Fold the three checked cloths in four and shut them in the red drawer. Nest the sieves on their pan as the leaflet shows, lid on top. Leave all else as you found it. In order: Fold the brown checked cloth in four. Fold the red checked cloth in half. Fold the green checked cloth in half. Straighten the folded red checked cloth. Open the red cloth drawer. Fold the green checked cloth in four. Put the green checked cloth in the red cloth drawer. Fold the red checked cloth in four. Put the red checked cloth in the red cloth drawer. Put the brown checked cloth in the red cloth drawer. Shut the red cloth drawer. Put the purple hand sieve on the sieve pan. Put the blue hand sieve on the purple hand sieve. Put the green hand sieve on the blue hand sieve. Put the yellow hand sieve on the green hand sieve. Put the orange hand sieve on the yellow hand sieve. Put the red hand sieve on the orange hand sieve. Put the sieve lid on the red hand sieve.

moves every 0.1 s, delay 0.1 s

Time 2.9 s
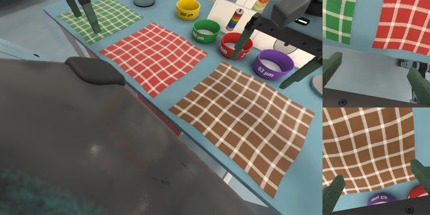C562 R554557304500600500430500572110e584513234 L440558353500600499569499428110e380495306 E546562

hold
E495490
E482465
E465432
E452406
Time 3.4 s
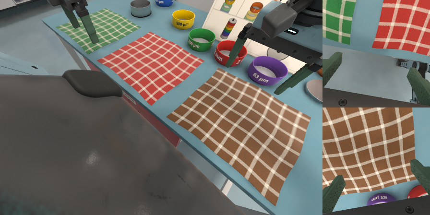C557 R551558305500600500428500569110e584515237 L436559349500600499572499431110e378496300 E544557

E448398
E455412
E470442
hold
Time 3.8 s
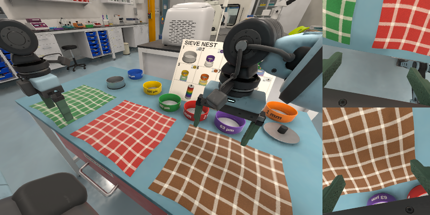C532 R534567310500600500414500552110e581523251 L412568329500600499585499448110e366505268 E531532

hold
hold
hold
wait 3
R500497500 L500497500
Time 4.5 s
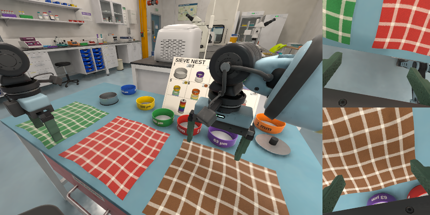C530 R532568311500600500413500550110e581524252 L410569327500600499586499450110e365506265 E530530

R500491500e499497500 L500491500e497496500
R500484499e498493500 L500485499e495491501
R499480499e497487499 L500481500e495487501
R499476500e496484499 L500477500500500500500e496486501
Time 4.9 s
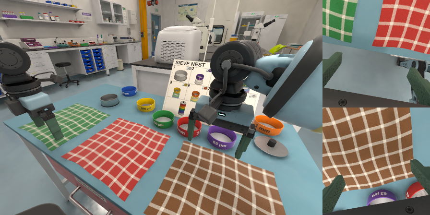C530 R533567312500600500413500550110e581527253 L410568328500600499586499450110e365509266 E530530

R500475500e496483499 L500475500e497485500
R500478500e497483498 L500478500e497485500
R500480500501500500500e497483498 L500480500e497485501
R500480501e497483498 L500480500e497485501
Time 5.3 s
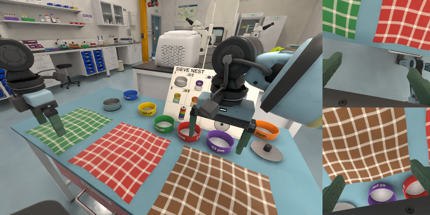C530 R534565314500600500413500550110e580529255 L412567330500600499586499450110e365511269 E530530

R500480500e497483499 L500480500e497485501
R500480500e496482499 L500480500e497485501
R500479500e496481498 L500480500e498485501
R500481500e497483499 L500481500e498486501
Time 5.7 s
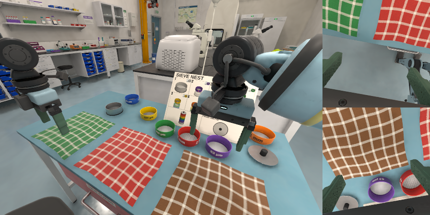C530 R535565316500600501413500550110e580528256 L413567332500600499586500450110e365513272 E530530

R500482500e497483499 L500481500501500499500e498486501
R500481500e497482498 L500481501e497485501
R500479500e496480498 L500480500500500500500e498484503
R500479500e496480498 L500479500e498484503
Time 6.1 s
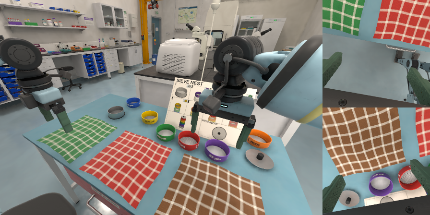C530 R536565318500600501413500550110e580531258 L414567334501600500586499450110e365516274 E530530

R500480500e496480498 L500479500e498484503
R500483500e496482498 L500483500e498485504
R500488500e497484498 L500488500499500500500e497487504
R500496501499500500500 L500494500e498493504
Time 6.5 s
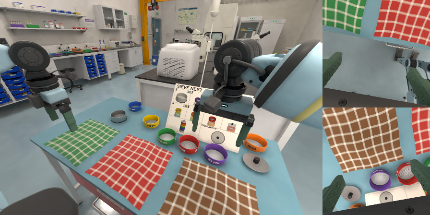C530 R538567321500600501414500550110e581532260 L416569337501600500586499450110e366519278 E530530

L500499501e500499503
R500501500 Le501502501
hold
L500498499
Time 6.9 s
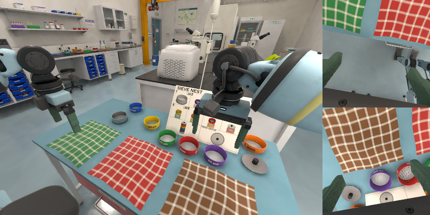C530 R539570322500600499413500550110e580533260 L416571338501600499586499450110e366520280 E530530

hold
E493506
E471524
E441547
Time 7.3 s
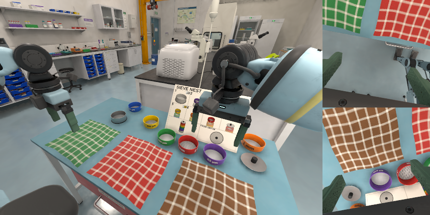C531 R537569323500600500413500549110e580532262 L415570337501600499587499451110e365520278 E529531

E418566
E414569
E433553
hold
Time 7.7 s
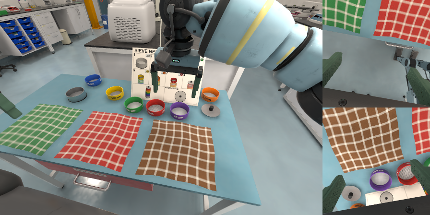C546 R504563333500600500402500518110e564527288 L384565306501600499598499482110e356514234 E510546

hold
hold
R500500500
hold
hold
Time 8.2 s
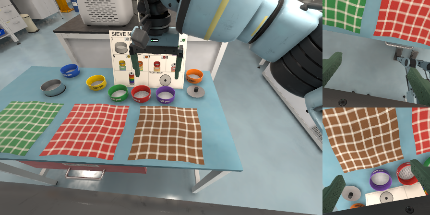C550 R495562334500600500400500509110e559525295 L377563296501600500600499491110e357513222 E505550

hold
R504503502500503500460
R508508503500507500460e508499500
R512513505500512500460e513498499
R515515506500515500460e514502500
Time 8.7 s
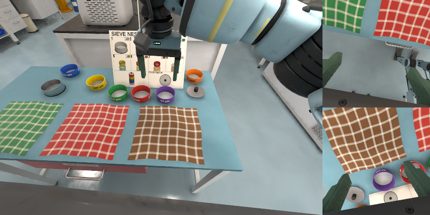C550 R498565335500600500402500519074e562525295 L377563296501600500600499491110e357513222 E505550

R516517507500517500466e514508501
R516517507500517500500e513508501
R516518507500517500500
R516516507500516500500
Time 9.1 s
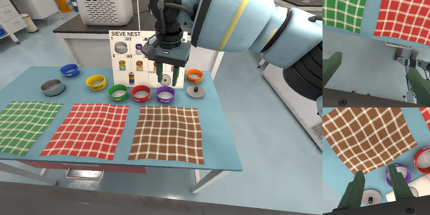C550 R504572338500600500409500541040e567528295 L377563296501600500600499491110e357513222 E505550

R517518507500516500500
R516517507500517500500
R516517507500517500500
R516516507500516500500
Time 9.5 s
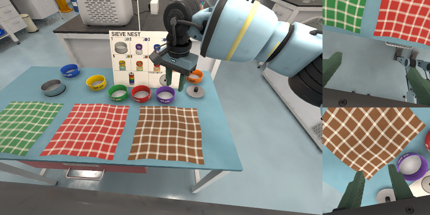C550 R511580341500600500422500563040e572532295 L377563296501600500600499491110e357513222 E505550

R516517507500516500500
R516518507500517500500
R516517507500517500500
R516517507501516500500
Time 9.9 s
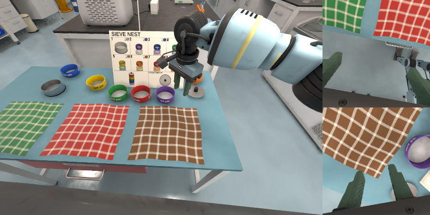C550 R519588344500600499441501581040e577536295 L377563296501600500600499491110e357513222 E505550

R516517507501516500500
R516517507500516500500
R516517507500517500500
R516517507500517500500
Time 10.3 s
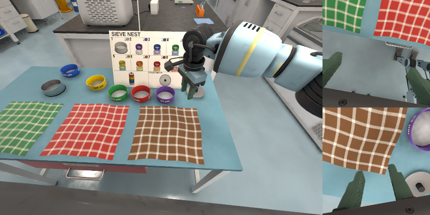C550 R526596347500600500463500593040e581540294 L377563296501600500600499491110e357513222 E505550

R517517507500517500500
R516518507500516500500
R516517507500516500500
R515516507500516500500
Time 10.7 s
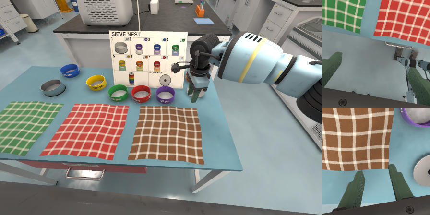C550 R534604350500600500491500600040e585545293 L377563296501600500600499491110e357513222 E505550

R512513505500512500500
R508508503500508500500
hold
R501501500
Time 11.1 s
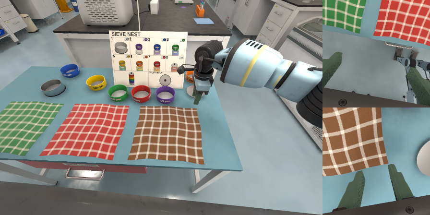C550 R538608352500600500505500600040e586547293 L377563296501600500600499491110e357513222 E505550

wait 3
L500501501
L501503501500500499500
L501506502500500497500e497508503
L502509504499500496500e495513505
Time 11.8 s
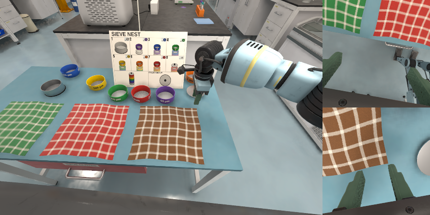C550 R538608352500600500504500600040e586547293 L377564296502600500600498491110e356513222 E505550

L503513506499501495500e494516507
L505516507500501493500e494520507
L507518508500501491500e494523508
L510521510499502491500e494526512
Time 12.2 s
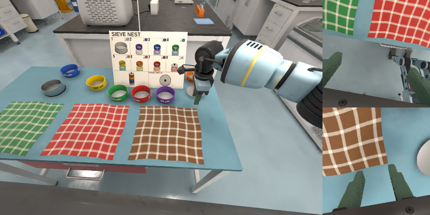C550 R538608352500600500504500600040e586547293 L379569299510600499599490490110e354520225 E505550

L514524512499503490500e495527516
L518526514499504489500e496531518
L521527515499505489500e498532522
L526528517499506489500e500533526
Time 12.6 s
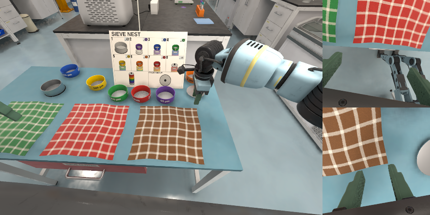C550 R538608352500600500504500600040e587547293 L386581305527596496595472485110e351537234 E505550

L529528520499508490500e502534528
L534529522500510490500e507535533
L538526524501511491500e510530534
L542526524502513492500e514527537
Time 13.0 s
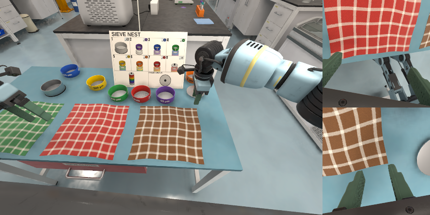C550 R538608352500600500504500600040e587547293 L398592312540591491588459475110e353548244 E505550

L546523525503515493500e518524540
L548522525503517495500e522520542
L550519524504518496500e526515543
L552516522505518497500e529510543
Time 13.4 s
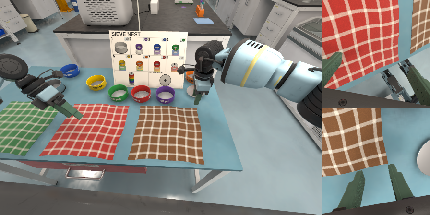C550 R538608352500600500504500600040e587547293 L418603323546587484575452455110e361559262 E505550

L552514520506519499500e531505542
L551511518506519501500e534501540
L550508517506519502500e536496538
L546507515507518504500e536492534
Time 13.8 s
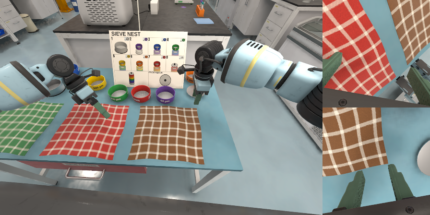C550 R538608352500600500504500600040e587547293 L441609332542588477557455431110e375562281 E505550

R500501500 L541506515509519505500e536489531
L535502518511520506500e535485527
L530501519511519507500e534482524
L526499519512519507500e533480521
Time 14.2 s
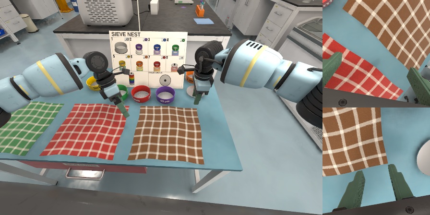C550 R538608352500600500504500600040e586547293 L461612341526594479533471410110e395555298 E505550

L521497518511518507500e530481516
L518495518510516508500e529481513
L515495516509514508500e527482511
L512494514508512507500e521484507
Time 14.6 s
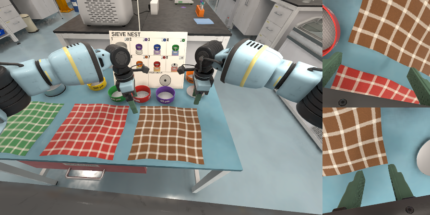C550 R538608352500600500504500600040e586547293 L470610349510599490510488401110e408547304 E505550

L509494512507509505500e516487505
L507495510506507504500e513490504
L504496507504506504500e510492502
L502497505
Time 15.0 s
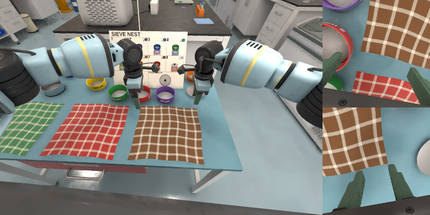C550 R538608352500600500504500600040e586547293 L473608354502600498498498400110e414542305 E505550

L502499502501501501500
hold
hold
R501505500501501500500 L499504500500500500460
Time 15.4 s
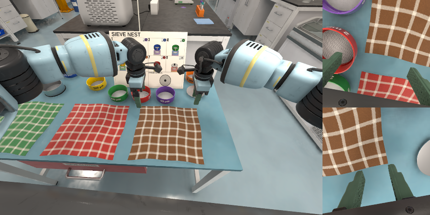C550 R538609352500600500504500600040e586547293 L474608355500600500495500400110e416542306 E505550

R503511501 L499510499500500499460
R504518501 L498518498500500499460
R504522501 L498522499501500500460
R502524500 L500525499501500500463
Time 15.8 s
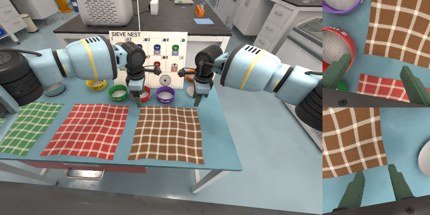C550 R539614352500600500505500600040e587551292 L473613354500600500495500400070e415545306 E505550

R501523500 L501525499500500500500
R500523501 L500525500e505510501
R500522501 L499524501
R499516500 L500518500
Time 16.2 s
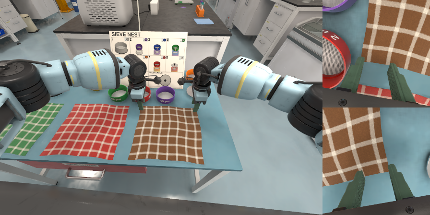C550 R539624352500600500505500600040e586555292 L473623354500600500495500400040e416549306 E505550

R500510500 L500512499
R500505500 L500506500
hold
hold
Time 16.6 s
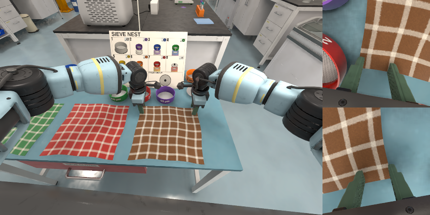C550 R539629352500600500505500600040e585557292 L473629354500600500495500400040e417552306 E505550

hold
L500500500
R500502500 L500502500
R500503500 L500503500
R500504500 L500503500
R500503500 L500503500
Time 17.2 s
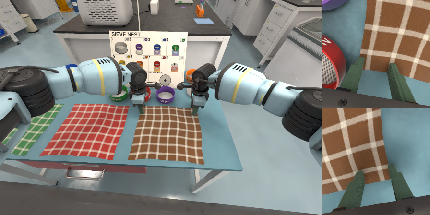C550 R539629352500600500505500600040e585558292 L473629354500600500495500400040e417553306 E505550

R500503500 L500504500
R500503500 L500503500
R500503500 L500503500
R500503500
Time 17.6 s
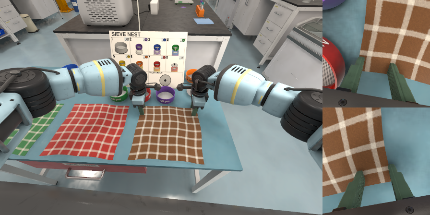C550 R539631352500600500505500600040e584559292 L473631354500600500495500400040e417554306 E505550

L500502500
hold
hold
R500503500500500500492 L500503500500500500492
hold
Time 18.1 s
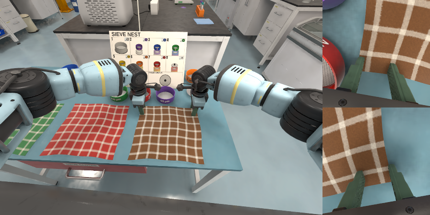C550 R539631353500600500505500600038e584559292 L473631354500600500495500400034e417554306 E505550

L500503500500500500492
R501503500500500500492
L500503501500500500492
R501503501500500500492
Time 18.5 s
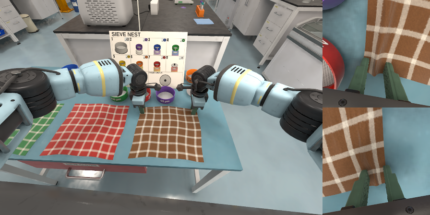C550 R539631352500600500505500600025e584559293 L474631354500600500495500400020e417554306 E505550

L500503500500500500492
R501503500500500500493
L499504501500500500496
R501504500500500500496
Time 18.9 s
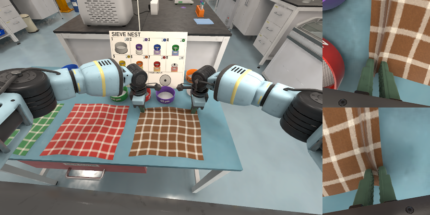C550 R539631352500600500505500600010e584559292 L474631355501600500495500400004e418554306 E505550

L499503500500500500497
R501503501500500500497
L500504500
hold
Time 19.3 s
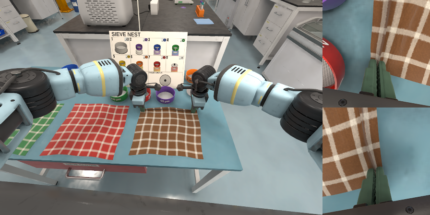C550 R539631353500600500505500600002e584559292 L474631355501600501495501400003e417554306 E505550

hold
hold
R500504500
L499503500
hold
L500504500
R501503500
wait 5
R500499498 L499499498
R500494496501500500500 L499494496501499500500
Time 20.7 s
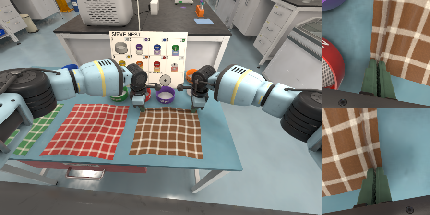C550 R539631352500600501505499600002e584559292 L474631355501600501495501400003e417554306 E505550

R500487493502500499500 L499487493502499500500
R500482490502500499500 L499482490502500500500
R500482488503500500500 L499482488503500500500
R499483487504500500500 L499482488504500500500
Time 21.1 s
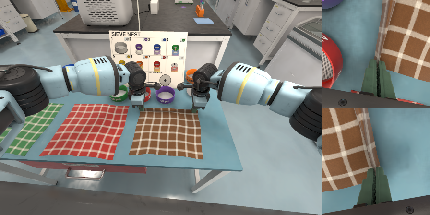C550 R539626349501600503505497600002e589556291 L473626351501600503495503400003e413551305 E505550

R499484487504500499500 L499483488505500500500
R499484486505500499500 L499484487506500500500
R499485485505500500500 L499486486505500500500
R499487484505500500500 L499486485505500499500e488487496
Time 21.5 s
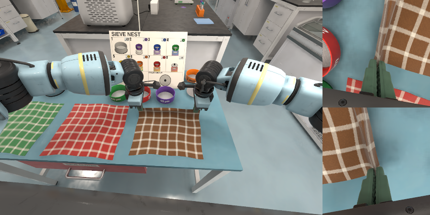C550 R539618343501599510505490599002e596551289 L473618345501599511495511401003e407546303 E505550

R499488483506500500500 L499488484506500499500
R499491482506500499500 L499490483506500500500
R498492481506500499500 L499492482506500500500
R498493481506500499500 L499493482506500500500
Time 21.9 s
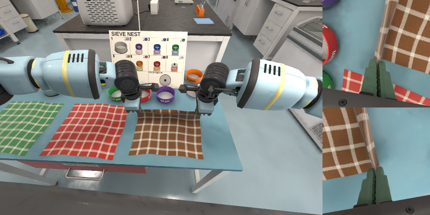C550 R538613336502598519505481598002e602548285 L472613338502598519495519402003e401541301 E505550

R499494481506501500500 L499494482506500499500
R499495481505500500500 L499495482505500499500
R499498485504500500500 L499497486504500500500
R499499490 L499499491503500500500
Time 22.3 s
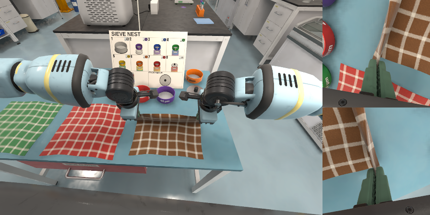C550 R538610327502596528505472596002e607547283 L472610330503596528496528404003e397540299 E505550

R500500496501500499500 L499500496
hold
R500501500500500500500
hold
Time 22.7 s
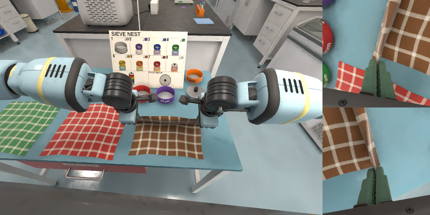C550 R537609325503595531505469595002e607547282 L472610328503595531496531405003e396540298 E505550

hold
hold
hold
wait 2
R500500496502500500500 L500501496502500500500
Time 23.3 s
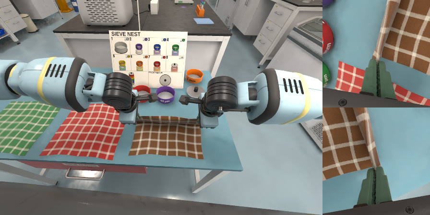C550 R537610325503595530505470595002e608547282 L472610328503595530496531405003e396540298 E505550

R499501491503500500500e503497498 L500501491503500500500
R499502486504500499500 L499502486505500500500
R498502483506500499500 L499503484506500500500
R498505482507500500500 L499505482506500499500
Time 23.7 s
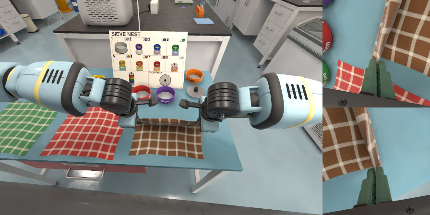C550 R537610321503594534505466594002e608547282 L471610324503594535496535406003e395540298 E505550

R499506482507499500500 L499506483506500499500e501502500
R499507483506499499500 L499507483507500500500e502505501
R499508483506500499500 L499508484507500500500e501510501
R498510484507500500500 L499510485506500499500e503511501
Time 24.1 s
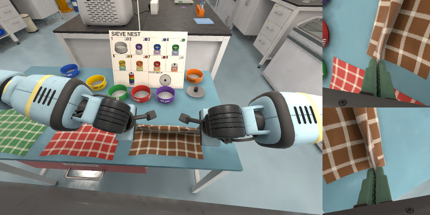C550 R537613313504590543504456590002e610549280 L471613317504590544496544410003e395542298 E505550

R499513485506500500500 L498513486506500499500
R499513487506500499500 L499513487506500500500
R499514488505500499500 L499514488505499500500
R499516488505500500500 L499516489505499500500
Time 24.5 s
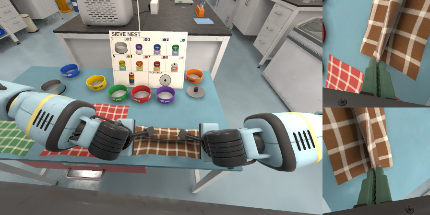C550 R536618307504585552504448585002e609555280 L470618310504585552496552415003e396548299 E505550

R500516490505500500500 L499516490505500500500
R500513492504500500500 L499513493504500500500
R500508495 L500508496503500500500
R500504498501500500500 L500504498
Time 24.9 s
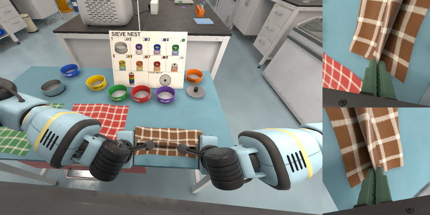C550 R536624302504582558503442581002e608561280 L470624306504581558497558419003e399555299 E505550

hold
hold
hold
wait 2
R500499500500500499540 L500499500500500500540
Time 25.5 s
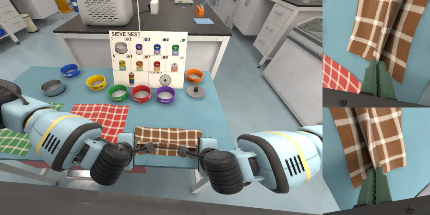C550 R536625302504581558503441581002e608562280 L470625306504581559497559419003e399556299 E505550

R500498500500500499540 L500498500500500500540
R500498500500500500539 L500498500500500500540
R500498500 L500498500
hold
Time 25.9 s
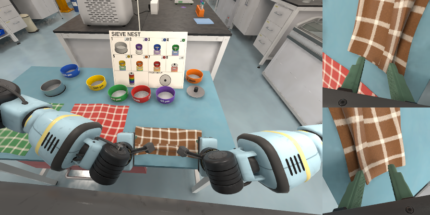C550 R536624302505581558503442581047e607562280 L470624306504581559497559419046e399556299 E505550

hold
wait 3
R500498500497500500520 L500498500496500500521
R500496499493500501500 L500497499492500500500e496488500
R500496498488501501500 L500497498488501501500
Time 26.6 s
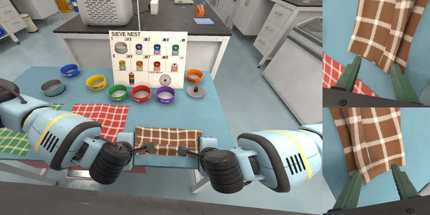C550 R536624302505583556503444583058e608560280 L470623306504583555497556417059e398553299 E505550

R500497497485501501500e503486501 L500498497485501501500
R499499496484500501500 L500499497484500501500
R499501496484500502500 L500501497483500501500
R500502496483500502500 L500502497483500501500
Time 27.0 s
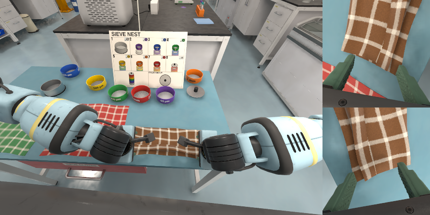C550 R536623300504592539505461592070e609556280 L470623304503592539496539408071e396549299 E505550

R500502497483500501500 L500502497484500501500
R499502497483500501500 L499502496483500501500
R499503497484500502500 L499502497484500501500
R500502498488500502500 L500502498488500501500
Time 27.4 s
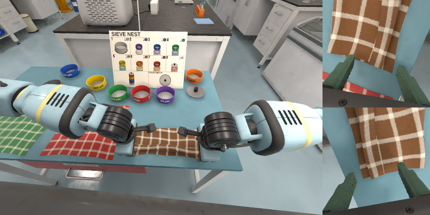C550 R535624299501599511505489599070e609555280 L470624303501599510496510401071e395547298 E505550

R500501498492500501500 L501502498492500501500
L501501498496500500500
R500500500499500500500
L499500500
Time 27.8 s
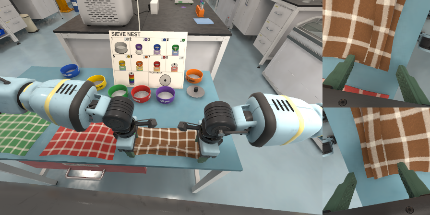C550 R535624298500600500505500600070e609555280 L470624302501600500496500400071e396548298 E505550

hold
hold
hold
R500503499 L500503499
R500506498 L500506499500501501500
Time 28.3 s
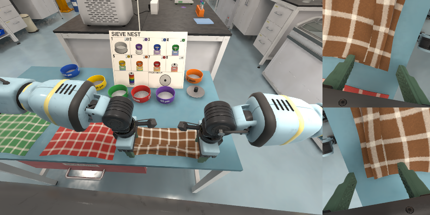C550 R535624298500600500505500600070e609555280 L470624302501600500496500400071e395548298 E505550

R500509497 L499509498e504500502
R500510496e498502501 L499510496e502502501
R500510494 L499508494
R499507492500500499500 L498506492
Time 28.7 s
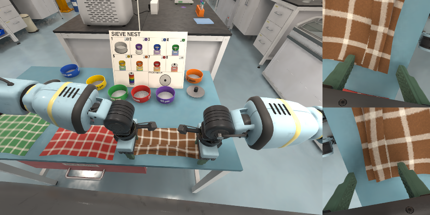C550 R535628296500600500505500600070e609557280 L470628301500600500495500400071e396549299 E505550

R499504490 L498504490
R499502488 L499502489
R499501488 L499500488
R499500488 L498500488
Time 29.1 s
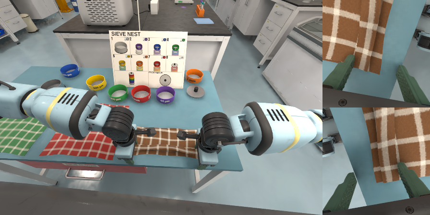C550 R535630293501600500505500600070e609558280 L469630297500600500495500400071e396550298 E505550

R499500488 L498501488
R499500488 L499501488
R499500488 L499500488
R499500488 L499500489
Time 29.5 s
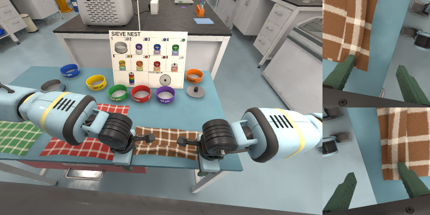C550 R534630287501600500505500600070e609559279 L468630291500600500495500400071e395551298 E505550

R499500488 L499500489
R499500488 L499500489
R500500491 L499500492
R500500494 L499500495
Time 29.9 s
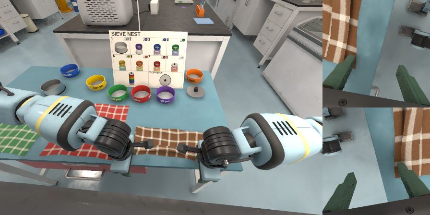C550 R534630282501600500505500600070e609560279 L468630286500600500495500400071e395552298 E505550

hold
hold
L500500500
hold
R500499500500499500492 L500499500500500501492
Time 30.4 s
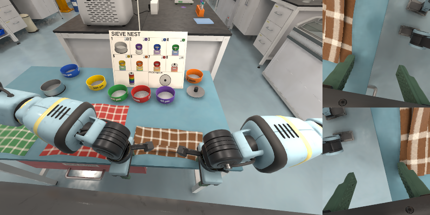C550 R534630280501600500505500600070e609560279 L468630285500600500495500400071e395552297 E505550

R499493501 L500493501
R499487504500500501492 L502487503500500500492e501487502
R498484511 L504484510e501485502
R498484518500500500492 L506484518499500500492
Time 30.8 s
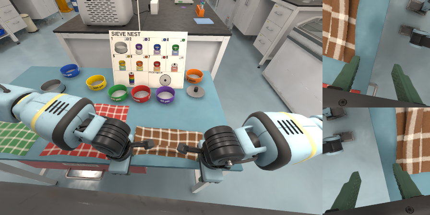C550 R533625283500600500505500600054e609557280 L468625287500600500495500400055e395548298 E505550

R497490526 L507490525
R497496529500500500494e495493505 L508496530500500500494
R497498531e494493506 L509498532
R498499531 L509499531
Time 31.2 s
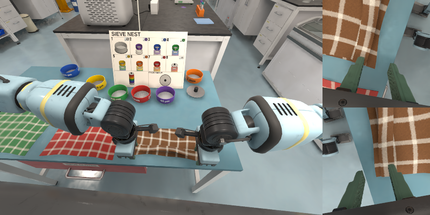C550 R532622293500600500505500600040e608555281 L471622298499600499495499400041e397546299 E505550

R498500531 L508500531
R498500531 L508501531
R498507529 L507508528
R499515524 L505514524
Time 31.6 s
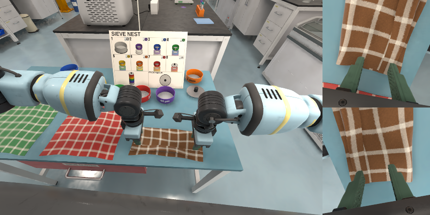C550 R532622307500600500505500600040e604554284 L475622312499600499495499400041e401546301 E505550

R500516516 L504515516e509505503
R500512509 L502512509
L501506503
R500502500500500500500
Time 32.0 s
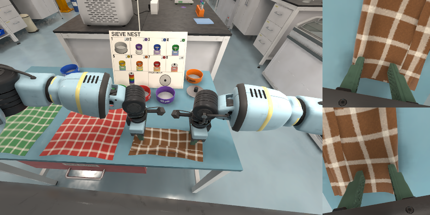C550 R531628313500600500505500600040e601557285 L476628318499600499495499400041e405549303 E505550

R500500500
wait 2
R500501500 L500501500
R500503500 L500503500
R500504500 L500504500
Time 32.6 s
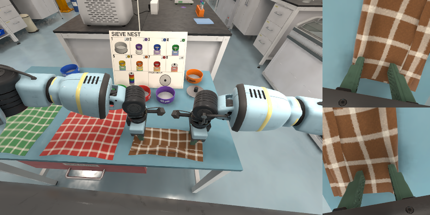C550 R531629313500600500505500600040e601557285 L477629318499600500495500400041e405549303 E505550

R500503500 L500503500
R500503500 L500503500
L500503500
R500501500
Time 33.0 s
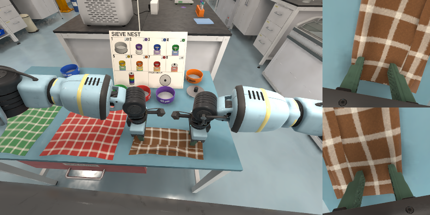C550 R531630313500600500505500600040e601558285 L477630318499600500495500400041e405550303 E505550

hold
hold
R500500500500500500492 L500500500500500500492
L500501500
L500503500
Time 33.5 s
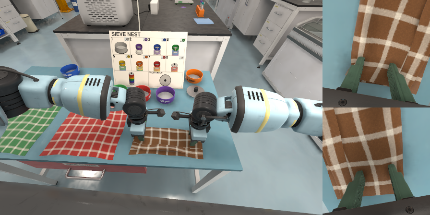C550 R531630313500600500505500600034e601558285 L477630318499600500495500400033e405550303 E505550

R500500500500500500492 L500503500500500500492
L499503500
R500500500500500500492 L499503500500500500492
hold
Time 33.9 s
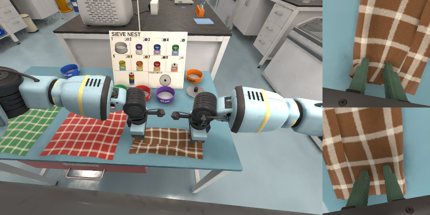C550 R531630313500600500505500600018e601558285 L477631318500600500495500400019e405551303 E505550

R500500501500500500493 L500503500500500500493
hold
R500500500500500500497 L499503500499500500496
hold
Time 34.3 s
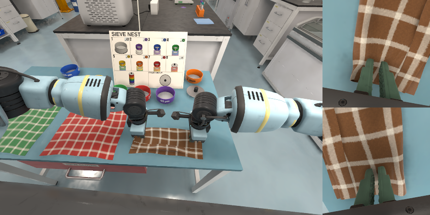C550 R531630313500600500505500600002e601558285 L477631318499600500495500400006e406551303 E505550

R500501500 L499503500500499500497
R500502501
R500503501
R500503500
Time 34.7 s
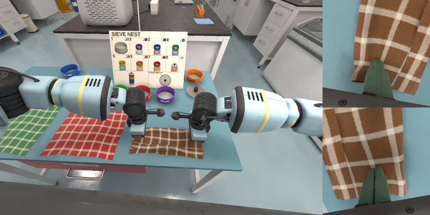C550 R531631313500600500505500600000e601558285 L477631318500600500495500400000e405551303 E505550

R500503500
hold
L500504499
hold
L499503499
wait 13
L500504500
hold
L499503500
hold
hold
hold
hold
hold
hold
hold
R500504500
hold
R500503500
L500504500
hold
L499503500
hold
hold
hold
hold
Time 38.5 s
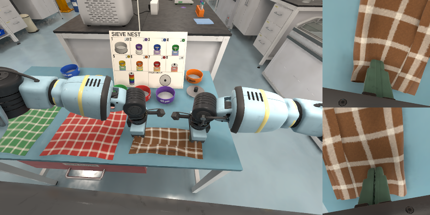C550 R531631313500600500505500600000e601558285 L477631318500600500495500400000e405551303 E505550

hold
R500500500500500500540 L500499500500500500540
R500496500500500500540 L499496500500500500540
R500496500500500500540 L500496500500500500540
R500498500500500500528 L500499499500500500528
R500502500
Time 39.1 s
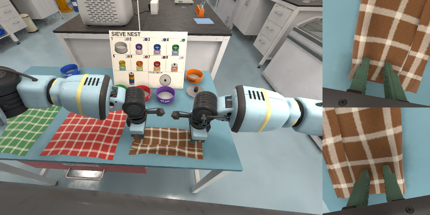C550 R531629313500600500505500600030e601558285 L476630318499600500495500400031e405550302 E505550

R500503500 L500503500
hold
R500501500
hold
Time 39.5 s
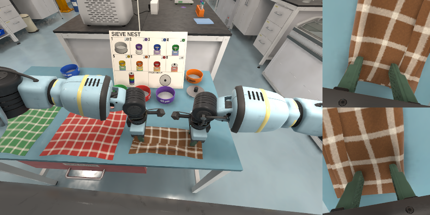C550 R531630313500600500505500600044e601558285 L476630318499600500495500400044e405551302 E505550

hold
R500501500 L500501500
R500502500 L500502500
R500503500 L500503500
R500503500 L500504500
R500503500 L500504500
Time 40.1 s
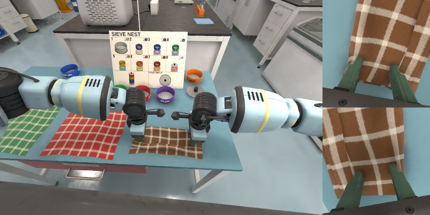C550 R531631313500600500505500600044e601558285 L477631318500600500495500400044e405551303 E505550

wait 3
R500504500 L500503500
hold
R501503500
hold
hold
R500503500499500500492 L500503500500500500492
hold
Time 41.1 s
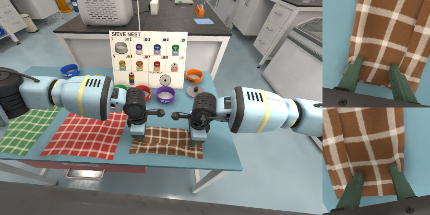C550 R531631313500600500504500600044e601558285 L477631318499600500495500400044e406551303 E505550

R501503501500500500492 L500503501499500500492
hold
R501504500500500500492 L499503500500500500492
hold
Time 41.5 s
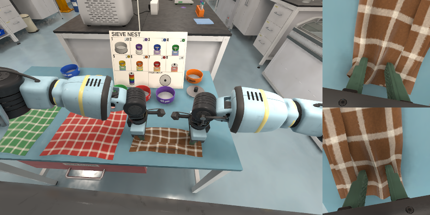C550 R531631314500600500504500600031e601558285 L477631318499600499495499400030e406551303 E505550

R501503500500500500492 L499503500500500500492
hold
R500503500499500500493 L499503500499500500494
hold
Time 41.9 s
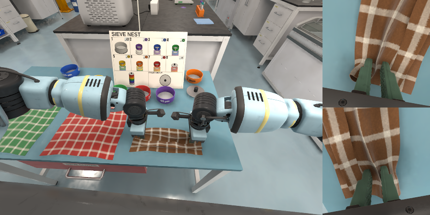C550 R531631314500600500504500600016e601558285 L477631318500600500495500400015e405551303 E505550

R501503500500500500497 L500503500500500500497
hold
R501504499500500500497 L499503499500500500497
hold
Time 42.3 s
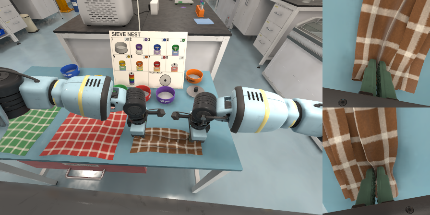C550 R531631314499600500504500600006e601558285 L477631318500600500495500400004e405551303 E505550

hold
R501503500 L499504500
hold
L499503500
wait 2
R501499499 L499499499
R501495498 L499494499
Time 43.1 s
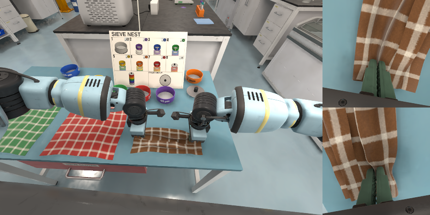C550 R531630313499600500504500600004e601558285 L476631318500600500495500400002e405551302 E505550

R501488498500501499500 L500487499
R500482498 L500482498
R500481498 L500480497
R500481498499500500500 L500480498
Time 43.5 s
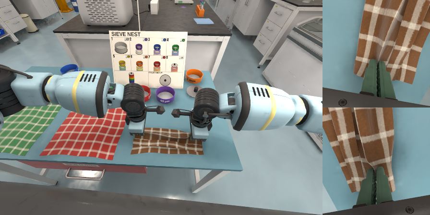C550 R531625312500600500505500600004e602556285 L476625317500600500495500400002e404549302 E505550

R500481497 L500481498
R500482498 L500482498
R500486498500501499500 L500486498
R500490499 L500490499
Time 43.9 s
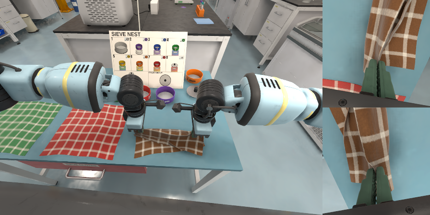C550 R531616312500600500505500600004e603552285 L476616316500600500495500400002e403545302 E505550

hold
R500499500 L500499500
hold
hold
R500502503 L500502502
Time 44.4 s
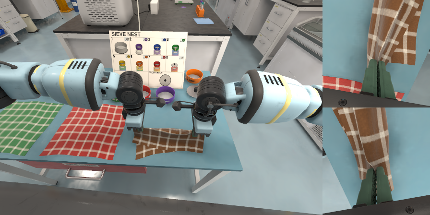C550 R531615311501600499506501600004e602551285 L476615316500600500495500400002e403543302 E505550

R500504506 L500504504
R501507508 L500507507e503500501
R501509510500499501500 L501509508
R501511510 L501511507500499500500
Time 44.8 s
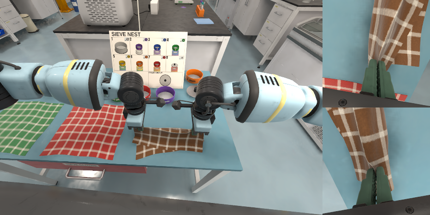C550 R532617314501600499506501600004e602552286 L477617318500600500495500400002e403544302 E505550

R500512508 L501513506
R500513505501500500500 L501513504
R500514502 L500514501
R500514498 L500514498
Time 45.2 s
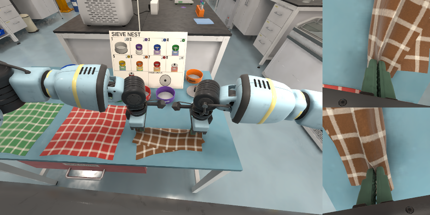C550 R532623317500600500505500600004e601554286 L477622320499600500496500400002e405547303 E505550

R500513496 L499513495
R499512493 L499512493
R499511491 L499511492
R500507492 L500508493
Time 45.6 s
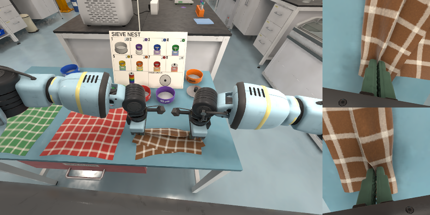C550 R531628315500600500505500600004e601558285 L477628318499600500496500400002e405550302 E505550

R500505495 L500505495
hold
hold
R501503499
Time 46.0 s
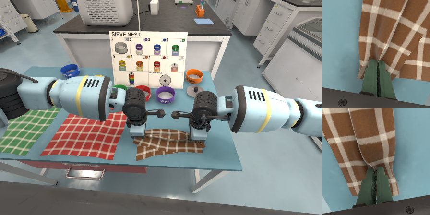C550 R531629313500600500505500600004e601559285 L477630316500600500496500400002e405551302 E505550

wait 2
R501501501 L500498502
R501499503 L500497505
R502498507 L501496508
R502498510 L501496510500501499500
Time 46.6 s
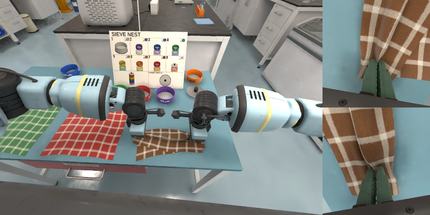C550 R531629314500600500505500600004e601558285 L477629317500600500496500400002e405551302 E505550

R502499512 L501498512
R501499512 L501500513e504497502
R501500513e495496504 L501501512
R501501513 L501501512
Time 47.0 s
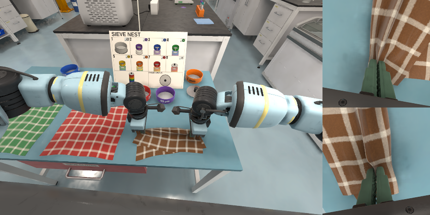C550 R532628319500600500505500600004e599557286 L477628323500600500495500400002e406550303 E505550

R501501513 L501501512
R501502512 L501502511
R501502509 L501502509501500500500
R500502505 L501502506
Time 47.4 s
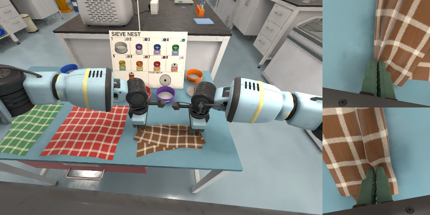C550 R533629324500600500505500600004e598557287 L478628327500600500495500400002e408550303 E505550

R500501502
R500501501
hold
hold
R500500498 L500500498
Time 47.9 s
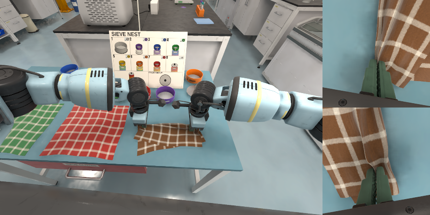C550 R533629325500600500505500600004e597557287 L478629329500600500495500400002e408551304 E505550

R499500495 L499500496
R499501492 L499501493
R499501490 L499501490499500500500
R500501489 L500501489
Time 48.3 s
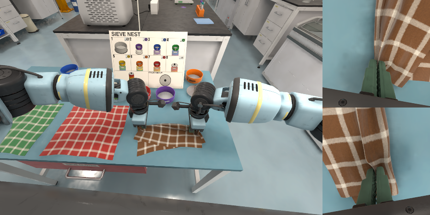C550 R532629323500600500505500600004e598558287 L478629327500600501495501400002e408551303 E505550

R500501490 L500501489
R499501490 L500502489
R499500490 L500501489
R500500489 L500501490
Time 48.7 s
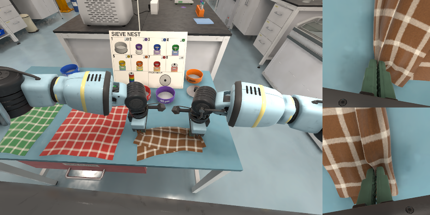C550 R532630319500600500505500600004e599558286 L477629322501600500495500400002e406551303 E505550

R501501489 L500501490500500501500
R501501490 L500501489e500497500
R500500491 L500501490
R500500492 L500501492
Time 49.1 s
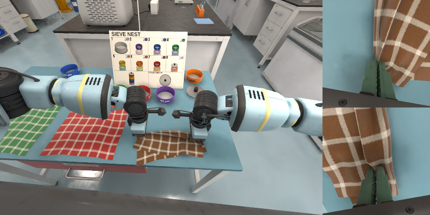C550 R532630314500600500505500600004e602558285 L477629317500600500495500400002e406550303 E505550

R500501494 L500502494
hold
hold
hold
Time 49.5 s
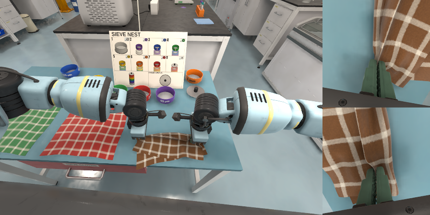C550 R532630312500600500505500600004e602558284 L478630315500600500495500400002e405551303 E505550

R500500502 L500500504
R500500505 L500500510
R500500507 L501501515
R500501509 L501501519
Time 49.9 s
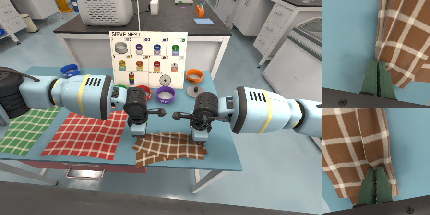C550 R532630313500600500505500600004e602558285 L478630318500600500495500400002e406551303 E505550

R500501510 L501501521
R501501510 L501501520
R501500507 L501501515
R500500505 L500500510
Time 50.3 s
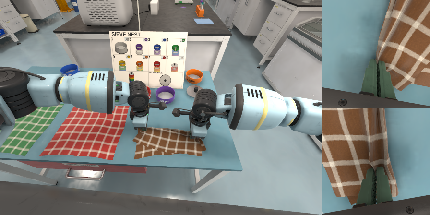C550 R532630317500600500505500600004e600559285 L478630327500600499495499400002e409552304 E505550

L500500505501500499500
hold
hold
hold
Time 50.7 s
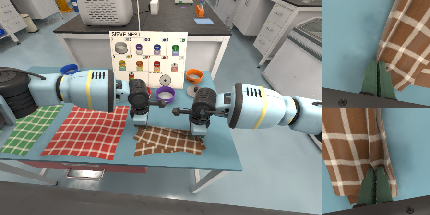C550 R532630318500600500505500600004e600559285 L478630328501600500495500400002e409552304 E505550

hold
R500501500
R500502500 L500501501
hold
L500501500
hold
hold
L500501500
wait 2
R501501500500501499540 L500501500500500500540
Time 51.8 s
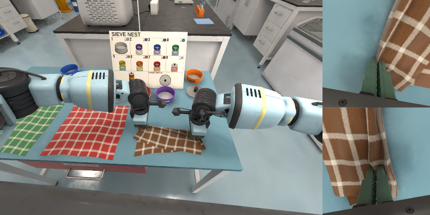C550 R532631318500600500505500600004e600559286 L478630329501600500495500400002e409552304 E505550

R501501500500501499540 L500501500500500500540
R500501500500500500540 L500500500500500500540
R499500500500500500538 L500500500500500500529
R500500500
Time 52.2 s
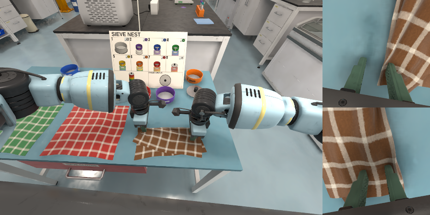C550 R532631318500600500506500600036e600559285 L478631328500600500495500400041e409552303 E505550

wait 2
L500501500
R500501500
hold
L500501500
hold
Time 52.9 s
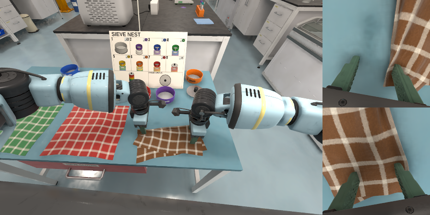C550 R532631318501600500506500600060e600559286 L478631329500600500495500400055e409552304 E505550

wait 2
R500495500 L500495500500500500495
R501487500500499500500 L500488500
R503477500500499501500 L499481499
R505472500 L499480498500502501500
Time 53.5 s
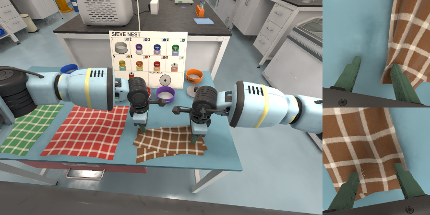C550 R533627318500600500505500600060e600557285 L478627328500600500495500400050e408551303 E505550

R507474499 L499487496500509501500
R509477500 L498495494500515500500
R511481500 L496498493500517500500
R512483499 L496499492500517500500
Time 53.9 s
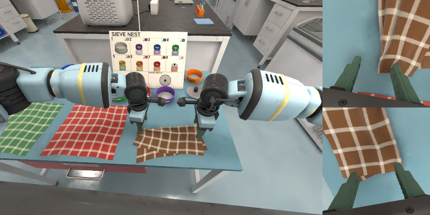C550 R536616318500600500505500600060e604552284 L477622326500600500479500402050e406548303 E505550

R513485499 L496499489500517500500
R515487500 L495500487500517500500e493495498
R517489500 L494500485500517500500
R518491499 L493500483500517500500
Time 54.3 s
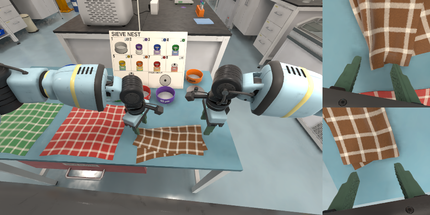C550 R542609317500600500505500600060e609548281 L475622321500600500454500411050e404547302 E505550

R520492499 L492499482501517500500
R520495500 L492500482500516500500
R516498500 L494500485500512500500
R511500500 L496500490500508500500
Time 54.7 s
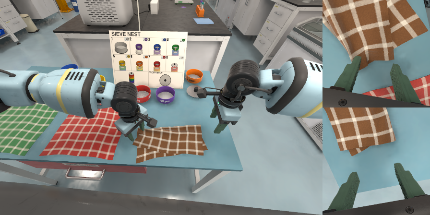C550 R551606317500600500505500600060e615547276 L472622313500600500434500425050e399546300 E505550

R506500500 L498500495500504501500
hold
L500500500500500500500
hold
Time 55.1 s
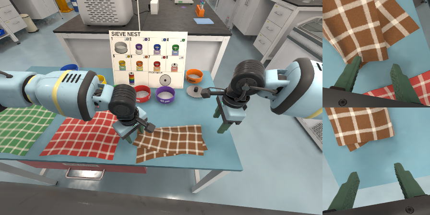C550 R553606317500600500505500600060e617547274 L471621311499600500430500429050e398546300 E505550

L500501500
L501504501502500498500
L502507503504500495500
L502509504507500493500
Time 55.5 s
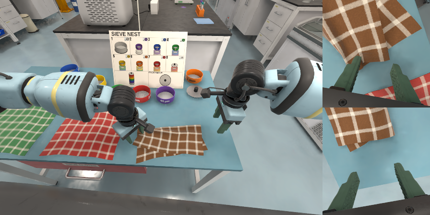C550 R553606317500600500505500600060e617547274 L471623311502600503430503429050e397546299 E505550

L503511505509501491500
L503510504507501492500
L502506502505500495500
hold
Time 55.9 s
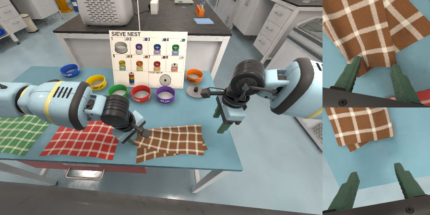C550 R553606317500600500505500600060e617547275 L473627313513598513431519431050e392550296 E505550

L500501500501500499500
hold
L500500500
hold
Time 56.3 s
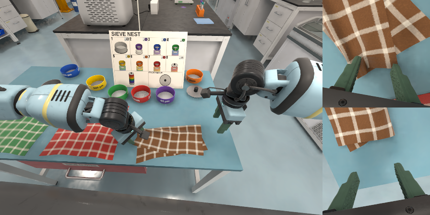C550 R553606317500600500505500600060e617547274 L473627313515598515431521431050e391551296 E505550

hold
L500501500
hold
L500501500
hold
L500501500
hold
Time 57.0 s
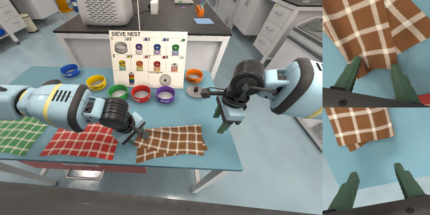C550 R553606317500600500505500600060e617547275 L473628313515598515431521431050e391551296 E505550

L500501500
hold
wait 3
L500501500
hold
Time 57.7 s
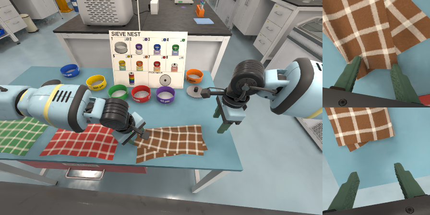C550 R553606317500600500505500600060e617547275 L473628313515598515431521431050e391552296 E505550

L501501501
L501501501
L500501500
hold
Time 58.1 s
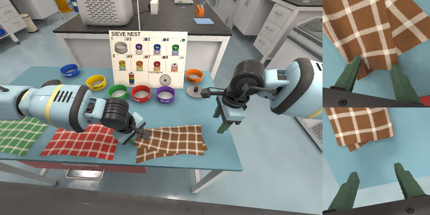C550 R553606317500600500505500600060e617547275 L473629314515598515431521431050e392552296 E505550

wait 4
L500501500
hold
hold
hold
L500501499
L501501496
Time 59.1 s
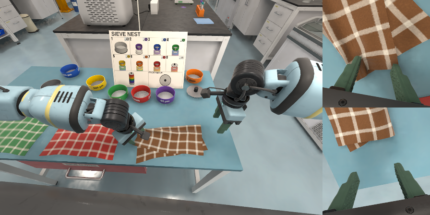C550 R553606317500600500505500600060e617547275 L473629313515598515431521431050e392552296 E505550

L501501493
L501501491
L501502489
L501502488
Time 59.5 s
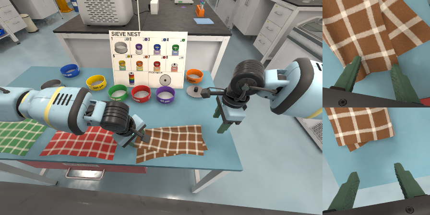C550 R553606317500600500505500600060e617547275 L473629311515598515431521431050e392553296 E505550

L501502488
L501502488
L501503487
L500503487
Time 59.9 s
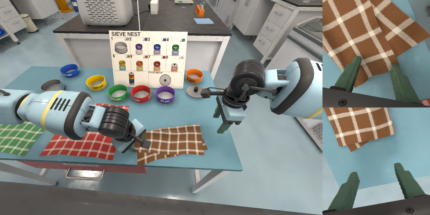C550 R553606317500600500505500600060e617547275 L474629306515598515431521431050e392554296 E505550

L500503486
L501503487
L501503488
L501503490
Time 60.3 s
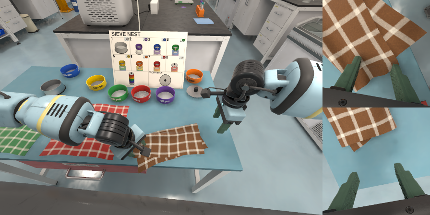C550 R553606317500600500505500600060e617547275 L474629300515598515431521431050e392555295 E505550

L500503492
L500502494
hold
hold
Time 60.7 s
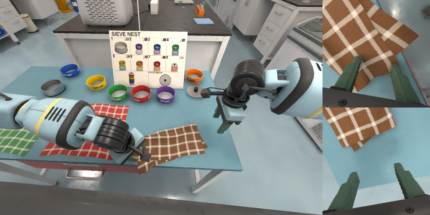C550 R553606317500600500505500600060e617547275 L474629297515598515431521431050e392556295 E505550

hold
R497500501500496500492e498496502
R492500502500492500500
R488500503500488500492
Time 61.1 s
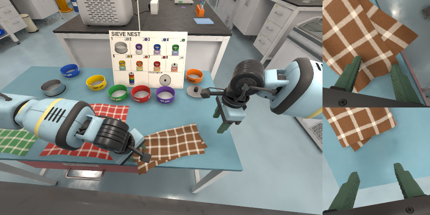C550 R552606317500600500502500600052e616546275 L474629297515598515431521431050e392556295 E505550

R486500503500484500500
R485500504500483500500
R484501504500483500500
R484501503500483500500
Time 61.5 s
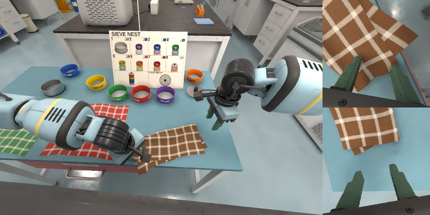C550 R547606319500600500480500598044e612546279 L474629297515598514431521431050e392556295 E505550

R485501504500483500500
R486501504500483500497
R485501503500483500500
R486502503500483500500
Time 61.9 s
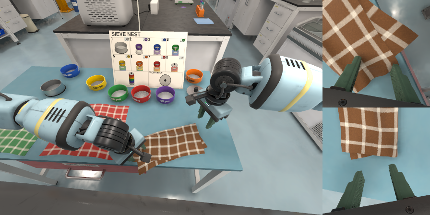C550 R540607320500600499455501589041e607547283 L474629297515598515431521431050e392556295 E505550

R486502503500483500500
R486502503501482500500
R487502503501483500500
R487503502500483500500e489498506
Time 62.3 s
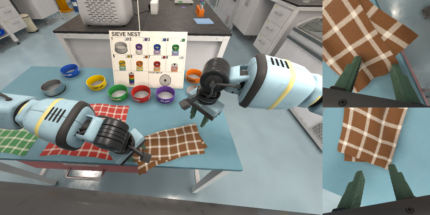C550 R533607322500600500433500574041e601547286 L474629297515598514431521431050e392556295 E505550

R487503502500483500500
R486503503500483500500
R487504502500483500500
R487504502500483500500
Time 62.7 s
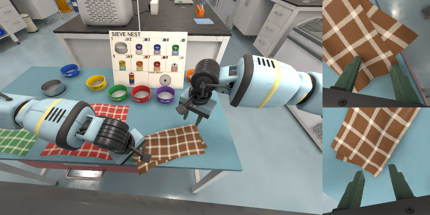C550 R528609323500600500416500554041e596547289 L474629297515598515431521431050e392556296 E505550

R488504502500483500500
R488504502500483500500
R488504502500483500500
R488505501500483500500
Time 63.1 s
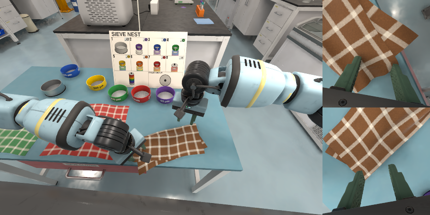C550 R521611324500600500404500527041e590549292 L474629297515598515431521431050e392556296 E505550

R488506501500483500500
R488508502500483500500
R488512501500483500500
R489525501500483500500
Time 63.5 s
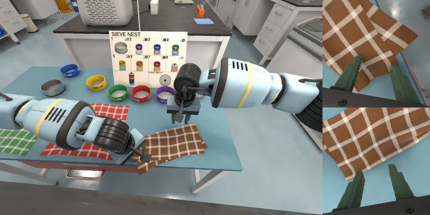C550 R517613324500600500400500504041e586550293 L474629297515598515431521431050e392556296 E505550

R490536501501484500500
R493532501500488500500
R495522501500492501500
R498511500
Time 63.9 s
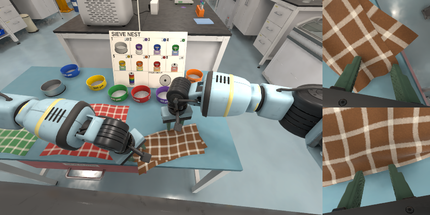C550 R512627325500600500402500479041e580558293 L474629297515598514431521431050e392556295 E505550

R500503500
R500501500500500500500
hold
R500500500
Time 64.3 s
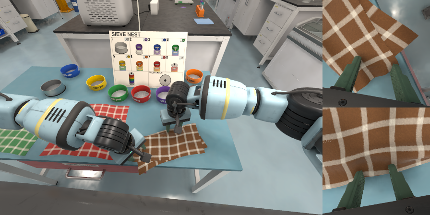C550 R512629325500600500403500477041e580558293 L474629297515598514431521431050e392556296 E505550

hold
R500501500
R500503500
R500503500
R500503500
R500503500
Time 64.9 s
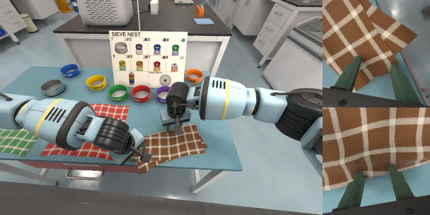C550 R512630324500600500403500477041e580558293 L474629297515598515431521431050e392556296 E505550

R500503500
R500502501
hold
hold
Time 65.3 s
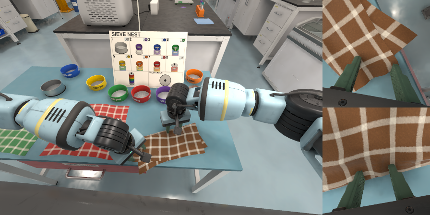C550 R512631325500600500403500477041e580559293 L474629297515598515431521431050e392556296 E505550

R500501500
hold
R500502500
hold
R500502500
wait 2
L500497500499498500492
L499492499499496500500
L498493500498491501492
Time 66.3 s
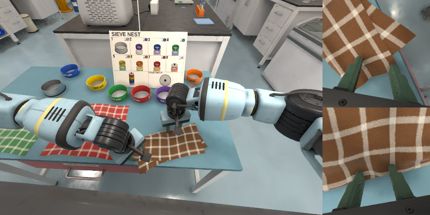C550 R512631325500600500403500477041e580559293 L474628297514598514432520429042e392555296 E505550

L497497500496485502500
L496500499495483502492
L494501498495484502500
L494500498495484502500
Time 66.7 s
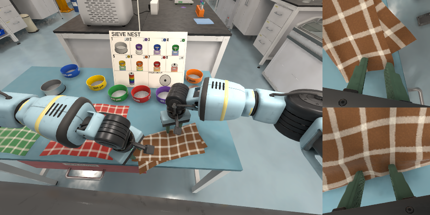C550 R512631325500600500403500477041e580559293 L472627296508599510451513414029e392556296 E505550

L493501498495483502500
L493501498495483502500
L494501498496483502500
L496501498495483502497e502499501
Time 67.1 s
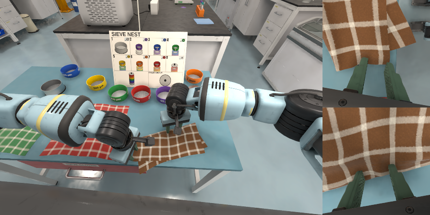C550 R512631325500600500403500477041e580559293 L470627295504600505472506404029e392557295 E505550

L497502497495485502500
L498506498497490502500
L499510499499495501500
L500508500
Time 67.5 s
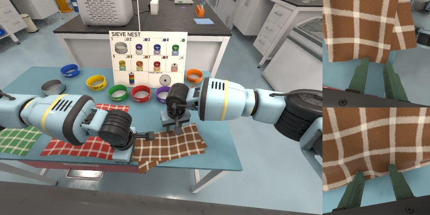C550 R512631325500600500403500477041e580559293 L468629294500600500491500400026e393558296 E505550

hold
L500500500500500500500
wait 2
L500501500
L500502500
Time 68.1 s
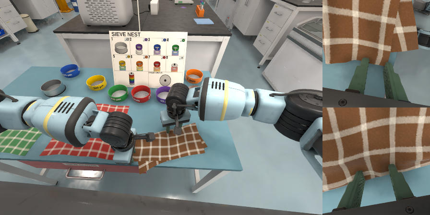C550 R512631325500600500403500477041e580559293 L468630294500600500492500400026e393559296 E505550

L500503500
L500503501
L500503500
L500504500
L500503500
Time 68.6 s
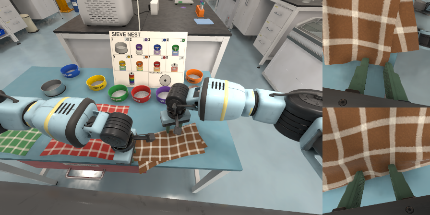C550 R512631325500600500403500477041e580559293 L469631294500600501492501400026e393559296 E505550

hold
hold
L500503500499500500492
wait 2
L499503500499500500492
hold
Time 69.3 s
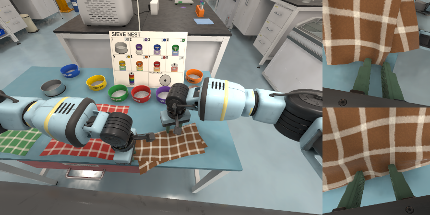C550 R512631325500600500403500477041e580559293 L469631294501600501492501400018e393559295 E505550

L499503499500500501496
hold
L499503499499500501497
hold
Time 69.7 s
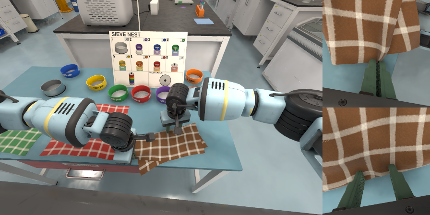C550 R512631325500600500403500477041e580559293 L469631294501600501492501400003e393559295 E505550

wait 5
L499501499
L500499500
R500502501 L500496501
R501503501500501500500 L500493502
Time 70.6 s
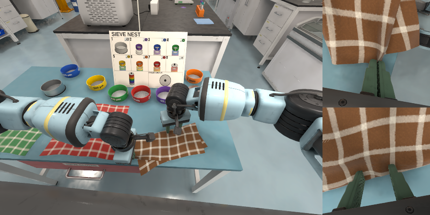C550 R512631325500600500403500477041e580559293 L469631294500600500492500400002e393559296 E505550

R500502501 L501492502
R500502502500501500500 L501493502
R501503503500502500500 L501495504
R501502503500503500500 L501496505
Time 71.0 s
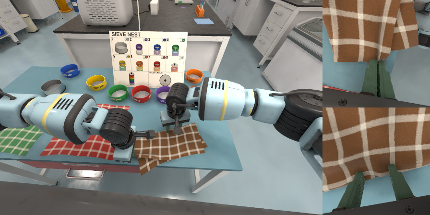C550 R512631325500600500402500479041e580559293 L469627295500600500492500400002e393557296 E505550

R501502503500505500500 L501498505
R501503504500506500500 L500499506
R501502505500506500500 L500499506
R500502505500507500500 L501499506
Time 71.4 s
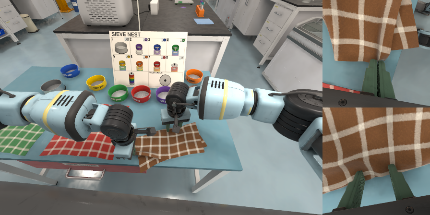C550 R512631326500600500401500485041e580559294 L469626297500600500492500400002e393557296 E505550

R500503505500507500500 L501500507
R501502505500506500500 L501500507
R502502506500506500500 L501500506
R501502506500506500500 L501500506
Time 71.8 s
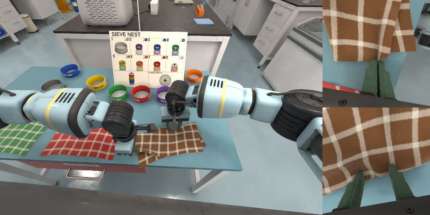C550 R512631328500600500400500494041e579559294 L470626300500600500492500400002e394556297 E505550

R501502506500507500500 L500500507
R501502506500506500500 L500500507
R501502505500505500500 L501500506
R501502504 L501500504
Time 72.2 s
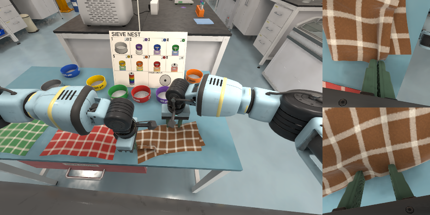C550 R513631331500600500400500503041e578560294 L470626303500600500492500400002e394556297 E505550

R501502502500502500500
hold
hold
L501501498
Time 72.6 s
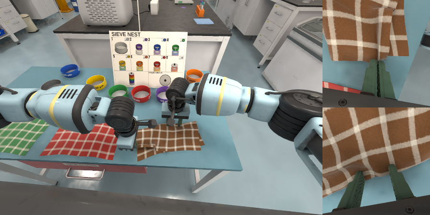C550 R513631332500600500400500507041e577560294 L470626304500600500492500400002e394556297 E505550

L501501496500499500500
L502500494500497500500
L504500493500496500500
L505500492500496500500
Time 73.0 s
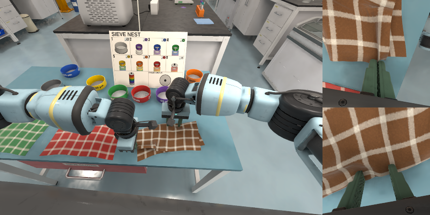C550 R513631332500600500400500507041e577560294 L470626302500600500494500400002e395557297 E505550

L504500492499496500500
L503501493499495500500
L503503493500495500500
L503505494500496500500
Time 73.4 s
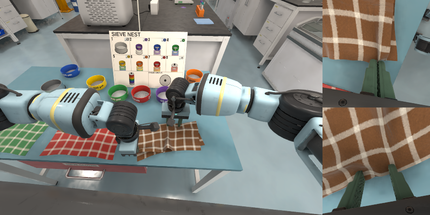C550 R513631332500600500400500507041e577560294 L472626299500600499500499400002e396558298 E505550

L502507496
L501506498500499500500
L501504499500499500500
L500502500500499500500
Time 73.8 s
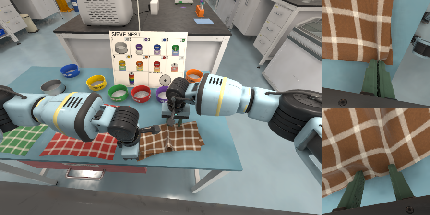C550 R513631332500600500400500507041e577560294 L473629297500600500504500400002e397560298 E505550

L500501500
hold
hold
L500503501
L500505502
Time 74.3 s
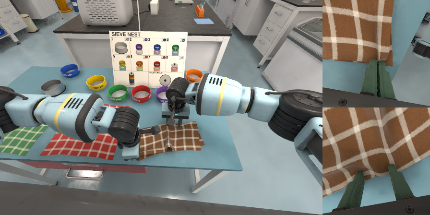C550 R513631332500600500400500507041e577560294 L473629297500600500505500400002e397560298 E505550

L500504501
hold
hold
L500500500500500500531
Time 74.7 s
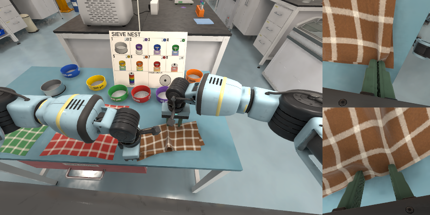C550 R513631332500600500400500507041e577560294 L473631297500600500505500400002e397561298 E505550

hold
hold
hold
hold
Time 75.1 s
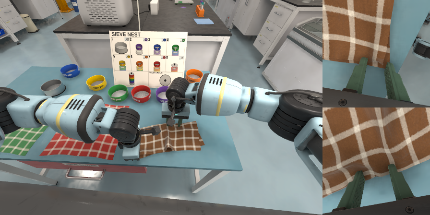C550 R513631332500600500400500507041e577560294 L473631297500600500505500400032e397561298 E505550

L500501501
hold
L500501500
L500501500
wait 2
R501494500 L500493501
R501486500500501500500 L499484501
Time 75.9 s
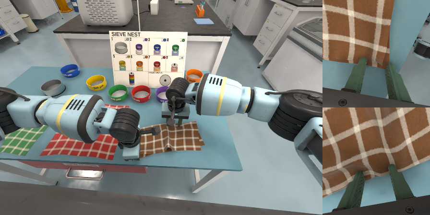C550 R513631332500600500400500507041e577560294 L473631297500600500505500400033e397561298 E505550

R501477499501505500500 L498477502501500499500
R503473499501509500500 L498473503
R504475498500512500500 L497475505500501500500
R505480498499516500500 L496479507500502500500
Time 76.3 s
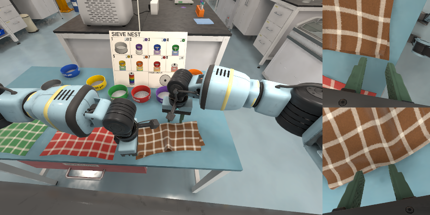C550 R514619331500600501402500519041e581554294 L472619299501600501505500400033e395555298 E505550

R505483497499517500500 L496483507500502500500
R505484497500517500500 L496485507500502500500
R507485496500517500500 L495485508
R507486495500517500500 L495486510500502501500
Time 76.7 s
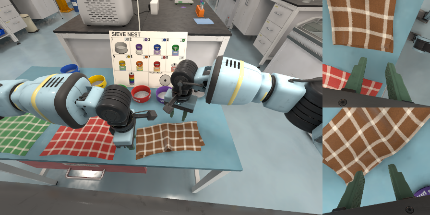C550 R516613330500600500409500541041e583551294 L471613301501600500502500400033e393552297 E505550

R508488495500517500500 L495488511
R509490494500517500500 L494490511500502500500
R509491494500517500500 L494491512
R509492493500517500500 L493492513500502500500e496492498
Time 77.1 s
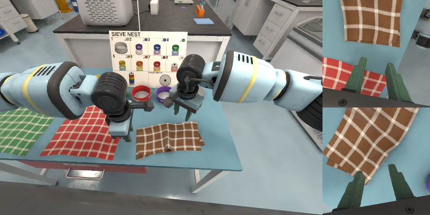C550 R520607327500600501425500566041e589548292 L468607307500600500499501400033e391548296 E505550

R510494492500517500500 L493493513
R511495492500517500500 L493494514500501500500
R512495492499517500500 L493496516500502500500
R512497492499517500500 L492498516
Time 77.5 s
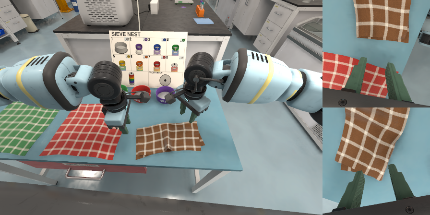C550 R524605324500600501442500582041e593548290 L465604312500600500497500400033e390546295 E505550

R510499493500513500500 L493499513500501500500
R506500495500508500500 L496499509
R503500498500504500500 L498500504
hold
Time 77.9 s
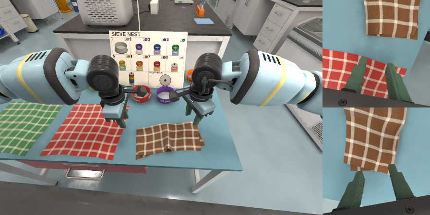C550 R528604322500600500457500590041e597548288 L463604317501600500495500400033e389546294 E505550

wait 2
B500501500
B500503500
B499507500
B499510500
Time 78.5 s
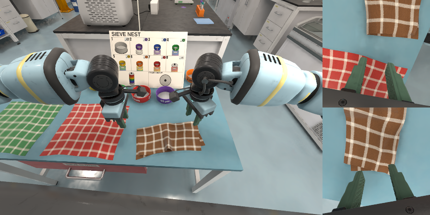C550 R528604322500600500457500590041e597548288 L462604317500600500495500400033e388546294 E505550

B499514500
B499517500
B498520500
B498523500
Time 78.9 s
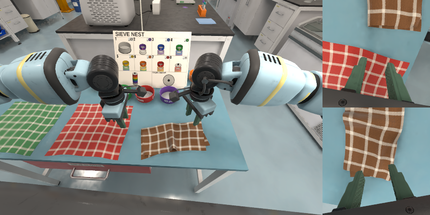C550 R528604322500600500457500590041e596548288 L463604317500600500495500400033e387546294 E505550

B498526499
B498528499
B498531500
L500500500 B497533500
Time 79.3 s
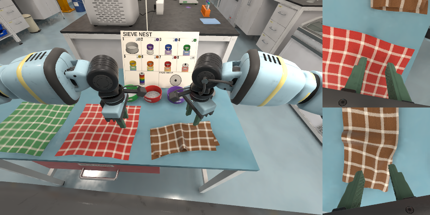C550 R528604322500600500457500590041e597548288 L463604317500600500495500400033e388546294 E505550

B497534500
B497535500
B497536500
B497537499
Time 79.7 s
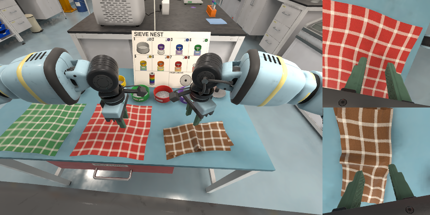C550 R528604322500600500457500590041e595548288 L463604317500600500495500400033e387546294 E505550

B497538499
B497539500
B497538500
B497538499
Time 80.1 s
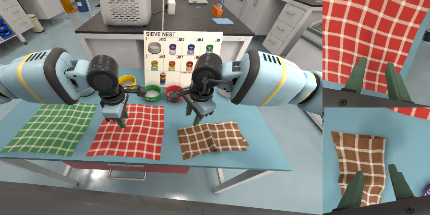C550 R528604322500600500457500590041e595548288 L463604317501600500495500400033e387546294 E505550

B497537499
B497536500
B497534500
B497532500
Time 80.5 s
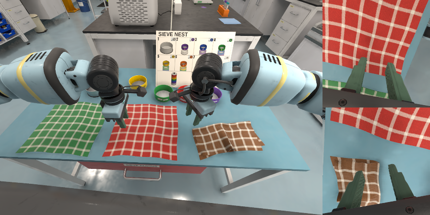C550 R528604322500600500457500590041e597548288 L463604317501600500495500400033e389546294 E505550

B498530500
B498528500
B498525499
B498523499
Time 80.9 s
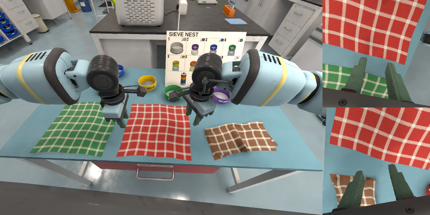C550 R528604322501600500457500590041e597548288 L463604317501600500495500400033e389546294 E505550

B498520500
B499517500
B499513500
B499510500
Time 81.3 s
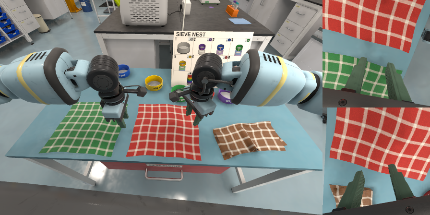C550 R528604322501600500457500590041e598548288 L463604317501600500495500400033e389546294 E505550

B499506500
B500503500
hold
hold
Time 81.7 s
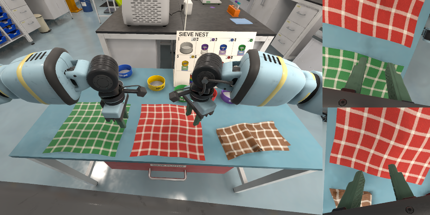C550 R528604322501600500457500590041e597548288 L463604317501600500495500400033e389546295 E505550

hold
hold
R503500502500503500500 L504501503500500500508
R507502505500507500500 L510502508
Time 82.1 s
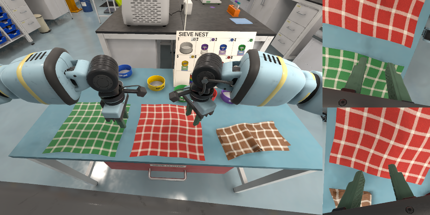C550 R528604322500600500457500590041e597548288 L463604317500600500495500400033e389546294 E505550

R511506508500511500500 L515505512
R513509509500514500500 L517509514
R512513509500515500500 L516513513
R510516508500515500500 L514516511
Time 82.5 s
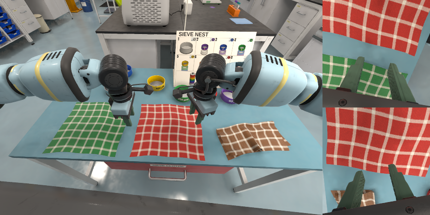C550 R533606325501600500472500596041e599549287 L468606322500600500495500400041e395547298 E505550

R507519506500516500500 L512520510
R506521504500515500500 L510522508
R503524502500512500500 L507524506500499500500
R501525501500509501500 L505526505
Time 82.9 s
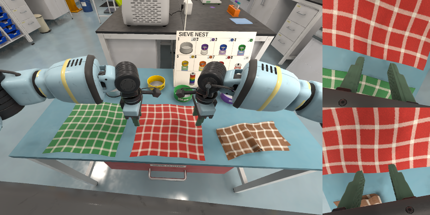C550 R536615327501600500495500600041e600553286 L474614326500600500495500400041e401552301 E505550

R500527501500505501500 L504528503e507511501
R501527501501502500500 L502527502
R500521500 L501520501
R499514499 L500514500
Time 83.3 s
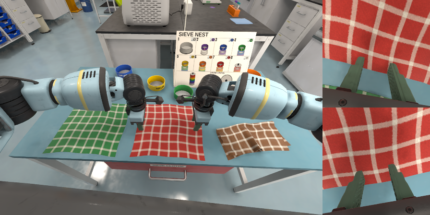C550 R537628328500600500504500600041e599560285 L475628328500600500496500400041e405558301 E505550

R499505500 L500506500
R500502500 L500502500
hold
hold
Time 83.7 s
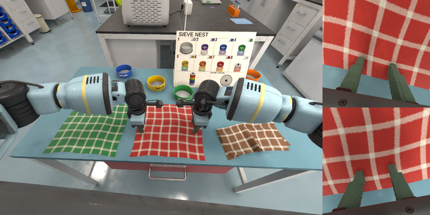C550 R536630328500600500504500600041e599561285 L476630328500600500496500400041e405559301 E505550

hold
R500501499 L500501500
R500503499 L500502500
R500504500 L500503500
R500503501 L500504500
R500503500500500500497 L500504500
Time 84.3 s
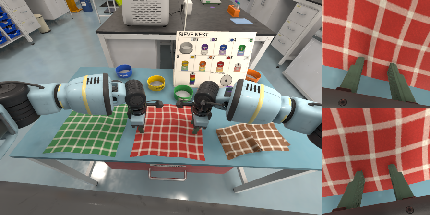C550 R536631328500600500504500600041e599562285 L476631328500600500496500400041e405560301 E505550

R500504500500500500496 L500504500
hold
R500503501500500500503
hold
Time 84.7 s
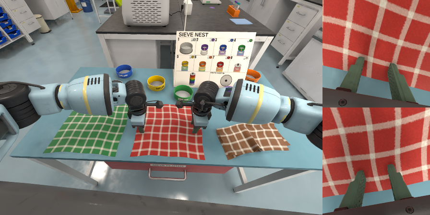C550 R536631328500600500504500600038e599562286 L476631328500600500496500400040e405560301 E505550

hold
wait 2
R501503500500500500492 L500504500500500500492
hold
L500503500
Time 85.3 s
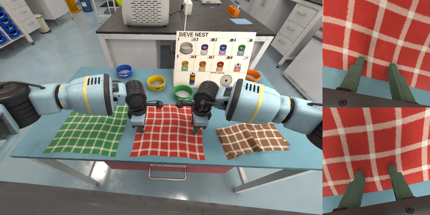C550 R536631328500600500504500600040e599562286 L476631328500600500496500400033e405560301 E505550

L500503500500500500492
hold
L499503500500500500492
R501504501500500500492
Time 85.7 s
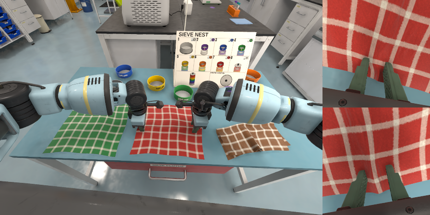C550 R536631328500600500504500600033e599562286 L476631328500600500496500400019e405560301 E505550

L499503500500500500493
R501503500500500500492
L499503500499500500496
R501503500500500500493 L499504500
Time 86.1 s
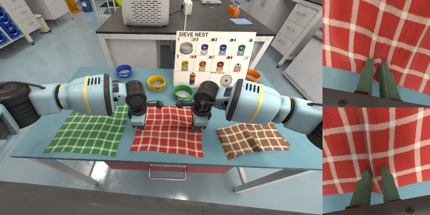C550 R536631328500600500504500600017e599562286 L476631328500600500496500400006e405560301 E505550

R501504500 L499504500500500500497
R501504501500500499496 L499503500
hold
R502503501500500500497
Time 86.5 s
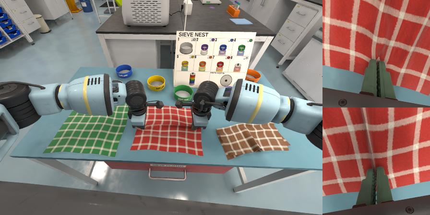C550 R536631328500600500504500600004e599562286 L476631328500600500496500400002e405560301 E505550

L499504500
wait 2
R501504501
L498503500
hold
R502504500
hold
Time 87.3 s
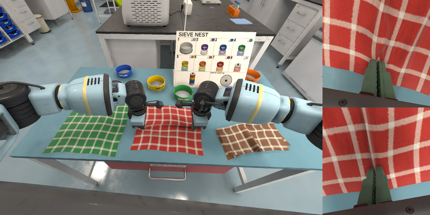C550 R536631328500600500504500600002e599562286 L476631328501600500496500400002e405560301 E505550

hold
R501499500 L499498500
R501493500 L499492501
R501484501 L499483501
R500477501 L500478501500500501500
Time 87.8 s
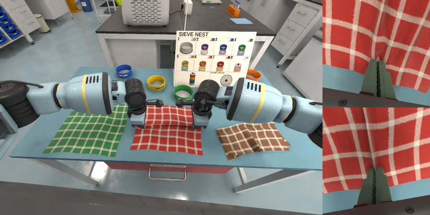C550 R536628328500600500504500600002e599560285 L476627328501600500496500400002e404558301 E505550

R500476501499501499500 L500477501
R501476501 L501476502
R500477502 L500476503
R500476503 L500476504499500500500
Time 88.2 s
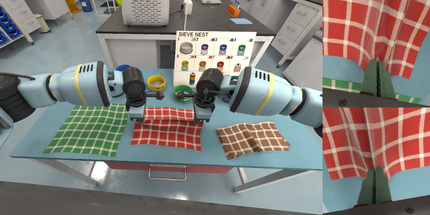C550 R536618328501600499505501600002e600556286 L476618329500600500496500400002e404555302 E505550

R500476503 L500476505
R501477505 L500478506
R501478506 L501478508e502485502
R500478507 L501478509
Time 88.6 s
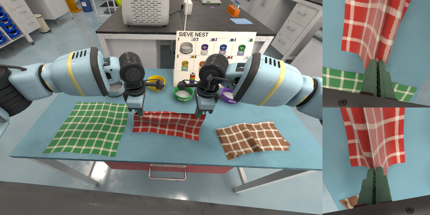C550 R536608330500600499505501600002e600551287 L476608331500600500496500400002e405550302 E505550

R501478508 L501478509
R501479509 L500479510
R501485507 L500485508
R500490505 L501490505
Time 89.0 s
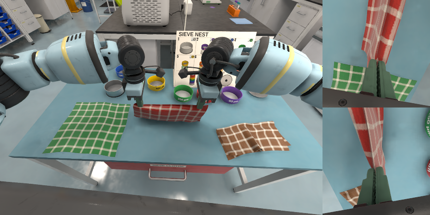C550 R537598334500600499505501600002e598547288 L476598336500600500496500400002e406544303 E505550

R500495503 L500495502
hold
hold
hold
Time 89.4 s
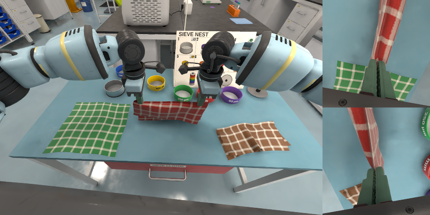C550 R537596335501600499505501600002e597545288 L477596336500600500496500400002e407543303 E505550

hold
hold
hold
hold
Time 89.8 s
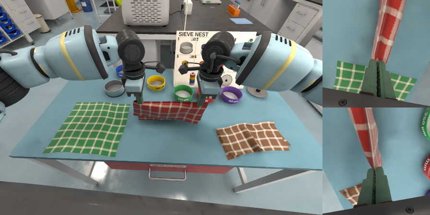C550 R537596335501600499505501600002e597545288 L477596336500600500496500400002e407543303 E505550

hold
hold
hold
hold
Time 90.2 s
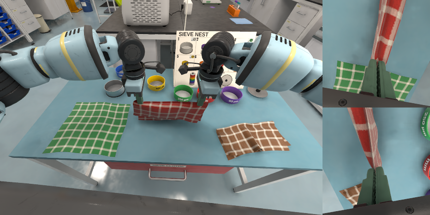C550 R537596335501600499505501600002e597545288 L477596336500600500496500400002e407543303 E505550

hold
hold
R500501499
R500503495501500500500 L500503496501500500500
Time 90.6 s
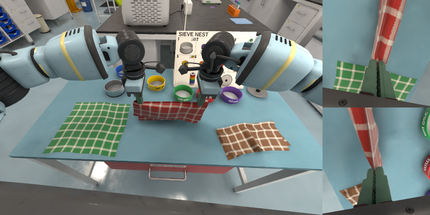C550 R537596335501600499505501600002e597545288 L477596336500600500496500400002e407543303 E505550

R500505491503500500500 L500506492503500500500
R499508486504499500500 L499509487504500500500
R498511483505499500500 L499510483505500500500
R498513482506500500500 L499512482506500500500
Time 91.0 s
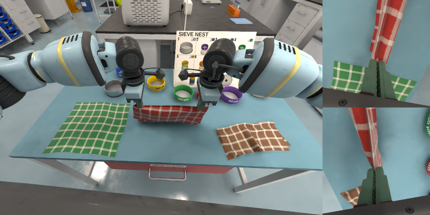C550 R536600329501600505504495600002e601547286 L476600331500600506496506400002e404545302 E505550

R499513482506500500500 L499513482506500499500
R499513482505500500500e509503494 L499514482505500499500
R498513483505500499500 L499514483505500500500
R499514483506500499500 L499514484506500500500e493504497
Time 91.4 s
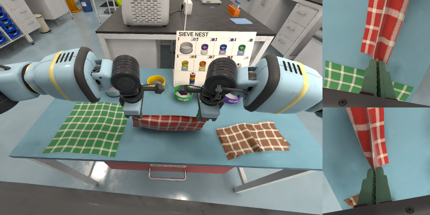C550 R535606321501599514504486599002e605549283 L476606323501599514496514401002e400548300 E505550

R499516483506500500500 L499515484506500499500e494504497
R499515484505500500500 L499515484505500499500
R499516484505500499500 L498516484505500500500
R499516485506500499500 L498516485505499500500
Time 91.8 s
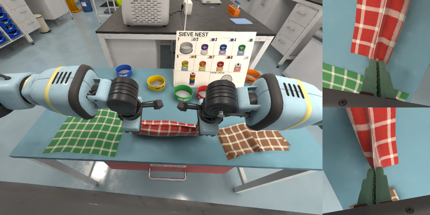C550 R535612315502598522504478598002e608552282 L476612317502598522496522402002e398549300 E505550

R499516484506500500500 L499516484505499500500
R499516484505500500500 L499516484506500500500
R498515484505500500500 L499515484506500500500
R499516484506500499500 L498516484506500500500
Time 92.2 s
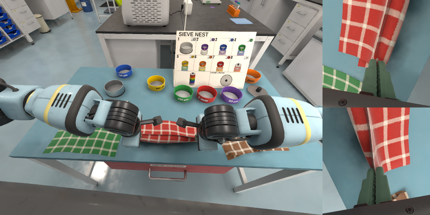C550 R534620307502595531504469595002e609558280 L475620309502595531497531405002e398556299 E505550

R499516484506500499500 L499516485506500500500
R499515484506500499500 L499516484506500500500
R499515485506500499500 L499514484506500499500
R499511488505500500500 L499511488505500499500
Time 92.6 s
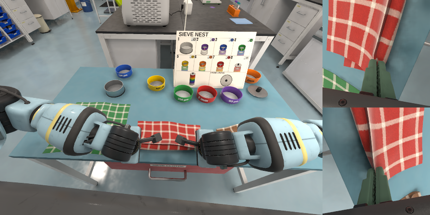C550 R534626300503592539503461592002e608563279 L474626303502592539497539408002e399561298 E505550

R499506492503500500500 L499507492
R500504496 L500503496501500500500
hold
hold
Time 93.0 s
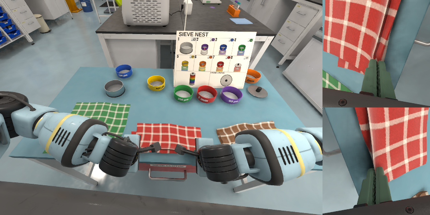C550 R534628297503591542503458591002e608567278 L474628300503591542497542409002e400564298 E505550

hold
hold
hold
R501500501
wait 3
R500500501498500500500 L499500501497500501500
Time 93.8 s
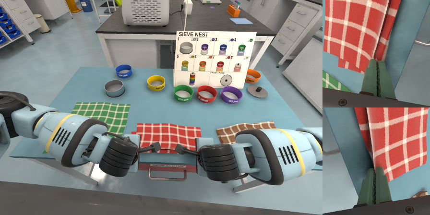C550 R534628298503591542503458591002e608566278 L474628300503591542497542409002e400564298 E505550

R500499503495500500500 L499499503493500501500e498491502
R500499504490500501500e501490502 L500498504489501501500
R500499505487500501500 L500498505486501501500
R500499506488500501500 L500499506484500501500
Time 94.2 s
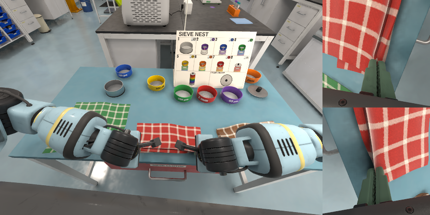C550 R534628299503594534503465594002e608564279 L474628301502594533496533406002e399561298 E505550

R500501506488500501500 L500502506484500501500
R501501506490500501500 L501503506486500501500
R501502505491500501500 L501504505487500501500
R500502504494500501500 L501504503490500500500
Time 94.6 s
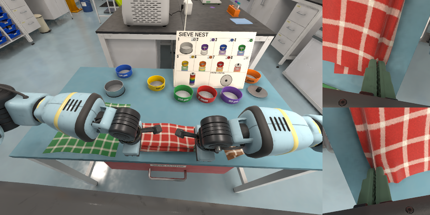C550 R534628302501599516504484599002e608562279 L474628304500600508496508400002e399559298 E505550

R500501503496500500500 L500504502494500500500
R500501501 L498504501
hold
hold
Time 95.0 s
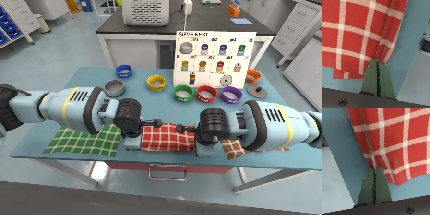C550 R534629303501599511504489599002e607562280 L475629305501600500496500400002e399559299 E505550

hold
L499503500500500501540
L499503500500500501540
L499502500500500501537
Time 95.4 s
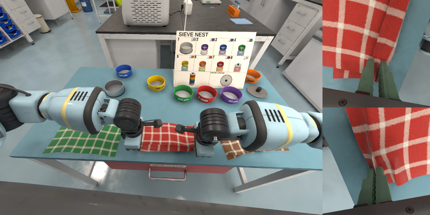C550 R534629302501599511504489599002e607562280 L475629305500600500496500400017e399559298 E505550

hold
L500499500
hold
L500501500
hold
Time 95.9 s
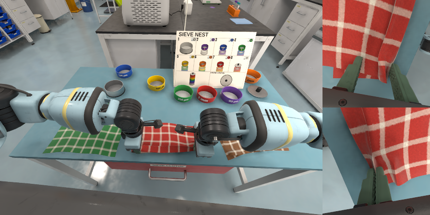C550 R534629302501599511504489599002e607562280 L474629305500600500496500400046e399559299 E505550

hold
L500501500
L500502500
hold
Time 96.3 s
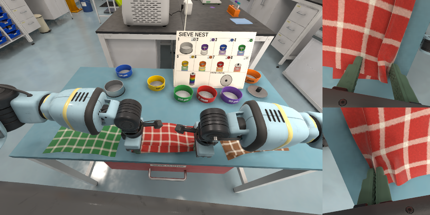C550 R534629302501599511504489599002e607562280 L474630305500600500496500400046e399560298 E505550

L500501500
hold
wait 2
L501497500
L503494499
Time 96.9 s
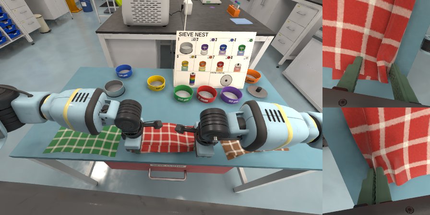C550 R534629302501599511504489599002e607562280 L474630304500600500496500400046e399560298 E505550

L507494499
L511496498
L514498497
L514499497
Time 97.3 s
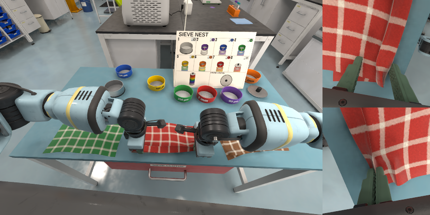C550 R534629302501599511504489599002e607562280 L478628304500600500496500400046e402559300 E505550

L510500498
L507501499
hold
L501500500
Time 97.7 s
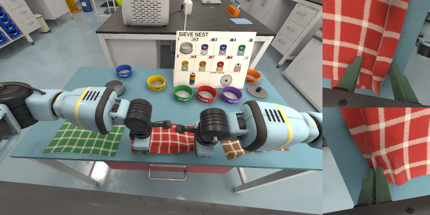C550 R534629302501599511504489599002e607562280 L482628303500600500496500400046e406560301 E505550

hold
hold
L500500500500500499492
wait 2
L500500500500500500492
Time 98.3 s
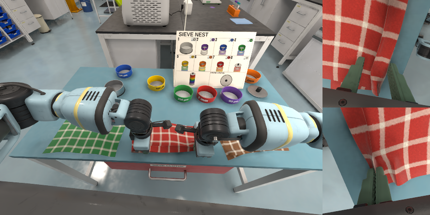C550 R534629302501599511504489599002e607562280 L482628303500600500496500400038e406560301 E505550

hold
L500500500500500500492
hold
L500500500500500500492
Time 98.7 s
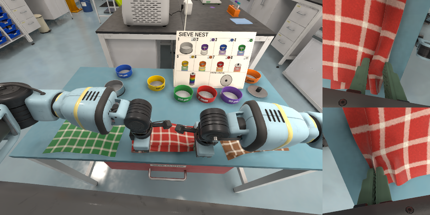C550 R534629302501599511504489599002e607562280 L482628303500600500496500400022e406560301 E505550

hold
L500500500500500500494
hold
L500500500500500500497
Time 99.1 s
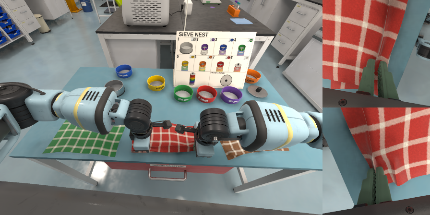C550 R534629302501599511504489599002e607562280 L482628303500600500496500400007e406560301 E505550

hold
hold
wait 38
R500497498498500501500 L500497499500500500540
R500493496496500501500 L500494499500500500540
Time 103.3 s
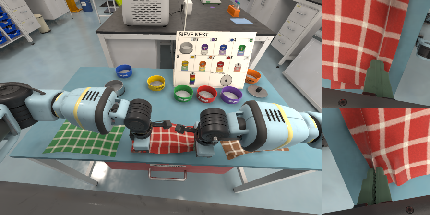C550 R534629302501599511504489599002e607562280 L482628303500600500496500400000e406560301 E505550

R500489494494500500500 L501493499500500501540
R499487493493500500500 L502493498500500501540
R498486493494500501500 L503494498500500500534
R499485494 L504497498
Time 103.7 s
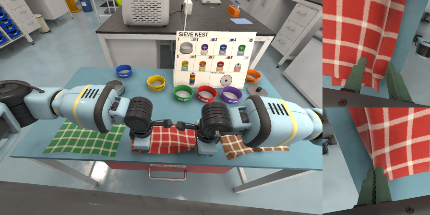C550 R534624300500600503504497600002e608560280 L483625302500600500496500400041e406559302 E505550

R499485494499500500500 L504499498
R499486495 L504499498
R499489496 L503499499
R499493497 L502500500
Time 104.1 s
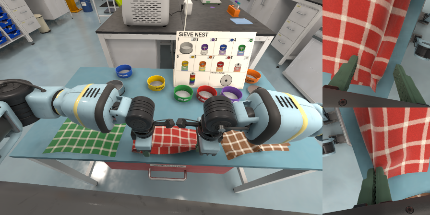C550 R533618298500600500504500600002e608557280 L484624302500600500496500400061e408559302 E505550

R499497499 L501500500
hold
hold
R499497500e499495502
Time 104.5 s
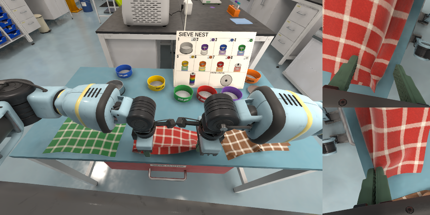C550 R533616297500600500504500600002e608556281 L485624302500600500496500400061e408559302 E505550

R499494499
R498490498 L500500500
R497488497
R497487497
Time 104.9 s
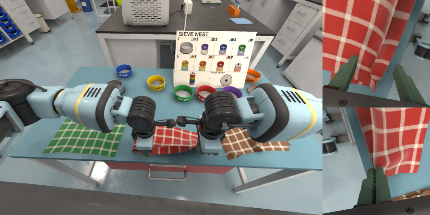C550 R532612296500600500504500600002e608553281 L485624301500600500496500400061e408559302 E505550

R497487497
R497487497
R497488497
R498491498499500499500
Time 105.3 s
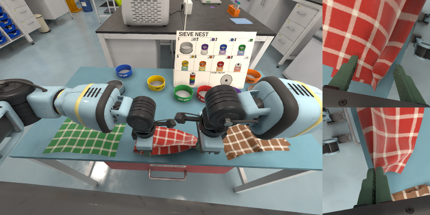C550 R531607295500600500504500600002e607551282 L485624301500600500496500400061e409559302 E505550

R498494499
hold
R500499500
hold
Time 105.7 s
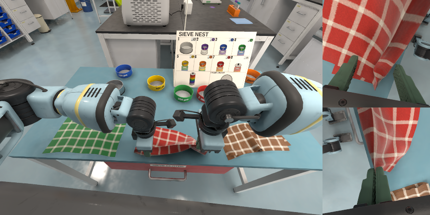C550 R530605294500600499504501600002e606550283 L485624301500600500496500400061e408559302 E505550

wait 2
L500502499
L501504498
L501507496
L501508496
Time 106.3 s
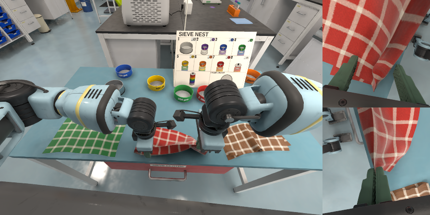C550 R530605294500600500504500600002e606550283 L485626300500600500496500400061e409560302 E505550

L501507497
L500505498
L500502498
hold
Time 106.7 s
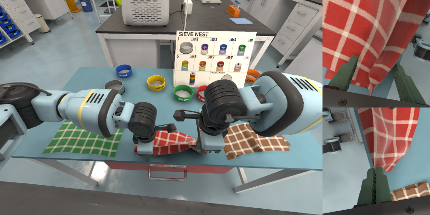C550 R530605294500600499504500600002e606550283 L485628299500600500496500400061e409561302 E505550

hold
hold
L500500500500500500460
L500500500500500500460
L500500500500500500460
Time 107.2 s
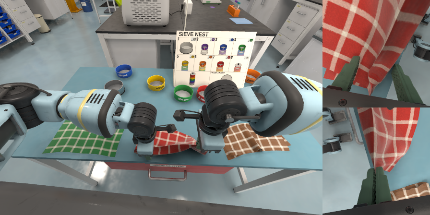C550 R530605294500600499504500600002e606550283 L485628299500600500496500400041e409561302 E505550

L500500500500500500460
hold
hold
hold
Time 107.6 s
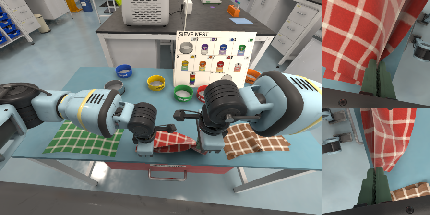C550 R530605294500600500504500600002e606550283 L485628299500600500496500400003e409561302 E505550

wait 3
R500498502 L499496503500500501500
R499497505 L498490505501500502500
R499495509 L498484508501500503500e503485504
R500494512 L498480511500500504500
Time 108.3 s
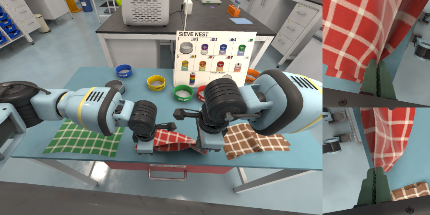C550 R530604295500600500504500600002e606549283 L485626300498600501496501400003e409560302 E505550

R501494514501499501500 L497479513500500504500
R500495515 L497479513500500505500
R500495516 L497479514500500505500
R500495517 L497481516500500504500
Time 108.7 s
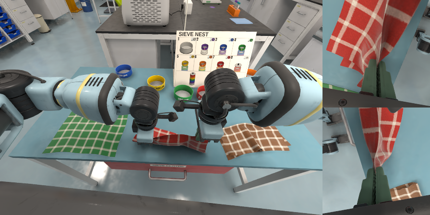C550 R530601302500600500503500600002e605548284 L484615306491600501496501400003e412551305 E505550

R500495519 L497482517500500503500
R500495520 L498483518501500503500
R501495520 L498484519
R501495521 L498485519
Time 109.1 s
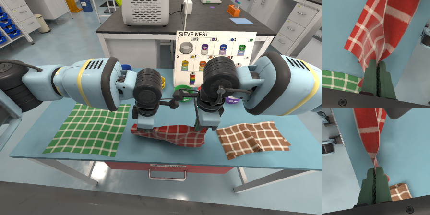C550 R530599310500600500503500600002e603547285 L483608313487599501496501400003e413548305 E505550

R500496522e493494504 L499486520
R500496522 L499487521
R501496523 L499488522
R501497524 L499489522
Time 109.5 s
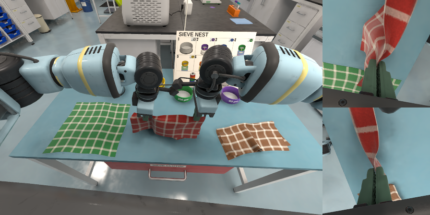C550 R530597319500600500503500600002e600545287 L482602322486599502496501400003e414545306 E505550

R501497524 L500490522
R501497523 L499491522e505492501
R501498518 L499493517
R501499512 L500496511
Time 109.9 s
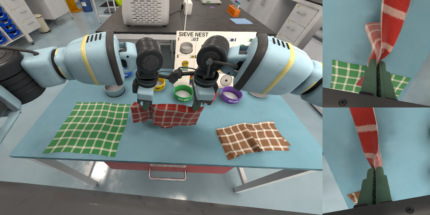C550 R531596330499600500503500600002e596545289 L482598332486599502496501400003e416542306 E505550

R500499506 L500499505
hold
hold
hold
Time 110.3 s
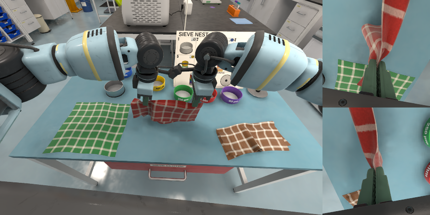C550 R531596333500600500503500600002e595544290 L482597335486599502496501400003e417541306 E505550

hold
hold
hold
hold
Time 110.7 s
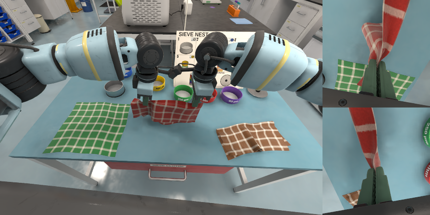C550 R531596333500600500503500600002e595544290 L482597335486599502496501400003e417541306 E505550

hold
hold
hold
hold
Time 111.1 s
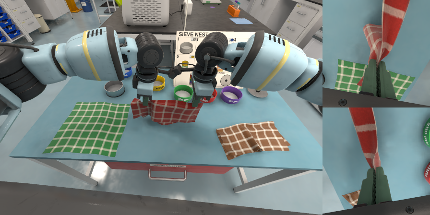C550 R531596333500600500503500600002e595544290 L482597335486599502496501400003e417541306 E505550

hold
hold
hold
R500503496501500500500 L500502496501500500500
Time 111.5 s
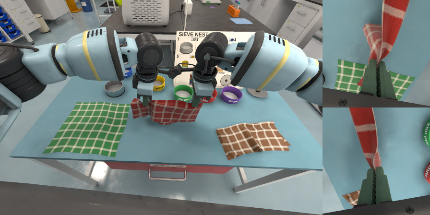C550 R531596333500600500503500600002e595544290 L482597335486599502496501400003e417541306 E505550

R500506492503501500500 L500506492502501500500
R500510487505501499500 L499510487504501500500
R500513484505500499500 L499512485506500500500
R499514483506500499500 L498513483506501501500
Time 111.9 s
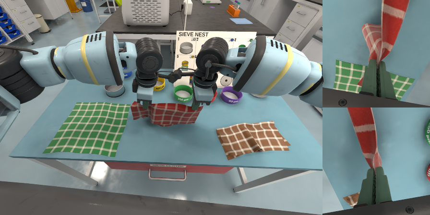C550 R531599329500600506504494600002e598546288 L481600331486599507495506400003e414543306 E505550

R500514483506501499500 L499513483506501501500
R499515484506500500500 L499514484506501500500
R499515484506500500500 L499514484506501500500
R499516484506500500500 L498514484506501500500
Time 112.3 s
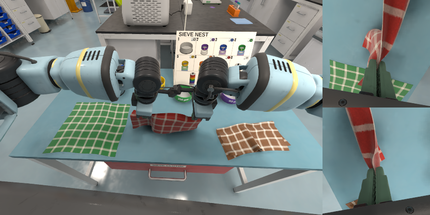C550 R531605323501599514504486599002e601549286 L481605324486598515493514401003e413545305 E505550

R499516484506500500500 L499515484505500499500
R499515485505500499500 L499516485505500499500e498506499
R499516485505500499500 L498515485506501500500e500504500
R498515485506500500500e502507498 L498514485506501500500
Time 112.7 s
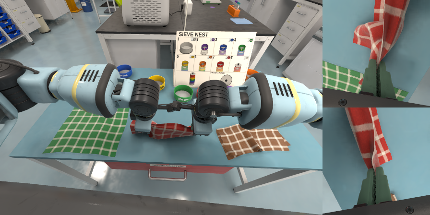C550 R530612315502597524504476597002e604554284 L480613317487596525492524403003e411548305 E505550

R499516484506500500500 L499515485506501500500
R499515484506500499500 L499515484506501500500
R499515484506500499500 L499515484506501499500
R499515484507500499500 L499514484506501499500
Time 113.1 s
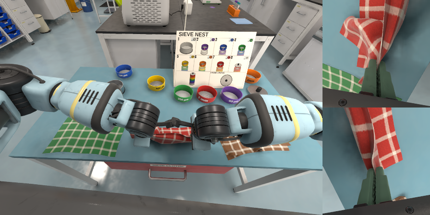C550 R530618308503595532504468595002e604556283 L480618310487594533491532406003e412551305 E505550

R499515484507500499500 L499514484507501500500
R499514484507500500500 L499514484507501500500
R499513485507500500500 L499514484507501499500
R499511488505500499500 L499510488505501500500
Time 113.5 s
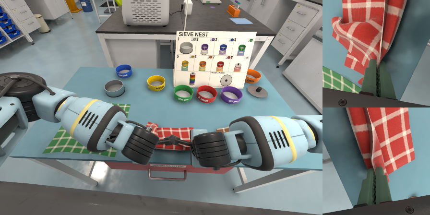C550 R529625301503591542504458591002e603563282 L479625303489590542490541409003e414557304 E505550

R499507492503500499500 L499506492503501500500
R499503496 L499503496
hold
R500500500500500500500
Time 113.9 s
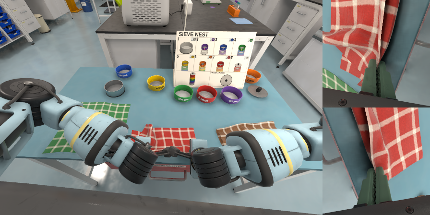C550 R529628297504588547503453588002e602566282 L479628299490588547489546412003e416560304 E505550

hold
R500500500500500500540 L500500500500500500540
R500498499500500500540 L500497499500500500540
R500495497500500500540 L500494497501500500540
R500493496500500500540 L500493496501500500537
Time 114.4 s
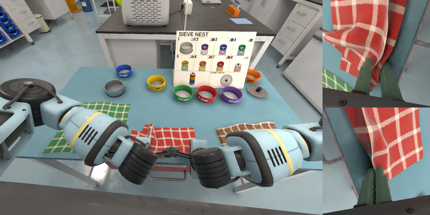C550 R529628297504589546503454588002e602566282 L479627299490588547489546412023e416560304 E505550

R500493495500500500540 L500494496
R500496497501500500540 L500496497
R500499499501500500540
R500500500500500500538
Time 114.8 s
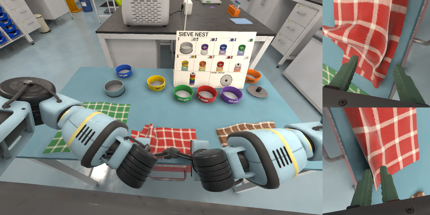C550 R529625296504588547503453588022e602566283 L479625297490587548489547412060e417560305 E505550

hold
hold
hold
hold
R499495498497500500500 L500495498497499498500
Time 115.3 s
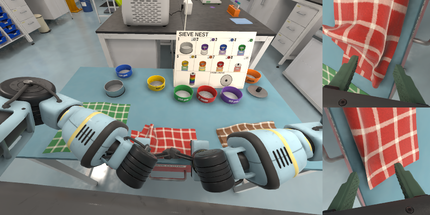C550 R529625295504588547503453588060e602566282 L479625297490587548489547412060e417560305 E505550

R499490497495500500500e501489503 L500490496494499496500
R499485496492500501500 L501485496491499493500
R500482495489500501500 L501482496489499492500
R500481497488500501500 L499481498488499493500e476485495
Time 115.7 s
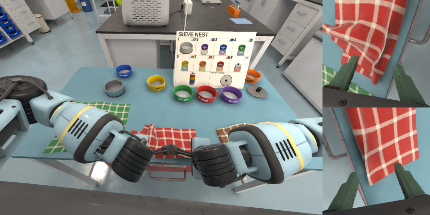C550 R528621294503591540504460591060e602562283 L479621296495591540493540409060e412557304 E505550

R502482500487500501500 L497482502487500495500
R505483507487500501500 L492482509487500498500
R508484514488500501500 L487484517487500500500
R510486518488500501500 L484487522488500501500
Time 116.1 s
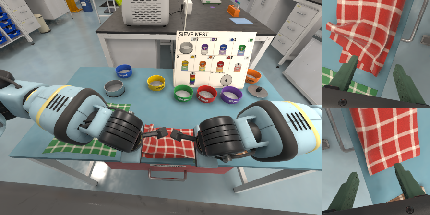C550 R529613295502597522504478597060e605555283 L477613297501598522496522403060e402551301 E505550

R511488519490500501500 L482490523490500501500
R512491519491500501500 L482492524492500500500
R511492519492500500500 L483492524493500500500
R509494515494500500500 L487494519494500501500
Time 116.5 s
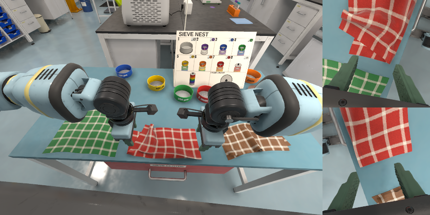C550 R534608303500600506504494600060e609552281 L470608307501600506496506400060e393547297 E505550

R506496510497500500500 L491496512496500501500
R503499505 L496498506
hold
R500500500500500500500
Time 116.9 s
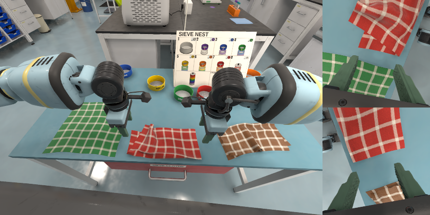C550 R537606308500600500504500600060e609550281 L466606313500600499496499400060e391546296 E505550

hold
hold
B500502500
B499505500
B498509500
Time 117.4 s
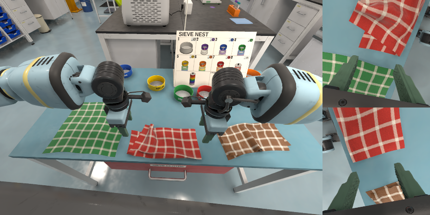C550 R537606308500600500504500600060e609551281 L466606313500600499496499400060e391546296 E505550

B498512500
B498516500
B497519500
L499501500 B496522500
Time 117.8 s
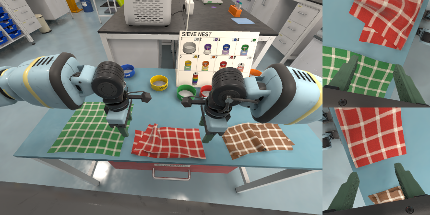C550 R537606308500600500504500600060e608551281 L466606313500600500496499400060e389546296 E505550

B496525500
B495527500
B495529500
B495532500
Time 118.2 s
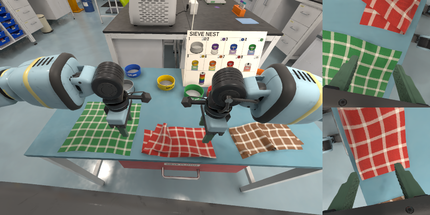C550 R537606308500600500504500600060e607551281 L466606313500600499496499400060e389546295 E505550

B494534500
B494535500
B494536500
B494537499
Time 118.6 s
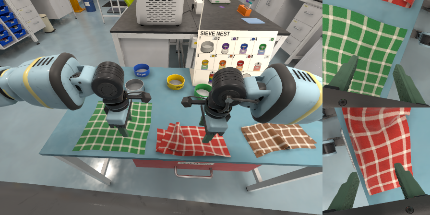C550 R537606308500600500504500600060e609551281 L466606313500600499496499400060e391546296 E505550

B493538499
B493538500
B494538500
B494537500
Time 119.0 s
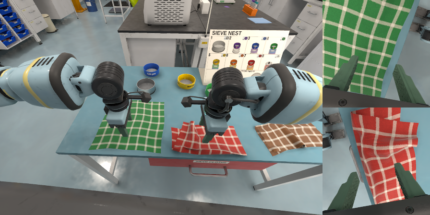C550 R537606308500600500504500600060e609551281 L466606313500600499496499400060e391546296 E505550

B494536500
B494535500
B494534500
B494533500
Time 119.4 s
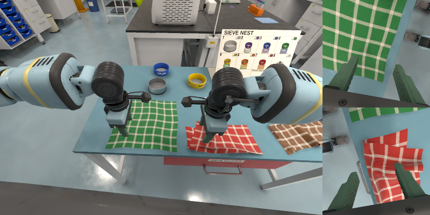C550 R537606308500600500504500600060e609551281 L466606313500600499496499400060e391546296 E505550

B495530500
B495528500
B496525500
B496522500
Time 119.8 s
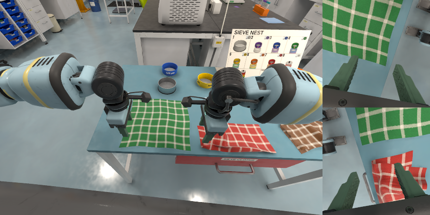C550 R537606308500600500504500600060e609551281 L466606313500600499496499400060e391546296 E505550

B497519500
B497516500
B498513500
B499509500
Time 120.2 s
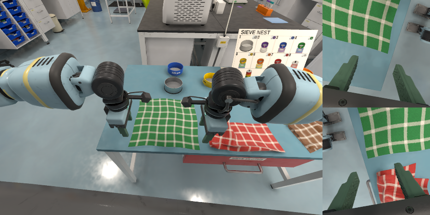C550 R537606308500600500504500600060e609551281 L466606313500600499496499400060e390546296 E505550

B499506500
hold
hold
hold
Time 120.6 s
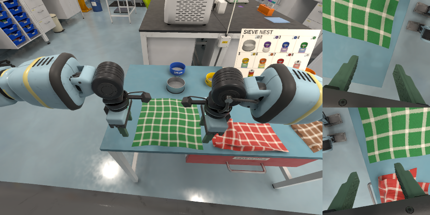C550 R537606308500600500504500600060e609551281 L466606313500600499496499400060e391546296 E505550

hold
hold
hold
R500500508500500500484 L502500507500500500484
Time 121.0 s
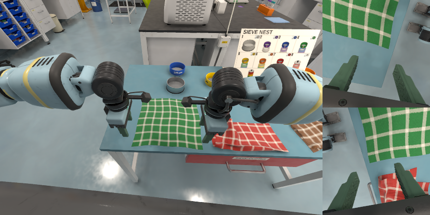C550 R537606308500600500504500600060e609551281 L466606313500600499496499400060e391546296 E505550

R500501517 L505501516
R499504527 L508504526
R498507534 L510507532
R499510536 L511510534
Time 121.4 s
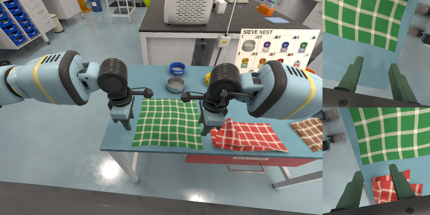C550 R537606315500600500504500600044e607551283 L468607319500600499496499400044e394547298 E505550

R499513534 L511513532
R498518532 L510518529
R498523529 L509523526e519508507
R499529522 L508529521
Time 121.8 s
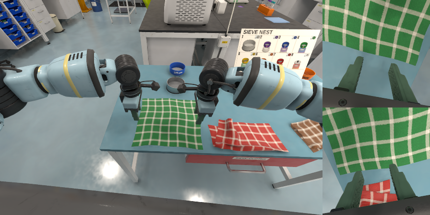C550 R536612330500600499504501600044e599554287 L473612334500600499496499400044e403551302 E505550

R498531516 L506530515
R499526509 L504526509
R499516504 L501517504
R500508501 L501508501
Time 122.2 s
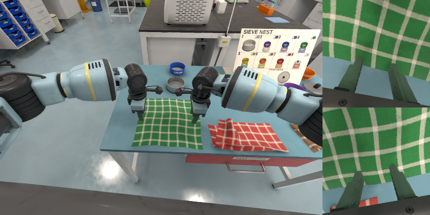C550 R536625337500600499504501600044e593560288 L475625341500600499496499400044e410557303 E505550

hold
L500500500
hold
hold
hold
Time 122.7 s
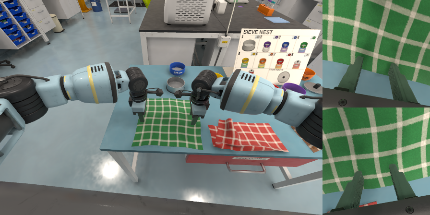C550 R535627337500600500504500600044e593561288 L475627341500600500496500400044e410557303 E505550

hold
R499500499
hold
R500500500
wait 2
R501501500 L500501500
R502503500500499500500 L501503500
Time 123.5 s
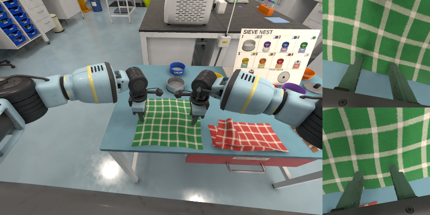C550 R535627337500600500504500600044e593561288 L475627341500600500496500400044e410557303 E505550

R504506500 L502506500
R505507500 L502507500
R504506500 L501506500
R502504500 L501504500
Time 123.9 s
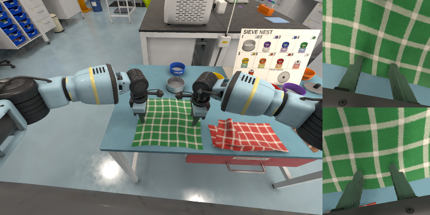C550 R537629337500600500503500600044e594562287 L476629341500600500496500400044e411559303 E505550

hold
hold
L500500500501499500500
hold
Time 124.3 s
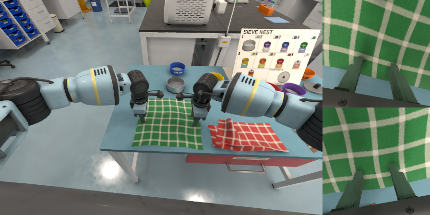C550 R537630337500600500503500600044e594562287 L476630341500600500496500400044e411559303 E505550

L499500500500500500500
hold
L500500500
hold
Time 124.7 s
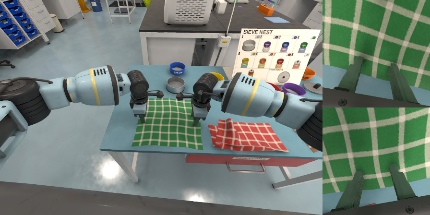C550 R537630337500600500503500600044e595562287 L476630341500600500497500400044e411559303 E505550

R500501500 L500502499
R500503500 L500503500
R500504500 L500503500
R500503501 L500503500
R500504500 L500504500
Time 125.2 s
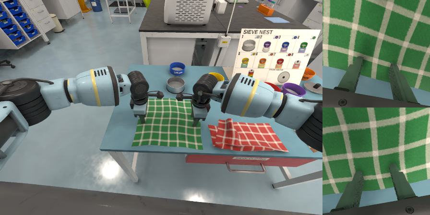C550 R537631337500600500503500600044e594562287 L476631341500600500497500400044e411559303 E505550

hold
hold
R500504500500500500490 L500504500500500500490
R500504500500500500490 L500504500500500499490
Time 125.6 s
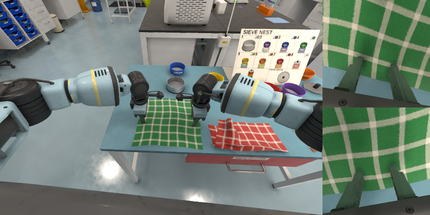C550 R537631338500600500503500600044e594563288 L476631341500600500497500400037e411560303 E505550

R501503500500500500490 L500503500500500499490
R501503501500500500490 L500503500500500500490
R501503501500500500490 L499503501500500500490
R501503500500500500490 L499503501500500500490
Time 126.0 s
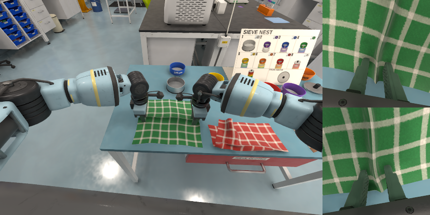C550 R537631338500600500503500600025e594563288 L476631341500600500497500400019e411560303 E505550

R501503500500500500490 L499503500500500500491
R501504500500500500491 L500503500500500500493
R500504500500500500493 L500503500500500500495
hold
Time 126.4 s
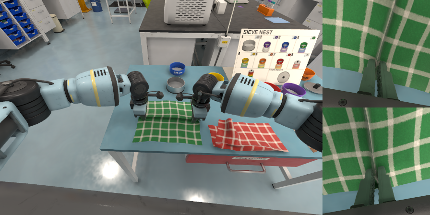C550 R537631338500600500503500600006e594563288 L476631341500600501497501400003e411560303 E505550

R501503500500500500495
L500504501
hold
R501504500 L499503500
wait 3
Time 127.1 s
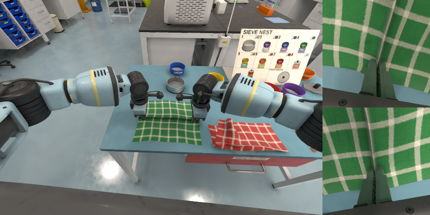C550 R537631338500600500503500600002e594563288 L476631341500600501497501400003e411560303 E505550

L500504500
R501503500
hold
R501504500
L500503500
hold
hold
hold
R501503500
hold
L500504500
R501504500
L500503500
hold
hold
L500504500
hold
R501503500
L500503500
R501504500
hold
hold
hold
L500504500
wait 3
L500503500
hold
hold
R501503500
L500504500
hold
R501504500
L500503500
hold
hold
R501498500 L500497500
R501490500 L500489501
R500480501 L500479502
R500473502 L500473501499500500500
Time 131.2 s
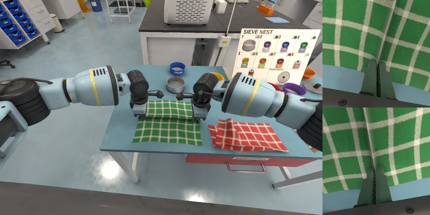C550 R538629337500600500503500600002e595562287 L476629341500600500496500400003e410559303 E505550

R500471502 L500471502
R501471504499501499500 L500471504
R501472506 L501471506
R501473508 L501473508e504483503
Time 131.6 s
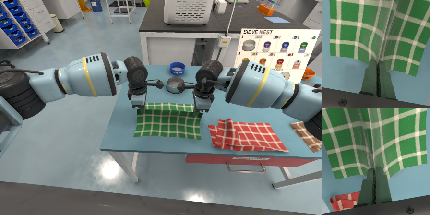C550 R538616339500600500504500600002e595556288 L476616342500600500497500400003e410553304 E505550

R501473511 L501473510
R501474514 L500474512
R501476516 L500476514
R501478516 L501478515
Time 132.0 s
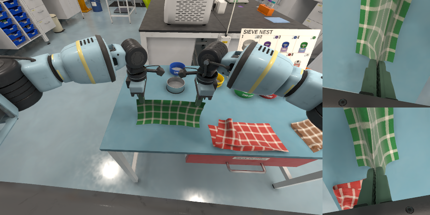C550 R538604343500600499504501600002e593550290 L477604347500600500497500400003e412547305 E505550

R501483513 L501483512
R501489509 L501489508
L500496504
R500499501
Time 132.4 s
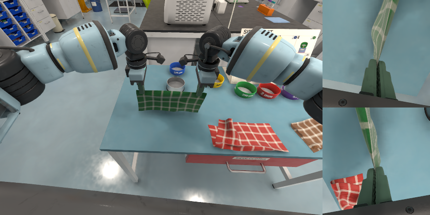C550 R538596349501600499504501600002e589546292 L477596352500600500497500400003e415543306 E505550

L500501500500501500500
hold
hold
L500500500
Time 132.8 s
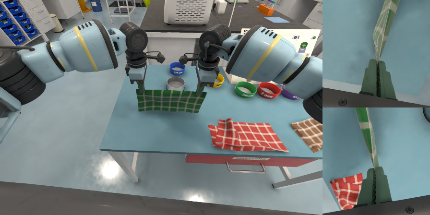C550 R538596349501600499504501600002e589545292 L477596352500600500496500400003e415543306 E505550

hold
R501501500
hold
hold
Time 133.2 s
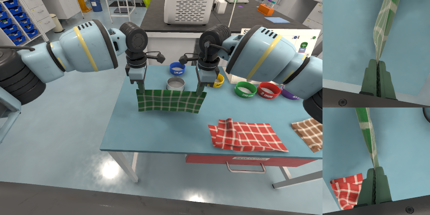C550 R538596349501600499504500600002e589545292 L477596352500600500496500400003e415543306 E505550

hold
hold
hold
hold
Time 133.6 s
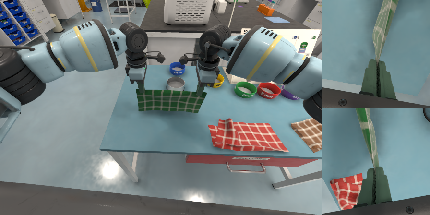C550 R538596349501600499504500600002e589545292 L477596352500600500496500400003e415543306 E505550

hold
hold
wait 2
R500502497503500500500 L499502497502500500500
R500505493505500500500 L499505492505500500500
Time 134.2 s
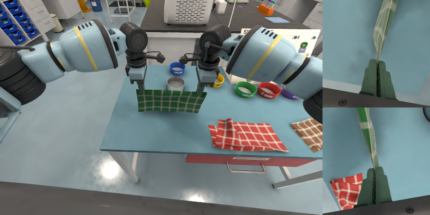C550 R538596349501600500504500600002e590546291 L477596352500600500496500400003e414543305 E505550

R499508487508499500500 L499508487508499500500
R499509485510500499500 L498509485510499500500
R499510484510500499500 L498511484511500499500
R499511484510500500500 L499511484511500499500e483501494
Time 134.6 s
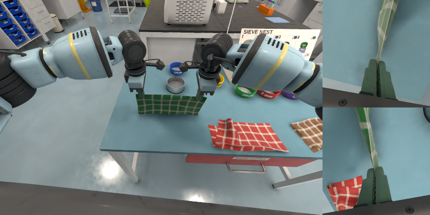C550 R538599344501599511504489599002e596547289 L477599347500599511496511401003e409544304 E505550

R499512484511500500500 L499512484510500500500
R499512484511500499500 L499511485510500500500
R499512485510500499500 L498513485510500499500
R499513485510500499500 L498513485510500499500
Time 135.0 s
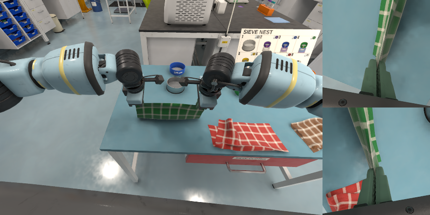C550 R537605337502596530504470595002e605551284 L476605339502596529497529404003e400547301 E505550

R499514485510500499500 L498514486510500499500
R500515485510500499500 L499514486510500499500
R499514486509500499500 L499515486510500500500
R499514486509500499500 L499515486510499500500
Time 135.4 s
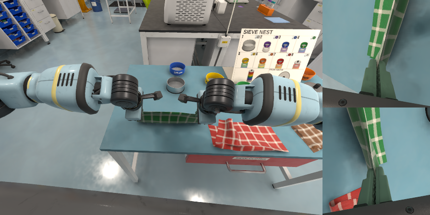C550 R537611331503591542503458591002e607554281 L476610334503591542497542409003e398550299 E505550

R499514486510500499500e504509495 L499514486510499500500
R499514486511500499500 L499513486510500499500
R499514486511500499500 L499513485510500499500
R499514485511500499500 L498514485511500500500
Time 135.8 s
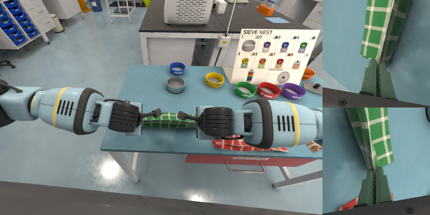C550 R537617325504583556502444583002e609559279 L475617328504583555498555417003e397556298 E505550

R499512485512500499500 L499513485512500500500
R498512485512500499500e497513499 L499512485512500499500
R495509487509500500500e487486514 L498509489510500499500
R496507490507500500500e474457529 L499507491508500500500
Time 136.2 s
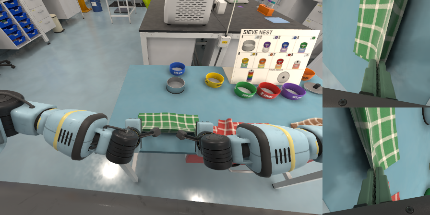C550 R536623318505572569502431572002e608566278 L475623321505572569498569428003e398564297 E505550

R497507492506500500500e458442535 L499506492507500500500e506508501
R502507493506500499500e445441532 L499507492506500500500
R505505494506501498500e444454524 L499505493506500500500
R505504495505501498500e452471515 L500505494505500499500
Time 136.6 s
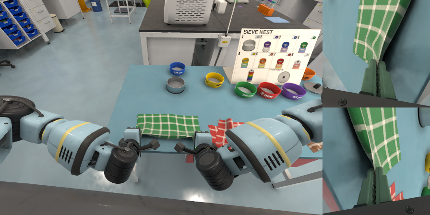C550 R535625314504564577501423564002e591545291 L474625317505564577499577436003e401568297 E505550

Re473486507 L500503497503500499500
R501500499 L500500499
R501501499500501500500
hold
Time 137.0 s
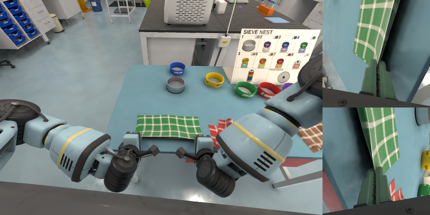C550 R536626313505560580500420560002e578536295 L474626315506560580499580440003e402571296 E505550

hold
hold
R500499500500500500522 L500498501500500500521
R500498500 L500497501
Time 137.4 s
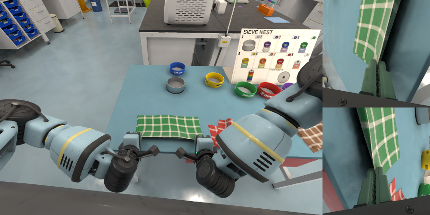C550 R536626312506560580501420560009e578537295 L474626315506560580499580440010e401570296 E505550

R500498500 L500498500
hold
hold
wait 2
R500500496496500500500 L500500496497500501500
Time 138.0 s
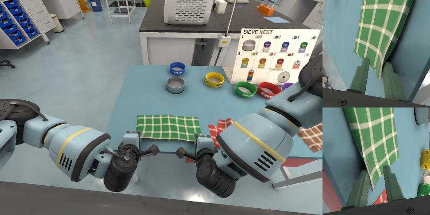C550 R536626312506560580501420560024e579536295 L474626315506560580499580440024e401570296 E505550

R499500492492500501500e512497496 L499500492492500501500
R499499488488500501500e521499493 L499500488488500501500
R499500485485500501500e525498492 L499500485485500501500
R499499485483500502500e525498490 L499499484483500501500
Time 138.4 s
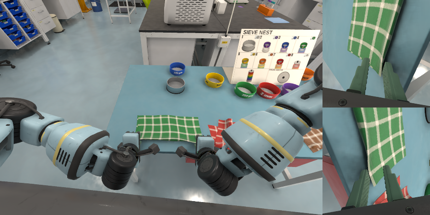C550 R535626308505571571501429571024e584536293 L474626311505571571498571429024e400569296 E505550

R498498486483500502500e524498490 L499498486483500501500
R499497488484500501500e522500490 L499498489484500502500
R500496491484500501500e521498490 L500496491484500502500
R501494495483500501500e519496490 L499494495483500501500
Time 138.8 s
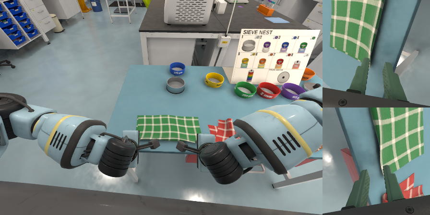C550 R535625302504588548503452588024e597535288 L474625305503588548497548412024e398564297 E505550

R501491498483500501500 L498491499483500501500
R501487501483500501500 L497487502483500501500
R503485503483500501500 L496485505483500501500
R504482505484500502500 L494482507484500501500
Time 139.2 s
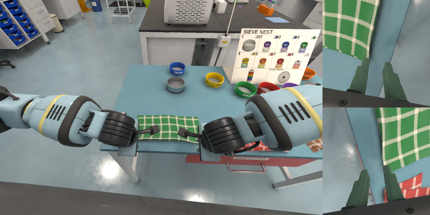C550 R536619302502597524503476597024e602528284 L472619306501597524496524403024e395557297 E505550

R503479506485500502500 L494479508485500501500
R503476507487500501500 L493476510487500501500
R503476508489500500500 L492477512489500501500
R503482507492500500500 L493481510493500500500
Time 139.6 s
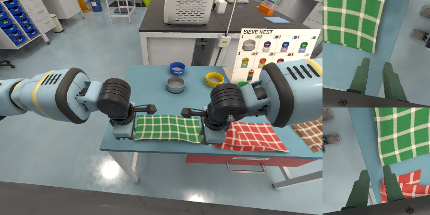C550 R537610305500600506504494600024e604524282 L470610309500600506496506400024e393552297 E505550

R502489504496500500500e500493498 L496488507496500500500
R501494502498500500500 L498495503
hold
L500500500
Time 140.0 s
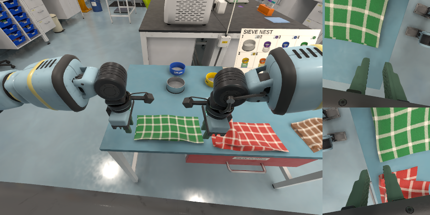C550 R538605307500600500504500600024e604522281 L468606312500600500496500400024e392549296 E505550

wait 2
B500498500
B499495500
B498491500
B498487501
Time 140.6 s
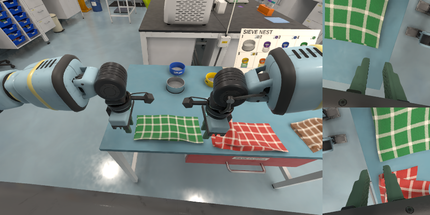C550 R538605307500600500504500600024e604522281 L468606312500600500496500400024e393549296 E505550

B497484501
B497481501
B496478501
B496475501
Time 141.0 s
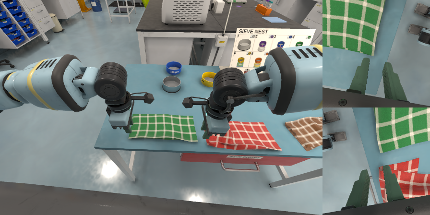C550 R538605307500600500504500600024e606522281 L468606312500600500496500400024e394549296 E505550

B495472501
B495470502
B494468502
B494467502
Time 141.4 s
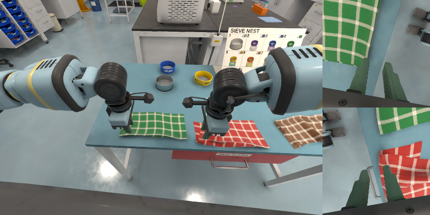C550 R538605307500600500504500600024e606522280 L468606312500600500496500400024e394549296 E505550

B494465501
B494463501
B493462502
B493462502
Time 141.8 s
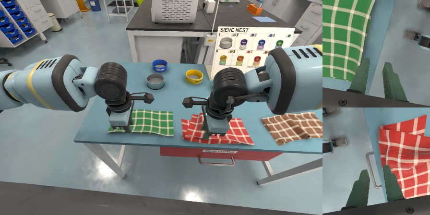C550 R538605307500600500504500600024e604522281 L468606312500600500496500400024e393549296 E505550

B493462502
B494462502
B494463502
B494464502
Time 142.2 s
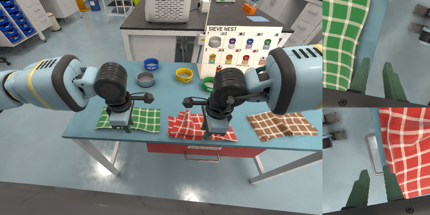C550 R538605307500600500504500600024e606522281 L468606312500600500496500400024e394549296 E505550

B494465502
B494467501
B494468501
B495470502
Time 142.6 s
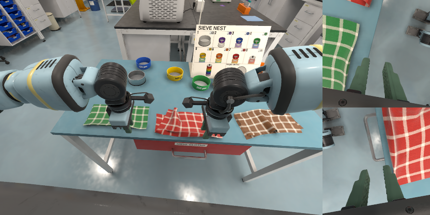C550 R538605307500600500504500600024e606522281 L468605312500600500496500400024e394549296 E505550

B495473502
B496476501
B496478501
B497482501
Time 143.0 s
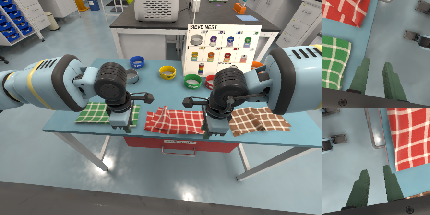C550 R538605307500600500504500600024e604522281 L468605312500600500496500400024e392549296 E505550

B497485501
B498488500
B499492500
B499496500
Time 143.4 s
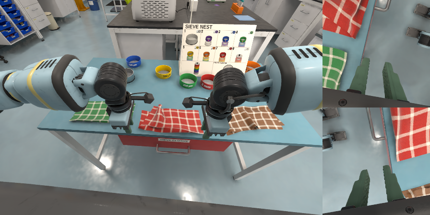C550 R538605307500600500504500600024e604522281 L468606312500600500496500400024e392549296 E505550

hold
hold
hold
hold
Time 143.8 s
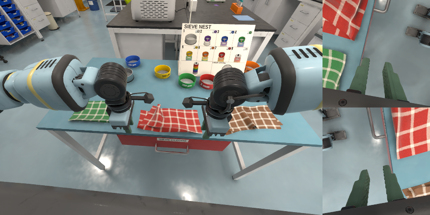C550 R538605307500600500504500600024e604522281 L468606312500600500496500400024e392549297 E505550

R500500505500500500536 L502500508500500500488
R500501509 L504501517
R499502515 L507502527
R499503519500501500500 L509503534500501500500
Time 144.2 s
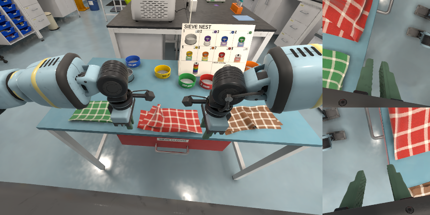C550 R538606309500600500504500600044e604522282 L469606316500600500496500400012e394550297 E505550

R500505521 L510505536
R500508520 L510508536
R499510519 L510510535
R499511519500501500500 L511511534500501500500e523502508
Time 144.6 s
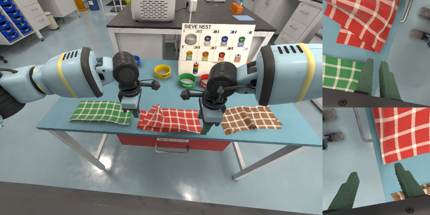C550 R537608317500600499505500600060e601525284 L473608331500600500495500400012e402551301 E505550

R500514519 L512513533e525503508
R501517518501501500500 L513516533e527506507
R501520516 L513520530500501500500e528509506
R501521516 L514522527
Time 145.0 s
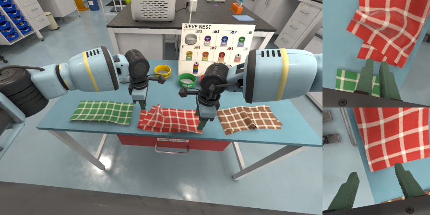C550 R537614326500600499506501600060e597530287 L478614346500600499495499400012e413553305 E505550

R501526513500501500500 L513528521
R500528510e490514506 L511530517
R500524506e493512504 L508526511
R500515503e497509502 L505516506
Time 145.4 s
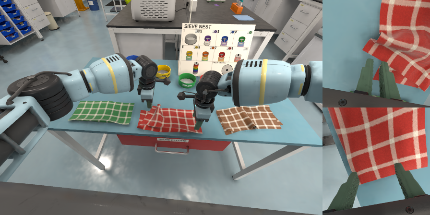C550 R538627332500600499507501600060e592538290 L484627356500600499494499400012e428560306 E505550

R500507501 L503508502
hold
R500500500
hold
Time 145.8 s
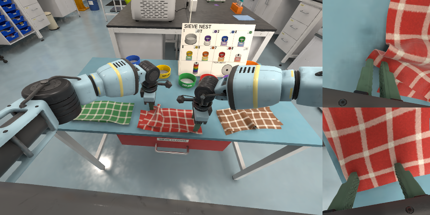C550 R538629332500600500507500600060e592539291 L485630357500600500494500400012e430561306 E505550

hold
L500501500
R500501500
R500502500 L500502500
R500502500 L500502500
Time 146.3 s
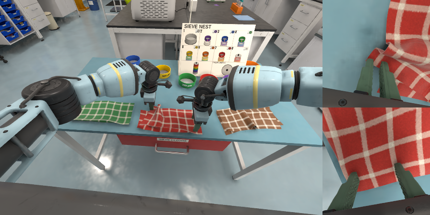C550 R538630332500600500507500600060e592539291 L485630358500600500494500400012e430561306 E505550

R500502500 L500502500
hold
L500502500
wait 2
L498502500
L496502501
R500502500 L492502501
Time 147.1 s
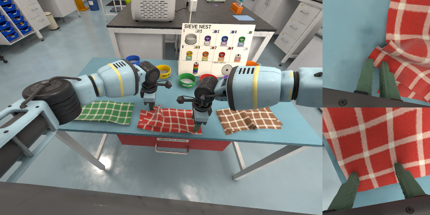C550 R538630332500600500507500600060e592539291 L485630358500600500493500400012e430561306 E505550

L489502502500500500500
L487502503
L487502503
L487502502
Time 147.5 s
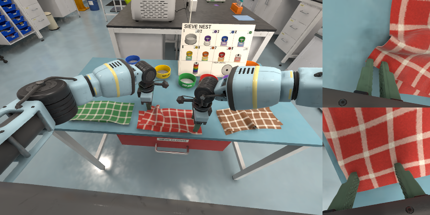C550 R538630332500600500507500600060e592540291 L481630358500600500493500400012e427561306 E505550

L486502502
L486502503
L487503503
L488503502
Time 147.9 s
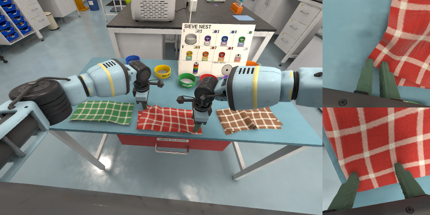C550 R538630332500600500507500600060e592539291 L475630360500600500493500400012e422561305 E505550

L490502501
L493502501
hold
hold
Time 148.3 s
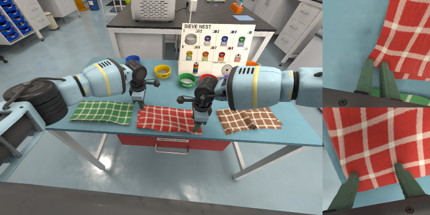C550 R538630332500600500507500600060e592540291 L472630360500600500493500400012e420561305 E505550

hold
L499495499500500500538
L500488497
L502483491
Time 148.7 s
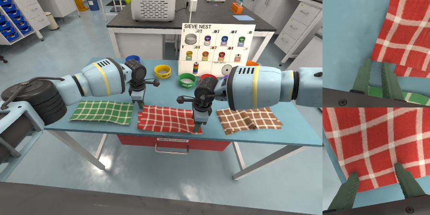C550 R538630332500600500507500600060e592539291 L472628359500600500493500400033e419560305 E505550

L503483483
L503488475500500501500
L504496469e483496496
L503500466
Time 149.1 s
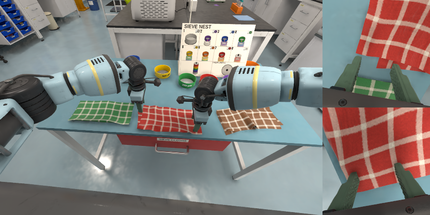C550 R538630332500600500507500600060e592539291 L474623349499600500493500400050e412558304 E505550

L503500467
L503501466
L502501468
L501501476
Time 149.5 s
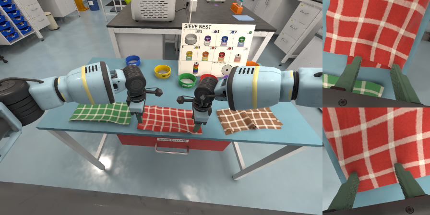C550 R538630332500600500507500600060e592540291 L475623336499600500493500400050e407559302 E505550

L501500484
L501500492
hold
hold
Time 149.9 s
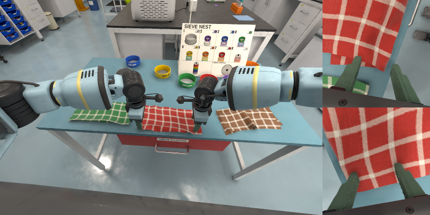C550 R538630332500600500507500600060e592540291 L475623330499600500493500400050e404559301 E505550

hold
hold
L500500505500496500489
L499500510500492500500
L499500515500489500500e504497502
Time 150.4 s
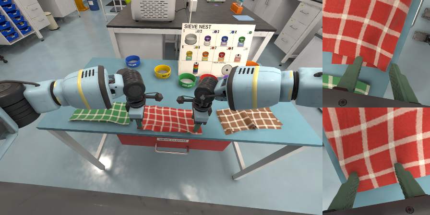C550 R538630332500600500507500600060e592540291 L475623331499600500498500400039e404559301 E505550

L498501517500486499500e505497502
L498500517500485499500
L498500515499485500500
L499501512499485500500
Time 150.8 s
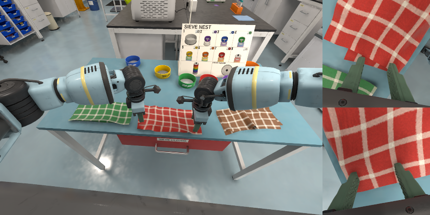C550 R538631332500600500507500600060e592540291 L474623338500600500518500402039e406559302 E505550

L499501510500484500500
L499501508500484500500
L500502505500486500500
L500508503500489500500
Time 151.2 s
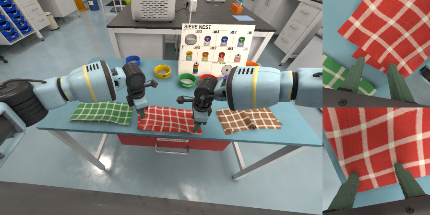C550 R538630332500600500507500600060e592540291 L474624342500600499541499409039e408560302 E505550

L500513501500493500500
L500514500
L500511500
L500506500
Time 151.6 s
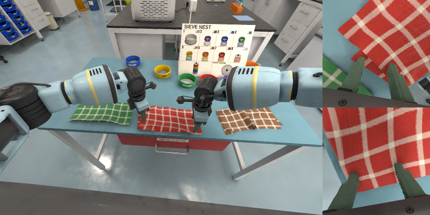C550 R538630332500600500507500600060e592540291 L474629343500600499549499413039e409563302 E505550

hold
hold
L500501500
L500502500
L500503500
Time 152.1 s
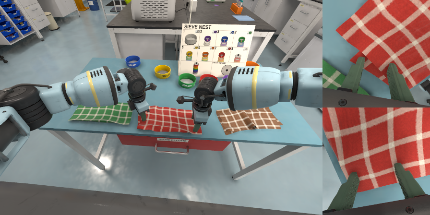C550 R538630332500600500507500600060e592540291 L474630343500600499549499413039e409563302 E505550

L500504501
L500504501
L500504500
hold
hold
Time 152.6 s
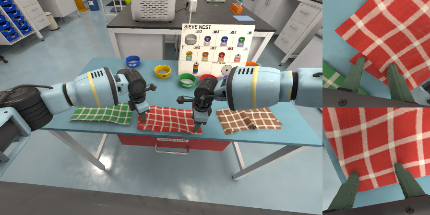C550 R538630333500600500507500600060e592540291 L474631343500600499549499413039e410564302 E505550

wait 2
L500501500
L499499500499499499500
L498500499
L498500499
L499500499
hold
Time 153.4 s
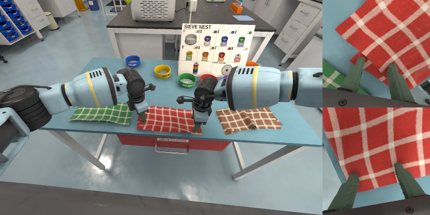C550 R538630332500600500507500600060e592540291 L473630342501600498549498413039e409564301 E505550

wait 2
L500502501
L500503501
L500504500
hold
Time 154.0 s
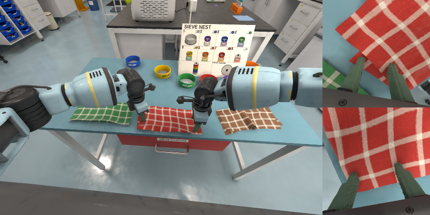C550 R538630333500600500507500600060e592540291 L473631343501600499550498413039e409564301 E505550

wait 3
L499504500499505500521
L499504500500512500500
L500503500500516500500
L499503500499515500500
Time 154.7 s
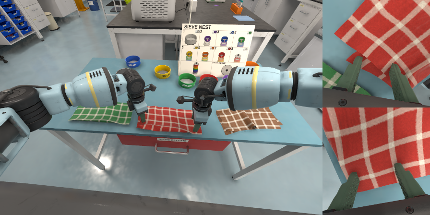C550 R538630333500600500507500600060e592540291 L473631343501600499539498408059e409564301 E505550

L499503500499511500500
hold
hold
hold
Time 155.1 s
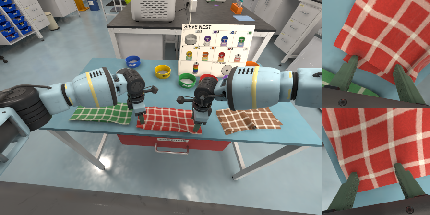C550 R538630333500600500507500600060e592540291 L473631343501600498527498404060e409564301 E505550

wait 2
L500503500500502500528
L500503500500505500500
L499503500500507500500
L499503500500507500500
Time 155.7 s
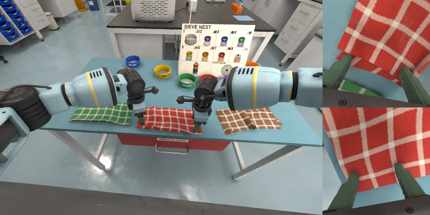C550 R538630333500600500507500600060e592540291 L473631342500600499523499403087e409564301 E505550

L499503500499505500500
L499503500499503500500
hold
hold
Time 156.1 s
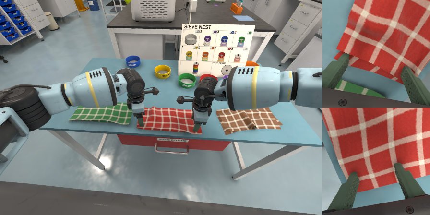C550 R538630333500600500507500600060e592540291 L473631342500600499517499401087e408564301 E505550

hold
R500501500 L500502500
R500495500 L500495500
R501486500500499500500 L500486500
R502474500500497500500 L500477500502502500500
R504467500500495500500 L501473497504504500500
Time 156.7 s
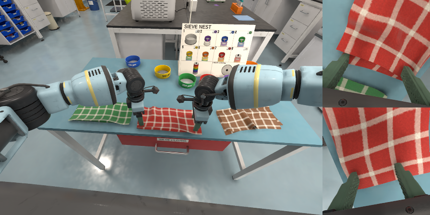C550 R538628332500600500506500600060e592538290 L473628342500600498517498401088e408563301 E505550

R512468500500492500500 L504476490505506500500
R521472500500490500500 L508482484507507500500
R528478500499490500500 L510488478507507500500
R533483501499491500500 L511491474506507500500
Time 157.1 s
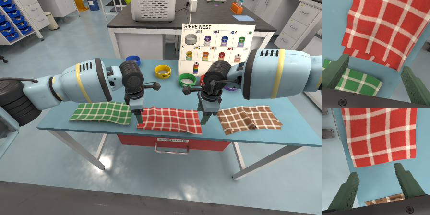C550 R543614332500600500495500600060e599531287 L474618338501600507508507401088e405558301 E505550

R535487501500492500500 L511494472505506501500e497496500
R535490500500493500500e522494484 L512495471505505501500e500495501
R536494501500493500500e519496485 L513497470505505500500
R535496501500494500500 L512498472504505500500
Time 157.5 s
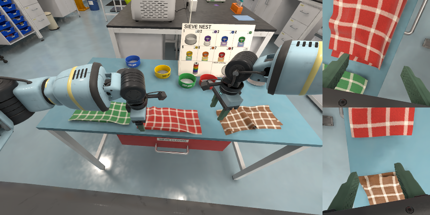C550 R558607333500600500482500598060e609529280 L479614326501599516499516401088e403556301 E505550

R528498501500496500500 L509500477502504500500
R518499501500497500500 L506500485501502500500
R509500500
L501500498
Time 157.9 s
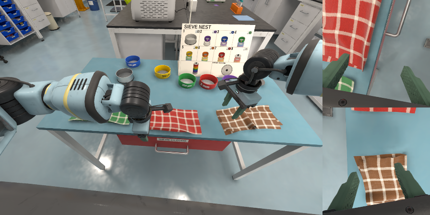C550 R570606333499600500475500597060e615529274 L483614316502598520493520402088e405557301 E505550

L500500500500500500500
hold
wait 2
R499500500
hold
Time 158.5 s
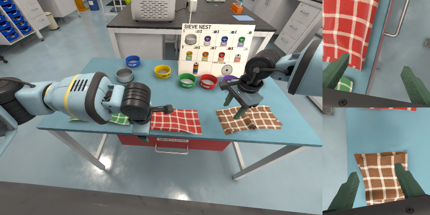C550 R571606333500600500475500597060e615529274 L484614316502598520493520402088e405557302 E505550

R499500500
hold
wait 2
L504503495502500500460
L508506490504500500460
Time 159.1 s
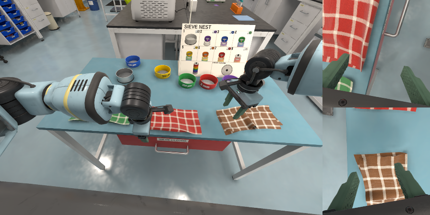C550 R571606333500600500475500597060e615529274 L484614316502598521493521402086e405557301 E505550

L513510484506500500460
L516514480508500499469
L517516480509499499500
L518518482510499500500
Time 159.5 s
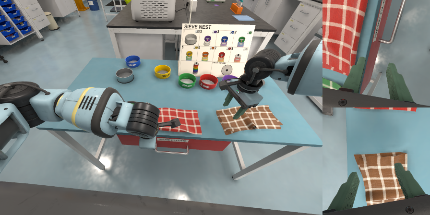C550 R571606333500600500475500597060e615529274 L490619308503595531494531405034e411561303 E505550

L517520484510500500500
L517521486510500499500
L517523490511500499500e527516499
L517525494511500500500
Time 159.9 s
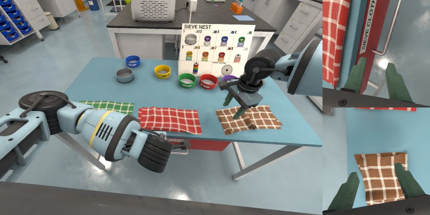C550 R571606333500600500475500597060e615529274 L498629301503588547494548412034e425570303 E505550

L516526497509499500500
L515527499507499500500
L514528501506500500500
L512529503505501499500
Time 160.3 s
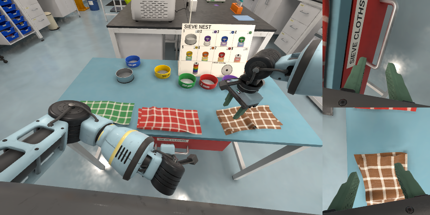C550 R571606333500600500475500597060e615529274 L505641301503582558495558419034e435579300 E505550

L508530505504500499500e510513494
L504530508503500500500
L502527514
L501524519
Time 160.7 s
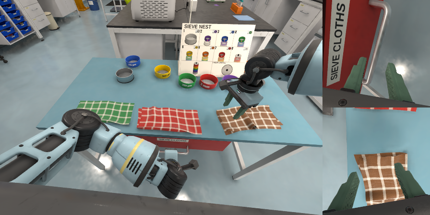C550 R571606333500600500475500597060e615529274 L507653304503579561495562421034e438583298 E505550

L501517517
L500511511
L500505505
hold
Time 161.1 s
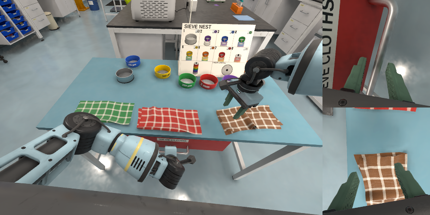C550 R571606333500600500475500597060e615529274 L508659310503579561495562421034e438585297 E505550

hold
L500499500500500500466
hold
hold
hold
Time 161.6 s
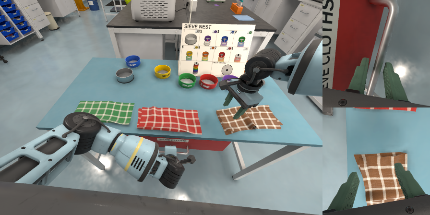C550 R571606333500600500475500597060e615529274 L508659310504579561495561421012e438585297 E505550

hold
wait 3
L500500496
L499500490499499499500
L499500482498499499500
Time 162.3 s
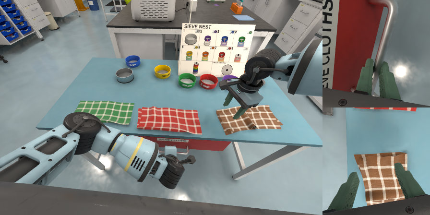C550 R571606333500600500475500597060e615529274 L508659310504579562494562422012e438585296 E505550

L498500474497499499500e502504498
L498500470
L498500470496500499500
L498500471
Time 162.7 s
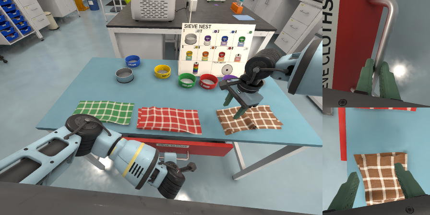C550 R571606333500600500475500597060e615529274 L507659300504580560494560420012e439587295 E505550

L499500471496499499500
L499501471496499499500
L499501471496499499500
L499501470496500499500e503506495
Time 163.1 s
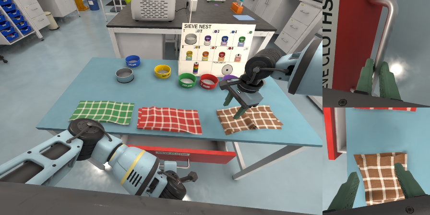C550 R571606333500600500475500597060e615529274 L506659291503582558495558419012e440590293 E505550

L499501470495500499500
L499501470
L499501470496499499500
L499501470495499499500
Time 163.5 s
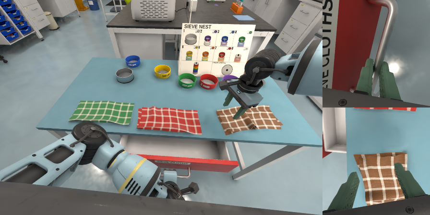C550 R571606333500600500475500597060e615529274 L506659282503583555494555417012e441593291 E505550

L499501470
L499501469496500499500
L499501471495500499500e504508493
L500501476e504506495
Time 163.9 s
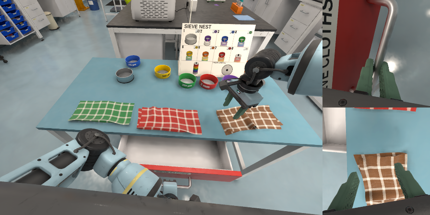C550 R571606333500600500475500597060e615529274 L505659273503585553494553416012e443596288 E505550

L500501481e502505495
L500501487497499498500e500504497
hold
hold
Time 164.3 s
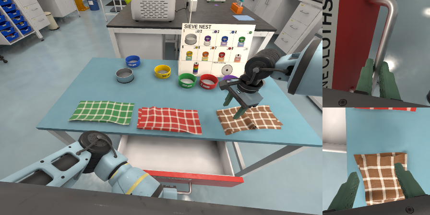C550 R571606333500600500475500597060e615529274 L505659269503585552494552415012e444597287 E505550

hold
L501501490
L500501486497499499500
L500501481496499499500
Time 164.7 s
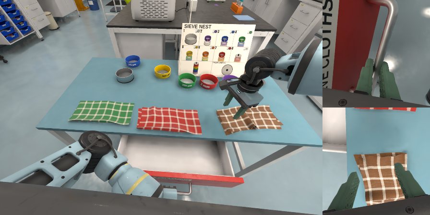C550 R571606333500600500475500597060e615529274 L505659268502586552494552415012e444597287 E505550

L500501478495500498500
L500501476495500498500
L500501476495499498500
L500502477495499498500
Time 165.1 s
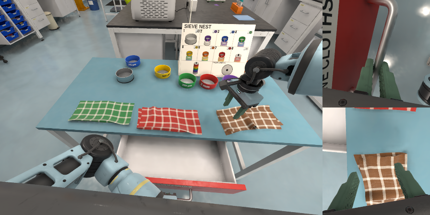C550 R571606333500600500475500597060e615529274 L504659262502587549494549413012e445599285 E505550

L500502477495499498500
L500502476495500498500
L500502476495500498500
L500502476495499498500
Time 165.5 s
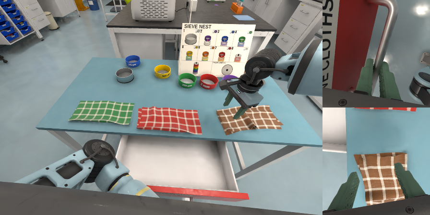C550 R571606333500600500475500597060e615529274 L504659255503589546494546411012e446602282 E505550

L500502477495499499500e503506493
L500502481495499499500
L501502486
L501502489
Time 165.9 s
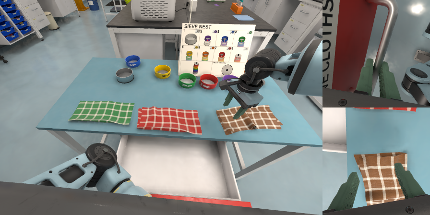C550 R571606333500600500475500597060e615529274 L503659249502590543494543410012e448604280 E505550

L501502492497500498500
hold
hold
L500500500500500500500
hold
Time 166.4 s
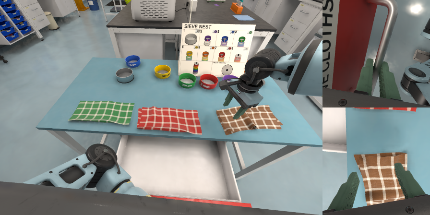C550 R571606333500600500475500597060e615529274 L503659249502591542494543410012e448605279 E505550

hold
hold
L500500499500500500520
hold
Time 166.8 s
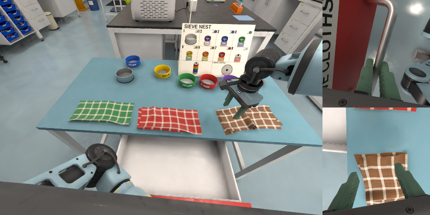C550 R571606333500600500475500597060e615529274 L503659249502590543494543410014e448604280 E505550

hold
hold
hold
hold
L500493494498499498500
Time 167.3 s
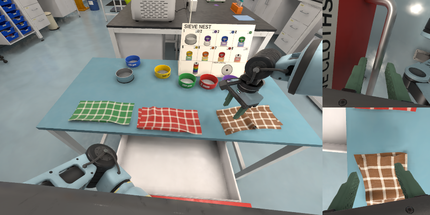C550 R571606333500600500475500597060e615529274 L503659249502590543494543410032e448605280 E505550

L500492492
L500496496499499499500
hold
hold
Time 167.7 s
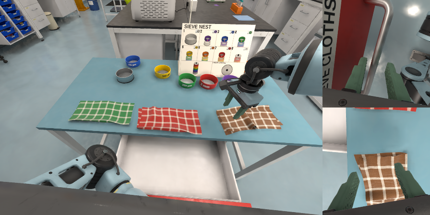C550 R571606333500600500475500597060e615529274 L503657247504591541496541409032e448605279 E505550

hold
L499497501496500501500
L497492502492500501500
L496486503488500501500
L495480503484500501500e484489514
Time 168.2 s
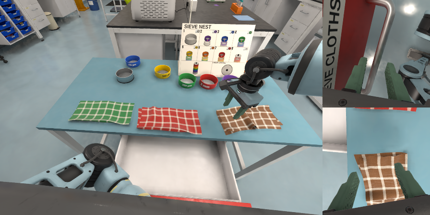C550 R571606333500600500475500597060e615529274 L503655247502594533495533406032e443604282 E505550

L496473502483500501500e488480521
L497468501483500501500e493471526
L497464502484499501500e494469525
L496462505486497501500e490475519
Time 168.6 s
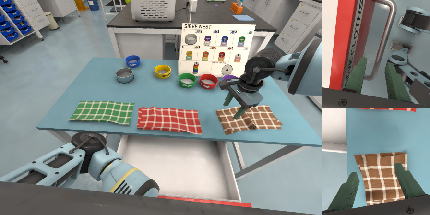C550 R571606333500600500475500597060e615529274 L501642248501600508495508400032e439592292 E505550

L495466510489494501500e489474518
L493471516493490501500e486475516
L491476522497487500500e481481510
L487481527501484500500
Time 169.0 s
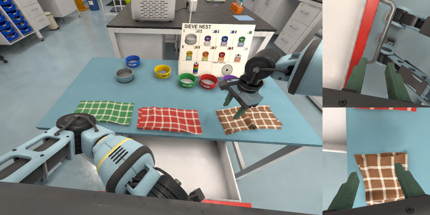C550 R571606333500600500475500597060e615529274 L498627253500600494507494400032e432582298 E505550

L483484532502483501500
L481486534502483501500
L481489535502484501500
L480491534502485501500
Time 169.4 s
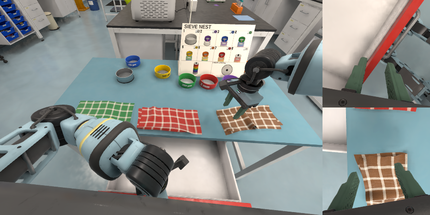C550 R571606333500600500475500597060e615529274 L492621266501600496530496405032e422578299 E505550

L478492535502484501500
L477493535502484501500
L476495533501485500500
L475495532501485500500
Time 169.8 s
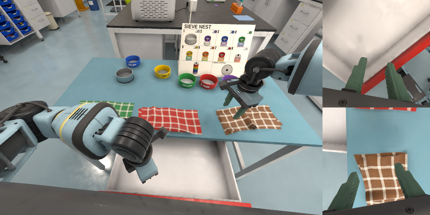C550 R571606333500600500475500597060e615529274 L483617281500600499552499414032e408573298 E505550

L473496531501486500500
L472496529500487500500
L470497528500487500500e471488487
L470497527500488501500
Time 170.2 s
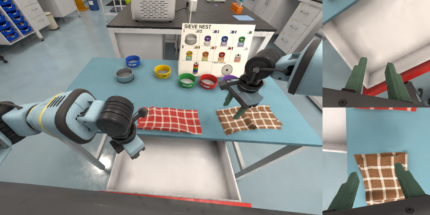C550 R571606333500600500475500597060e615529274 L469615296501600499571499429032e391568291 E505550

L469497528500488501500
L469498527500488500500
L469498526500488500500
L470498526501488500500
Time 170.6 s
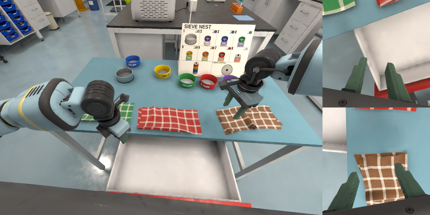C550 R571606333500600500475500597060e615529274 L457614307500600499582499442032e383565287 E505550

L470498527501488500500
L469498528500488500500
L471499529500488500500
L472500530500487500500
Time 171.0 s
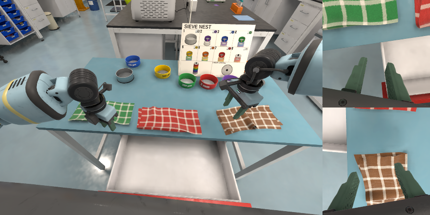C550 R571606333500600500475500597060e615529274 L444613319501600499591499458032e376562281 E505550

L474502531500487500500e497493499
L476505532500489501500e501496502
L478510532501490501500e504504503
L481516530501491500500e507510504
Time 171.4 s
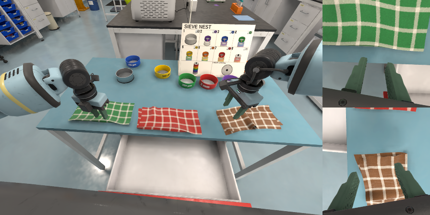C550 R571606333500600500475500597060e615529274 L431615334500600499598500478032e376561281 E505550

L483521530500491500500e509510506
L484522528500492500500
L489517522501494500500
L493511514501496500500
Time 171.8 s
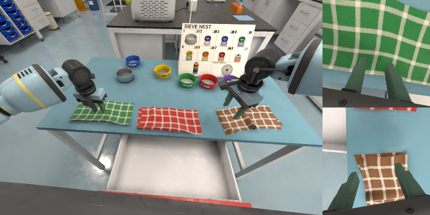C550 R571606333500600500475500597060e615529274 L423623347501600499600499491032e380565284 E505550

L497506506
hold
L500500500500500501500
L500500500
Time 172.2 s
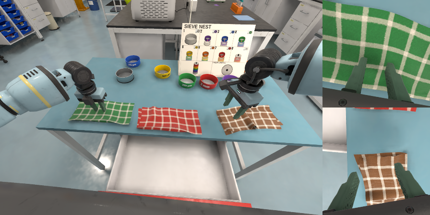C550 R571606333500600500475500597060e615529274 L422625350501600500600499493032e380565284 E505550

L500500500500500500518
L501501501500499500500
L503502501
L505504502500499500500
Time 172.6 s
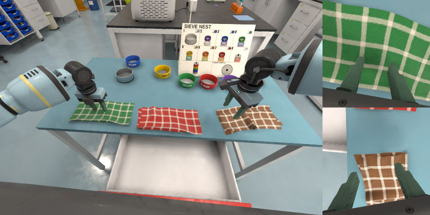C550 R571606333500600500475500597060e615529274 L422626350500600500600500494047e381565285 E505550

L505505502500499500500
L503507501500499501500
L501507501
L500506500
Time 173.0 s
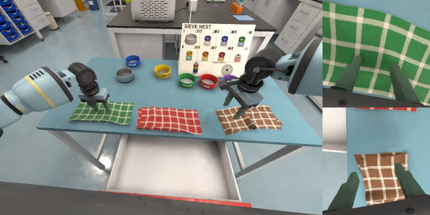C550 R571606333500600500475500597060e615529274 L424628350499600500600500495050e383567286 E505550

L500504500
hold
hold
hold
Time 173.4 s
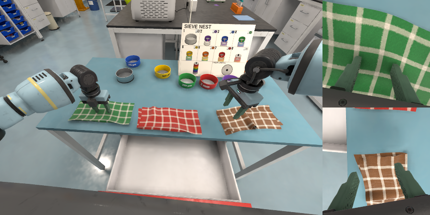C550 R571606333500600500475500597060e615529274 L424630351499600500600501495050e383567286 E505550

L500501500
L500502500
L500503500
L500504500
L500505500
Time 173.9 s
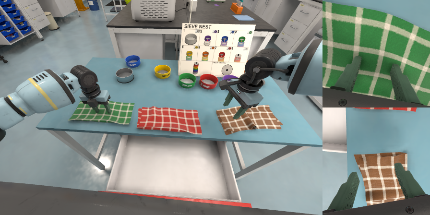C550 R571606333500600500475500597060e615529274 L424630351499600500600501495050e383568286 E505550

hold
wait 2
L500505500500500500490
L500504500500500500490
L500504500500500500490
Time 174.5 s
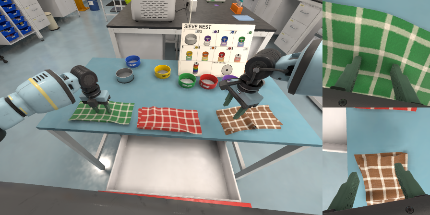C550 R571606333500600500475500597060e615529274 L424630351500600500600500495041e383568286 E505550

L500504499499500500490
L499504499499500500490
L499504499500500500490
L500504499500500500490
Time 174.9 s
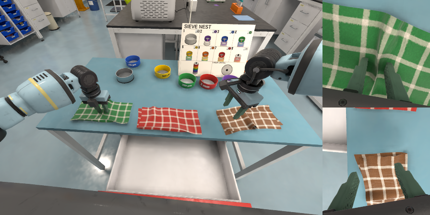C550 R571606333500600500475500597060e615529274 L424630351500600500600500495023e383568286 E505550

L500504499500500500490
L500504499499500500490
L500504499499500500494
L500505499500500500495
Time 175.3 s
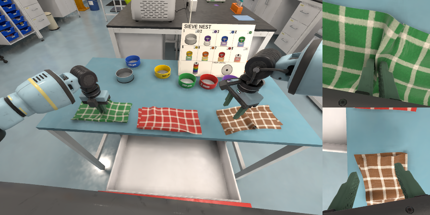C550 R571606333500600500475500597060e615529274 L424630351500600500600500496010e383568286 E505550

hold
L499504499
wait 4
L499505499
hold
hold
hold
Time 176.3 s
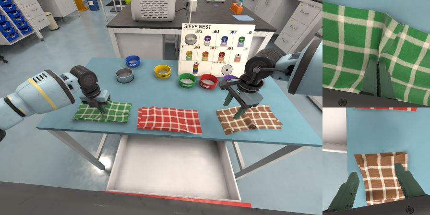C550 R571606333500600500475500597060e615529274 L424630351500600501600500496003e383568286 E505550

hold
L499504499
hold
hold
L499505499
hold
hold
hold
L499504499
hold
hold
L499505499
hold
hold
hold
hold
L499504499
hold
hold
L499505499
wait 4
L499504499
hold
hold
L499505499
hold
hold
hold
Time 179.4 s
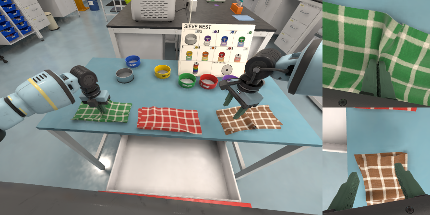C550 R571606333500600500475500597060e615529274 L424630351500600500600500496002e383568286 E505550

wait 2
L499502499
L499499499
L499494500
L500489500
L500488500499500500500
L500488500
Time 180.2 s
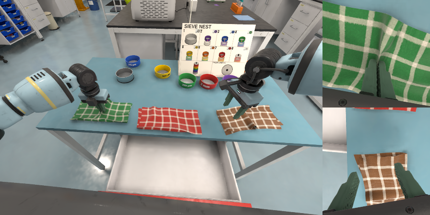C550 R571606333500600500475500597060e615529274 L424628351500600500600500496002e383567286 E505550

L501488500
L500488500
L500491500
L500495500
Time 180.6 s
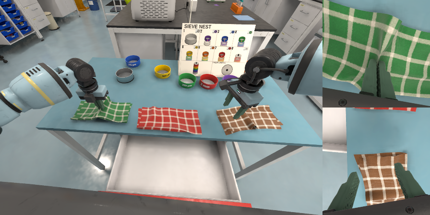C550 R571606333500600500475500597060e615529274 L424622351500600499600500496002e382565286 E505550

L500498500
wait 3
L500500500
hold
hold
L500501498501501500540
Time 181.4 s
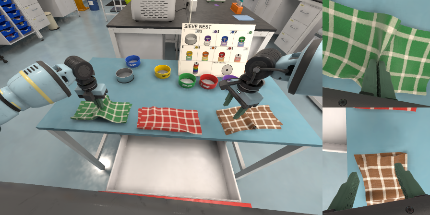C550 R571606333500600500475500597060e615529274 L424621351500600499600500496002e382565286 E505550

L500502497501501500540
L500506497500500500540
L501509497500500500533
L501511498
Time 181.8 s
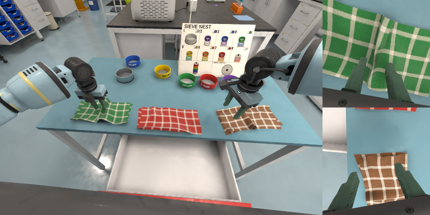C550 R571606333500600500475500597060e615529274 L424623349500600500600500495047e381566285 E505550

L500511498
L500511499
L500510499
L500508500
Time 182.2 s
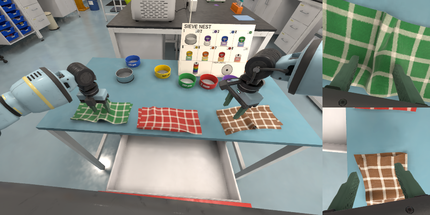C550 R571606333500600500475500597060e615529274 L424627349500600500600500495058e382568285 E505550

L500505500
L500502500
hold
hold
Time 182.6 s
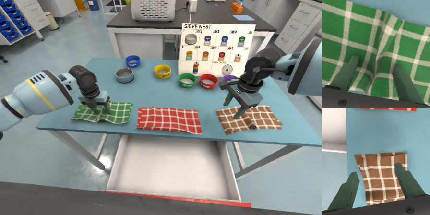C550 R571606333500600500475500597060e615529274 L424629349500600500600500495058e382568284 E505550

L500501500
L500503500
L500504500
L500504500
L500504500
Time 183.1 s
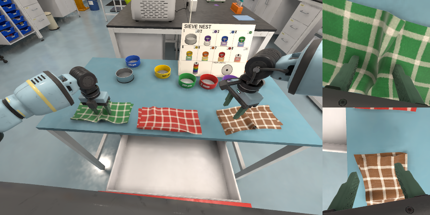C550 R571606333500600500475500597060e615529274 L424630349500600500600500495058e382569284 E505550

hold
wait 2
L499504500500500500490
L499504500500500500490
L500504500500500500490
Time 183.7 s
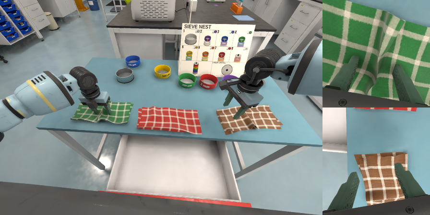C550 R571606333500600500475500597060e615529274 L424630349500600500600500495049e382569285 E505550

L500504500500500500490
L500504499500500500490
L499504499499500500490
L499505499499500500490
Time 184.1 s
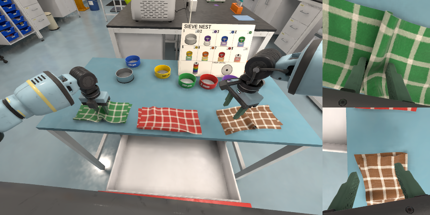C550 R571606333500600500475500597060e615529274 L424630349500600501600500495033e382569284 E505550

L500504500500500500490
L499504499500500500490
L499504499500500500490
L498505499500500500492
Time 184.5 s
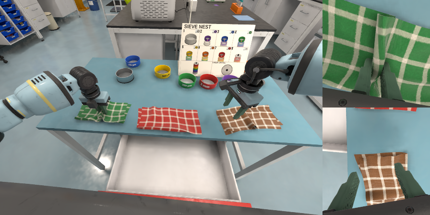C550 R571606333500600500475500597060e615529274 L425630349500600500600500494015e382569285 E505550

L498505499499500500494
L498504499499499501495
L499504500500499501495
L499505500500500501495
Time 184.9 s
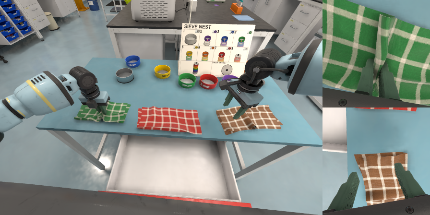C550 R571606333500600500475500597060e615529274 L424630349500600500600500495010e382569285 E505550

hold
hold
L499504499500500500500
hold
hold
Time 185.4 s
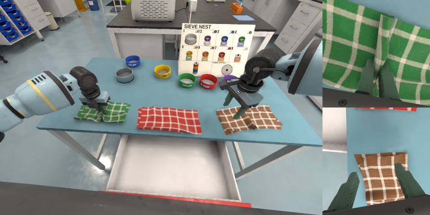C550 R571606333500600500475500597060e615529274 L425630349500600500600500495010e382569285 E505550

L498498499
L499491499
L500480500
L500473499
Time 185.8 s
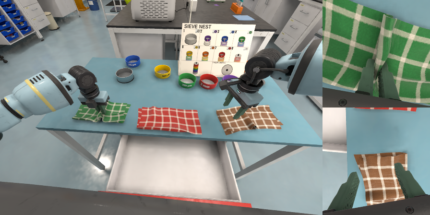C550 R571606333500600500475500597060e616529274 L424627348500600500600500495009e381567284 E505550

L500470499
L501471499
L501470499
L500471498
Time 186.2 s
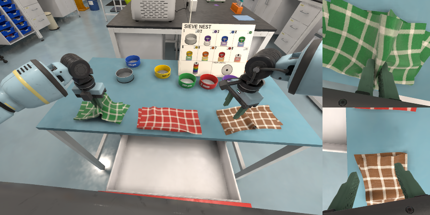C550 R571606333500600500475500597060e615529274 L425616348500600500600500495009e380564285 E505550

L500471498
L501471499e499486503
L501471499
L501472499
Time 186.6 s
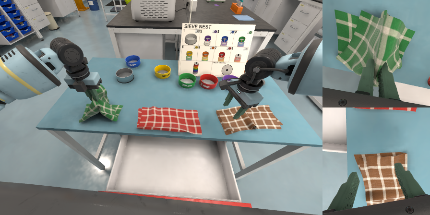C550 R571606333500600500475500597060e615529274 L425603348500600500600500495009e379558286 E505550

L501479499
L501486500
L500493500
hold
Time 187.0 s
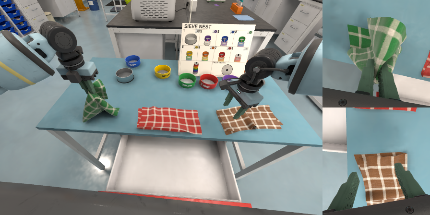C550 R571606333500600500475500597060e615529274 L425593347500600500600500495009e380555287 E505550

hold
hold
hold
hold
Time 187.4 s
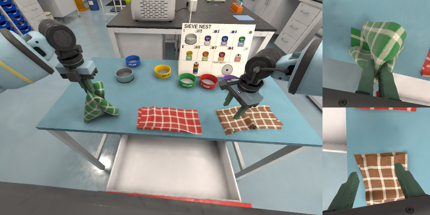C550 R571606333500600500475500597060e615529274 L425592347500600500600500495009e380554287 E505550

hold
hold
hold
hold
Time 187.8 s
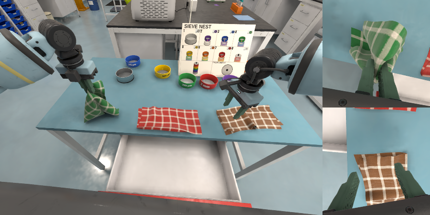C550 R571606333500600500475500597060e615529274 L425593347500600500600500495009e380554287 E505550

hold
hold
hold
hold
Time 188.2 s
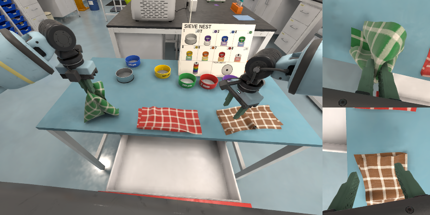C550 R571606333500600500475500597060e615529274 L425593347500600500600500495009e380554287 E505550

hold
hold
hold
hold
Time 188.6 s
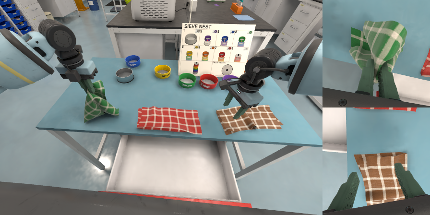C550 R571606333500600500475500597060e615529274 L425593347500600500600500495009e380554287 E505550

hold
hold
hold
L501497491
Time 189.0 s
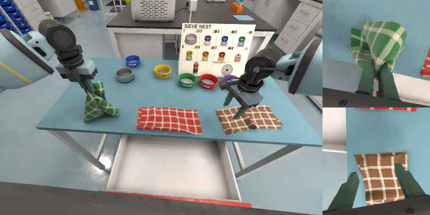C550 R571606333500600500475500597060e615529274 L425593347500600500600500495009e380554287 E505550

L503494480
L505491469499500499500
L508490462
L512490459
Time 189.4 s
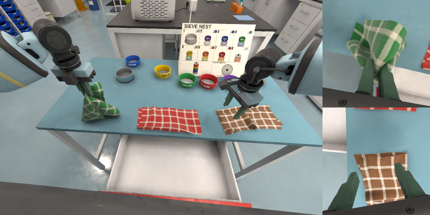C550 R571606333500600500475500597060e615529274 L426590339500600500600500495009e376554283 E505550

L516492459500501500500e490494490
L521495461e492488493
L525498462e497490498
L529500465
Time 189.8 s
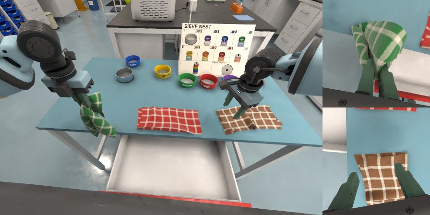C550 R571606333500600500475500597060e615529274 L434587319500600501600500494009e371551279 E505550

L532501468
L535502471
L537502473e518493519
L539502476e522491522
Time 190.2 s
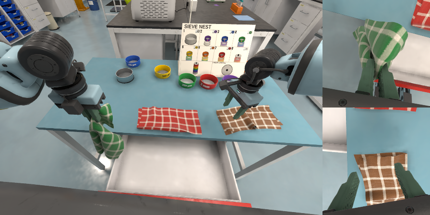C550 R571606333500600500475500597060e615529274 L449588305500600500600500494009e378551286 E505550

L539502480499500499500e529497524
L541503484
L544503487e540495526
L544504490e541490523
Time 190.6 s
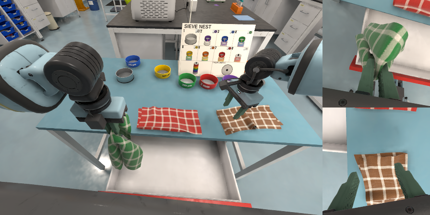C550 R571606333500600500475500597060e615529274 L464588298500600500600500494009e388550294 E505550

L544506492e542494520
L544507493
L544509493
L543510493
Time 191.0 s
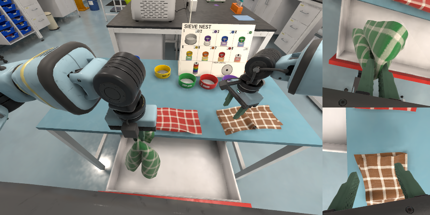C550 R571606333500600500475500597060e615529274 L483591294500600500600500494009e408547303 E505550

L543511494
L543511494
L543512494
L543513494
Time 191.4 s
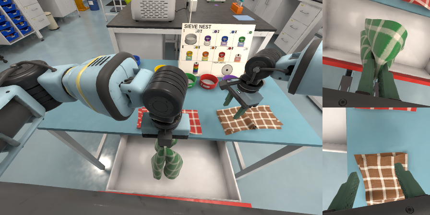C550 R571606333500600500475500597060e615529274 L503596291500600500600500494009e428550307 E505550

L542514495
L542514495e540504495
L542515495e539504493
L541517495499500499500e538507491
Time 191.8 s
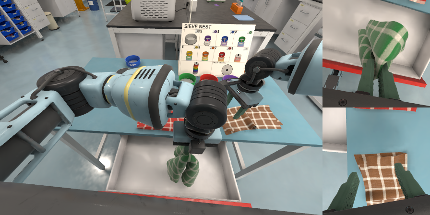C550 R571606333500600500475500597060e615529274 L521602289500600500600500494009e447553306 E505550

L539519494
L539520495
L537521496
L528516497
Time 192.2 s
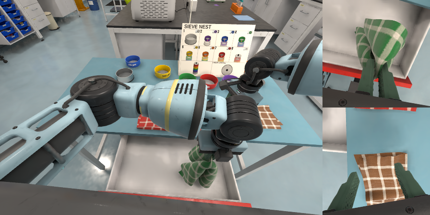C550 R571606333500600500475500597060e615529274 L539611286500600499600500494009e464557301 E505550

L518510498
L509505499
hold
hold
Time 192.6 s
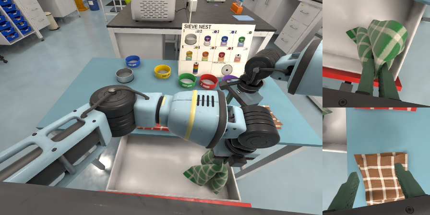C550 R571606333500600500475500597060e615529274 L549616285501600499600499494009e472560297 E505550

hold
hold
hold
hold
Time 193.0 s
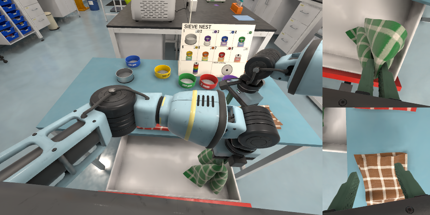C550 R571606333500600500475500597060e615529274 L548616285501600499600499494009e472560297 E505550

hold
hold
hold
hold
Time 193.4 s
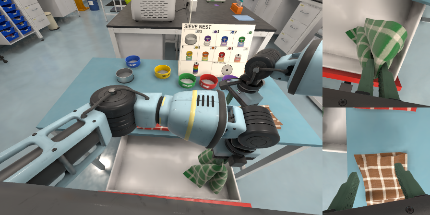C550 R571606333500600500475500597060e615529274 L548616285501600499600499494009e472560297 E505550

L498506501500500498500
L496512501500500496500
L493517501500500493500
L490521502500500491500
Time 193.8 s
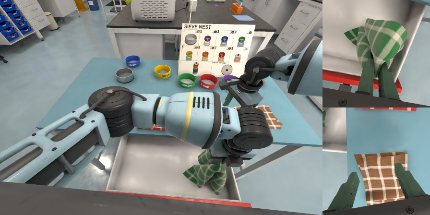C550 R571606333500600500475500597060e615529274 L547619286505600499600495494009e467563299 E505550

L487522502500500490500e469514508
L486520502500500490500
L485519503499501490500
L483517503499501490500
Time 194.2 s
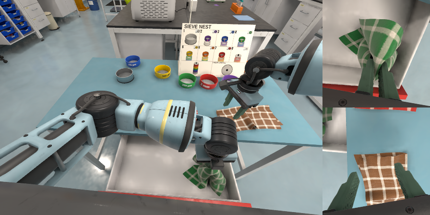C550 R571606333500600500475500597060e615529274 L542627286518598500598482494009e457568301 E505550

L481516503500500490500
L480515503500499491500
L480515503499500491500
L480514503499500490500
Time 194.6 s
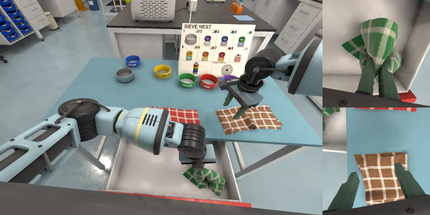C550 R571606333500600500475500597060e615529274 L533635288534594498594466494009e436577301 E505550

L480513503500500491500e463510494
L480513503500500491500e465508493
L479513503499500491500
L479513503499500492500
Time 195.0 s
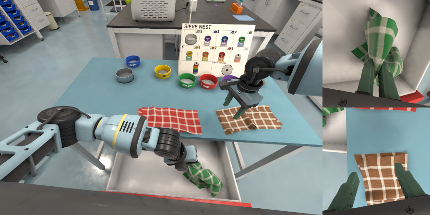C550 R571606333500600500475500597060e615529274 L525641289546589497589454494009e424581299 E505550

L479513504500500492500
L478512504500500491500
L478511503500500491500
L478511503500500492500
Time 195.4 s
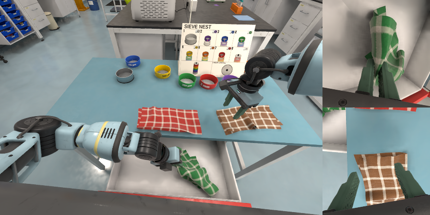C550 R571606333500600500475500597060e615529274 L515647290559581497581441495010e406585291 E505550

L478511503500500492500e473498488
L477510503499500492500
L476508504499500493500
L477508503499500493500
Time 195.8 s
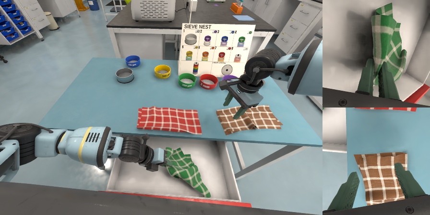C550 R571606333500600500475500597060e615529274 L506651291567574496574433495010e397584287 E505550

L477508503500500493500
L477507503500501494500
L482504502500501496500
L488503503500500497500e495489503
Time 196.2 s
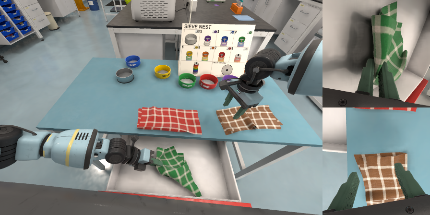C550 R571606333500600500475500597060e615529274 L495654293575566495566425495010e387579284 E505550

L494502501e499493503
hold
hold
hold
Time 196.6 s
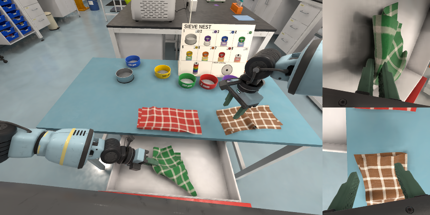C550 R571606333500600500475500597060e615529274 L493655293576564495564424496010e387577285 E505550

L500500500
L501497500500500501500
L503489499500500505500
L505479499500500509500
L506469499500500514500e504490509
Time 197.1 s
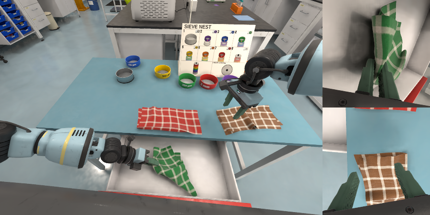C550 R571606333500600500475500597060e615529274 L493651293573568495568427495010e387576285 E505550

L507463499501500517500e511483517
L507462499501499518500e519478522
L506463499502501517500
L505465498503507514500
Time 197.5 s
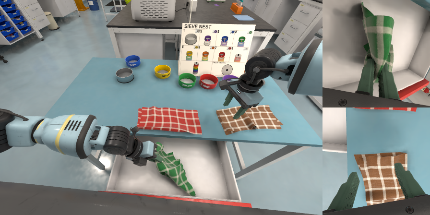C550 R571606333500600500475500597060e615529274 L496635293554584497584446495010e394567293 E505550

L505466497504512512500
L505466497505514511500
L505467498505513511500e525468516
L504468499505513511500e525466514
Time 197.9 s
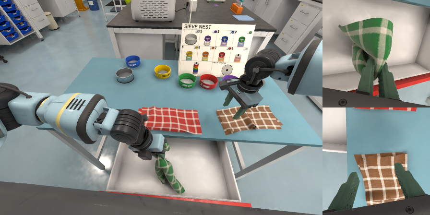C550 R571606333500600500475500597060e615529274 L498622292538592496590462478009e401557300 E505550

L504470499505514511500
L503472499505513511500
L502473499505513510500
L501475499504515508500
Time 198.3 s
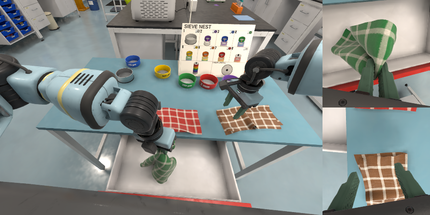C550 R571606333500600500475500597060e615529274 L499608292521598498588480458009e412543305 E505550

L500477500503516505500
L500478500502517503500
L501478500501518502500
L502479500501518502500e506484499
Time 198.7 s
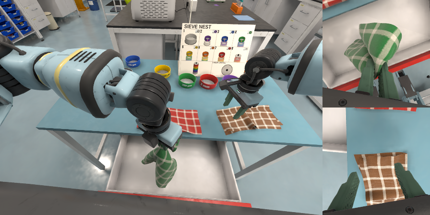C550 R571606333500600500475500597060e615529274 L499598291512599499577490437009e417535306 E505550

L501480500502517502500
L500480501502517502500
L501481501501517502500
L501482501501518502500
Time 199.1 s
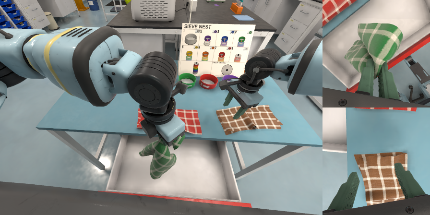C550 R571606333500600500475500597060e615529274 L500587292508600498554494416009e420528305 E505550

L501483501502518502500
L500484501502517502500
L500485501502517502500
L500486501501518502500
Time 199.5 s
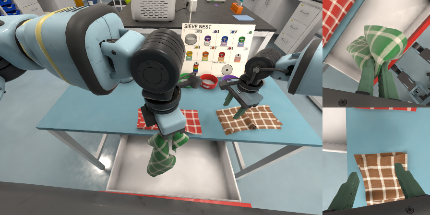C550 R571606333500600500475500597060e615529274 L500581292505600498533497406009e421526305 E505550

L500487502501518502500
L500489502502517502500
L500491502502516502500
L500493501501512501500e502495499
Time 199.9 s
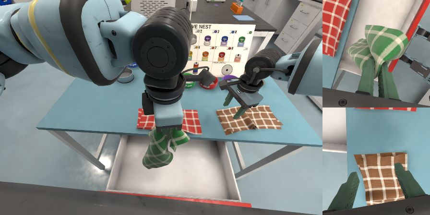C550 R571606333500600500475500597060e615529274 L500575293501600499506499400009e423524305 E505550

L500496501500507501500e502496499
Le501499500
hold
hold
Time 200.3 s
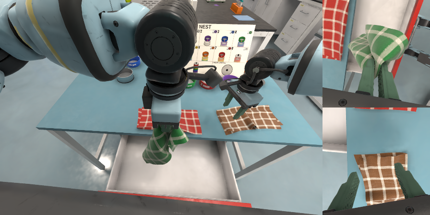C550 R571606333500600500475500597060e615529274 L500573293500600500494500400009e424523305 E505550

hold
hold
hold
hold
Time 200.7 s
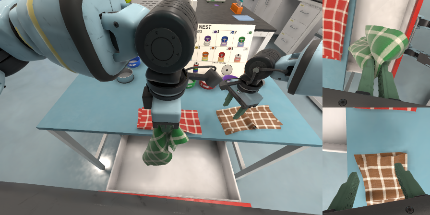C550 R571606333500600500475500597060e615529274 L500573293500600500494500400009e424523305 E505550

hold
hold
hold
hold
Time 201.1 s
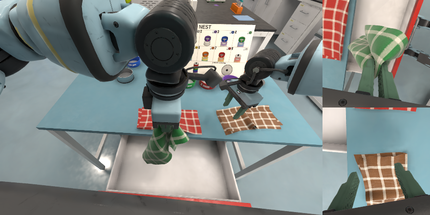C550 R571606333500600500475500597060e615529274 L500573293500600500494500400009e424523305 E505550

hold
hold
hold
B500502500
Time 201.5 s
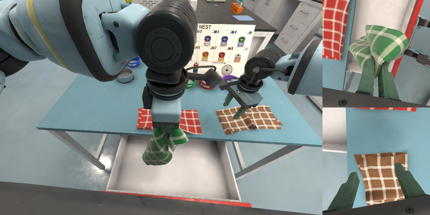C550 R571606333500600500475500597060e615529274 L500573293500600500494500400009e424523305 E505550

B500506500
B500510500
B500514500
B500518500
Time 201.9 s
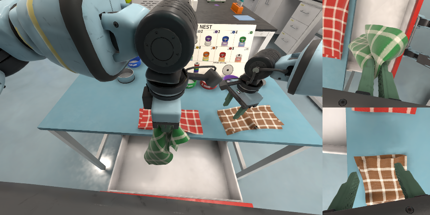C550 R570606333499600500475500597060e615529274 L500573293500600500494500400009e424523305 E505550

B500521499
B500524499
B500526500
B500528500
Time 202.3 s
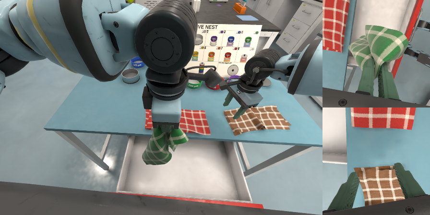C550 R571606333500600500475500597060e615529274 L500573293500600500494500400009e424523305 E505550

B500531500
B500533499
B500535499
B500536499
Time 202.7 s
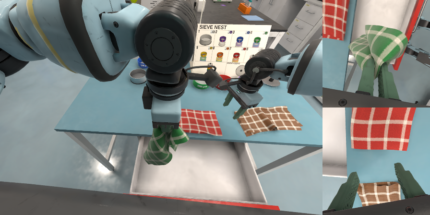C550 R571606333500600500475500597060e615529274 L500573293500600500494500400009e424523305 E505550

B500538500
B500538500
B500538500
B500538499
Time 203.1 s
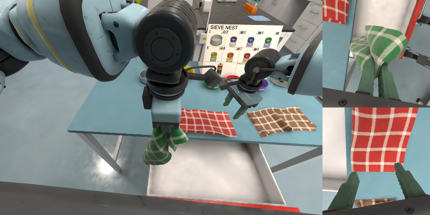C550 R571606333500600500475500597060e615529274 L500573293500600500494500400009e424523305 E505550

B500537499
B500535499
B500534500
B500533500
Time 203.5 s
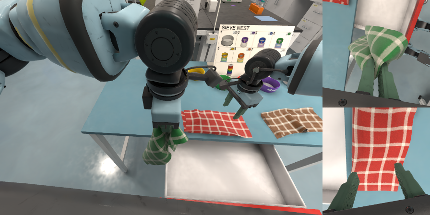C550 R571606333500600500475500597060e616529274 L500573293500600500494500400009e424523305 E505550

B500531500
B500528499
B500526499
B500524500
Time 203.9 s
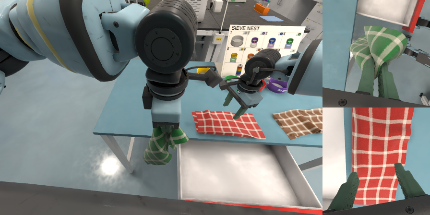C550 R571606333500600500475500597060e616529274 L500573293500600500494500400009e424523305 E505550

B500520500
B500516500
B500513500
B500509500
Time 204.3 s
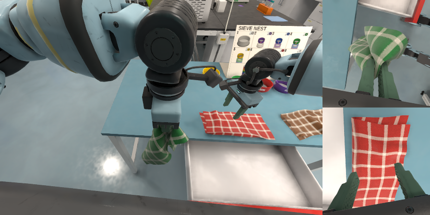C550 R571606333500600500475500597060e616529274 L500573293500600500494500400009e424523305 E505550

B500505499
hold
hold
hold
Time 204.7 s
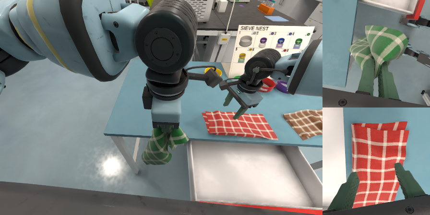C550 R571606333500600500475500597060e616529274 L500573293500600500494500400009e424523305 E505550

hold
hold
hold
hold
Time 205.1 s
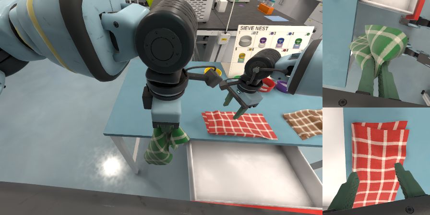C550 R571606333500600500475500597060e615529274 L500573293500600500494500400009e424523305 E505550

hold
hold
hold
hold
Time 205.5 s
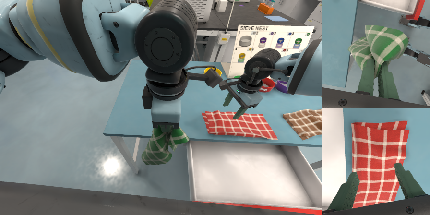C550 R571606333500600500475500597060e615529274 L500573293500600500494500400009e424523305 E505550

hold
hold
hold
hold
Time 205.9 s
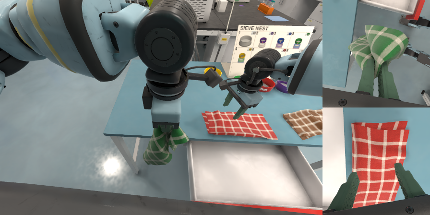C550 R571606333500600500475500597060e615529274 L500573293500600500494500400009e424523305 E505550

hold
hold
hold
hold
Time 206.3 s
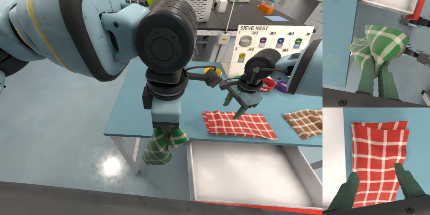C550 R571606333500600500475500597060e615529274 L500573293500600500494500400009e424523305 E505550

hold
hold
hold
hold
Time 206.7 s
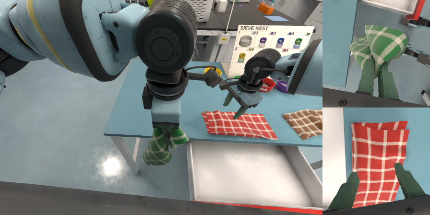C550 R571606333500600500475500597060e615529274 L500573293500600500494500400009e424523305 E505550

hold
L500507503
L501516508
L501524514
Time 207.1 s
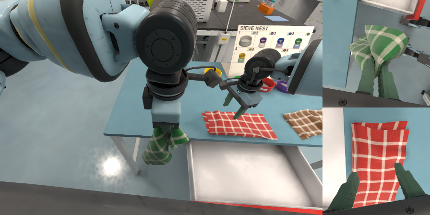C550 R571606333500600500475500597060e615529274 L500575294500600500494500400009e424525305 E505550

L502530518
L502531521501499500500
L502530523
L502529525
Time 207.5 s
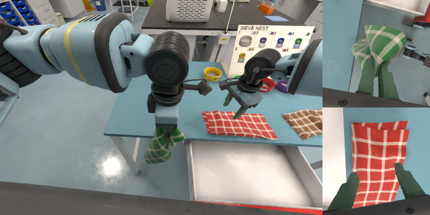C550 R571606333500600500475500597060e615529274 L501586301500600500494500400009e424531306 E505550

L503526527e503514502
L503524529e503510501
L503523530
L502522531
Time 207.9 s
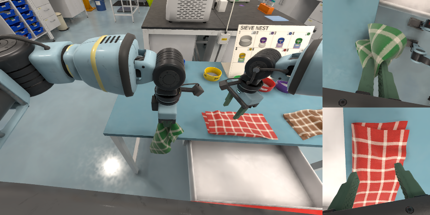C550 R571606333500600500475500597060e615529274 L502598313500600500495500400009e425538307 E505550

L502522531
L503520532
L503520531
L503521532
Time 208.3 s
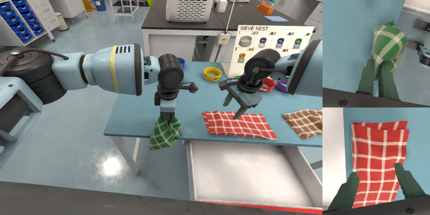C550 R571606333500600500475500597060e615529274 L504609329500600500494500400009e431546308 E505550

L503520533
L503519533e519509500
L503518533
L503516533
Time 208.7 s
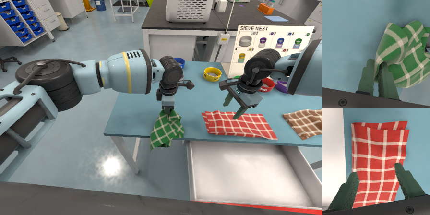C550 R571606333500600500475500597060e615529274 L505617342500600500494500400009e437550308 E505550

L503515534500500500500
L503512530
L503510527
L502508523
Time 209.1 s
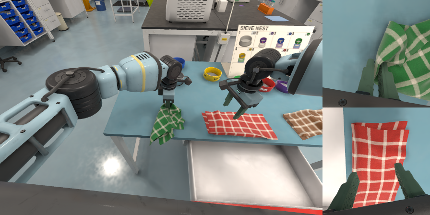C550 R571606333500600500475500597060e615529274 L506624357500600500494500400009e453556305 E505550

L501506516
L501504511
L501503508
L500502504e537503484
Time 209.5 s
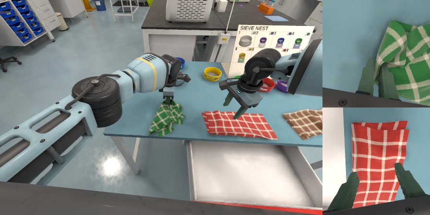C550 R571606333500600500475500597060e615529274 L507626364500600500494500400009e463557302 E505550

Le526502487
hold
L499500501500499500500
hold
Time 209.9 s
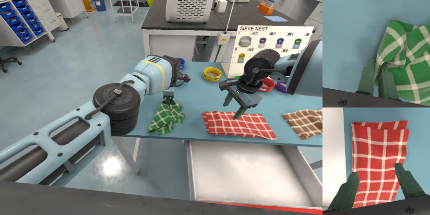C550 R571607333500600500475500597060e615529275 L507627365500600500494500400009e472559297 E505550

hold
hold
L500499500500500500521e496499502
L500498500e491497505
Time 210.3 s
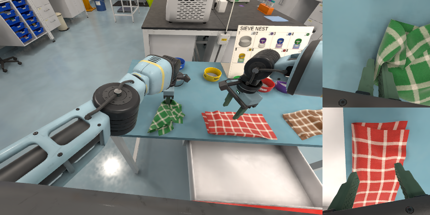C550 R571607333500600500475500597060e615529274 L507627365500600500495500400009e472559297 E505550

L499495501e491496506
L500494500e493496505
Le496497503
L500499500
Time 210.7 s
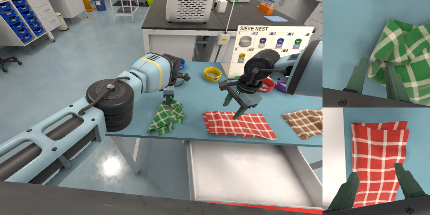C550 R571607333500600500475500597060e615529275 L507625365500600500495500400030e469557299 E505550

hold
hold
R496499501500497500490 L500492500500500500520
R491498503500492500500 L500484500
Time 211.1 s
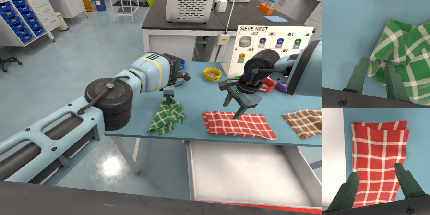C550 R571607333500600500475500597060e615529275 L507625365500600500495500400030e468557300 E505550

R485498504500488500500 L498477498
R481498505500485500500 L496474495
R480497505500484500500 L493476494500497500500
R481497505500484500500 L492481491500494500500
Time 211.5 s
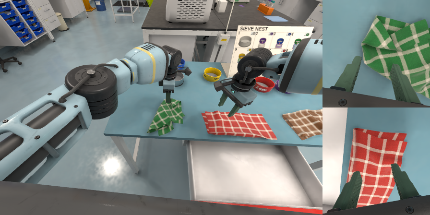C550 R565606335500600500459500591050e612529278 L506616364500600500495500400050e459550304 E505550

R482498505500484500500 L489484486499491500500e466483507
R482499506501484500500 L485486482499490500500e463481506
R481499506501484501500 L481488479500490500500
R481499506501484502500 L480489477500489499500
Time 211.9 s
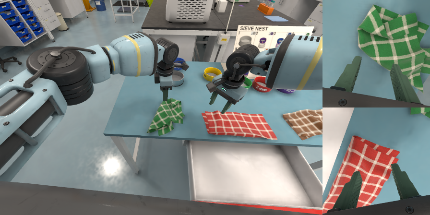C550 R555605337499600500435499576050e605530283 L500608357500600500509500400050e439540308 E505550

R483501505502484503500 L481492477499489499500
R483501505502484504500 L483495478499490500500
R483500505502484503500 L486498479499490500500
R483500505502484503500e491501505 L487500480499490500500e479492497
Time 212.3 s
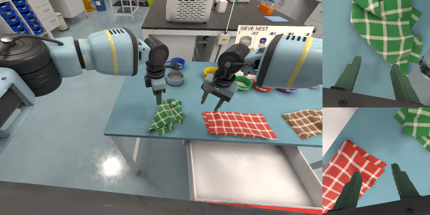C550 R548605340494600502419495558050e602532285 L491605347500600500525500403050e425536307 E505550

R483501505502484503500 L487500481500490500500
R484501505502484503500 L488500481500489500500
R484501505501485504500 L489501481499489500500
R485500505501485504500 L490501482499490500500
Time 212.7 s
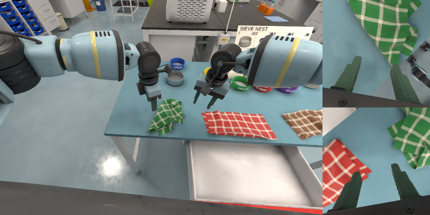C550 R540606342489599503407489536050e598534287 L486605339501600500541500409050e417534306 E505550

R485502504502484503500 L490502482500490501500
R485502505502485503500 L491502483500490501500
R489501504501489502500 L494502487499493500500
R493501502501493502500 L496502491499495500500e494497498
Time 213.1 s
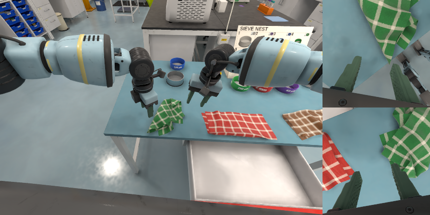C550 R534606344484599501402484514050e595537289 L482606331500600500554500416050e411533304 E505550

R497500501501496501500 Le498496499
R500500500
L500499500500500500500
hold
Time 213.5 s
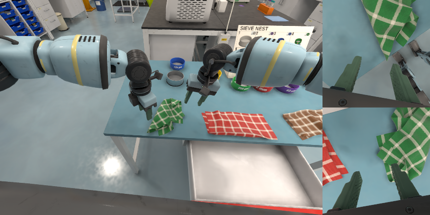C550 R532606344483598501402483509050e594537289 L481606329500600500557500418050e411532304 E505550

R500501500500500500497 L500500500500500500494
R498501500500500499500 L500501498500497500500
R497501501500500498500 L500502496500493500500
R495503501500500496500 L500504495500489500500
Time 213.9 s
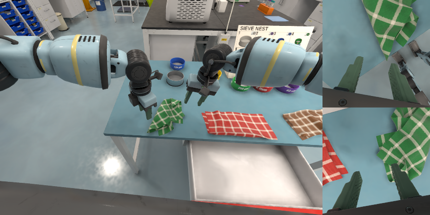C550 R532606344484599501402484509050e593537290 L481606329500600500560500420044e411532304 E505550

R494507501500500495500 L501506494500487500500
R494510501499500495500 L502510493500486500500
R495513501499501495500 L502513493500485499500
R495516501500501495500e484502506 L502515494500485499500
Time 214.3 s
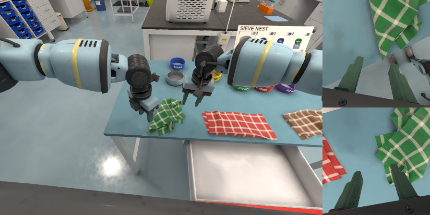C550 R529609345491600501401491509047e587538292 L482610326500600500575500434044e411534304 E505550

R495518501500500495500 L501517495500485500500
R496520501500500495500 L502520495500485500500
R497523500499500496500 L502522495499486500500e504509502
R497525500 L502526496499491500500e505511502
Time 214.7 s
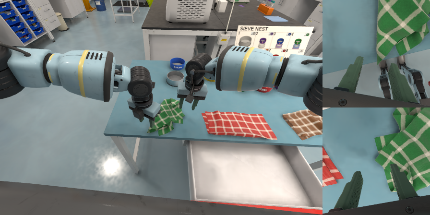C550 R528617345498600500400498509047e582540294 L482617324500600500587500450044e412537305 E505550

R498527500500500499500 L501528498e505514502
R498522501 L501524498e505513502
R499515500 L501516498
R500506500 L501507499
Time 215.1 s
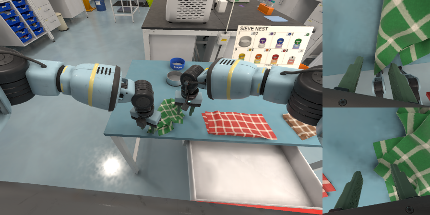C550 R527628345500600499400500509047e578546295 L483628322500600500590500457044e414542305 E505550

hold
hold
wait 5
L500501501
R500502501 L500502501
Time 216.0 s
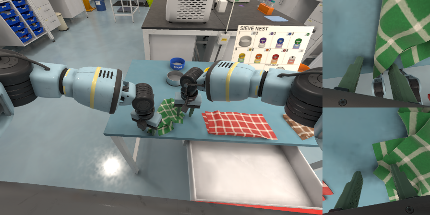C550 R527629345500600500400500509047e578547295 L483630322500600500590500457044e414543306 E505550

R500503501 L500503500
R500504500 L500503500
R500503499 L500503500
R500503499 L500504500
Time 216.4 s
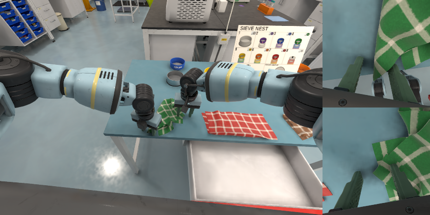C550 R527630345500600500400500509047e578547295 L483631322500600500590500457044e415544306 E505550

R500503500 L500504500
L500503500
R500503500 L500504500
hold
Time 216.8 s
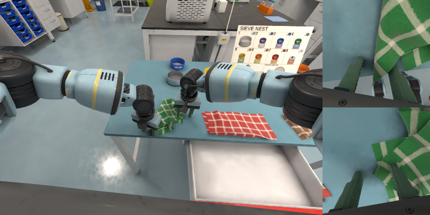C550 R527631346500600500400500509047e578548295 L483632322500600500590500457044e415544306 E505550

hold
R501503500500500500460 L500503500500500499460
R501503500500500500460 L500503500500500499460
R501503500500500499460 L502503499500500499464
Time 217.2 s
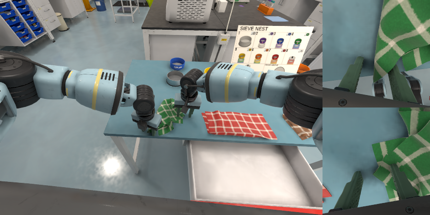C550 R527631346499600500400499509036e578548295 L482632323499600501590501457029e415544306 E505550

R501503500500500499471 L503503498
hold
hold
hold
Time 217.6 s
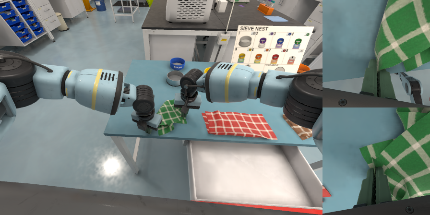C550 R527631346499600500400499509003e578548295 L483631323500600501590501457002e415544306 E505550

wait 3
R502497499 L500495501
R503489499 L499487503499500499500
R503478499 L496475507
R502471498 L495468509499500500500
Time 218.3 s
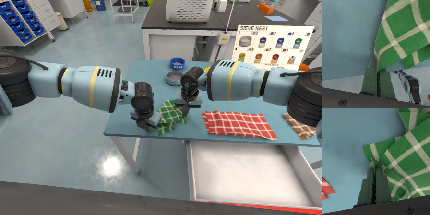C550 R527627345500600500400500509003e579546295 L482628323500600500590500457002e414543305 E505550

R502468498499505499500 L495467512499504500500e494481497
R502469498499511499500 L495468513500508500500
R501471499500514500500 L494470513500511500500
R502472499500516500500 L494471512500513500500
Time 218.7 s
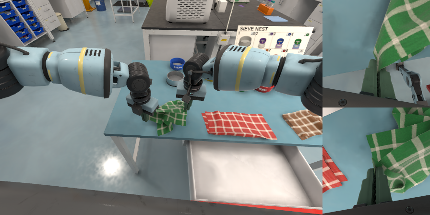C550 R528614345500600500402500520003e582539294 L480613329501600499587499450002e411536304 E505550

R502473499499516500500 L495472513500513500500
R501474499500516500500 L495473513500512500500
R501476499500517500500 L495475512500512501500
R502477499500517500500 L495476512500513501500e500489498
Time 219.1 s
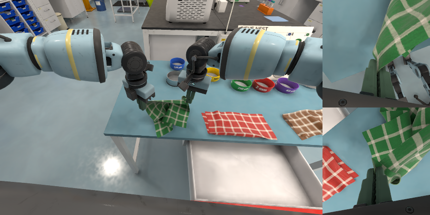C550 R528602344500600500410500544003e583532293 L478601334501600499575499434002e409532303 E505550

R502480499500516500500 L495480512500513500500e502490499
R502482499500516500500 L496482512500513500500
R502485500499517499500 L496486512500513500500
R502488500499517499500e498489498 L496489511501512500500
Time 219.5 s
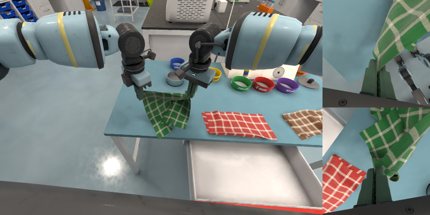C550 R529593344499600500424500564003e585527292 L476592340500600499560499420002e409528303 E505550

R502493500500513499500 L496493509501509500500
R503497500500508499500 L496497506500506500500
R503500500500504499500 L497499503
R503501501
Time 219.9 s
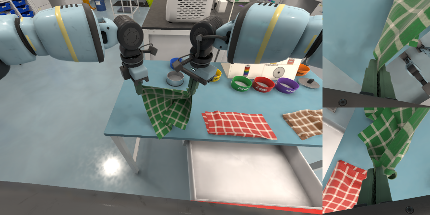C550 R528589343499600499435500576003e584523291 L475589343501600499550499413002e410527303 E505550

hold
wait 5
R503502500500500499509
hold
R503502501
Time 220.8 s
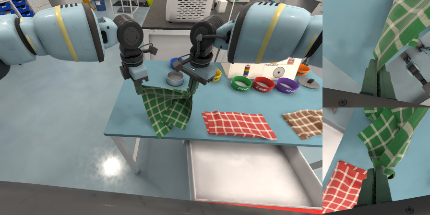C550 R528589343499600499435500576003e584523291 L475589343500600499550499413002e410527303 E505550

hold
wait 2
R506502500
R509502500
R511502500500500499509
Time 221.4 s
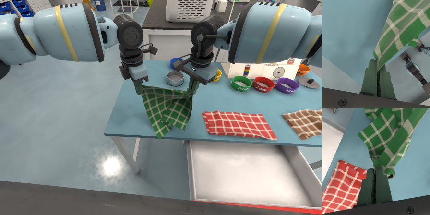C550 R529589343499600500435500576003e585523291 L476589343501600499550499413002e410527303 E505550

R512502500
R512502500
R513503500500501498509
R511503500
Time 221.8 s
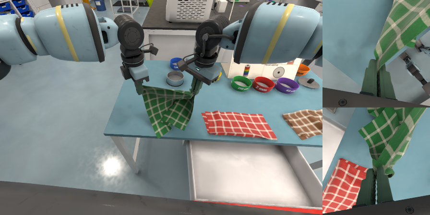C550 R532589343498600500436499577004e587523290 L476589343500600499549499413002e410527303 E505550

hold
R500500500500499499497
hold
hold
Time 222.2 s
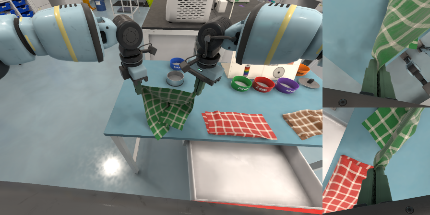C550 R534589343500600500436500577002e588523290 L475589343500600499550499414002e410527303 E505550

R500501500500500500509
hold
hold
hold
R500500500500500500490
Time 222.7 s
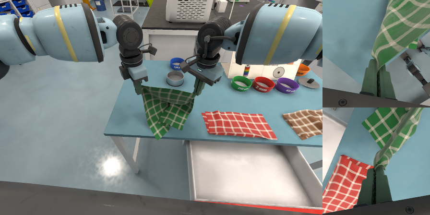C550 R534590343500600500436500577003e588523290 L475589343500600499550499414002e410527303 E505550

hold
hold
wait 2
R500493504502502500500 L500493505502503501500
R500484509504505501500 L500485511505506501500
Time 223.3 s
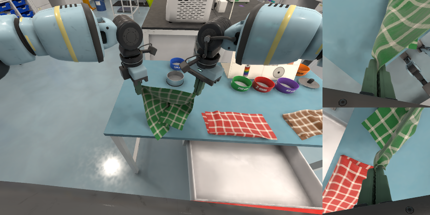C550 R534589343500600500436500577002e588523290 L475589343500600499550499413002e410527303 E505550

R500476513507508501500 L500476517507508501500
R500470517509511501500 L500471521509510501500
R499467519509512501500 L500468523510512501500e504482496
R499467518509511501500 L500467523510512501500
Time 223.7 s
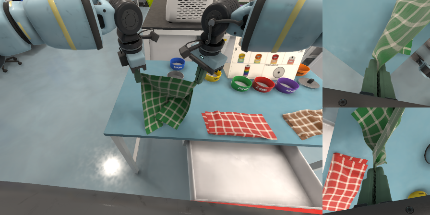C550 R534578350499599511447490584002e588519288 L475578351499599511537510408002e411523302 E505550

R499467518510511501500 L500467524510511501500
R500468519510512501500 L500468523510511501500
R500467519509512501500e491484495 L500467523510512501500
R500469517509511501500e490484496 L501469522510511501500
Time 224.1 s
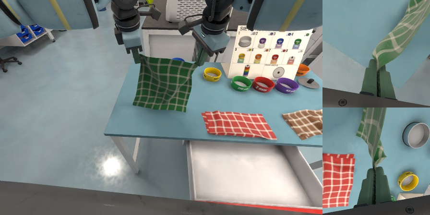C550 R534562359501596527465475590002e584510286 L475562363501596527518526405002e414516301 E505550

R500475513507508501500e493488496 L501475518508508501500
R500483509505505501500 L500484511505505501500
R500493505 L500493505502503501500
R500498502501501500500 L500497502
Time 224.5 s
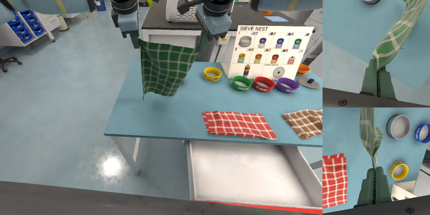C550 R534554363503594534473468591002e581507286 L475554368503594534509534406002e415514300 E505550

hold
hold
hold
hold
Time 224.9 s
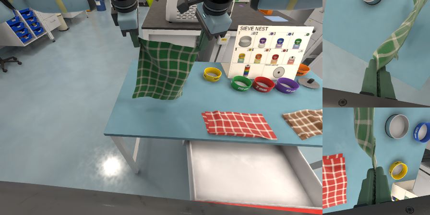C550 R534554363503594534474468591002e581506285 L475554368503594534509534406002e416513300 E505550

hold
hold
hold
hold
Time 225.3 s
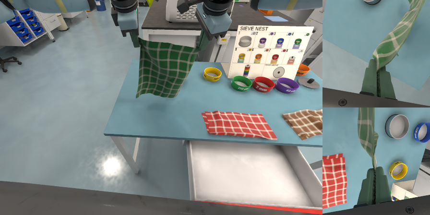C550 R534554363503594534474468591002e581506285 L475554368503594534509534406002e416513300 E505550

hold
hold
R500500508501501501500 L499500508502501500500
R499500517503503501500 L499500517503501500500
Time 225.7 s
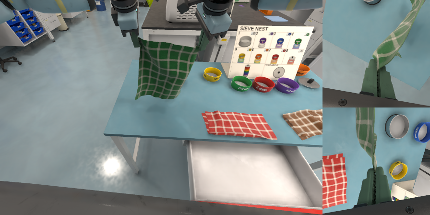C550 R534554364503594534474468591002e581506286 L475554369503594535508534406002e416513300 E505550

R498501527505505502500 L498501527504502500500
R498501534506507503500 L498502534506503501500e515506505
R498503536508509504500 L497505536508503501500e514506505
R497505534510511504500 L497506534510503501500e509508504
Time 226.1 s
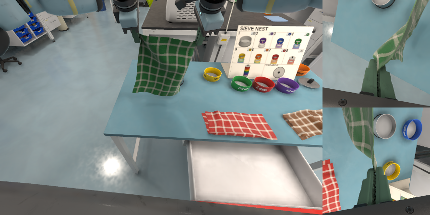C550 R533554376503591540484460590002e575510289 L474554381503591541505541409002e420516302 E505550

R498510525510511504500 L497510525510504501500e499509502
R498515513509510504500 L498516513509504501500
R499522501506506503500 L499522501506502500500
R499529491 L499529491
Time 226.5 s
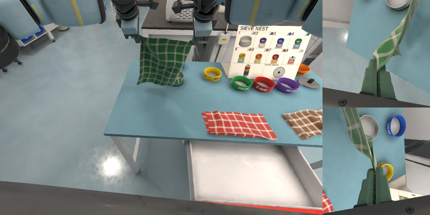C550 R532560385505585552500448585002e570514291 L473560390505585552500553415002e421519303 E505550

R499532486501500500500 L499531486
R498531483 L498530484501500500500e483507498
R498529480 L498529481e483505497
R498527478501500501500 L498527478e484504496
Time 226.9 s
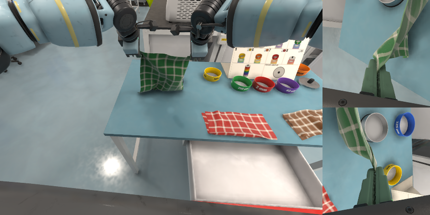C550 R532573378505584553500447585002e577516291 L473574384505584554500554416002e413524303 E505550

R498526476 L498525476501500500500e484506496
R499525475 L498524475e484506496
R498524475501500499500e507498497 L498525475
R498523475e505496497 L498523475501500500500
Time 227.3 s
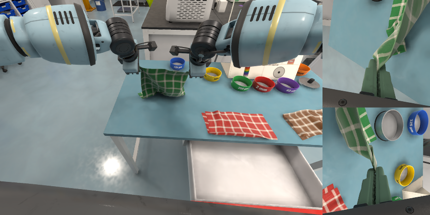C550 R531585368504584555500445584002e583516289 L472585373505583555500555416002e406526301 E505550

R498523475501501500500 L497523475
R498525475 L498524475501500500500
R498526475501500500500 L498526475502500500500
R498524475502500500500 L498524476
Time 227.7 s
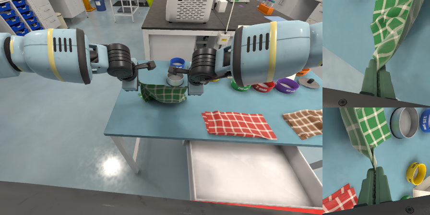C550 R530596357505583556501444583002e585517289 L471596362505582556500556417002e401529300 E505550

R498523476502500500500 L497524476502500500500
R498525475502500499500 L498524475503500500500
R497524475502500499500 L498524475
R497524475502500500500 L498524475502500500500
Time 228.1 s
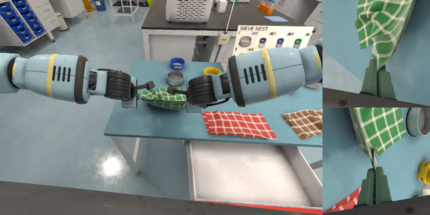C550 R529606345505581559500441581002e587521289 L470607351505580559500559420002e397535299 E505550

R498523475502500500500e498512504 L497523475503500500500e496513499
R498523474503500500500e496513504 L497523474503500500500e496514499
R497522473503500500500 L498522474503500500500e499516500
R498522473503500499500 L498522474503500499500e498517499
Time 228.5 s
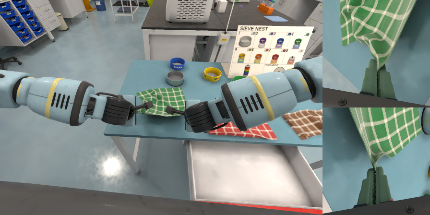C550 R528618332505578562500438578002e586528292 L469618338506577563500563422002e395543298 E505550

R498521473504500499500 L497521473503500500500
R498519474503500500500 L497519474503500500500
R498515480502500500500 L499516479502500500500
R499509487502500500500 L499510487502500500500
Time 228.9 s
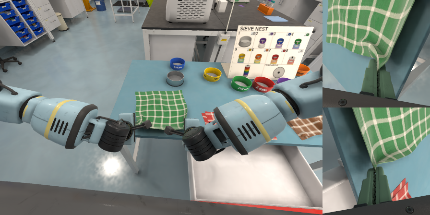C550 R527626322506575566500434575002e584535293 L468626328506575566500566425002e395550298 E505550

R500505493 L499505494
hold
L500500500
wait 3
R502500499500500500520 L498499499500500500520
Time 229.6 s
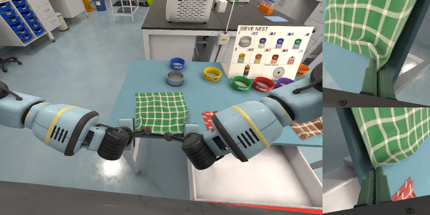C550 R527627320506574567500433575002e583538294 L467628325506574567500567426002e395553298 E505550

R504500497 L496499497
R505499494 L494498495
R506497493500501499500 L493497494
R504497494 L495496495
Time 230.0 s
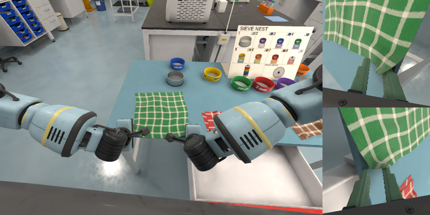C550 R528627319506574567500433575022e584538293 L466627324506574567500567426022e393553297 E505550

R502497496500500500500 L497497497
hold
hold
R500500500
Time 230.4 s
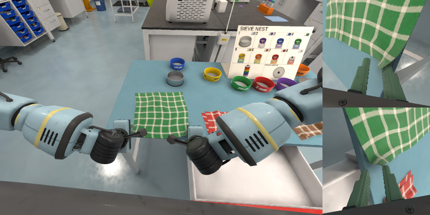C550 R529626317506574566500433575022e585538293 L464626322506574567500567426022e392552296 E505550

hold
R500499500500500500538 L500499500499499500538
R500492500497500501500e502488498 L500492500496500501500e500490501
R500484501493501501500 L500484501493501501500e500478501
R500477503488501501500 L502477503489501502500e497472500
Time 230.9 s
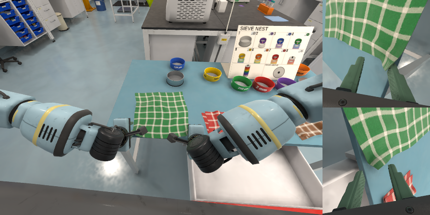C550 R529622317506578563501437578055e586532292 L464622323506578562500563422055e391547296 E505550

R499475506484501502500 L504475505485501503500e499471500
R498480510483501502500 L506479509483501502500e504473501
R497486514483501502500 L508486513483501502500
R496489521483501502500 L511489519483501502500
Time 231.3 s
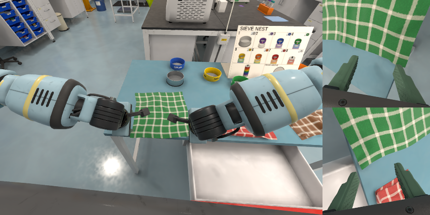C550 R528613321505591542503458591060e590521289 L467613327503591542497542409060e393536297 E505550

R495491526483500502500 L514491524482500501500
R493492531484500502500 L516492530483500501500
R492493536484501502500 L518494533484501502500
R492496538485500502500 L518496534485501502500
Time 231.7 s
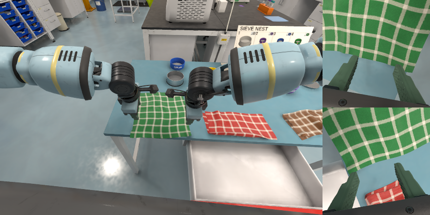C550 R526610335502598518505482598060e586524291 L474610340501598518495518402060e404534302 E505550

R493498538487500502500 L518498535486500501500
R494498530490500501500 L514499528490500500500
R496499521493500500500 L510500519493500500500
R498499512497500500500 L504500511
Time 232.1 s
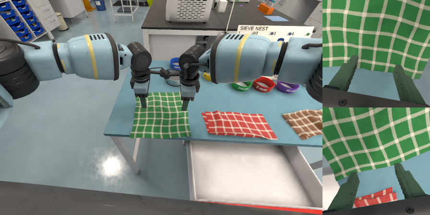C550 R523609348500600501505499600060e575532295 L480609351500600500495500400060e419539306 E505550

L501500504
L500499501
hold
hold
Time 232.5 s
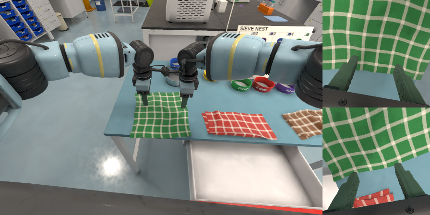C550 R523609349500600500505500600060e574533295 L481609353500600500495500400060e420539307 E505550

hold
R497507502500499500503 L497507500500499500503e499500500
R494515504 L495515499e498503500
R492524506500498500500 L494524499500498500500
R491529507500497500500 L494530499500497500500
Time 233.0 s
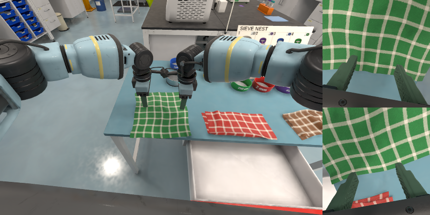C550 R522612350500600500504500600063e572535296 L479612353500600500496500400063e420539307 E505550

R493534505500497500500 L495534499500497500500
R495532503 L497532500
R498525501 L498525500
R499516500 L499516500
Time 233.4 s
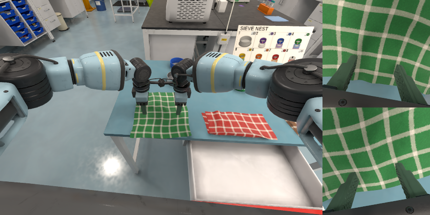C550 R518627352500600500501500600063e565547297 L477627352500600500499500400063e420549307 E505550

R499507500 L500508500
hold
hold
hold
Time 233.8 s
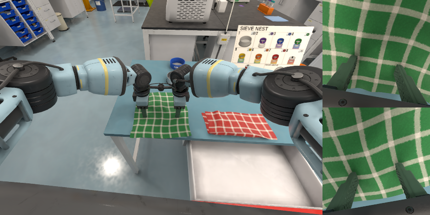C550 R518630352500600500501500600063e565548297 L477630352500600500499500400063e420550307 E505550

R501501500 L500500500
R500502500 L500502500
R500503500 L500503500
R500503500 L500503500
R500503500 L500503500499500500497
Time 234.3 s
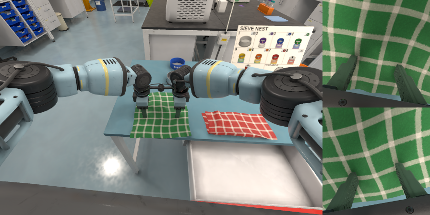C550 R518631352500600500501500600063e565548297 L477631352500600500499500400063e420550307 E505550

R500503500 L500504500499500500509
R500504500 L500505499
R500504500500499500497 L499504499500500500500
hold
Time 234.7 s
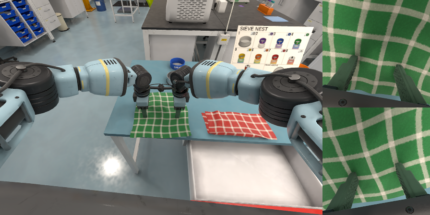C550 R518631352500600500501500600063e564549297 L477631353500600500499500400062e421551307 E505550

hold
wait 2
R500503501500500500490 L500504500500500500490
R500503501500500500490 L500504500500500500490
R500503500500500500490 L499504500500500500490
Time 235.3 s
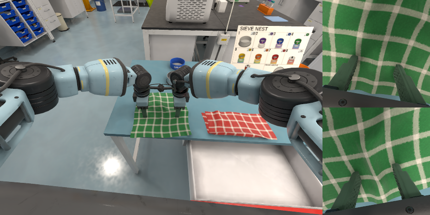C550 R518631352500600500500500600051e564549297 L477631353500600500500500400054e421551307 E505550

R500504500500500500490 L499504500500500500490
R500504500500500500490 L499504500500500500490
R500503500500500500490 L500504500500500500490
R501503500500500500490 L500504500500500500490
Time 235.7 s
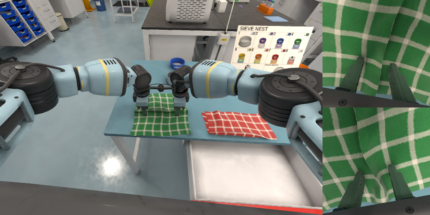C550 R518631352500600500500500600040e564549297 L477631353500600500500500400042e421551307 E505550

R501504500500500500490 L499504500500500500490
R501504500500500500490 L499503500500500500490
R500503500500500500490 L499504500500500501490
R500504500500501500490 L500504500500500501490
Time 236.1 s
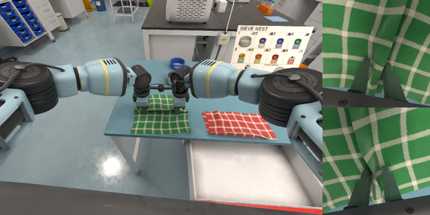C550 R518631352500600500500500600020e564549297 L477631353500600500500500400022e420551307 E505550

R500504500500500500494 L500504500500500500493
R500503500500500500495 L500504500500500500493
L499504500499500500495
R501504500
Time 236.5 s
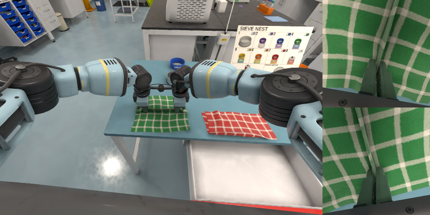C550 R518631352500600500500500600003e564549297 L477631353499600500500500400003e421551307 E505550

L499504500500500500500
hold
hold
hold
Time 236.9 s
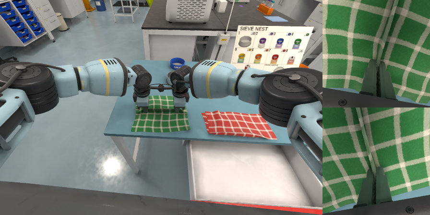C550 R518631352500600500501500600003e564549297 L477631353500600500500500400003e421551307 E505550

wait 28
L499505500
hold
L499504500
hold
hold
hold
hold
R501497500 L499498500
R501490500 L499490501
R501479502 L500479503
R501473502 L500473503
R501471503 L500470505
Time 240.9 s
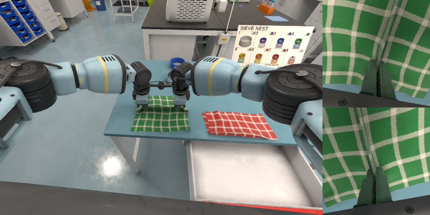C550 R518625353500600500501500600003e566544297 L477625353500600500500500400003e420547307 E505550

R501471505499500499500 L500471506500501500500
R501471507 L500471508e501485500
R501473508500502500500 L500473509500502500500e505485501
R502473510 L501473511500502500500e507488501
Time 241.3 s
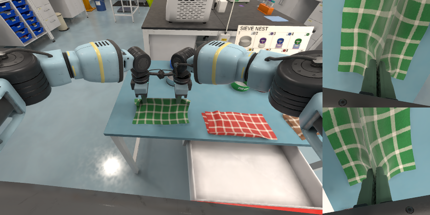C550 R519613354500600500501500600003e566539297 L478613355500600500499500400003e420542307 E505550

R503474511500502500500 L502474513500502500500e510489501
R502475512 L501475515500502500500e513490502
R502476513500502500500 L501476515500502500500e514492502
R502483510 L501483511e511494501
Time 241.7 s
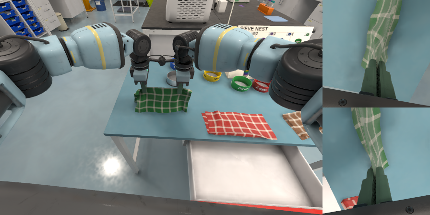C550 R519602359500600500504500600003e563535297 L478601361500600500496500400003e424537307 E505550

R502488507 L501489508500501500500
R501495504 L500495504
hold
R501501500
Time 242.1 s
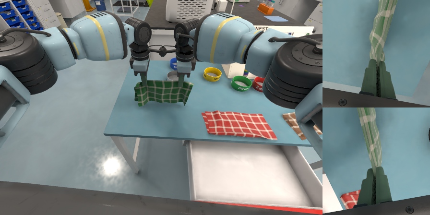C550 R520596363500600500505500600003e559534297 L479596365500600500494500400003e427535307 E505550

R501500500
hold
hold
hold
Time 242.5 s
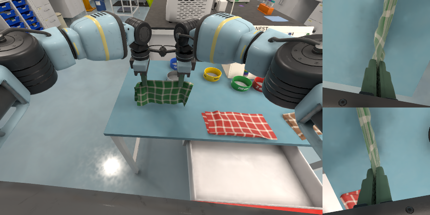C550 R520596363500600500505500600003e559534297 L479596365500600500494500400003e427535307 E505550

hold
hold
hold
hold
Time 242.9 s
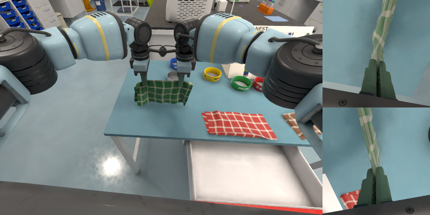C550 R520596363500600500505500600003e559534297 L479596365500600500494500400003e427535307 E505550

hold
R501505498502501499500 L500505498502500500500
R501511495504501499500 L500511495504500500500
R500517490507500499500 L500517490507500500500
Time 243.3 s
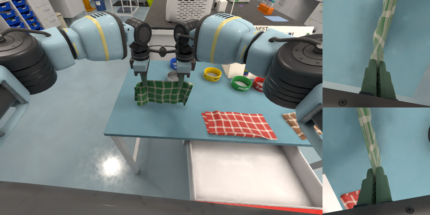C550 R520597362500600501506499600003e560534297 L479597365500600501494501400003e427535307 E505550

R500520487510501499500 L500520487510499500500
R499520484511501499500 L499520485511499499500
R499519482512500499500 L499518483512500499500
R499517482512500499500 L498516482513500499500e480496495
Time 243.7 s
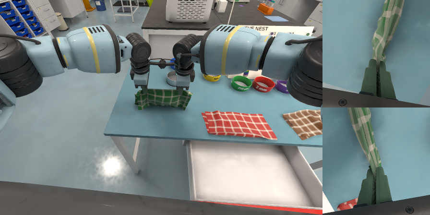C550 R520604357502599515506485599003e570531296 L479605359501599515495515401003e417537306 E505550

R499515481512500499500 L499515482513500499500
R498514481512500499500e506487496 L498514482512500499500
R498515481512500499500 L498515481512500499500
R498514482513500499500 L498514481513500499500
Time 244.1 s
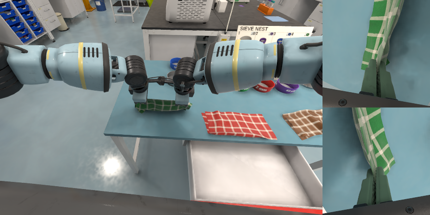C550 R519612349504594533506467594003e576527294 L478612352502594534495534406003e409536304 E505550

R499514481513500499500 L498514481512500499500
R499513481512500499500e499509502 L498513482512500499500
R499513482512500498500e502517503 L499513483513500499500
R499512483513500499500 L498513483513500499500
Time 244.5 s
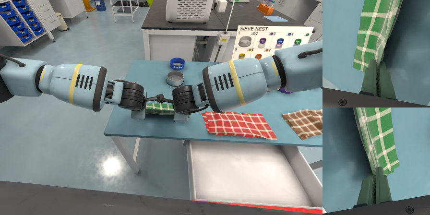C550 R518618341505586551505449586003e576526294 L477618343504586551496551414003e406540303 E505550

R498512482513500499500 L498511483513500499500
R498512481513500499500 L498511481513500499500
R499510482513501499500 L498510482513500499500e504518501
R499510482513501499500 L498510482513499499500e507520501
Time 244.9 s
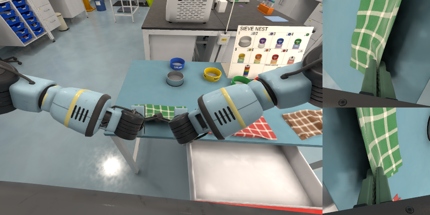C550 R518623333506574567504433574003e574534296 L477623335506574567496567426003e405547303 E505550

R499509483512500498500 L498509483512499499500e507522500
R498506487510500499500 L499507486510500499500e506515501
R499505491506500499500 L499505491507500499500e505511500
R500502496503500499500 L500502496503500500500
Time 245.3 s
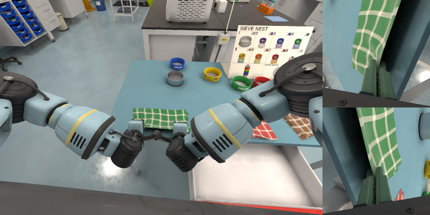C550 R517626325507561579503421561003e568542297 L476627328507561579498579439003e408555303 E505550

hold
hold
hold
R499502499500499500519 L499501500500500500519
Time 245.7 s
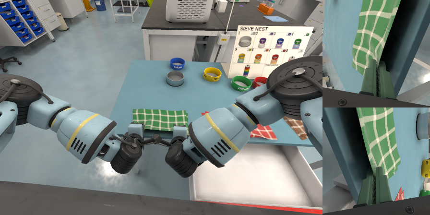C550 R517627325508559581502419559003e567543297 L476627327507559581498581441003e408557303 E505550

R499503498 L499502500
R499502495 L499502496
R499502491 L499500493
R499502488 L499501490
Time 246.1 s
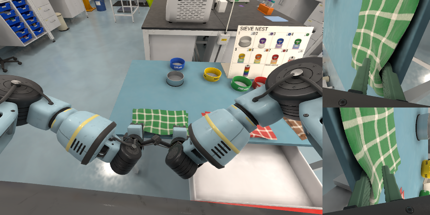C550 R516627323507558581502418558021e567544297 L476628325507558581498581442021e408558303 E505550

R498501488 L499500489
R498501488 L499500489
R499500489 L500499490
R499500492 L500499492
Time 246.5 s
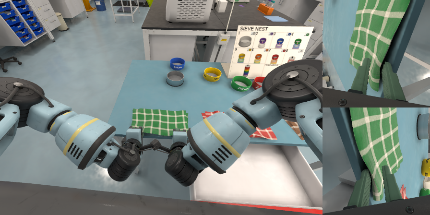C550 R516627319507558581502419558022e566545297 L475627321507559581498581441022e408559302 E505550

R499500495499500500500 L500499496
hold
L500500499
hold
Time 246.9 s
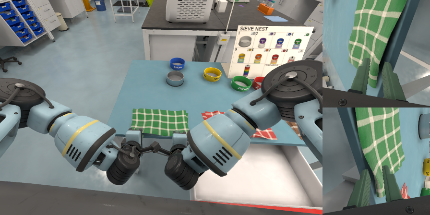C550 R516627317507559580502419559022e565545297 L475627320507559581498581441022e408559302 E505550

L500500500
R500499500499500500540 L500499500499500500533
R500493498497499499500 L498494500497500500500
R500487497493497498500 L496488499494500500500e491481501
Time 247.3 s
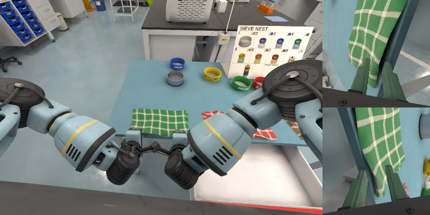C550 R516627317507560580501420560039e566545297 L475627319507560580498580440022e408559302 E505550

R499481496489496496500e510469498 L494482499489500501500e486473499
R498476495486495495500e511463496 L492477499486501502500e480469495
R497480496486493495500e513467495 L491478499486503503500
R497487497487491495500e509474494 L491482499487505504500
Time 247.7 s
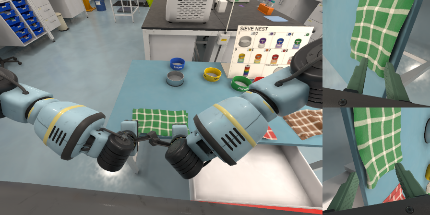C550 R515618315506572569492432573062e570533296 L472618319506572569496569428036e402549301 E505550

R497490499488490494500e507478495 L491484502489509506500
R495491502490489494500 L491483507491512507500
R495497502491488494500 L490488509491513508500
R494492506492488494500 L490484513491513507500
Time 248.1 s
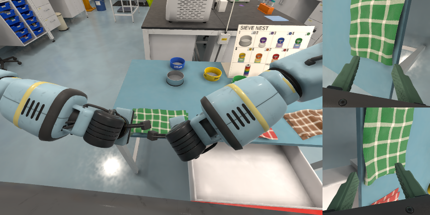C550 R513613315502583555472448580062e573521293 L467609321508584553476553419055e392533296 E505550

R495496506491488494500 L490488514491513508500e491475491
R494496506490488494500 L490488516491513508500
R494497506491488494500 L491490517491513508500
R493498506491487495500 L491492517491513508500
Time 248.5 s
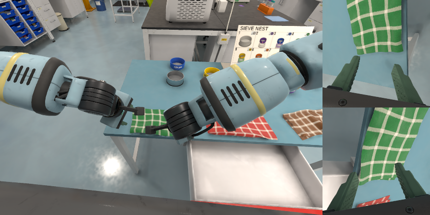C550 R511611318502590544455461580062e573517292 L464605327507591541457540419055e390526293 E505550

R494498506491487494500 L492493516491513508500
R495498506491488494500 L494494515492514507500
R494500505492487495500e493500501 L495496514493515506500
R494501504493486497500 L496497513494515505500
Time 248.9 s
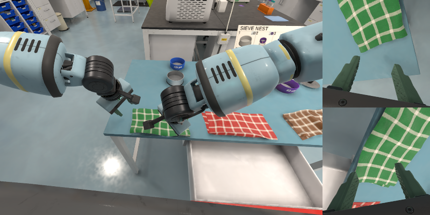C550 R508611320502595532438476574062e571516292 L460602334504596527438524426055e391522292 E505550

R495501504494486497500 L498498512495516504500
R495501504495485498500 L498498512496517503500
R494500504495485498500 L498497513497517503500
R494500504495485498500 L498498513496517503500e507500504
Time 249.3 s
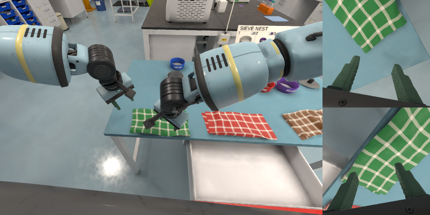C550 R506611322500597523421485560062e570518293 L459601340504598519420515442055e393523294 E505550

R494501504494485498500 L498499513496517503500
R495501504494485498500 L498498513496517502500
R495501504494485498500 L498499513496517502500
R495500503495485498500 L499499513496517503500
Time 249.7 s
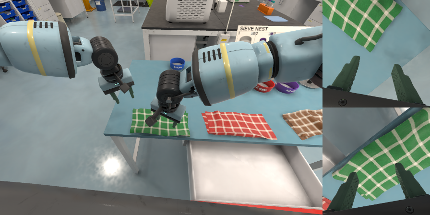C550 R503612324498599513408493539062e569523294 L458601346504599510406508467055e396525296 E505550

R495501503495485499500 L500499512496517503500
R495501503494485499500 L500499512496517503500
R495501504494485498500 L499499513496517503500
R496501503495486498500 L499500512496516502500e513503506
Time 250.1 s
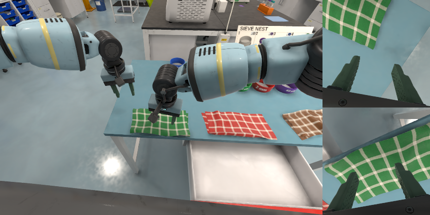C550 R501612325499600504402498517062e567528296 L458600352502600503400502492055e402527300 E505550

R497501502496489498500 L500500509498512502500
R498501501498493499500 L500500506499508501500
R498500501499497500500 L500500503499504501500
hold
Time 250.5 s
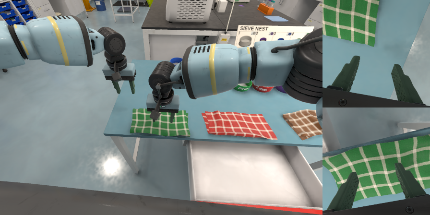C550 R500612326500600500400500506062e565530296 L458600355500600499400500505055e405528301 E505550

R500500500
hold
R500501499
R499505497
R497511495e495503501
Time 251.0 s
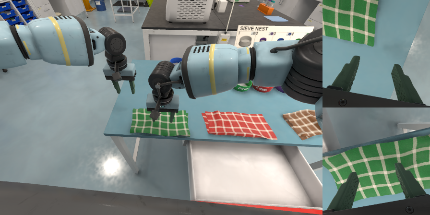C550 R500612326500600500400500506062e565530296 L458600355500600499400500505055e406528301 E505550

R495519493e492504501
R494525492501501500500e492511502
R495527493e494515502
R498526496e494515502
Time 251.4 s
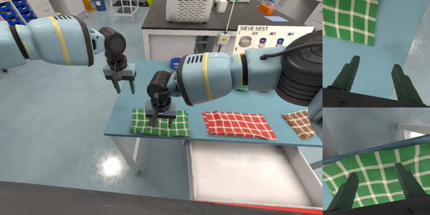C550 R498620323500600500400500506062e562533297 L458600355500600500400500505055e406528301 E505550

R499521498
R500514499
R500506499
hold
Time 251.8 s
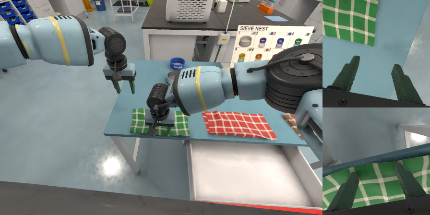C550 R497629322500600500400500507062e560538297 L458600355500600500400500505055e406528301 E505550

R500500500
L500500500
hold
R500501500
R500502500
R500503500
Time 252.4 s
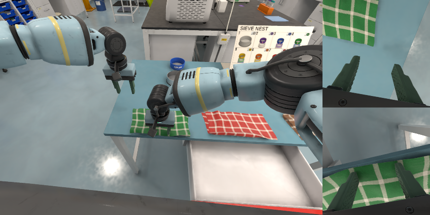C550 R497630322500600501400500507062e560539297 L458600355500600500400500505055e406528301 E505550

R500503500
R500503500
R500503500
R500504500
hold
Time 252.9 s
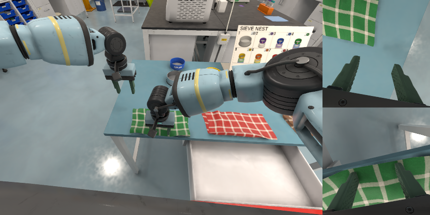C550 R497631322500600501400500507062e560539297 L458600355500600500400500505055e406528302 E505550

hold
R500503500500500500490
R500503500500500500490
R500503500500500500490
R500503500499500500490
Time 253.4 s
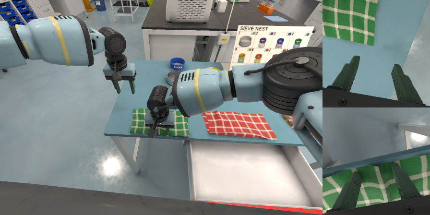C550 R497631322500600501400500507048e560539297 L458600355500600500400500505055e406528301 E505550

R500503500499500500490
R500503499500500500490
R501503499500500500490
R501503500500501500490
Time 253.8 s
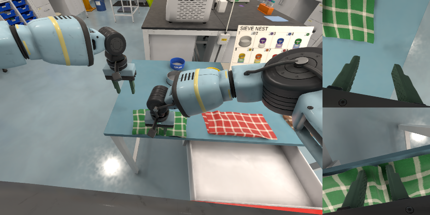C550 R497631322500600501400500506029e560539297 L458600355500600500400500505055e406528301 E505550

R500503500500501500490
R500503500500500500490
R501503499499500500490
R501503499499500500493
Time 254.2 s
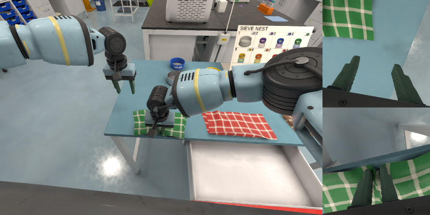C550 R497631322500600501400500507010e560539297 L458600355500600500400500505055e406528301 E505550

R500503500500500500495
hold
hold
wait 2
R501503499499500500490
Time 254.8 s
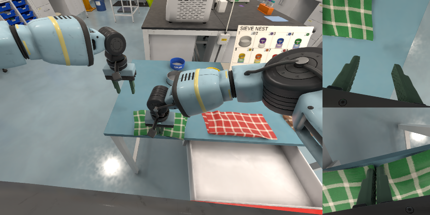C550 R497631322500600501400500507004e560539297 L458600355500600500400500505055e406528301 E505550

hold
hold
hold
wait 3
R500500500502500499500 L505500500
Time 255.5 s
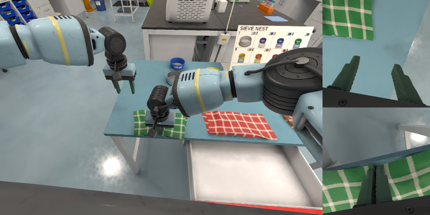C550 R497631322500600500400500507003e560539297 L458600355500600500400500505055e406528301 E505550

R500498500505500499500 L511500500
R501494500508500500500 L517500499
R501490501511500500500 L521500498
R500489501511500499500 L522500498501500499500e514498504
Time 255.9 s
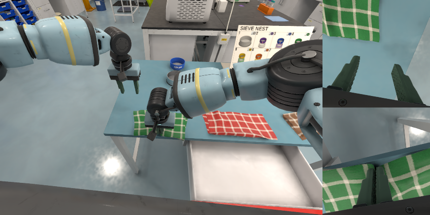C550 R497629322501600510400500507003e560536297 L464600355500600500400500505055e409528302 E505550

R500489502511500499500 L523501499e516498504
R500489503511500499500 L523501500
R500489503512500499500 L523501499
R501490502511500499500 L523501499
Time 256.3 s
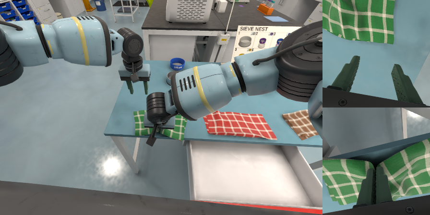C550 R497624323502596529400500507003e558527296 L475600354500600500400500505055e418529305 E505550

R501489502511500499500 L523501500
R500490503511500499500 L523502500
R500490503511500499500 L522502500e521500503
R501490504512500499500 L523502500
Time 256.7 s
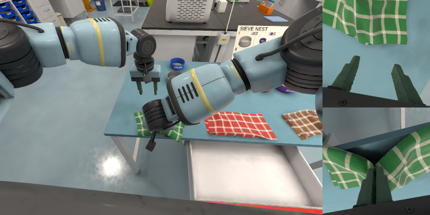C550 R497620324503590543400500507003e556523295 L484601354500600500400500505055e424530306 E505550

R501491503511500499500 L522501500
R500492503509500499500 L517501500
R500495502506500499500 L511501500
R500498501 L505501500
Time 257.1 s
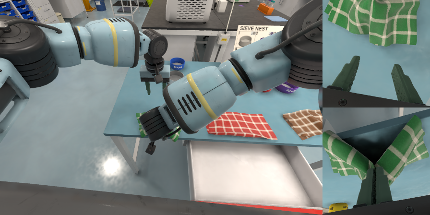C550 R497615326505582557400501507003e553520294 L493601354500600501400500505055e433531307 E505550

hold
hold
L500500500
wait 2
L502502495499501500529
L505504489
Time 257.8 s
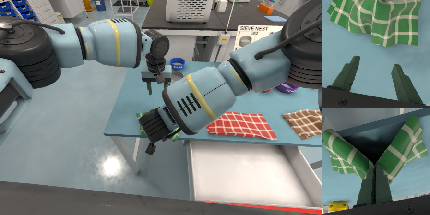C550 R497615326505582557400501507003e553520294 L493601354500600501400500505055e434531307 E505550

L507507484
L508511481
L507516480e500499500
L505520483e502503501
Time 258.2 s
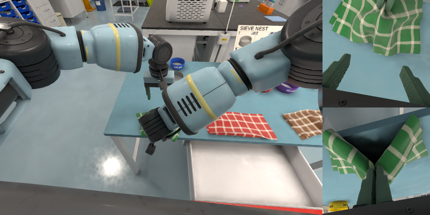C550 R497615326505582557400501507003e553520294 L496604348500600500400500506084e433531307 E505550

L504522488
L502526491
L501526495
L500525498
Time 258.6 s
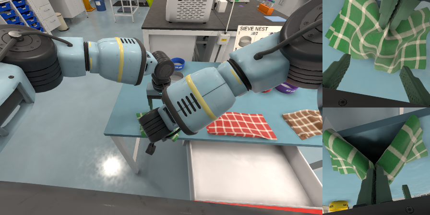C550 R497616326505582557400501507003e553520294 L498615342500600500400500506084e433535308 E505550

L500520499
L500513499e505504501
L500506500e503499500
Le501500500
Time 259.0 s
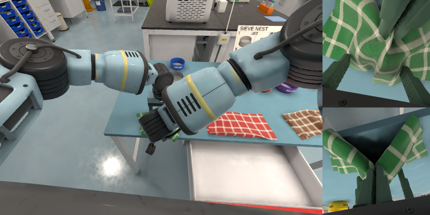C550 R497615326505582557400501507003e553520294 L498623341500600500400500506084e434539308 E505550

hold
hold
L500501500500500501490
L500500500500500501490
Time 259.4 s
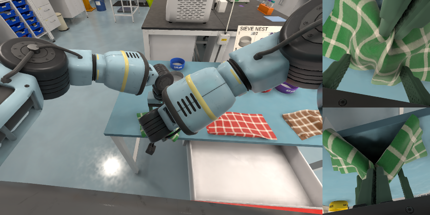C550 R497616326505582557400501507003e553520294 L498624341500600500400500506084e435539308 E505550

L500500500500500500490
L500500500500500499490
L500500500500500500490
L500500500500500500490
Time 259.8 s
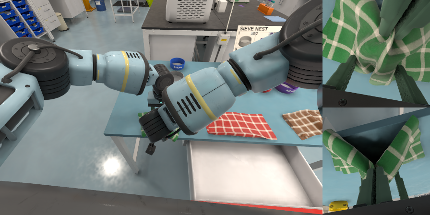C550 R497616326505582557400501507003e553520294 L498624341500600500400500506064e435540308 E505550

L500500500500500500490
L500500500500500500490
L500500500500500500490
L500500500500500500490
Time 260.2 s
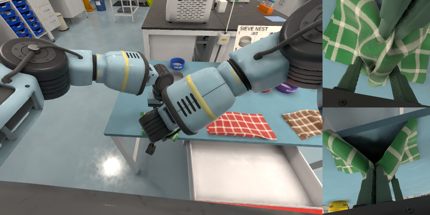C550 R497616326505582557400501507003e553520294 L498624341500600500400500506044e435540308 E505550

L500500500500500500490
L500500500500500500490
L500500500500500500490
L500500500500500500490
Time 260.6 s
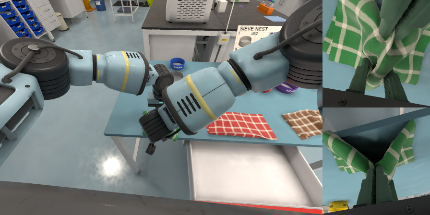C550 R497616326505582557400501507003e553520294 L498624341500600500400500506024e435540308 E505550

L500500500500500500490
L500500500500500500493
L500500500500500500494
hold
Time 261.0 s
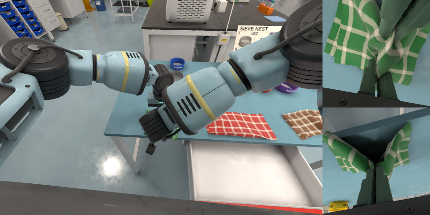C550 R497616326505582557400501507003e553520294 L498624341500600500400500506005e435540308 E505550

hold
hold
L500500500500500500490
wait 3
R500494500 L500494500
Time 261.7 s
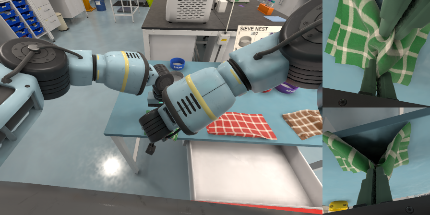C550 R497616326505582557400501507003e553520294 L498624341500600500400500506004e435540308 E505550

R500488500 L500487500
R500480500e504484495 L500480500
R500475500e504480493 L500475500
R500472500 L500472500
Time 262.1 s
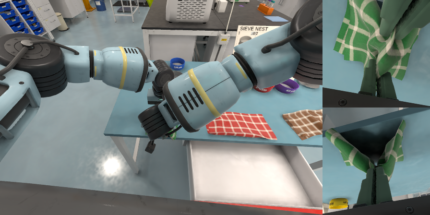C550 R497610326505582557400501507003e554516292 L498619341500600500400500506004e434537308 E505550

R500471500 L500471500
R500471500 L500471500e498482497
R500472500 L500471500e499482497
R500476500 L500476500e498486497
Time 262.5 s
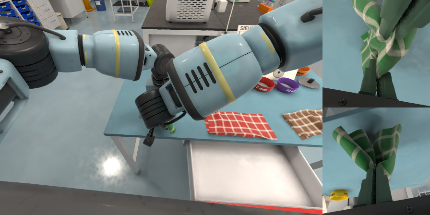C550 R497598326505582557400501507003e557507289 L498606341500600500400500506004e432530307 E505550

R500481500 L500481500
R500488500 L500488500
hold
hold
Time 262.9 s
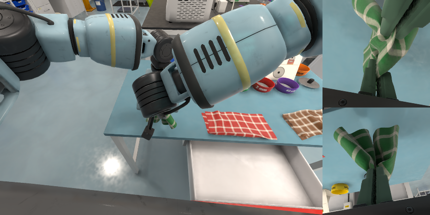C550 R497589326505582557400501507003e559503287 L498597341500600500400500506004e431525306 E505550

L500500501
hold
hold
hold
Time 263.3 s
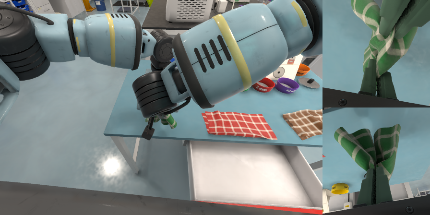C550 R497589326505582557400501507003e559503287 L498597341500600500400500506004e431525306 E505550

hold
hold
hold
hold
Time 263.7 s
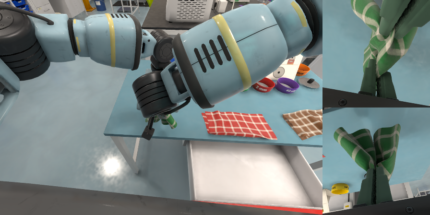C550 R497589326505582557400501507003e559503287 L498597341500600500400500506004e431525306 E505550

hold
R500497498500500500522
R499494496
R499491494
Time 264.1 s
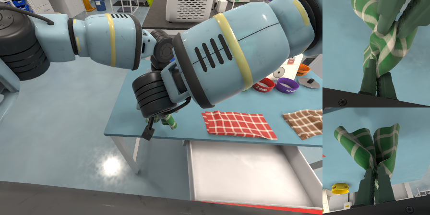C550 R497588325505582557400501507015e559502286 L498597341500600500400500506004e431525306 E505550

R500489492
R500487491
R499488492
R499491494
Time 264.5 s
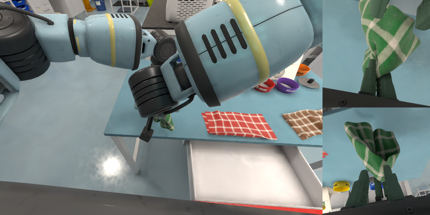C550 R497583321505582557400501507025e560499285 L498597341500600500400500506004e431525306 E505550

R500494496
R500497498
hold
hold
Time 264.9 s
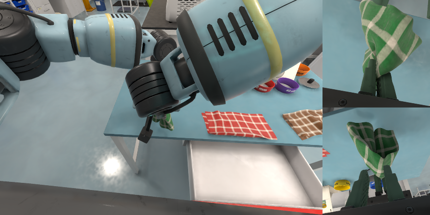C550 R497581320505582557400501507025e561497283 L498597341500600500400500506004e431525306 E505550

R500500500
R500500500500500500537
R507499498498500501500
R518498495496501501500e519495496
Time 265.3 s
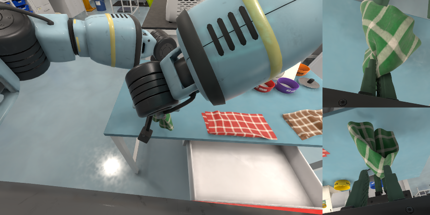C550 R498581320504583556400500507039e563497283 L498597341500600500400500506004e432525306 E505550

R531498492493501501500e532495493
R542499490491501501500e548503494
R548500490489502501500e559514495
R550501492489504502500
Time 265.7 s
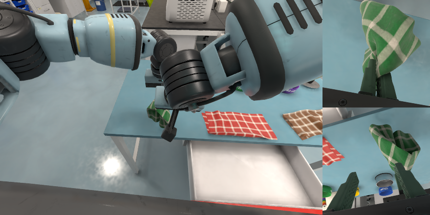C550 R515580316504589545400499509062e582499281 L498597341500600500400500506004e431525306 E505550

R550504495489506502500
R548505498490507502500
R548508501490508502500
R549511504490508502500e537515483
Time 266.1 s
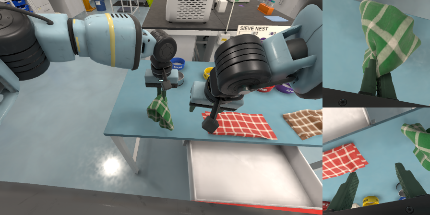C550 R534582314504595532402498518062e599503276 L498597341500600500400500506004e431525306 E505550

R547512507490508502500e532516484
R545514509490508502500e527517486
R544516511491508502500e523518488
R544517514491507502500e518517491
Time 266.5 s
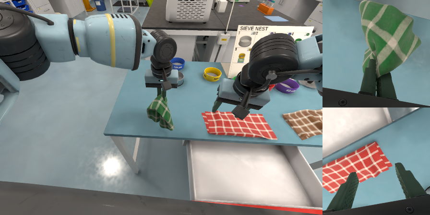C550 R557589318503599515405498532062e616513267 L498597341500600500400500506004e431525306 E505550

R542519516491507502500e513517495
R540520517492507502500e508516499
R532517515494506502500
R522511511496504501500
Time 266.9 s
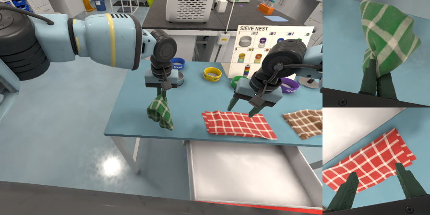C550 R573596324501600503408499540062e620519266 L498597341500600500400500506004e431525306 E505550

R511506506498502500500
R503502502499501500500
R500500500
hold
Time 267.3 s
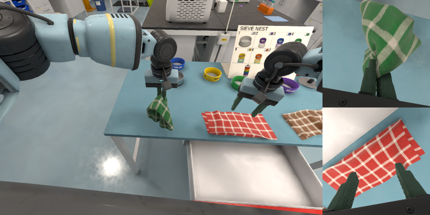C550 R577599327500600500410500543062e621522267 L498597341500600500400500506004e432525306 E505550

hold
hold
hold
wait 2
Le499508502
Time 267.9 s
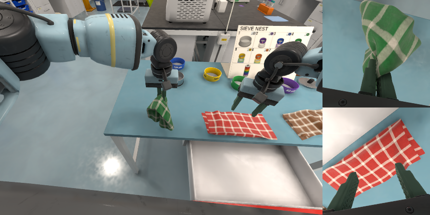C550 R577599327500600500410500543062e620521267 L498597341500600500400500506004e432525306 E505550

Le495516503
Le494523504
L499501500e493525503
Le496522502
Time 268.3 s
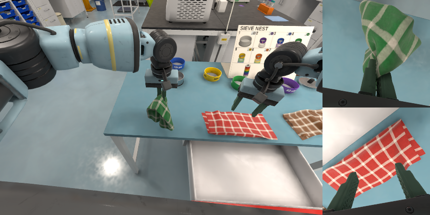C550 R577599326500600500410500543062e620521267 L498597341500600500400500506004e430531307 E505550

Le499522502
Le499524501
L499500501500499500500e498524500
L499499499500496500500
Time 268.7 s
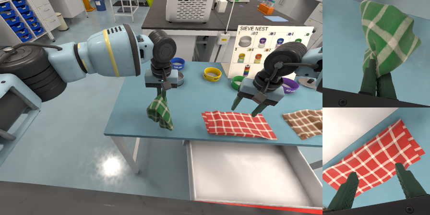C550 R577599327500600500410500543062e620522267 L498597341500600500400500506004e428542308 E505550

L500499495500493501500
L502496492500489501500
L503496490499485500500
L503495490499483500500e499495500
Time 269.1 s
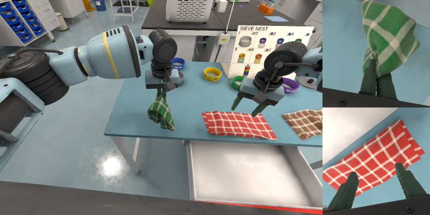C550 R577599327500600500410500543062e620521267 L498596339500600500400500493004e428545308 E505550

L503496489500482500500e499494500
L504496489500482500500
L505496488500482500500
L505496489499483500500
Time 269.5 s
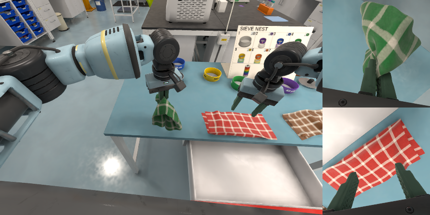C550 R577599327500600500410500543062e620521267 L500595334500600500406500466004e427543308 E505550

L505496489499482500500
L505497489500482500500
L505497488500482500500
L506498488499482500500
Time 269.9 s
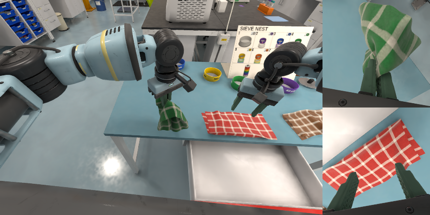C550 R577599327500600500410500543062e620522267 L502593328500600500421500439004e428543308 E505550

L506499488499482500500e502496500
L506499489500483500500
L506499489500482500500
L507500488500482500500
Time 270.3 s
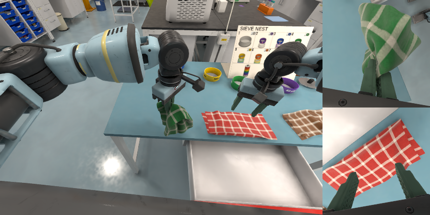C550 R577599327500600500410500543062e620521267 L505593323500600500440500420004e429542308 E505550

L508500488500482500500
L509500488499482500500
L509500487499482500500
L509500487500482500500
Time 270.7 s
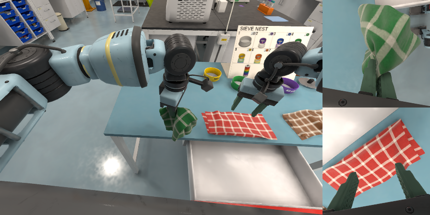C550 R577599327500600500410500543062e620521267 L509593318500600500464500407004e432542308 E505550

L510500487500483500500
L511500487499483500500
L511500488499482500500e510496500
L511500488500482500500
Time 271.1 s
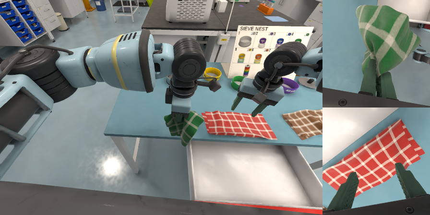C550 R577599327500600500410500543062e620521267 L513593313500600499487499401004e435543308 E505550

L511500487500482500500
L512499487500482500500
L512500488499482500500
L511500489499482500500
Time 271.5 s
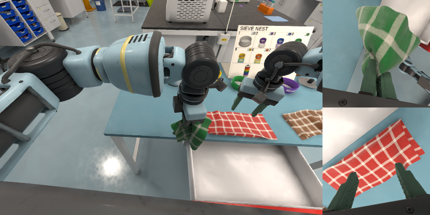C550 R577598327500600500410500543062e620521267 L518592307500600500514500401004e440541308 E505550

L511500489500482500500
L512500489500482500500
L512500489500483500500
L511500490500483500500
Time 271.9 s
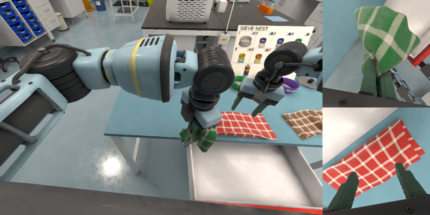C550 R577599327500600500410500543062e620521267 L523592302500600500541500409004e445541307 E505550

L511500491500482500500
L511501491499482500500e511497498
L512501490499482500500
L512501491500482500500
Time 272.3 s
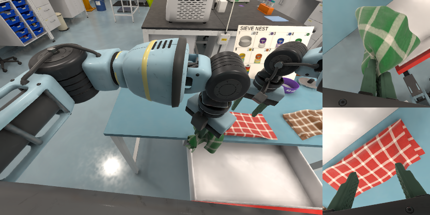C550 R577598326500600500410500543062e620521267 L528593298500600500564500423004e450541306 E505550

L512501491500483500500
L512502491500482500500
L512502491500482499500
L512502492500482499500
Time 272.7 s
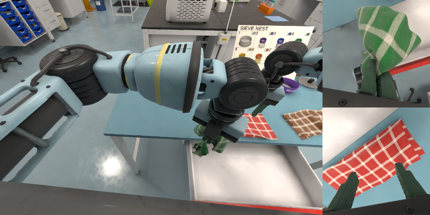C550 R577598326500600500410500543062e620521267 L533593294500600500582500443004e456541305 E505550

L512502492499482500500
L513502492499483500500
L513502493500483500500
L510502494500486500500
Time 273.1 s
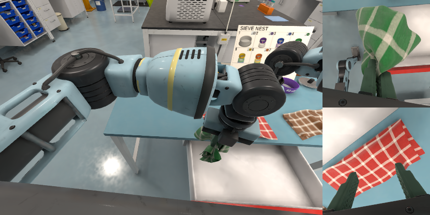C550 R577598326500600500410500543062e620521267 L540594290500600500595500470004e463542303 E505550

L506501496500490500500e507497497
L503501498500495500500
L501500500
hold
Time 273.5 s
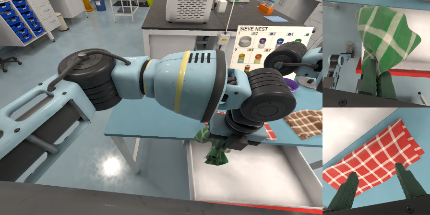C550 R577599327500600500410500543062e620521267 L541595289500600500598500479004e465541302 E505550

hold
hold
L500500500
B500498500
B500494500
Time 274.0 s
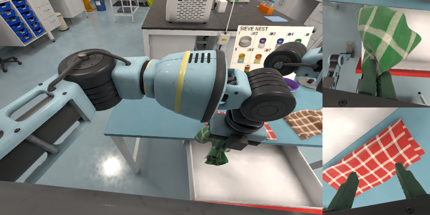C550 R577599327500600500410500543062e620521267 L541595289500600500598500479004e465541302 E505550

B500490500
B500486500
B500483500
B500480500
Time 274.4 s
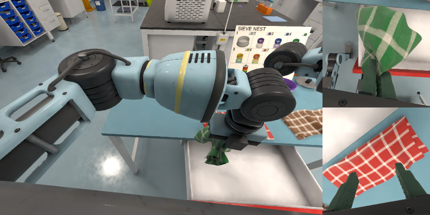C550 R577599327500600500410500543062e622521267 L542595289500600500598500479004e466541302 E505550

B500477500
B500474500
B500472500
B500469500
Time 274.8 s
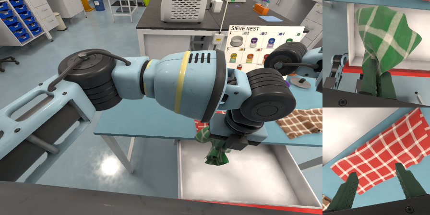C550 R577599327500600500410500543062e621521267 L542595289500600500598500479004e465541302 E505550

B500467500
B500465500
B500464500
B500463500
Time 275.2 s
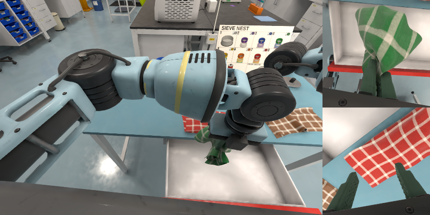C550 R577599327500600500410500543062e622521267 L541595289500600500598500479004e467541302 E505550

B500463500
B500462500
B500462500
B500463500
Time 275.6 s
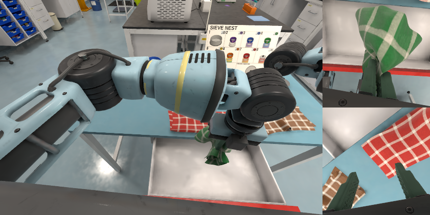C550 R577599327500600500410500543062e621521267 L542595289500600500598500479004e465541302 E505550

B500464500
B500465500
B500467500
B500469500
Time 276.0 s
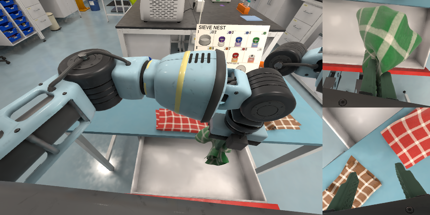C550 R577599327500600500410500543062e621521267 L542595289500600500598500479004e465541302 E505550

B500471500
B500473500
B500476500
B500479500
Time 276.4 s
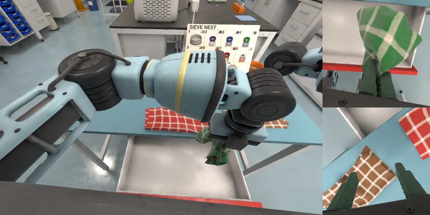C550 R577599327500600500410500543062e622521267 L541595289500600500598500479004e466541302 E505550

B500483500
B500487500
B500490500
B500493500
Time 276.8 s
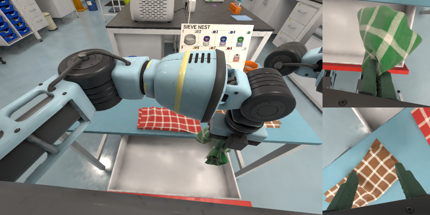C550 R577599327500600500410500543062e620521267 L541595289500600500598500479004e465541302 E505550

hold
hold
hold
hold
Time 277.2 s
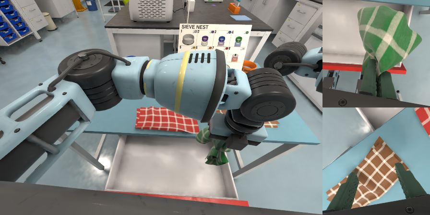C550 R577599327500600500410500543062e620522267 L541595289500600500598500479004e465541302 E505550

hold
hold
hold
L501507500500499500500
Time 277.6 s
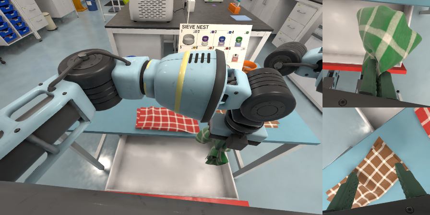C550 R577599327500600500410500543062e620521267 L541595289500600500598500479004e465541302 E505550

L503515499500497500500
L505524498500496500500
L507530498500495500500
L507533498500494500500
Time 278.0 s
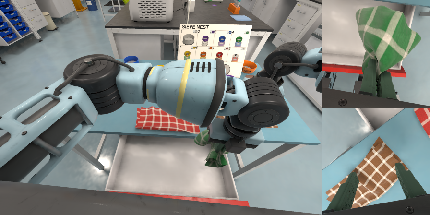C550 R577599327500600500410500543062e620521267 L543601289500600500598500482004e466545302 E505550

L507534497500494500500
L507533498500494500500
L507532498500495500500e509514494
L505524498500496500500
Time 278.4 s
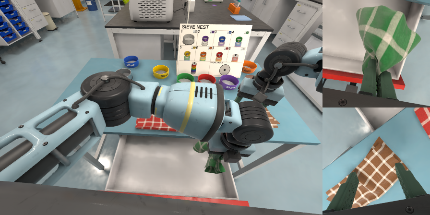C550 R577599327500600500410500543062e620521267 L546616288500600500600500491004e470554299 E505550

L503515499501497500500
L501508500
L500502500
hold
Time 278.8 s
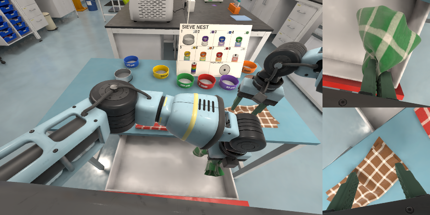C550 R577599327500600500410500543062e620522267 L547624287500600501600500495004e472557298 E505550

hold
L500500500
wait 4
L500501500
L499505500499500498500
L497510501499500495500
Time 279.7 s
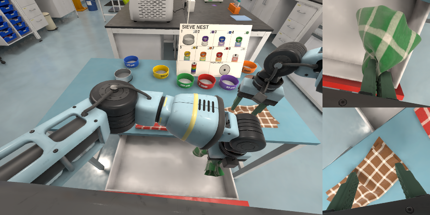C550 R577599327500600500410500543062e620522267 L547624287500600500600500495004e471558298 E505550

L494516502500500492500
L492521501499500489500
L490521501499499488500
L488519502499499488500
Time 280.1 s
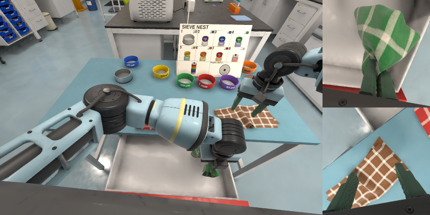C550 R577599327500600500410500543062e620522267 L544632288514599499599486495004e460564301 E505550

L486517502499500488500e466513506
L483516502500500488500
L482514503500500489500
L481513503499500489500
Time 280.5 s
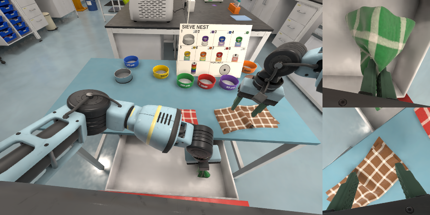C550 R577599327500600500410500543062e620522267 L539639288529596498596471495004e449569303 E505550

L480512503499500489500
L480512503500500490500
L480512503500500490500
L480511503500500490500e465509493
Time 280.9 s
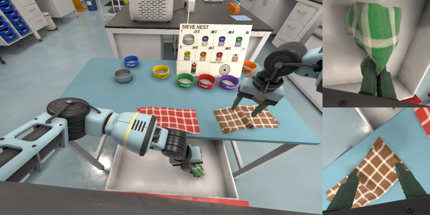C550 R577599327500600500410500543062e620522267 L530644290544590497590456495004e432575302 E505550

L478510502500500491500
L478510502499500491500
L478510503499500491500
L478509503500500491500
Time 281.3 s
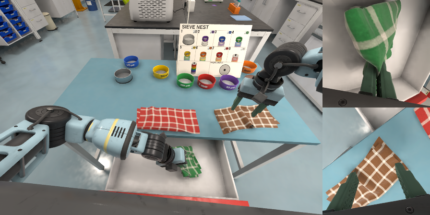C550 R577599327500600500410500543062e620522267 L521649290557582497582443496004e417580298 E505550

L478508503500500491500
L477507503500500492500e474498491
L477506503500500493500
L477506503499500494500
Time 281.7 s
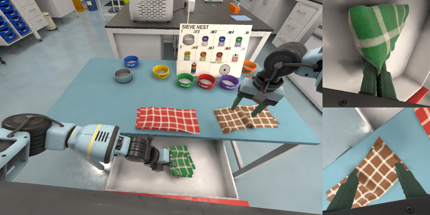C550 R577599327500600500410500543062e620522267 L511652292567574496574433496004e403581293 E505550

L476506503499500495500
L476506503500500495500
L477505502500500495500
L477504503500500496500
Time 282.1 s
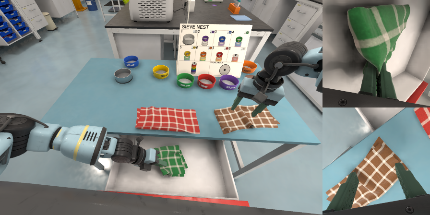C550 R577599327500600500410500543062e620521267 L499655293574567496567426497004e393575290 E505550

L482503502500501497500
L489502502500500498500
L495501501500500499500
hold
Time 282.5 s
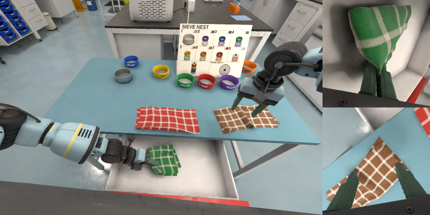C550 R577599327500600500410500543062e620521267 L493656294576564496564424496004e393570292 E505550

hold
hold
L498500500500500500518
L496499500500499501500
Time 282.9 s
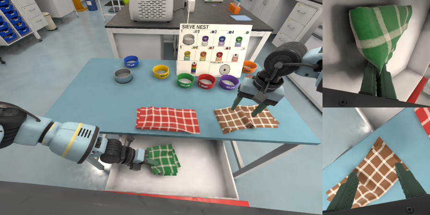C550 R577599327500600500410500543062e620521267 L492656294577564496564423496004e393569293 E505550

L493498501500499502500
L491497500500500502500
L491495501500500502500
L491496501500500503500
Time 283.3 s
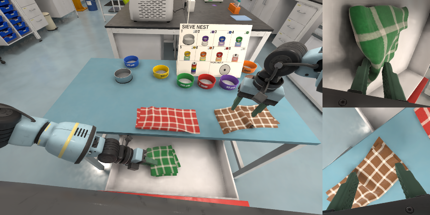C550 R577599327500600500410500543062e621521267 L489655294575566496566425497022e391568292 E505550

L491495501500500503500
L492494500500500503500
L492493501500500504500
L493493501500500504500
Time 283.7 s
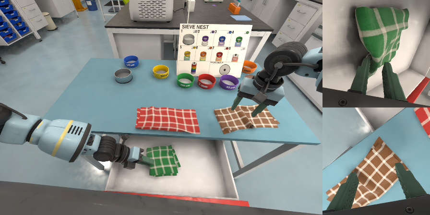C550 R577599327500600500410500543062e620521267 L485653294572569497569428497022e388564291 E505550

L494493501500500504500
L494493500500500503500
L495494500500500502500e498491501
L497496500500500502500
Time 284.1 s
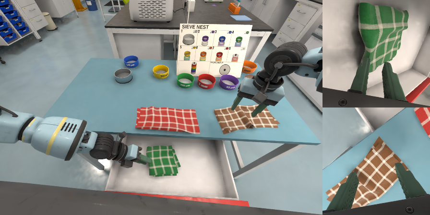C550 R577599327500600500410500543062e620521267 L482650295568573497573432497022e385561290 E505550

hold
hold
L500500500
hold
L500498500500501500533
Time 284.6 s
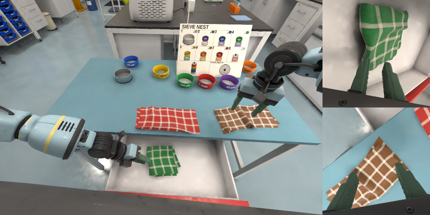C550 R577599327500600500410500543062e620521267 L482649295567574497574433497022e385559290 E505550

L497490501501501503500
L494481501501500507500
L490471501501500512500e489485494
L487464501501501514500
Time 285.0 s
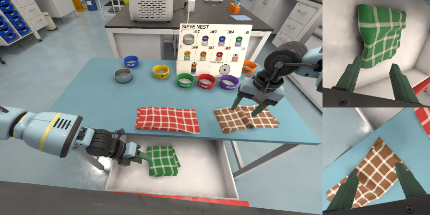C550 R577599327500600500410500543062e620521267 L480644295563578497578437496054e384556290 E505550

L486465501502505513500
L487470501504510510500
L487473502505513508500
L487474503505514507500
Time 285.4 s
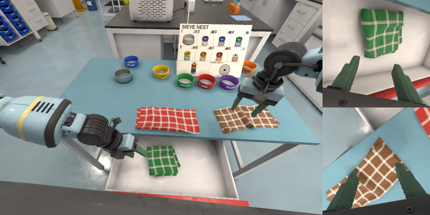C550 R577599327500600500410500543062e620522267 L474630296547588496587453487055e381545289 E505550

L487475504506515507500
L488477505506515507500
L488479506505514507500e499479497
L487481507505514507500e500481497
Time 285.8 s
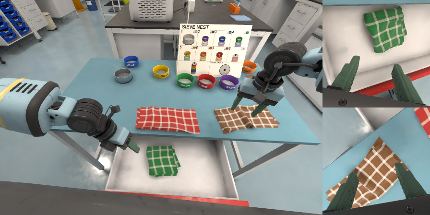C550 R577599327500600500410500543062e620522267 L469619297536593495586464464055e380535287 E505550

L487484508506515507500e500485498
L487486509506515507500e500488497
L487489510505514507500e500490498
L488493510505513506500e502492499
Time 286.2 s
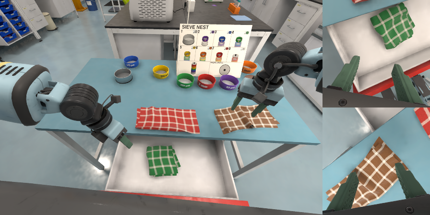C550 R577599327500600500410500543062e620522267 L463611301526597496579477443055e380528286 E505550

L491496508504510505500
L494499505503507504500
L497500502
L499500501
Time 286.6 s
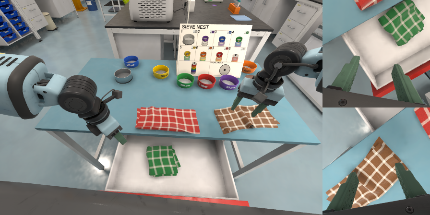C550 R577599327500600500410500543062e620521267 L459609304518598499570486430055e380525286 E505550

L500500500500500500500
hold
R500500500500501500522 L501500500500500500507
R499500501500504500500 L502500502500499500500
R497500502500508500500 L504499503500498500500
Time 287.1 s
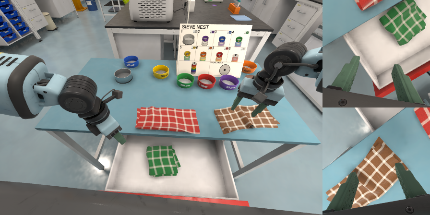C550 R577599327500600500410500543066e620521267 L458609304517599499569487429055e380525286 E505550

R496500503500512500500 L507499504500496501500
R495500503500516500500 L510499505499495501500
R495501504500518500500 L510499506499495501500
R494501504500518500500 L510499506500495501500
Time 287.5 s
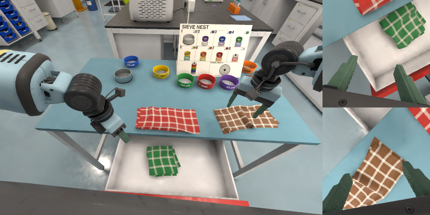C550 R576599328500600500419500559084e619521268 L461608306516599499573488433062e384524288 E505550

R494500504500517500500 L510499505500496501500
R494500504500518500500e494495504 L510499506499495501500
R494500504500518500500e493495505 L510499506499495502500
R494500504500518500500 L510499506500495502500
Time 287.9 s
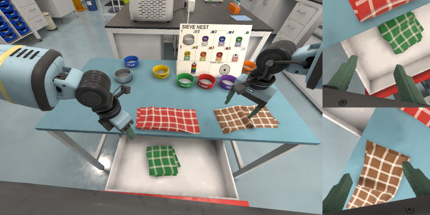C550 R573599330500600500438500579084e616520271 L466608309514599500578488439062e389523292 E505550

R494501504500518500500e497503504 L510499506500495501500
R494501505500517500500e498508505 L510500506499495501500
R494500505500517500500 L509500506499495501500
R494500504500518500500 L510499505500495501500
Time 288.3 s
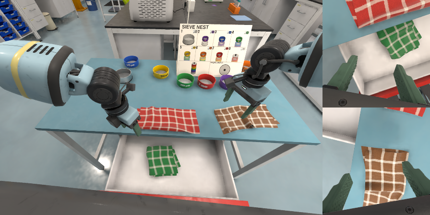C550 R571599332500600500462500592084e615521273 L470608312512599500583490445062e395523295 E505550

R494500504500518500500 L510500505500495501500
R494500505500518500500 L510500505499496501500e515497506
R494501505501518500500 L510500506499495501500
R494501505501517500500 L510500506500495501500
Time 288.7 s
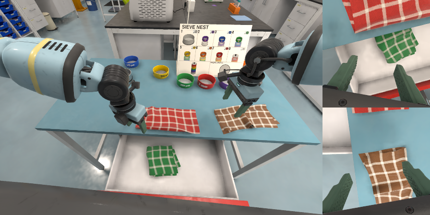C550 R568599334500600499489501599084e612521275 L474608314510600500587491451062e400522298 E505550

R494501504500517500500 L510500505500495502500
R494500505500518500500 L510500505499495502500
R494500505500518500500 L510500505499495501500
R493500505500518500500 L510500506500495501500
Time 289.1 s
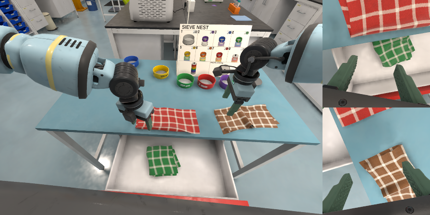C550 R565600336500600500516500599084e609521277 L479608317507600500591493458062e406522300 E505550

R493500505500518500500e491496505 L510500506500496501500
R494500505500518501500e492496504 L510500506500496501500
R494500505500517500500 L510501505500496500500
R493500505500517500500 L510501505500495500500
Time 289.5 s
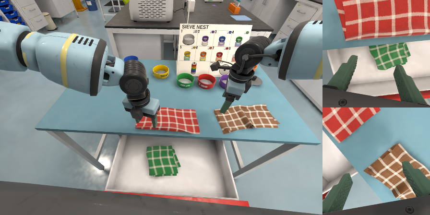C550 R562599338500600500543500590084e606519279 L483608319506600500593495465062e412522302 E505550

R493500505500517500500 L510501506500495501500e514498503
R493501506500518500500 L510502506500496501500e515498503
R493500506501518500500 L510502505500496501500
R493501505500518500500 L510503504500495501500
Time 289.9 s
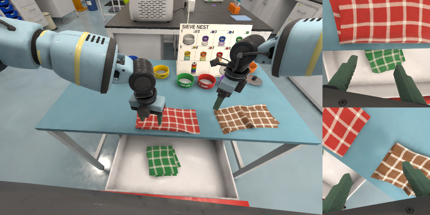C550 R559600340500600500566500575084e602519282 L488608322505600500596496471062e417522303 E505550

R494500506500517500500 L511502505500495501500
R494500506500517500500 L510502505500495501500
R493500506500518500500e496506504 L510503505500496501500
R493501506500518500500e495507505 L510503506500496500500
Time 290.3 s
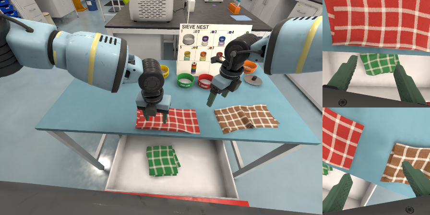C550 R556600343500600500584500555084e598519284 L492609324503600501598497479062e423523305 E505550

R493501506500518500500e493504505 L511503506500496500500
R493500506500518500500e491499504 L510503505499495501500
R492499506501517500500e491500505 L511502505500495501500
R492500506501517500500e491499504 L511504505500495501500
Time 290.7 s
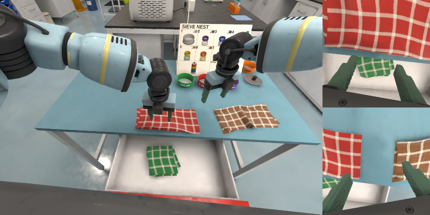C550 R553600346500600500597500526084e594520286 L497611327502600500599498487062e430525306 E505550

R493501506500518500500 L510504505500496501500
R493501506500517500500 L510504505500496501500
R495501505500513500500 L508503504500497500500
R496500503500508500500 L505501502500498500500
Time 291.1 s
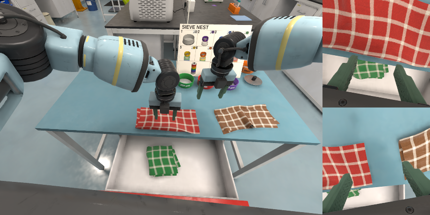C550 R550600348500600500600500500084e590521288 L502613329500600500600500493062e435527306 E505550

R498500501500504500500 L502500501
L501500501500499500500
L500500500
hold
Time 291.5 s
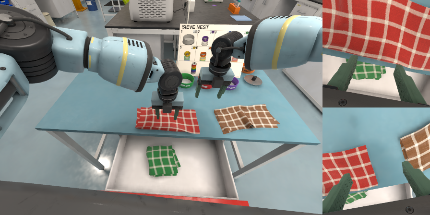C550 R549600349500600500600500494084e589521289 L503613329500600500600500495062e436527306 E505550

L500501500
L500506499
L501512497
L501519495
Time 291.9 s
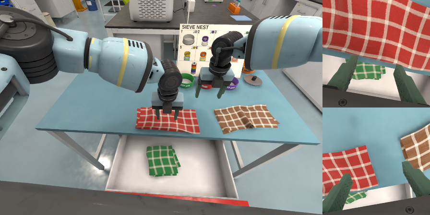C550 R549600349500600500600500495084e589521289 L503614329500600500600500495062e436528307 E505550

L501524495
L501527496e508513502
L501526496
L501519497
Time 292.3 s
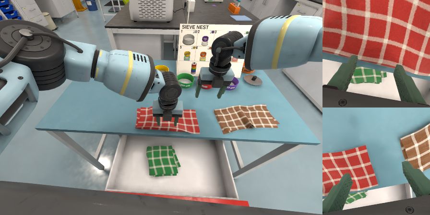C550 R549600349500600500600500495084e590521288 L503625327500600500600500495062e439534307 E505550

L501512499
L500507500
hold
hold
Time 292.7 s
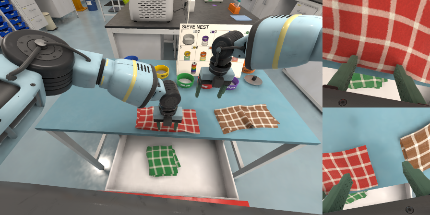C550 R549600349500600500600500495084e590520288 L504630326500600500600500494062e439536308 E505550

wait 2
L500502500
L500503500
L500503500
L500503500
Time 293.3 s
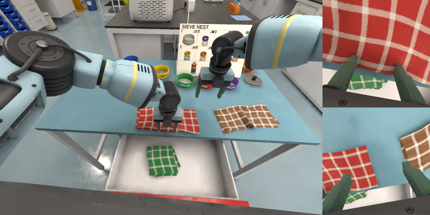C550 R549600349500600500600500495084e590520288 L504630326500600500600500495062e439537308 E505550

L500503500
L500503500
L500504499
hold
hold
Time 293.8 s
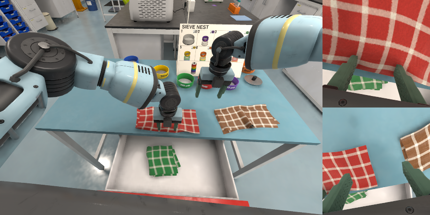C550 R549600349500600500600500495084e590521289 L504631327500600501600500495062e440537308 E505550

L500503500499500500490
L500503500499500500490
L500503499500500499490
L500503499500500499490
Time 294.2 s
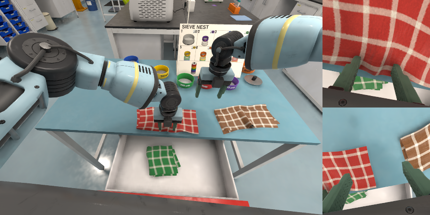C550 R549600349500600500600500495084e590521288 L504631327499600500600501495052e440538308 E505550

L500503499500500499490
L500503499500500500490
hold
L500503500499500499490
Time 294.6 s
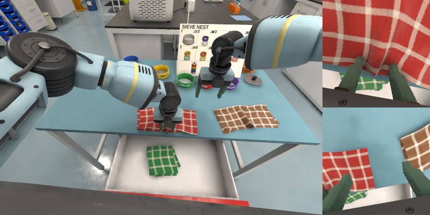C550 R549600349500600500600500495084e590521288 L504631326499600501600501495043e440537308 E505550

L500503500499500499490
L500503499500500500490
L500503499500500500490
L500503499500500500490
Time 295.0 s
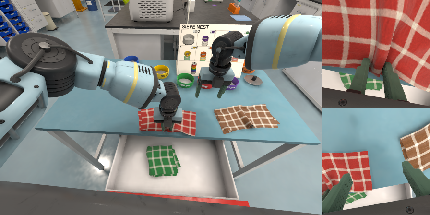C550 R549600349500600500600500495084e590521288 L504631326500600501600501495023e440538308 E505550

L500503500499500499490
L500503500499501499493
L500503500500501500493
L500503499
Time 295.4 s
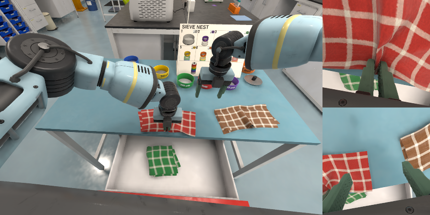C550 R549600349500600500600500495084e590521288 L504631327500600500600500494008e440538308 E505550

hold
hold
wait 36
R494500501 L500501499503500500500
R487500503 L500498499506500499500
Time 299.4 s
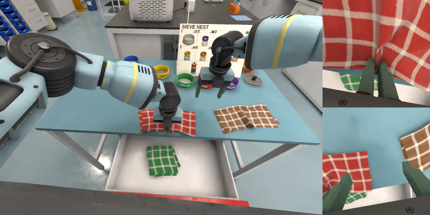C550 R549600349500600500600500495084e590520288 L504631327500600500600500494008e440538308 E505550

R480500504 L500494500510500499500
R475500504 L500489501513499499500
R473500504500500501500 L501488501515499499500
R475501504 L501489501515500499495
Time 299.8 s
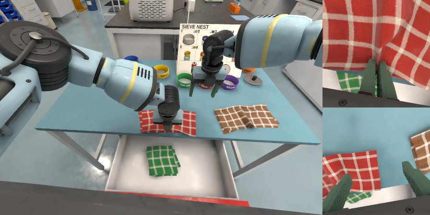C550 R541600350500600500600500495084e583521291 L504629326501599515600500495005e440532307 E505550

R476501504 L501489502514500499500e498494499
R476501504 L501488504514500499500e499495499
R476501504 L500489504515500499500
R477501503 L500490504515500500500
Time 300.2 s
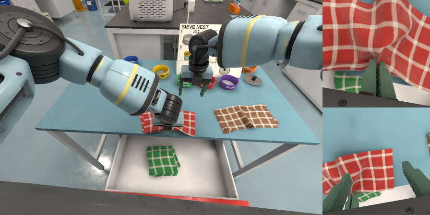C550 R530600352500600500600500495084e575524294 L504624328502593537600499495003e440527306 E505550

R478501503 L500490503515499500500
R478501504 L500489503514499499500
R478502503 L500489503514500499500
R480502503 L500490503514500500500
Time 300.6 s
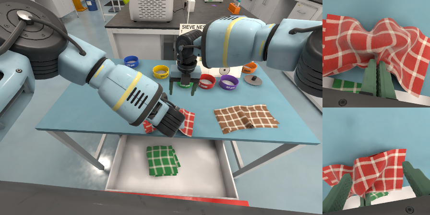C550 R520601354499600500600501495084e566526295 L504619329503582557600500495003e443524305 E505550

R486502502 L501493502511500500500
R491501501 L501495501508500499500
R495501501
hold
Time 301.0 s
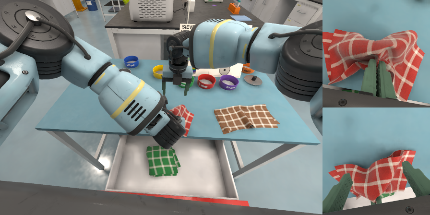C550 R513602355500600500600500495084e559528296 L504615330504571570600500495003e446524305 E505550

hold
hold
hold
hold
L499500500498498500500
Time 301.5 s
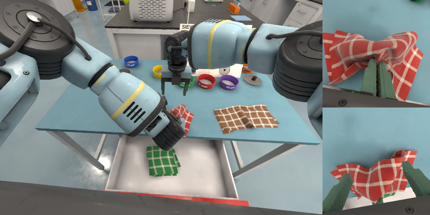C550 R512602355499600500600501495084e559529296 L504615330504571570600499495003e446524305 E505550

L498500500496496500500
L498500499493494500500
L498499498491493499500
L497499498490492499500
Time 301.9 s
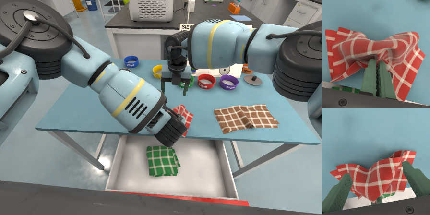C550 R512602355499600500600501495084e559529296 L504615330500575566600499500003e446524305 E505550

L497499498490492499500
L497500497490492500500
L497499498490491500500
L497499498490491499500
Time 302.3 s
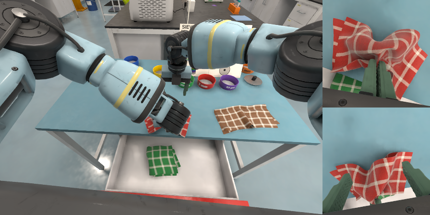C550 R512602355499600500600501495084e559529296 L502615329494584554599499513003e443524305 E505550

L498499498491492499500
L498500498493494499500
L499500499495496500500
L499500500
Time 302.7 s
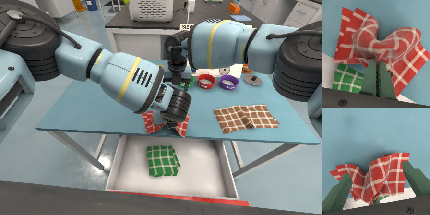C550 R512602355499600500600501495084e559529296 L501615328490591541597500524003e441526306 E505550

hold
hold
hold
hold
L501501499498502499500
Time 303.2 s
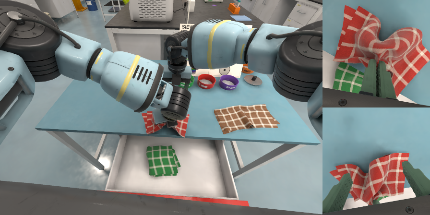C550 R512602355499600500600501495084e559529296 L501615328489591539597501526003e440526306 E505550

L502502498496504499500
L502505497494506499500
L503508497492508499500
L503511497491509498500
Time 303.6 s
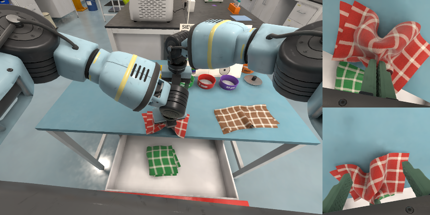C550 R512602355499600500600501495084e559529296 L502616327493594533598501518003e439527306 E505550

L502512497491510498500
L502513498491510498500e495511502
L502515498490509499500e498513502
L502517498489507499500e499517502
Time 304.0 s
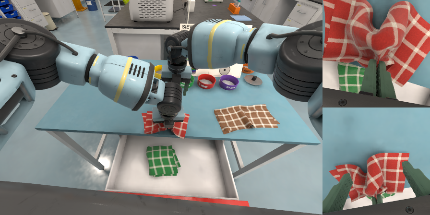C550 R512602355499600500600501495084e559528296 L503622326499598519600500504003e436532307 E505550

L502518498489506500500
R500500500 L501516499492505500500
L500511499495503500500
L500505500497501500500
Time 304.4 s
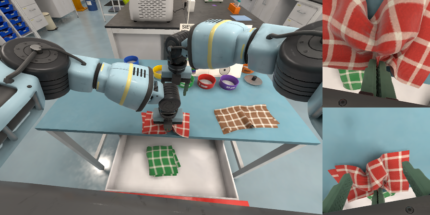C550 R512602355499600500600501495084e559529296 L504629325501600505600499495003e436540308 E505550

hold
hold
R506502498500500502460 L499502499502500501500
R513505496500500505460 L499502499504500500500
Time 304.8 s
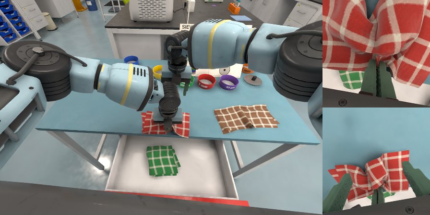C550 R513602355499600500600501495084e559529296 L504629325501600504600499495003e436541308 E505550

R520508493501500509460 L500502500506500500500
R524512489501500512460e546497494 L499502500508500500500
R523515486501500513460e549501490 L499502499509500500500
R519516483501500513500 L500501499510500500500
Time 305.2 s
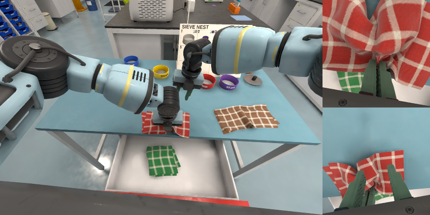C550 R522606351485599501599515495030e574527294 L504629325501599514600500495003e436539308 E505550

R514519481501500514500 L500499500511500500500
R508522479501500514500 L500499500511500500500e506491499
R504522477501500512500 L500500500510500500500
R501522476501500510500 L500500500509500500500
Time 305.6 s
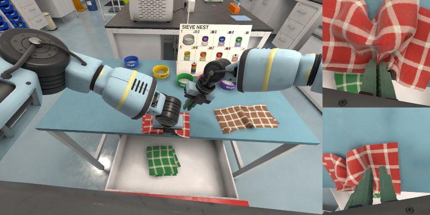C550 R527616341463593503593537495012e597534288 L504629325501595531600501494003e438535308 E505550

R499525479501500509500 L499500500508500499500
R499527483500500507500 L500499500508500499500
R499522490500500504500 L500499500507500500500
R499515496 L500500500505500500500
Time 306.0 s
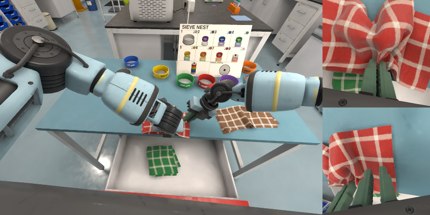C550 R527626333454589504589546495012e602541286 L504629325502591541600500495003e439535308 E505550

R500508499
hold
R500500501
hold
hold
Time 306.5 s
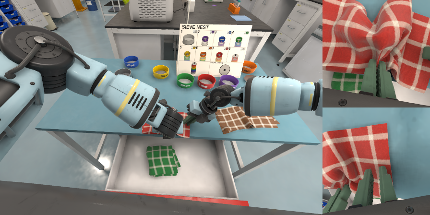C550 R527629333453588504588547495012e603543286 L504629325502590544600500495003e440535307 E505550

hold
hold
R499500501
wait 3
R500501500
R500503500
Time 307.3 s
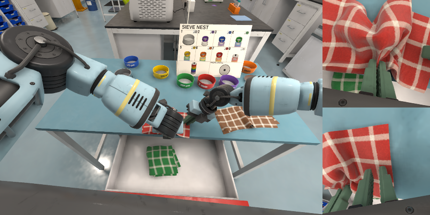C550 R526629333453588504588547495012e602543286 L504629325502590544600500495003e440535307 E505550

R500504500
R500504500
R500500500 L500500500
hold
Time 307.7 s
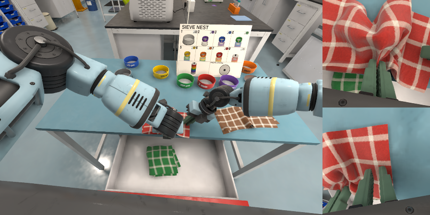C550 R526630333453588505588547496011e602544286 L504629325502590544600500495003e440535308 E505550

hold
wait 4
R504500501 L501501501
R507500502 L503501502
R510501502 L505500503
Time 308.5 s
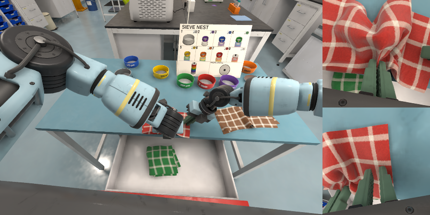C550 R527629333454588504588547496012e603544286 L504628325502590544600500495003e440535307 E505550

R512501502 L505500504
R514500503 L505501504
R513500503 L506500503
R512501503 L506500503
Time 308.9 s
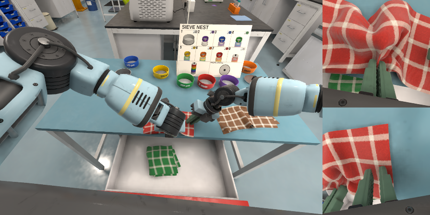C550 R532629335453588504588547495012e606545284 L506629326502590544600500495003e441535307 E505550

R512501502 L505501503
R510500502 L504500503
R507500502 L503500502
hold
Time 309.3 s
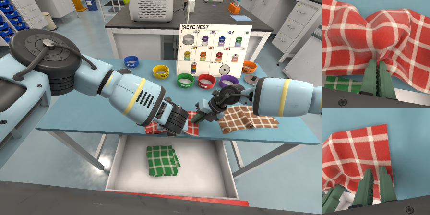C550 R537629336453588504588547495012e608546282 L508628328502590544600500495003e443536307 E505550

hold
R500500500
hold
R500499500500500500540
R501492501500500497540
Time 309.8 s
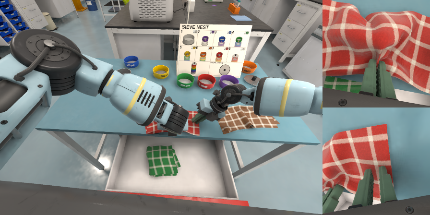C550 R538629336453588504588547495012e608546282 L508628328502590544600500495003e443536307 E505550

R501483503499500494540
R499474506499499490540
R496468509499499486538
R489468512498500484500
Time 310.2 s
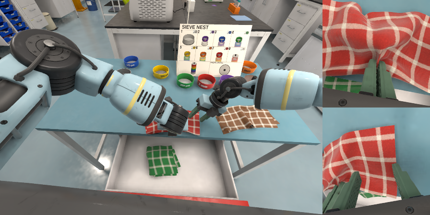C550 R538620338464593503593536496067e603535285 L508628328502590544600500495003e443536307 E505550

R482471516498500484500
R477478519499500486500 L500501501
R473483520499500488500
R470487521499500489500e444495516
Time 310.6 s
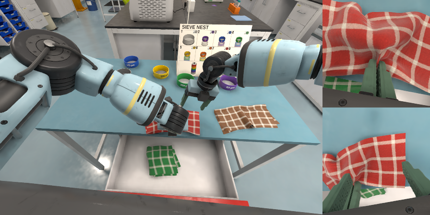C550 R530609345486599501599515495084e584527292 L508629328502590544600500495003e443536307 E505550

R469491520499500490500 L500500500
R475496515500500492500
R484499509500500495500
R494499505
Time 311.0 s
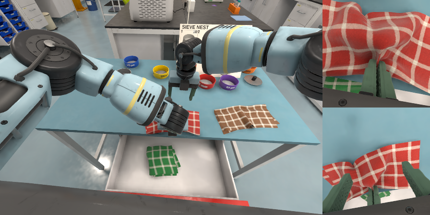C550 R519606352498600500600502495084e567528296 L509628328502590544600500495003e444536307 E505550

R498500502
hold
hold
hold
hold
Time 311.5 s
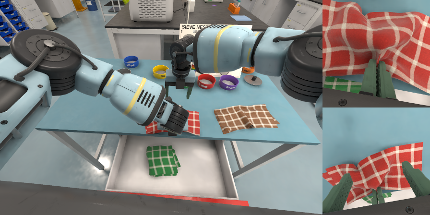C550 R517606353500600500600500495084e563529296 L508628328502590544600500495003e443536307 E505550

R501500500
hold
R501501500
hold
hold
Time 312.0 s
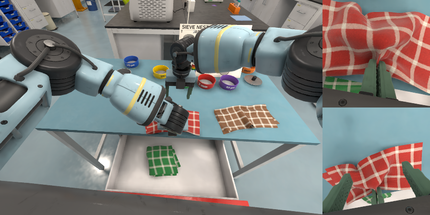C550 R517606353500600500600500495084e564529296 L508628328502590544600500495003e443536307 E505550

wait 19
L500497499500500500521
L500493497
L500489494
L500486493
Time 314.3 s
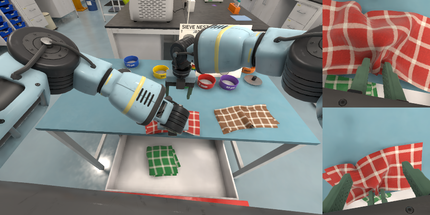C550 R517606353500600500600500495084e564529296 L508626327502590544600500495024e443535307 E505550

L500484493e500485498
L500485493e499486498
L500488494
R500500500 L499493496
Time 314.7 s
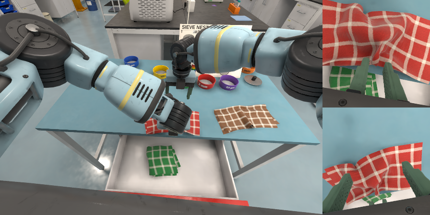C550 R517606353500600500600500495084e564529296 L508620324502590544600500495024e442529307 E505550

L500497498
hold
L500500500
hold
R501500499500500500460 L499499501500500500484
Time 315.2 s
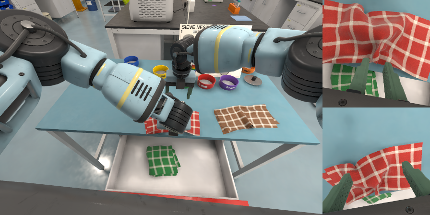C550 R517606353500600500600500495084e564529296 L508619323502590544600500495024e442529306 E505550

R507502496500500501460 L493497502498500499500
R514504493500500503460 L485495504494501497500
R523507488501500505500 L476494508491501496500
R527511484501500507500 L470493511488501495500e454495497
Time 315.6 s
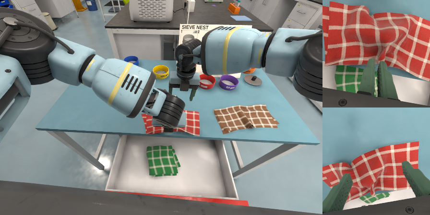C550 R521607351497600500600503495083e568528296 L504617324505592538600497494007e436528307 E505550

R528514481501500508460 L467495513486502494500e452500495
R524517479500500507460 L468500514486502494500e455507494
R521521478500500504461 L468507516485501496500e465514495
R517521480 L472512517485501499500e479516497
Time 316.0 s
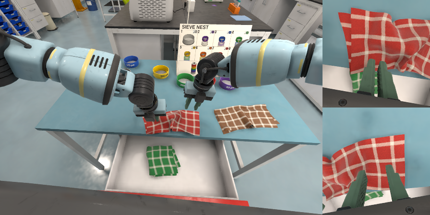C550 R534615341486599502599514495018e590528290 L488616331514598515599487494007e413530304 E505550

R512528483 L477523512486501500500e490521500
R507531488 L485528507489501500500
R503526493 L492525504494501501500
R500518497 L497517502
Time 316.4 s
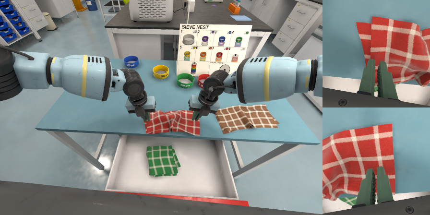C550 R537626335486599502599514495005e594532289 L481626334514599499599486495007e410537304 E505550

R499508499 L500509500
R500503500
hold
R500500500
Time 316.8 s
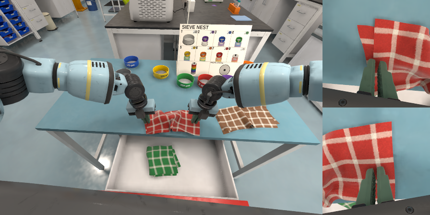C550 R537629335486599502599514495005e593534290 L481629335514599499599486495007e411541305 E505550

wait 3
R500501500 L500501500
L500502500
R500502500 L500502500
L500502500
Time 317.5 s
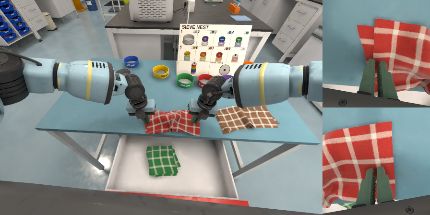C550 R537630335486599502599514495005e593534290 L481630335514599499599486495007e411541305 E505550

R500502500
L500501500
hold
hold
hold
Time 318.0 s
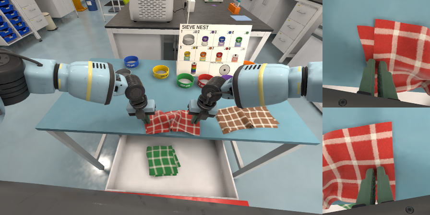C550 R537630335486599502599514495005e593535290 L481630335514599499599486495007e411541305 E505550

L500501500
R500501500
R499502500 L501502500
L501502500
R500501500
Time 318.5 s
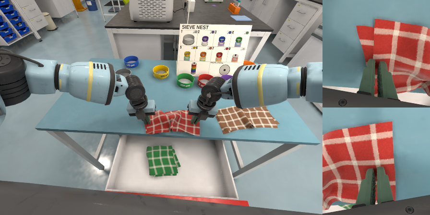C550 R537631335486599502599514495005e593535290 L481631335514599499599486495007e411542305 E505550

L500501500
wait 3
R500501500
L500501500
R500501500
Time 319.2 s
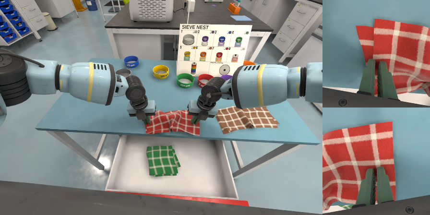C550 R537631335486599502599514495005e593535290 L481631335514599499599486495007e412542305 E505550

L500502500
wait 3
R500502500 L498502501500501501500
L495502502500502502500
R500501500 L492502504500502503500
L490502506500503505500
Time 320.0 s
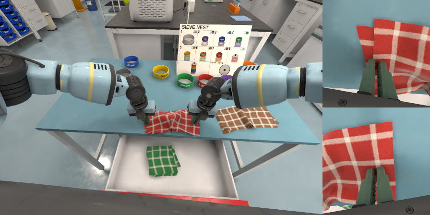C550 R537631335486599502599514495005e593535290 L480631335512599499599488493006e412542305 E505550

L489502507501504506500
L489502506501504505500
L488502506500503505500
L488502507500503506500
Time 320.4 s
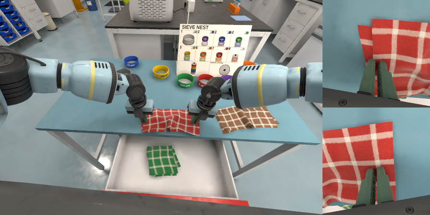C550 R537631335486599502599514495005e593535290 L475631338504600499599495487006e413541305 E505550

R501502500 L489502507501504506500
L489502506501504505500
L491501505501503504500
L494501504500502503500
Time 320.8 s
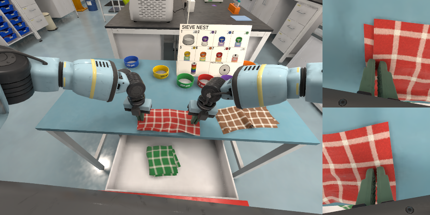C550 R537631335486599502599514495005e593535290 L471632340498600500598502483007e414541306 E505550

R501501500 L496502502500501502497
hold
L498501501500500501506
hold
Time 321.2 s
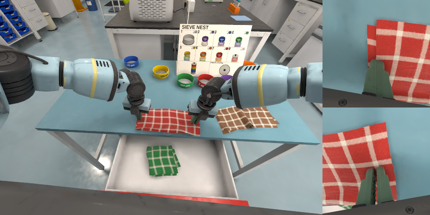C550 R537631335486599502599514495005e593535290 L470631341495600500598505481000e414541306 E505550

hold
hold
hold
R500493500499501500500 L500494500500499497500
R500487501 L501487500500498495500
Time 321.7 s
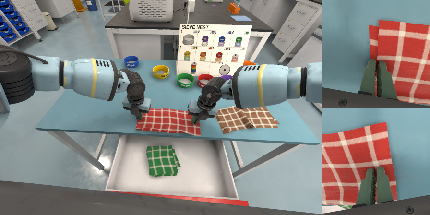C550 R537631335486599502599514495005e593535290 L470631341495600500598505481005e414541306 E505550

R499489501 L501488500500499496500
hold
R500500500
hold
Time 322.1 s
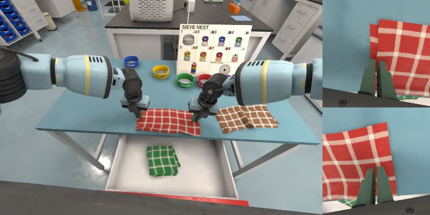C550 R537627335486599501599514494005e593533290 L470627341500600500598500482005e411539305 E505550

R500498500500500500540 L500499500500499500540
R502491500500499499540 L501492499500498500540
R503483502500500497540 L505485498500497500540
R504478507499506496540 L514485493500496500540
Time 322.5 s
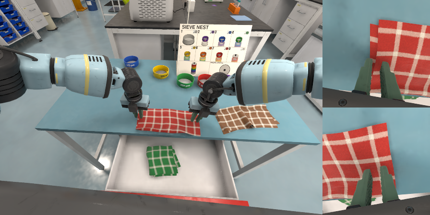C550 R538625335487599501599513495022e594532289 L470626341500600500599500484022e411538304 E505550

R504476512499512496540 L524489488500496500540e515490503
R505478516499514496533 L532492485500497500540e523492505
R505482519499514496500 L536494483500497500539e525495505
R505485521499514496500 L537496482e527499505
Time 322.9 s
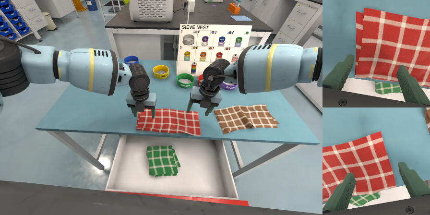C550 R540616340493600501598507480080e591527290 L480621337500600500599500489080e416535306 E505550

R504486523499515496500 L536497483500498500500e528500504
R503488521499515497500 L530499486500498500500e523499502
R502490520499516498500 L524501488500498499500e518499501
R502490520500516499500 L519502490
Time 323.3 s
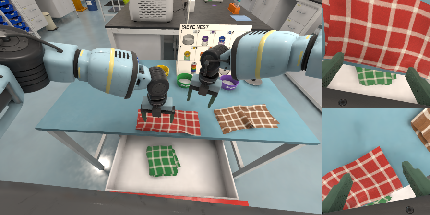C550 R541609349499600500591501459084e584526292 L495620329499600500600501493104e428534307 E505550

R501491519500516500500 L516503491
R502493519500517500500 L513504493
R502494518500516500500 L510505495
R501496513501512500500 L506505498
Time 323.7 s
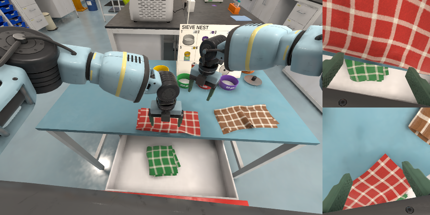C550 R542606358499600500577500437084e578528294 L502621325500600500600500494104e434535308 E505550

R500498509501508500500 L503504499
R500500504
R500500501500501500500 L500501500
hold
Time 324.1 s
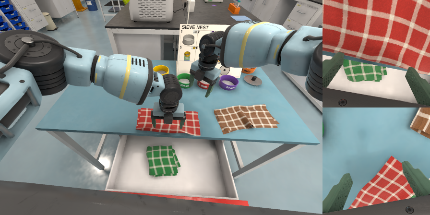C550 R542604362499600500569501427084e574529295 L504623325500600500600500493104e435536308 E505550

hold
L500508500
L500516500499500501500
L500518499
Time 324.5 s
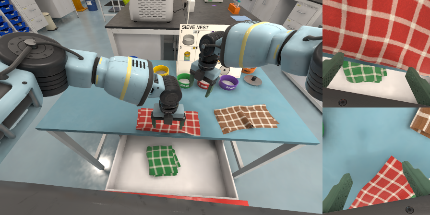C550 R542604362499600500568501427084e575529295 L504626325500600500600500493104e436539308 E505550

L500516499
L499510500500501500500
hold
hold
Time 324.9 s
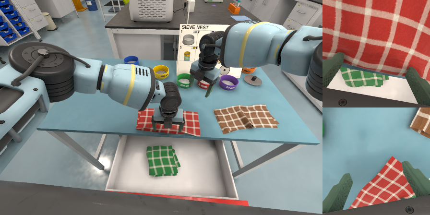C550 R542604362499600500568501427084e574529295 L504631325499600499600500493104e437542308 E505550

hold
L500501500
L500502500
L500503500
L500503500
L500503500
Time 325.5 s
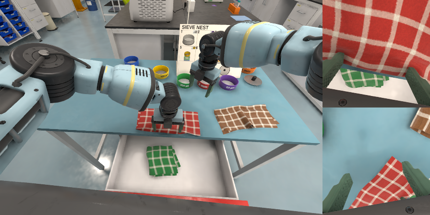C550 R542604362499600500568501427084e574529295 L504632325499600499600501493104e437543308 E505550

L500503500
L500504500
hold
hold
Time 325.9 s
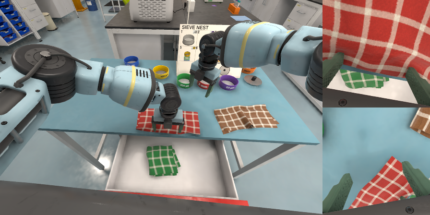C550 R543604363499600500568501427084e574529295 L504632325499600500600501493104e438543308 E505550

hold
L500503500500500499490
L500503500500500499490
L500503500500500499490
L501503499500500499490
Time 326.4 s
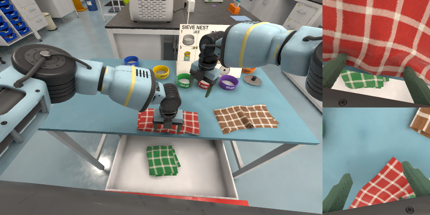C550 R542604362499600500568501427084e574530295 L504632325499600500600501493095e437543308 E505550

L501503499499500499490
L500503500499500500490
L500503500500500500490
L500503500500500499490
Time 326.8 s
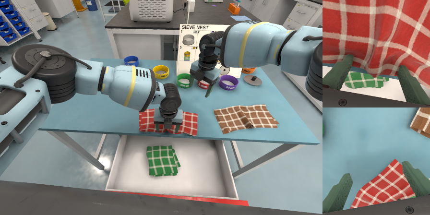C550 R542604362499600500568501427084e574529295 L504632325499600500600501493072e438543308 E505550

L500503500500500499490
L500503499500500500490
L500503499499500500490
L500503500499500499490
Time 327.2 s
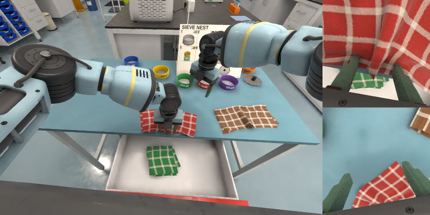C550 R542604362499600500568501427084e575529295 L504632325499600500600501493052e438543308 E505550

L500503500500500499490
L500503500500500500490
L500503499500500500490
L500503499500500500490
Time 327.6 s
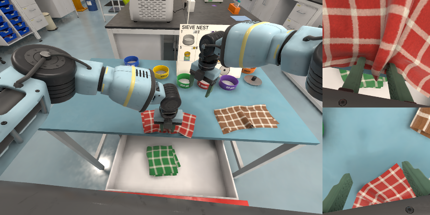C550 R543604362499600500568501427084e575529295 L504632325499600500600501493036e437543308 E505550

L500503500499500500490
L500503500499500500490
L500503500500500500490
L500503500500500500492
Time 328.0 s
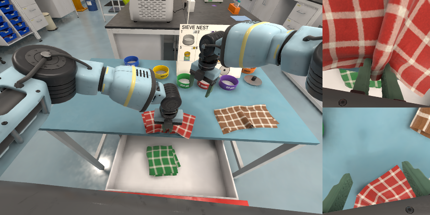C550 R542604362499600500568501427084e575529295 L504632325499600500600501493017e437543308 E505550

L499503499500500499493
L499503499500500500494
L499503500499500500494
L500503500499500500494
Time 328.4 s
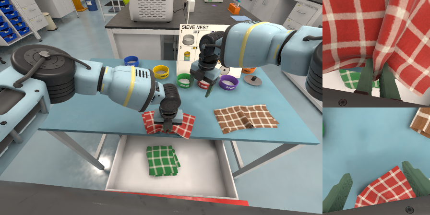C550 R543604362499600500568501427084e575529295 L504632325499600500600501493006e437543308 E505550

hold
hold
hold
L499500500500500500540
L499496500
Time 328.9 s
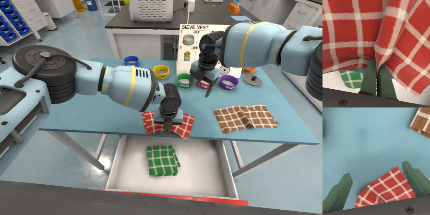C550 R542604362499600500568501427084e574529295 L504632325500600500600500493004e437543308 E505550

L500492500
L500490500
L500492500
L500495500
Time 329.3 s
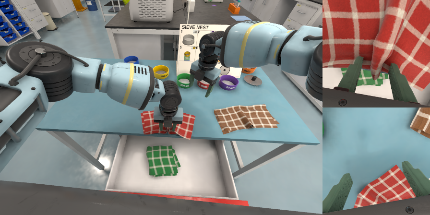C550 R542604362499600500568501427084e574529295 L504629325500600500600500493044e436541308 E505550

hold
hold
hold
L500499504
L501498508
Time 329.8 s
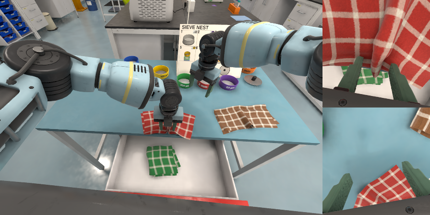C550 R542604362499600500568501427084e574529295 L504628325500600500600500493044e436541308 E505550

L502497512
L502498516
L502499518
L502501518
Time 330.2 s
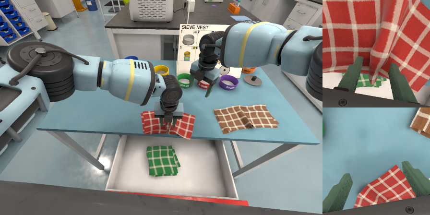C550 R542604362499600500568501427084e574529295 L505627330500600500600500493044e437542308 E505550

L502504518501500500500
L502507516
L501507510
L501506504
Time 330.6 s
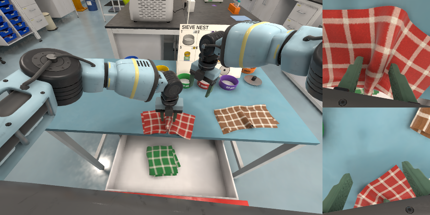C550 R542604362499600500568501427084e574529295 L506629338500600500600500493044e441546308 E505550

L500504501
hold
hold
hold
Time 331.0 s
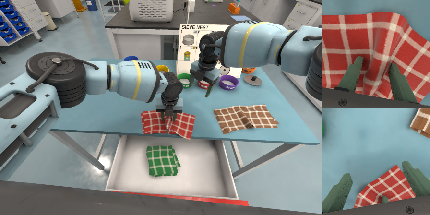C550 R542604362499600500568501427084e574529295 L506630339500600500600500493044e441546308 E505550

L500500500500500500460
L500500500500500500460
L500500500500500500466
hold
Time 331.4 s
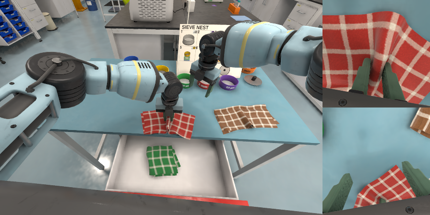C550 R542604362499600500568501427084e574529295 L506630339500600500600500493014e441546308 E505550

hold
L500501500
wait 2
L500494500e499493500
L500487500e497489500
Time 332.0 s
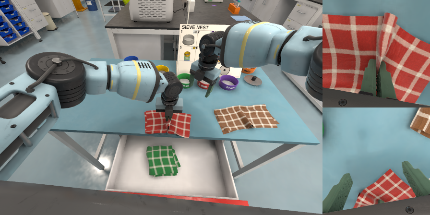C550 R542604362499600500568501427084e574529295 L506630339500600500600500493004e441546308 E505550

L500479500e496486500
L500473499e495484500
L500470499e496484500
L500471498499500499500e494482499
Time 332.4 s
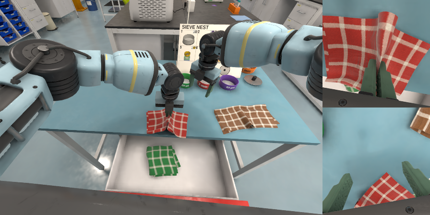C550 R542604362499600500568501427084e575529295 L506618338500600500600500493004e439538308 E505550

L500471499
L500472498
L500471497
L500472497
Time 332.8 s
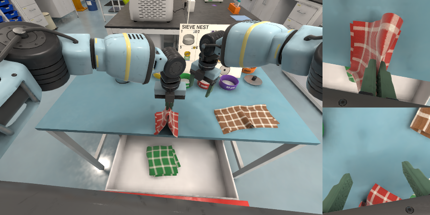C550 R542604362499600500568501427084e575529295 L506606338501600500600499493004e437533307 E505550

L500478497
L500486498
L500494500
L500498500
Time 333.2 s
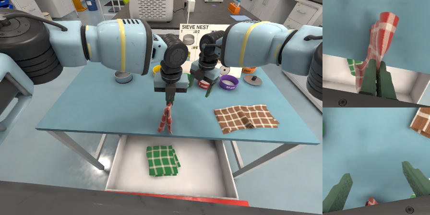C550 R542604362499600500568501427084e575529295 L506598336501600500600499493004e436528307 E505550

hold
hold
hold
hold
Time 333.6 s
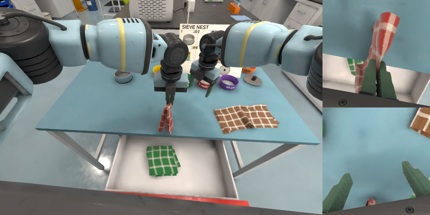C550 R542604362499600500568501427084e575529295 L506598336501600500600499493004e436528307 E505550

hold
hold
hold
hold
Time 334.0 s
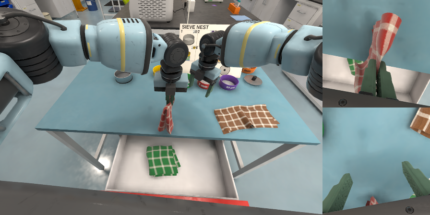C550 R542604362499600500568501427084e575529295 L506598336501600500600499493004e436528307 E505550

hold
hold
hold
hold
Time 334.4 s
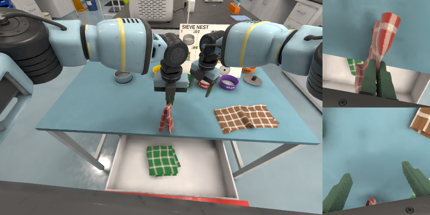C550 R542604362499600500568501427084e575529295 L506598336501600500600499493004e436528307 E505550

hold
hold
Le497511502
Le495524504
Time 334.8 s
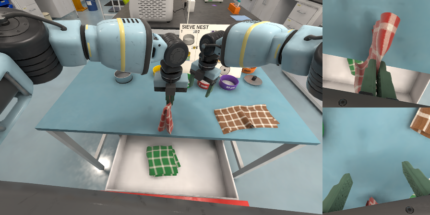C550 R542604362499600500568501427084e575529295 L506598336501600500600499493004e436528307 E505550

L499501501e496527504
L499500501e496524502
Le497525501
L499500500e500526501
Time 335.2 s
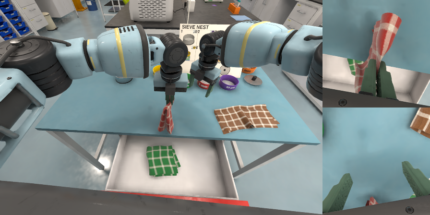C550 R542604362499600500568501427084e575529295 L506598337501600500600499493004e434541308 E505550

R501501500500500500520 L499501500500499501500e501526500
R505500500500498500500 L501499495e502516500
R512497499500495500500 L505497488e499506499
R520495498500491500500 L510495479500500499500
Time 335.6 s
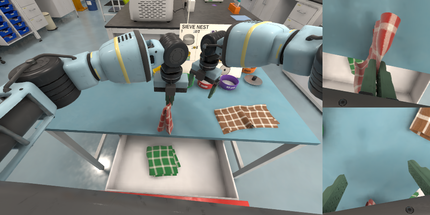C550 R544604362499600500570501429104e575529294 L506597335500600500600500493004e434548308 E505550

R527496497500488499500 L513495471500499499500
R531496498500487499500 L516495467500499499500
R531497498500486500500 L518497467
R531498497500485500500 L520499468499499499500
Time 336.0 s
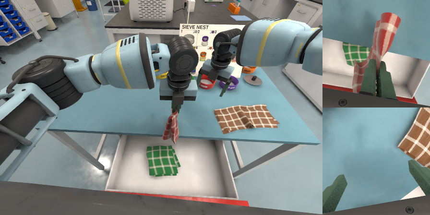C550 R558602361500600500584500445104e586528292 L513596320502600500600498494004e436549308 E505550

R530499497500486500500 L521499469500499498500
R528500497500487500500 L522500470500500498500
R527501497500487500500 L524502471499500497500e517501498
R525502497500488499500 L525505472499500497500
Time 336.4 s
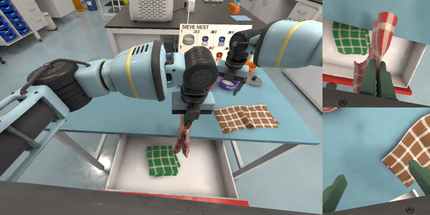C550 R569602360500600500592500462104e592528289 L522596309504600500600496495004e442550308 E505550

R523503497500490499500 L525507474500500497500
R522504497499490500500 L526510475500500497500
R522504497500489500500 L526511476500500497500
R522505497500489500500e510500494 L527513478499500496500
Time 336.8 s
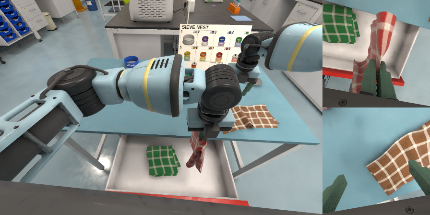C550 R579603359500600500598500478104e598529287 L533599297508600500600492495004e451552306 E505550

R522505496500489500500 L528514481499500496500
R522505497500489500500 L529517485500499496500
R521506497500489500500 L529520488500500496500e521508491
R520507496500490500500 L527524490500500497500
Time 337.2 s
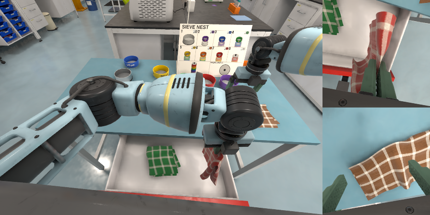C550 R589606357500600500600500495104e603530284 L546606289514599499599486496004e461557303 E505550

R518507496500490500500 L524527493500500497500
R516508496500491500500 L521529494500500496500
R514507498500492500500 L519530496500500496500
R511506498500494500500 L516526497
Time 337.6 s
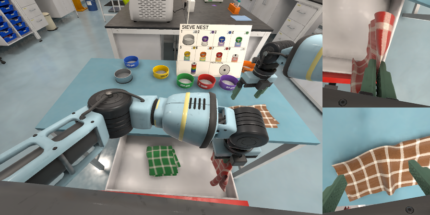C550 R598609355500600500599500511104e607533282 L557620286519598499598481495004e470565297 E505550

R507504498500496500500 L511518499500500498500
R504502499 L505509499
R501501500500499499500 L501503500
hold
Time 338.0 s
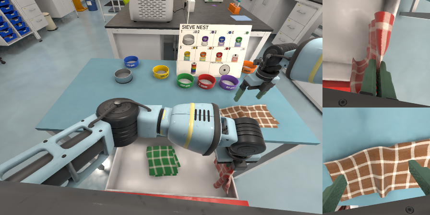C550 R600610355500600500599500515104e608534281 L560625285521598499598479495004e472568295 E505550

R500500500500500500500
L500500500
hold
L500502500
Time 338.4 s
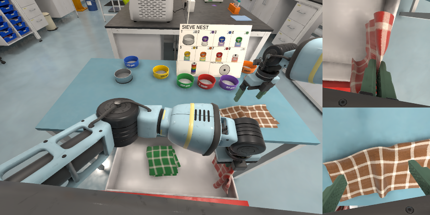C550 R600610355500600500599500515104e608534281 L560626285521598499598479495004e472568295 E505550

L500506500500499498500
L499512500500499497500
L497517500500500495500
L496520501500500493500e485513503
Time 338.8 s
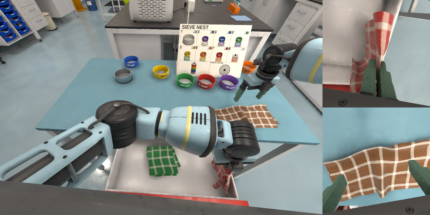C550 R600611355500600500599500515104e608534281 L560629286524597499597476496004e471570295 E505550

L493520502500500492500e480513504
L490517501499500491500
L488515502499500490500
L486514502500500490500
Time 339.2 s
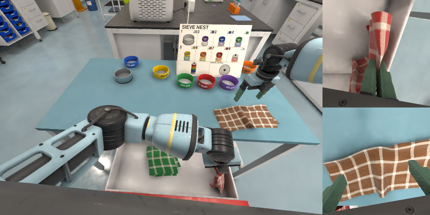C550 R600610355500600500599500515104e608534281 L556638286536593498593464496004e462576296 E505550

L485514502500500490500
L485514502500500491500
L485513502500500491500
L485513502499500491500
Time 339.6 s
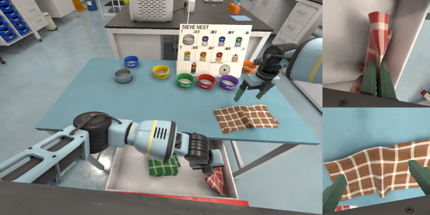C550 R600610355500600500599500515104e608534281 L550644287549587498587451496004e448583297 E505550

L484513503499500491500e472511497
L484512503500500492500
L484511502500500492500
L483512503500500492500
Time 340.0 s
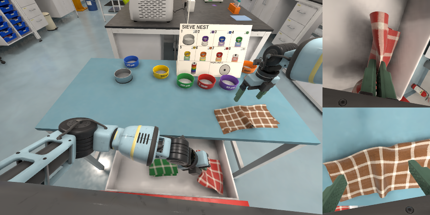C550 R600610355500600500599500515104e608534281 L543649287560580497580440496004e436589295 E505550

L482511503500500493500
L482511502500500494500
L482510502500500495500
L484509502500500496500
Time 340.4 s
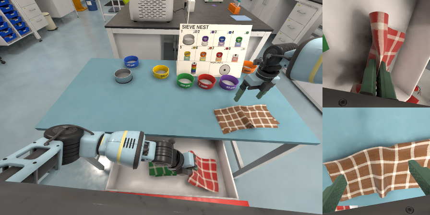C550 R600610355500600500599500515104e608534281 L535654288568574497574432497004e424593291 E505550

L488506502500500497500
L493503501e493497500
L497501500
hold
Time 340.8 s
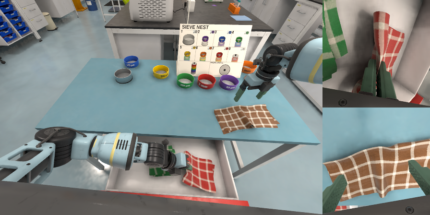C550 R600610355500600500599500515104e608534281 L530656289570571497571430497004e418593290 E505550

hold
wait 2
L499500500499500499518
L497499500
L494498501
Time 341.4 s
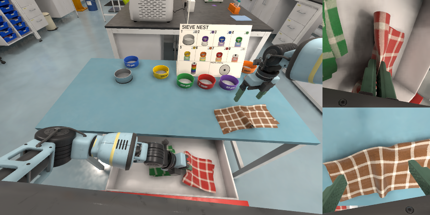C550 R600610355500600500599500515104e608534281 L530656289571571496571429497008e418593290 E505550

L491498501
L490497501
L491496501
L491496501500500501500
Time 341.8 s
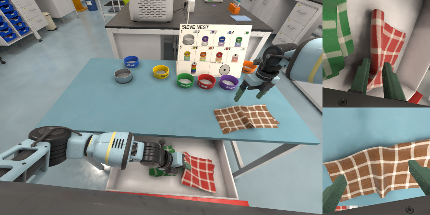C550 R600610355500600500599500515104e608534281 L526655289571571496570429497022e414591290 E505550

L491495501500500502500
L492493500500500502500
L492493501500500502500
L493493501
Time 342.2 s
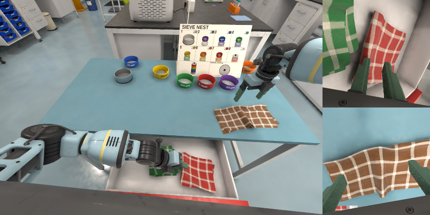C550 R600610355500600500599500515104e608534281 L523653290569572496572431497022e411590290 E505550

L495492501500500502500
L496494500
L497496500
hold
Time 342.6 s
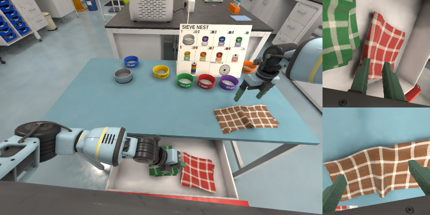C550 R600610355500600500599500515104e608534281 L520650290567574496574433497022e409587291 E505550

hold
hold
L498491500501501503518e501491506
L493480500501501506500e500482511
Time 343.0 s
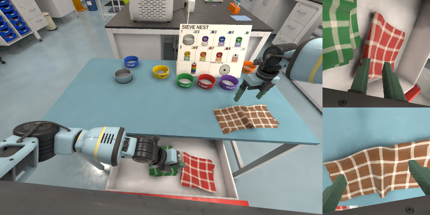C550 R600610355500600500599500515104e608534281 L520649290567574496574433497022e409587291 E505550

L488469501501500510500
L482463502501500513500
L476461503502502514500
L472463504502504514500e494459513
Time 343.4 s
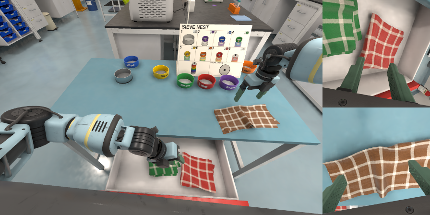C550 R600610355500600500599500515104e608534281 L513635291554584498584446495040e408577297 E505550

L468466506502506513500e490457510
L465470509503507511500
L463473512503507511500
L462475514503507511500
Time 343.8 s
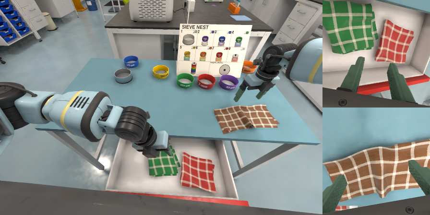C550 R600611355500600500599500515104e608534281 L498620294537593498592463485040e403560300 E505550

L460478516503507511500
L458480517502507510500
L458483517502507508500e475479487
L458485518502506506500
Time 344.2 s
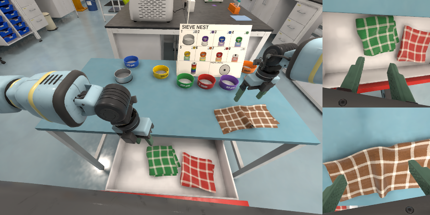C550 R600610355500600500599500515104e608534281 L481610301523597499594478474040e393548297 E505550

L458485519501506505500
L459486520501506505500
L460487520501506504500
L460488521501506504500
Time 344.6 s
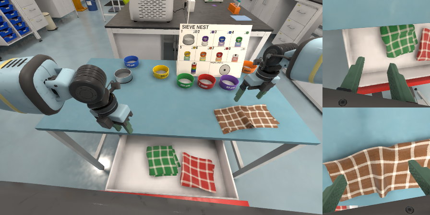C550 R600610355500600500599500515104e608534281 L462604309516599499592485465040e381542289 E505550

L459489522501505504500e483492483
L459489523501505504500e485492484
L460490524501505504500e487495486
L460491524500505503500e489498488
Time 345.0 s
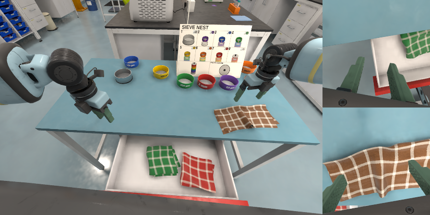C550 R600611355500600500599500515104e608534281 L442599321510600499589491456040e372539280 E505550

L460492524500506503500e492497490
L460493525501506504500
L461494526502505504500
L461497526501505504500
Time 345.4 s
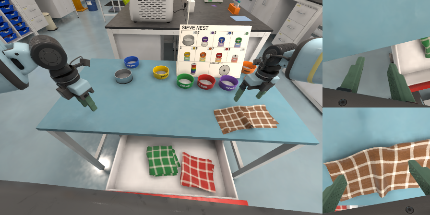C550 R600611355500600500599500515104e608534282 L427596331506600499586495450040e369539277 E505550

L462496527501505503500
L463498525501505503500
L471499520501504503500
L482500514
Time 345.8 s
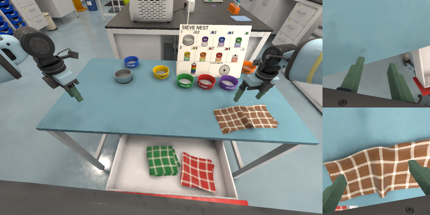C550 R600611355500600500599500515104e608534282 L410595342502600500582499443040e369540276 E505550

L492500507500501501500
hold
L500500500
hold
R500501500
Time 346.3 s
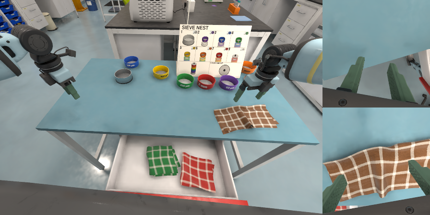C550 R600611355500600500599500515104e608534282 L407595345500600500581500442040e369540277 E505550

R501507502500501500500
R502514503500503500500
R503522505500505500500 L500500500
R504528506500506500500
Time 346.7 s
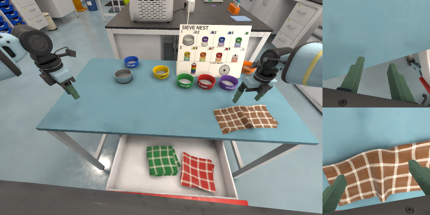C550 R601617356500600500599500511104e606538283 L407595345500600500581500442040e369540277 E505550

R503531505500504500500
R502529503
R501523502501501500500
R500515501
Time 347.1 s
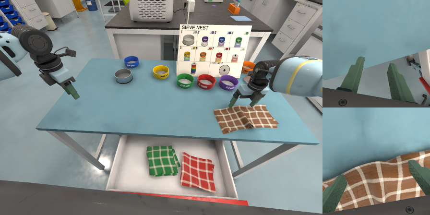C550 R602628358500600500600500507104e603546285 L407595344500600500581500442040e369540277 E505550

R500507501500500500500
R501502500
hold
hold
R500500500
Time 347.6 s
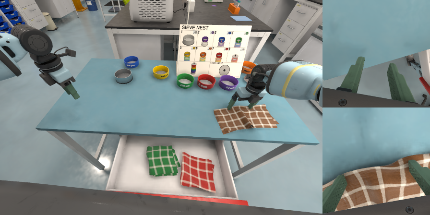C550 R602631358500600500600500507104e602549286 L407595344500600500581500442040e369540277 E505550

R500502500
R500503500
R500503500
R500503500
R500503500
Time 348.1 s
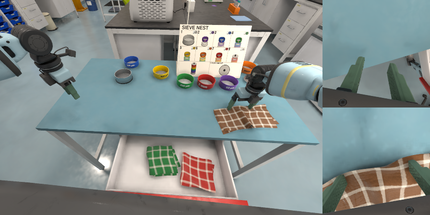C550 R602632358500600500600500507104e601549286 L407595344500600500581500442040e369540277 E505550

R500504500
hold
hold
hold
R500504500500500500490
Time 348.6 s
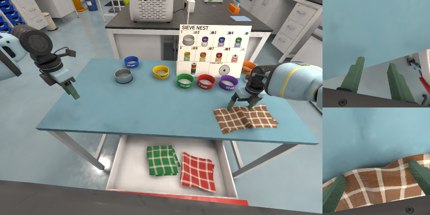C550 R602632358500600500600500507104e601550287 L407595345500600500581500442040e369540277 E505550

R500504500500500500490
R500503499500500500490
R500503499500500500490
R500504499500500500490
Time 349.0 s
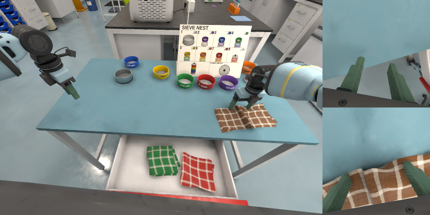C550 R602632358500600500600500507085e601549286 L407595344500600500581500442040e369540277 E505550

R500504499500500500490
R501503499499500500490
R501503500499500500490
R500504500500500500490
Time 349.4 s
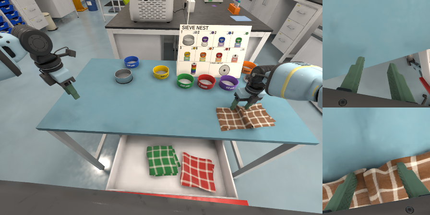C550 R602632358500600500600500507066e601549286 L407595345500600500581500442040e369540277 E505550

R500504499500500500490
R500504499500500500490
R500504499500500500490
R501504499500500500490
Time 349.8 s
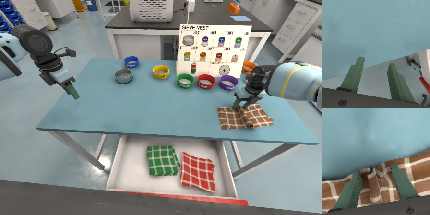C550 R602632358500600500600500507046e601550286 L407595345500600500581500442040e369540277 E505550

R501503499499500500490
R500504499499500500490
R500504500500500500490
R500504499500500500490
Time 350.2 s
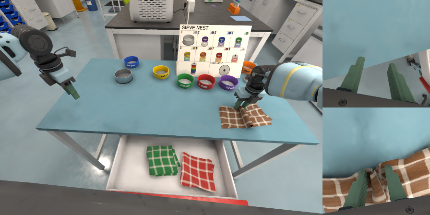C550 R602632358500600500600500507027e601550286 L407595345500600500581500442040e369540277 E505550

R501504499500500500490
R502503499500500500491
R501504499500500500491
R501504500499500500495
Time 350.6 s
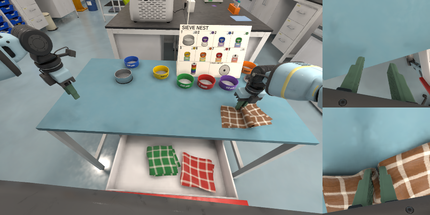C550 R602632358499600501600500507009e602549286 L407595345500600500581500442040e369540277 E505550

R500504500499500500495
hold
hold
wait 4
R500499499500499500540
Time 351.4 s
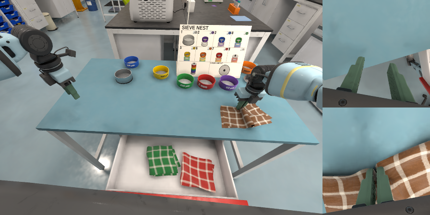C550 R602632358500600500600500506005e601550287 L407595345500600500581500442040e369540277 E505550

R500496499500499500540
R500493500500500500538
R500491500
R500492500
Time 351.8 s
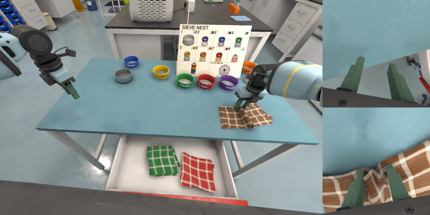C550 R602631358500600500600500507041e602548286 L407595344500600500581500442040e369540277 E505550

R500495500
R500498500
hold
hold
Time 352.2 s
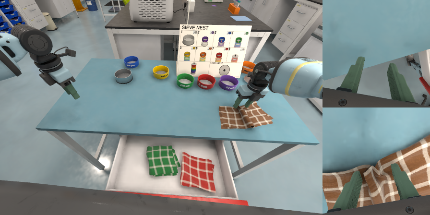C550 R602628358500600500600500507050e603547286 L407595344500600500581500442040e369540277 E505550

R499499497500501500500
R499498493500502500500
R500497487500503499500
R500497483501504499500
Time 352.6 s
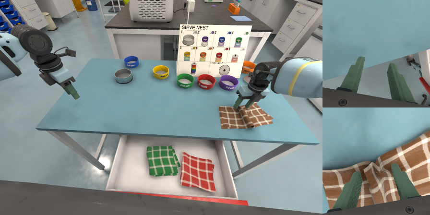C550 R602627355500600500600500504050e606544283 L407595344500600500581500442040e369540277 E505550

R500499482
R500501482500501501500e518496487
R500503483e516501487 Le499497501
R500505485e513502489
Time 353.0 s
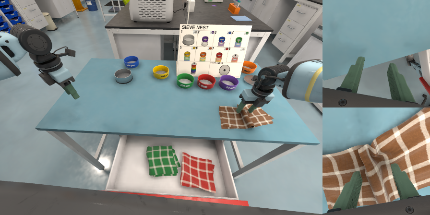C550 R602627348500600501600500502050e613540278 L407594344500600500581500442040e369539277 E505550

R499505491e507503494
R499507495e502504499
R500504499
hold
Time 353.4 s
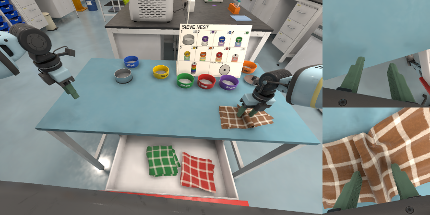C550 R601629344500600501600500502050e616542275 L407594344500600500581500442040e369538277 E505550

hold
hold
R500502500500500500460
R500503500500500500460
R500502500500500500460
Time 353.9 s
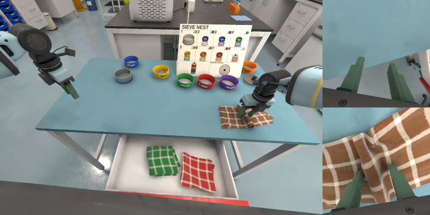C550 R601630344500600501600500502036e616542275 L407594344500600500581500442040e369538277 E505550

R500501500500500500471
R500500500
hold
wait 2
R500495500
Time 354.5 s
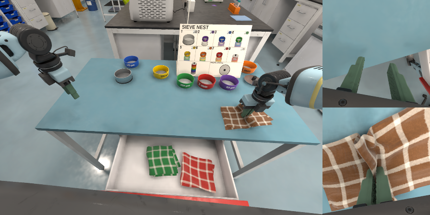C550 R601630344500600501600500502003e616542276 L407594344500600500581500442040e369538277 E505550

R500490500
R500484500
R500480499499501499500
R500478500
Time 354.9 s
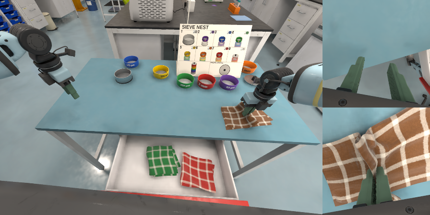C550 R601626344500600501600500502003e617540275 L407594344500600500581500442040e369538277 E505550

R500479500
R500483500
R500489499
R500495500
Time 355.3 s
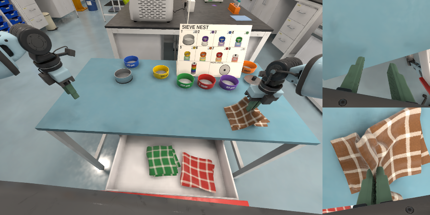C550 R602617344501600500600499501003e618536273 L407594344500600500581500442040e369538277 E505550

hold
hold
hold
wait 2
Re503510499
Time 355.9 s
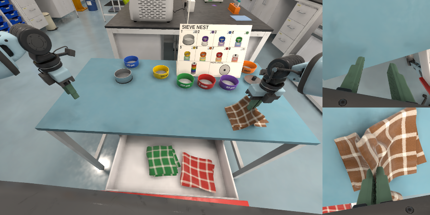C550 R601616344501600500600499501003e618535273 L407594344500600500581500442040e369538277 E505550

Re506516495
Re505516496
Re504515496
Re503515497
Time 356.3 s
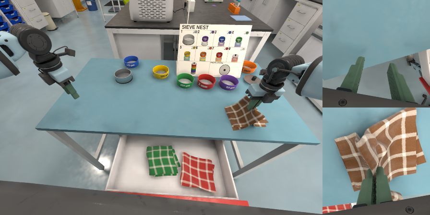C550 R601616344501600500600499501003e620541272 L407594344500600500581500442040e369538277 E505550

Re503515496
Re502515497
Re501515498
R499494500
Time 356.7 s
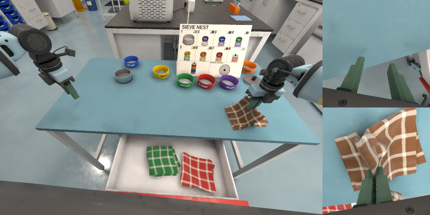C550 R602616344501600500600499501003e621547271 L407594344500600500581500442040e369538277 E505550

R499486500
R499475499500499501500
R498466497
R492464493
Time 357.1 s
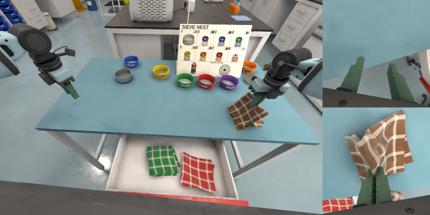C550 R601608343500600500600500502003e622547270 L407594344500600500581500442040e369538277 E505550

R484470488500501500500
R476479484
R469487483500502501500
R464493482499502501500
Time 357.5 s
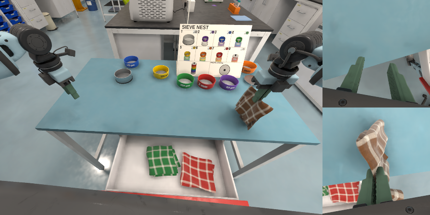C550 R593596338500600501600500501003e624542268 L407594344500600500581500442040e369538277 E505550

R463496481
R463497482500501500500
R463498482
R463498482499501500500
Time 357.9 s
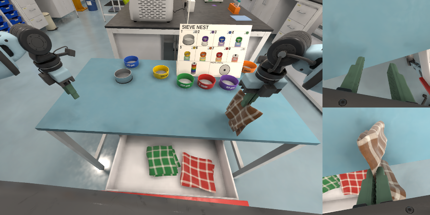C550 R577594330500600501600500498003e623541268 L407594344500600500581500442040e369538277 E505550

R463498482499502500500
R463499483
R463500483500501501500
R463500483
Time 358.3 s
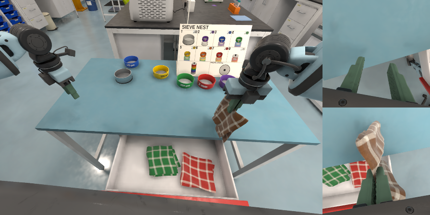C550 R560593322500600500600500496003e620541272 L407594344500600500581500442040e369538277 E505550

R462500483500501501500e485497514
R462500483e483497515
R463501483500500502500e483499514
R463501483
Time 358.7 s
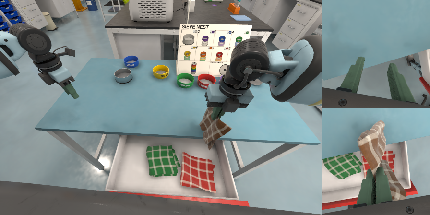C550 R542593314499600500600501495003e611540279 L407594344500600500581500442040e369538277 E505550

R463502482500500502500
R463502483
R463503483499500502500
R463504483
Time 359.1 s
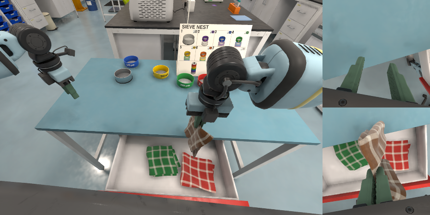C550 R525594306496600500600504495003e601541286 L407594344500600500581500442040e369538277 E505550

R463504483500500502500e473508514
R462504484
R462505485500500502500
R461505486500500502500
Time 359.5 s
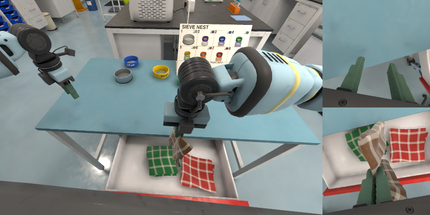C550 R510596299495600500600505495003e591543291 L407594344500600500581500442040e369538277 E505550

R461505487500500502500
R461506489500500502500
R461506491500500502500
R460506492501500503500
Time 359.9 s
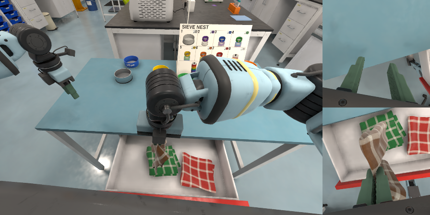C550 R493598294492600500600508495003e576545296 L407594344500600500581500442040e369538277 E505550

R459507493501500504500
R460508495500500504500
R460508496500500504500
R460510496500500504500
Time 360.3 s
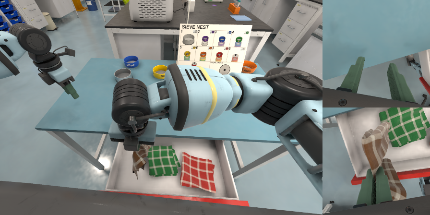C550 R475601291487599500599513495003e560548297 L407594344500600500581500442040e369538277 E505550

R460512496500500504500
R462515498501500505500
R464519499501500505500
R471526500501500505500
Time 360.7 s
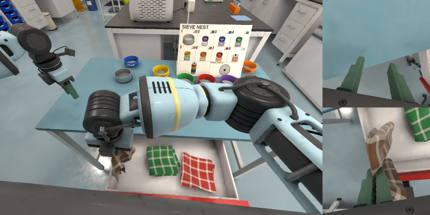C550 R458608290481598501598519495003e546553296 L407594344500600500581500442040e369538277 E505550

R480533500500500505500
R489532500
R495524500500500502500
R498513500e500503499
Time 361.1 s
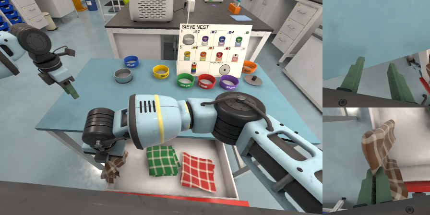C550 R450622290476597501597524496003e539562293 L407594344500600500581500442040e369538277 E505550

Re500499500
hold
hold
hold
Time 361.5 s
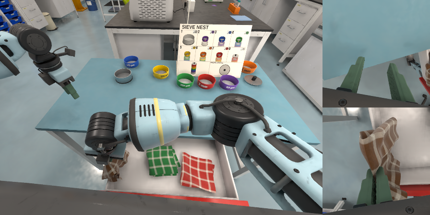C550 R450623290476597501597524496003e539562293 L407594344500600500581500442040e369538277 E505550

hold
hold
hold
hold
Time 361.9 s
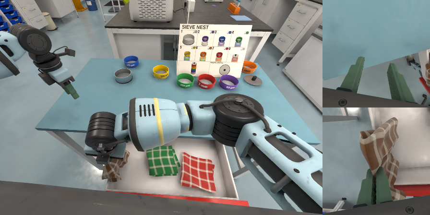C550 R450623290476597501597524496003e539562293 L407594344500600500581500442040e369538277 E505550

hold
hold
hold
hold
R499495501501500502500
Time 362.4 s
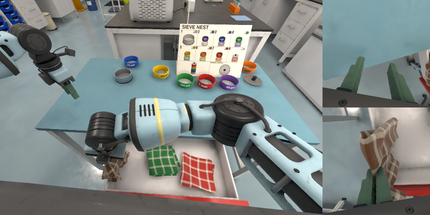C550 R450623290476597501597524496003e539562293 L407594344500600500581500442040e369538277 E505550

R497488501501500505500
R495481502500500508500
R491478503500501510500
R486480504501501511500
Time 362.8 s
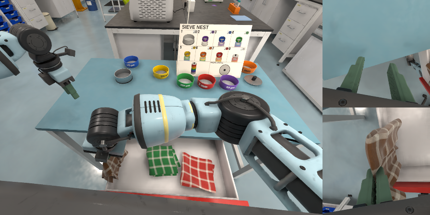C550 R448617291468595502594532496003e542561294 L407594344500600500581500442040e369538277 E505550

R483484505501500512500
R479492505501500512500
R476499506500500511500
R474503506500500510500
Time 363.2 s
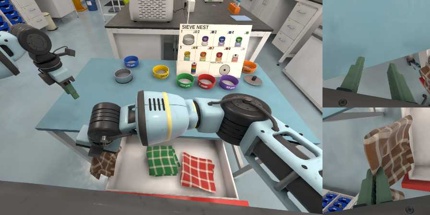C550 R440612293452588503588548495003e543563294 L407594344500600500581500442040e369538277 E505550

R475507505501500509500
R481512503501500508500
R489517501501500507500
R496522501500500505500
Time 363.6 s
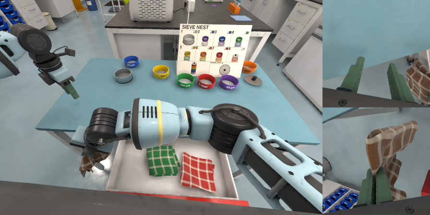C550 R430616295441581503581559496003e540569291 L407594344500600500581500442040e369538277 E505550

R501524500500500503500
R505524498e506511497
R509523497500500501500
R514519497500500502500
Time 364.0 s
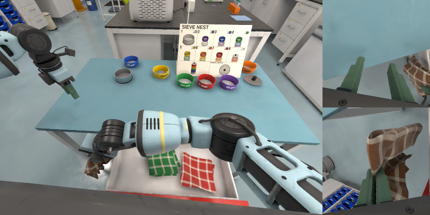C550 R431626294438579503578562496003e541575289 L407594344500600500581500442040e369538277 E505550

R518516496
R520513495500500501500
R521512496500500501500
R522513497500500502500
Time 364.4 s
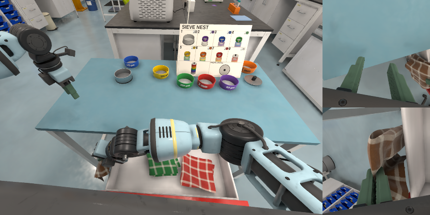C550 R439633292437577504577564496003e549580288 L407594344500600500581500442040e369538277 E505550

R522513496e523507498
R521513496500500502500e522506497
R520513497500500502500e522507496
R521514497500500502500
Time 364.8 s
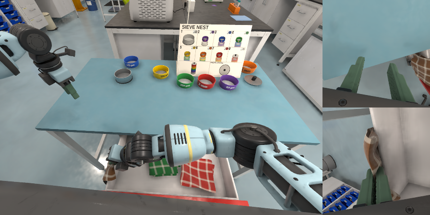C550 R449639291434575504575566496003e559584287 L407594344500600500581500442040e369538277 E505550

R522513497500500502500
R522513498500500502500
R521513498500500502500
R521513498e521504494
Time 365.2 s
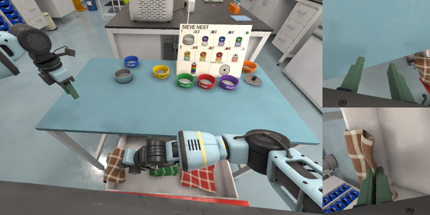C550 R458645290432573504573568496003e570588284 L407594344500600500581500442040e369538277 E505550

R521513498500500501500e520502495
R521513498500500502500e520502493
R522513498
R522514498500500501500
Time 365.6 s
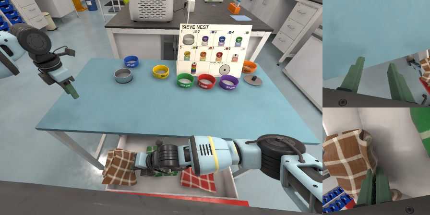C550 R468650289430572504572570496003e579589281 L407594344500600500581500442040e369538277 E505550

R520513498500500501500
R516509499500500501500
R510506499500500501500
R505504500
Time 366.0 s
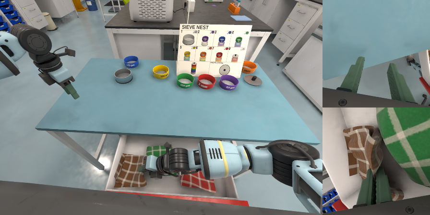C550 R476655288430571504571571496003e586591278 L407594344500600500581500442040e369538277 E505550

hold
hold
hold
R503499500
R506499499
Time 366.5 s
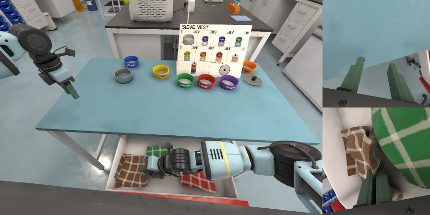C550 R477656288429571504571571496003e588591277 L407594344500600500581500442040e369538277 E505550

R510499499500499500500e508493502
R512499499e510492502
R510499500e508494500
R507499499
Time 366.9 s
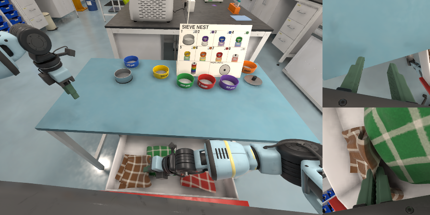C550 R481655288430571504571571497003e591589277 L407594344500600500581500442040e369538277 E505550

hold
hold
hold
R502499500500500500519
R504498500
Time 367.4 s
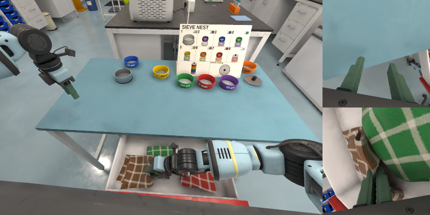C550 R482655288429571504571571497003e592588277 L407594344500600500581500442040e369538277 E505550

R507497500
R509497500
R509496500
R508495499
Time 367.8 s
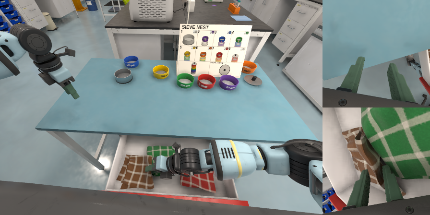C550 R485654288429571504571571497022e595587276 L407594344500600500581500442040e369538277 E505550

R509495499499500499500
R508494499499500498500
R507493500500500498500
R507493500500500498500
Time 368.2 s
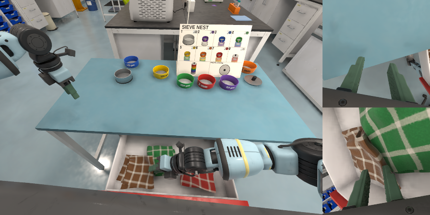C550 R489651287431572503572569496022e599584276 L407594344500600500581500442040e369538277 E505550

R507493499500500498500
R506493499e504492503
R504494500500500499500e503492503
R503496500
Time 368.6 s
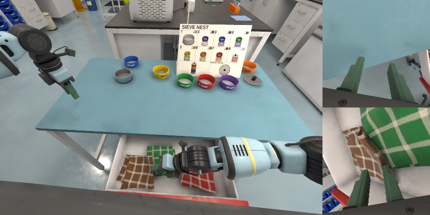C550 R492648287432573503573568496022e601581276 L407594344500600500581500442040e369538277 E505550

hold
hold
hold
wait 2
R499500500
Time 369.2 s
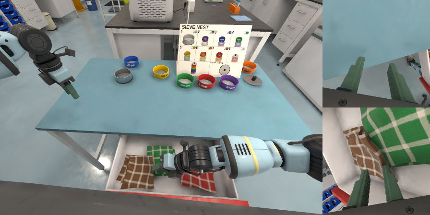C550 R493647287433574503574567496022e601580276 L407594344500600500581500442040e369538277 E505550

hold
hold
hold
R503490500500500496518
R508480499500500492500
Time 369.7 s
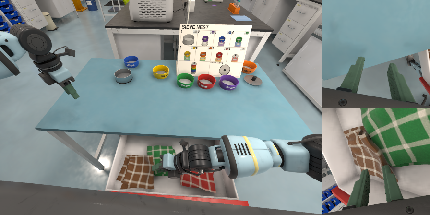C550 R492647287433574503574567496022e601580276 L407594344500600500581500442040e369538277 E505550

R515471499499500489500e504472512
R521464499499500486500e504463514
R527463500500497485500e506458512
R532466501501494485500
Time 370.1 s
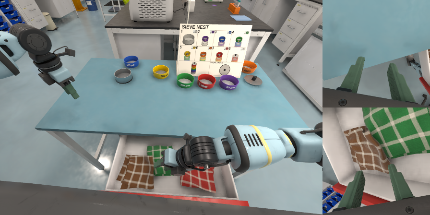C550 R498635287445584503584555496040e603569281 L407594344500600500581500442040e369538277 E505550

R537469503502493486500
R539472505502493488500
R542476507502493489500e520467489
R543479508502492489500e521470486
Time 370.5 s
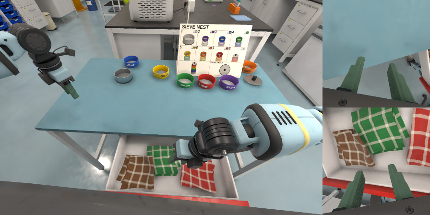C550 R514621288463593501593537505040e609552281 L407594344500600500581500442040e369538277 E505550

R545482508502492489500e520476483
R547484509502492489500e520479481
R547487509501491490500e521483479
R547488509501490491500e520487477
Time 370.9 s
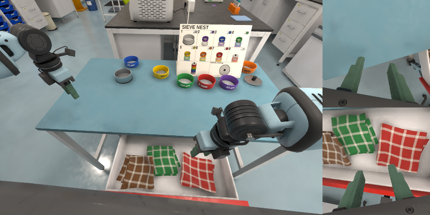C550 R536612292480598501596519520040e621539271 L407594344500600500581500442040e369538277 E505550

R546490509501491492500
R546492510500491492500
R547494511500491492500
R545495511501491492500
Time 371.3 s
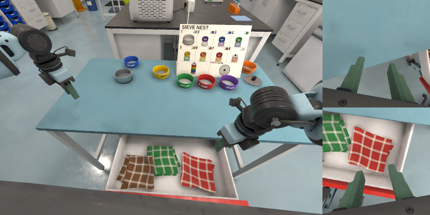C550 R557608296492600500594507534040e629537260 L407594344500600500581500442040e369538277 E505550

R535497508500493494500
R523499506500496496500e504496492
R511500503500498498500
hold
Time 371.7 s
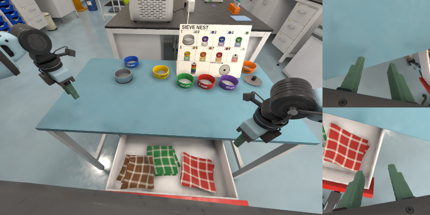C550 R571607300500600500591500542040e632536256 L407594344500600500581500442040e369538277 E505550

R500500500
hold
L501500499
L506501492501501500500
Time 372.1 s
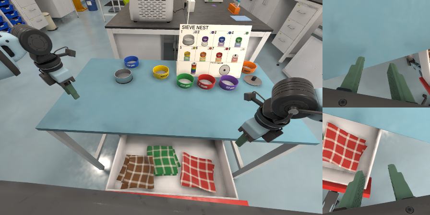C550 R571607300500600500591500542040e632536256 L407595344500600500581500442040e369538277 E505550

L511503482501503500500
L518505472500505500500
L524507465500507500500
L527509463500508500500
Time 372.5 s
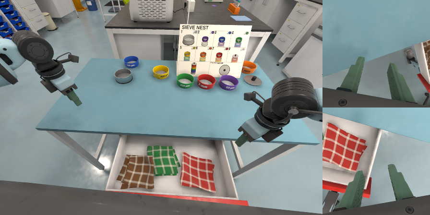C550 R571607300500600500591500542040e632536256 L413596335500600500578500437040e367539274 E505550

L528510463500507500500
L529510464500507500500
L531511465500507500500
L532512467499505500500e504500507
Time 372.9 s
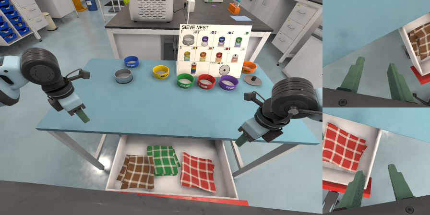C550 R571607300500600500591500542040e632536256 L426601318500600501570501429040e365541271 E505550

L532513468499503500500e507500511
L533513468e511503515
L533514468500502500500e514504518
L533515471
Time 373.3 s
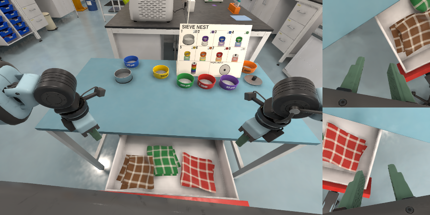C550 R571606299500600500591500542040e632536255 L440606304499600501567501426040e368541275 E505550

L535516472499502499500
L536517472
L534517474
L526513481500501500500
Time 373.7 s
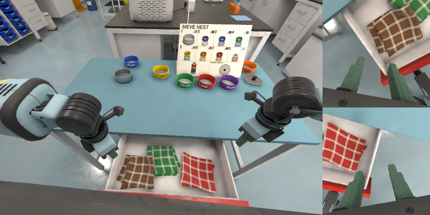C550 R571606299500600500591500542040e632536255 L455613291500600500565501424040e378545286 E505550

L518509487
R500500500 L509504493500501499500
hold
hold
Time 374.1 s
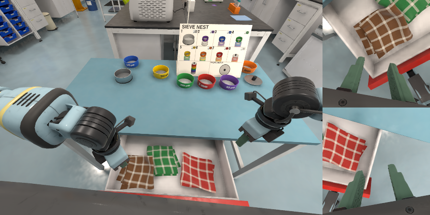C550 R571606299500600500591500542040e632536255 L462616286500600501564501423040e386549292 E505550

hold
L503501496499497500490
L506501491499493500500
L509501485499488501500
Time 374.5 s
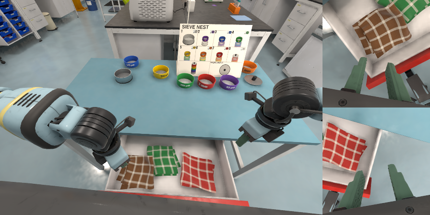C550 R571606299500600500591500542040e632536255 L463616285500600500567500426030e386549293 E505550

L513501481499485501500e518502512
L516502479499484500500e521505512
L517502478498484500500
L517503478498484500500
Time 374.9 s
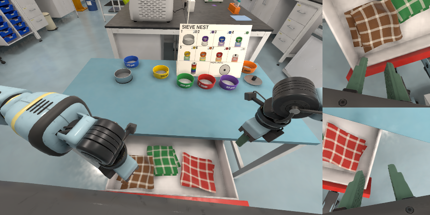C550 R571606300500600500591500542040e632536255 L469617277499600499582500442030e394551297 E505550

L518504478498484500500
L520505478499484500500
L521505478499484500500
L523507477500485500500
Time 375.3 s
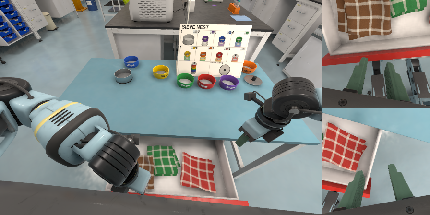C550 R571607300500600500591500542040e632536255 L477619267499600497593500464030e406558302 E505550

L524510478501487500500
L524512479501487500500
L522515481501487500500
L518521485502488499500e528520496
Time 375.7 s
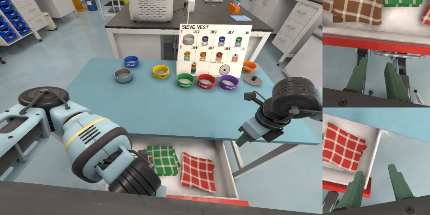C550 R571606300500600500591500542040e632536255 L488625257500600498599500486030e427569304 E505550

L512527491504491499500
L506530495504495500500
L502532498504498500500
L501525499503500499500
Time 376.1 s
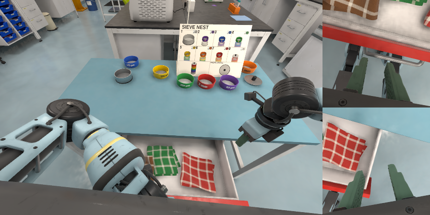C550 R571606300500600500591500542040e632536255 L492636254500600504600500495030e432576302 E505550

L500517500502501500500
L500508500501500500500
L500502500
hold
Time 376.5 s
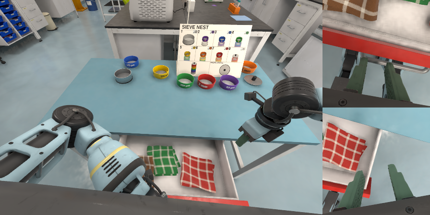C550 R571606300500600500591500542040e632536255 L492642254500600506600500495030e433580300 E505550

hold
L500500505503501500500
L501500512505501500500e503493503
L501500519508500500500e503491504
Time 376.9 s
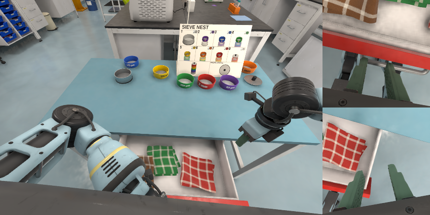C550 R571606300500600500591500542040e632536255 L492642255500600509600500494030e433580300 E505550

L502500524510500499500e502492504
L502500532512499499500e500491504
L502500534513499499500e500490504
L502501534513499499500e500491503
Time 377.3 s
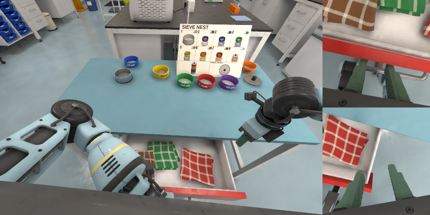C550 R571606300500600500591500542040e632536256 L493643266502597524600500494030e434576302 E505550

L502501533512499500500e500492503
L501501533511498500500e499492503
L501501533511498499500e499493503
L501501533511499499500e499493503
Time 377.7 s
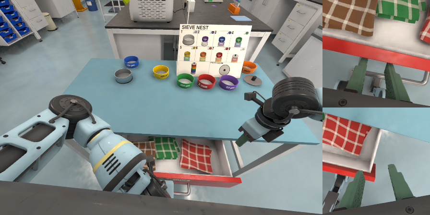C550 R571606300500600500591500542040e632536256 L493643277502593537600500494030e434573303 E505550

L501501533510499500500
L501501533510498500500
L501501533510498500500
L501501533510499500500e500493502
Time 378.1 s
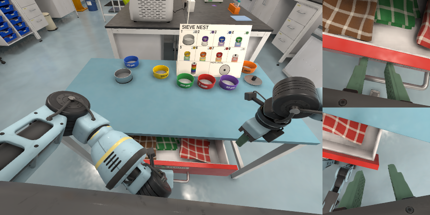C550 R571606300500600500591500542040e632536256 L494643288503587549600500494030e433571304 E505550

L501501533509499499500e500492502
L501501532509499499500
L500501532509499500500
L500501532508498500500
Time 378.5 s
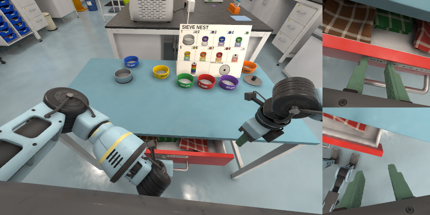C550 R571606300500600500591500542040e632536256 L495644300504581559600500493030e433568305 E505550

L500501531507498500500e500495501
L500501526506499500500
L499501519505499500500
L499501512
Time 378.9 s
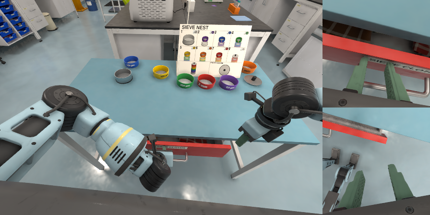C550 R571607300500600500591500542040e632536256 L495644309504575566600500494030e432567305 E505550

hold
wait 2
L499501508
L499501511
L499501513
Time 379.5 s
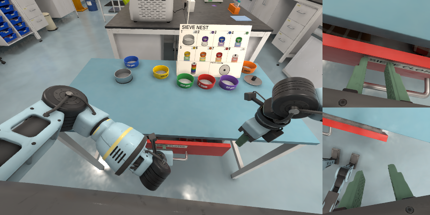C550 R571607300500600500591500542040e632536256 L495644310504575566600500494030e432567305 E505550

L499501512
L499501511
L499501512
L499501512
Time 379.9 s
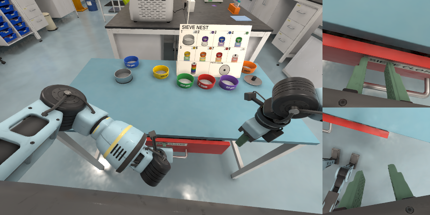C550 R571607300500600500591500542040e632536256 L495644313504575566600500494030e431567305 E505550

L499501512
L499501512
L499501512e501496501
L499501512
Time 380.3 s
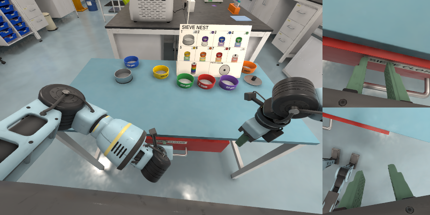C550 R571607300500600500591500542040e632536256 L496644316504575566600500494030e431566305 E505550

L499501512
L498501512
L498501512
L498501512
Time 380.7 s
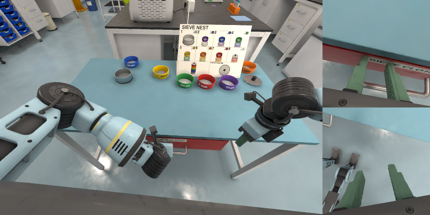C550 R571607300500600500591500542040e632536256 L496644318504575566600500494030e431565306 E505550

L499501513
L499501516
L500501501500500500500
L499501502501499500500
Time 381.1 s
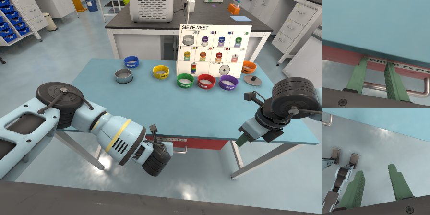C550 R571607300500600500591500542040e632536256 L496644319504575566600500493030e430565306 E505550

hold
hold
hold
L499500502
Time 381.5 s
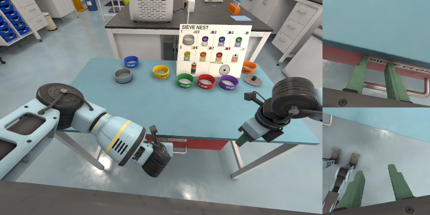C550 R571607300500600500591500542040e632536256 L496644318504575566600500494030e430565305 E505550

L498500501501499500500
L497498494502498500500
L496494485e504501500
L496484479e503495501
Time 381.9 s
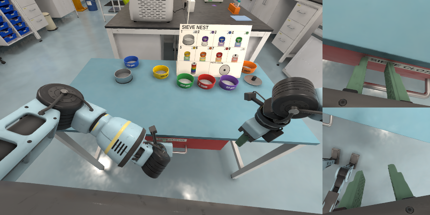C550 R571607300500600500591500542040e632536255 L495644317503574567600500495030e430566305 E505550

L493474479500499501500e498489503
L490467485499499501500e492484503
L486464492498500500500e485477503
L484464497e480474503
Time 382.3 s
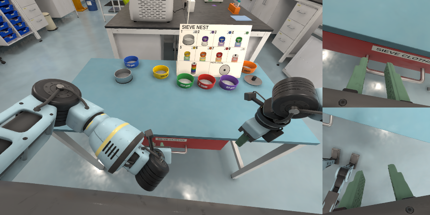C550 R571607300500600500591500542040e632536256 L491631309502575567600500496030e427558307 E505550

L481465501e477474501
L478466505e473474498
L476467507e469473495
L475470509e467474492
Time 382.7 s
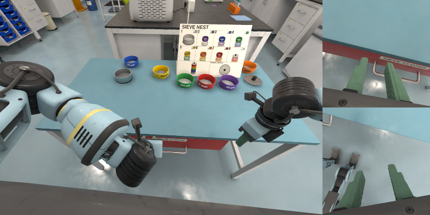C550 R571606299500600500591500542040e632536255 L484617309503575566600500496030e418549306 E505550

L473472512501500500500e464476488
L472475515e462479484
L472476517501500501500e461480482
L471478518e461482479
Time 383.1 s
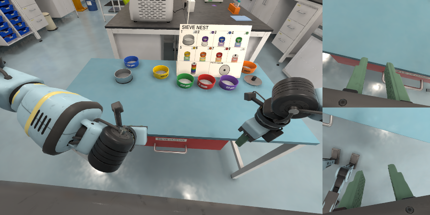C550 R571607300500600500591500542040e632536256 L470604315503575567600500496030e397537299 E505550

L470480520501499500500e462484476
L469482522e462488473
L469484523501500500500e464492471
L470487524e470495473
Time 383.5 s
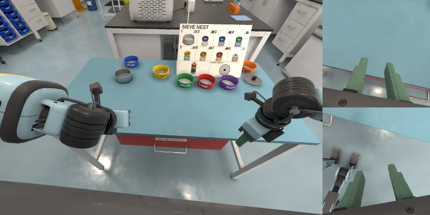C550 R571606300500600500591500542040e632536255 L459596322502574567600500496030e384532291 E505550

L471489524e474498475
L478492519501500500500e481501481
L486493513
L493499506
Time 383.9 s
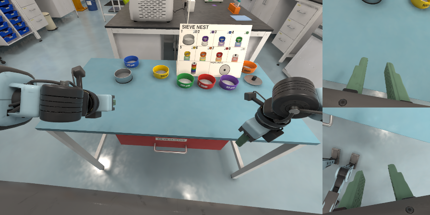C550 R571607300500600500591500542040e632536255 L447591333503573568600500496030e372531279 E505550

L498500502
L500500500
hold
hold
B506504500
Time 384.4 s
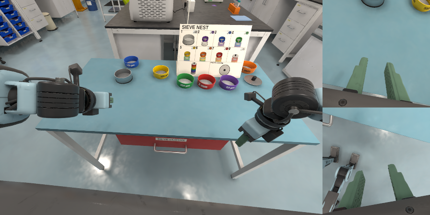C550 R571607300500600500591500542040e632536256 L445591334503573568600500496030e371531278 E505550

B516510500
B528516500
B538522500
B545526500
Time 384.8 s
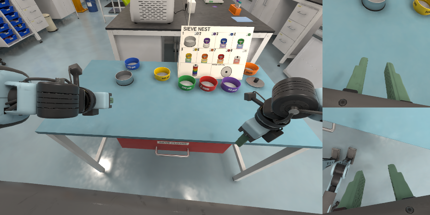C550 R571607300500600500591500542040e631536257 L445590334502573568600500496030e371531279 E505550

B550529500
B552531500
B552531500
B549528501
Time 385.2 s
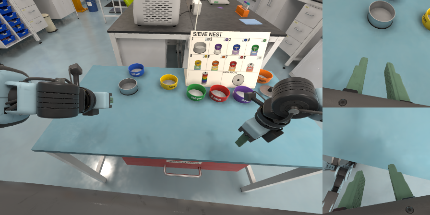C550 R571607300500600500591500542040e630536259 L445591334502573568600500496030e370531281 E505550

B543525501
B534520500
B524514500
B513508500
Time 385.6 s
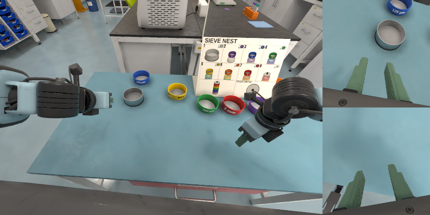C550 R571607299500600499591500542040e632536255 L445591333503573568600500496030e372531277 E505550

hold
hold
hold
hold
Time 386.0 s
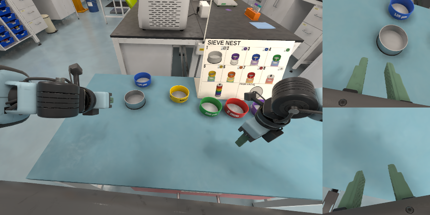C550 R571607300500600500591500542040e632536256 L445591334503573568600500496030e371531278 E505550

hold
hold
hold
R503499501501501500486 L500500502500503502496
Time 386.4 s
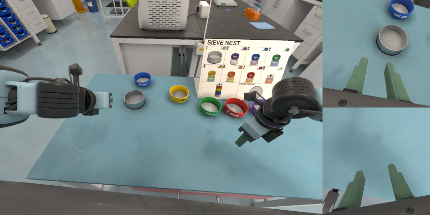C550 R571607300500600500591500542040e632536255 L445591334503573568600500496030e371531278 E505550

R505499504502502500500 L500500505500507505500
R508498506502503500500 L500500508500510509500
R510498507503504500500 L501500510500512511500
R512498508504504500500 L502500510499514511500
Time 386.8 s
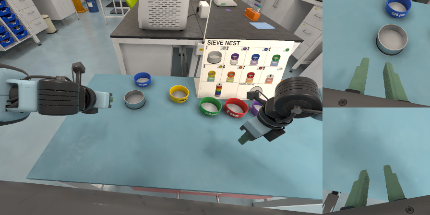C550 R574606301500600502592499539026e633536253 L445591336503574568598510485026e372530279 E505550

R512498508504504500500 L501500511499514511500
R512497509504505500500 L501500512500514512500
R512497509503505500500 L501500512500514512500e506491504
R512498509503504499500 L501500512499514511500e505491503
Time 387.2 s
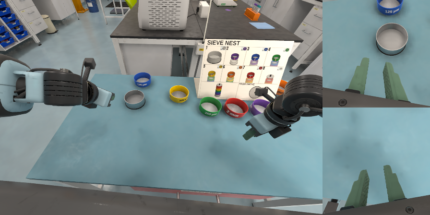C550 R578605305500600508594497533026e635537250 L446591341505575566591524466026e373528280 E505550

R512499508504504499500 L501501512499514511500e507491504
R513499508504504500500 L501501513499514512500
R513497509504504500500 L501499513500514511500
R513498509504505500500 L501500513500514511500
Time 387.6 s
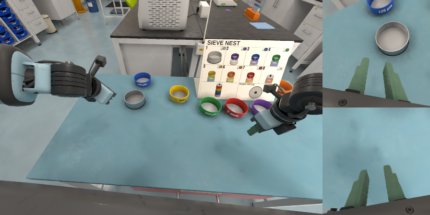C550 R584605309502599513596495527026e636537247 L446591346505577564576539447026e377524282 E505550

R513498509503505500500 L501501513500514512500e507499506
R514498510503504500500 L501500514500514512500e505504506
R514498510504504500500 L502501514499514511500
R515498510504504499500 L502500515500514511500
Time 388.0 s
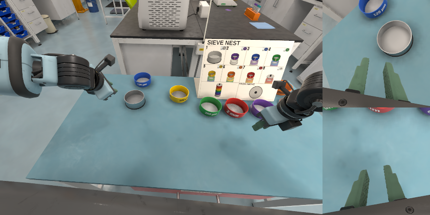C550 R590603313503598518598494520026e637538245 L447591352506578562555550433026e379523284 E505550

R515499509504504500500 L501501515500514511500
R515498510504505500500 L502500516500514511500
R516498510504505500500 L502501517501514511500e507500506
R516498510504504500500 L502501517501515510500e505506506
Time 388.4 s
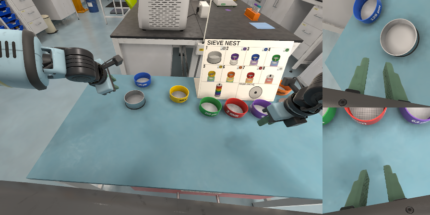C550 R596603317504597524599493512026e638539242 L447592359506579561530557423026e383522287 E505550

R516498510504504500500 L501502517501515510500
R517497511505504501500e502498494 L501501518501515511500
R518498511504504501500 L502502519501515511500
R517499511504504500500 L503502519501514510500
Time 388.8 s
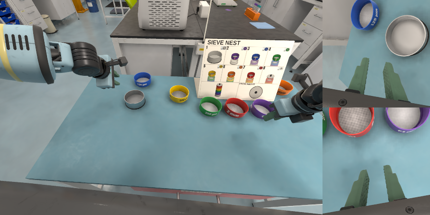C550 R604601321505595529600493506026e639539239 L448592367507580560502560420026e387522290 E505550

R516499511504505500500 L502503519501514511500
R516498511504505500500 L501503519501515511500
R517498511504504500500 L501503519501514511500e509508508
R517499511505504500500 L502503518501514511500e508511508
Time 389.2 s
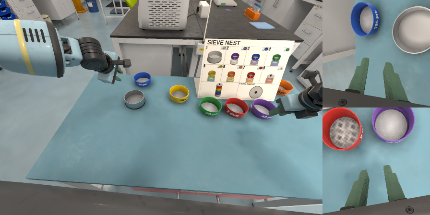C550 R612601327508593535600493497026e639539238 L449593377507580559471559424026e393524294 E505550

R516500511505505500500 L502503518501515510500e511505508
R514500510504505501500 L502503518501515510500
R514499511504504501500 L502503517501515511500
R514499511504503500500 L502504516501515511500
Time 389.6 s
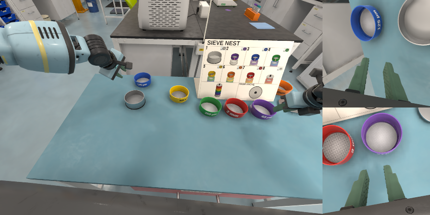C550 R618601331509591540599494491026e640540238 L450595384508581559449554433026e397526297 E505550

R513499511504503500500 L501503516501514510500
R512500510504503500500 L501503516501515510500
R512501510503503500500 L502504517502515510500
R512501510503503501500 L502504517502515510500
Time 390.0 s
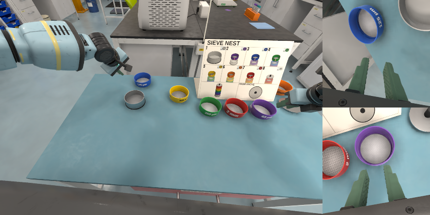C550 R625601337511588545599495485026e639540239 L451596392508581558425543450026e404529301 E505550

R512500511504503501500 L502504516502515510500
R511500511504503500500 L501504515501515510500
R511501510504503500500 L502505515501515511500
R511501510504503500500 L501506515502515511500
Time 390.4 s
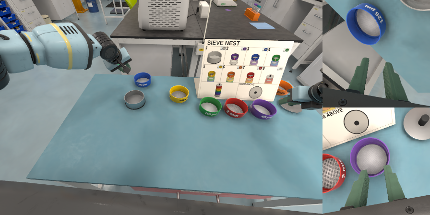C550 R629601341512586549598497481026e639541240 L451598398509581557411533467026e408533303 E505550

R510501510504503501500 L502505515502515510500
R510501511504503501500 L501505516501515510500
R510502510503503500500 L501506515501514510500
R507502508502502500500 L501505511501511508500
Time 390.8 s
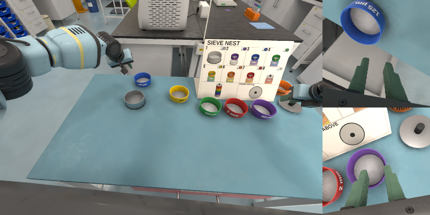C550 R634602346514583553597499476026e639542242 L452600405509582557402518489026e415539306 E505550

R504500505502501500500 L501502507501507505500
R502500502 L500501503501504502500
R501500500
hold
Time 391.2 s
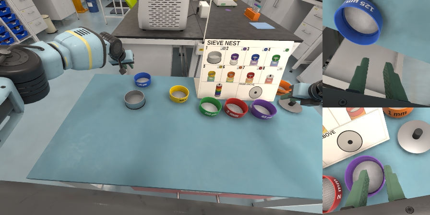C550 R636602348515582555597500474026e638542243 L453602409509582556401510502026e420542307 E505550

hold
R501504501 L501504502501499501500
R503509502 L503509505503498503500
R505515503 L505516507505497504500
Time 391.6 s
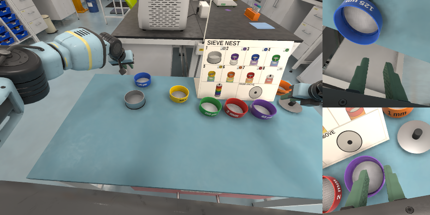C550 R637603348515582555597500474026e638542243 L453602409509582557400510501026e421543307 E505550

R506519504 L506520509506497504500e517510501
R505521504 L505522508507497504500e517511502
R503521504e497503508 L504521507507497504500e517513501
R502522503501501501500 L502522505506497504500
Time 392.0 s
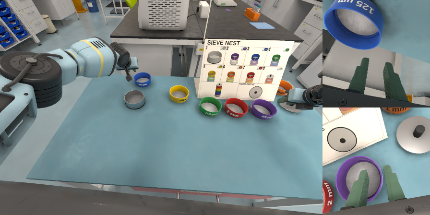C550 R639610349515582555597500474026e637545245 L455610412501577564400504498026e427547308 E505550

R502523503 L501524504505498503500
R501525502500500500500 L500525503
R500523502 L499524503
R500518501 L499519501500499500500
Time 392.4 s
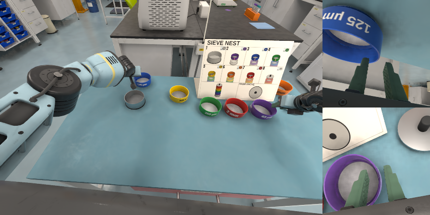C550 R639621351515582556596501474026e635548249 L455620414496572569400500495026e434555307 E505550

R499511501 L500512500
R500505500 L500505500
hold
hold
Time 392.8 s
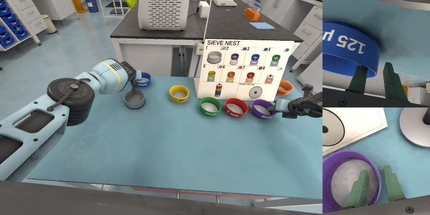C550 R639626351515582556596500474026e635550251 L455626415496572569400500494026e439562306 E505550

hold
R500500499500500500474 L500500500500500500474
hold
hold
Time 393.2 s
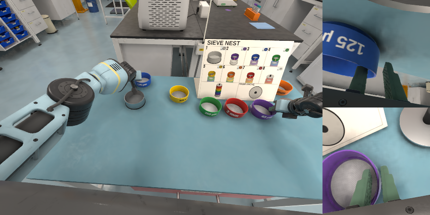C550 R639626351515582556596500474006e635550250 L455626415496572569400500494010e439562306 E505550

hold
R500500501
hold
hold
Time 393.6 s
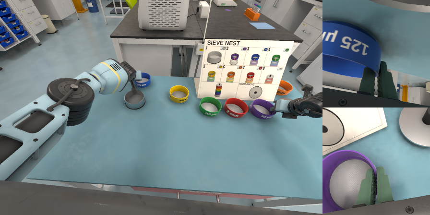C550 R639626351515582556596500474005e635550251 L455626415496572569400500494007e439562306 E505550

hold
R500490498 L500490500
R499478497 L499478499
R497465495 L495464496
R492460493500499500500e506483488 L490459492500501500500
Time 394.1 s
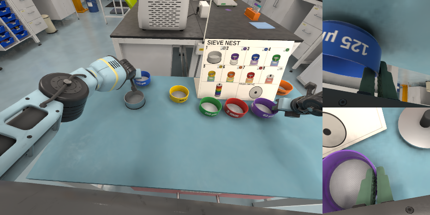C550 R639622350515582556596500474005e635548248 L455622415496572570400499494007e435557307 E505550

R481467493500496500500e505486489 L477465489500500500500
R469480493500494500500 L464478488
R461489495500494500500 L456488488500499499500e451491490
R457491498500494501500 L454489490
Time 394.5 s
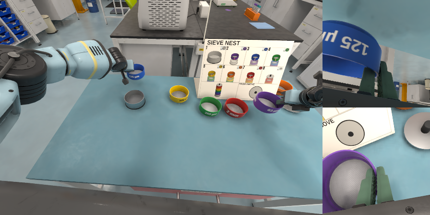C550 R631608347512582556598500479005e638543244 L445608410495572569400499494007e418541306 E505550

R454495498499494501500 L454493490500499500500
R453496499500495500500 L457494490
R452496501500495500500 L461495489500499500500
R452498501500494500500e491496519 L466497490
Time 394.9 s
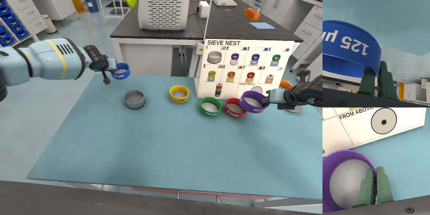C550 R611605347508582557599500487005e637542247 L425605405494572569400499493007e399539300 E505550

R452498503500493501500 L471497490500499500500
R452498505500493501500 L475498489500499500500
R452498505500493501500 L478498489500499500500e483496489
R452498505500493500500 L479498490500499499500e485496490
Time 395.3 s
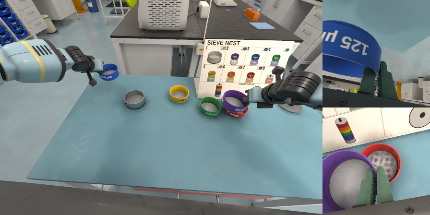C550 R590605348502582557600500497005e632541256 L412604401493572569400499491007e389538295 E505550

R452498506500493500500 L480498491500499499500e486497490
R452498506500493501500 L481499490500499500500e487496490
R452499506500493501500 L484499491500499500500e489498492
R452498507500492500500 L487498493500499500500
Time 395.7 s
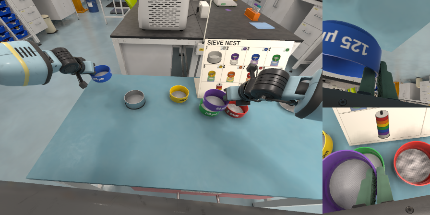C550 R569604351495582557600500507005e624541267 L403603396493572569401500490007e383536290 E505550

R452499507500492500500e474497526 L489500494
R453499507500493501500e473497525 L492499495500499500500e493504493
R452499507501493501500e471500524 L495499497e494506494
R452500508501493500500e469501523 L498499499e497505498
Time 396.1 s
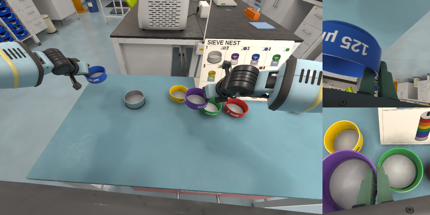C550 R547604354489582556598500519005e613540278 L398603393492572569401499488007e379537287 E505550

R453500509500494500500
R453499510500494501500
R454500512500494500500
R454501513500494500500e460502518
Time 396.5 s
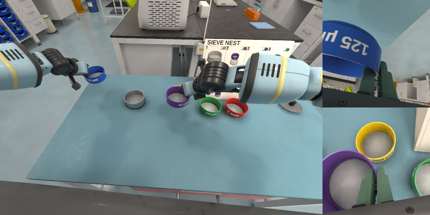C550 R526604358483582555596500528005e599541288 L398603393491572569401499488007e378538286 E505550

R454501514500494501500e459502516
R454501515501494501500
R455502515501494500500
R455502516500494500500
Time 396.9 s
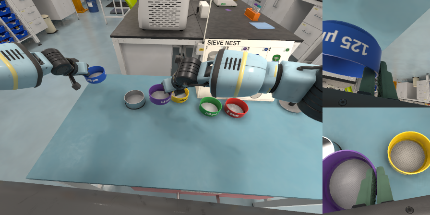C550 R503605365478582553592500538005e576544296 L398603393491572569401499488007e378538286 E505550

R455502517500494501500
R455503516501494501500
R459507515501494500500
R462510515500495500500
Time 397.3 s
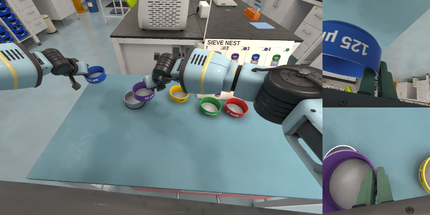C550 R485606372474582551589501545005e560547297 L398603393491572569401499488007e378538286 E505550

R470511513500496500500
R480509509501497500500
R490505505
hold
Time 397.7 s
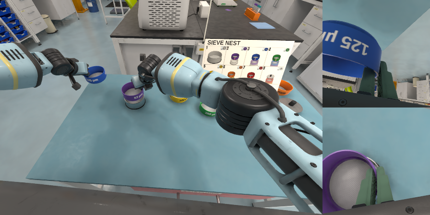C550 R472611377471582549586500551005e540554294 L398603393491572569401499488007e378538286 E505550

hold
hold
hold
hold
R501503501
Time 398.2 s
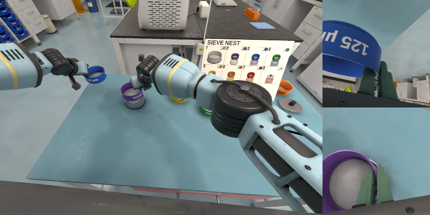C550 R471611378471582549586500551005e538554294 L398603393491572569401499488007e378538286 E505550

R501507502
R501509502
R502508502
hold
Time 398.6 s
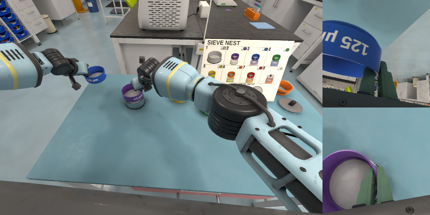C550 R472614378470582549586500551005e537556293 L398603393491572569401499488007e378538286 E505550

R500501500
hold
hold
R500500500
R500502500
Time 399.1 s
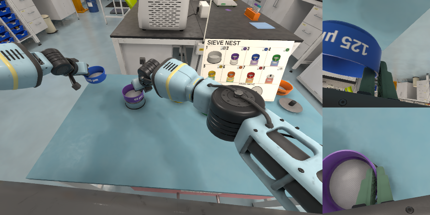C550 R472615379471582549586500551005e536556293 L398603393491572569401499488007e378538286 E505550

R500503500
R500503500
R500502500
R500502500
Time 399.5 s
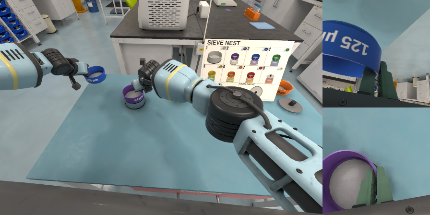C550 R472616379471582549586500551005e536557293 L398603393491572569401499488007e378538286 E505550

R500503500
R500503500
R500503500
R500503500
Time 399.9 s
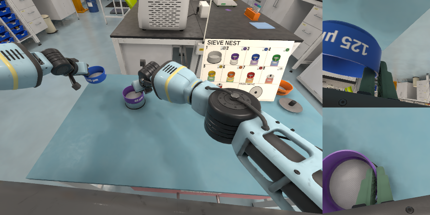C550 R472618379471582549586500551005e535558292 L398603393491572569401499488007e378538286 E505550

R500503500
R500505500
R500500500
hold
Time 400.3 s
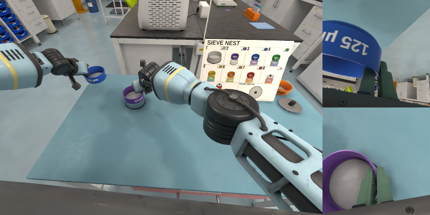C550 R472618379470582550586500551005e534558292 L398602393491572569401499488007e378538287 E505550

hold
hold
hold
hold
R500500499500500500519
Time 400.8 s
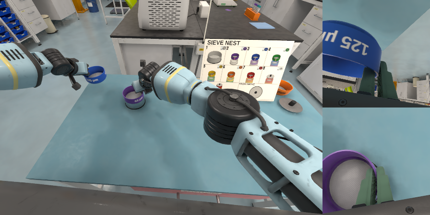C550 R472618379471582549586500551005e535558292 L398603393491572569401499488007e378538286 E505550

hold
hold
hold
R500499500
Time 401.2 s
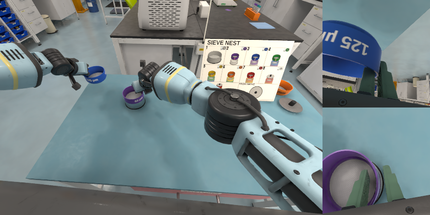C550 R472618379471582549586500551024e535558292 L398603393491572569401499488006e378538286 E505550

R500496500
R500488500
R500476500
R500472500
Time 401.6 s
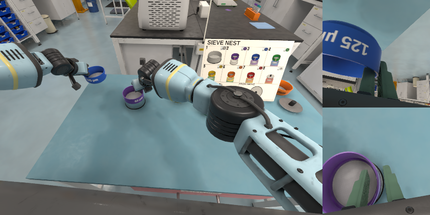C550 R472612379471582550586500551024e537555293 L398603393491572569401499488006e378538286 E505550

R501483500
hold
R500500500
hold
R502498499500500500497
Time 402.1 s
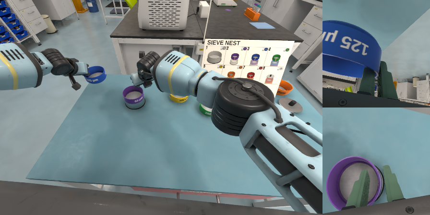C550 R472608379471582549586500551024e539553294 L398603393491572569401499488006e378538286 E505550

R508494496500500500497 L502498499
R517489492 L504498498500501500500
R527484488 L506497497
R534482486 L508497496500501500500
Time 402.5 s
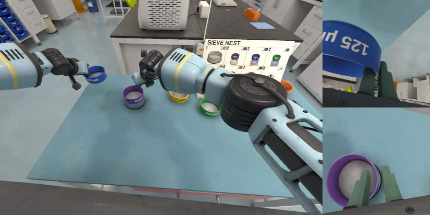C550 R476605377471582550586500551021e546550296 L398602393492572569401499489006e378538286 E505550

R537484485 L510497495500501499500
R539488486 L512498495500502499500
R541494488499500500500 L515498494501503500500
R542499490499501500500 L517498493501503500500
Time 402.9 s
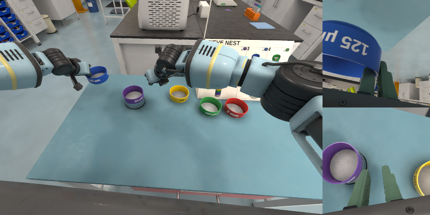C550 R491598371471581550586500551021e568544297 L402601391493572569400500491006e378537286 E505550

R542501491499502500500 L519499492500502500500
R543502491 L521499491500502499500
R543502492500502500500e537495487 L523499490500503499500
R542502492500502500500 L524499490499503500500
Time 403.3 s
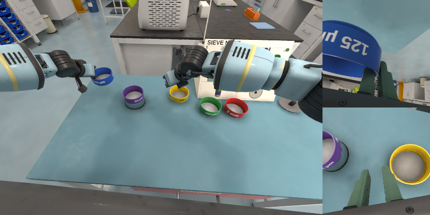C550 R510598366472582550587500549021e587543293 L411601387496571570400500495006e377537285 E505550

R542503493500502500500 L526499490500503500500
R543505494 L527500490500503500500
R543504495499502500500 L526500490500503500500e505496504
R543503495 L526499491500503500500
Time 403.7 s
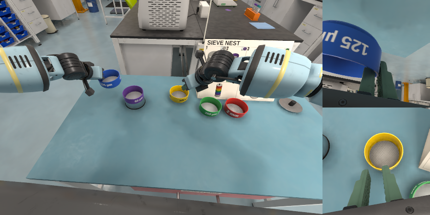C550 R529600363473582551588500547021e602543286 L422601383499572570400500499006e378536286 E505550

R543505496500501500500 L527500491500504499500
R543506498500502500500e524501481 L528501491500504499500
R543507500e521500482 L528503491500504500500
R541508502500501500500e518503483 L529503492500504500500
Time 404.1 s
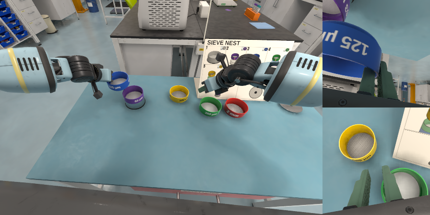C550 R549602362474582551590501544021e614544278 L434601379503572570400500505006e381535289 E505550

R542510503500501500500e516505484 L529504491500504500500
R539509503500502500500 L527504492500504500500
R529508502 L520503494
R518504502 L513501496500502499500
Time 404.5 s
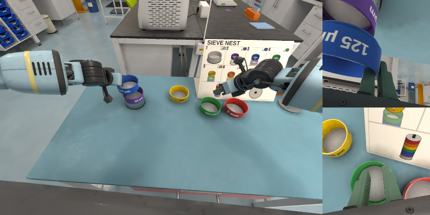C550 R567606363475582552590501543021e621546271 L446603375507572569401499511006e386536292 E505550

R508501501 L506501498
hold
hold
hold
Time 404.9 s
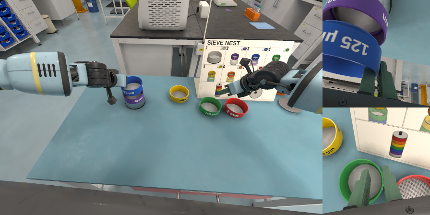C550 R571607363475582552591501542021e622546269 L450603374508572569401500512006e387537293 E505550

R500505501500499500500 L499501501
R499510502500497500500 L499502502
R499516503500495499500 L499503502
R499520504501494499500 L498504501
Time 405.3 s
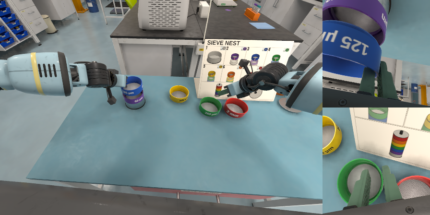C550 R571610364474582551589500545021e621549270 L449604375508572569401500512006e387537293 E505550

R499523503500495500500 L499504501
R500522503500497500500 L499504500
R500522502500498500500 L500504500
R500522501 L500505500
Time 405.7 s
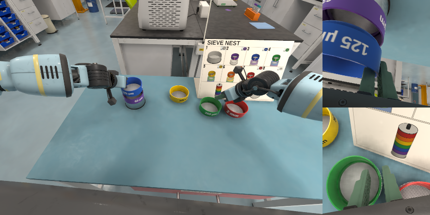C550 R571620365471582549586500551021e619554272 L449606375509572569401500512006e387538293 E505550

R500516500 L500503500
R500510500 L500502500
R500505500
R500502500
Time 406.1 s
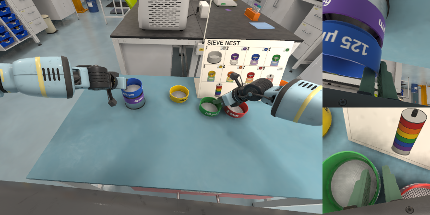C550 R571626365471582549586500551021e618556272 L449607375508572569401500512006e387539294 E505550

hold
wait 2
L500501500
L500502500
L500503499
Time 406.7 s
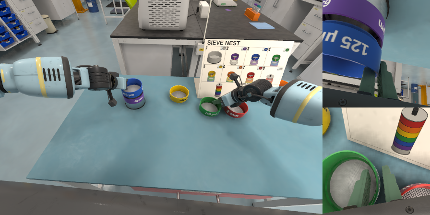C550 R571626365471582549586500551021e618557272 L449608375508572569401500512006e388539294 E505550

L500503499
L500503500
L500503500
L501503500
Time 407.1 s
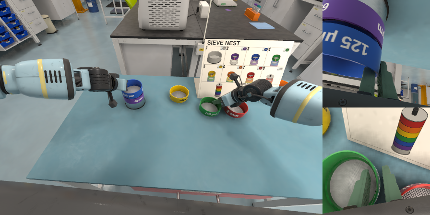C550 R571626365471582549586500551021e618557272 L449609375508572569401500512006e388540294 E505550

L500503500
L500503500
L500503500
L500504500
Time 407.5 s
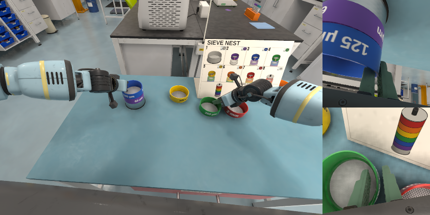C550 R571626365471582549586500551021e618557272 L449611375509572569401500512006e388541294 E505550

L500505500
L500500500
hold
hold
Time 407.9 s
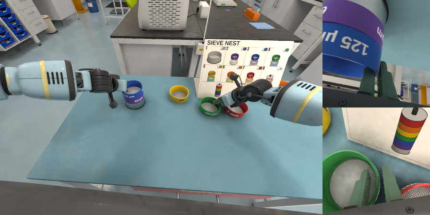C550 R571626365471582549586500551021e618557272 L449611375509572569401500512006e388541294 E505550

R500499500
hold
hold
R500500500500500500479 L500500500500500500518
hold
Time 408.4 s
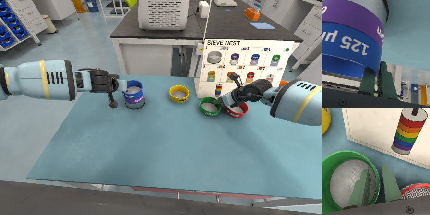C550 R571626365471582549586500551021e618557272 L449611375509572569401500512006e388541294 E505550

hold
hold
hold
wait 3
L500498500
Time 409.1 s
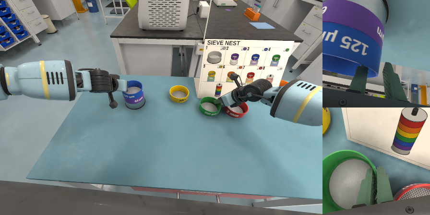C550 R571626365471582549586500551005e618557272 L449611375509572569401500512024e388541294 E505550

L500494500
L500485500
L500474499
L500474500
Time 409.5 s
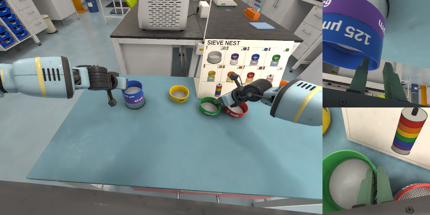C550 R571626365471582549586500551005e618557272 L449604375509572569401500512024e387537293 E505550

L500487500
hold
hold
hold
R500491499 L492495497499499500500
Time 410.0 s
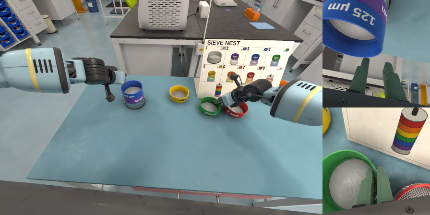C550 R571626365471582549586500551005e618557272 L449601375509572569401500512024e387536293 E505550

R499481497 L483489494
R496469496 L472482490499498500500
R492463495 L464480485499498501500
R486461495 L461482480499498501500
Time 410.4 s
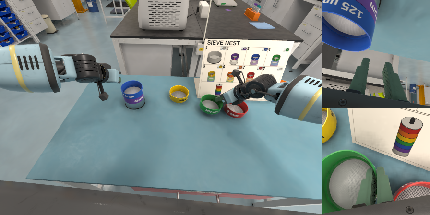C550 R570619364471582549586500551005e620553271 L442596373507573568401500510024e381534288 E505550

R479465496 L462488477498499500500e470496468
R470470499 L465492476498499500500e473498468
R462475500 L469495476498500500500
R458479501 L473497478498500500500
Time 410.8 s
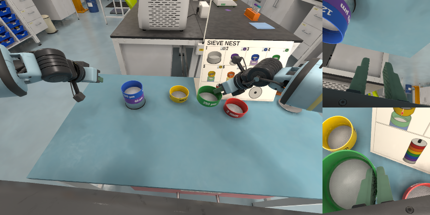C550 R561604363471582549586500551005e619547273 L426590363505574567400500508024e368532275 E505550

R456483501 L477497480498500500500
R456485502e478491519 L481497483
R455488502e474490520 L485499486499500501500e490504482
R454492503e472493519 L489499489
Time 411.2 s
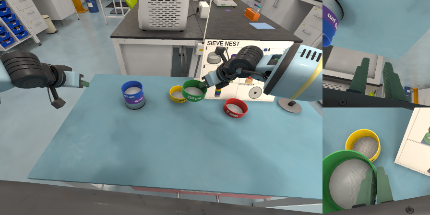C550 R540595363471582549586500551005e607541283 L414589353506576565400500509024e359535260 E505550

R454493505 L494498494499500500500
R455499506 L497501495
R455497509 L498499497
R455498510 L498500497
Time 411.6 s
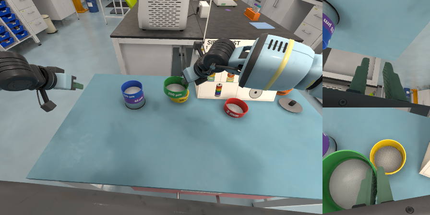C550 R519593366471582549586500551005e592540291 L412588350505577564400500509024e358535257 E505550

R454498511 L498500498
R455499512 L499500498
R456499512 L499500498
R456499512e452500507
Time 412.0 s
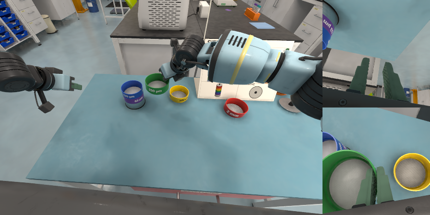C550 R501592371471582549586500551005e577541296 L411588349505577564400500509024e357536257 E505550

R455499512 L499500499
R456503512
R458508511
R469509509
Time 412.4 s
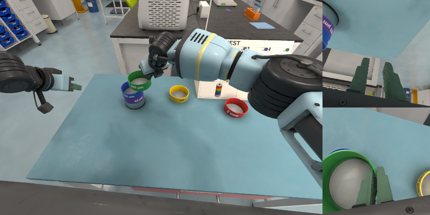C550 R479593377471582549586500551005e548544297 L411588349505577564400500509024e357536256 E505550

R481508506
R492505503
hold
hold
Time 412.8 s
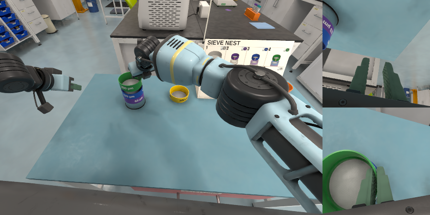C550 R472596379471582549586500551005e540546295 L411588349505577564400500509024e357536256 E505550

hold
R501504501
R501509501
R500507501
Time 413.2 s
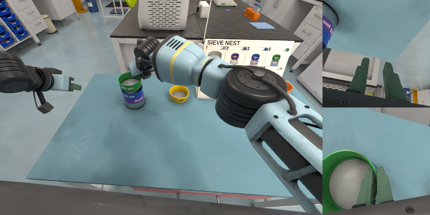C550 R472597379471582549586500551005e539546295 L411588349505577564400500509024e357536256 E505550

hold
hold
hold
R500500500
R500502500
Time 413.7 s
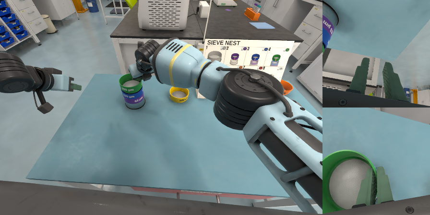C550 R472599379471582549586500551005e539548295 L411588349505577564400500509024e357536256 E505550

R500503499
R500503500
R500503500
R499503500
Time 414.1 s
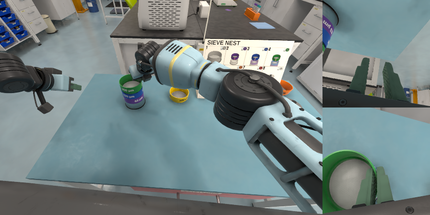C550 R472600379471582549586500551005e539548295 L411588349505577564400500509024e357536256 E505550

R500503500
R500503500
R500503500
R500504499
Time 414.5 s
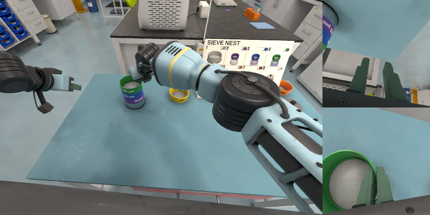C550 R472601379471582549586500551005e538549294 L411588349505577564400500509024e357536256 E505550

R500505499
R500500500
hold
hold
hold
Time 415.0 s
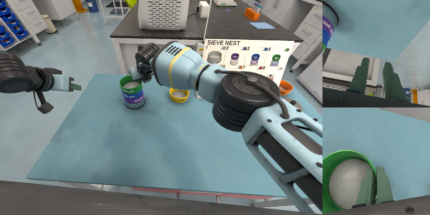C550 R472601379471582549586500551005e538549294 L411588349505577564400500509024e357536256 E505550

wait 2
R500500499500500500519
hold
R500500500
hold
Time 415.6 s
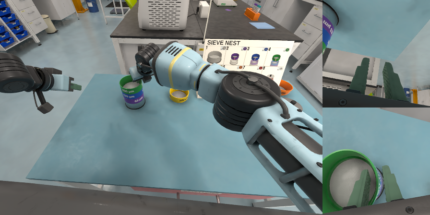C550 R472601379471582549586500551024e539549295 L411588349505577564400500509024e357536256 E505550

R499498500
R500494500
R500485500
R500474500
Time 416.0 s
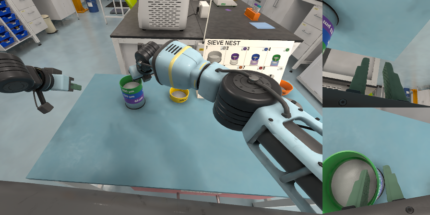C550 R472599379471582549586500551024e539548295 L411588349505577564400500509024e357536256 E505550

R500474500
R501487500
hold
hold
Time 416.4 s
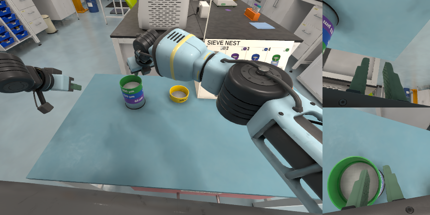C550 R472591379471582549586500551024e540544295 L411588349505577564400500509024e357536256 E505550

hold
hold
R508497495500501500500 L501499499
R518495489500502500500 L503498499
R529492484500503500500 L506496499
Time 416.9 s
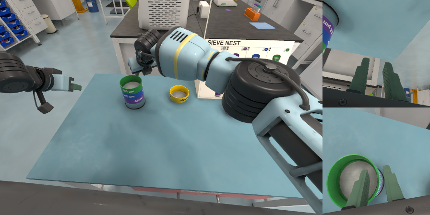C550 R474591378471582550586500550024e543543296 L411588348505577564400500509024e357536256 E505550

R535490479499503501500 L508496498
R539491477499504500500 L509496498
R541493477500505500500 L510497498
R541495477500505500500 L511497499
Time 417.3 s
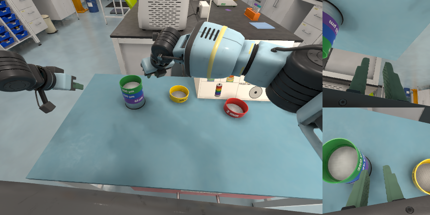C550 R492586367474582552590500544024e570536296 L415586348505577564400500509024e358535258 E505550

R542497476499505500500 L513497499500501500500
R541500476498506500500 L514496499
R542501477498507499500e539492486 L515496499500501499500
R542501477498507499500 L516496499
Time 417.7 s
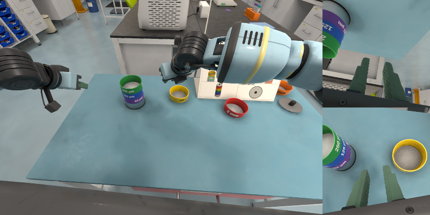C550 R508586358478582553593501537024e585534293 L420585347506576564400500510024e359534261 E505550

R542501477498507500500 L518496499500501500500
R542502477498508500500 L519497499500502500500
R542501477499508499500 L521496500
R543501477499507499500e533496477 L523496500500501500500
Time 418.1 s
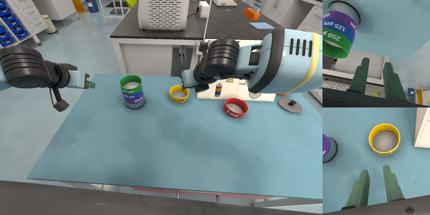C550 R527586348485583553597501526024e602533285 L428583347508576564401500512024e362532265 E505550

R542502478498507499500e532496475 L525497500e513490517
R543502479498508499500e531500474 L528498500500502500500e516489519
R544502479498509500500e530503472 L531499500
R544503480498508500500e530503469 L536500503500503500500
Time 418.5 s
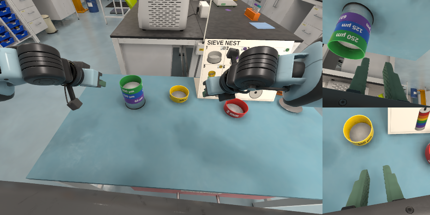C550 R546587338492584553599500515024e616532274 L440582347509576564401500514024e368527273 E505550

R544502482499507500500e528502467 L541500507499504500500
R541503483499506500500 L544502511499504500500
R538503484498505499500 L545503514499503500500
R534502487499505499500 L545503516500503500500
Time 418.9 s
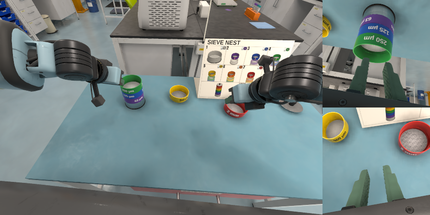C550 R565587329497585552600501504024e629533260 L458582350512577563402500519024e380524285 E505550

R530503489499506500500 L544504517500503500500
R526503490499505500500 L543504519500503500500e539497522
R522502491499505500500 L542505520500503500500
R515502494499505500500 L541506521499504500500
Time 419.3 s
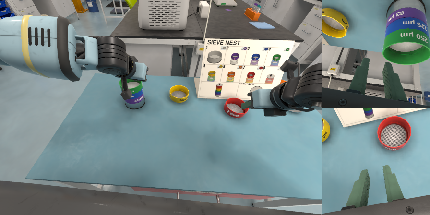C550 R579589324502586551600501495024e636536247 L480584360515577562403499524024e402523299 E505550

R508502497499504500500 L540508522499504500500
L537512524500503499500
R501500500500501500500 L535519525500503499500
L532524526500503500500
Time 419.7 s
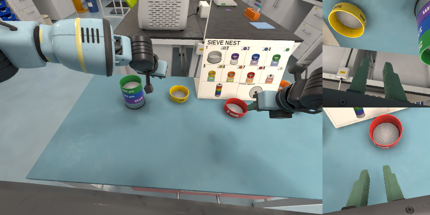C550 R581589323504586550600501492024e637537245 L495589369518578560404500528024e415526304 E505550

L529527526500503500500
L525529526500503500500
L522530526500503500500
L516525520500502500500
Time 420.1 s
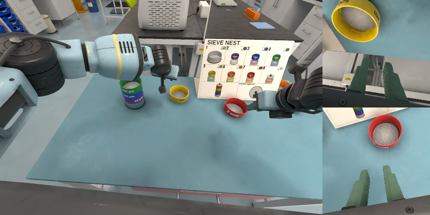C550 R581589323504586550600501491024e637537245 L508601380520579558405500532024e432537308 E505550

L510517514500501500500
L504508507500501500500
L500503502
hold
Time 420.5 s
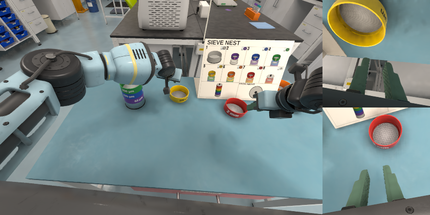C550 R581589323504586550600501491024e637537245 L512607386521579558406500535024e441545308 E505550

hold
hold
L499506501
L498513501e503504500
L498522501
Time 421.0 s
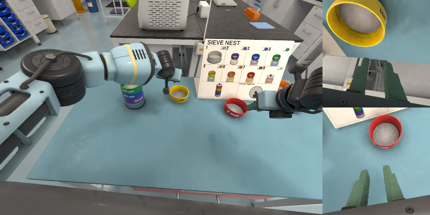C550 R581589323504586550600501491024e637537245 L511609386521579558406500534024e441546308 E505550

L498526502
L499530502
L500527502
L500522500
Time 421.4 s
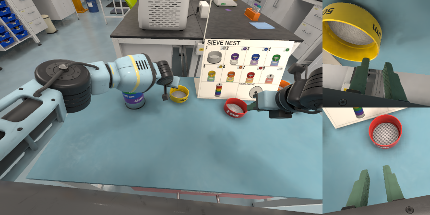C550 R581589323504586550600501491024e637537245 L511619387521579558406500535024e443551307 E505550

L500514500
L500506500
hold
L500500500
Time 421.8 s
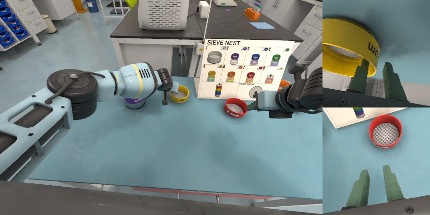C550 R581589323504586550600501491024e637537246 L511625387521579558406500535024e445556306 E505550

hold
L500500500500500500476
hold
hold
hold
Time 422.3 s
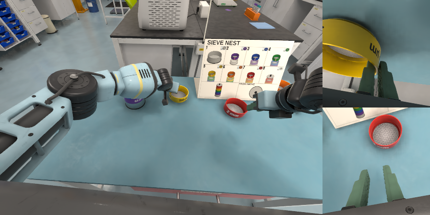C550 R581589323504586550600501491024e637537246 L511625387521579558406500535005e445556306 E505550

hold
hold
L500491500
L500481500500499500500
L499469499
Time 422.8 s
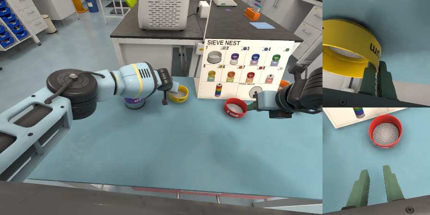C550 R581589323504586550600501491024e637537245 L511623387521579558406500534005e444553307 E505550

L499462498e490473503
L497458497500499500500
L495459496
L490461494500497499500
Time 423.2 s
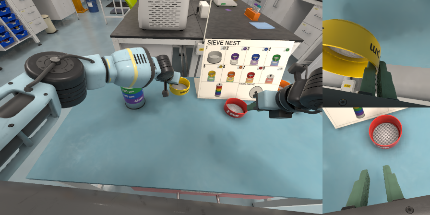C550 R581589323504586550600501491024e637537245 L510607386520579558406499533005e439542308 E505550

L484463492500495499500
L478466490500495500500
L473472488500496500500e471476496
L468481488500495500500e468480494
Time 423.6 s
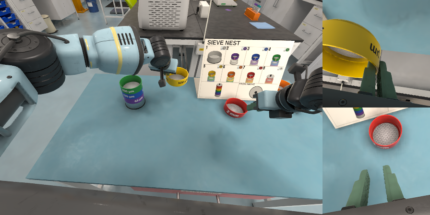C550 R581589323504586550600501491024e637537245 L503593382517578560404500527005e431534307 E505550

L464487488500494500500e467485493
L461492489499495500500
L460495490499495500500
L459499491500495500500
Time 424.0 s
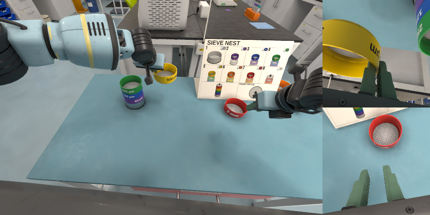C550 R581590323504586550600501491024e637537246 L488586377512578561402500520005e416527305 E505550

L461498492500495500500
L470499494500496500500
L481500496500498500500e486497494
L491500498
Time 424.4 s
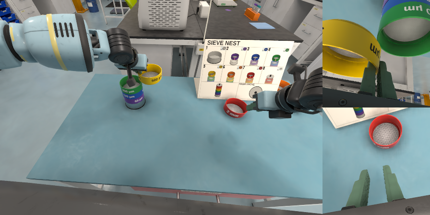C550 R581590323504586550600501491024e637537246 L471586374508579561401500513005e403526300 E505550

hold
hold
hold
L495500500
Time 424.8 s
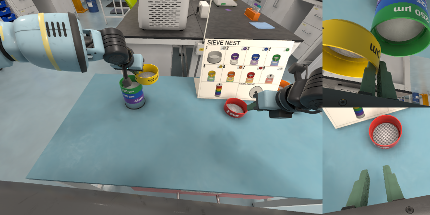C550 R581589323504586550600501491024e637537245 L469585373507579561401500512005e401525299 E505550

L488500501
L480500501
L475500501
L473501502
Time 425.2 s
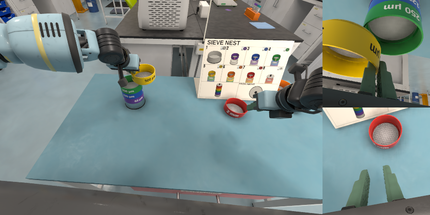C550 R581589323504586550600501491024e637537245 L464586373507579561401500512005e397526297 E505550

L473501502
L475504502
L478507502e487501492
L487509501
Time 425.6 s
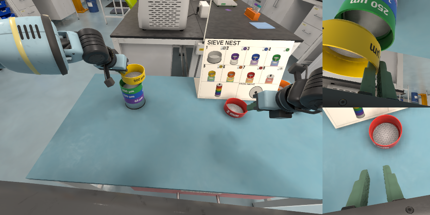C550 R581589323504586550600501491024e637537245 L451587374508579561401500513005e388528292 E505550

L495508500
L500506500
hold
hold
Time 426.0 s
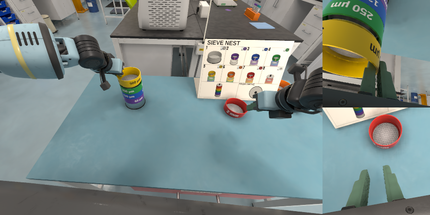C550 R581590323504586550600501491024e637537245 L449590374508579561401500513005e388529292 E505550

hold
L500501499
L500502499
L499503500
L500503500
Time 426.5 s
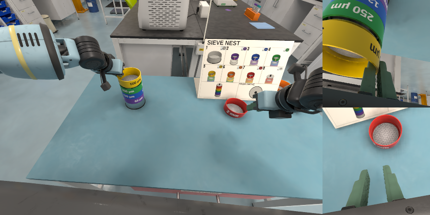C550 R581589323504586550600501491024e637537246 L449591374508579561401500513005e387529292 E505550

L500503500
L500503500
L500503500
L500503500
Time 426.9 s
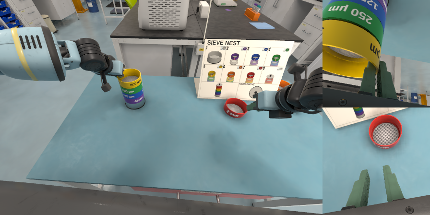C550 R581589323504586550600501491024e637537246 L449593374508579561401500512005e388530292 E505550

L500503500
L500503499
L500504499
L500500500
hold
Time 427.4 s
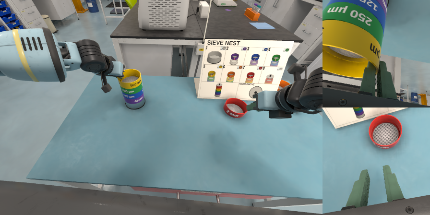C550 R581589323504586550600501491024e637537246 L449593374508579561401500513005e387530293 E505550

hold
hold
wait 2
L500500500500500500519
hold
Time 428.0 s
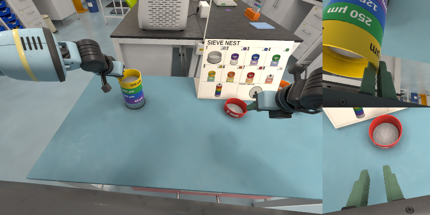C550 R581589323504586550600501491024e637537246 L449593374508579561401500513006e388530293 E505550

hold
hold
hold
L500497500
L500492500
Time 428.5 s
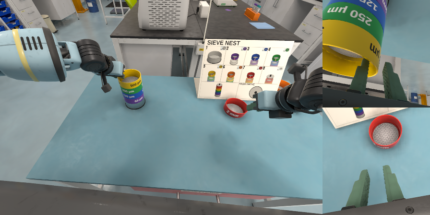C550 R581589323504586550600501491024e637537246 L449593374508579561401500513024e388530293 E505550

L500480499
L500471499
L500478500
L500492500
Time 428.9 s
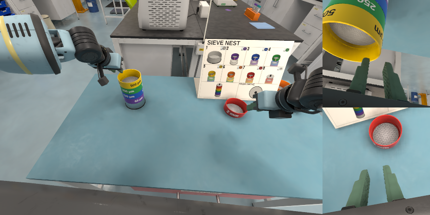C550 R581589323504586550600501491024e637537246 L449583374508579561401500513024e387526291 E505550

hold
hold
L500497492
L500492482
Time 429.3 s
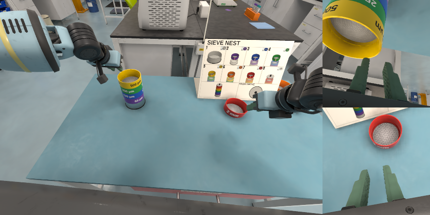C550 R581589323504586550600501491024e637537245 L449583374508579561401500512024e387526291 E505550

L500486472
L502484464499500500500e487489486
L507488461498501500500e489488487
L512493460498501500500
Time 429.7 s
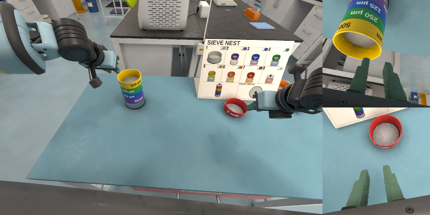C550 R581589323504586550600501491024e637537246 L450577358508579560401500513024e381522285 E505550

L519498463498502500500
L526501467498504500500
L533502472498504500500
L537503476499504500500
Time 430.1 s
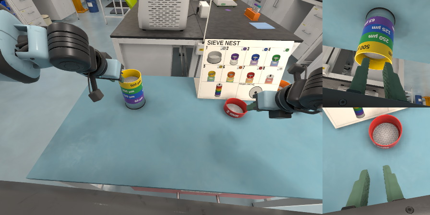C550 R581590323504586550600501491024e637537246 L459576345510581558401500517024e381520285 E505550

L539504479499504500500e527490516
L538505482498503500500
L530504488499502500500
L520503493499502500500
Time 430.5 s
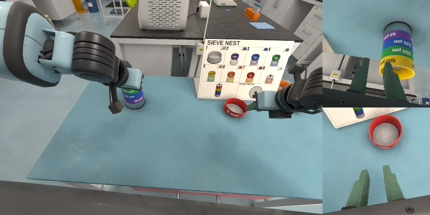C550 R581589323504586550600501491024e637537246 L475578336513582556402500522024e392517292 E505550

L510501497
L502500499500500500500
hold
hold
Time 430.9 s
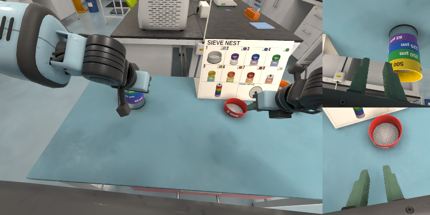C550 R581589323504586550600501491024e637537246 L479578335513582556403500523024e397516294 E505550

hold
B500498500
B500495500
B500492500
B501489500
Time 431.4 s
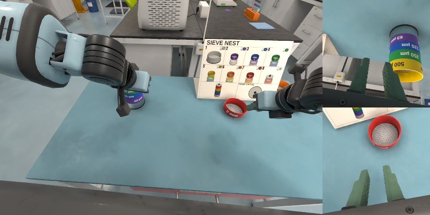C550 R581589323504586550600501491024e637537246 L479578335513582556403500523024e397516294 E505550

B501485500
B501482500
B501480500
L501500500 B501477500
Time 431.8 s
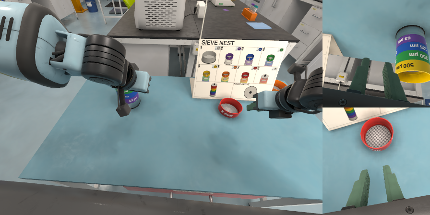C550 R581589323504586550600501491024e636537246 L479578335513582556403500523024e396516294 E505550

B501474501
B501472501
B501470500
B501468500
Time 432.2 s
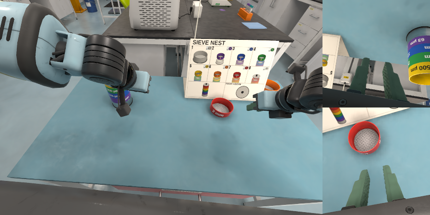C550 R581589323504586550600501491024e635537246 L479578335513582556403500523024e395517294 E505550

B501466500
B501464500
B501464500
B502463501
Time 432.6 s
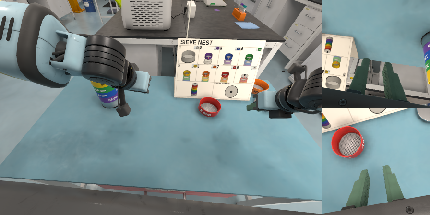C550 R581589323504586550600501491024e635537246 L479578335513582556403500523024e395517294 E505550

B502462501
B501462500
B501462500
B502462500
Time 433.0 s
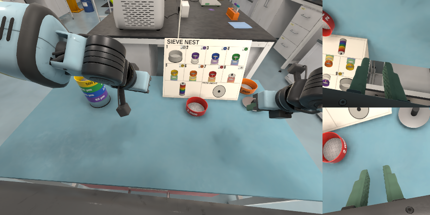C550 R581590323504586550600501491024e635537246 L479578335513582556403500523024e395516294 E505550

B502462501
B501463501
B501465500
B501466500
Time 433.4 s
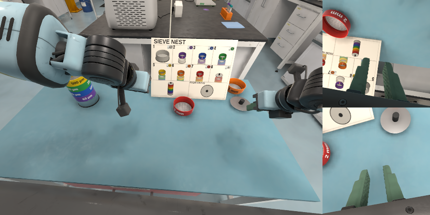C550 R581590323504586550600501491024e635537246 L479578335513582556403500523024e395516294 E505550

B501468500
B501470500
B502471500
B502473501
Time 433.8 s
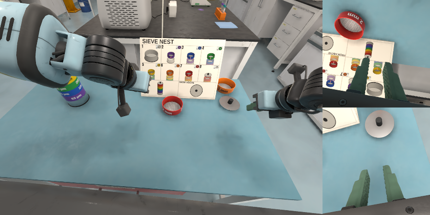C550 R581589323504586550600501491024e637537246 L479578335513582556403500523024e397517294 E505550

B501476501
B500479500
B500482500
B501485500
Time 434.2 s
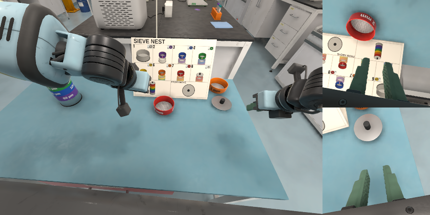C550 R581590323504586550600501491024e636537246 L479578335513582556403500523024e396516294 E505550

B501488500
B500492500
B500495500
hold
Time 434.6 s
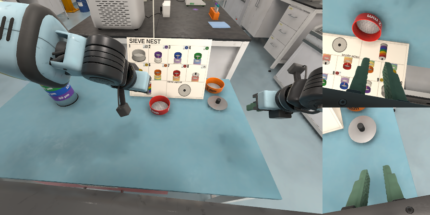C550 R581590323504586550600501491024e636537245 L479578335513582556403500523024e396516294 E505550

hold
hold
R501500510501500500500 L500501504
R503501521502500500500 L501503508
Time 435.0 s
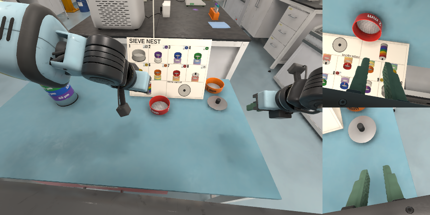C550 R581589324504586550600501491024e637537246 L479578335513582556403500523024e397517294 E505550

R504502533503501500500 L502506512
R504503542503501499500 L502508515500499500500
R504505545504500499500e487498524 L502510517
R505506546505501499500 L502511516500499500500
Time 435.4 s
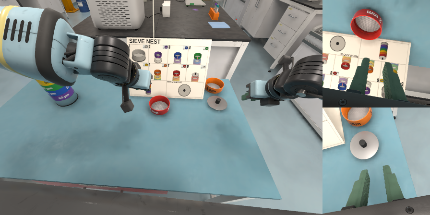C550 R582591339505584554600500491024e633538253 L480581341513582556402500522024e398518296 E505550

R506507545505501499500 L502513516
R506509544504501500500 L502515516
R506508545504501500500 L502515516500499500500
R505509546505501499500 L502516516
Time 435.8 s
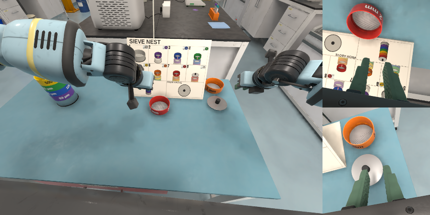C550 R585595360506581559599500489024e627539264 L481588348512582556402500521024e401523299 E505550

R505511545505501499500e479506524 L502517516500499500500
R505512544504500500500e477506524 L502518516
R505512543504500500500 L503520515
R506515542504501499500 L503523515500499500500
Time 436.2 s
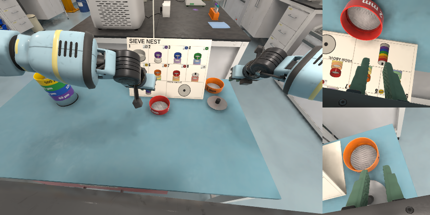C550 R587599379507577563599500489024e617542275 L482595355511582556402500520024e405527301 E505550

R506518542503501499500 L502526515
R505518540503501500500 L502526514
R503515530503501500500 L501520510
R502510519 L501514506501499500500e507506503
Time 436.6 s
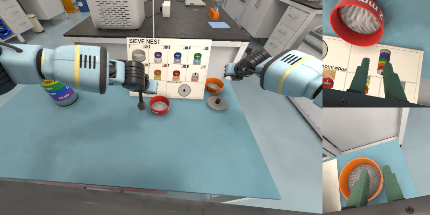C550 R590607396509574566599500487024e603550285 L483606361511582556402500519024e409534303 E505550

R502504509502500499500 L501506503
L501501501500500500500
R501499501
hold
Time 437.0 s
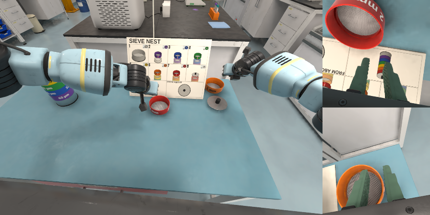C550 R590608400509573568599500487024e597553288 L483608363510582556402500518024e411535304 E505550

hold
R500506499 L499506500
R500513499 L499513500
R500521499499500501500 L499521500
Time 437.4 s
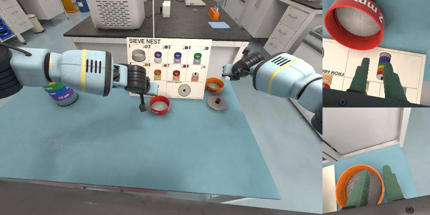C550 R590610400509573568599500487024e596553288 L483610363510582556402500518024e411536305 E505550

R500525499 L499526500
R500528500 L500528500
R500526501 L500526501
R500520501 L500520501
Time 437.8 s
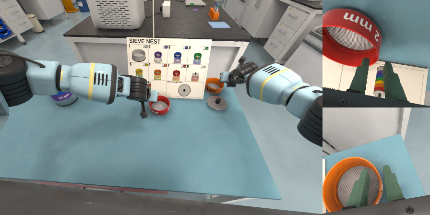C550 R590623400508574567599500487024e592561289 L483623363510582556402500518024e413544305 E505550

R500513501 L500513501
R500506500
R500502500 L500502499
hold
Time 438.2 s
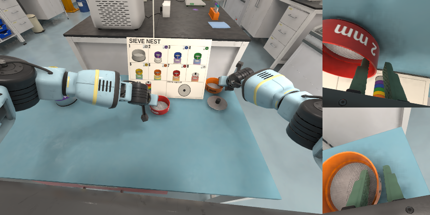C550 R590626400508574567599500487024e589563290 L483626363511582556402500518024e413547305 E505550

hold
R500500500500501500476 L500500500500500500476
hold
hold
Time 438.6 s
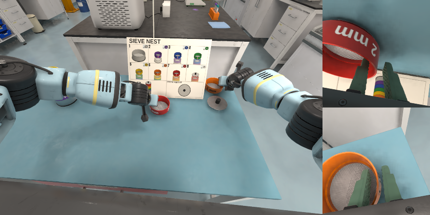C550 R590626400509574567599500486013e589563290 L483626363511582556402500518017e413547305 E505550

hold
hold
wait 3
R501490500 L500492499
R502480499 L499482498
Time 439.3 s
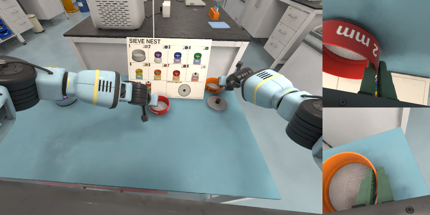C550 R590626400509574567599500486006e589563290 L483626363510582556402500518005e413547305 E505550

R504468497 L498470497
R504461495500499500500 L496463494e489475496
R502460491 L491459493e486472494
R500466487500498501500e525476489 L486461493500499500500e482475491
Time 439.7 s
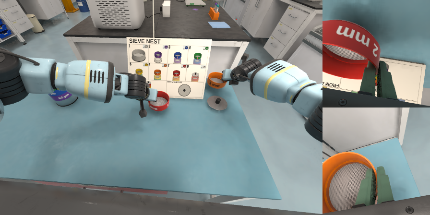C550 R592613399509573567599500487006e597555288 L482615361510582556402500518005e410539304 E505550

R498471481500497500500 L479464493e478479489
R497475476500497500500 L473467493e471482485
R497481472 L469472493500499500500e469486483
R498481472500498501500 L466473494e469486481
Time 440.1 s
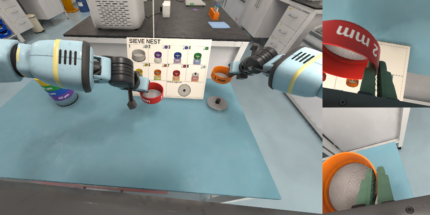C550 R591601391507573568600500490006e609546281 L473599358510582556402500517005e399530299 E505550

R497484472500497501500 L464476494500499500500
R497484472500497500500 L464477495
R497485473 L463477495500498500500
R496485475500497500500 L463478496
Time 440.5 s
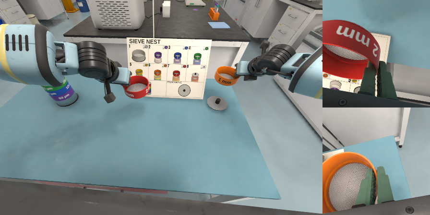C550 R590593379504573568600500494006e620542272 L457588356509582557401500516005e385525290 E505550

R494486477500496501500 L462479497500499500500
R493485478499496501500 L461480497500499500500e474499473
R490485479499495500500 L461481497500498500500e476500473
R487486480500495500500e507492489 L460482497e480500474
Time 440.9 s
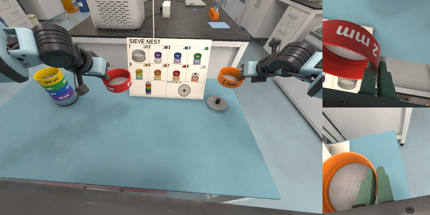C550 R587586367500573568600500500006e627538263 L438578354508582557401500514005e371524275 E505550

R484488482500496500500e505493492 L460483498500499500500
R482489482500496500500e505494492 L459483498500498500500
R481490483500496501500 L459486499
R480490484500495501500 L459487499500499500500
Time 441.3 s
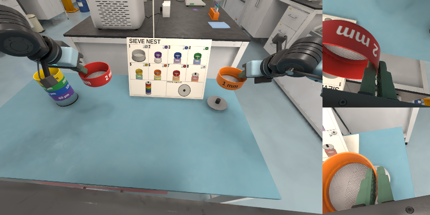C550 R581581360496573568600500506006e629536260 L423571353507582557401500512005e364525267 E505550

R479491485500495500500 L458487500
R479492486500496500500 L459490500500498500500
R483494490500497500500 L468493500
R489497494 L480495500
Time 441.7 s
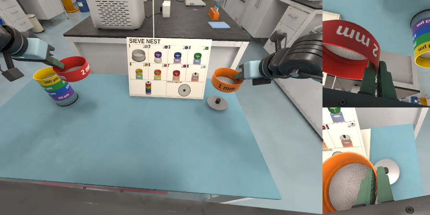C550 R571576352491573568599500513006e629534260 L403565353506582557400500510005e358530256 E505550

R495499498 L491497500
R499500500500499501500
R500500500
hold
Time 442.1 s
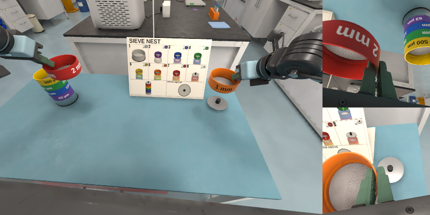C550 R569576351490573567599500514006e629534260 L399564353505582557400500510005e358531255 E505550

L500500500
B500501500
B500504500
B500508500
B500512500
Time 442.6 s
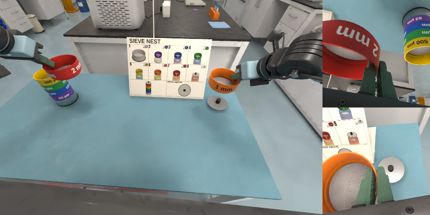C550 R569576351490573567599501515006e628534260 L399564353505582557400500510005e357531255 E505550

B500515500
B500517500
B500520500
B500523500
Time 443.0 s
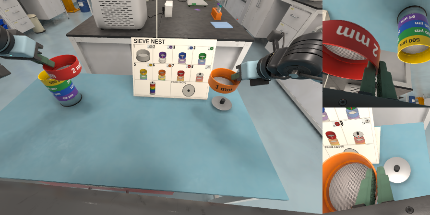C550 R569576351490573567599500515006e629534260 L399564353505582557400500510005e358531255 E505550

B500525500
B500527500
B500530500
B500532500
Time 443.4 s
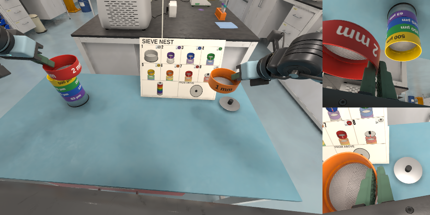C550 R569576351490573567599500515006e629534260 L399565353505582557400500510005e358531255 E505550

B500533500
B500535500
B500536500
B500537501
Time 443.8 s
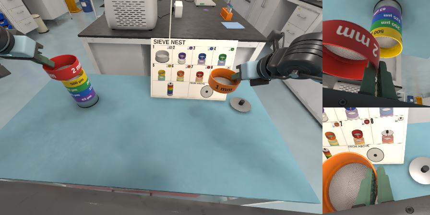C550 R569576351490573567599500515006e629534260 L399564353505582557400500510005e358531255 E505550

B500538501
B500539500
B500539500
B500538500
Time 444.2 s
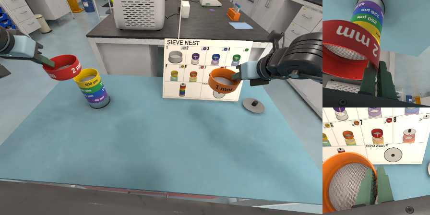C550 R569576351490573567599500515006e627534260 L399564353505582557400500510005e355531255 E505550

B500537500
B500537500
B500536500
B500535500
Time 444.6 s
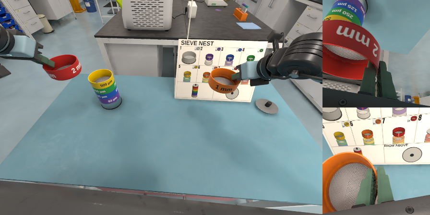C550 R569576351490573567599500515006e627534260 L399564353505582557400500510005e356531256 E505550

B500534500
B500532500
B500530500
B500528500
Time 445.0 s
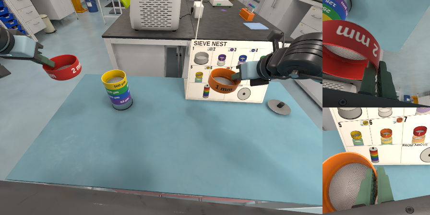C550 R569576351490573567599500515006e629534260 L399564353505582557400500510005e358531255 E505550

B500526500
B500523500
B500520500
B500517500
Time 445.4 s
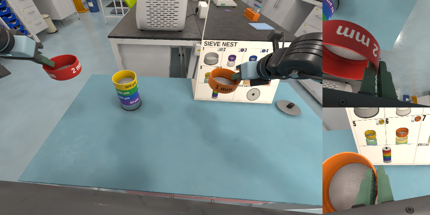C550 R569576351490573567599500515006e629534260 L399565353505582557400500510005e358531255 E505550

B500514500
B500511500
B500509500
B500506500
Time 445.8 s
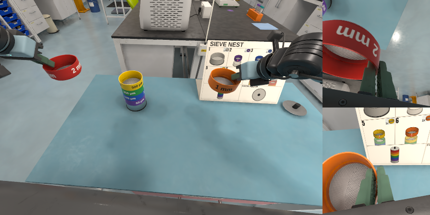C550 R569576351490573567599500515006e628534260 L399565353505582557400500510005e357531255 E505550

hold
hold
hold
R491499502500499500500
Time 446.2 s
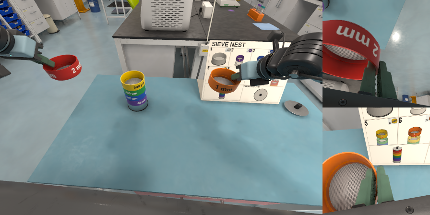C550 R569576351490573567599500515006e629534260 L399565353505582557400500510005e358531255 E505550

R479498505500498500500
R468498508500497500500
R460498511500495500500
R457499511500495500500e474495528
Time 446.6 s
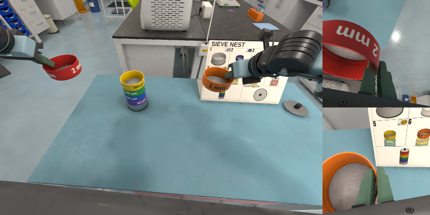C550 R560576353488573567598500518006e625534265 L399564353505582557400500510005e358531255 E505550

R457499511500495501500e473493526
R457498511500495501500
R457498511500495500500
R456499511500495500500
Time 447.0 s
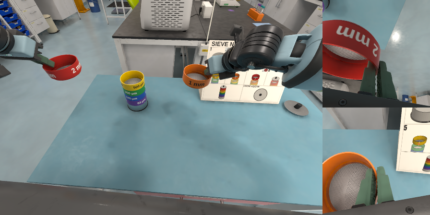C550 R541575359483573566597501525006e613531277 L399564353505582557400500510005e358531255 E505550

R456500511500495500500
R457499511500495501500e466498520
R457498511500495501500e467498517
R457499511501495500500e465499516
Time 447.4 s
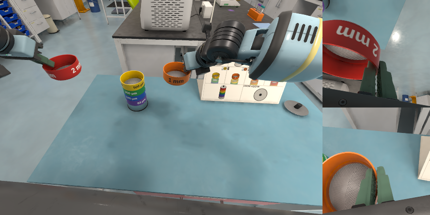C550 R522575364478574564595500532006e599531287 L399564353505582557400500510005e358531255 E505550

R457500511501495500500
R457500511500495500500
R457499510500495501500
R457500510500495501500
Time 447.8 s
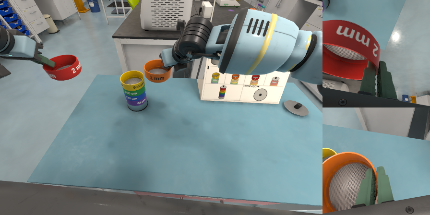C550 R500575369473574562591500540006e578532295 L399564353505582557400500510005e358531255 E505550

R457501511500495500500
R457503512501494500500
R460505511501495500500
R471507509500497501500
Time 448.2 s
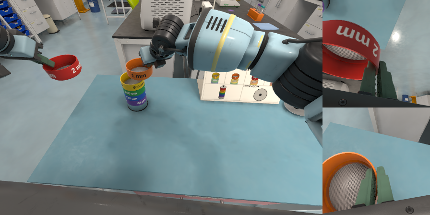C550 R484576374468574560588500547006e564535297 L399564353505582557400500510005e358531255 E505550

R483508506500498501500
R493506503
hold
hold
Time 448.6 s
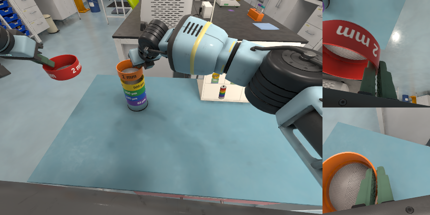C550 R474579377466574558587501550006e554538297 L399564353505582557400500510005e358531255 E505550

hold
R501506500
R502511500500500499500
R502508499
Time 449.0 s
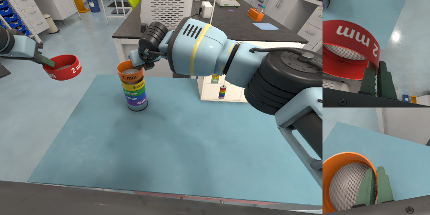C550 R475581377466574559587500550006e554539297 L399564353505582557400500510005e358531255 E505550

R501502499
hold
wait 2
R500501500
R499502500
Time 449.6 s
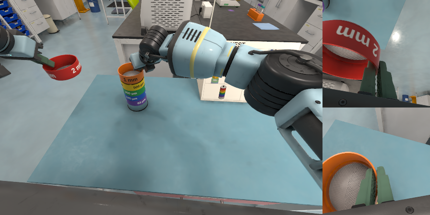C550 R475583377466574559587500550006e554540297 L399564353505582557400500510005e358531255 E505550

R499503500
R500503500
R500503500
R500502500
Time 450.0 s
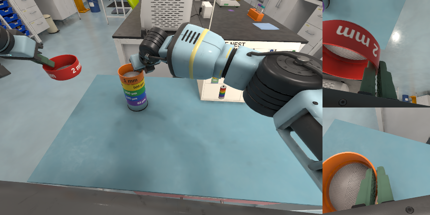C550 R475584377467574559587500550006e554540297 L399564353505582557400500510005e358531255 E505550

R500503499
R500503499
R500503500
R500505500
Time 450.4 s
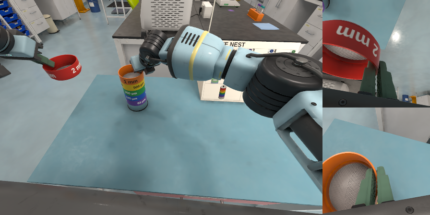C550 R475585377466574559587499550006e554541297 L399564353505582557400500510005e358531255 E505550

R500500500
hold
hold
hold
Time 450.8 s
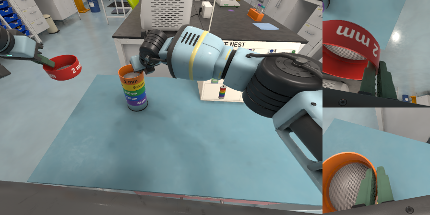C550 R475585377466574559587500550006e554541297 L399565353505582557400500510005e358531255 E505550

hold
hold
R500500500500500500518
hold
hold
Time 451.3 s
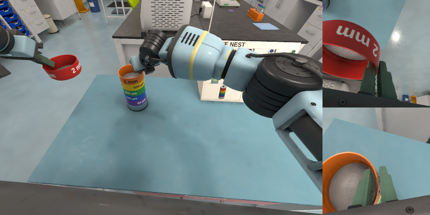C550 R475585377467574559587499550020e554541297 L399564353505582557400500510005e358531255 E505550

hold
hold
R500496500
R500490500
R500479500
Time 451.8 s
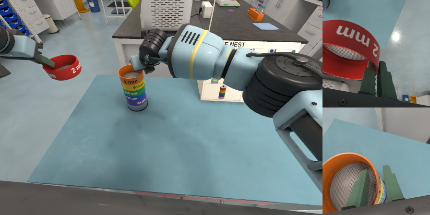C550 R475583377466574559587500550024e554540297 L399564353505582557400500510005e358531255 E505550

R500471500
R500480499
hold
hold
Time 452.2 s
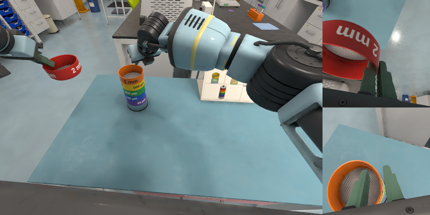C550 R475575377466574559587500550024e554536297 L399564353505582557400500510005e358531255 E505550

hold
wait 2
R509498495500501500526
R519496488499502500500 L500499501
R530493482499503500500 L502499502
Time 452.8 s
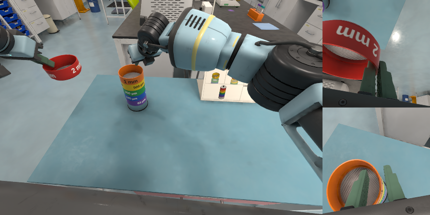C550 R476575376467574559587500549034e556536297 L399565353505582557400500510005e358531255 E505550

R537492478500504500500 L503499503
R541493476500505500500 L503500503
R542495477499505500500 L504500503
R543496479499505500500e542491488 L504500503
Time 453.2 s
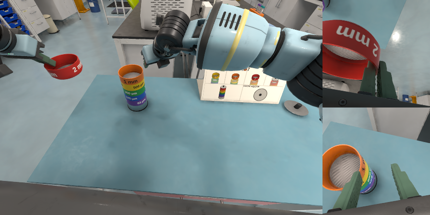C550 R491572367470574561590500544050e574532295 L400564354505582557400500510005e358530257 E505550

R544497481499505500500 L504499503
R545499483499507500500 L505500503
R547502484499509500500 L507500503
R546503485500509500500 L508499503
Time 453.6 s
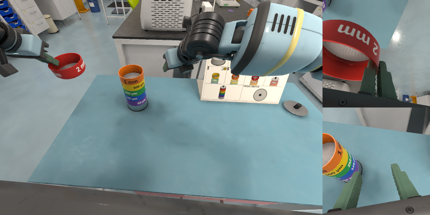C550 R511571358476574562593500536050e593530289 L402565355505582557400500510005e359529259 E505550

R546504486500509500500e534499480 L509499503501501500500
R546506486500509500500e531498479 L510499503
R547506486499509500500 L511499503
R547506488499508500500 L512499503
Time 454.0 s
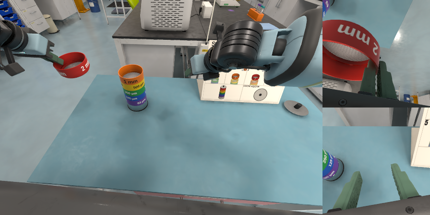C550 R532572351484574565597501522050e608530280 L406564357506582557401499511005e361528261 E505550

R547508489500508499500 L513500503
R547508489500509499500 L513500503
R546508490500509500500e525506473 L513500503500501499500
R547508491500509500500e523504472 L513500504
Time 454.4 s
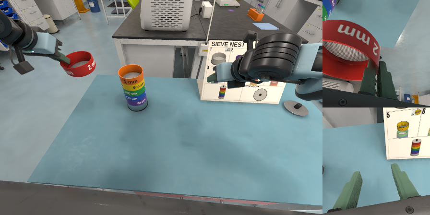C550 R552575346493574567600500510050e621533269 L411564358506582557401499510005e363527264 E505550

R548508493500509500500e521506472 L513499504
R548509494499509500500e519508473 L514500504
R548509496499508500500e517507473 L514500504e508495510
R547507497500507500500e515506473 L513499505500501500500e508492509
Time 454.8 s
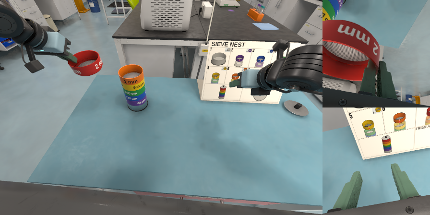C550 R573579343502574567600501496050e631536257 L417564360507582557401500511005e365525268 E505550

R547508498500507500500e514505473 L513498505
R548510499500507500500e511506476 L514501504
R548509500500507499500e510506477 L515501504
R548508501500507499500e508505480 L515500505
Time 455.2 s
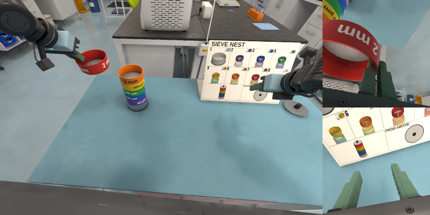C550 R595583342509575566599501485050e637538245 L423565362507582557401500512005e369523272 E505550

R547509502500507500500e506505483 L515501505
R548511503500507500500e505505486 L515502505
R548511503500507500500e503502490 L516500506500501500500
R547511503500507500500 L516502505
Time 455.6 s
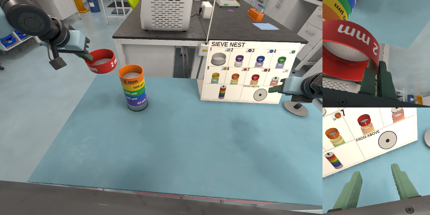C550 R616587343516574565597500475050e640541238 L430565364507582557401500512005e373521277 E505550

R546510505501506500500 L516499505
R547514505500507500500 L516502505
R546513506500507500500 L517501505
R545513507500507500500 L518503505
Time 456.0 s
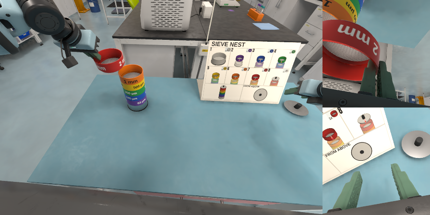C550 R639593345524575562593501464050e640543236 L438566367507582557401499513005e379520283 E505550

R545515509500507499500 L517503505
R544516512500506499500 L517504505500501499500
R541517515501506500500 L517505505
R540518517501506500500e490504527 L517507505
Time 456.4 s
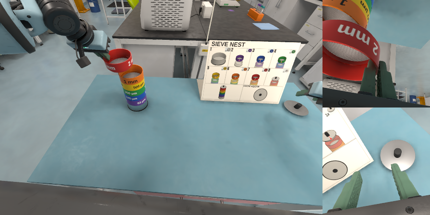C550 R657599349529575560590500456050e639544240 L444567369507582557401500513005e383520286 E505550

R537518518500505500500 L517506504
R529513515500504499500 L513505503
R518510509500503499500 L508504502
R508504505
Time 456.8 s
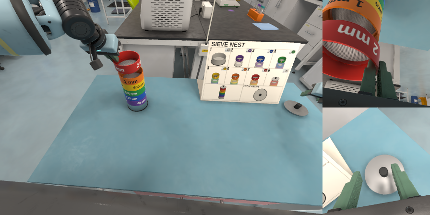C550 R673607355534575557586500449050e634548252 L451570371508582557401500514005e388520290 E505550

R502501501500501500500
hold
hold
L500504500
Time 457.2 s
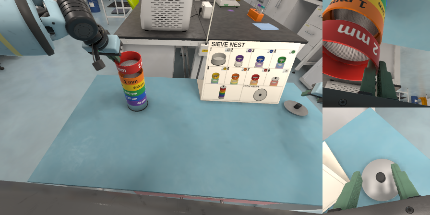C550 R675608357535574557585500447050e633549254 L452571371508582557401500514005e389520291 E505550

L500507499
L500508499e501498500
L500506499e501498500
R500500500 Le501501501
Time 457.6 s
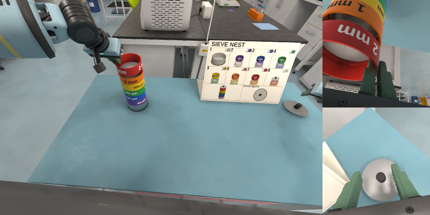C550 R675608357535574557585500448050e633549254 L452574371508582557401500514005e389520291 E505550

hold
L500500500
L500500500
hold
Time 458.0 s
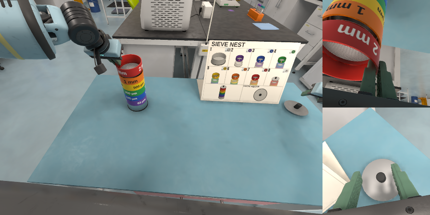C550 R675608357535574557585500448050e633549254 L452574371508582557401500514005e389520291 E505550

L500501500
L500502500
L500503500
L500503500
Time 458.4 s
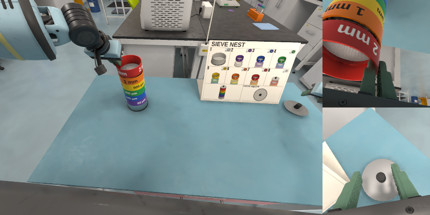C550 R675608357535574557585500448050e633549254 L452575371508582557401500514005e389521291 E505550

L500503499
L500503499
L500504500
L500504500
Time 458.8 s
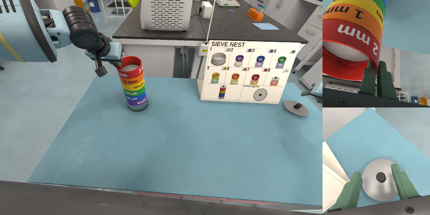C550 R675608357535574557585500448050e633549254 L452576371508582557401500514005e389521291 E505550

L500504500
L500500500500500500500
hold
hold
hold
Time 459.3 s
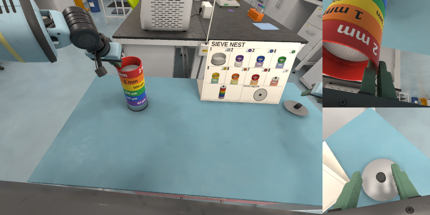C550 R675608357535574557585500448050e633549254 L452576371508582557401500514005e388522291 E505550

hold
hold
L501500500500500500519
hold
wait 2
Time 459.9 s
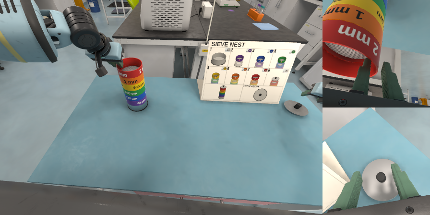C550 R675608357535574557585500448050e633549254 L452576371508582557401500514024e389522291 E505550

hold
L500497500
L500491500
L500480500
L499471500
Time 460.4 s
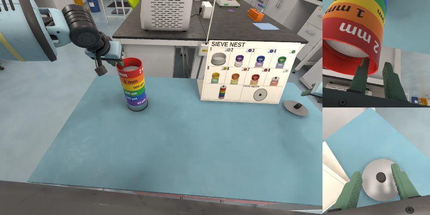C550 R675608357535574557585500448050e633549254 L452575371508582557401500514024e389521291 E505550

L500478500
L500492500
hold
hold
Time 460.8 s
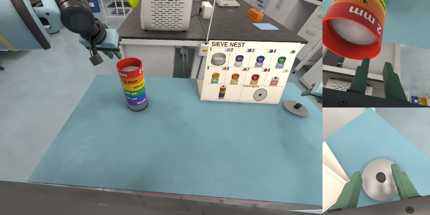C550 R675608357535574557585500448050e633549255 L452566371508582557401500514024e389518290 E505550

L494493498500499501526
L486484495501499501500
L477477491
L469476486501500500500e476495478
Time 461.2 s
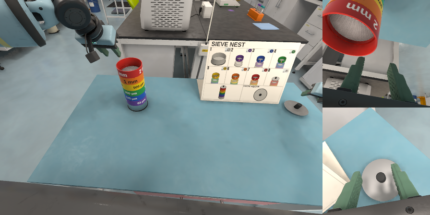C550 R675608357535574557585500448050e632549254 L448562369507581558401499513050e384517286 E505550

L464484481502499500500e470499472
L461494478503499500500e467508470
L461500475503499500500e466513467
L462502474503499499500e468516465
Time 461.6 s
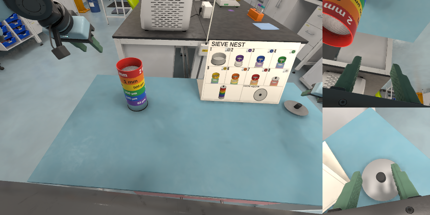C550 R675608357535574557585500448050e633549254 L432556361507579561401499512050e370519273 E505550

L464506472502498500500e470519464
L467508471502498500500e475519465
L475507478e482516472
L484506485501499500500
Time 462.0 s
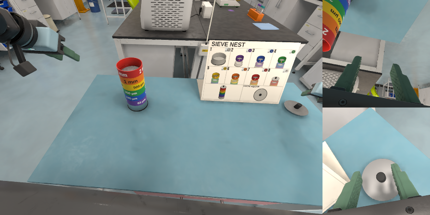C550 R675608357535574557585500448050e633549254 L419558350506577564400499510050e361525261 E505550

L493504493
hold
hold
hold
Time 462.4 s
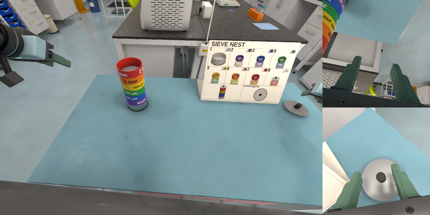C550 R675608357535574557585500448050e633549254 L414559346505576564400499509050e358529256 E505550

R500506501500500500490 L499500500
R501513501
R501521502
R502527503
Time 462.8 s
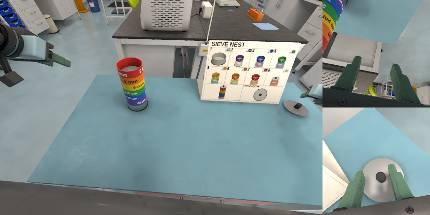C550 R675612357535574557585500448040e632550255 L414559346505576564400499509050e358529255 E505550

R501530504
R502528503
R501521502
R501514502
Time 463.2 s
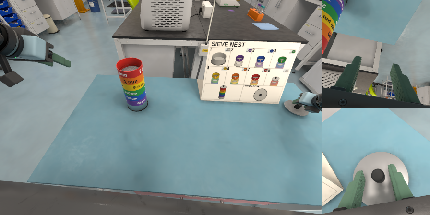C550 R676624358535575557585500448040e628557260 L414559346505576564400499509050e358529255 E505550

R501506501
R500502500
hold
hold
R500500500500500500460
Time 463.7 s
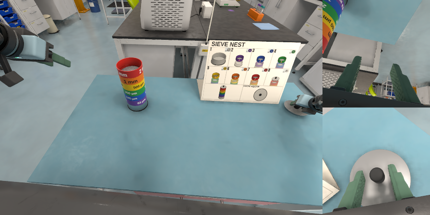C550 R676627359535574557585500448040e626559262 L414559346505576564400499509050e358529256 E505550

hold
hold
hold
hold
hold
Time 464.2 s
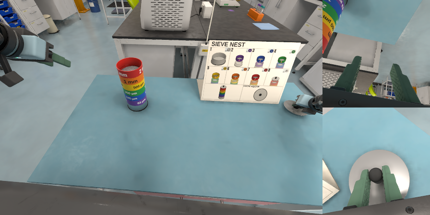C550 R676627359535574557585500448021e626559262 L414559346505576564400499509050e358529256 E505550

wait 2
R501490498
R502478496
R502464492500499500500
R498456487500498500500
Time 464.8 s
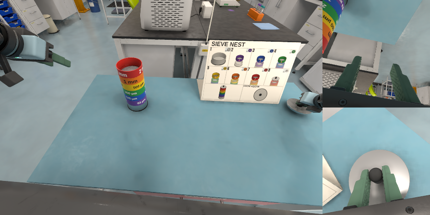C550 R676620357535575557585500448021e628556260 L414559346505576564400499509050e358529255 E505550

R491456481500497500500
R485461476500495500500
R479464474500494500500
R474467474500495500500
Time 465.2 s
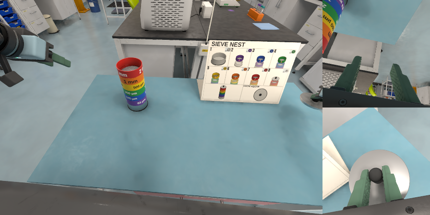C550 R672602349532574559588500453021e637547245 L414559346505576564400499509050e358529255 E505550

R470468477500495500500
R467469481500494500500
R463471487500492500500
R459473493500492501500
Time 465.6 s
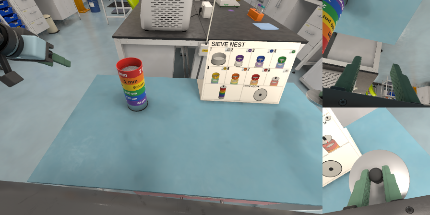C550 R659588339527574561592499460021e642543230 L414559346505576564400499509050e358529255 E505550

R456475497500492501500e502493494
R453477498500492500500
R453480499500493500500 L500500500
R452482500500493500500
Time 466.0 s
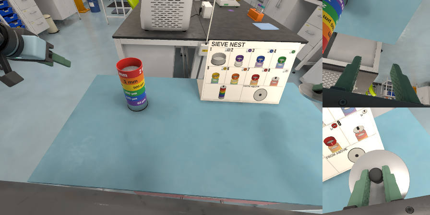C550 R637577337519574564596500472021e642541227 L414559346505576564400499509050e358529256 E505550

R452484501500493500500
R452485501500493501500
R452486502500494501500
R451487503500494500500e496491519
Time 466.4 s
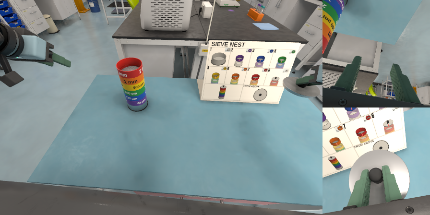C550 R618571338512574566598500481021e641539231 L414559346505576564400499509050e358529256 E505550

R450488503500493500500e494489521
R452489503500493500500e493490522
R452490505500492500500e491491525
R451490507500492500500e489491527
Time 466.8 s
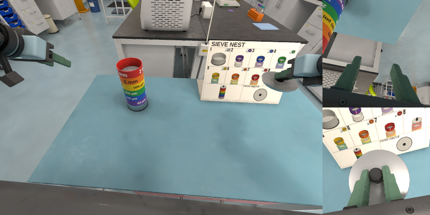C550 R596566339506574567600500491021e639535240 L414559346505576564400499509050e358529256 E505550

R450490508500492500500e487490528
R451491508500491500500e485489528
R452491509500492500500e483490529
R452492510501492500500e480490530
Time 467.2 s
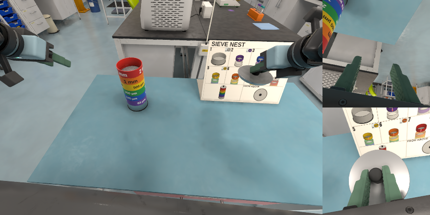C550 R574562343497575567600500504021e633531252 L414559346505576564400499509050e358529256 E505550

R452493511500492500500
R452493511500492500500
R452495511500492500500
R452495512501492501500e472492527
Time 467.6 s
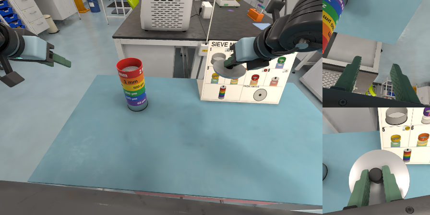C550 R553559348490575566599500516021e623527266 L414560346505577564400499509050e358529256 E505550

R452495512501492501500
R452496512500492500500
R452499512500492500500
R452500512501493500500e467498522
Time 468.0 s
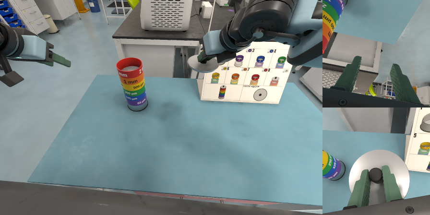C550 R529558354480575564595500530021e606524281 L414559346505576564400499509050e358529256 E505550

R453499513501493500500e465496520
R453499514500493500500e462498519
R453500515500493500500e461500518
R453500516500493500500e461502515
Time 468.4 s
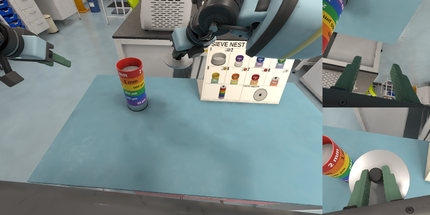C550 R508558360474575561592500540021e589523289 L414559346505577564400499509050e358529256 E505550

R453499516501493501500e459504514
R455500516501494501500e459503511
R467501512501496500500
R478500508500497500500
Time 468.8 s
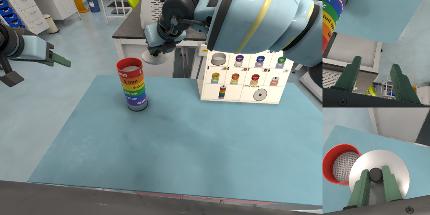C550 R490558367468574559588500547021e575525294 L414560346505576564400499509050e358529256 E505550

R491501504500498500500
R498499501
hold
hold
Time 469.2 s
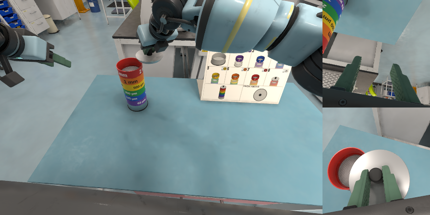C550 R486559368467574558587500549021e569526295 L414560346505576564400499509050e358529256 E505550

R496499500
R490500501
R483500501
R479500501
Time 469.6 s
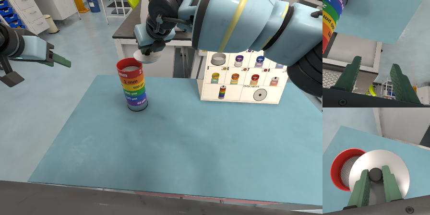C550 R483559369467574558587500549021e567526295 L414560346505576564400499509050e358529256 E505550

R478501501
R478502501
R478503501
R478504501
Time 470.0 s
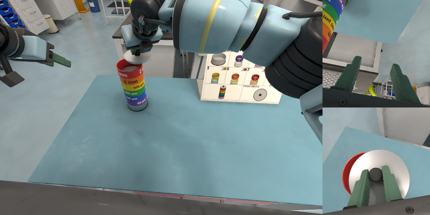C550 R474560369467574558587500549021e557526296 L414560346505576564400499509050e358529256 E505550

R481508501
R485512501
R490512500
R495509500
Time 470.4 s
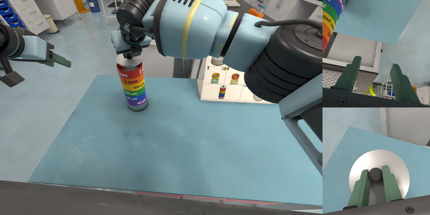C550 R466564370467574558587500549021e548529295 L414560346505576564400499509050e358529256 E505550

hold
hold
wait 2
R500500500
R500501500
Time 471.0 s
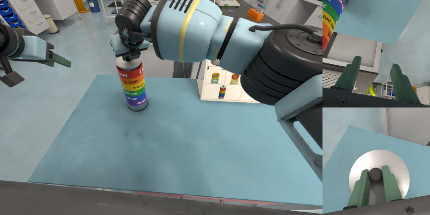C550 R465566370467574558587500549021e547530295 L414560346505576564400499509050e358529256 E505550

R500503500
R500503500
R500503500
R500503499
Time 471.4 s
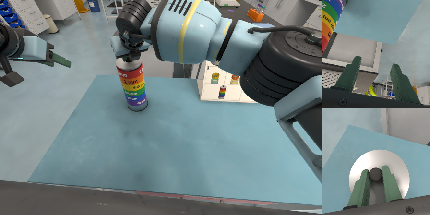C550 R465567370467574558587500549021e547530295 L414560346505576564400499509050e358529256 E505550

R500503499
R500503500
R500503500
R500502500
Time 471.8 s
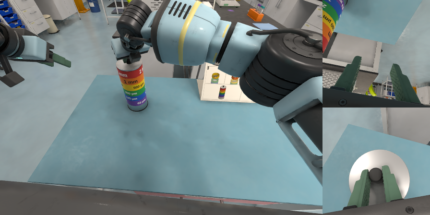C550 R465568370467574558587500549021e547531296 L414560346505576564400499509050e358529256 E505550

R500502500
R501503500
R500503500
R500504500
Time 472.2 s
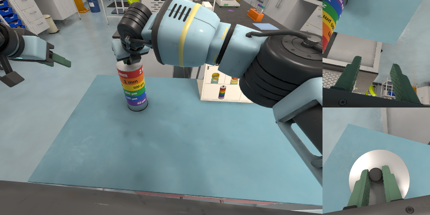C550 R465569370467574558587500549021e548532296 L414560346505576564400499509050e358529256 E505550

R500500500
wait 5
R500501500
R500503500
R500504500
R500505500
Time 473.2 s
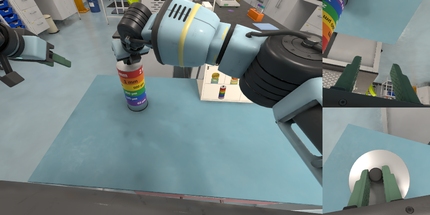C550 R465569370467574558587500549021e548532296 L414560346505576564400499509050e358529256 E505550

R500506500
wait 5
R500500501500500500500
hold
hold
hold
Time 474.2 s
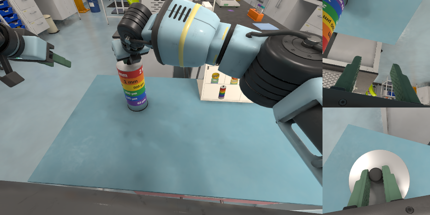C550 R465569370467574559587500549021e548532296 L414560346505576564400499509050e358529256 E505550

hold
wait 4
R500500500500500500529
hold
hold
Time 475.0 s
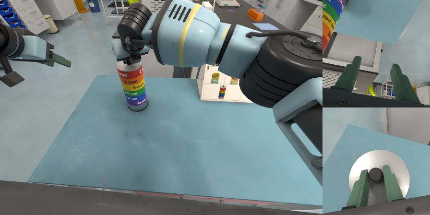C550 R465569370467574559587500549031e548532296 L414560346505576564400499509050e358529256 E505550

hold
hold
R500501499
R502495496499500500500
R505481491
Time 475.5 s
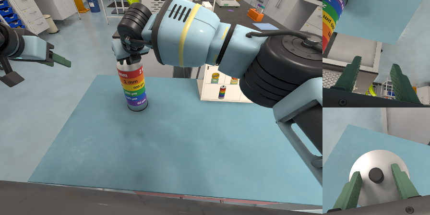C550 R465569370467574559587500549050e548532296 L414560346505576564400499509050e358529256 E505550

R506476490
R504486493
hold
hold
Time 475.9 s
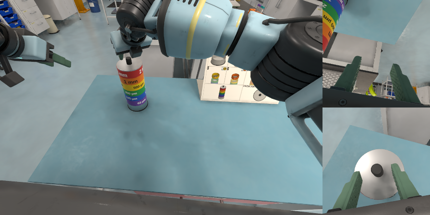C550 R467562366467574558587500549050e551528296 L414560346505576564400499509050e358529256 E505550

R499501501
hold
hold
R506496494500501500500
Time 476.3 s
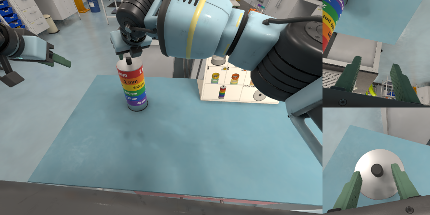C550 R467562367467574558587500549050e551528295 L414560346505576564400499509050e358529256 E505550

R513490487500503500500
R521485479500505500500
R527483474500506499500
R532485473500506499500
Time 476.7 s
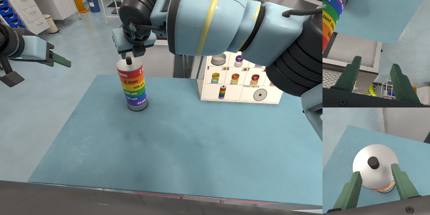C550 R472558361469574560589500545050e558524295 L414560346505576564400500509050e358529256 E505550

R535489474500507500500
R538495476500508500500
R540499478499509500500
R541501479499509500500e534492489
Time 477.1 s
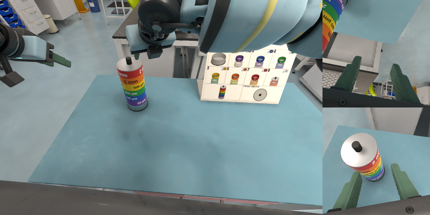C550 R487553350476574563593500536050e574518292 L414560346505576564400500509050e358529256 E505550

R542502480500509499500
R542503481500509499500
R543504482499508500500
R543506484499508500500
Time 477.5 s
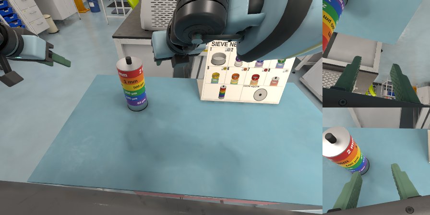C550 R505554340485574566597500523050e589516287 L414559346505576564400500509050e358529256 E505550

R544507485499509500500e532502484
R543509487499508499500e531503483
R541510489500507499500e529504482
R532510492500506500500
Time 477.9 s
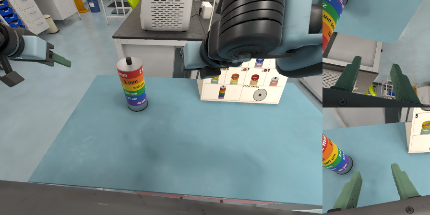C550 R525557334493574567599500511050e603518280 L414560346505576564400500509050e358529256 E505550

R521505496500504500500
R510502499
hold
R500500500
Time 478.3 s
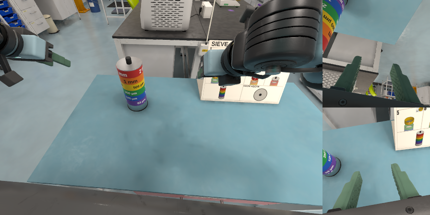C550 R535559331497574567600500504050e611519275 L414559346505576564400499509050e358529256 E505550

hold
hold
hold
hold
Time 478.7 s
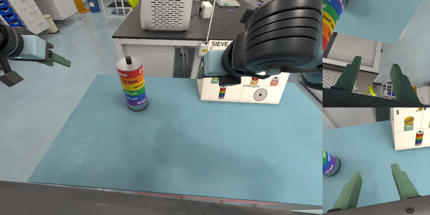C550 R535559331497574567600500504050e611519275 L414559346505576564400499509050e358529256 E505550

hold
hold
hold
hold
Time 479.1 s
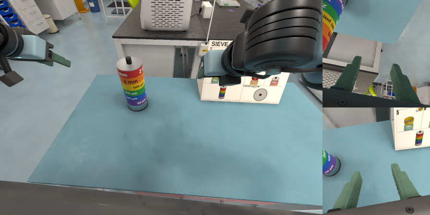C550 R535559331497574567600500504050e611519275 L414559346505576564400499509050e358529256 E505550

done
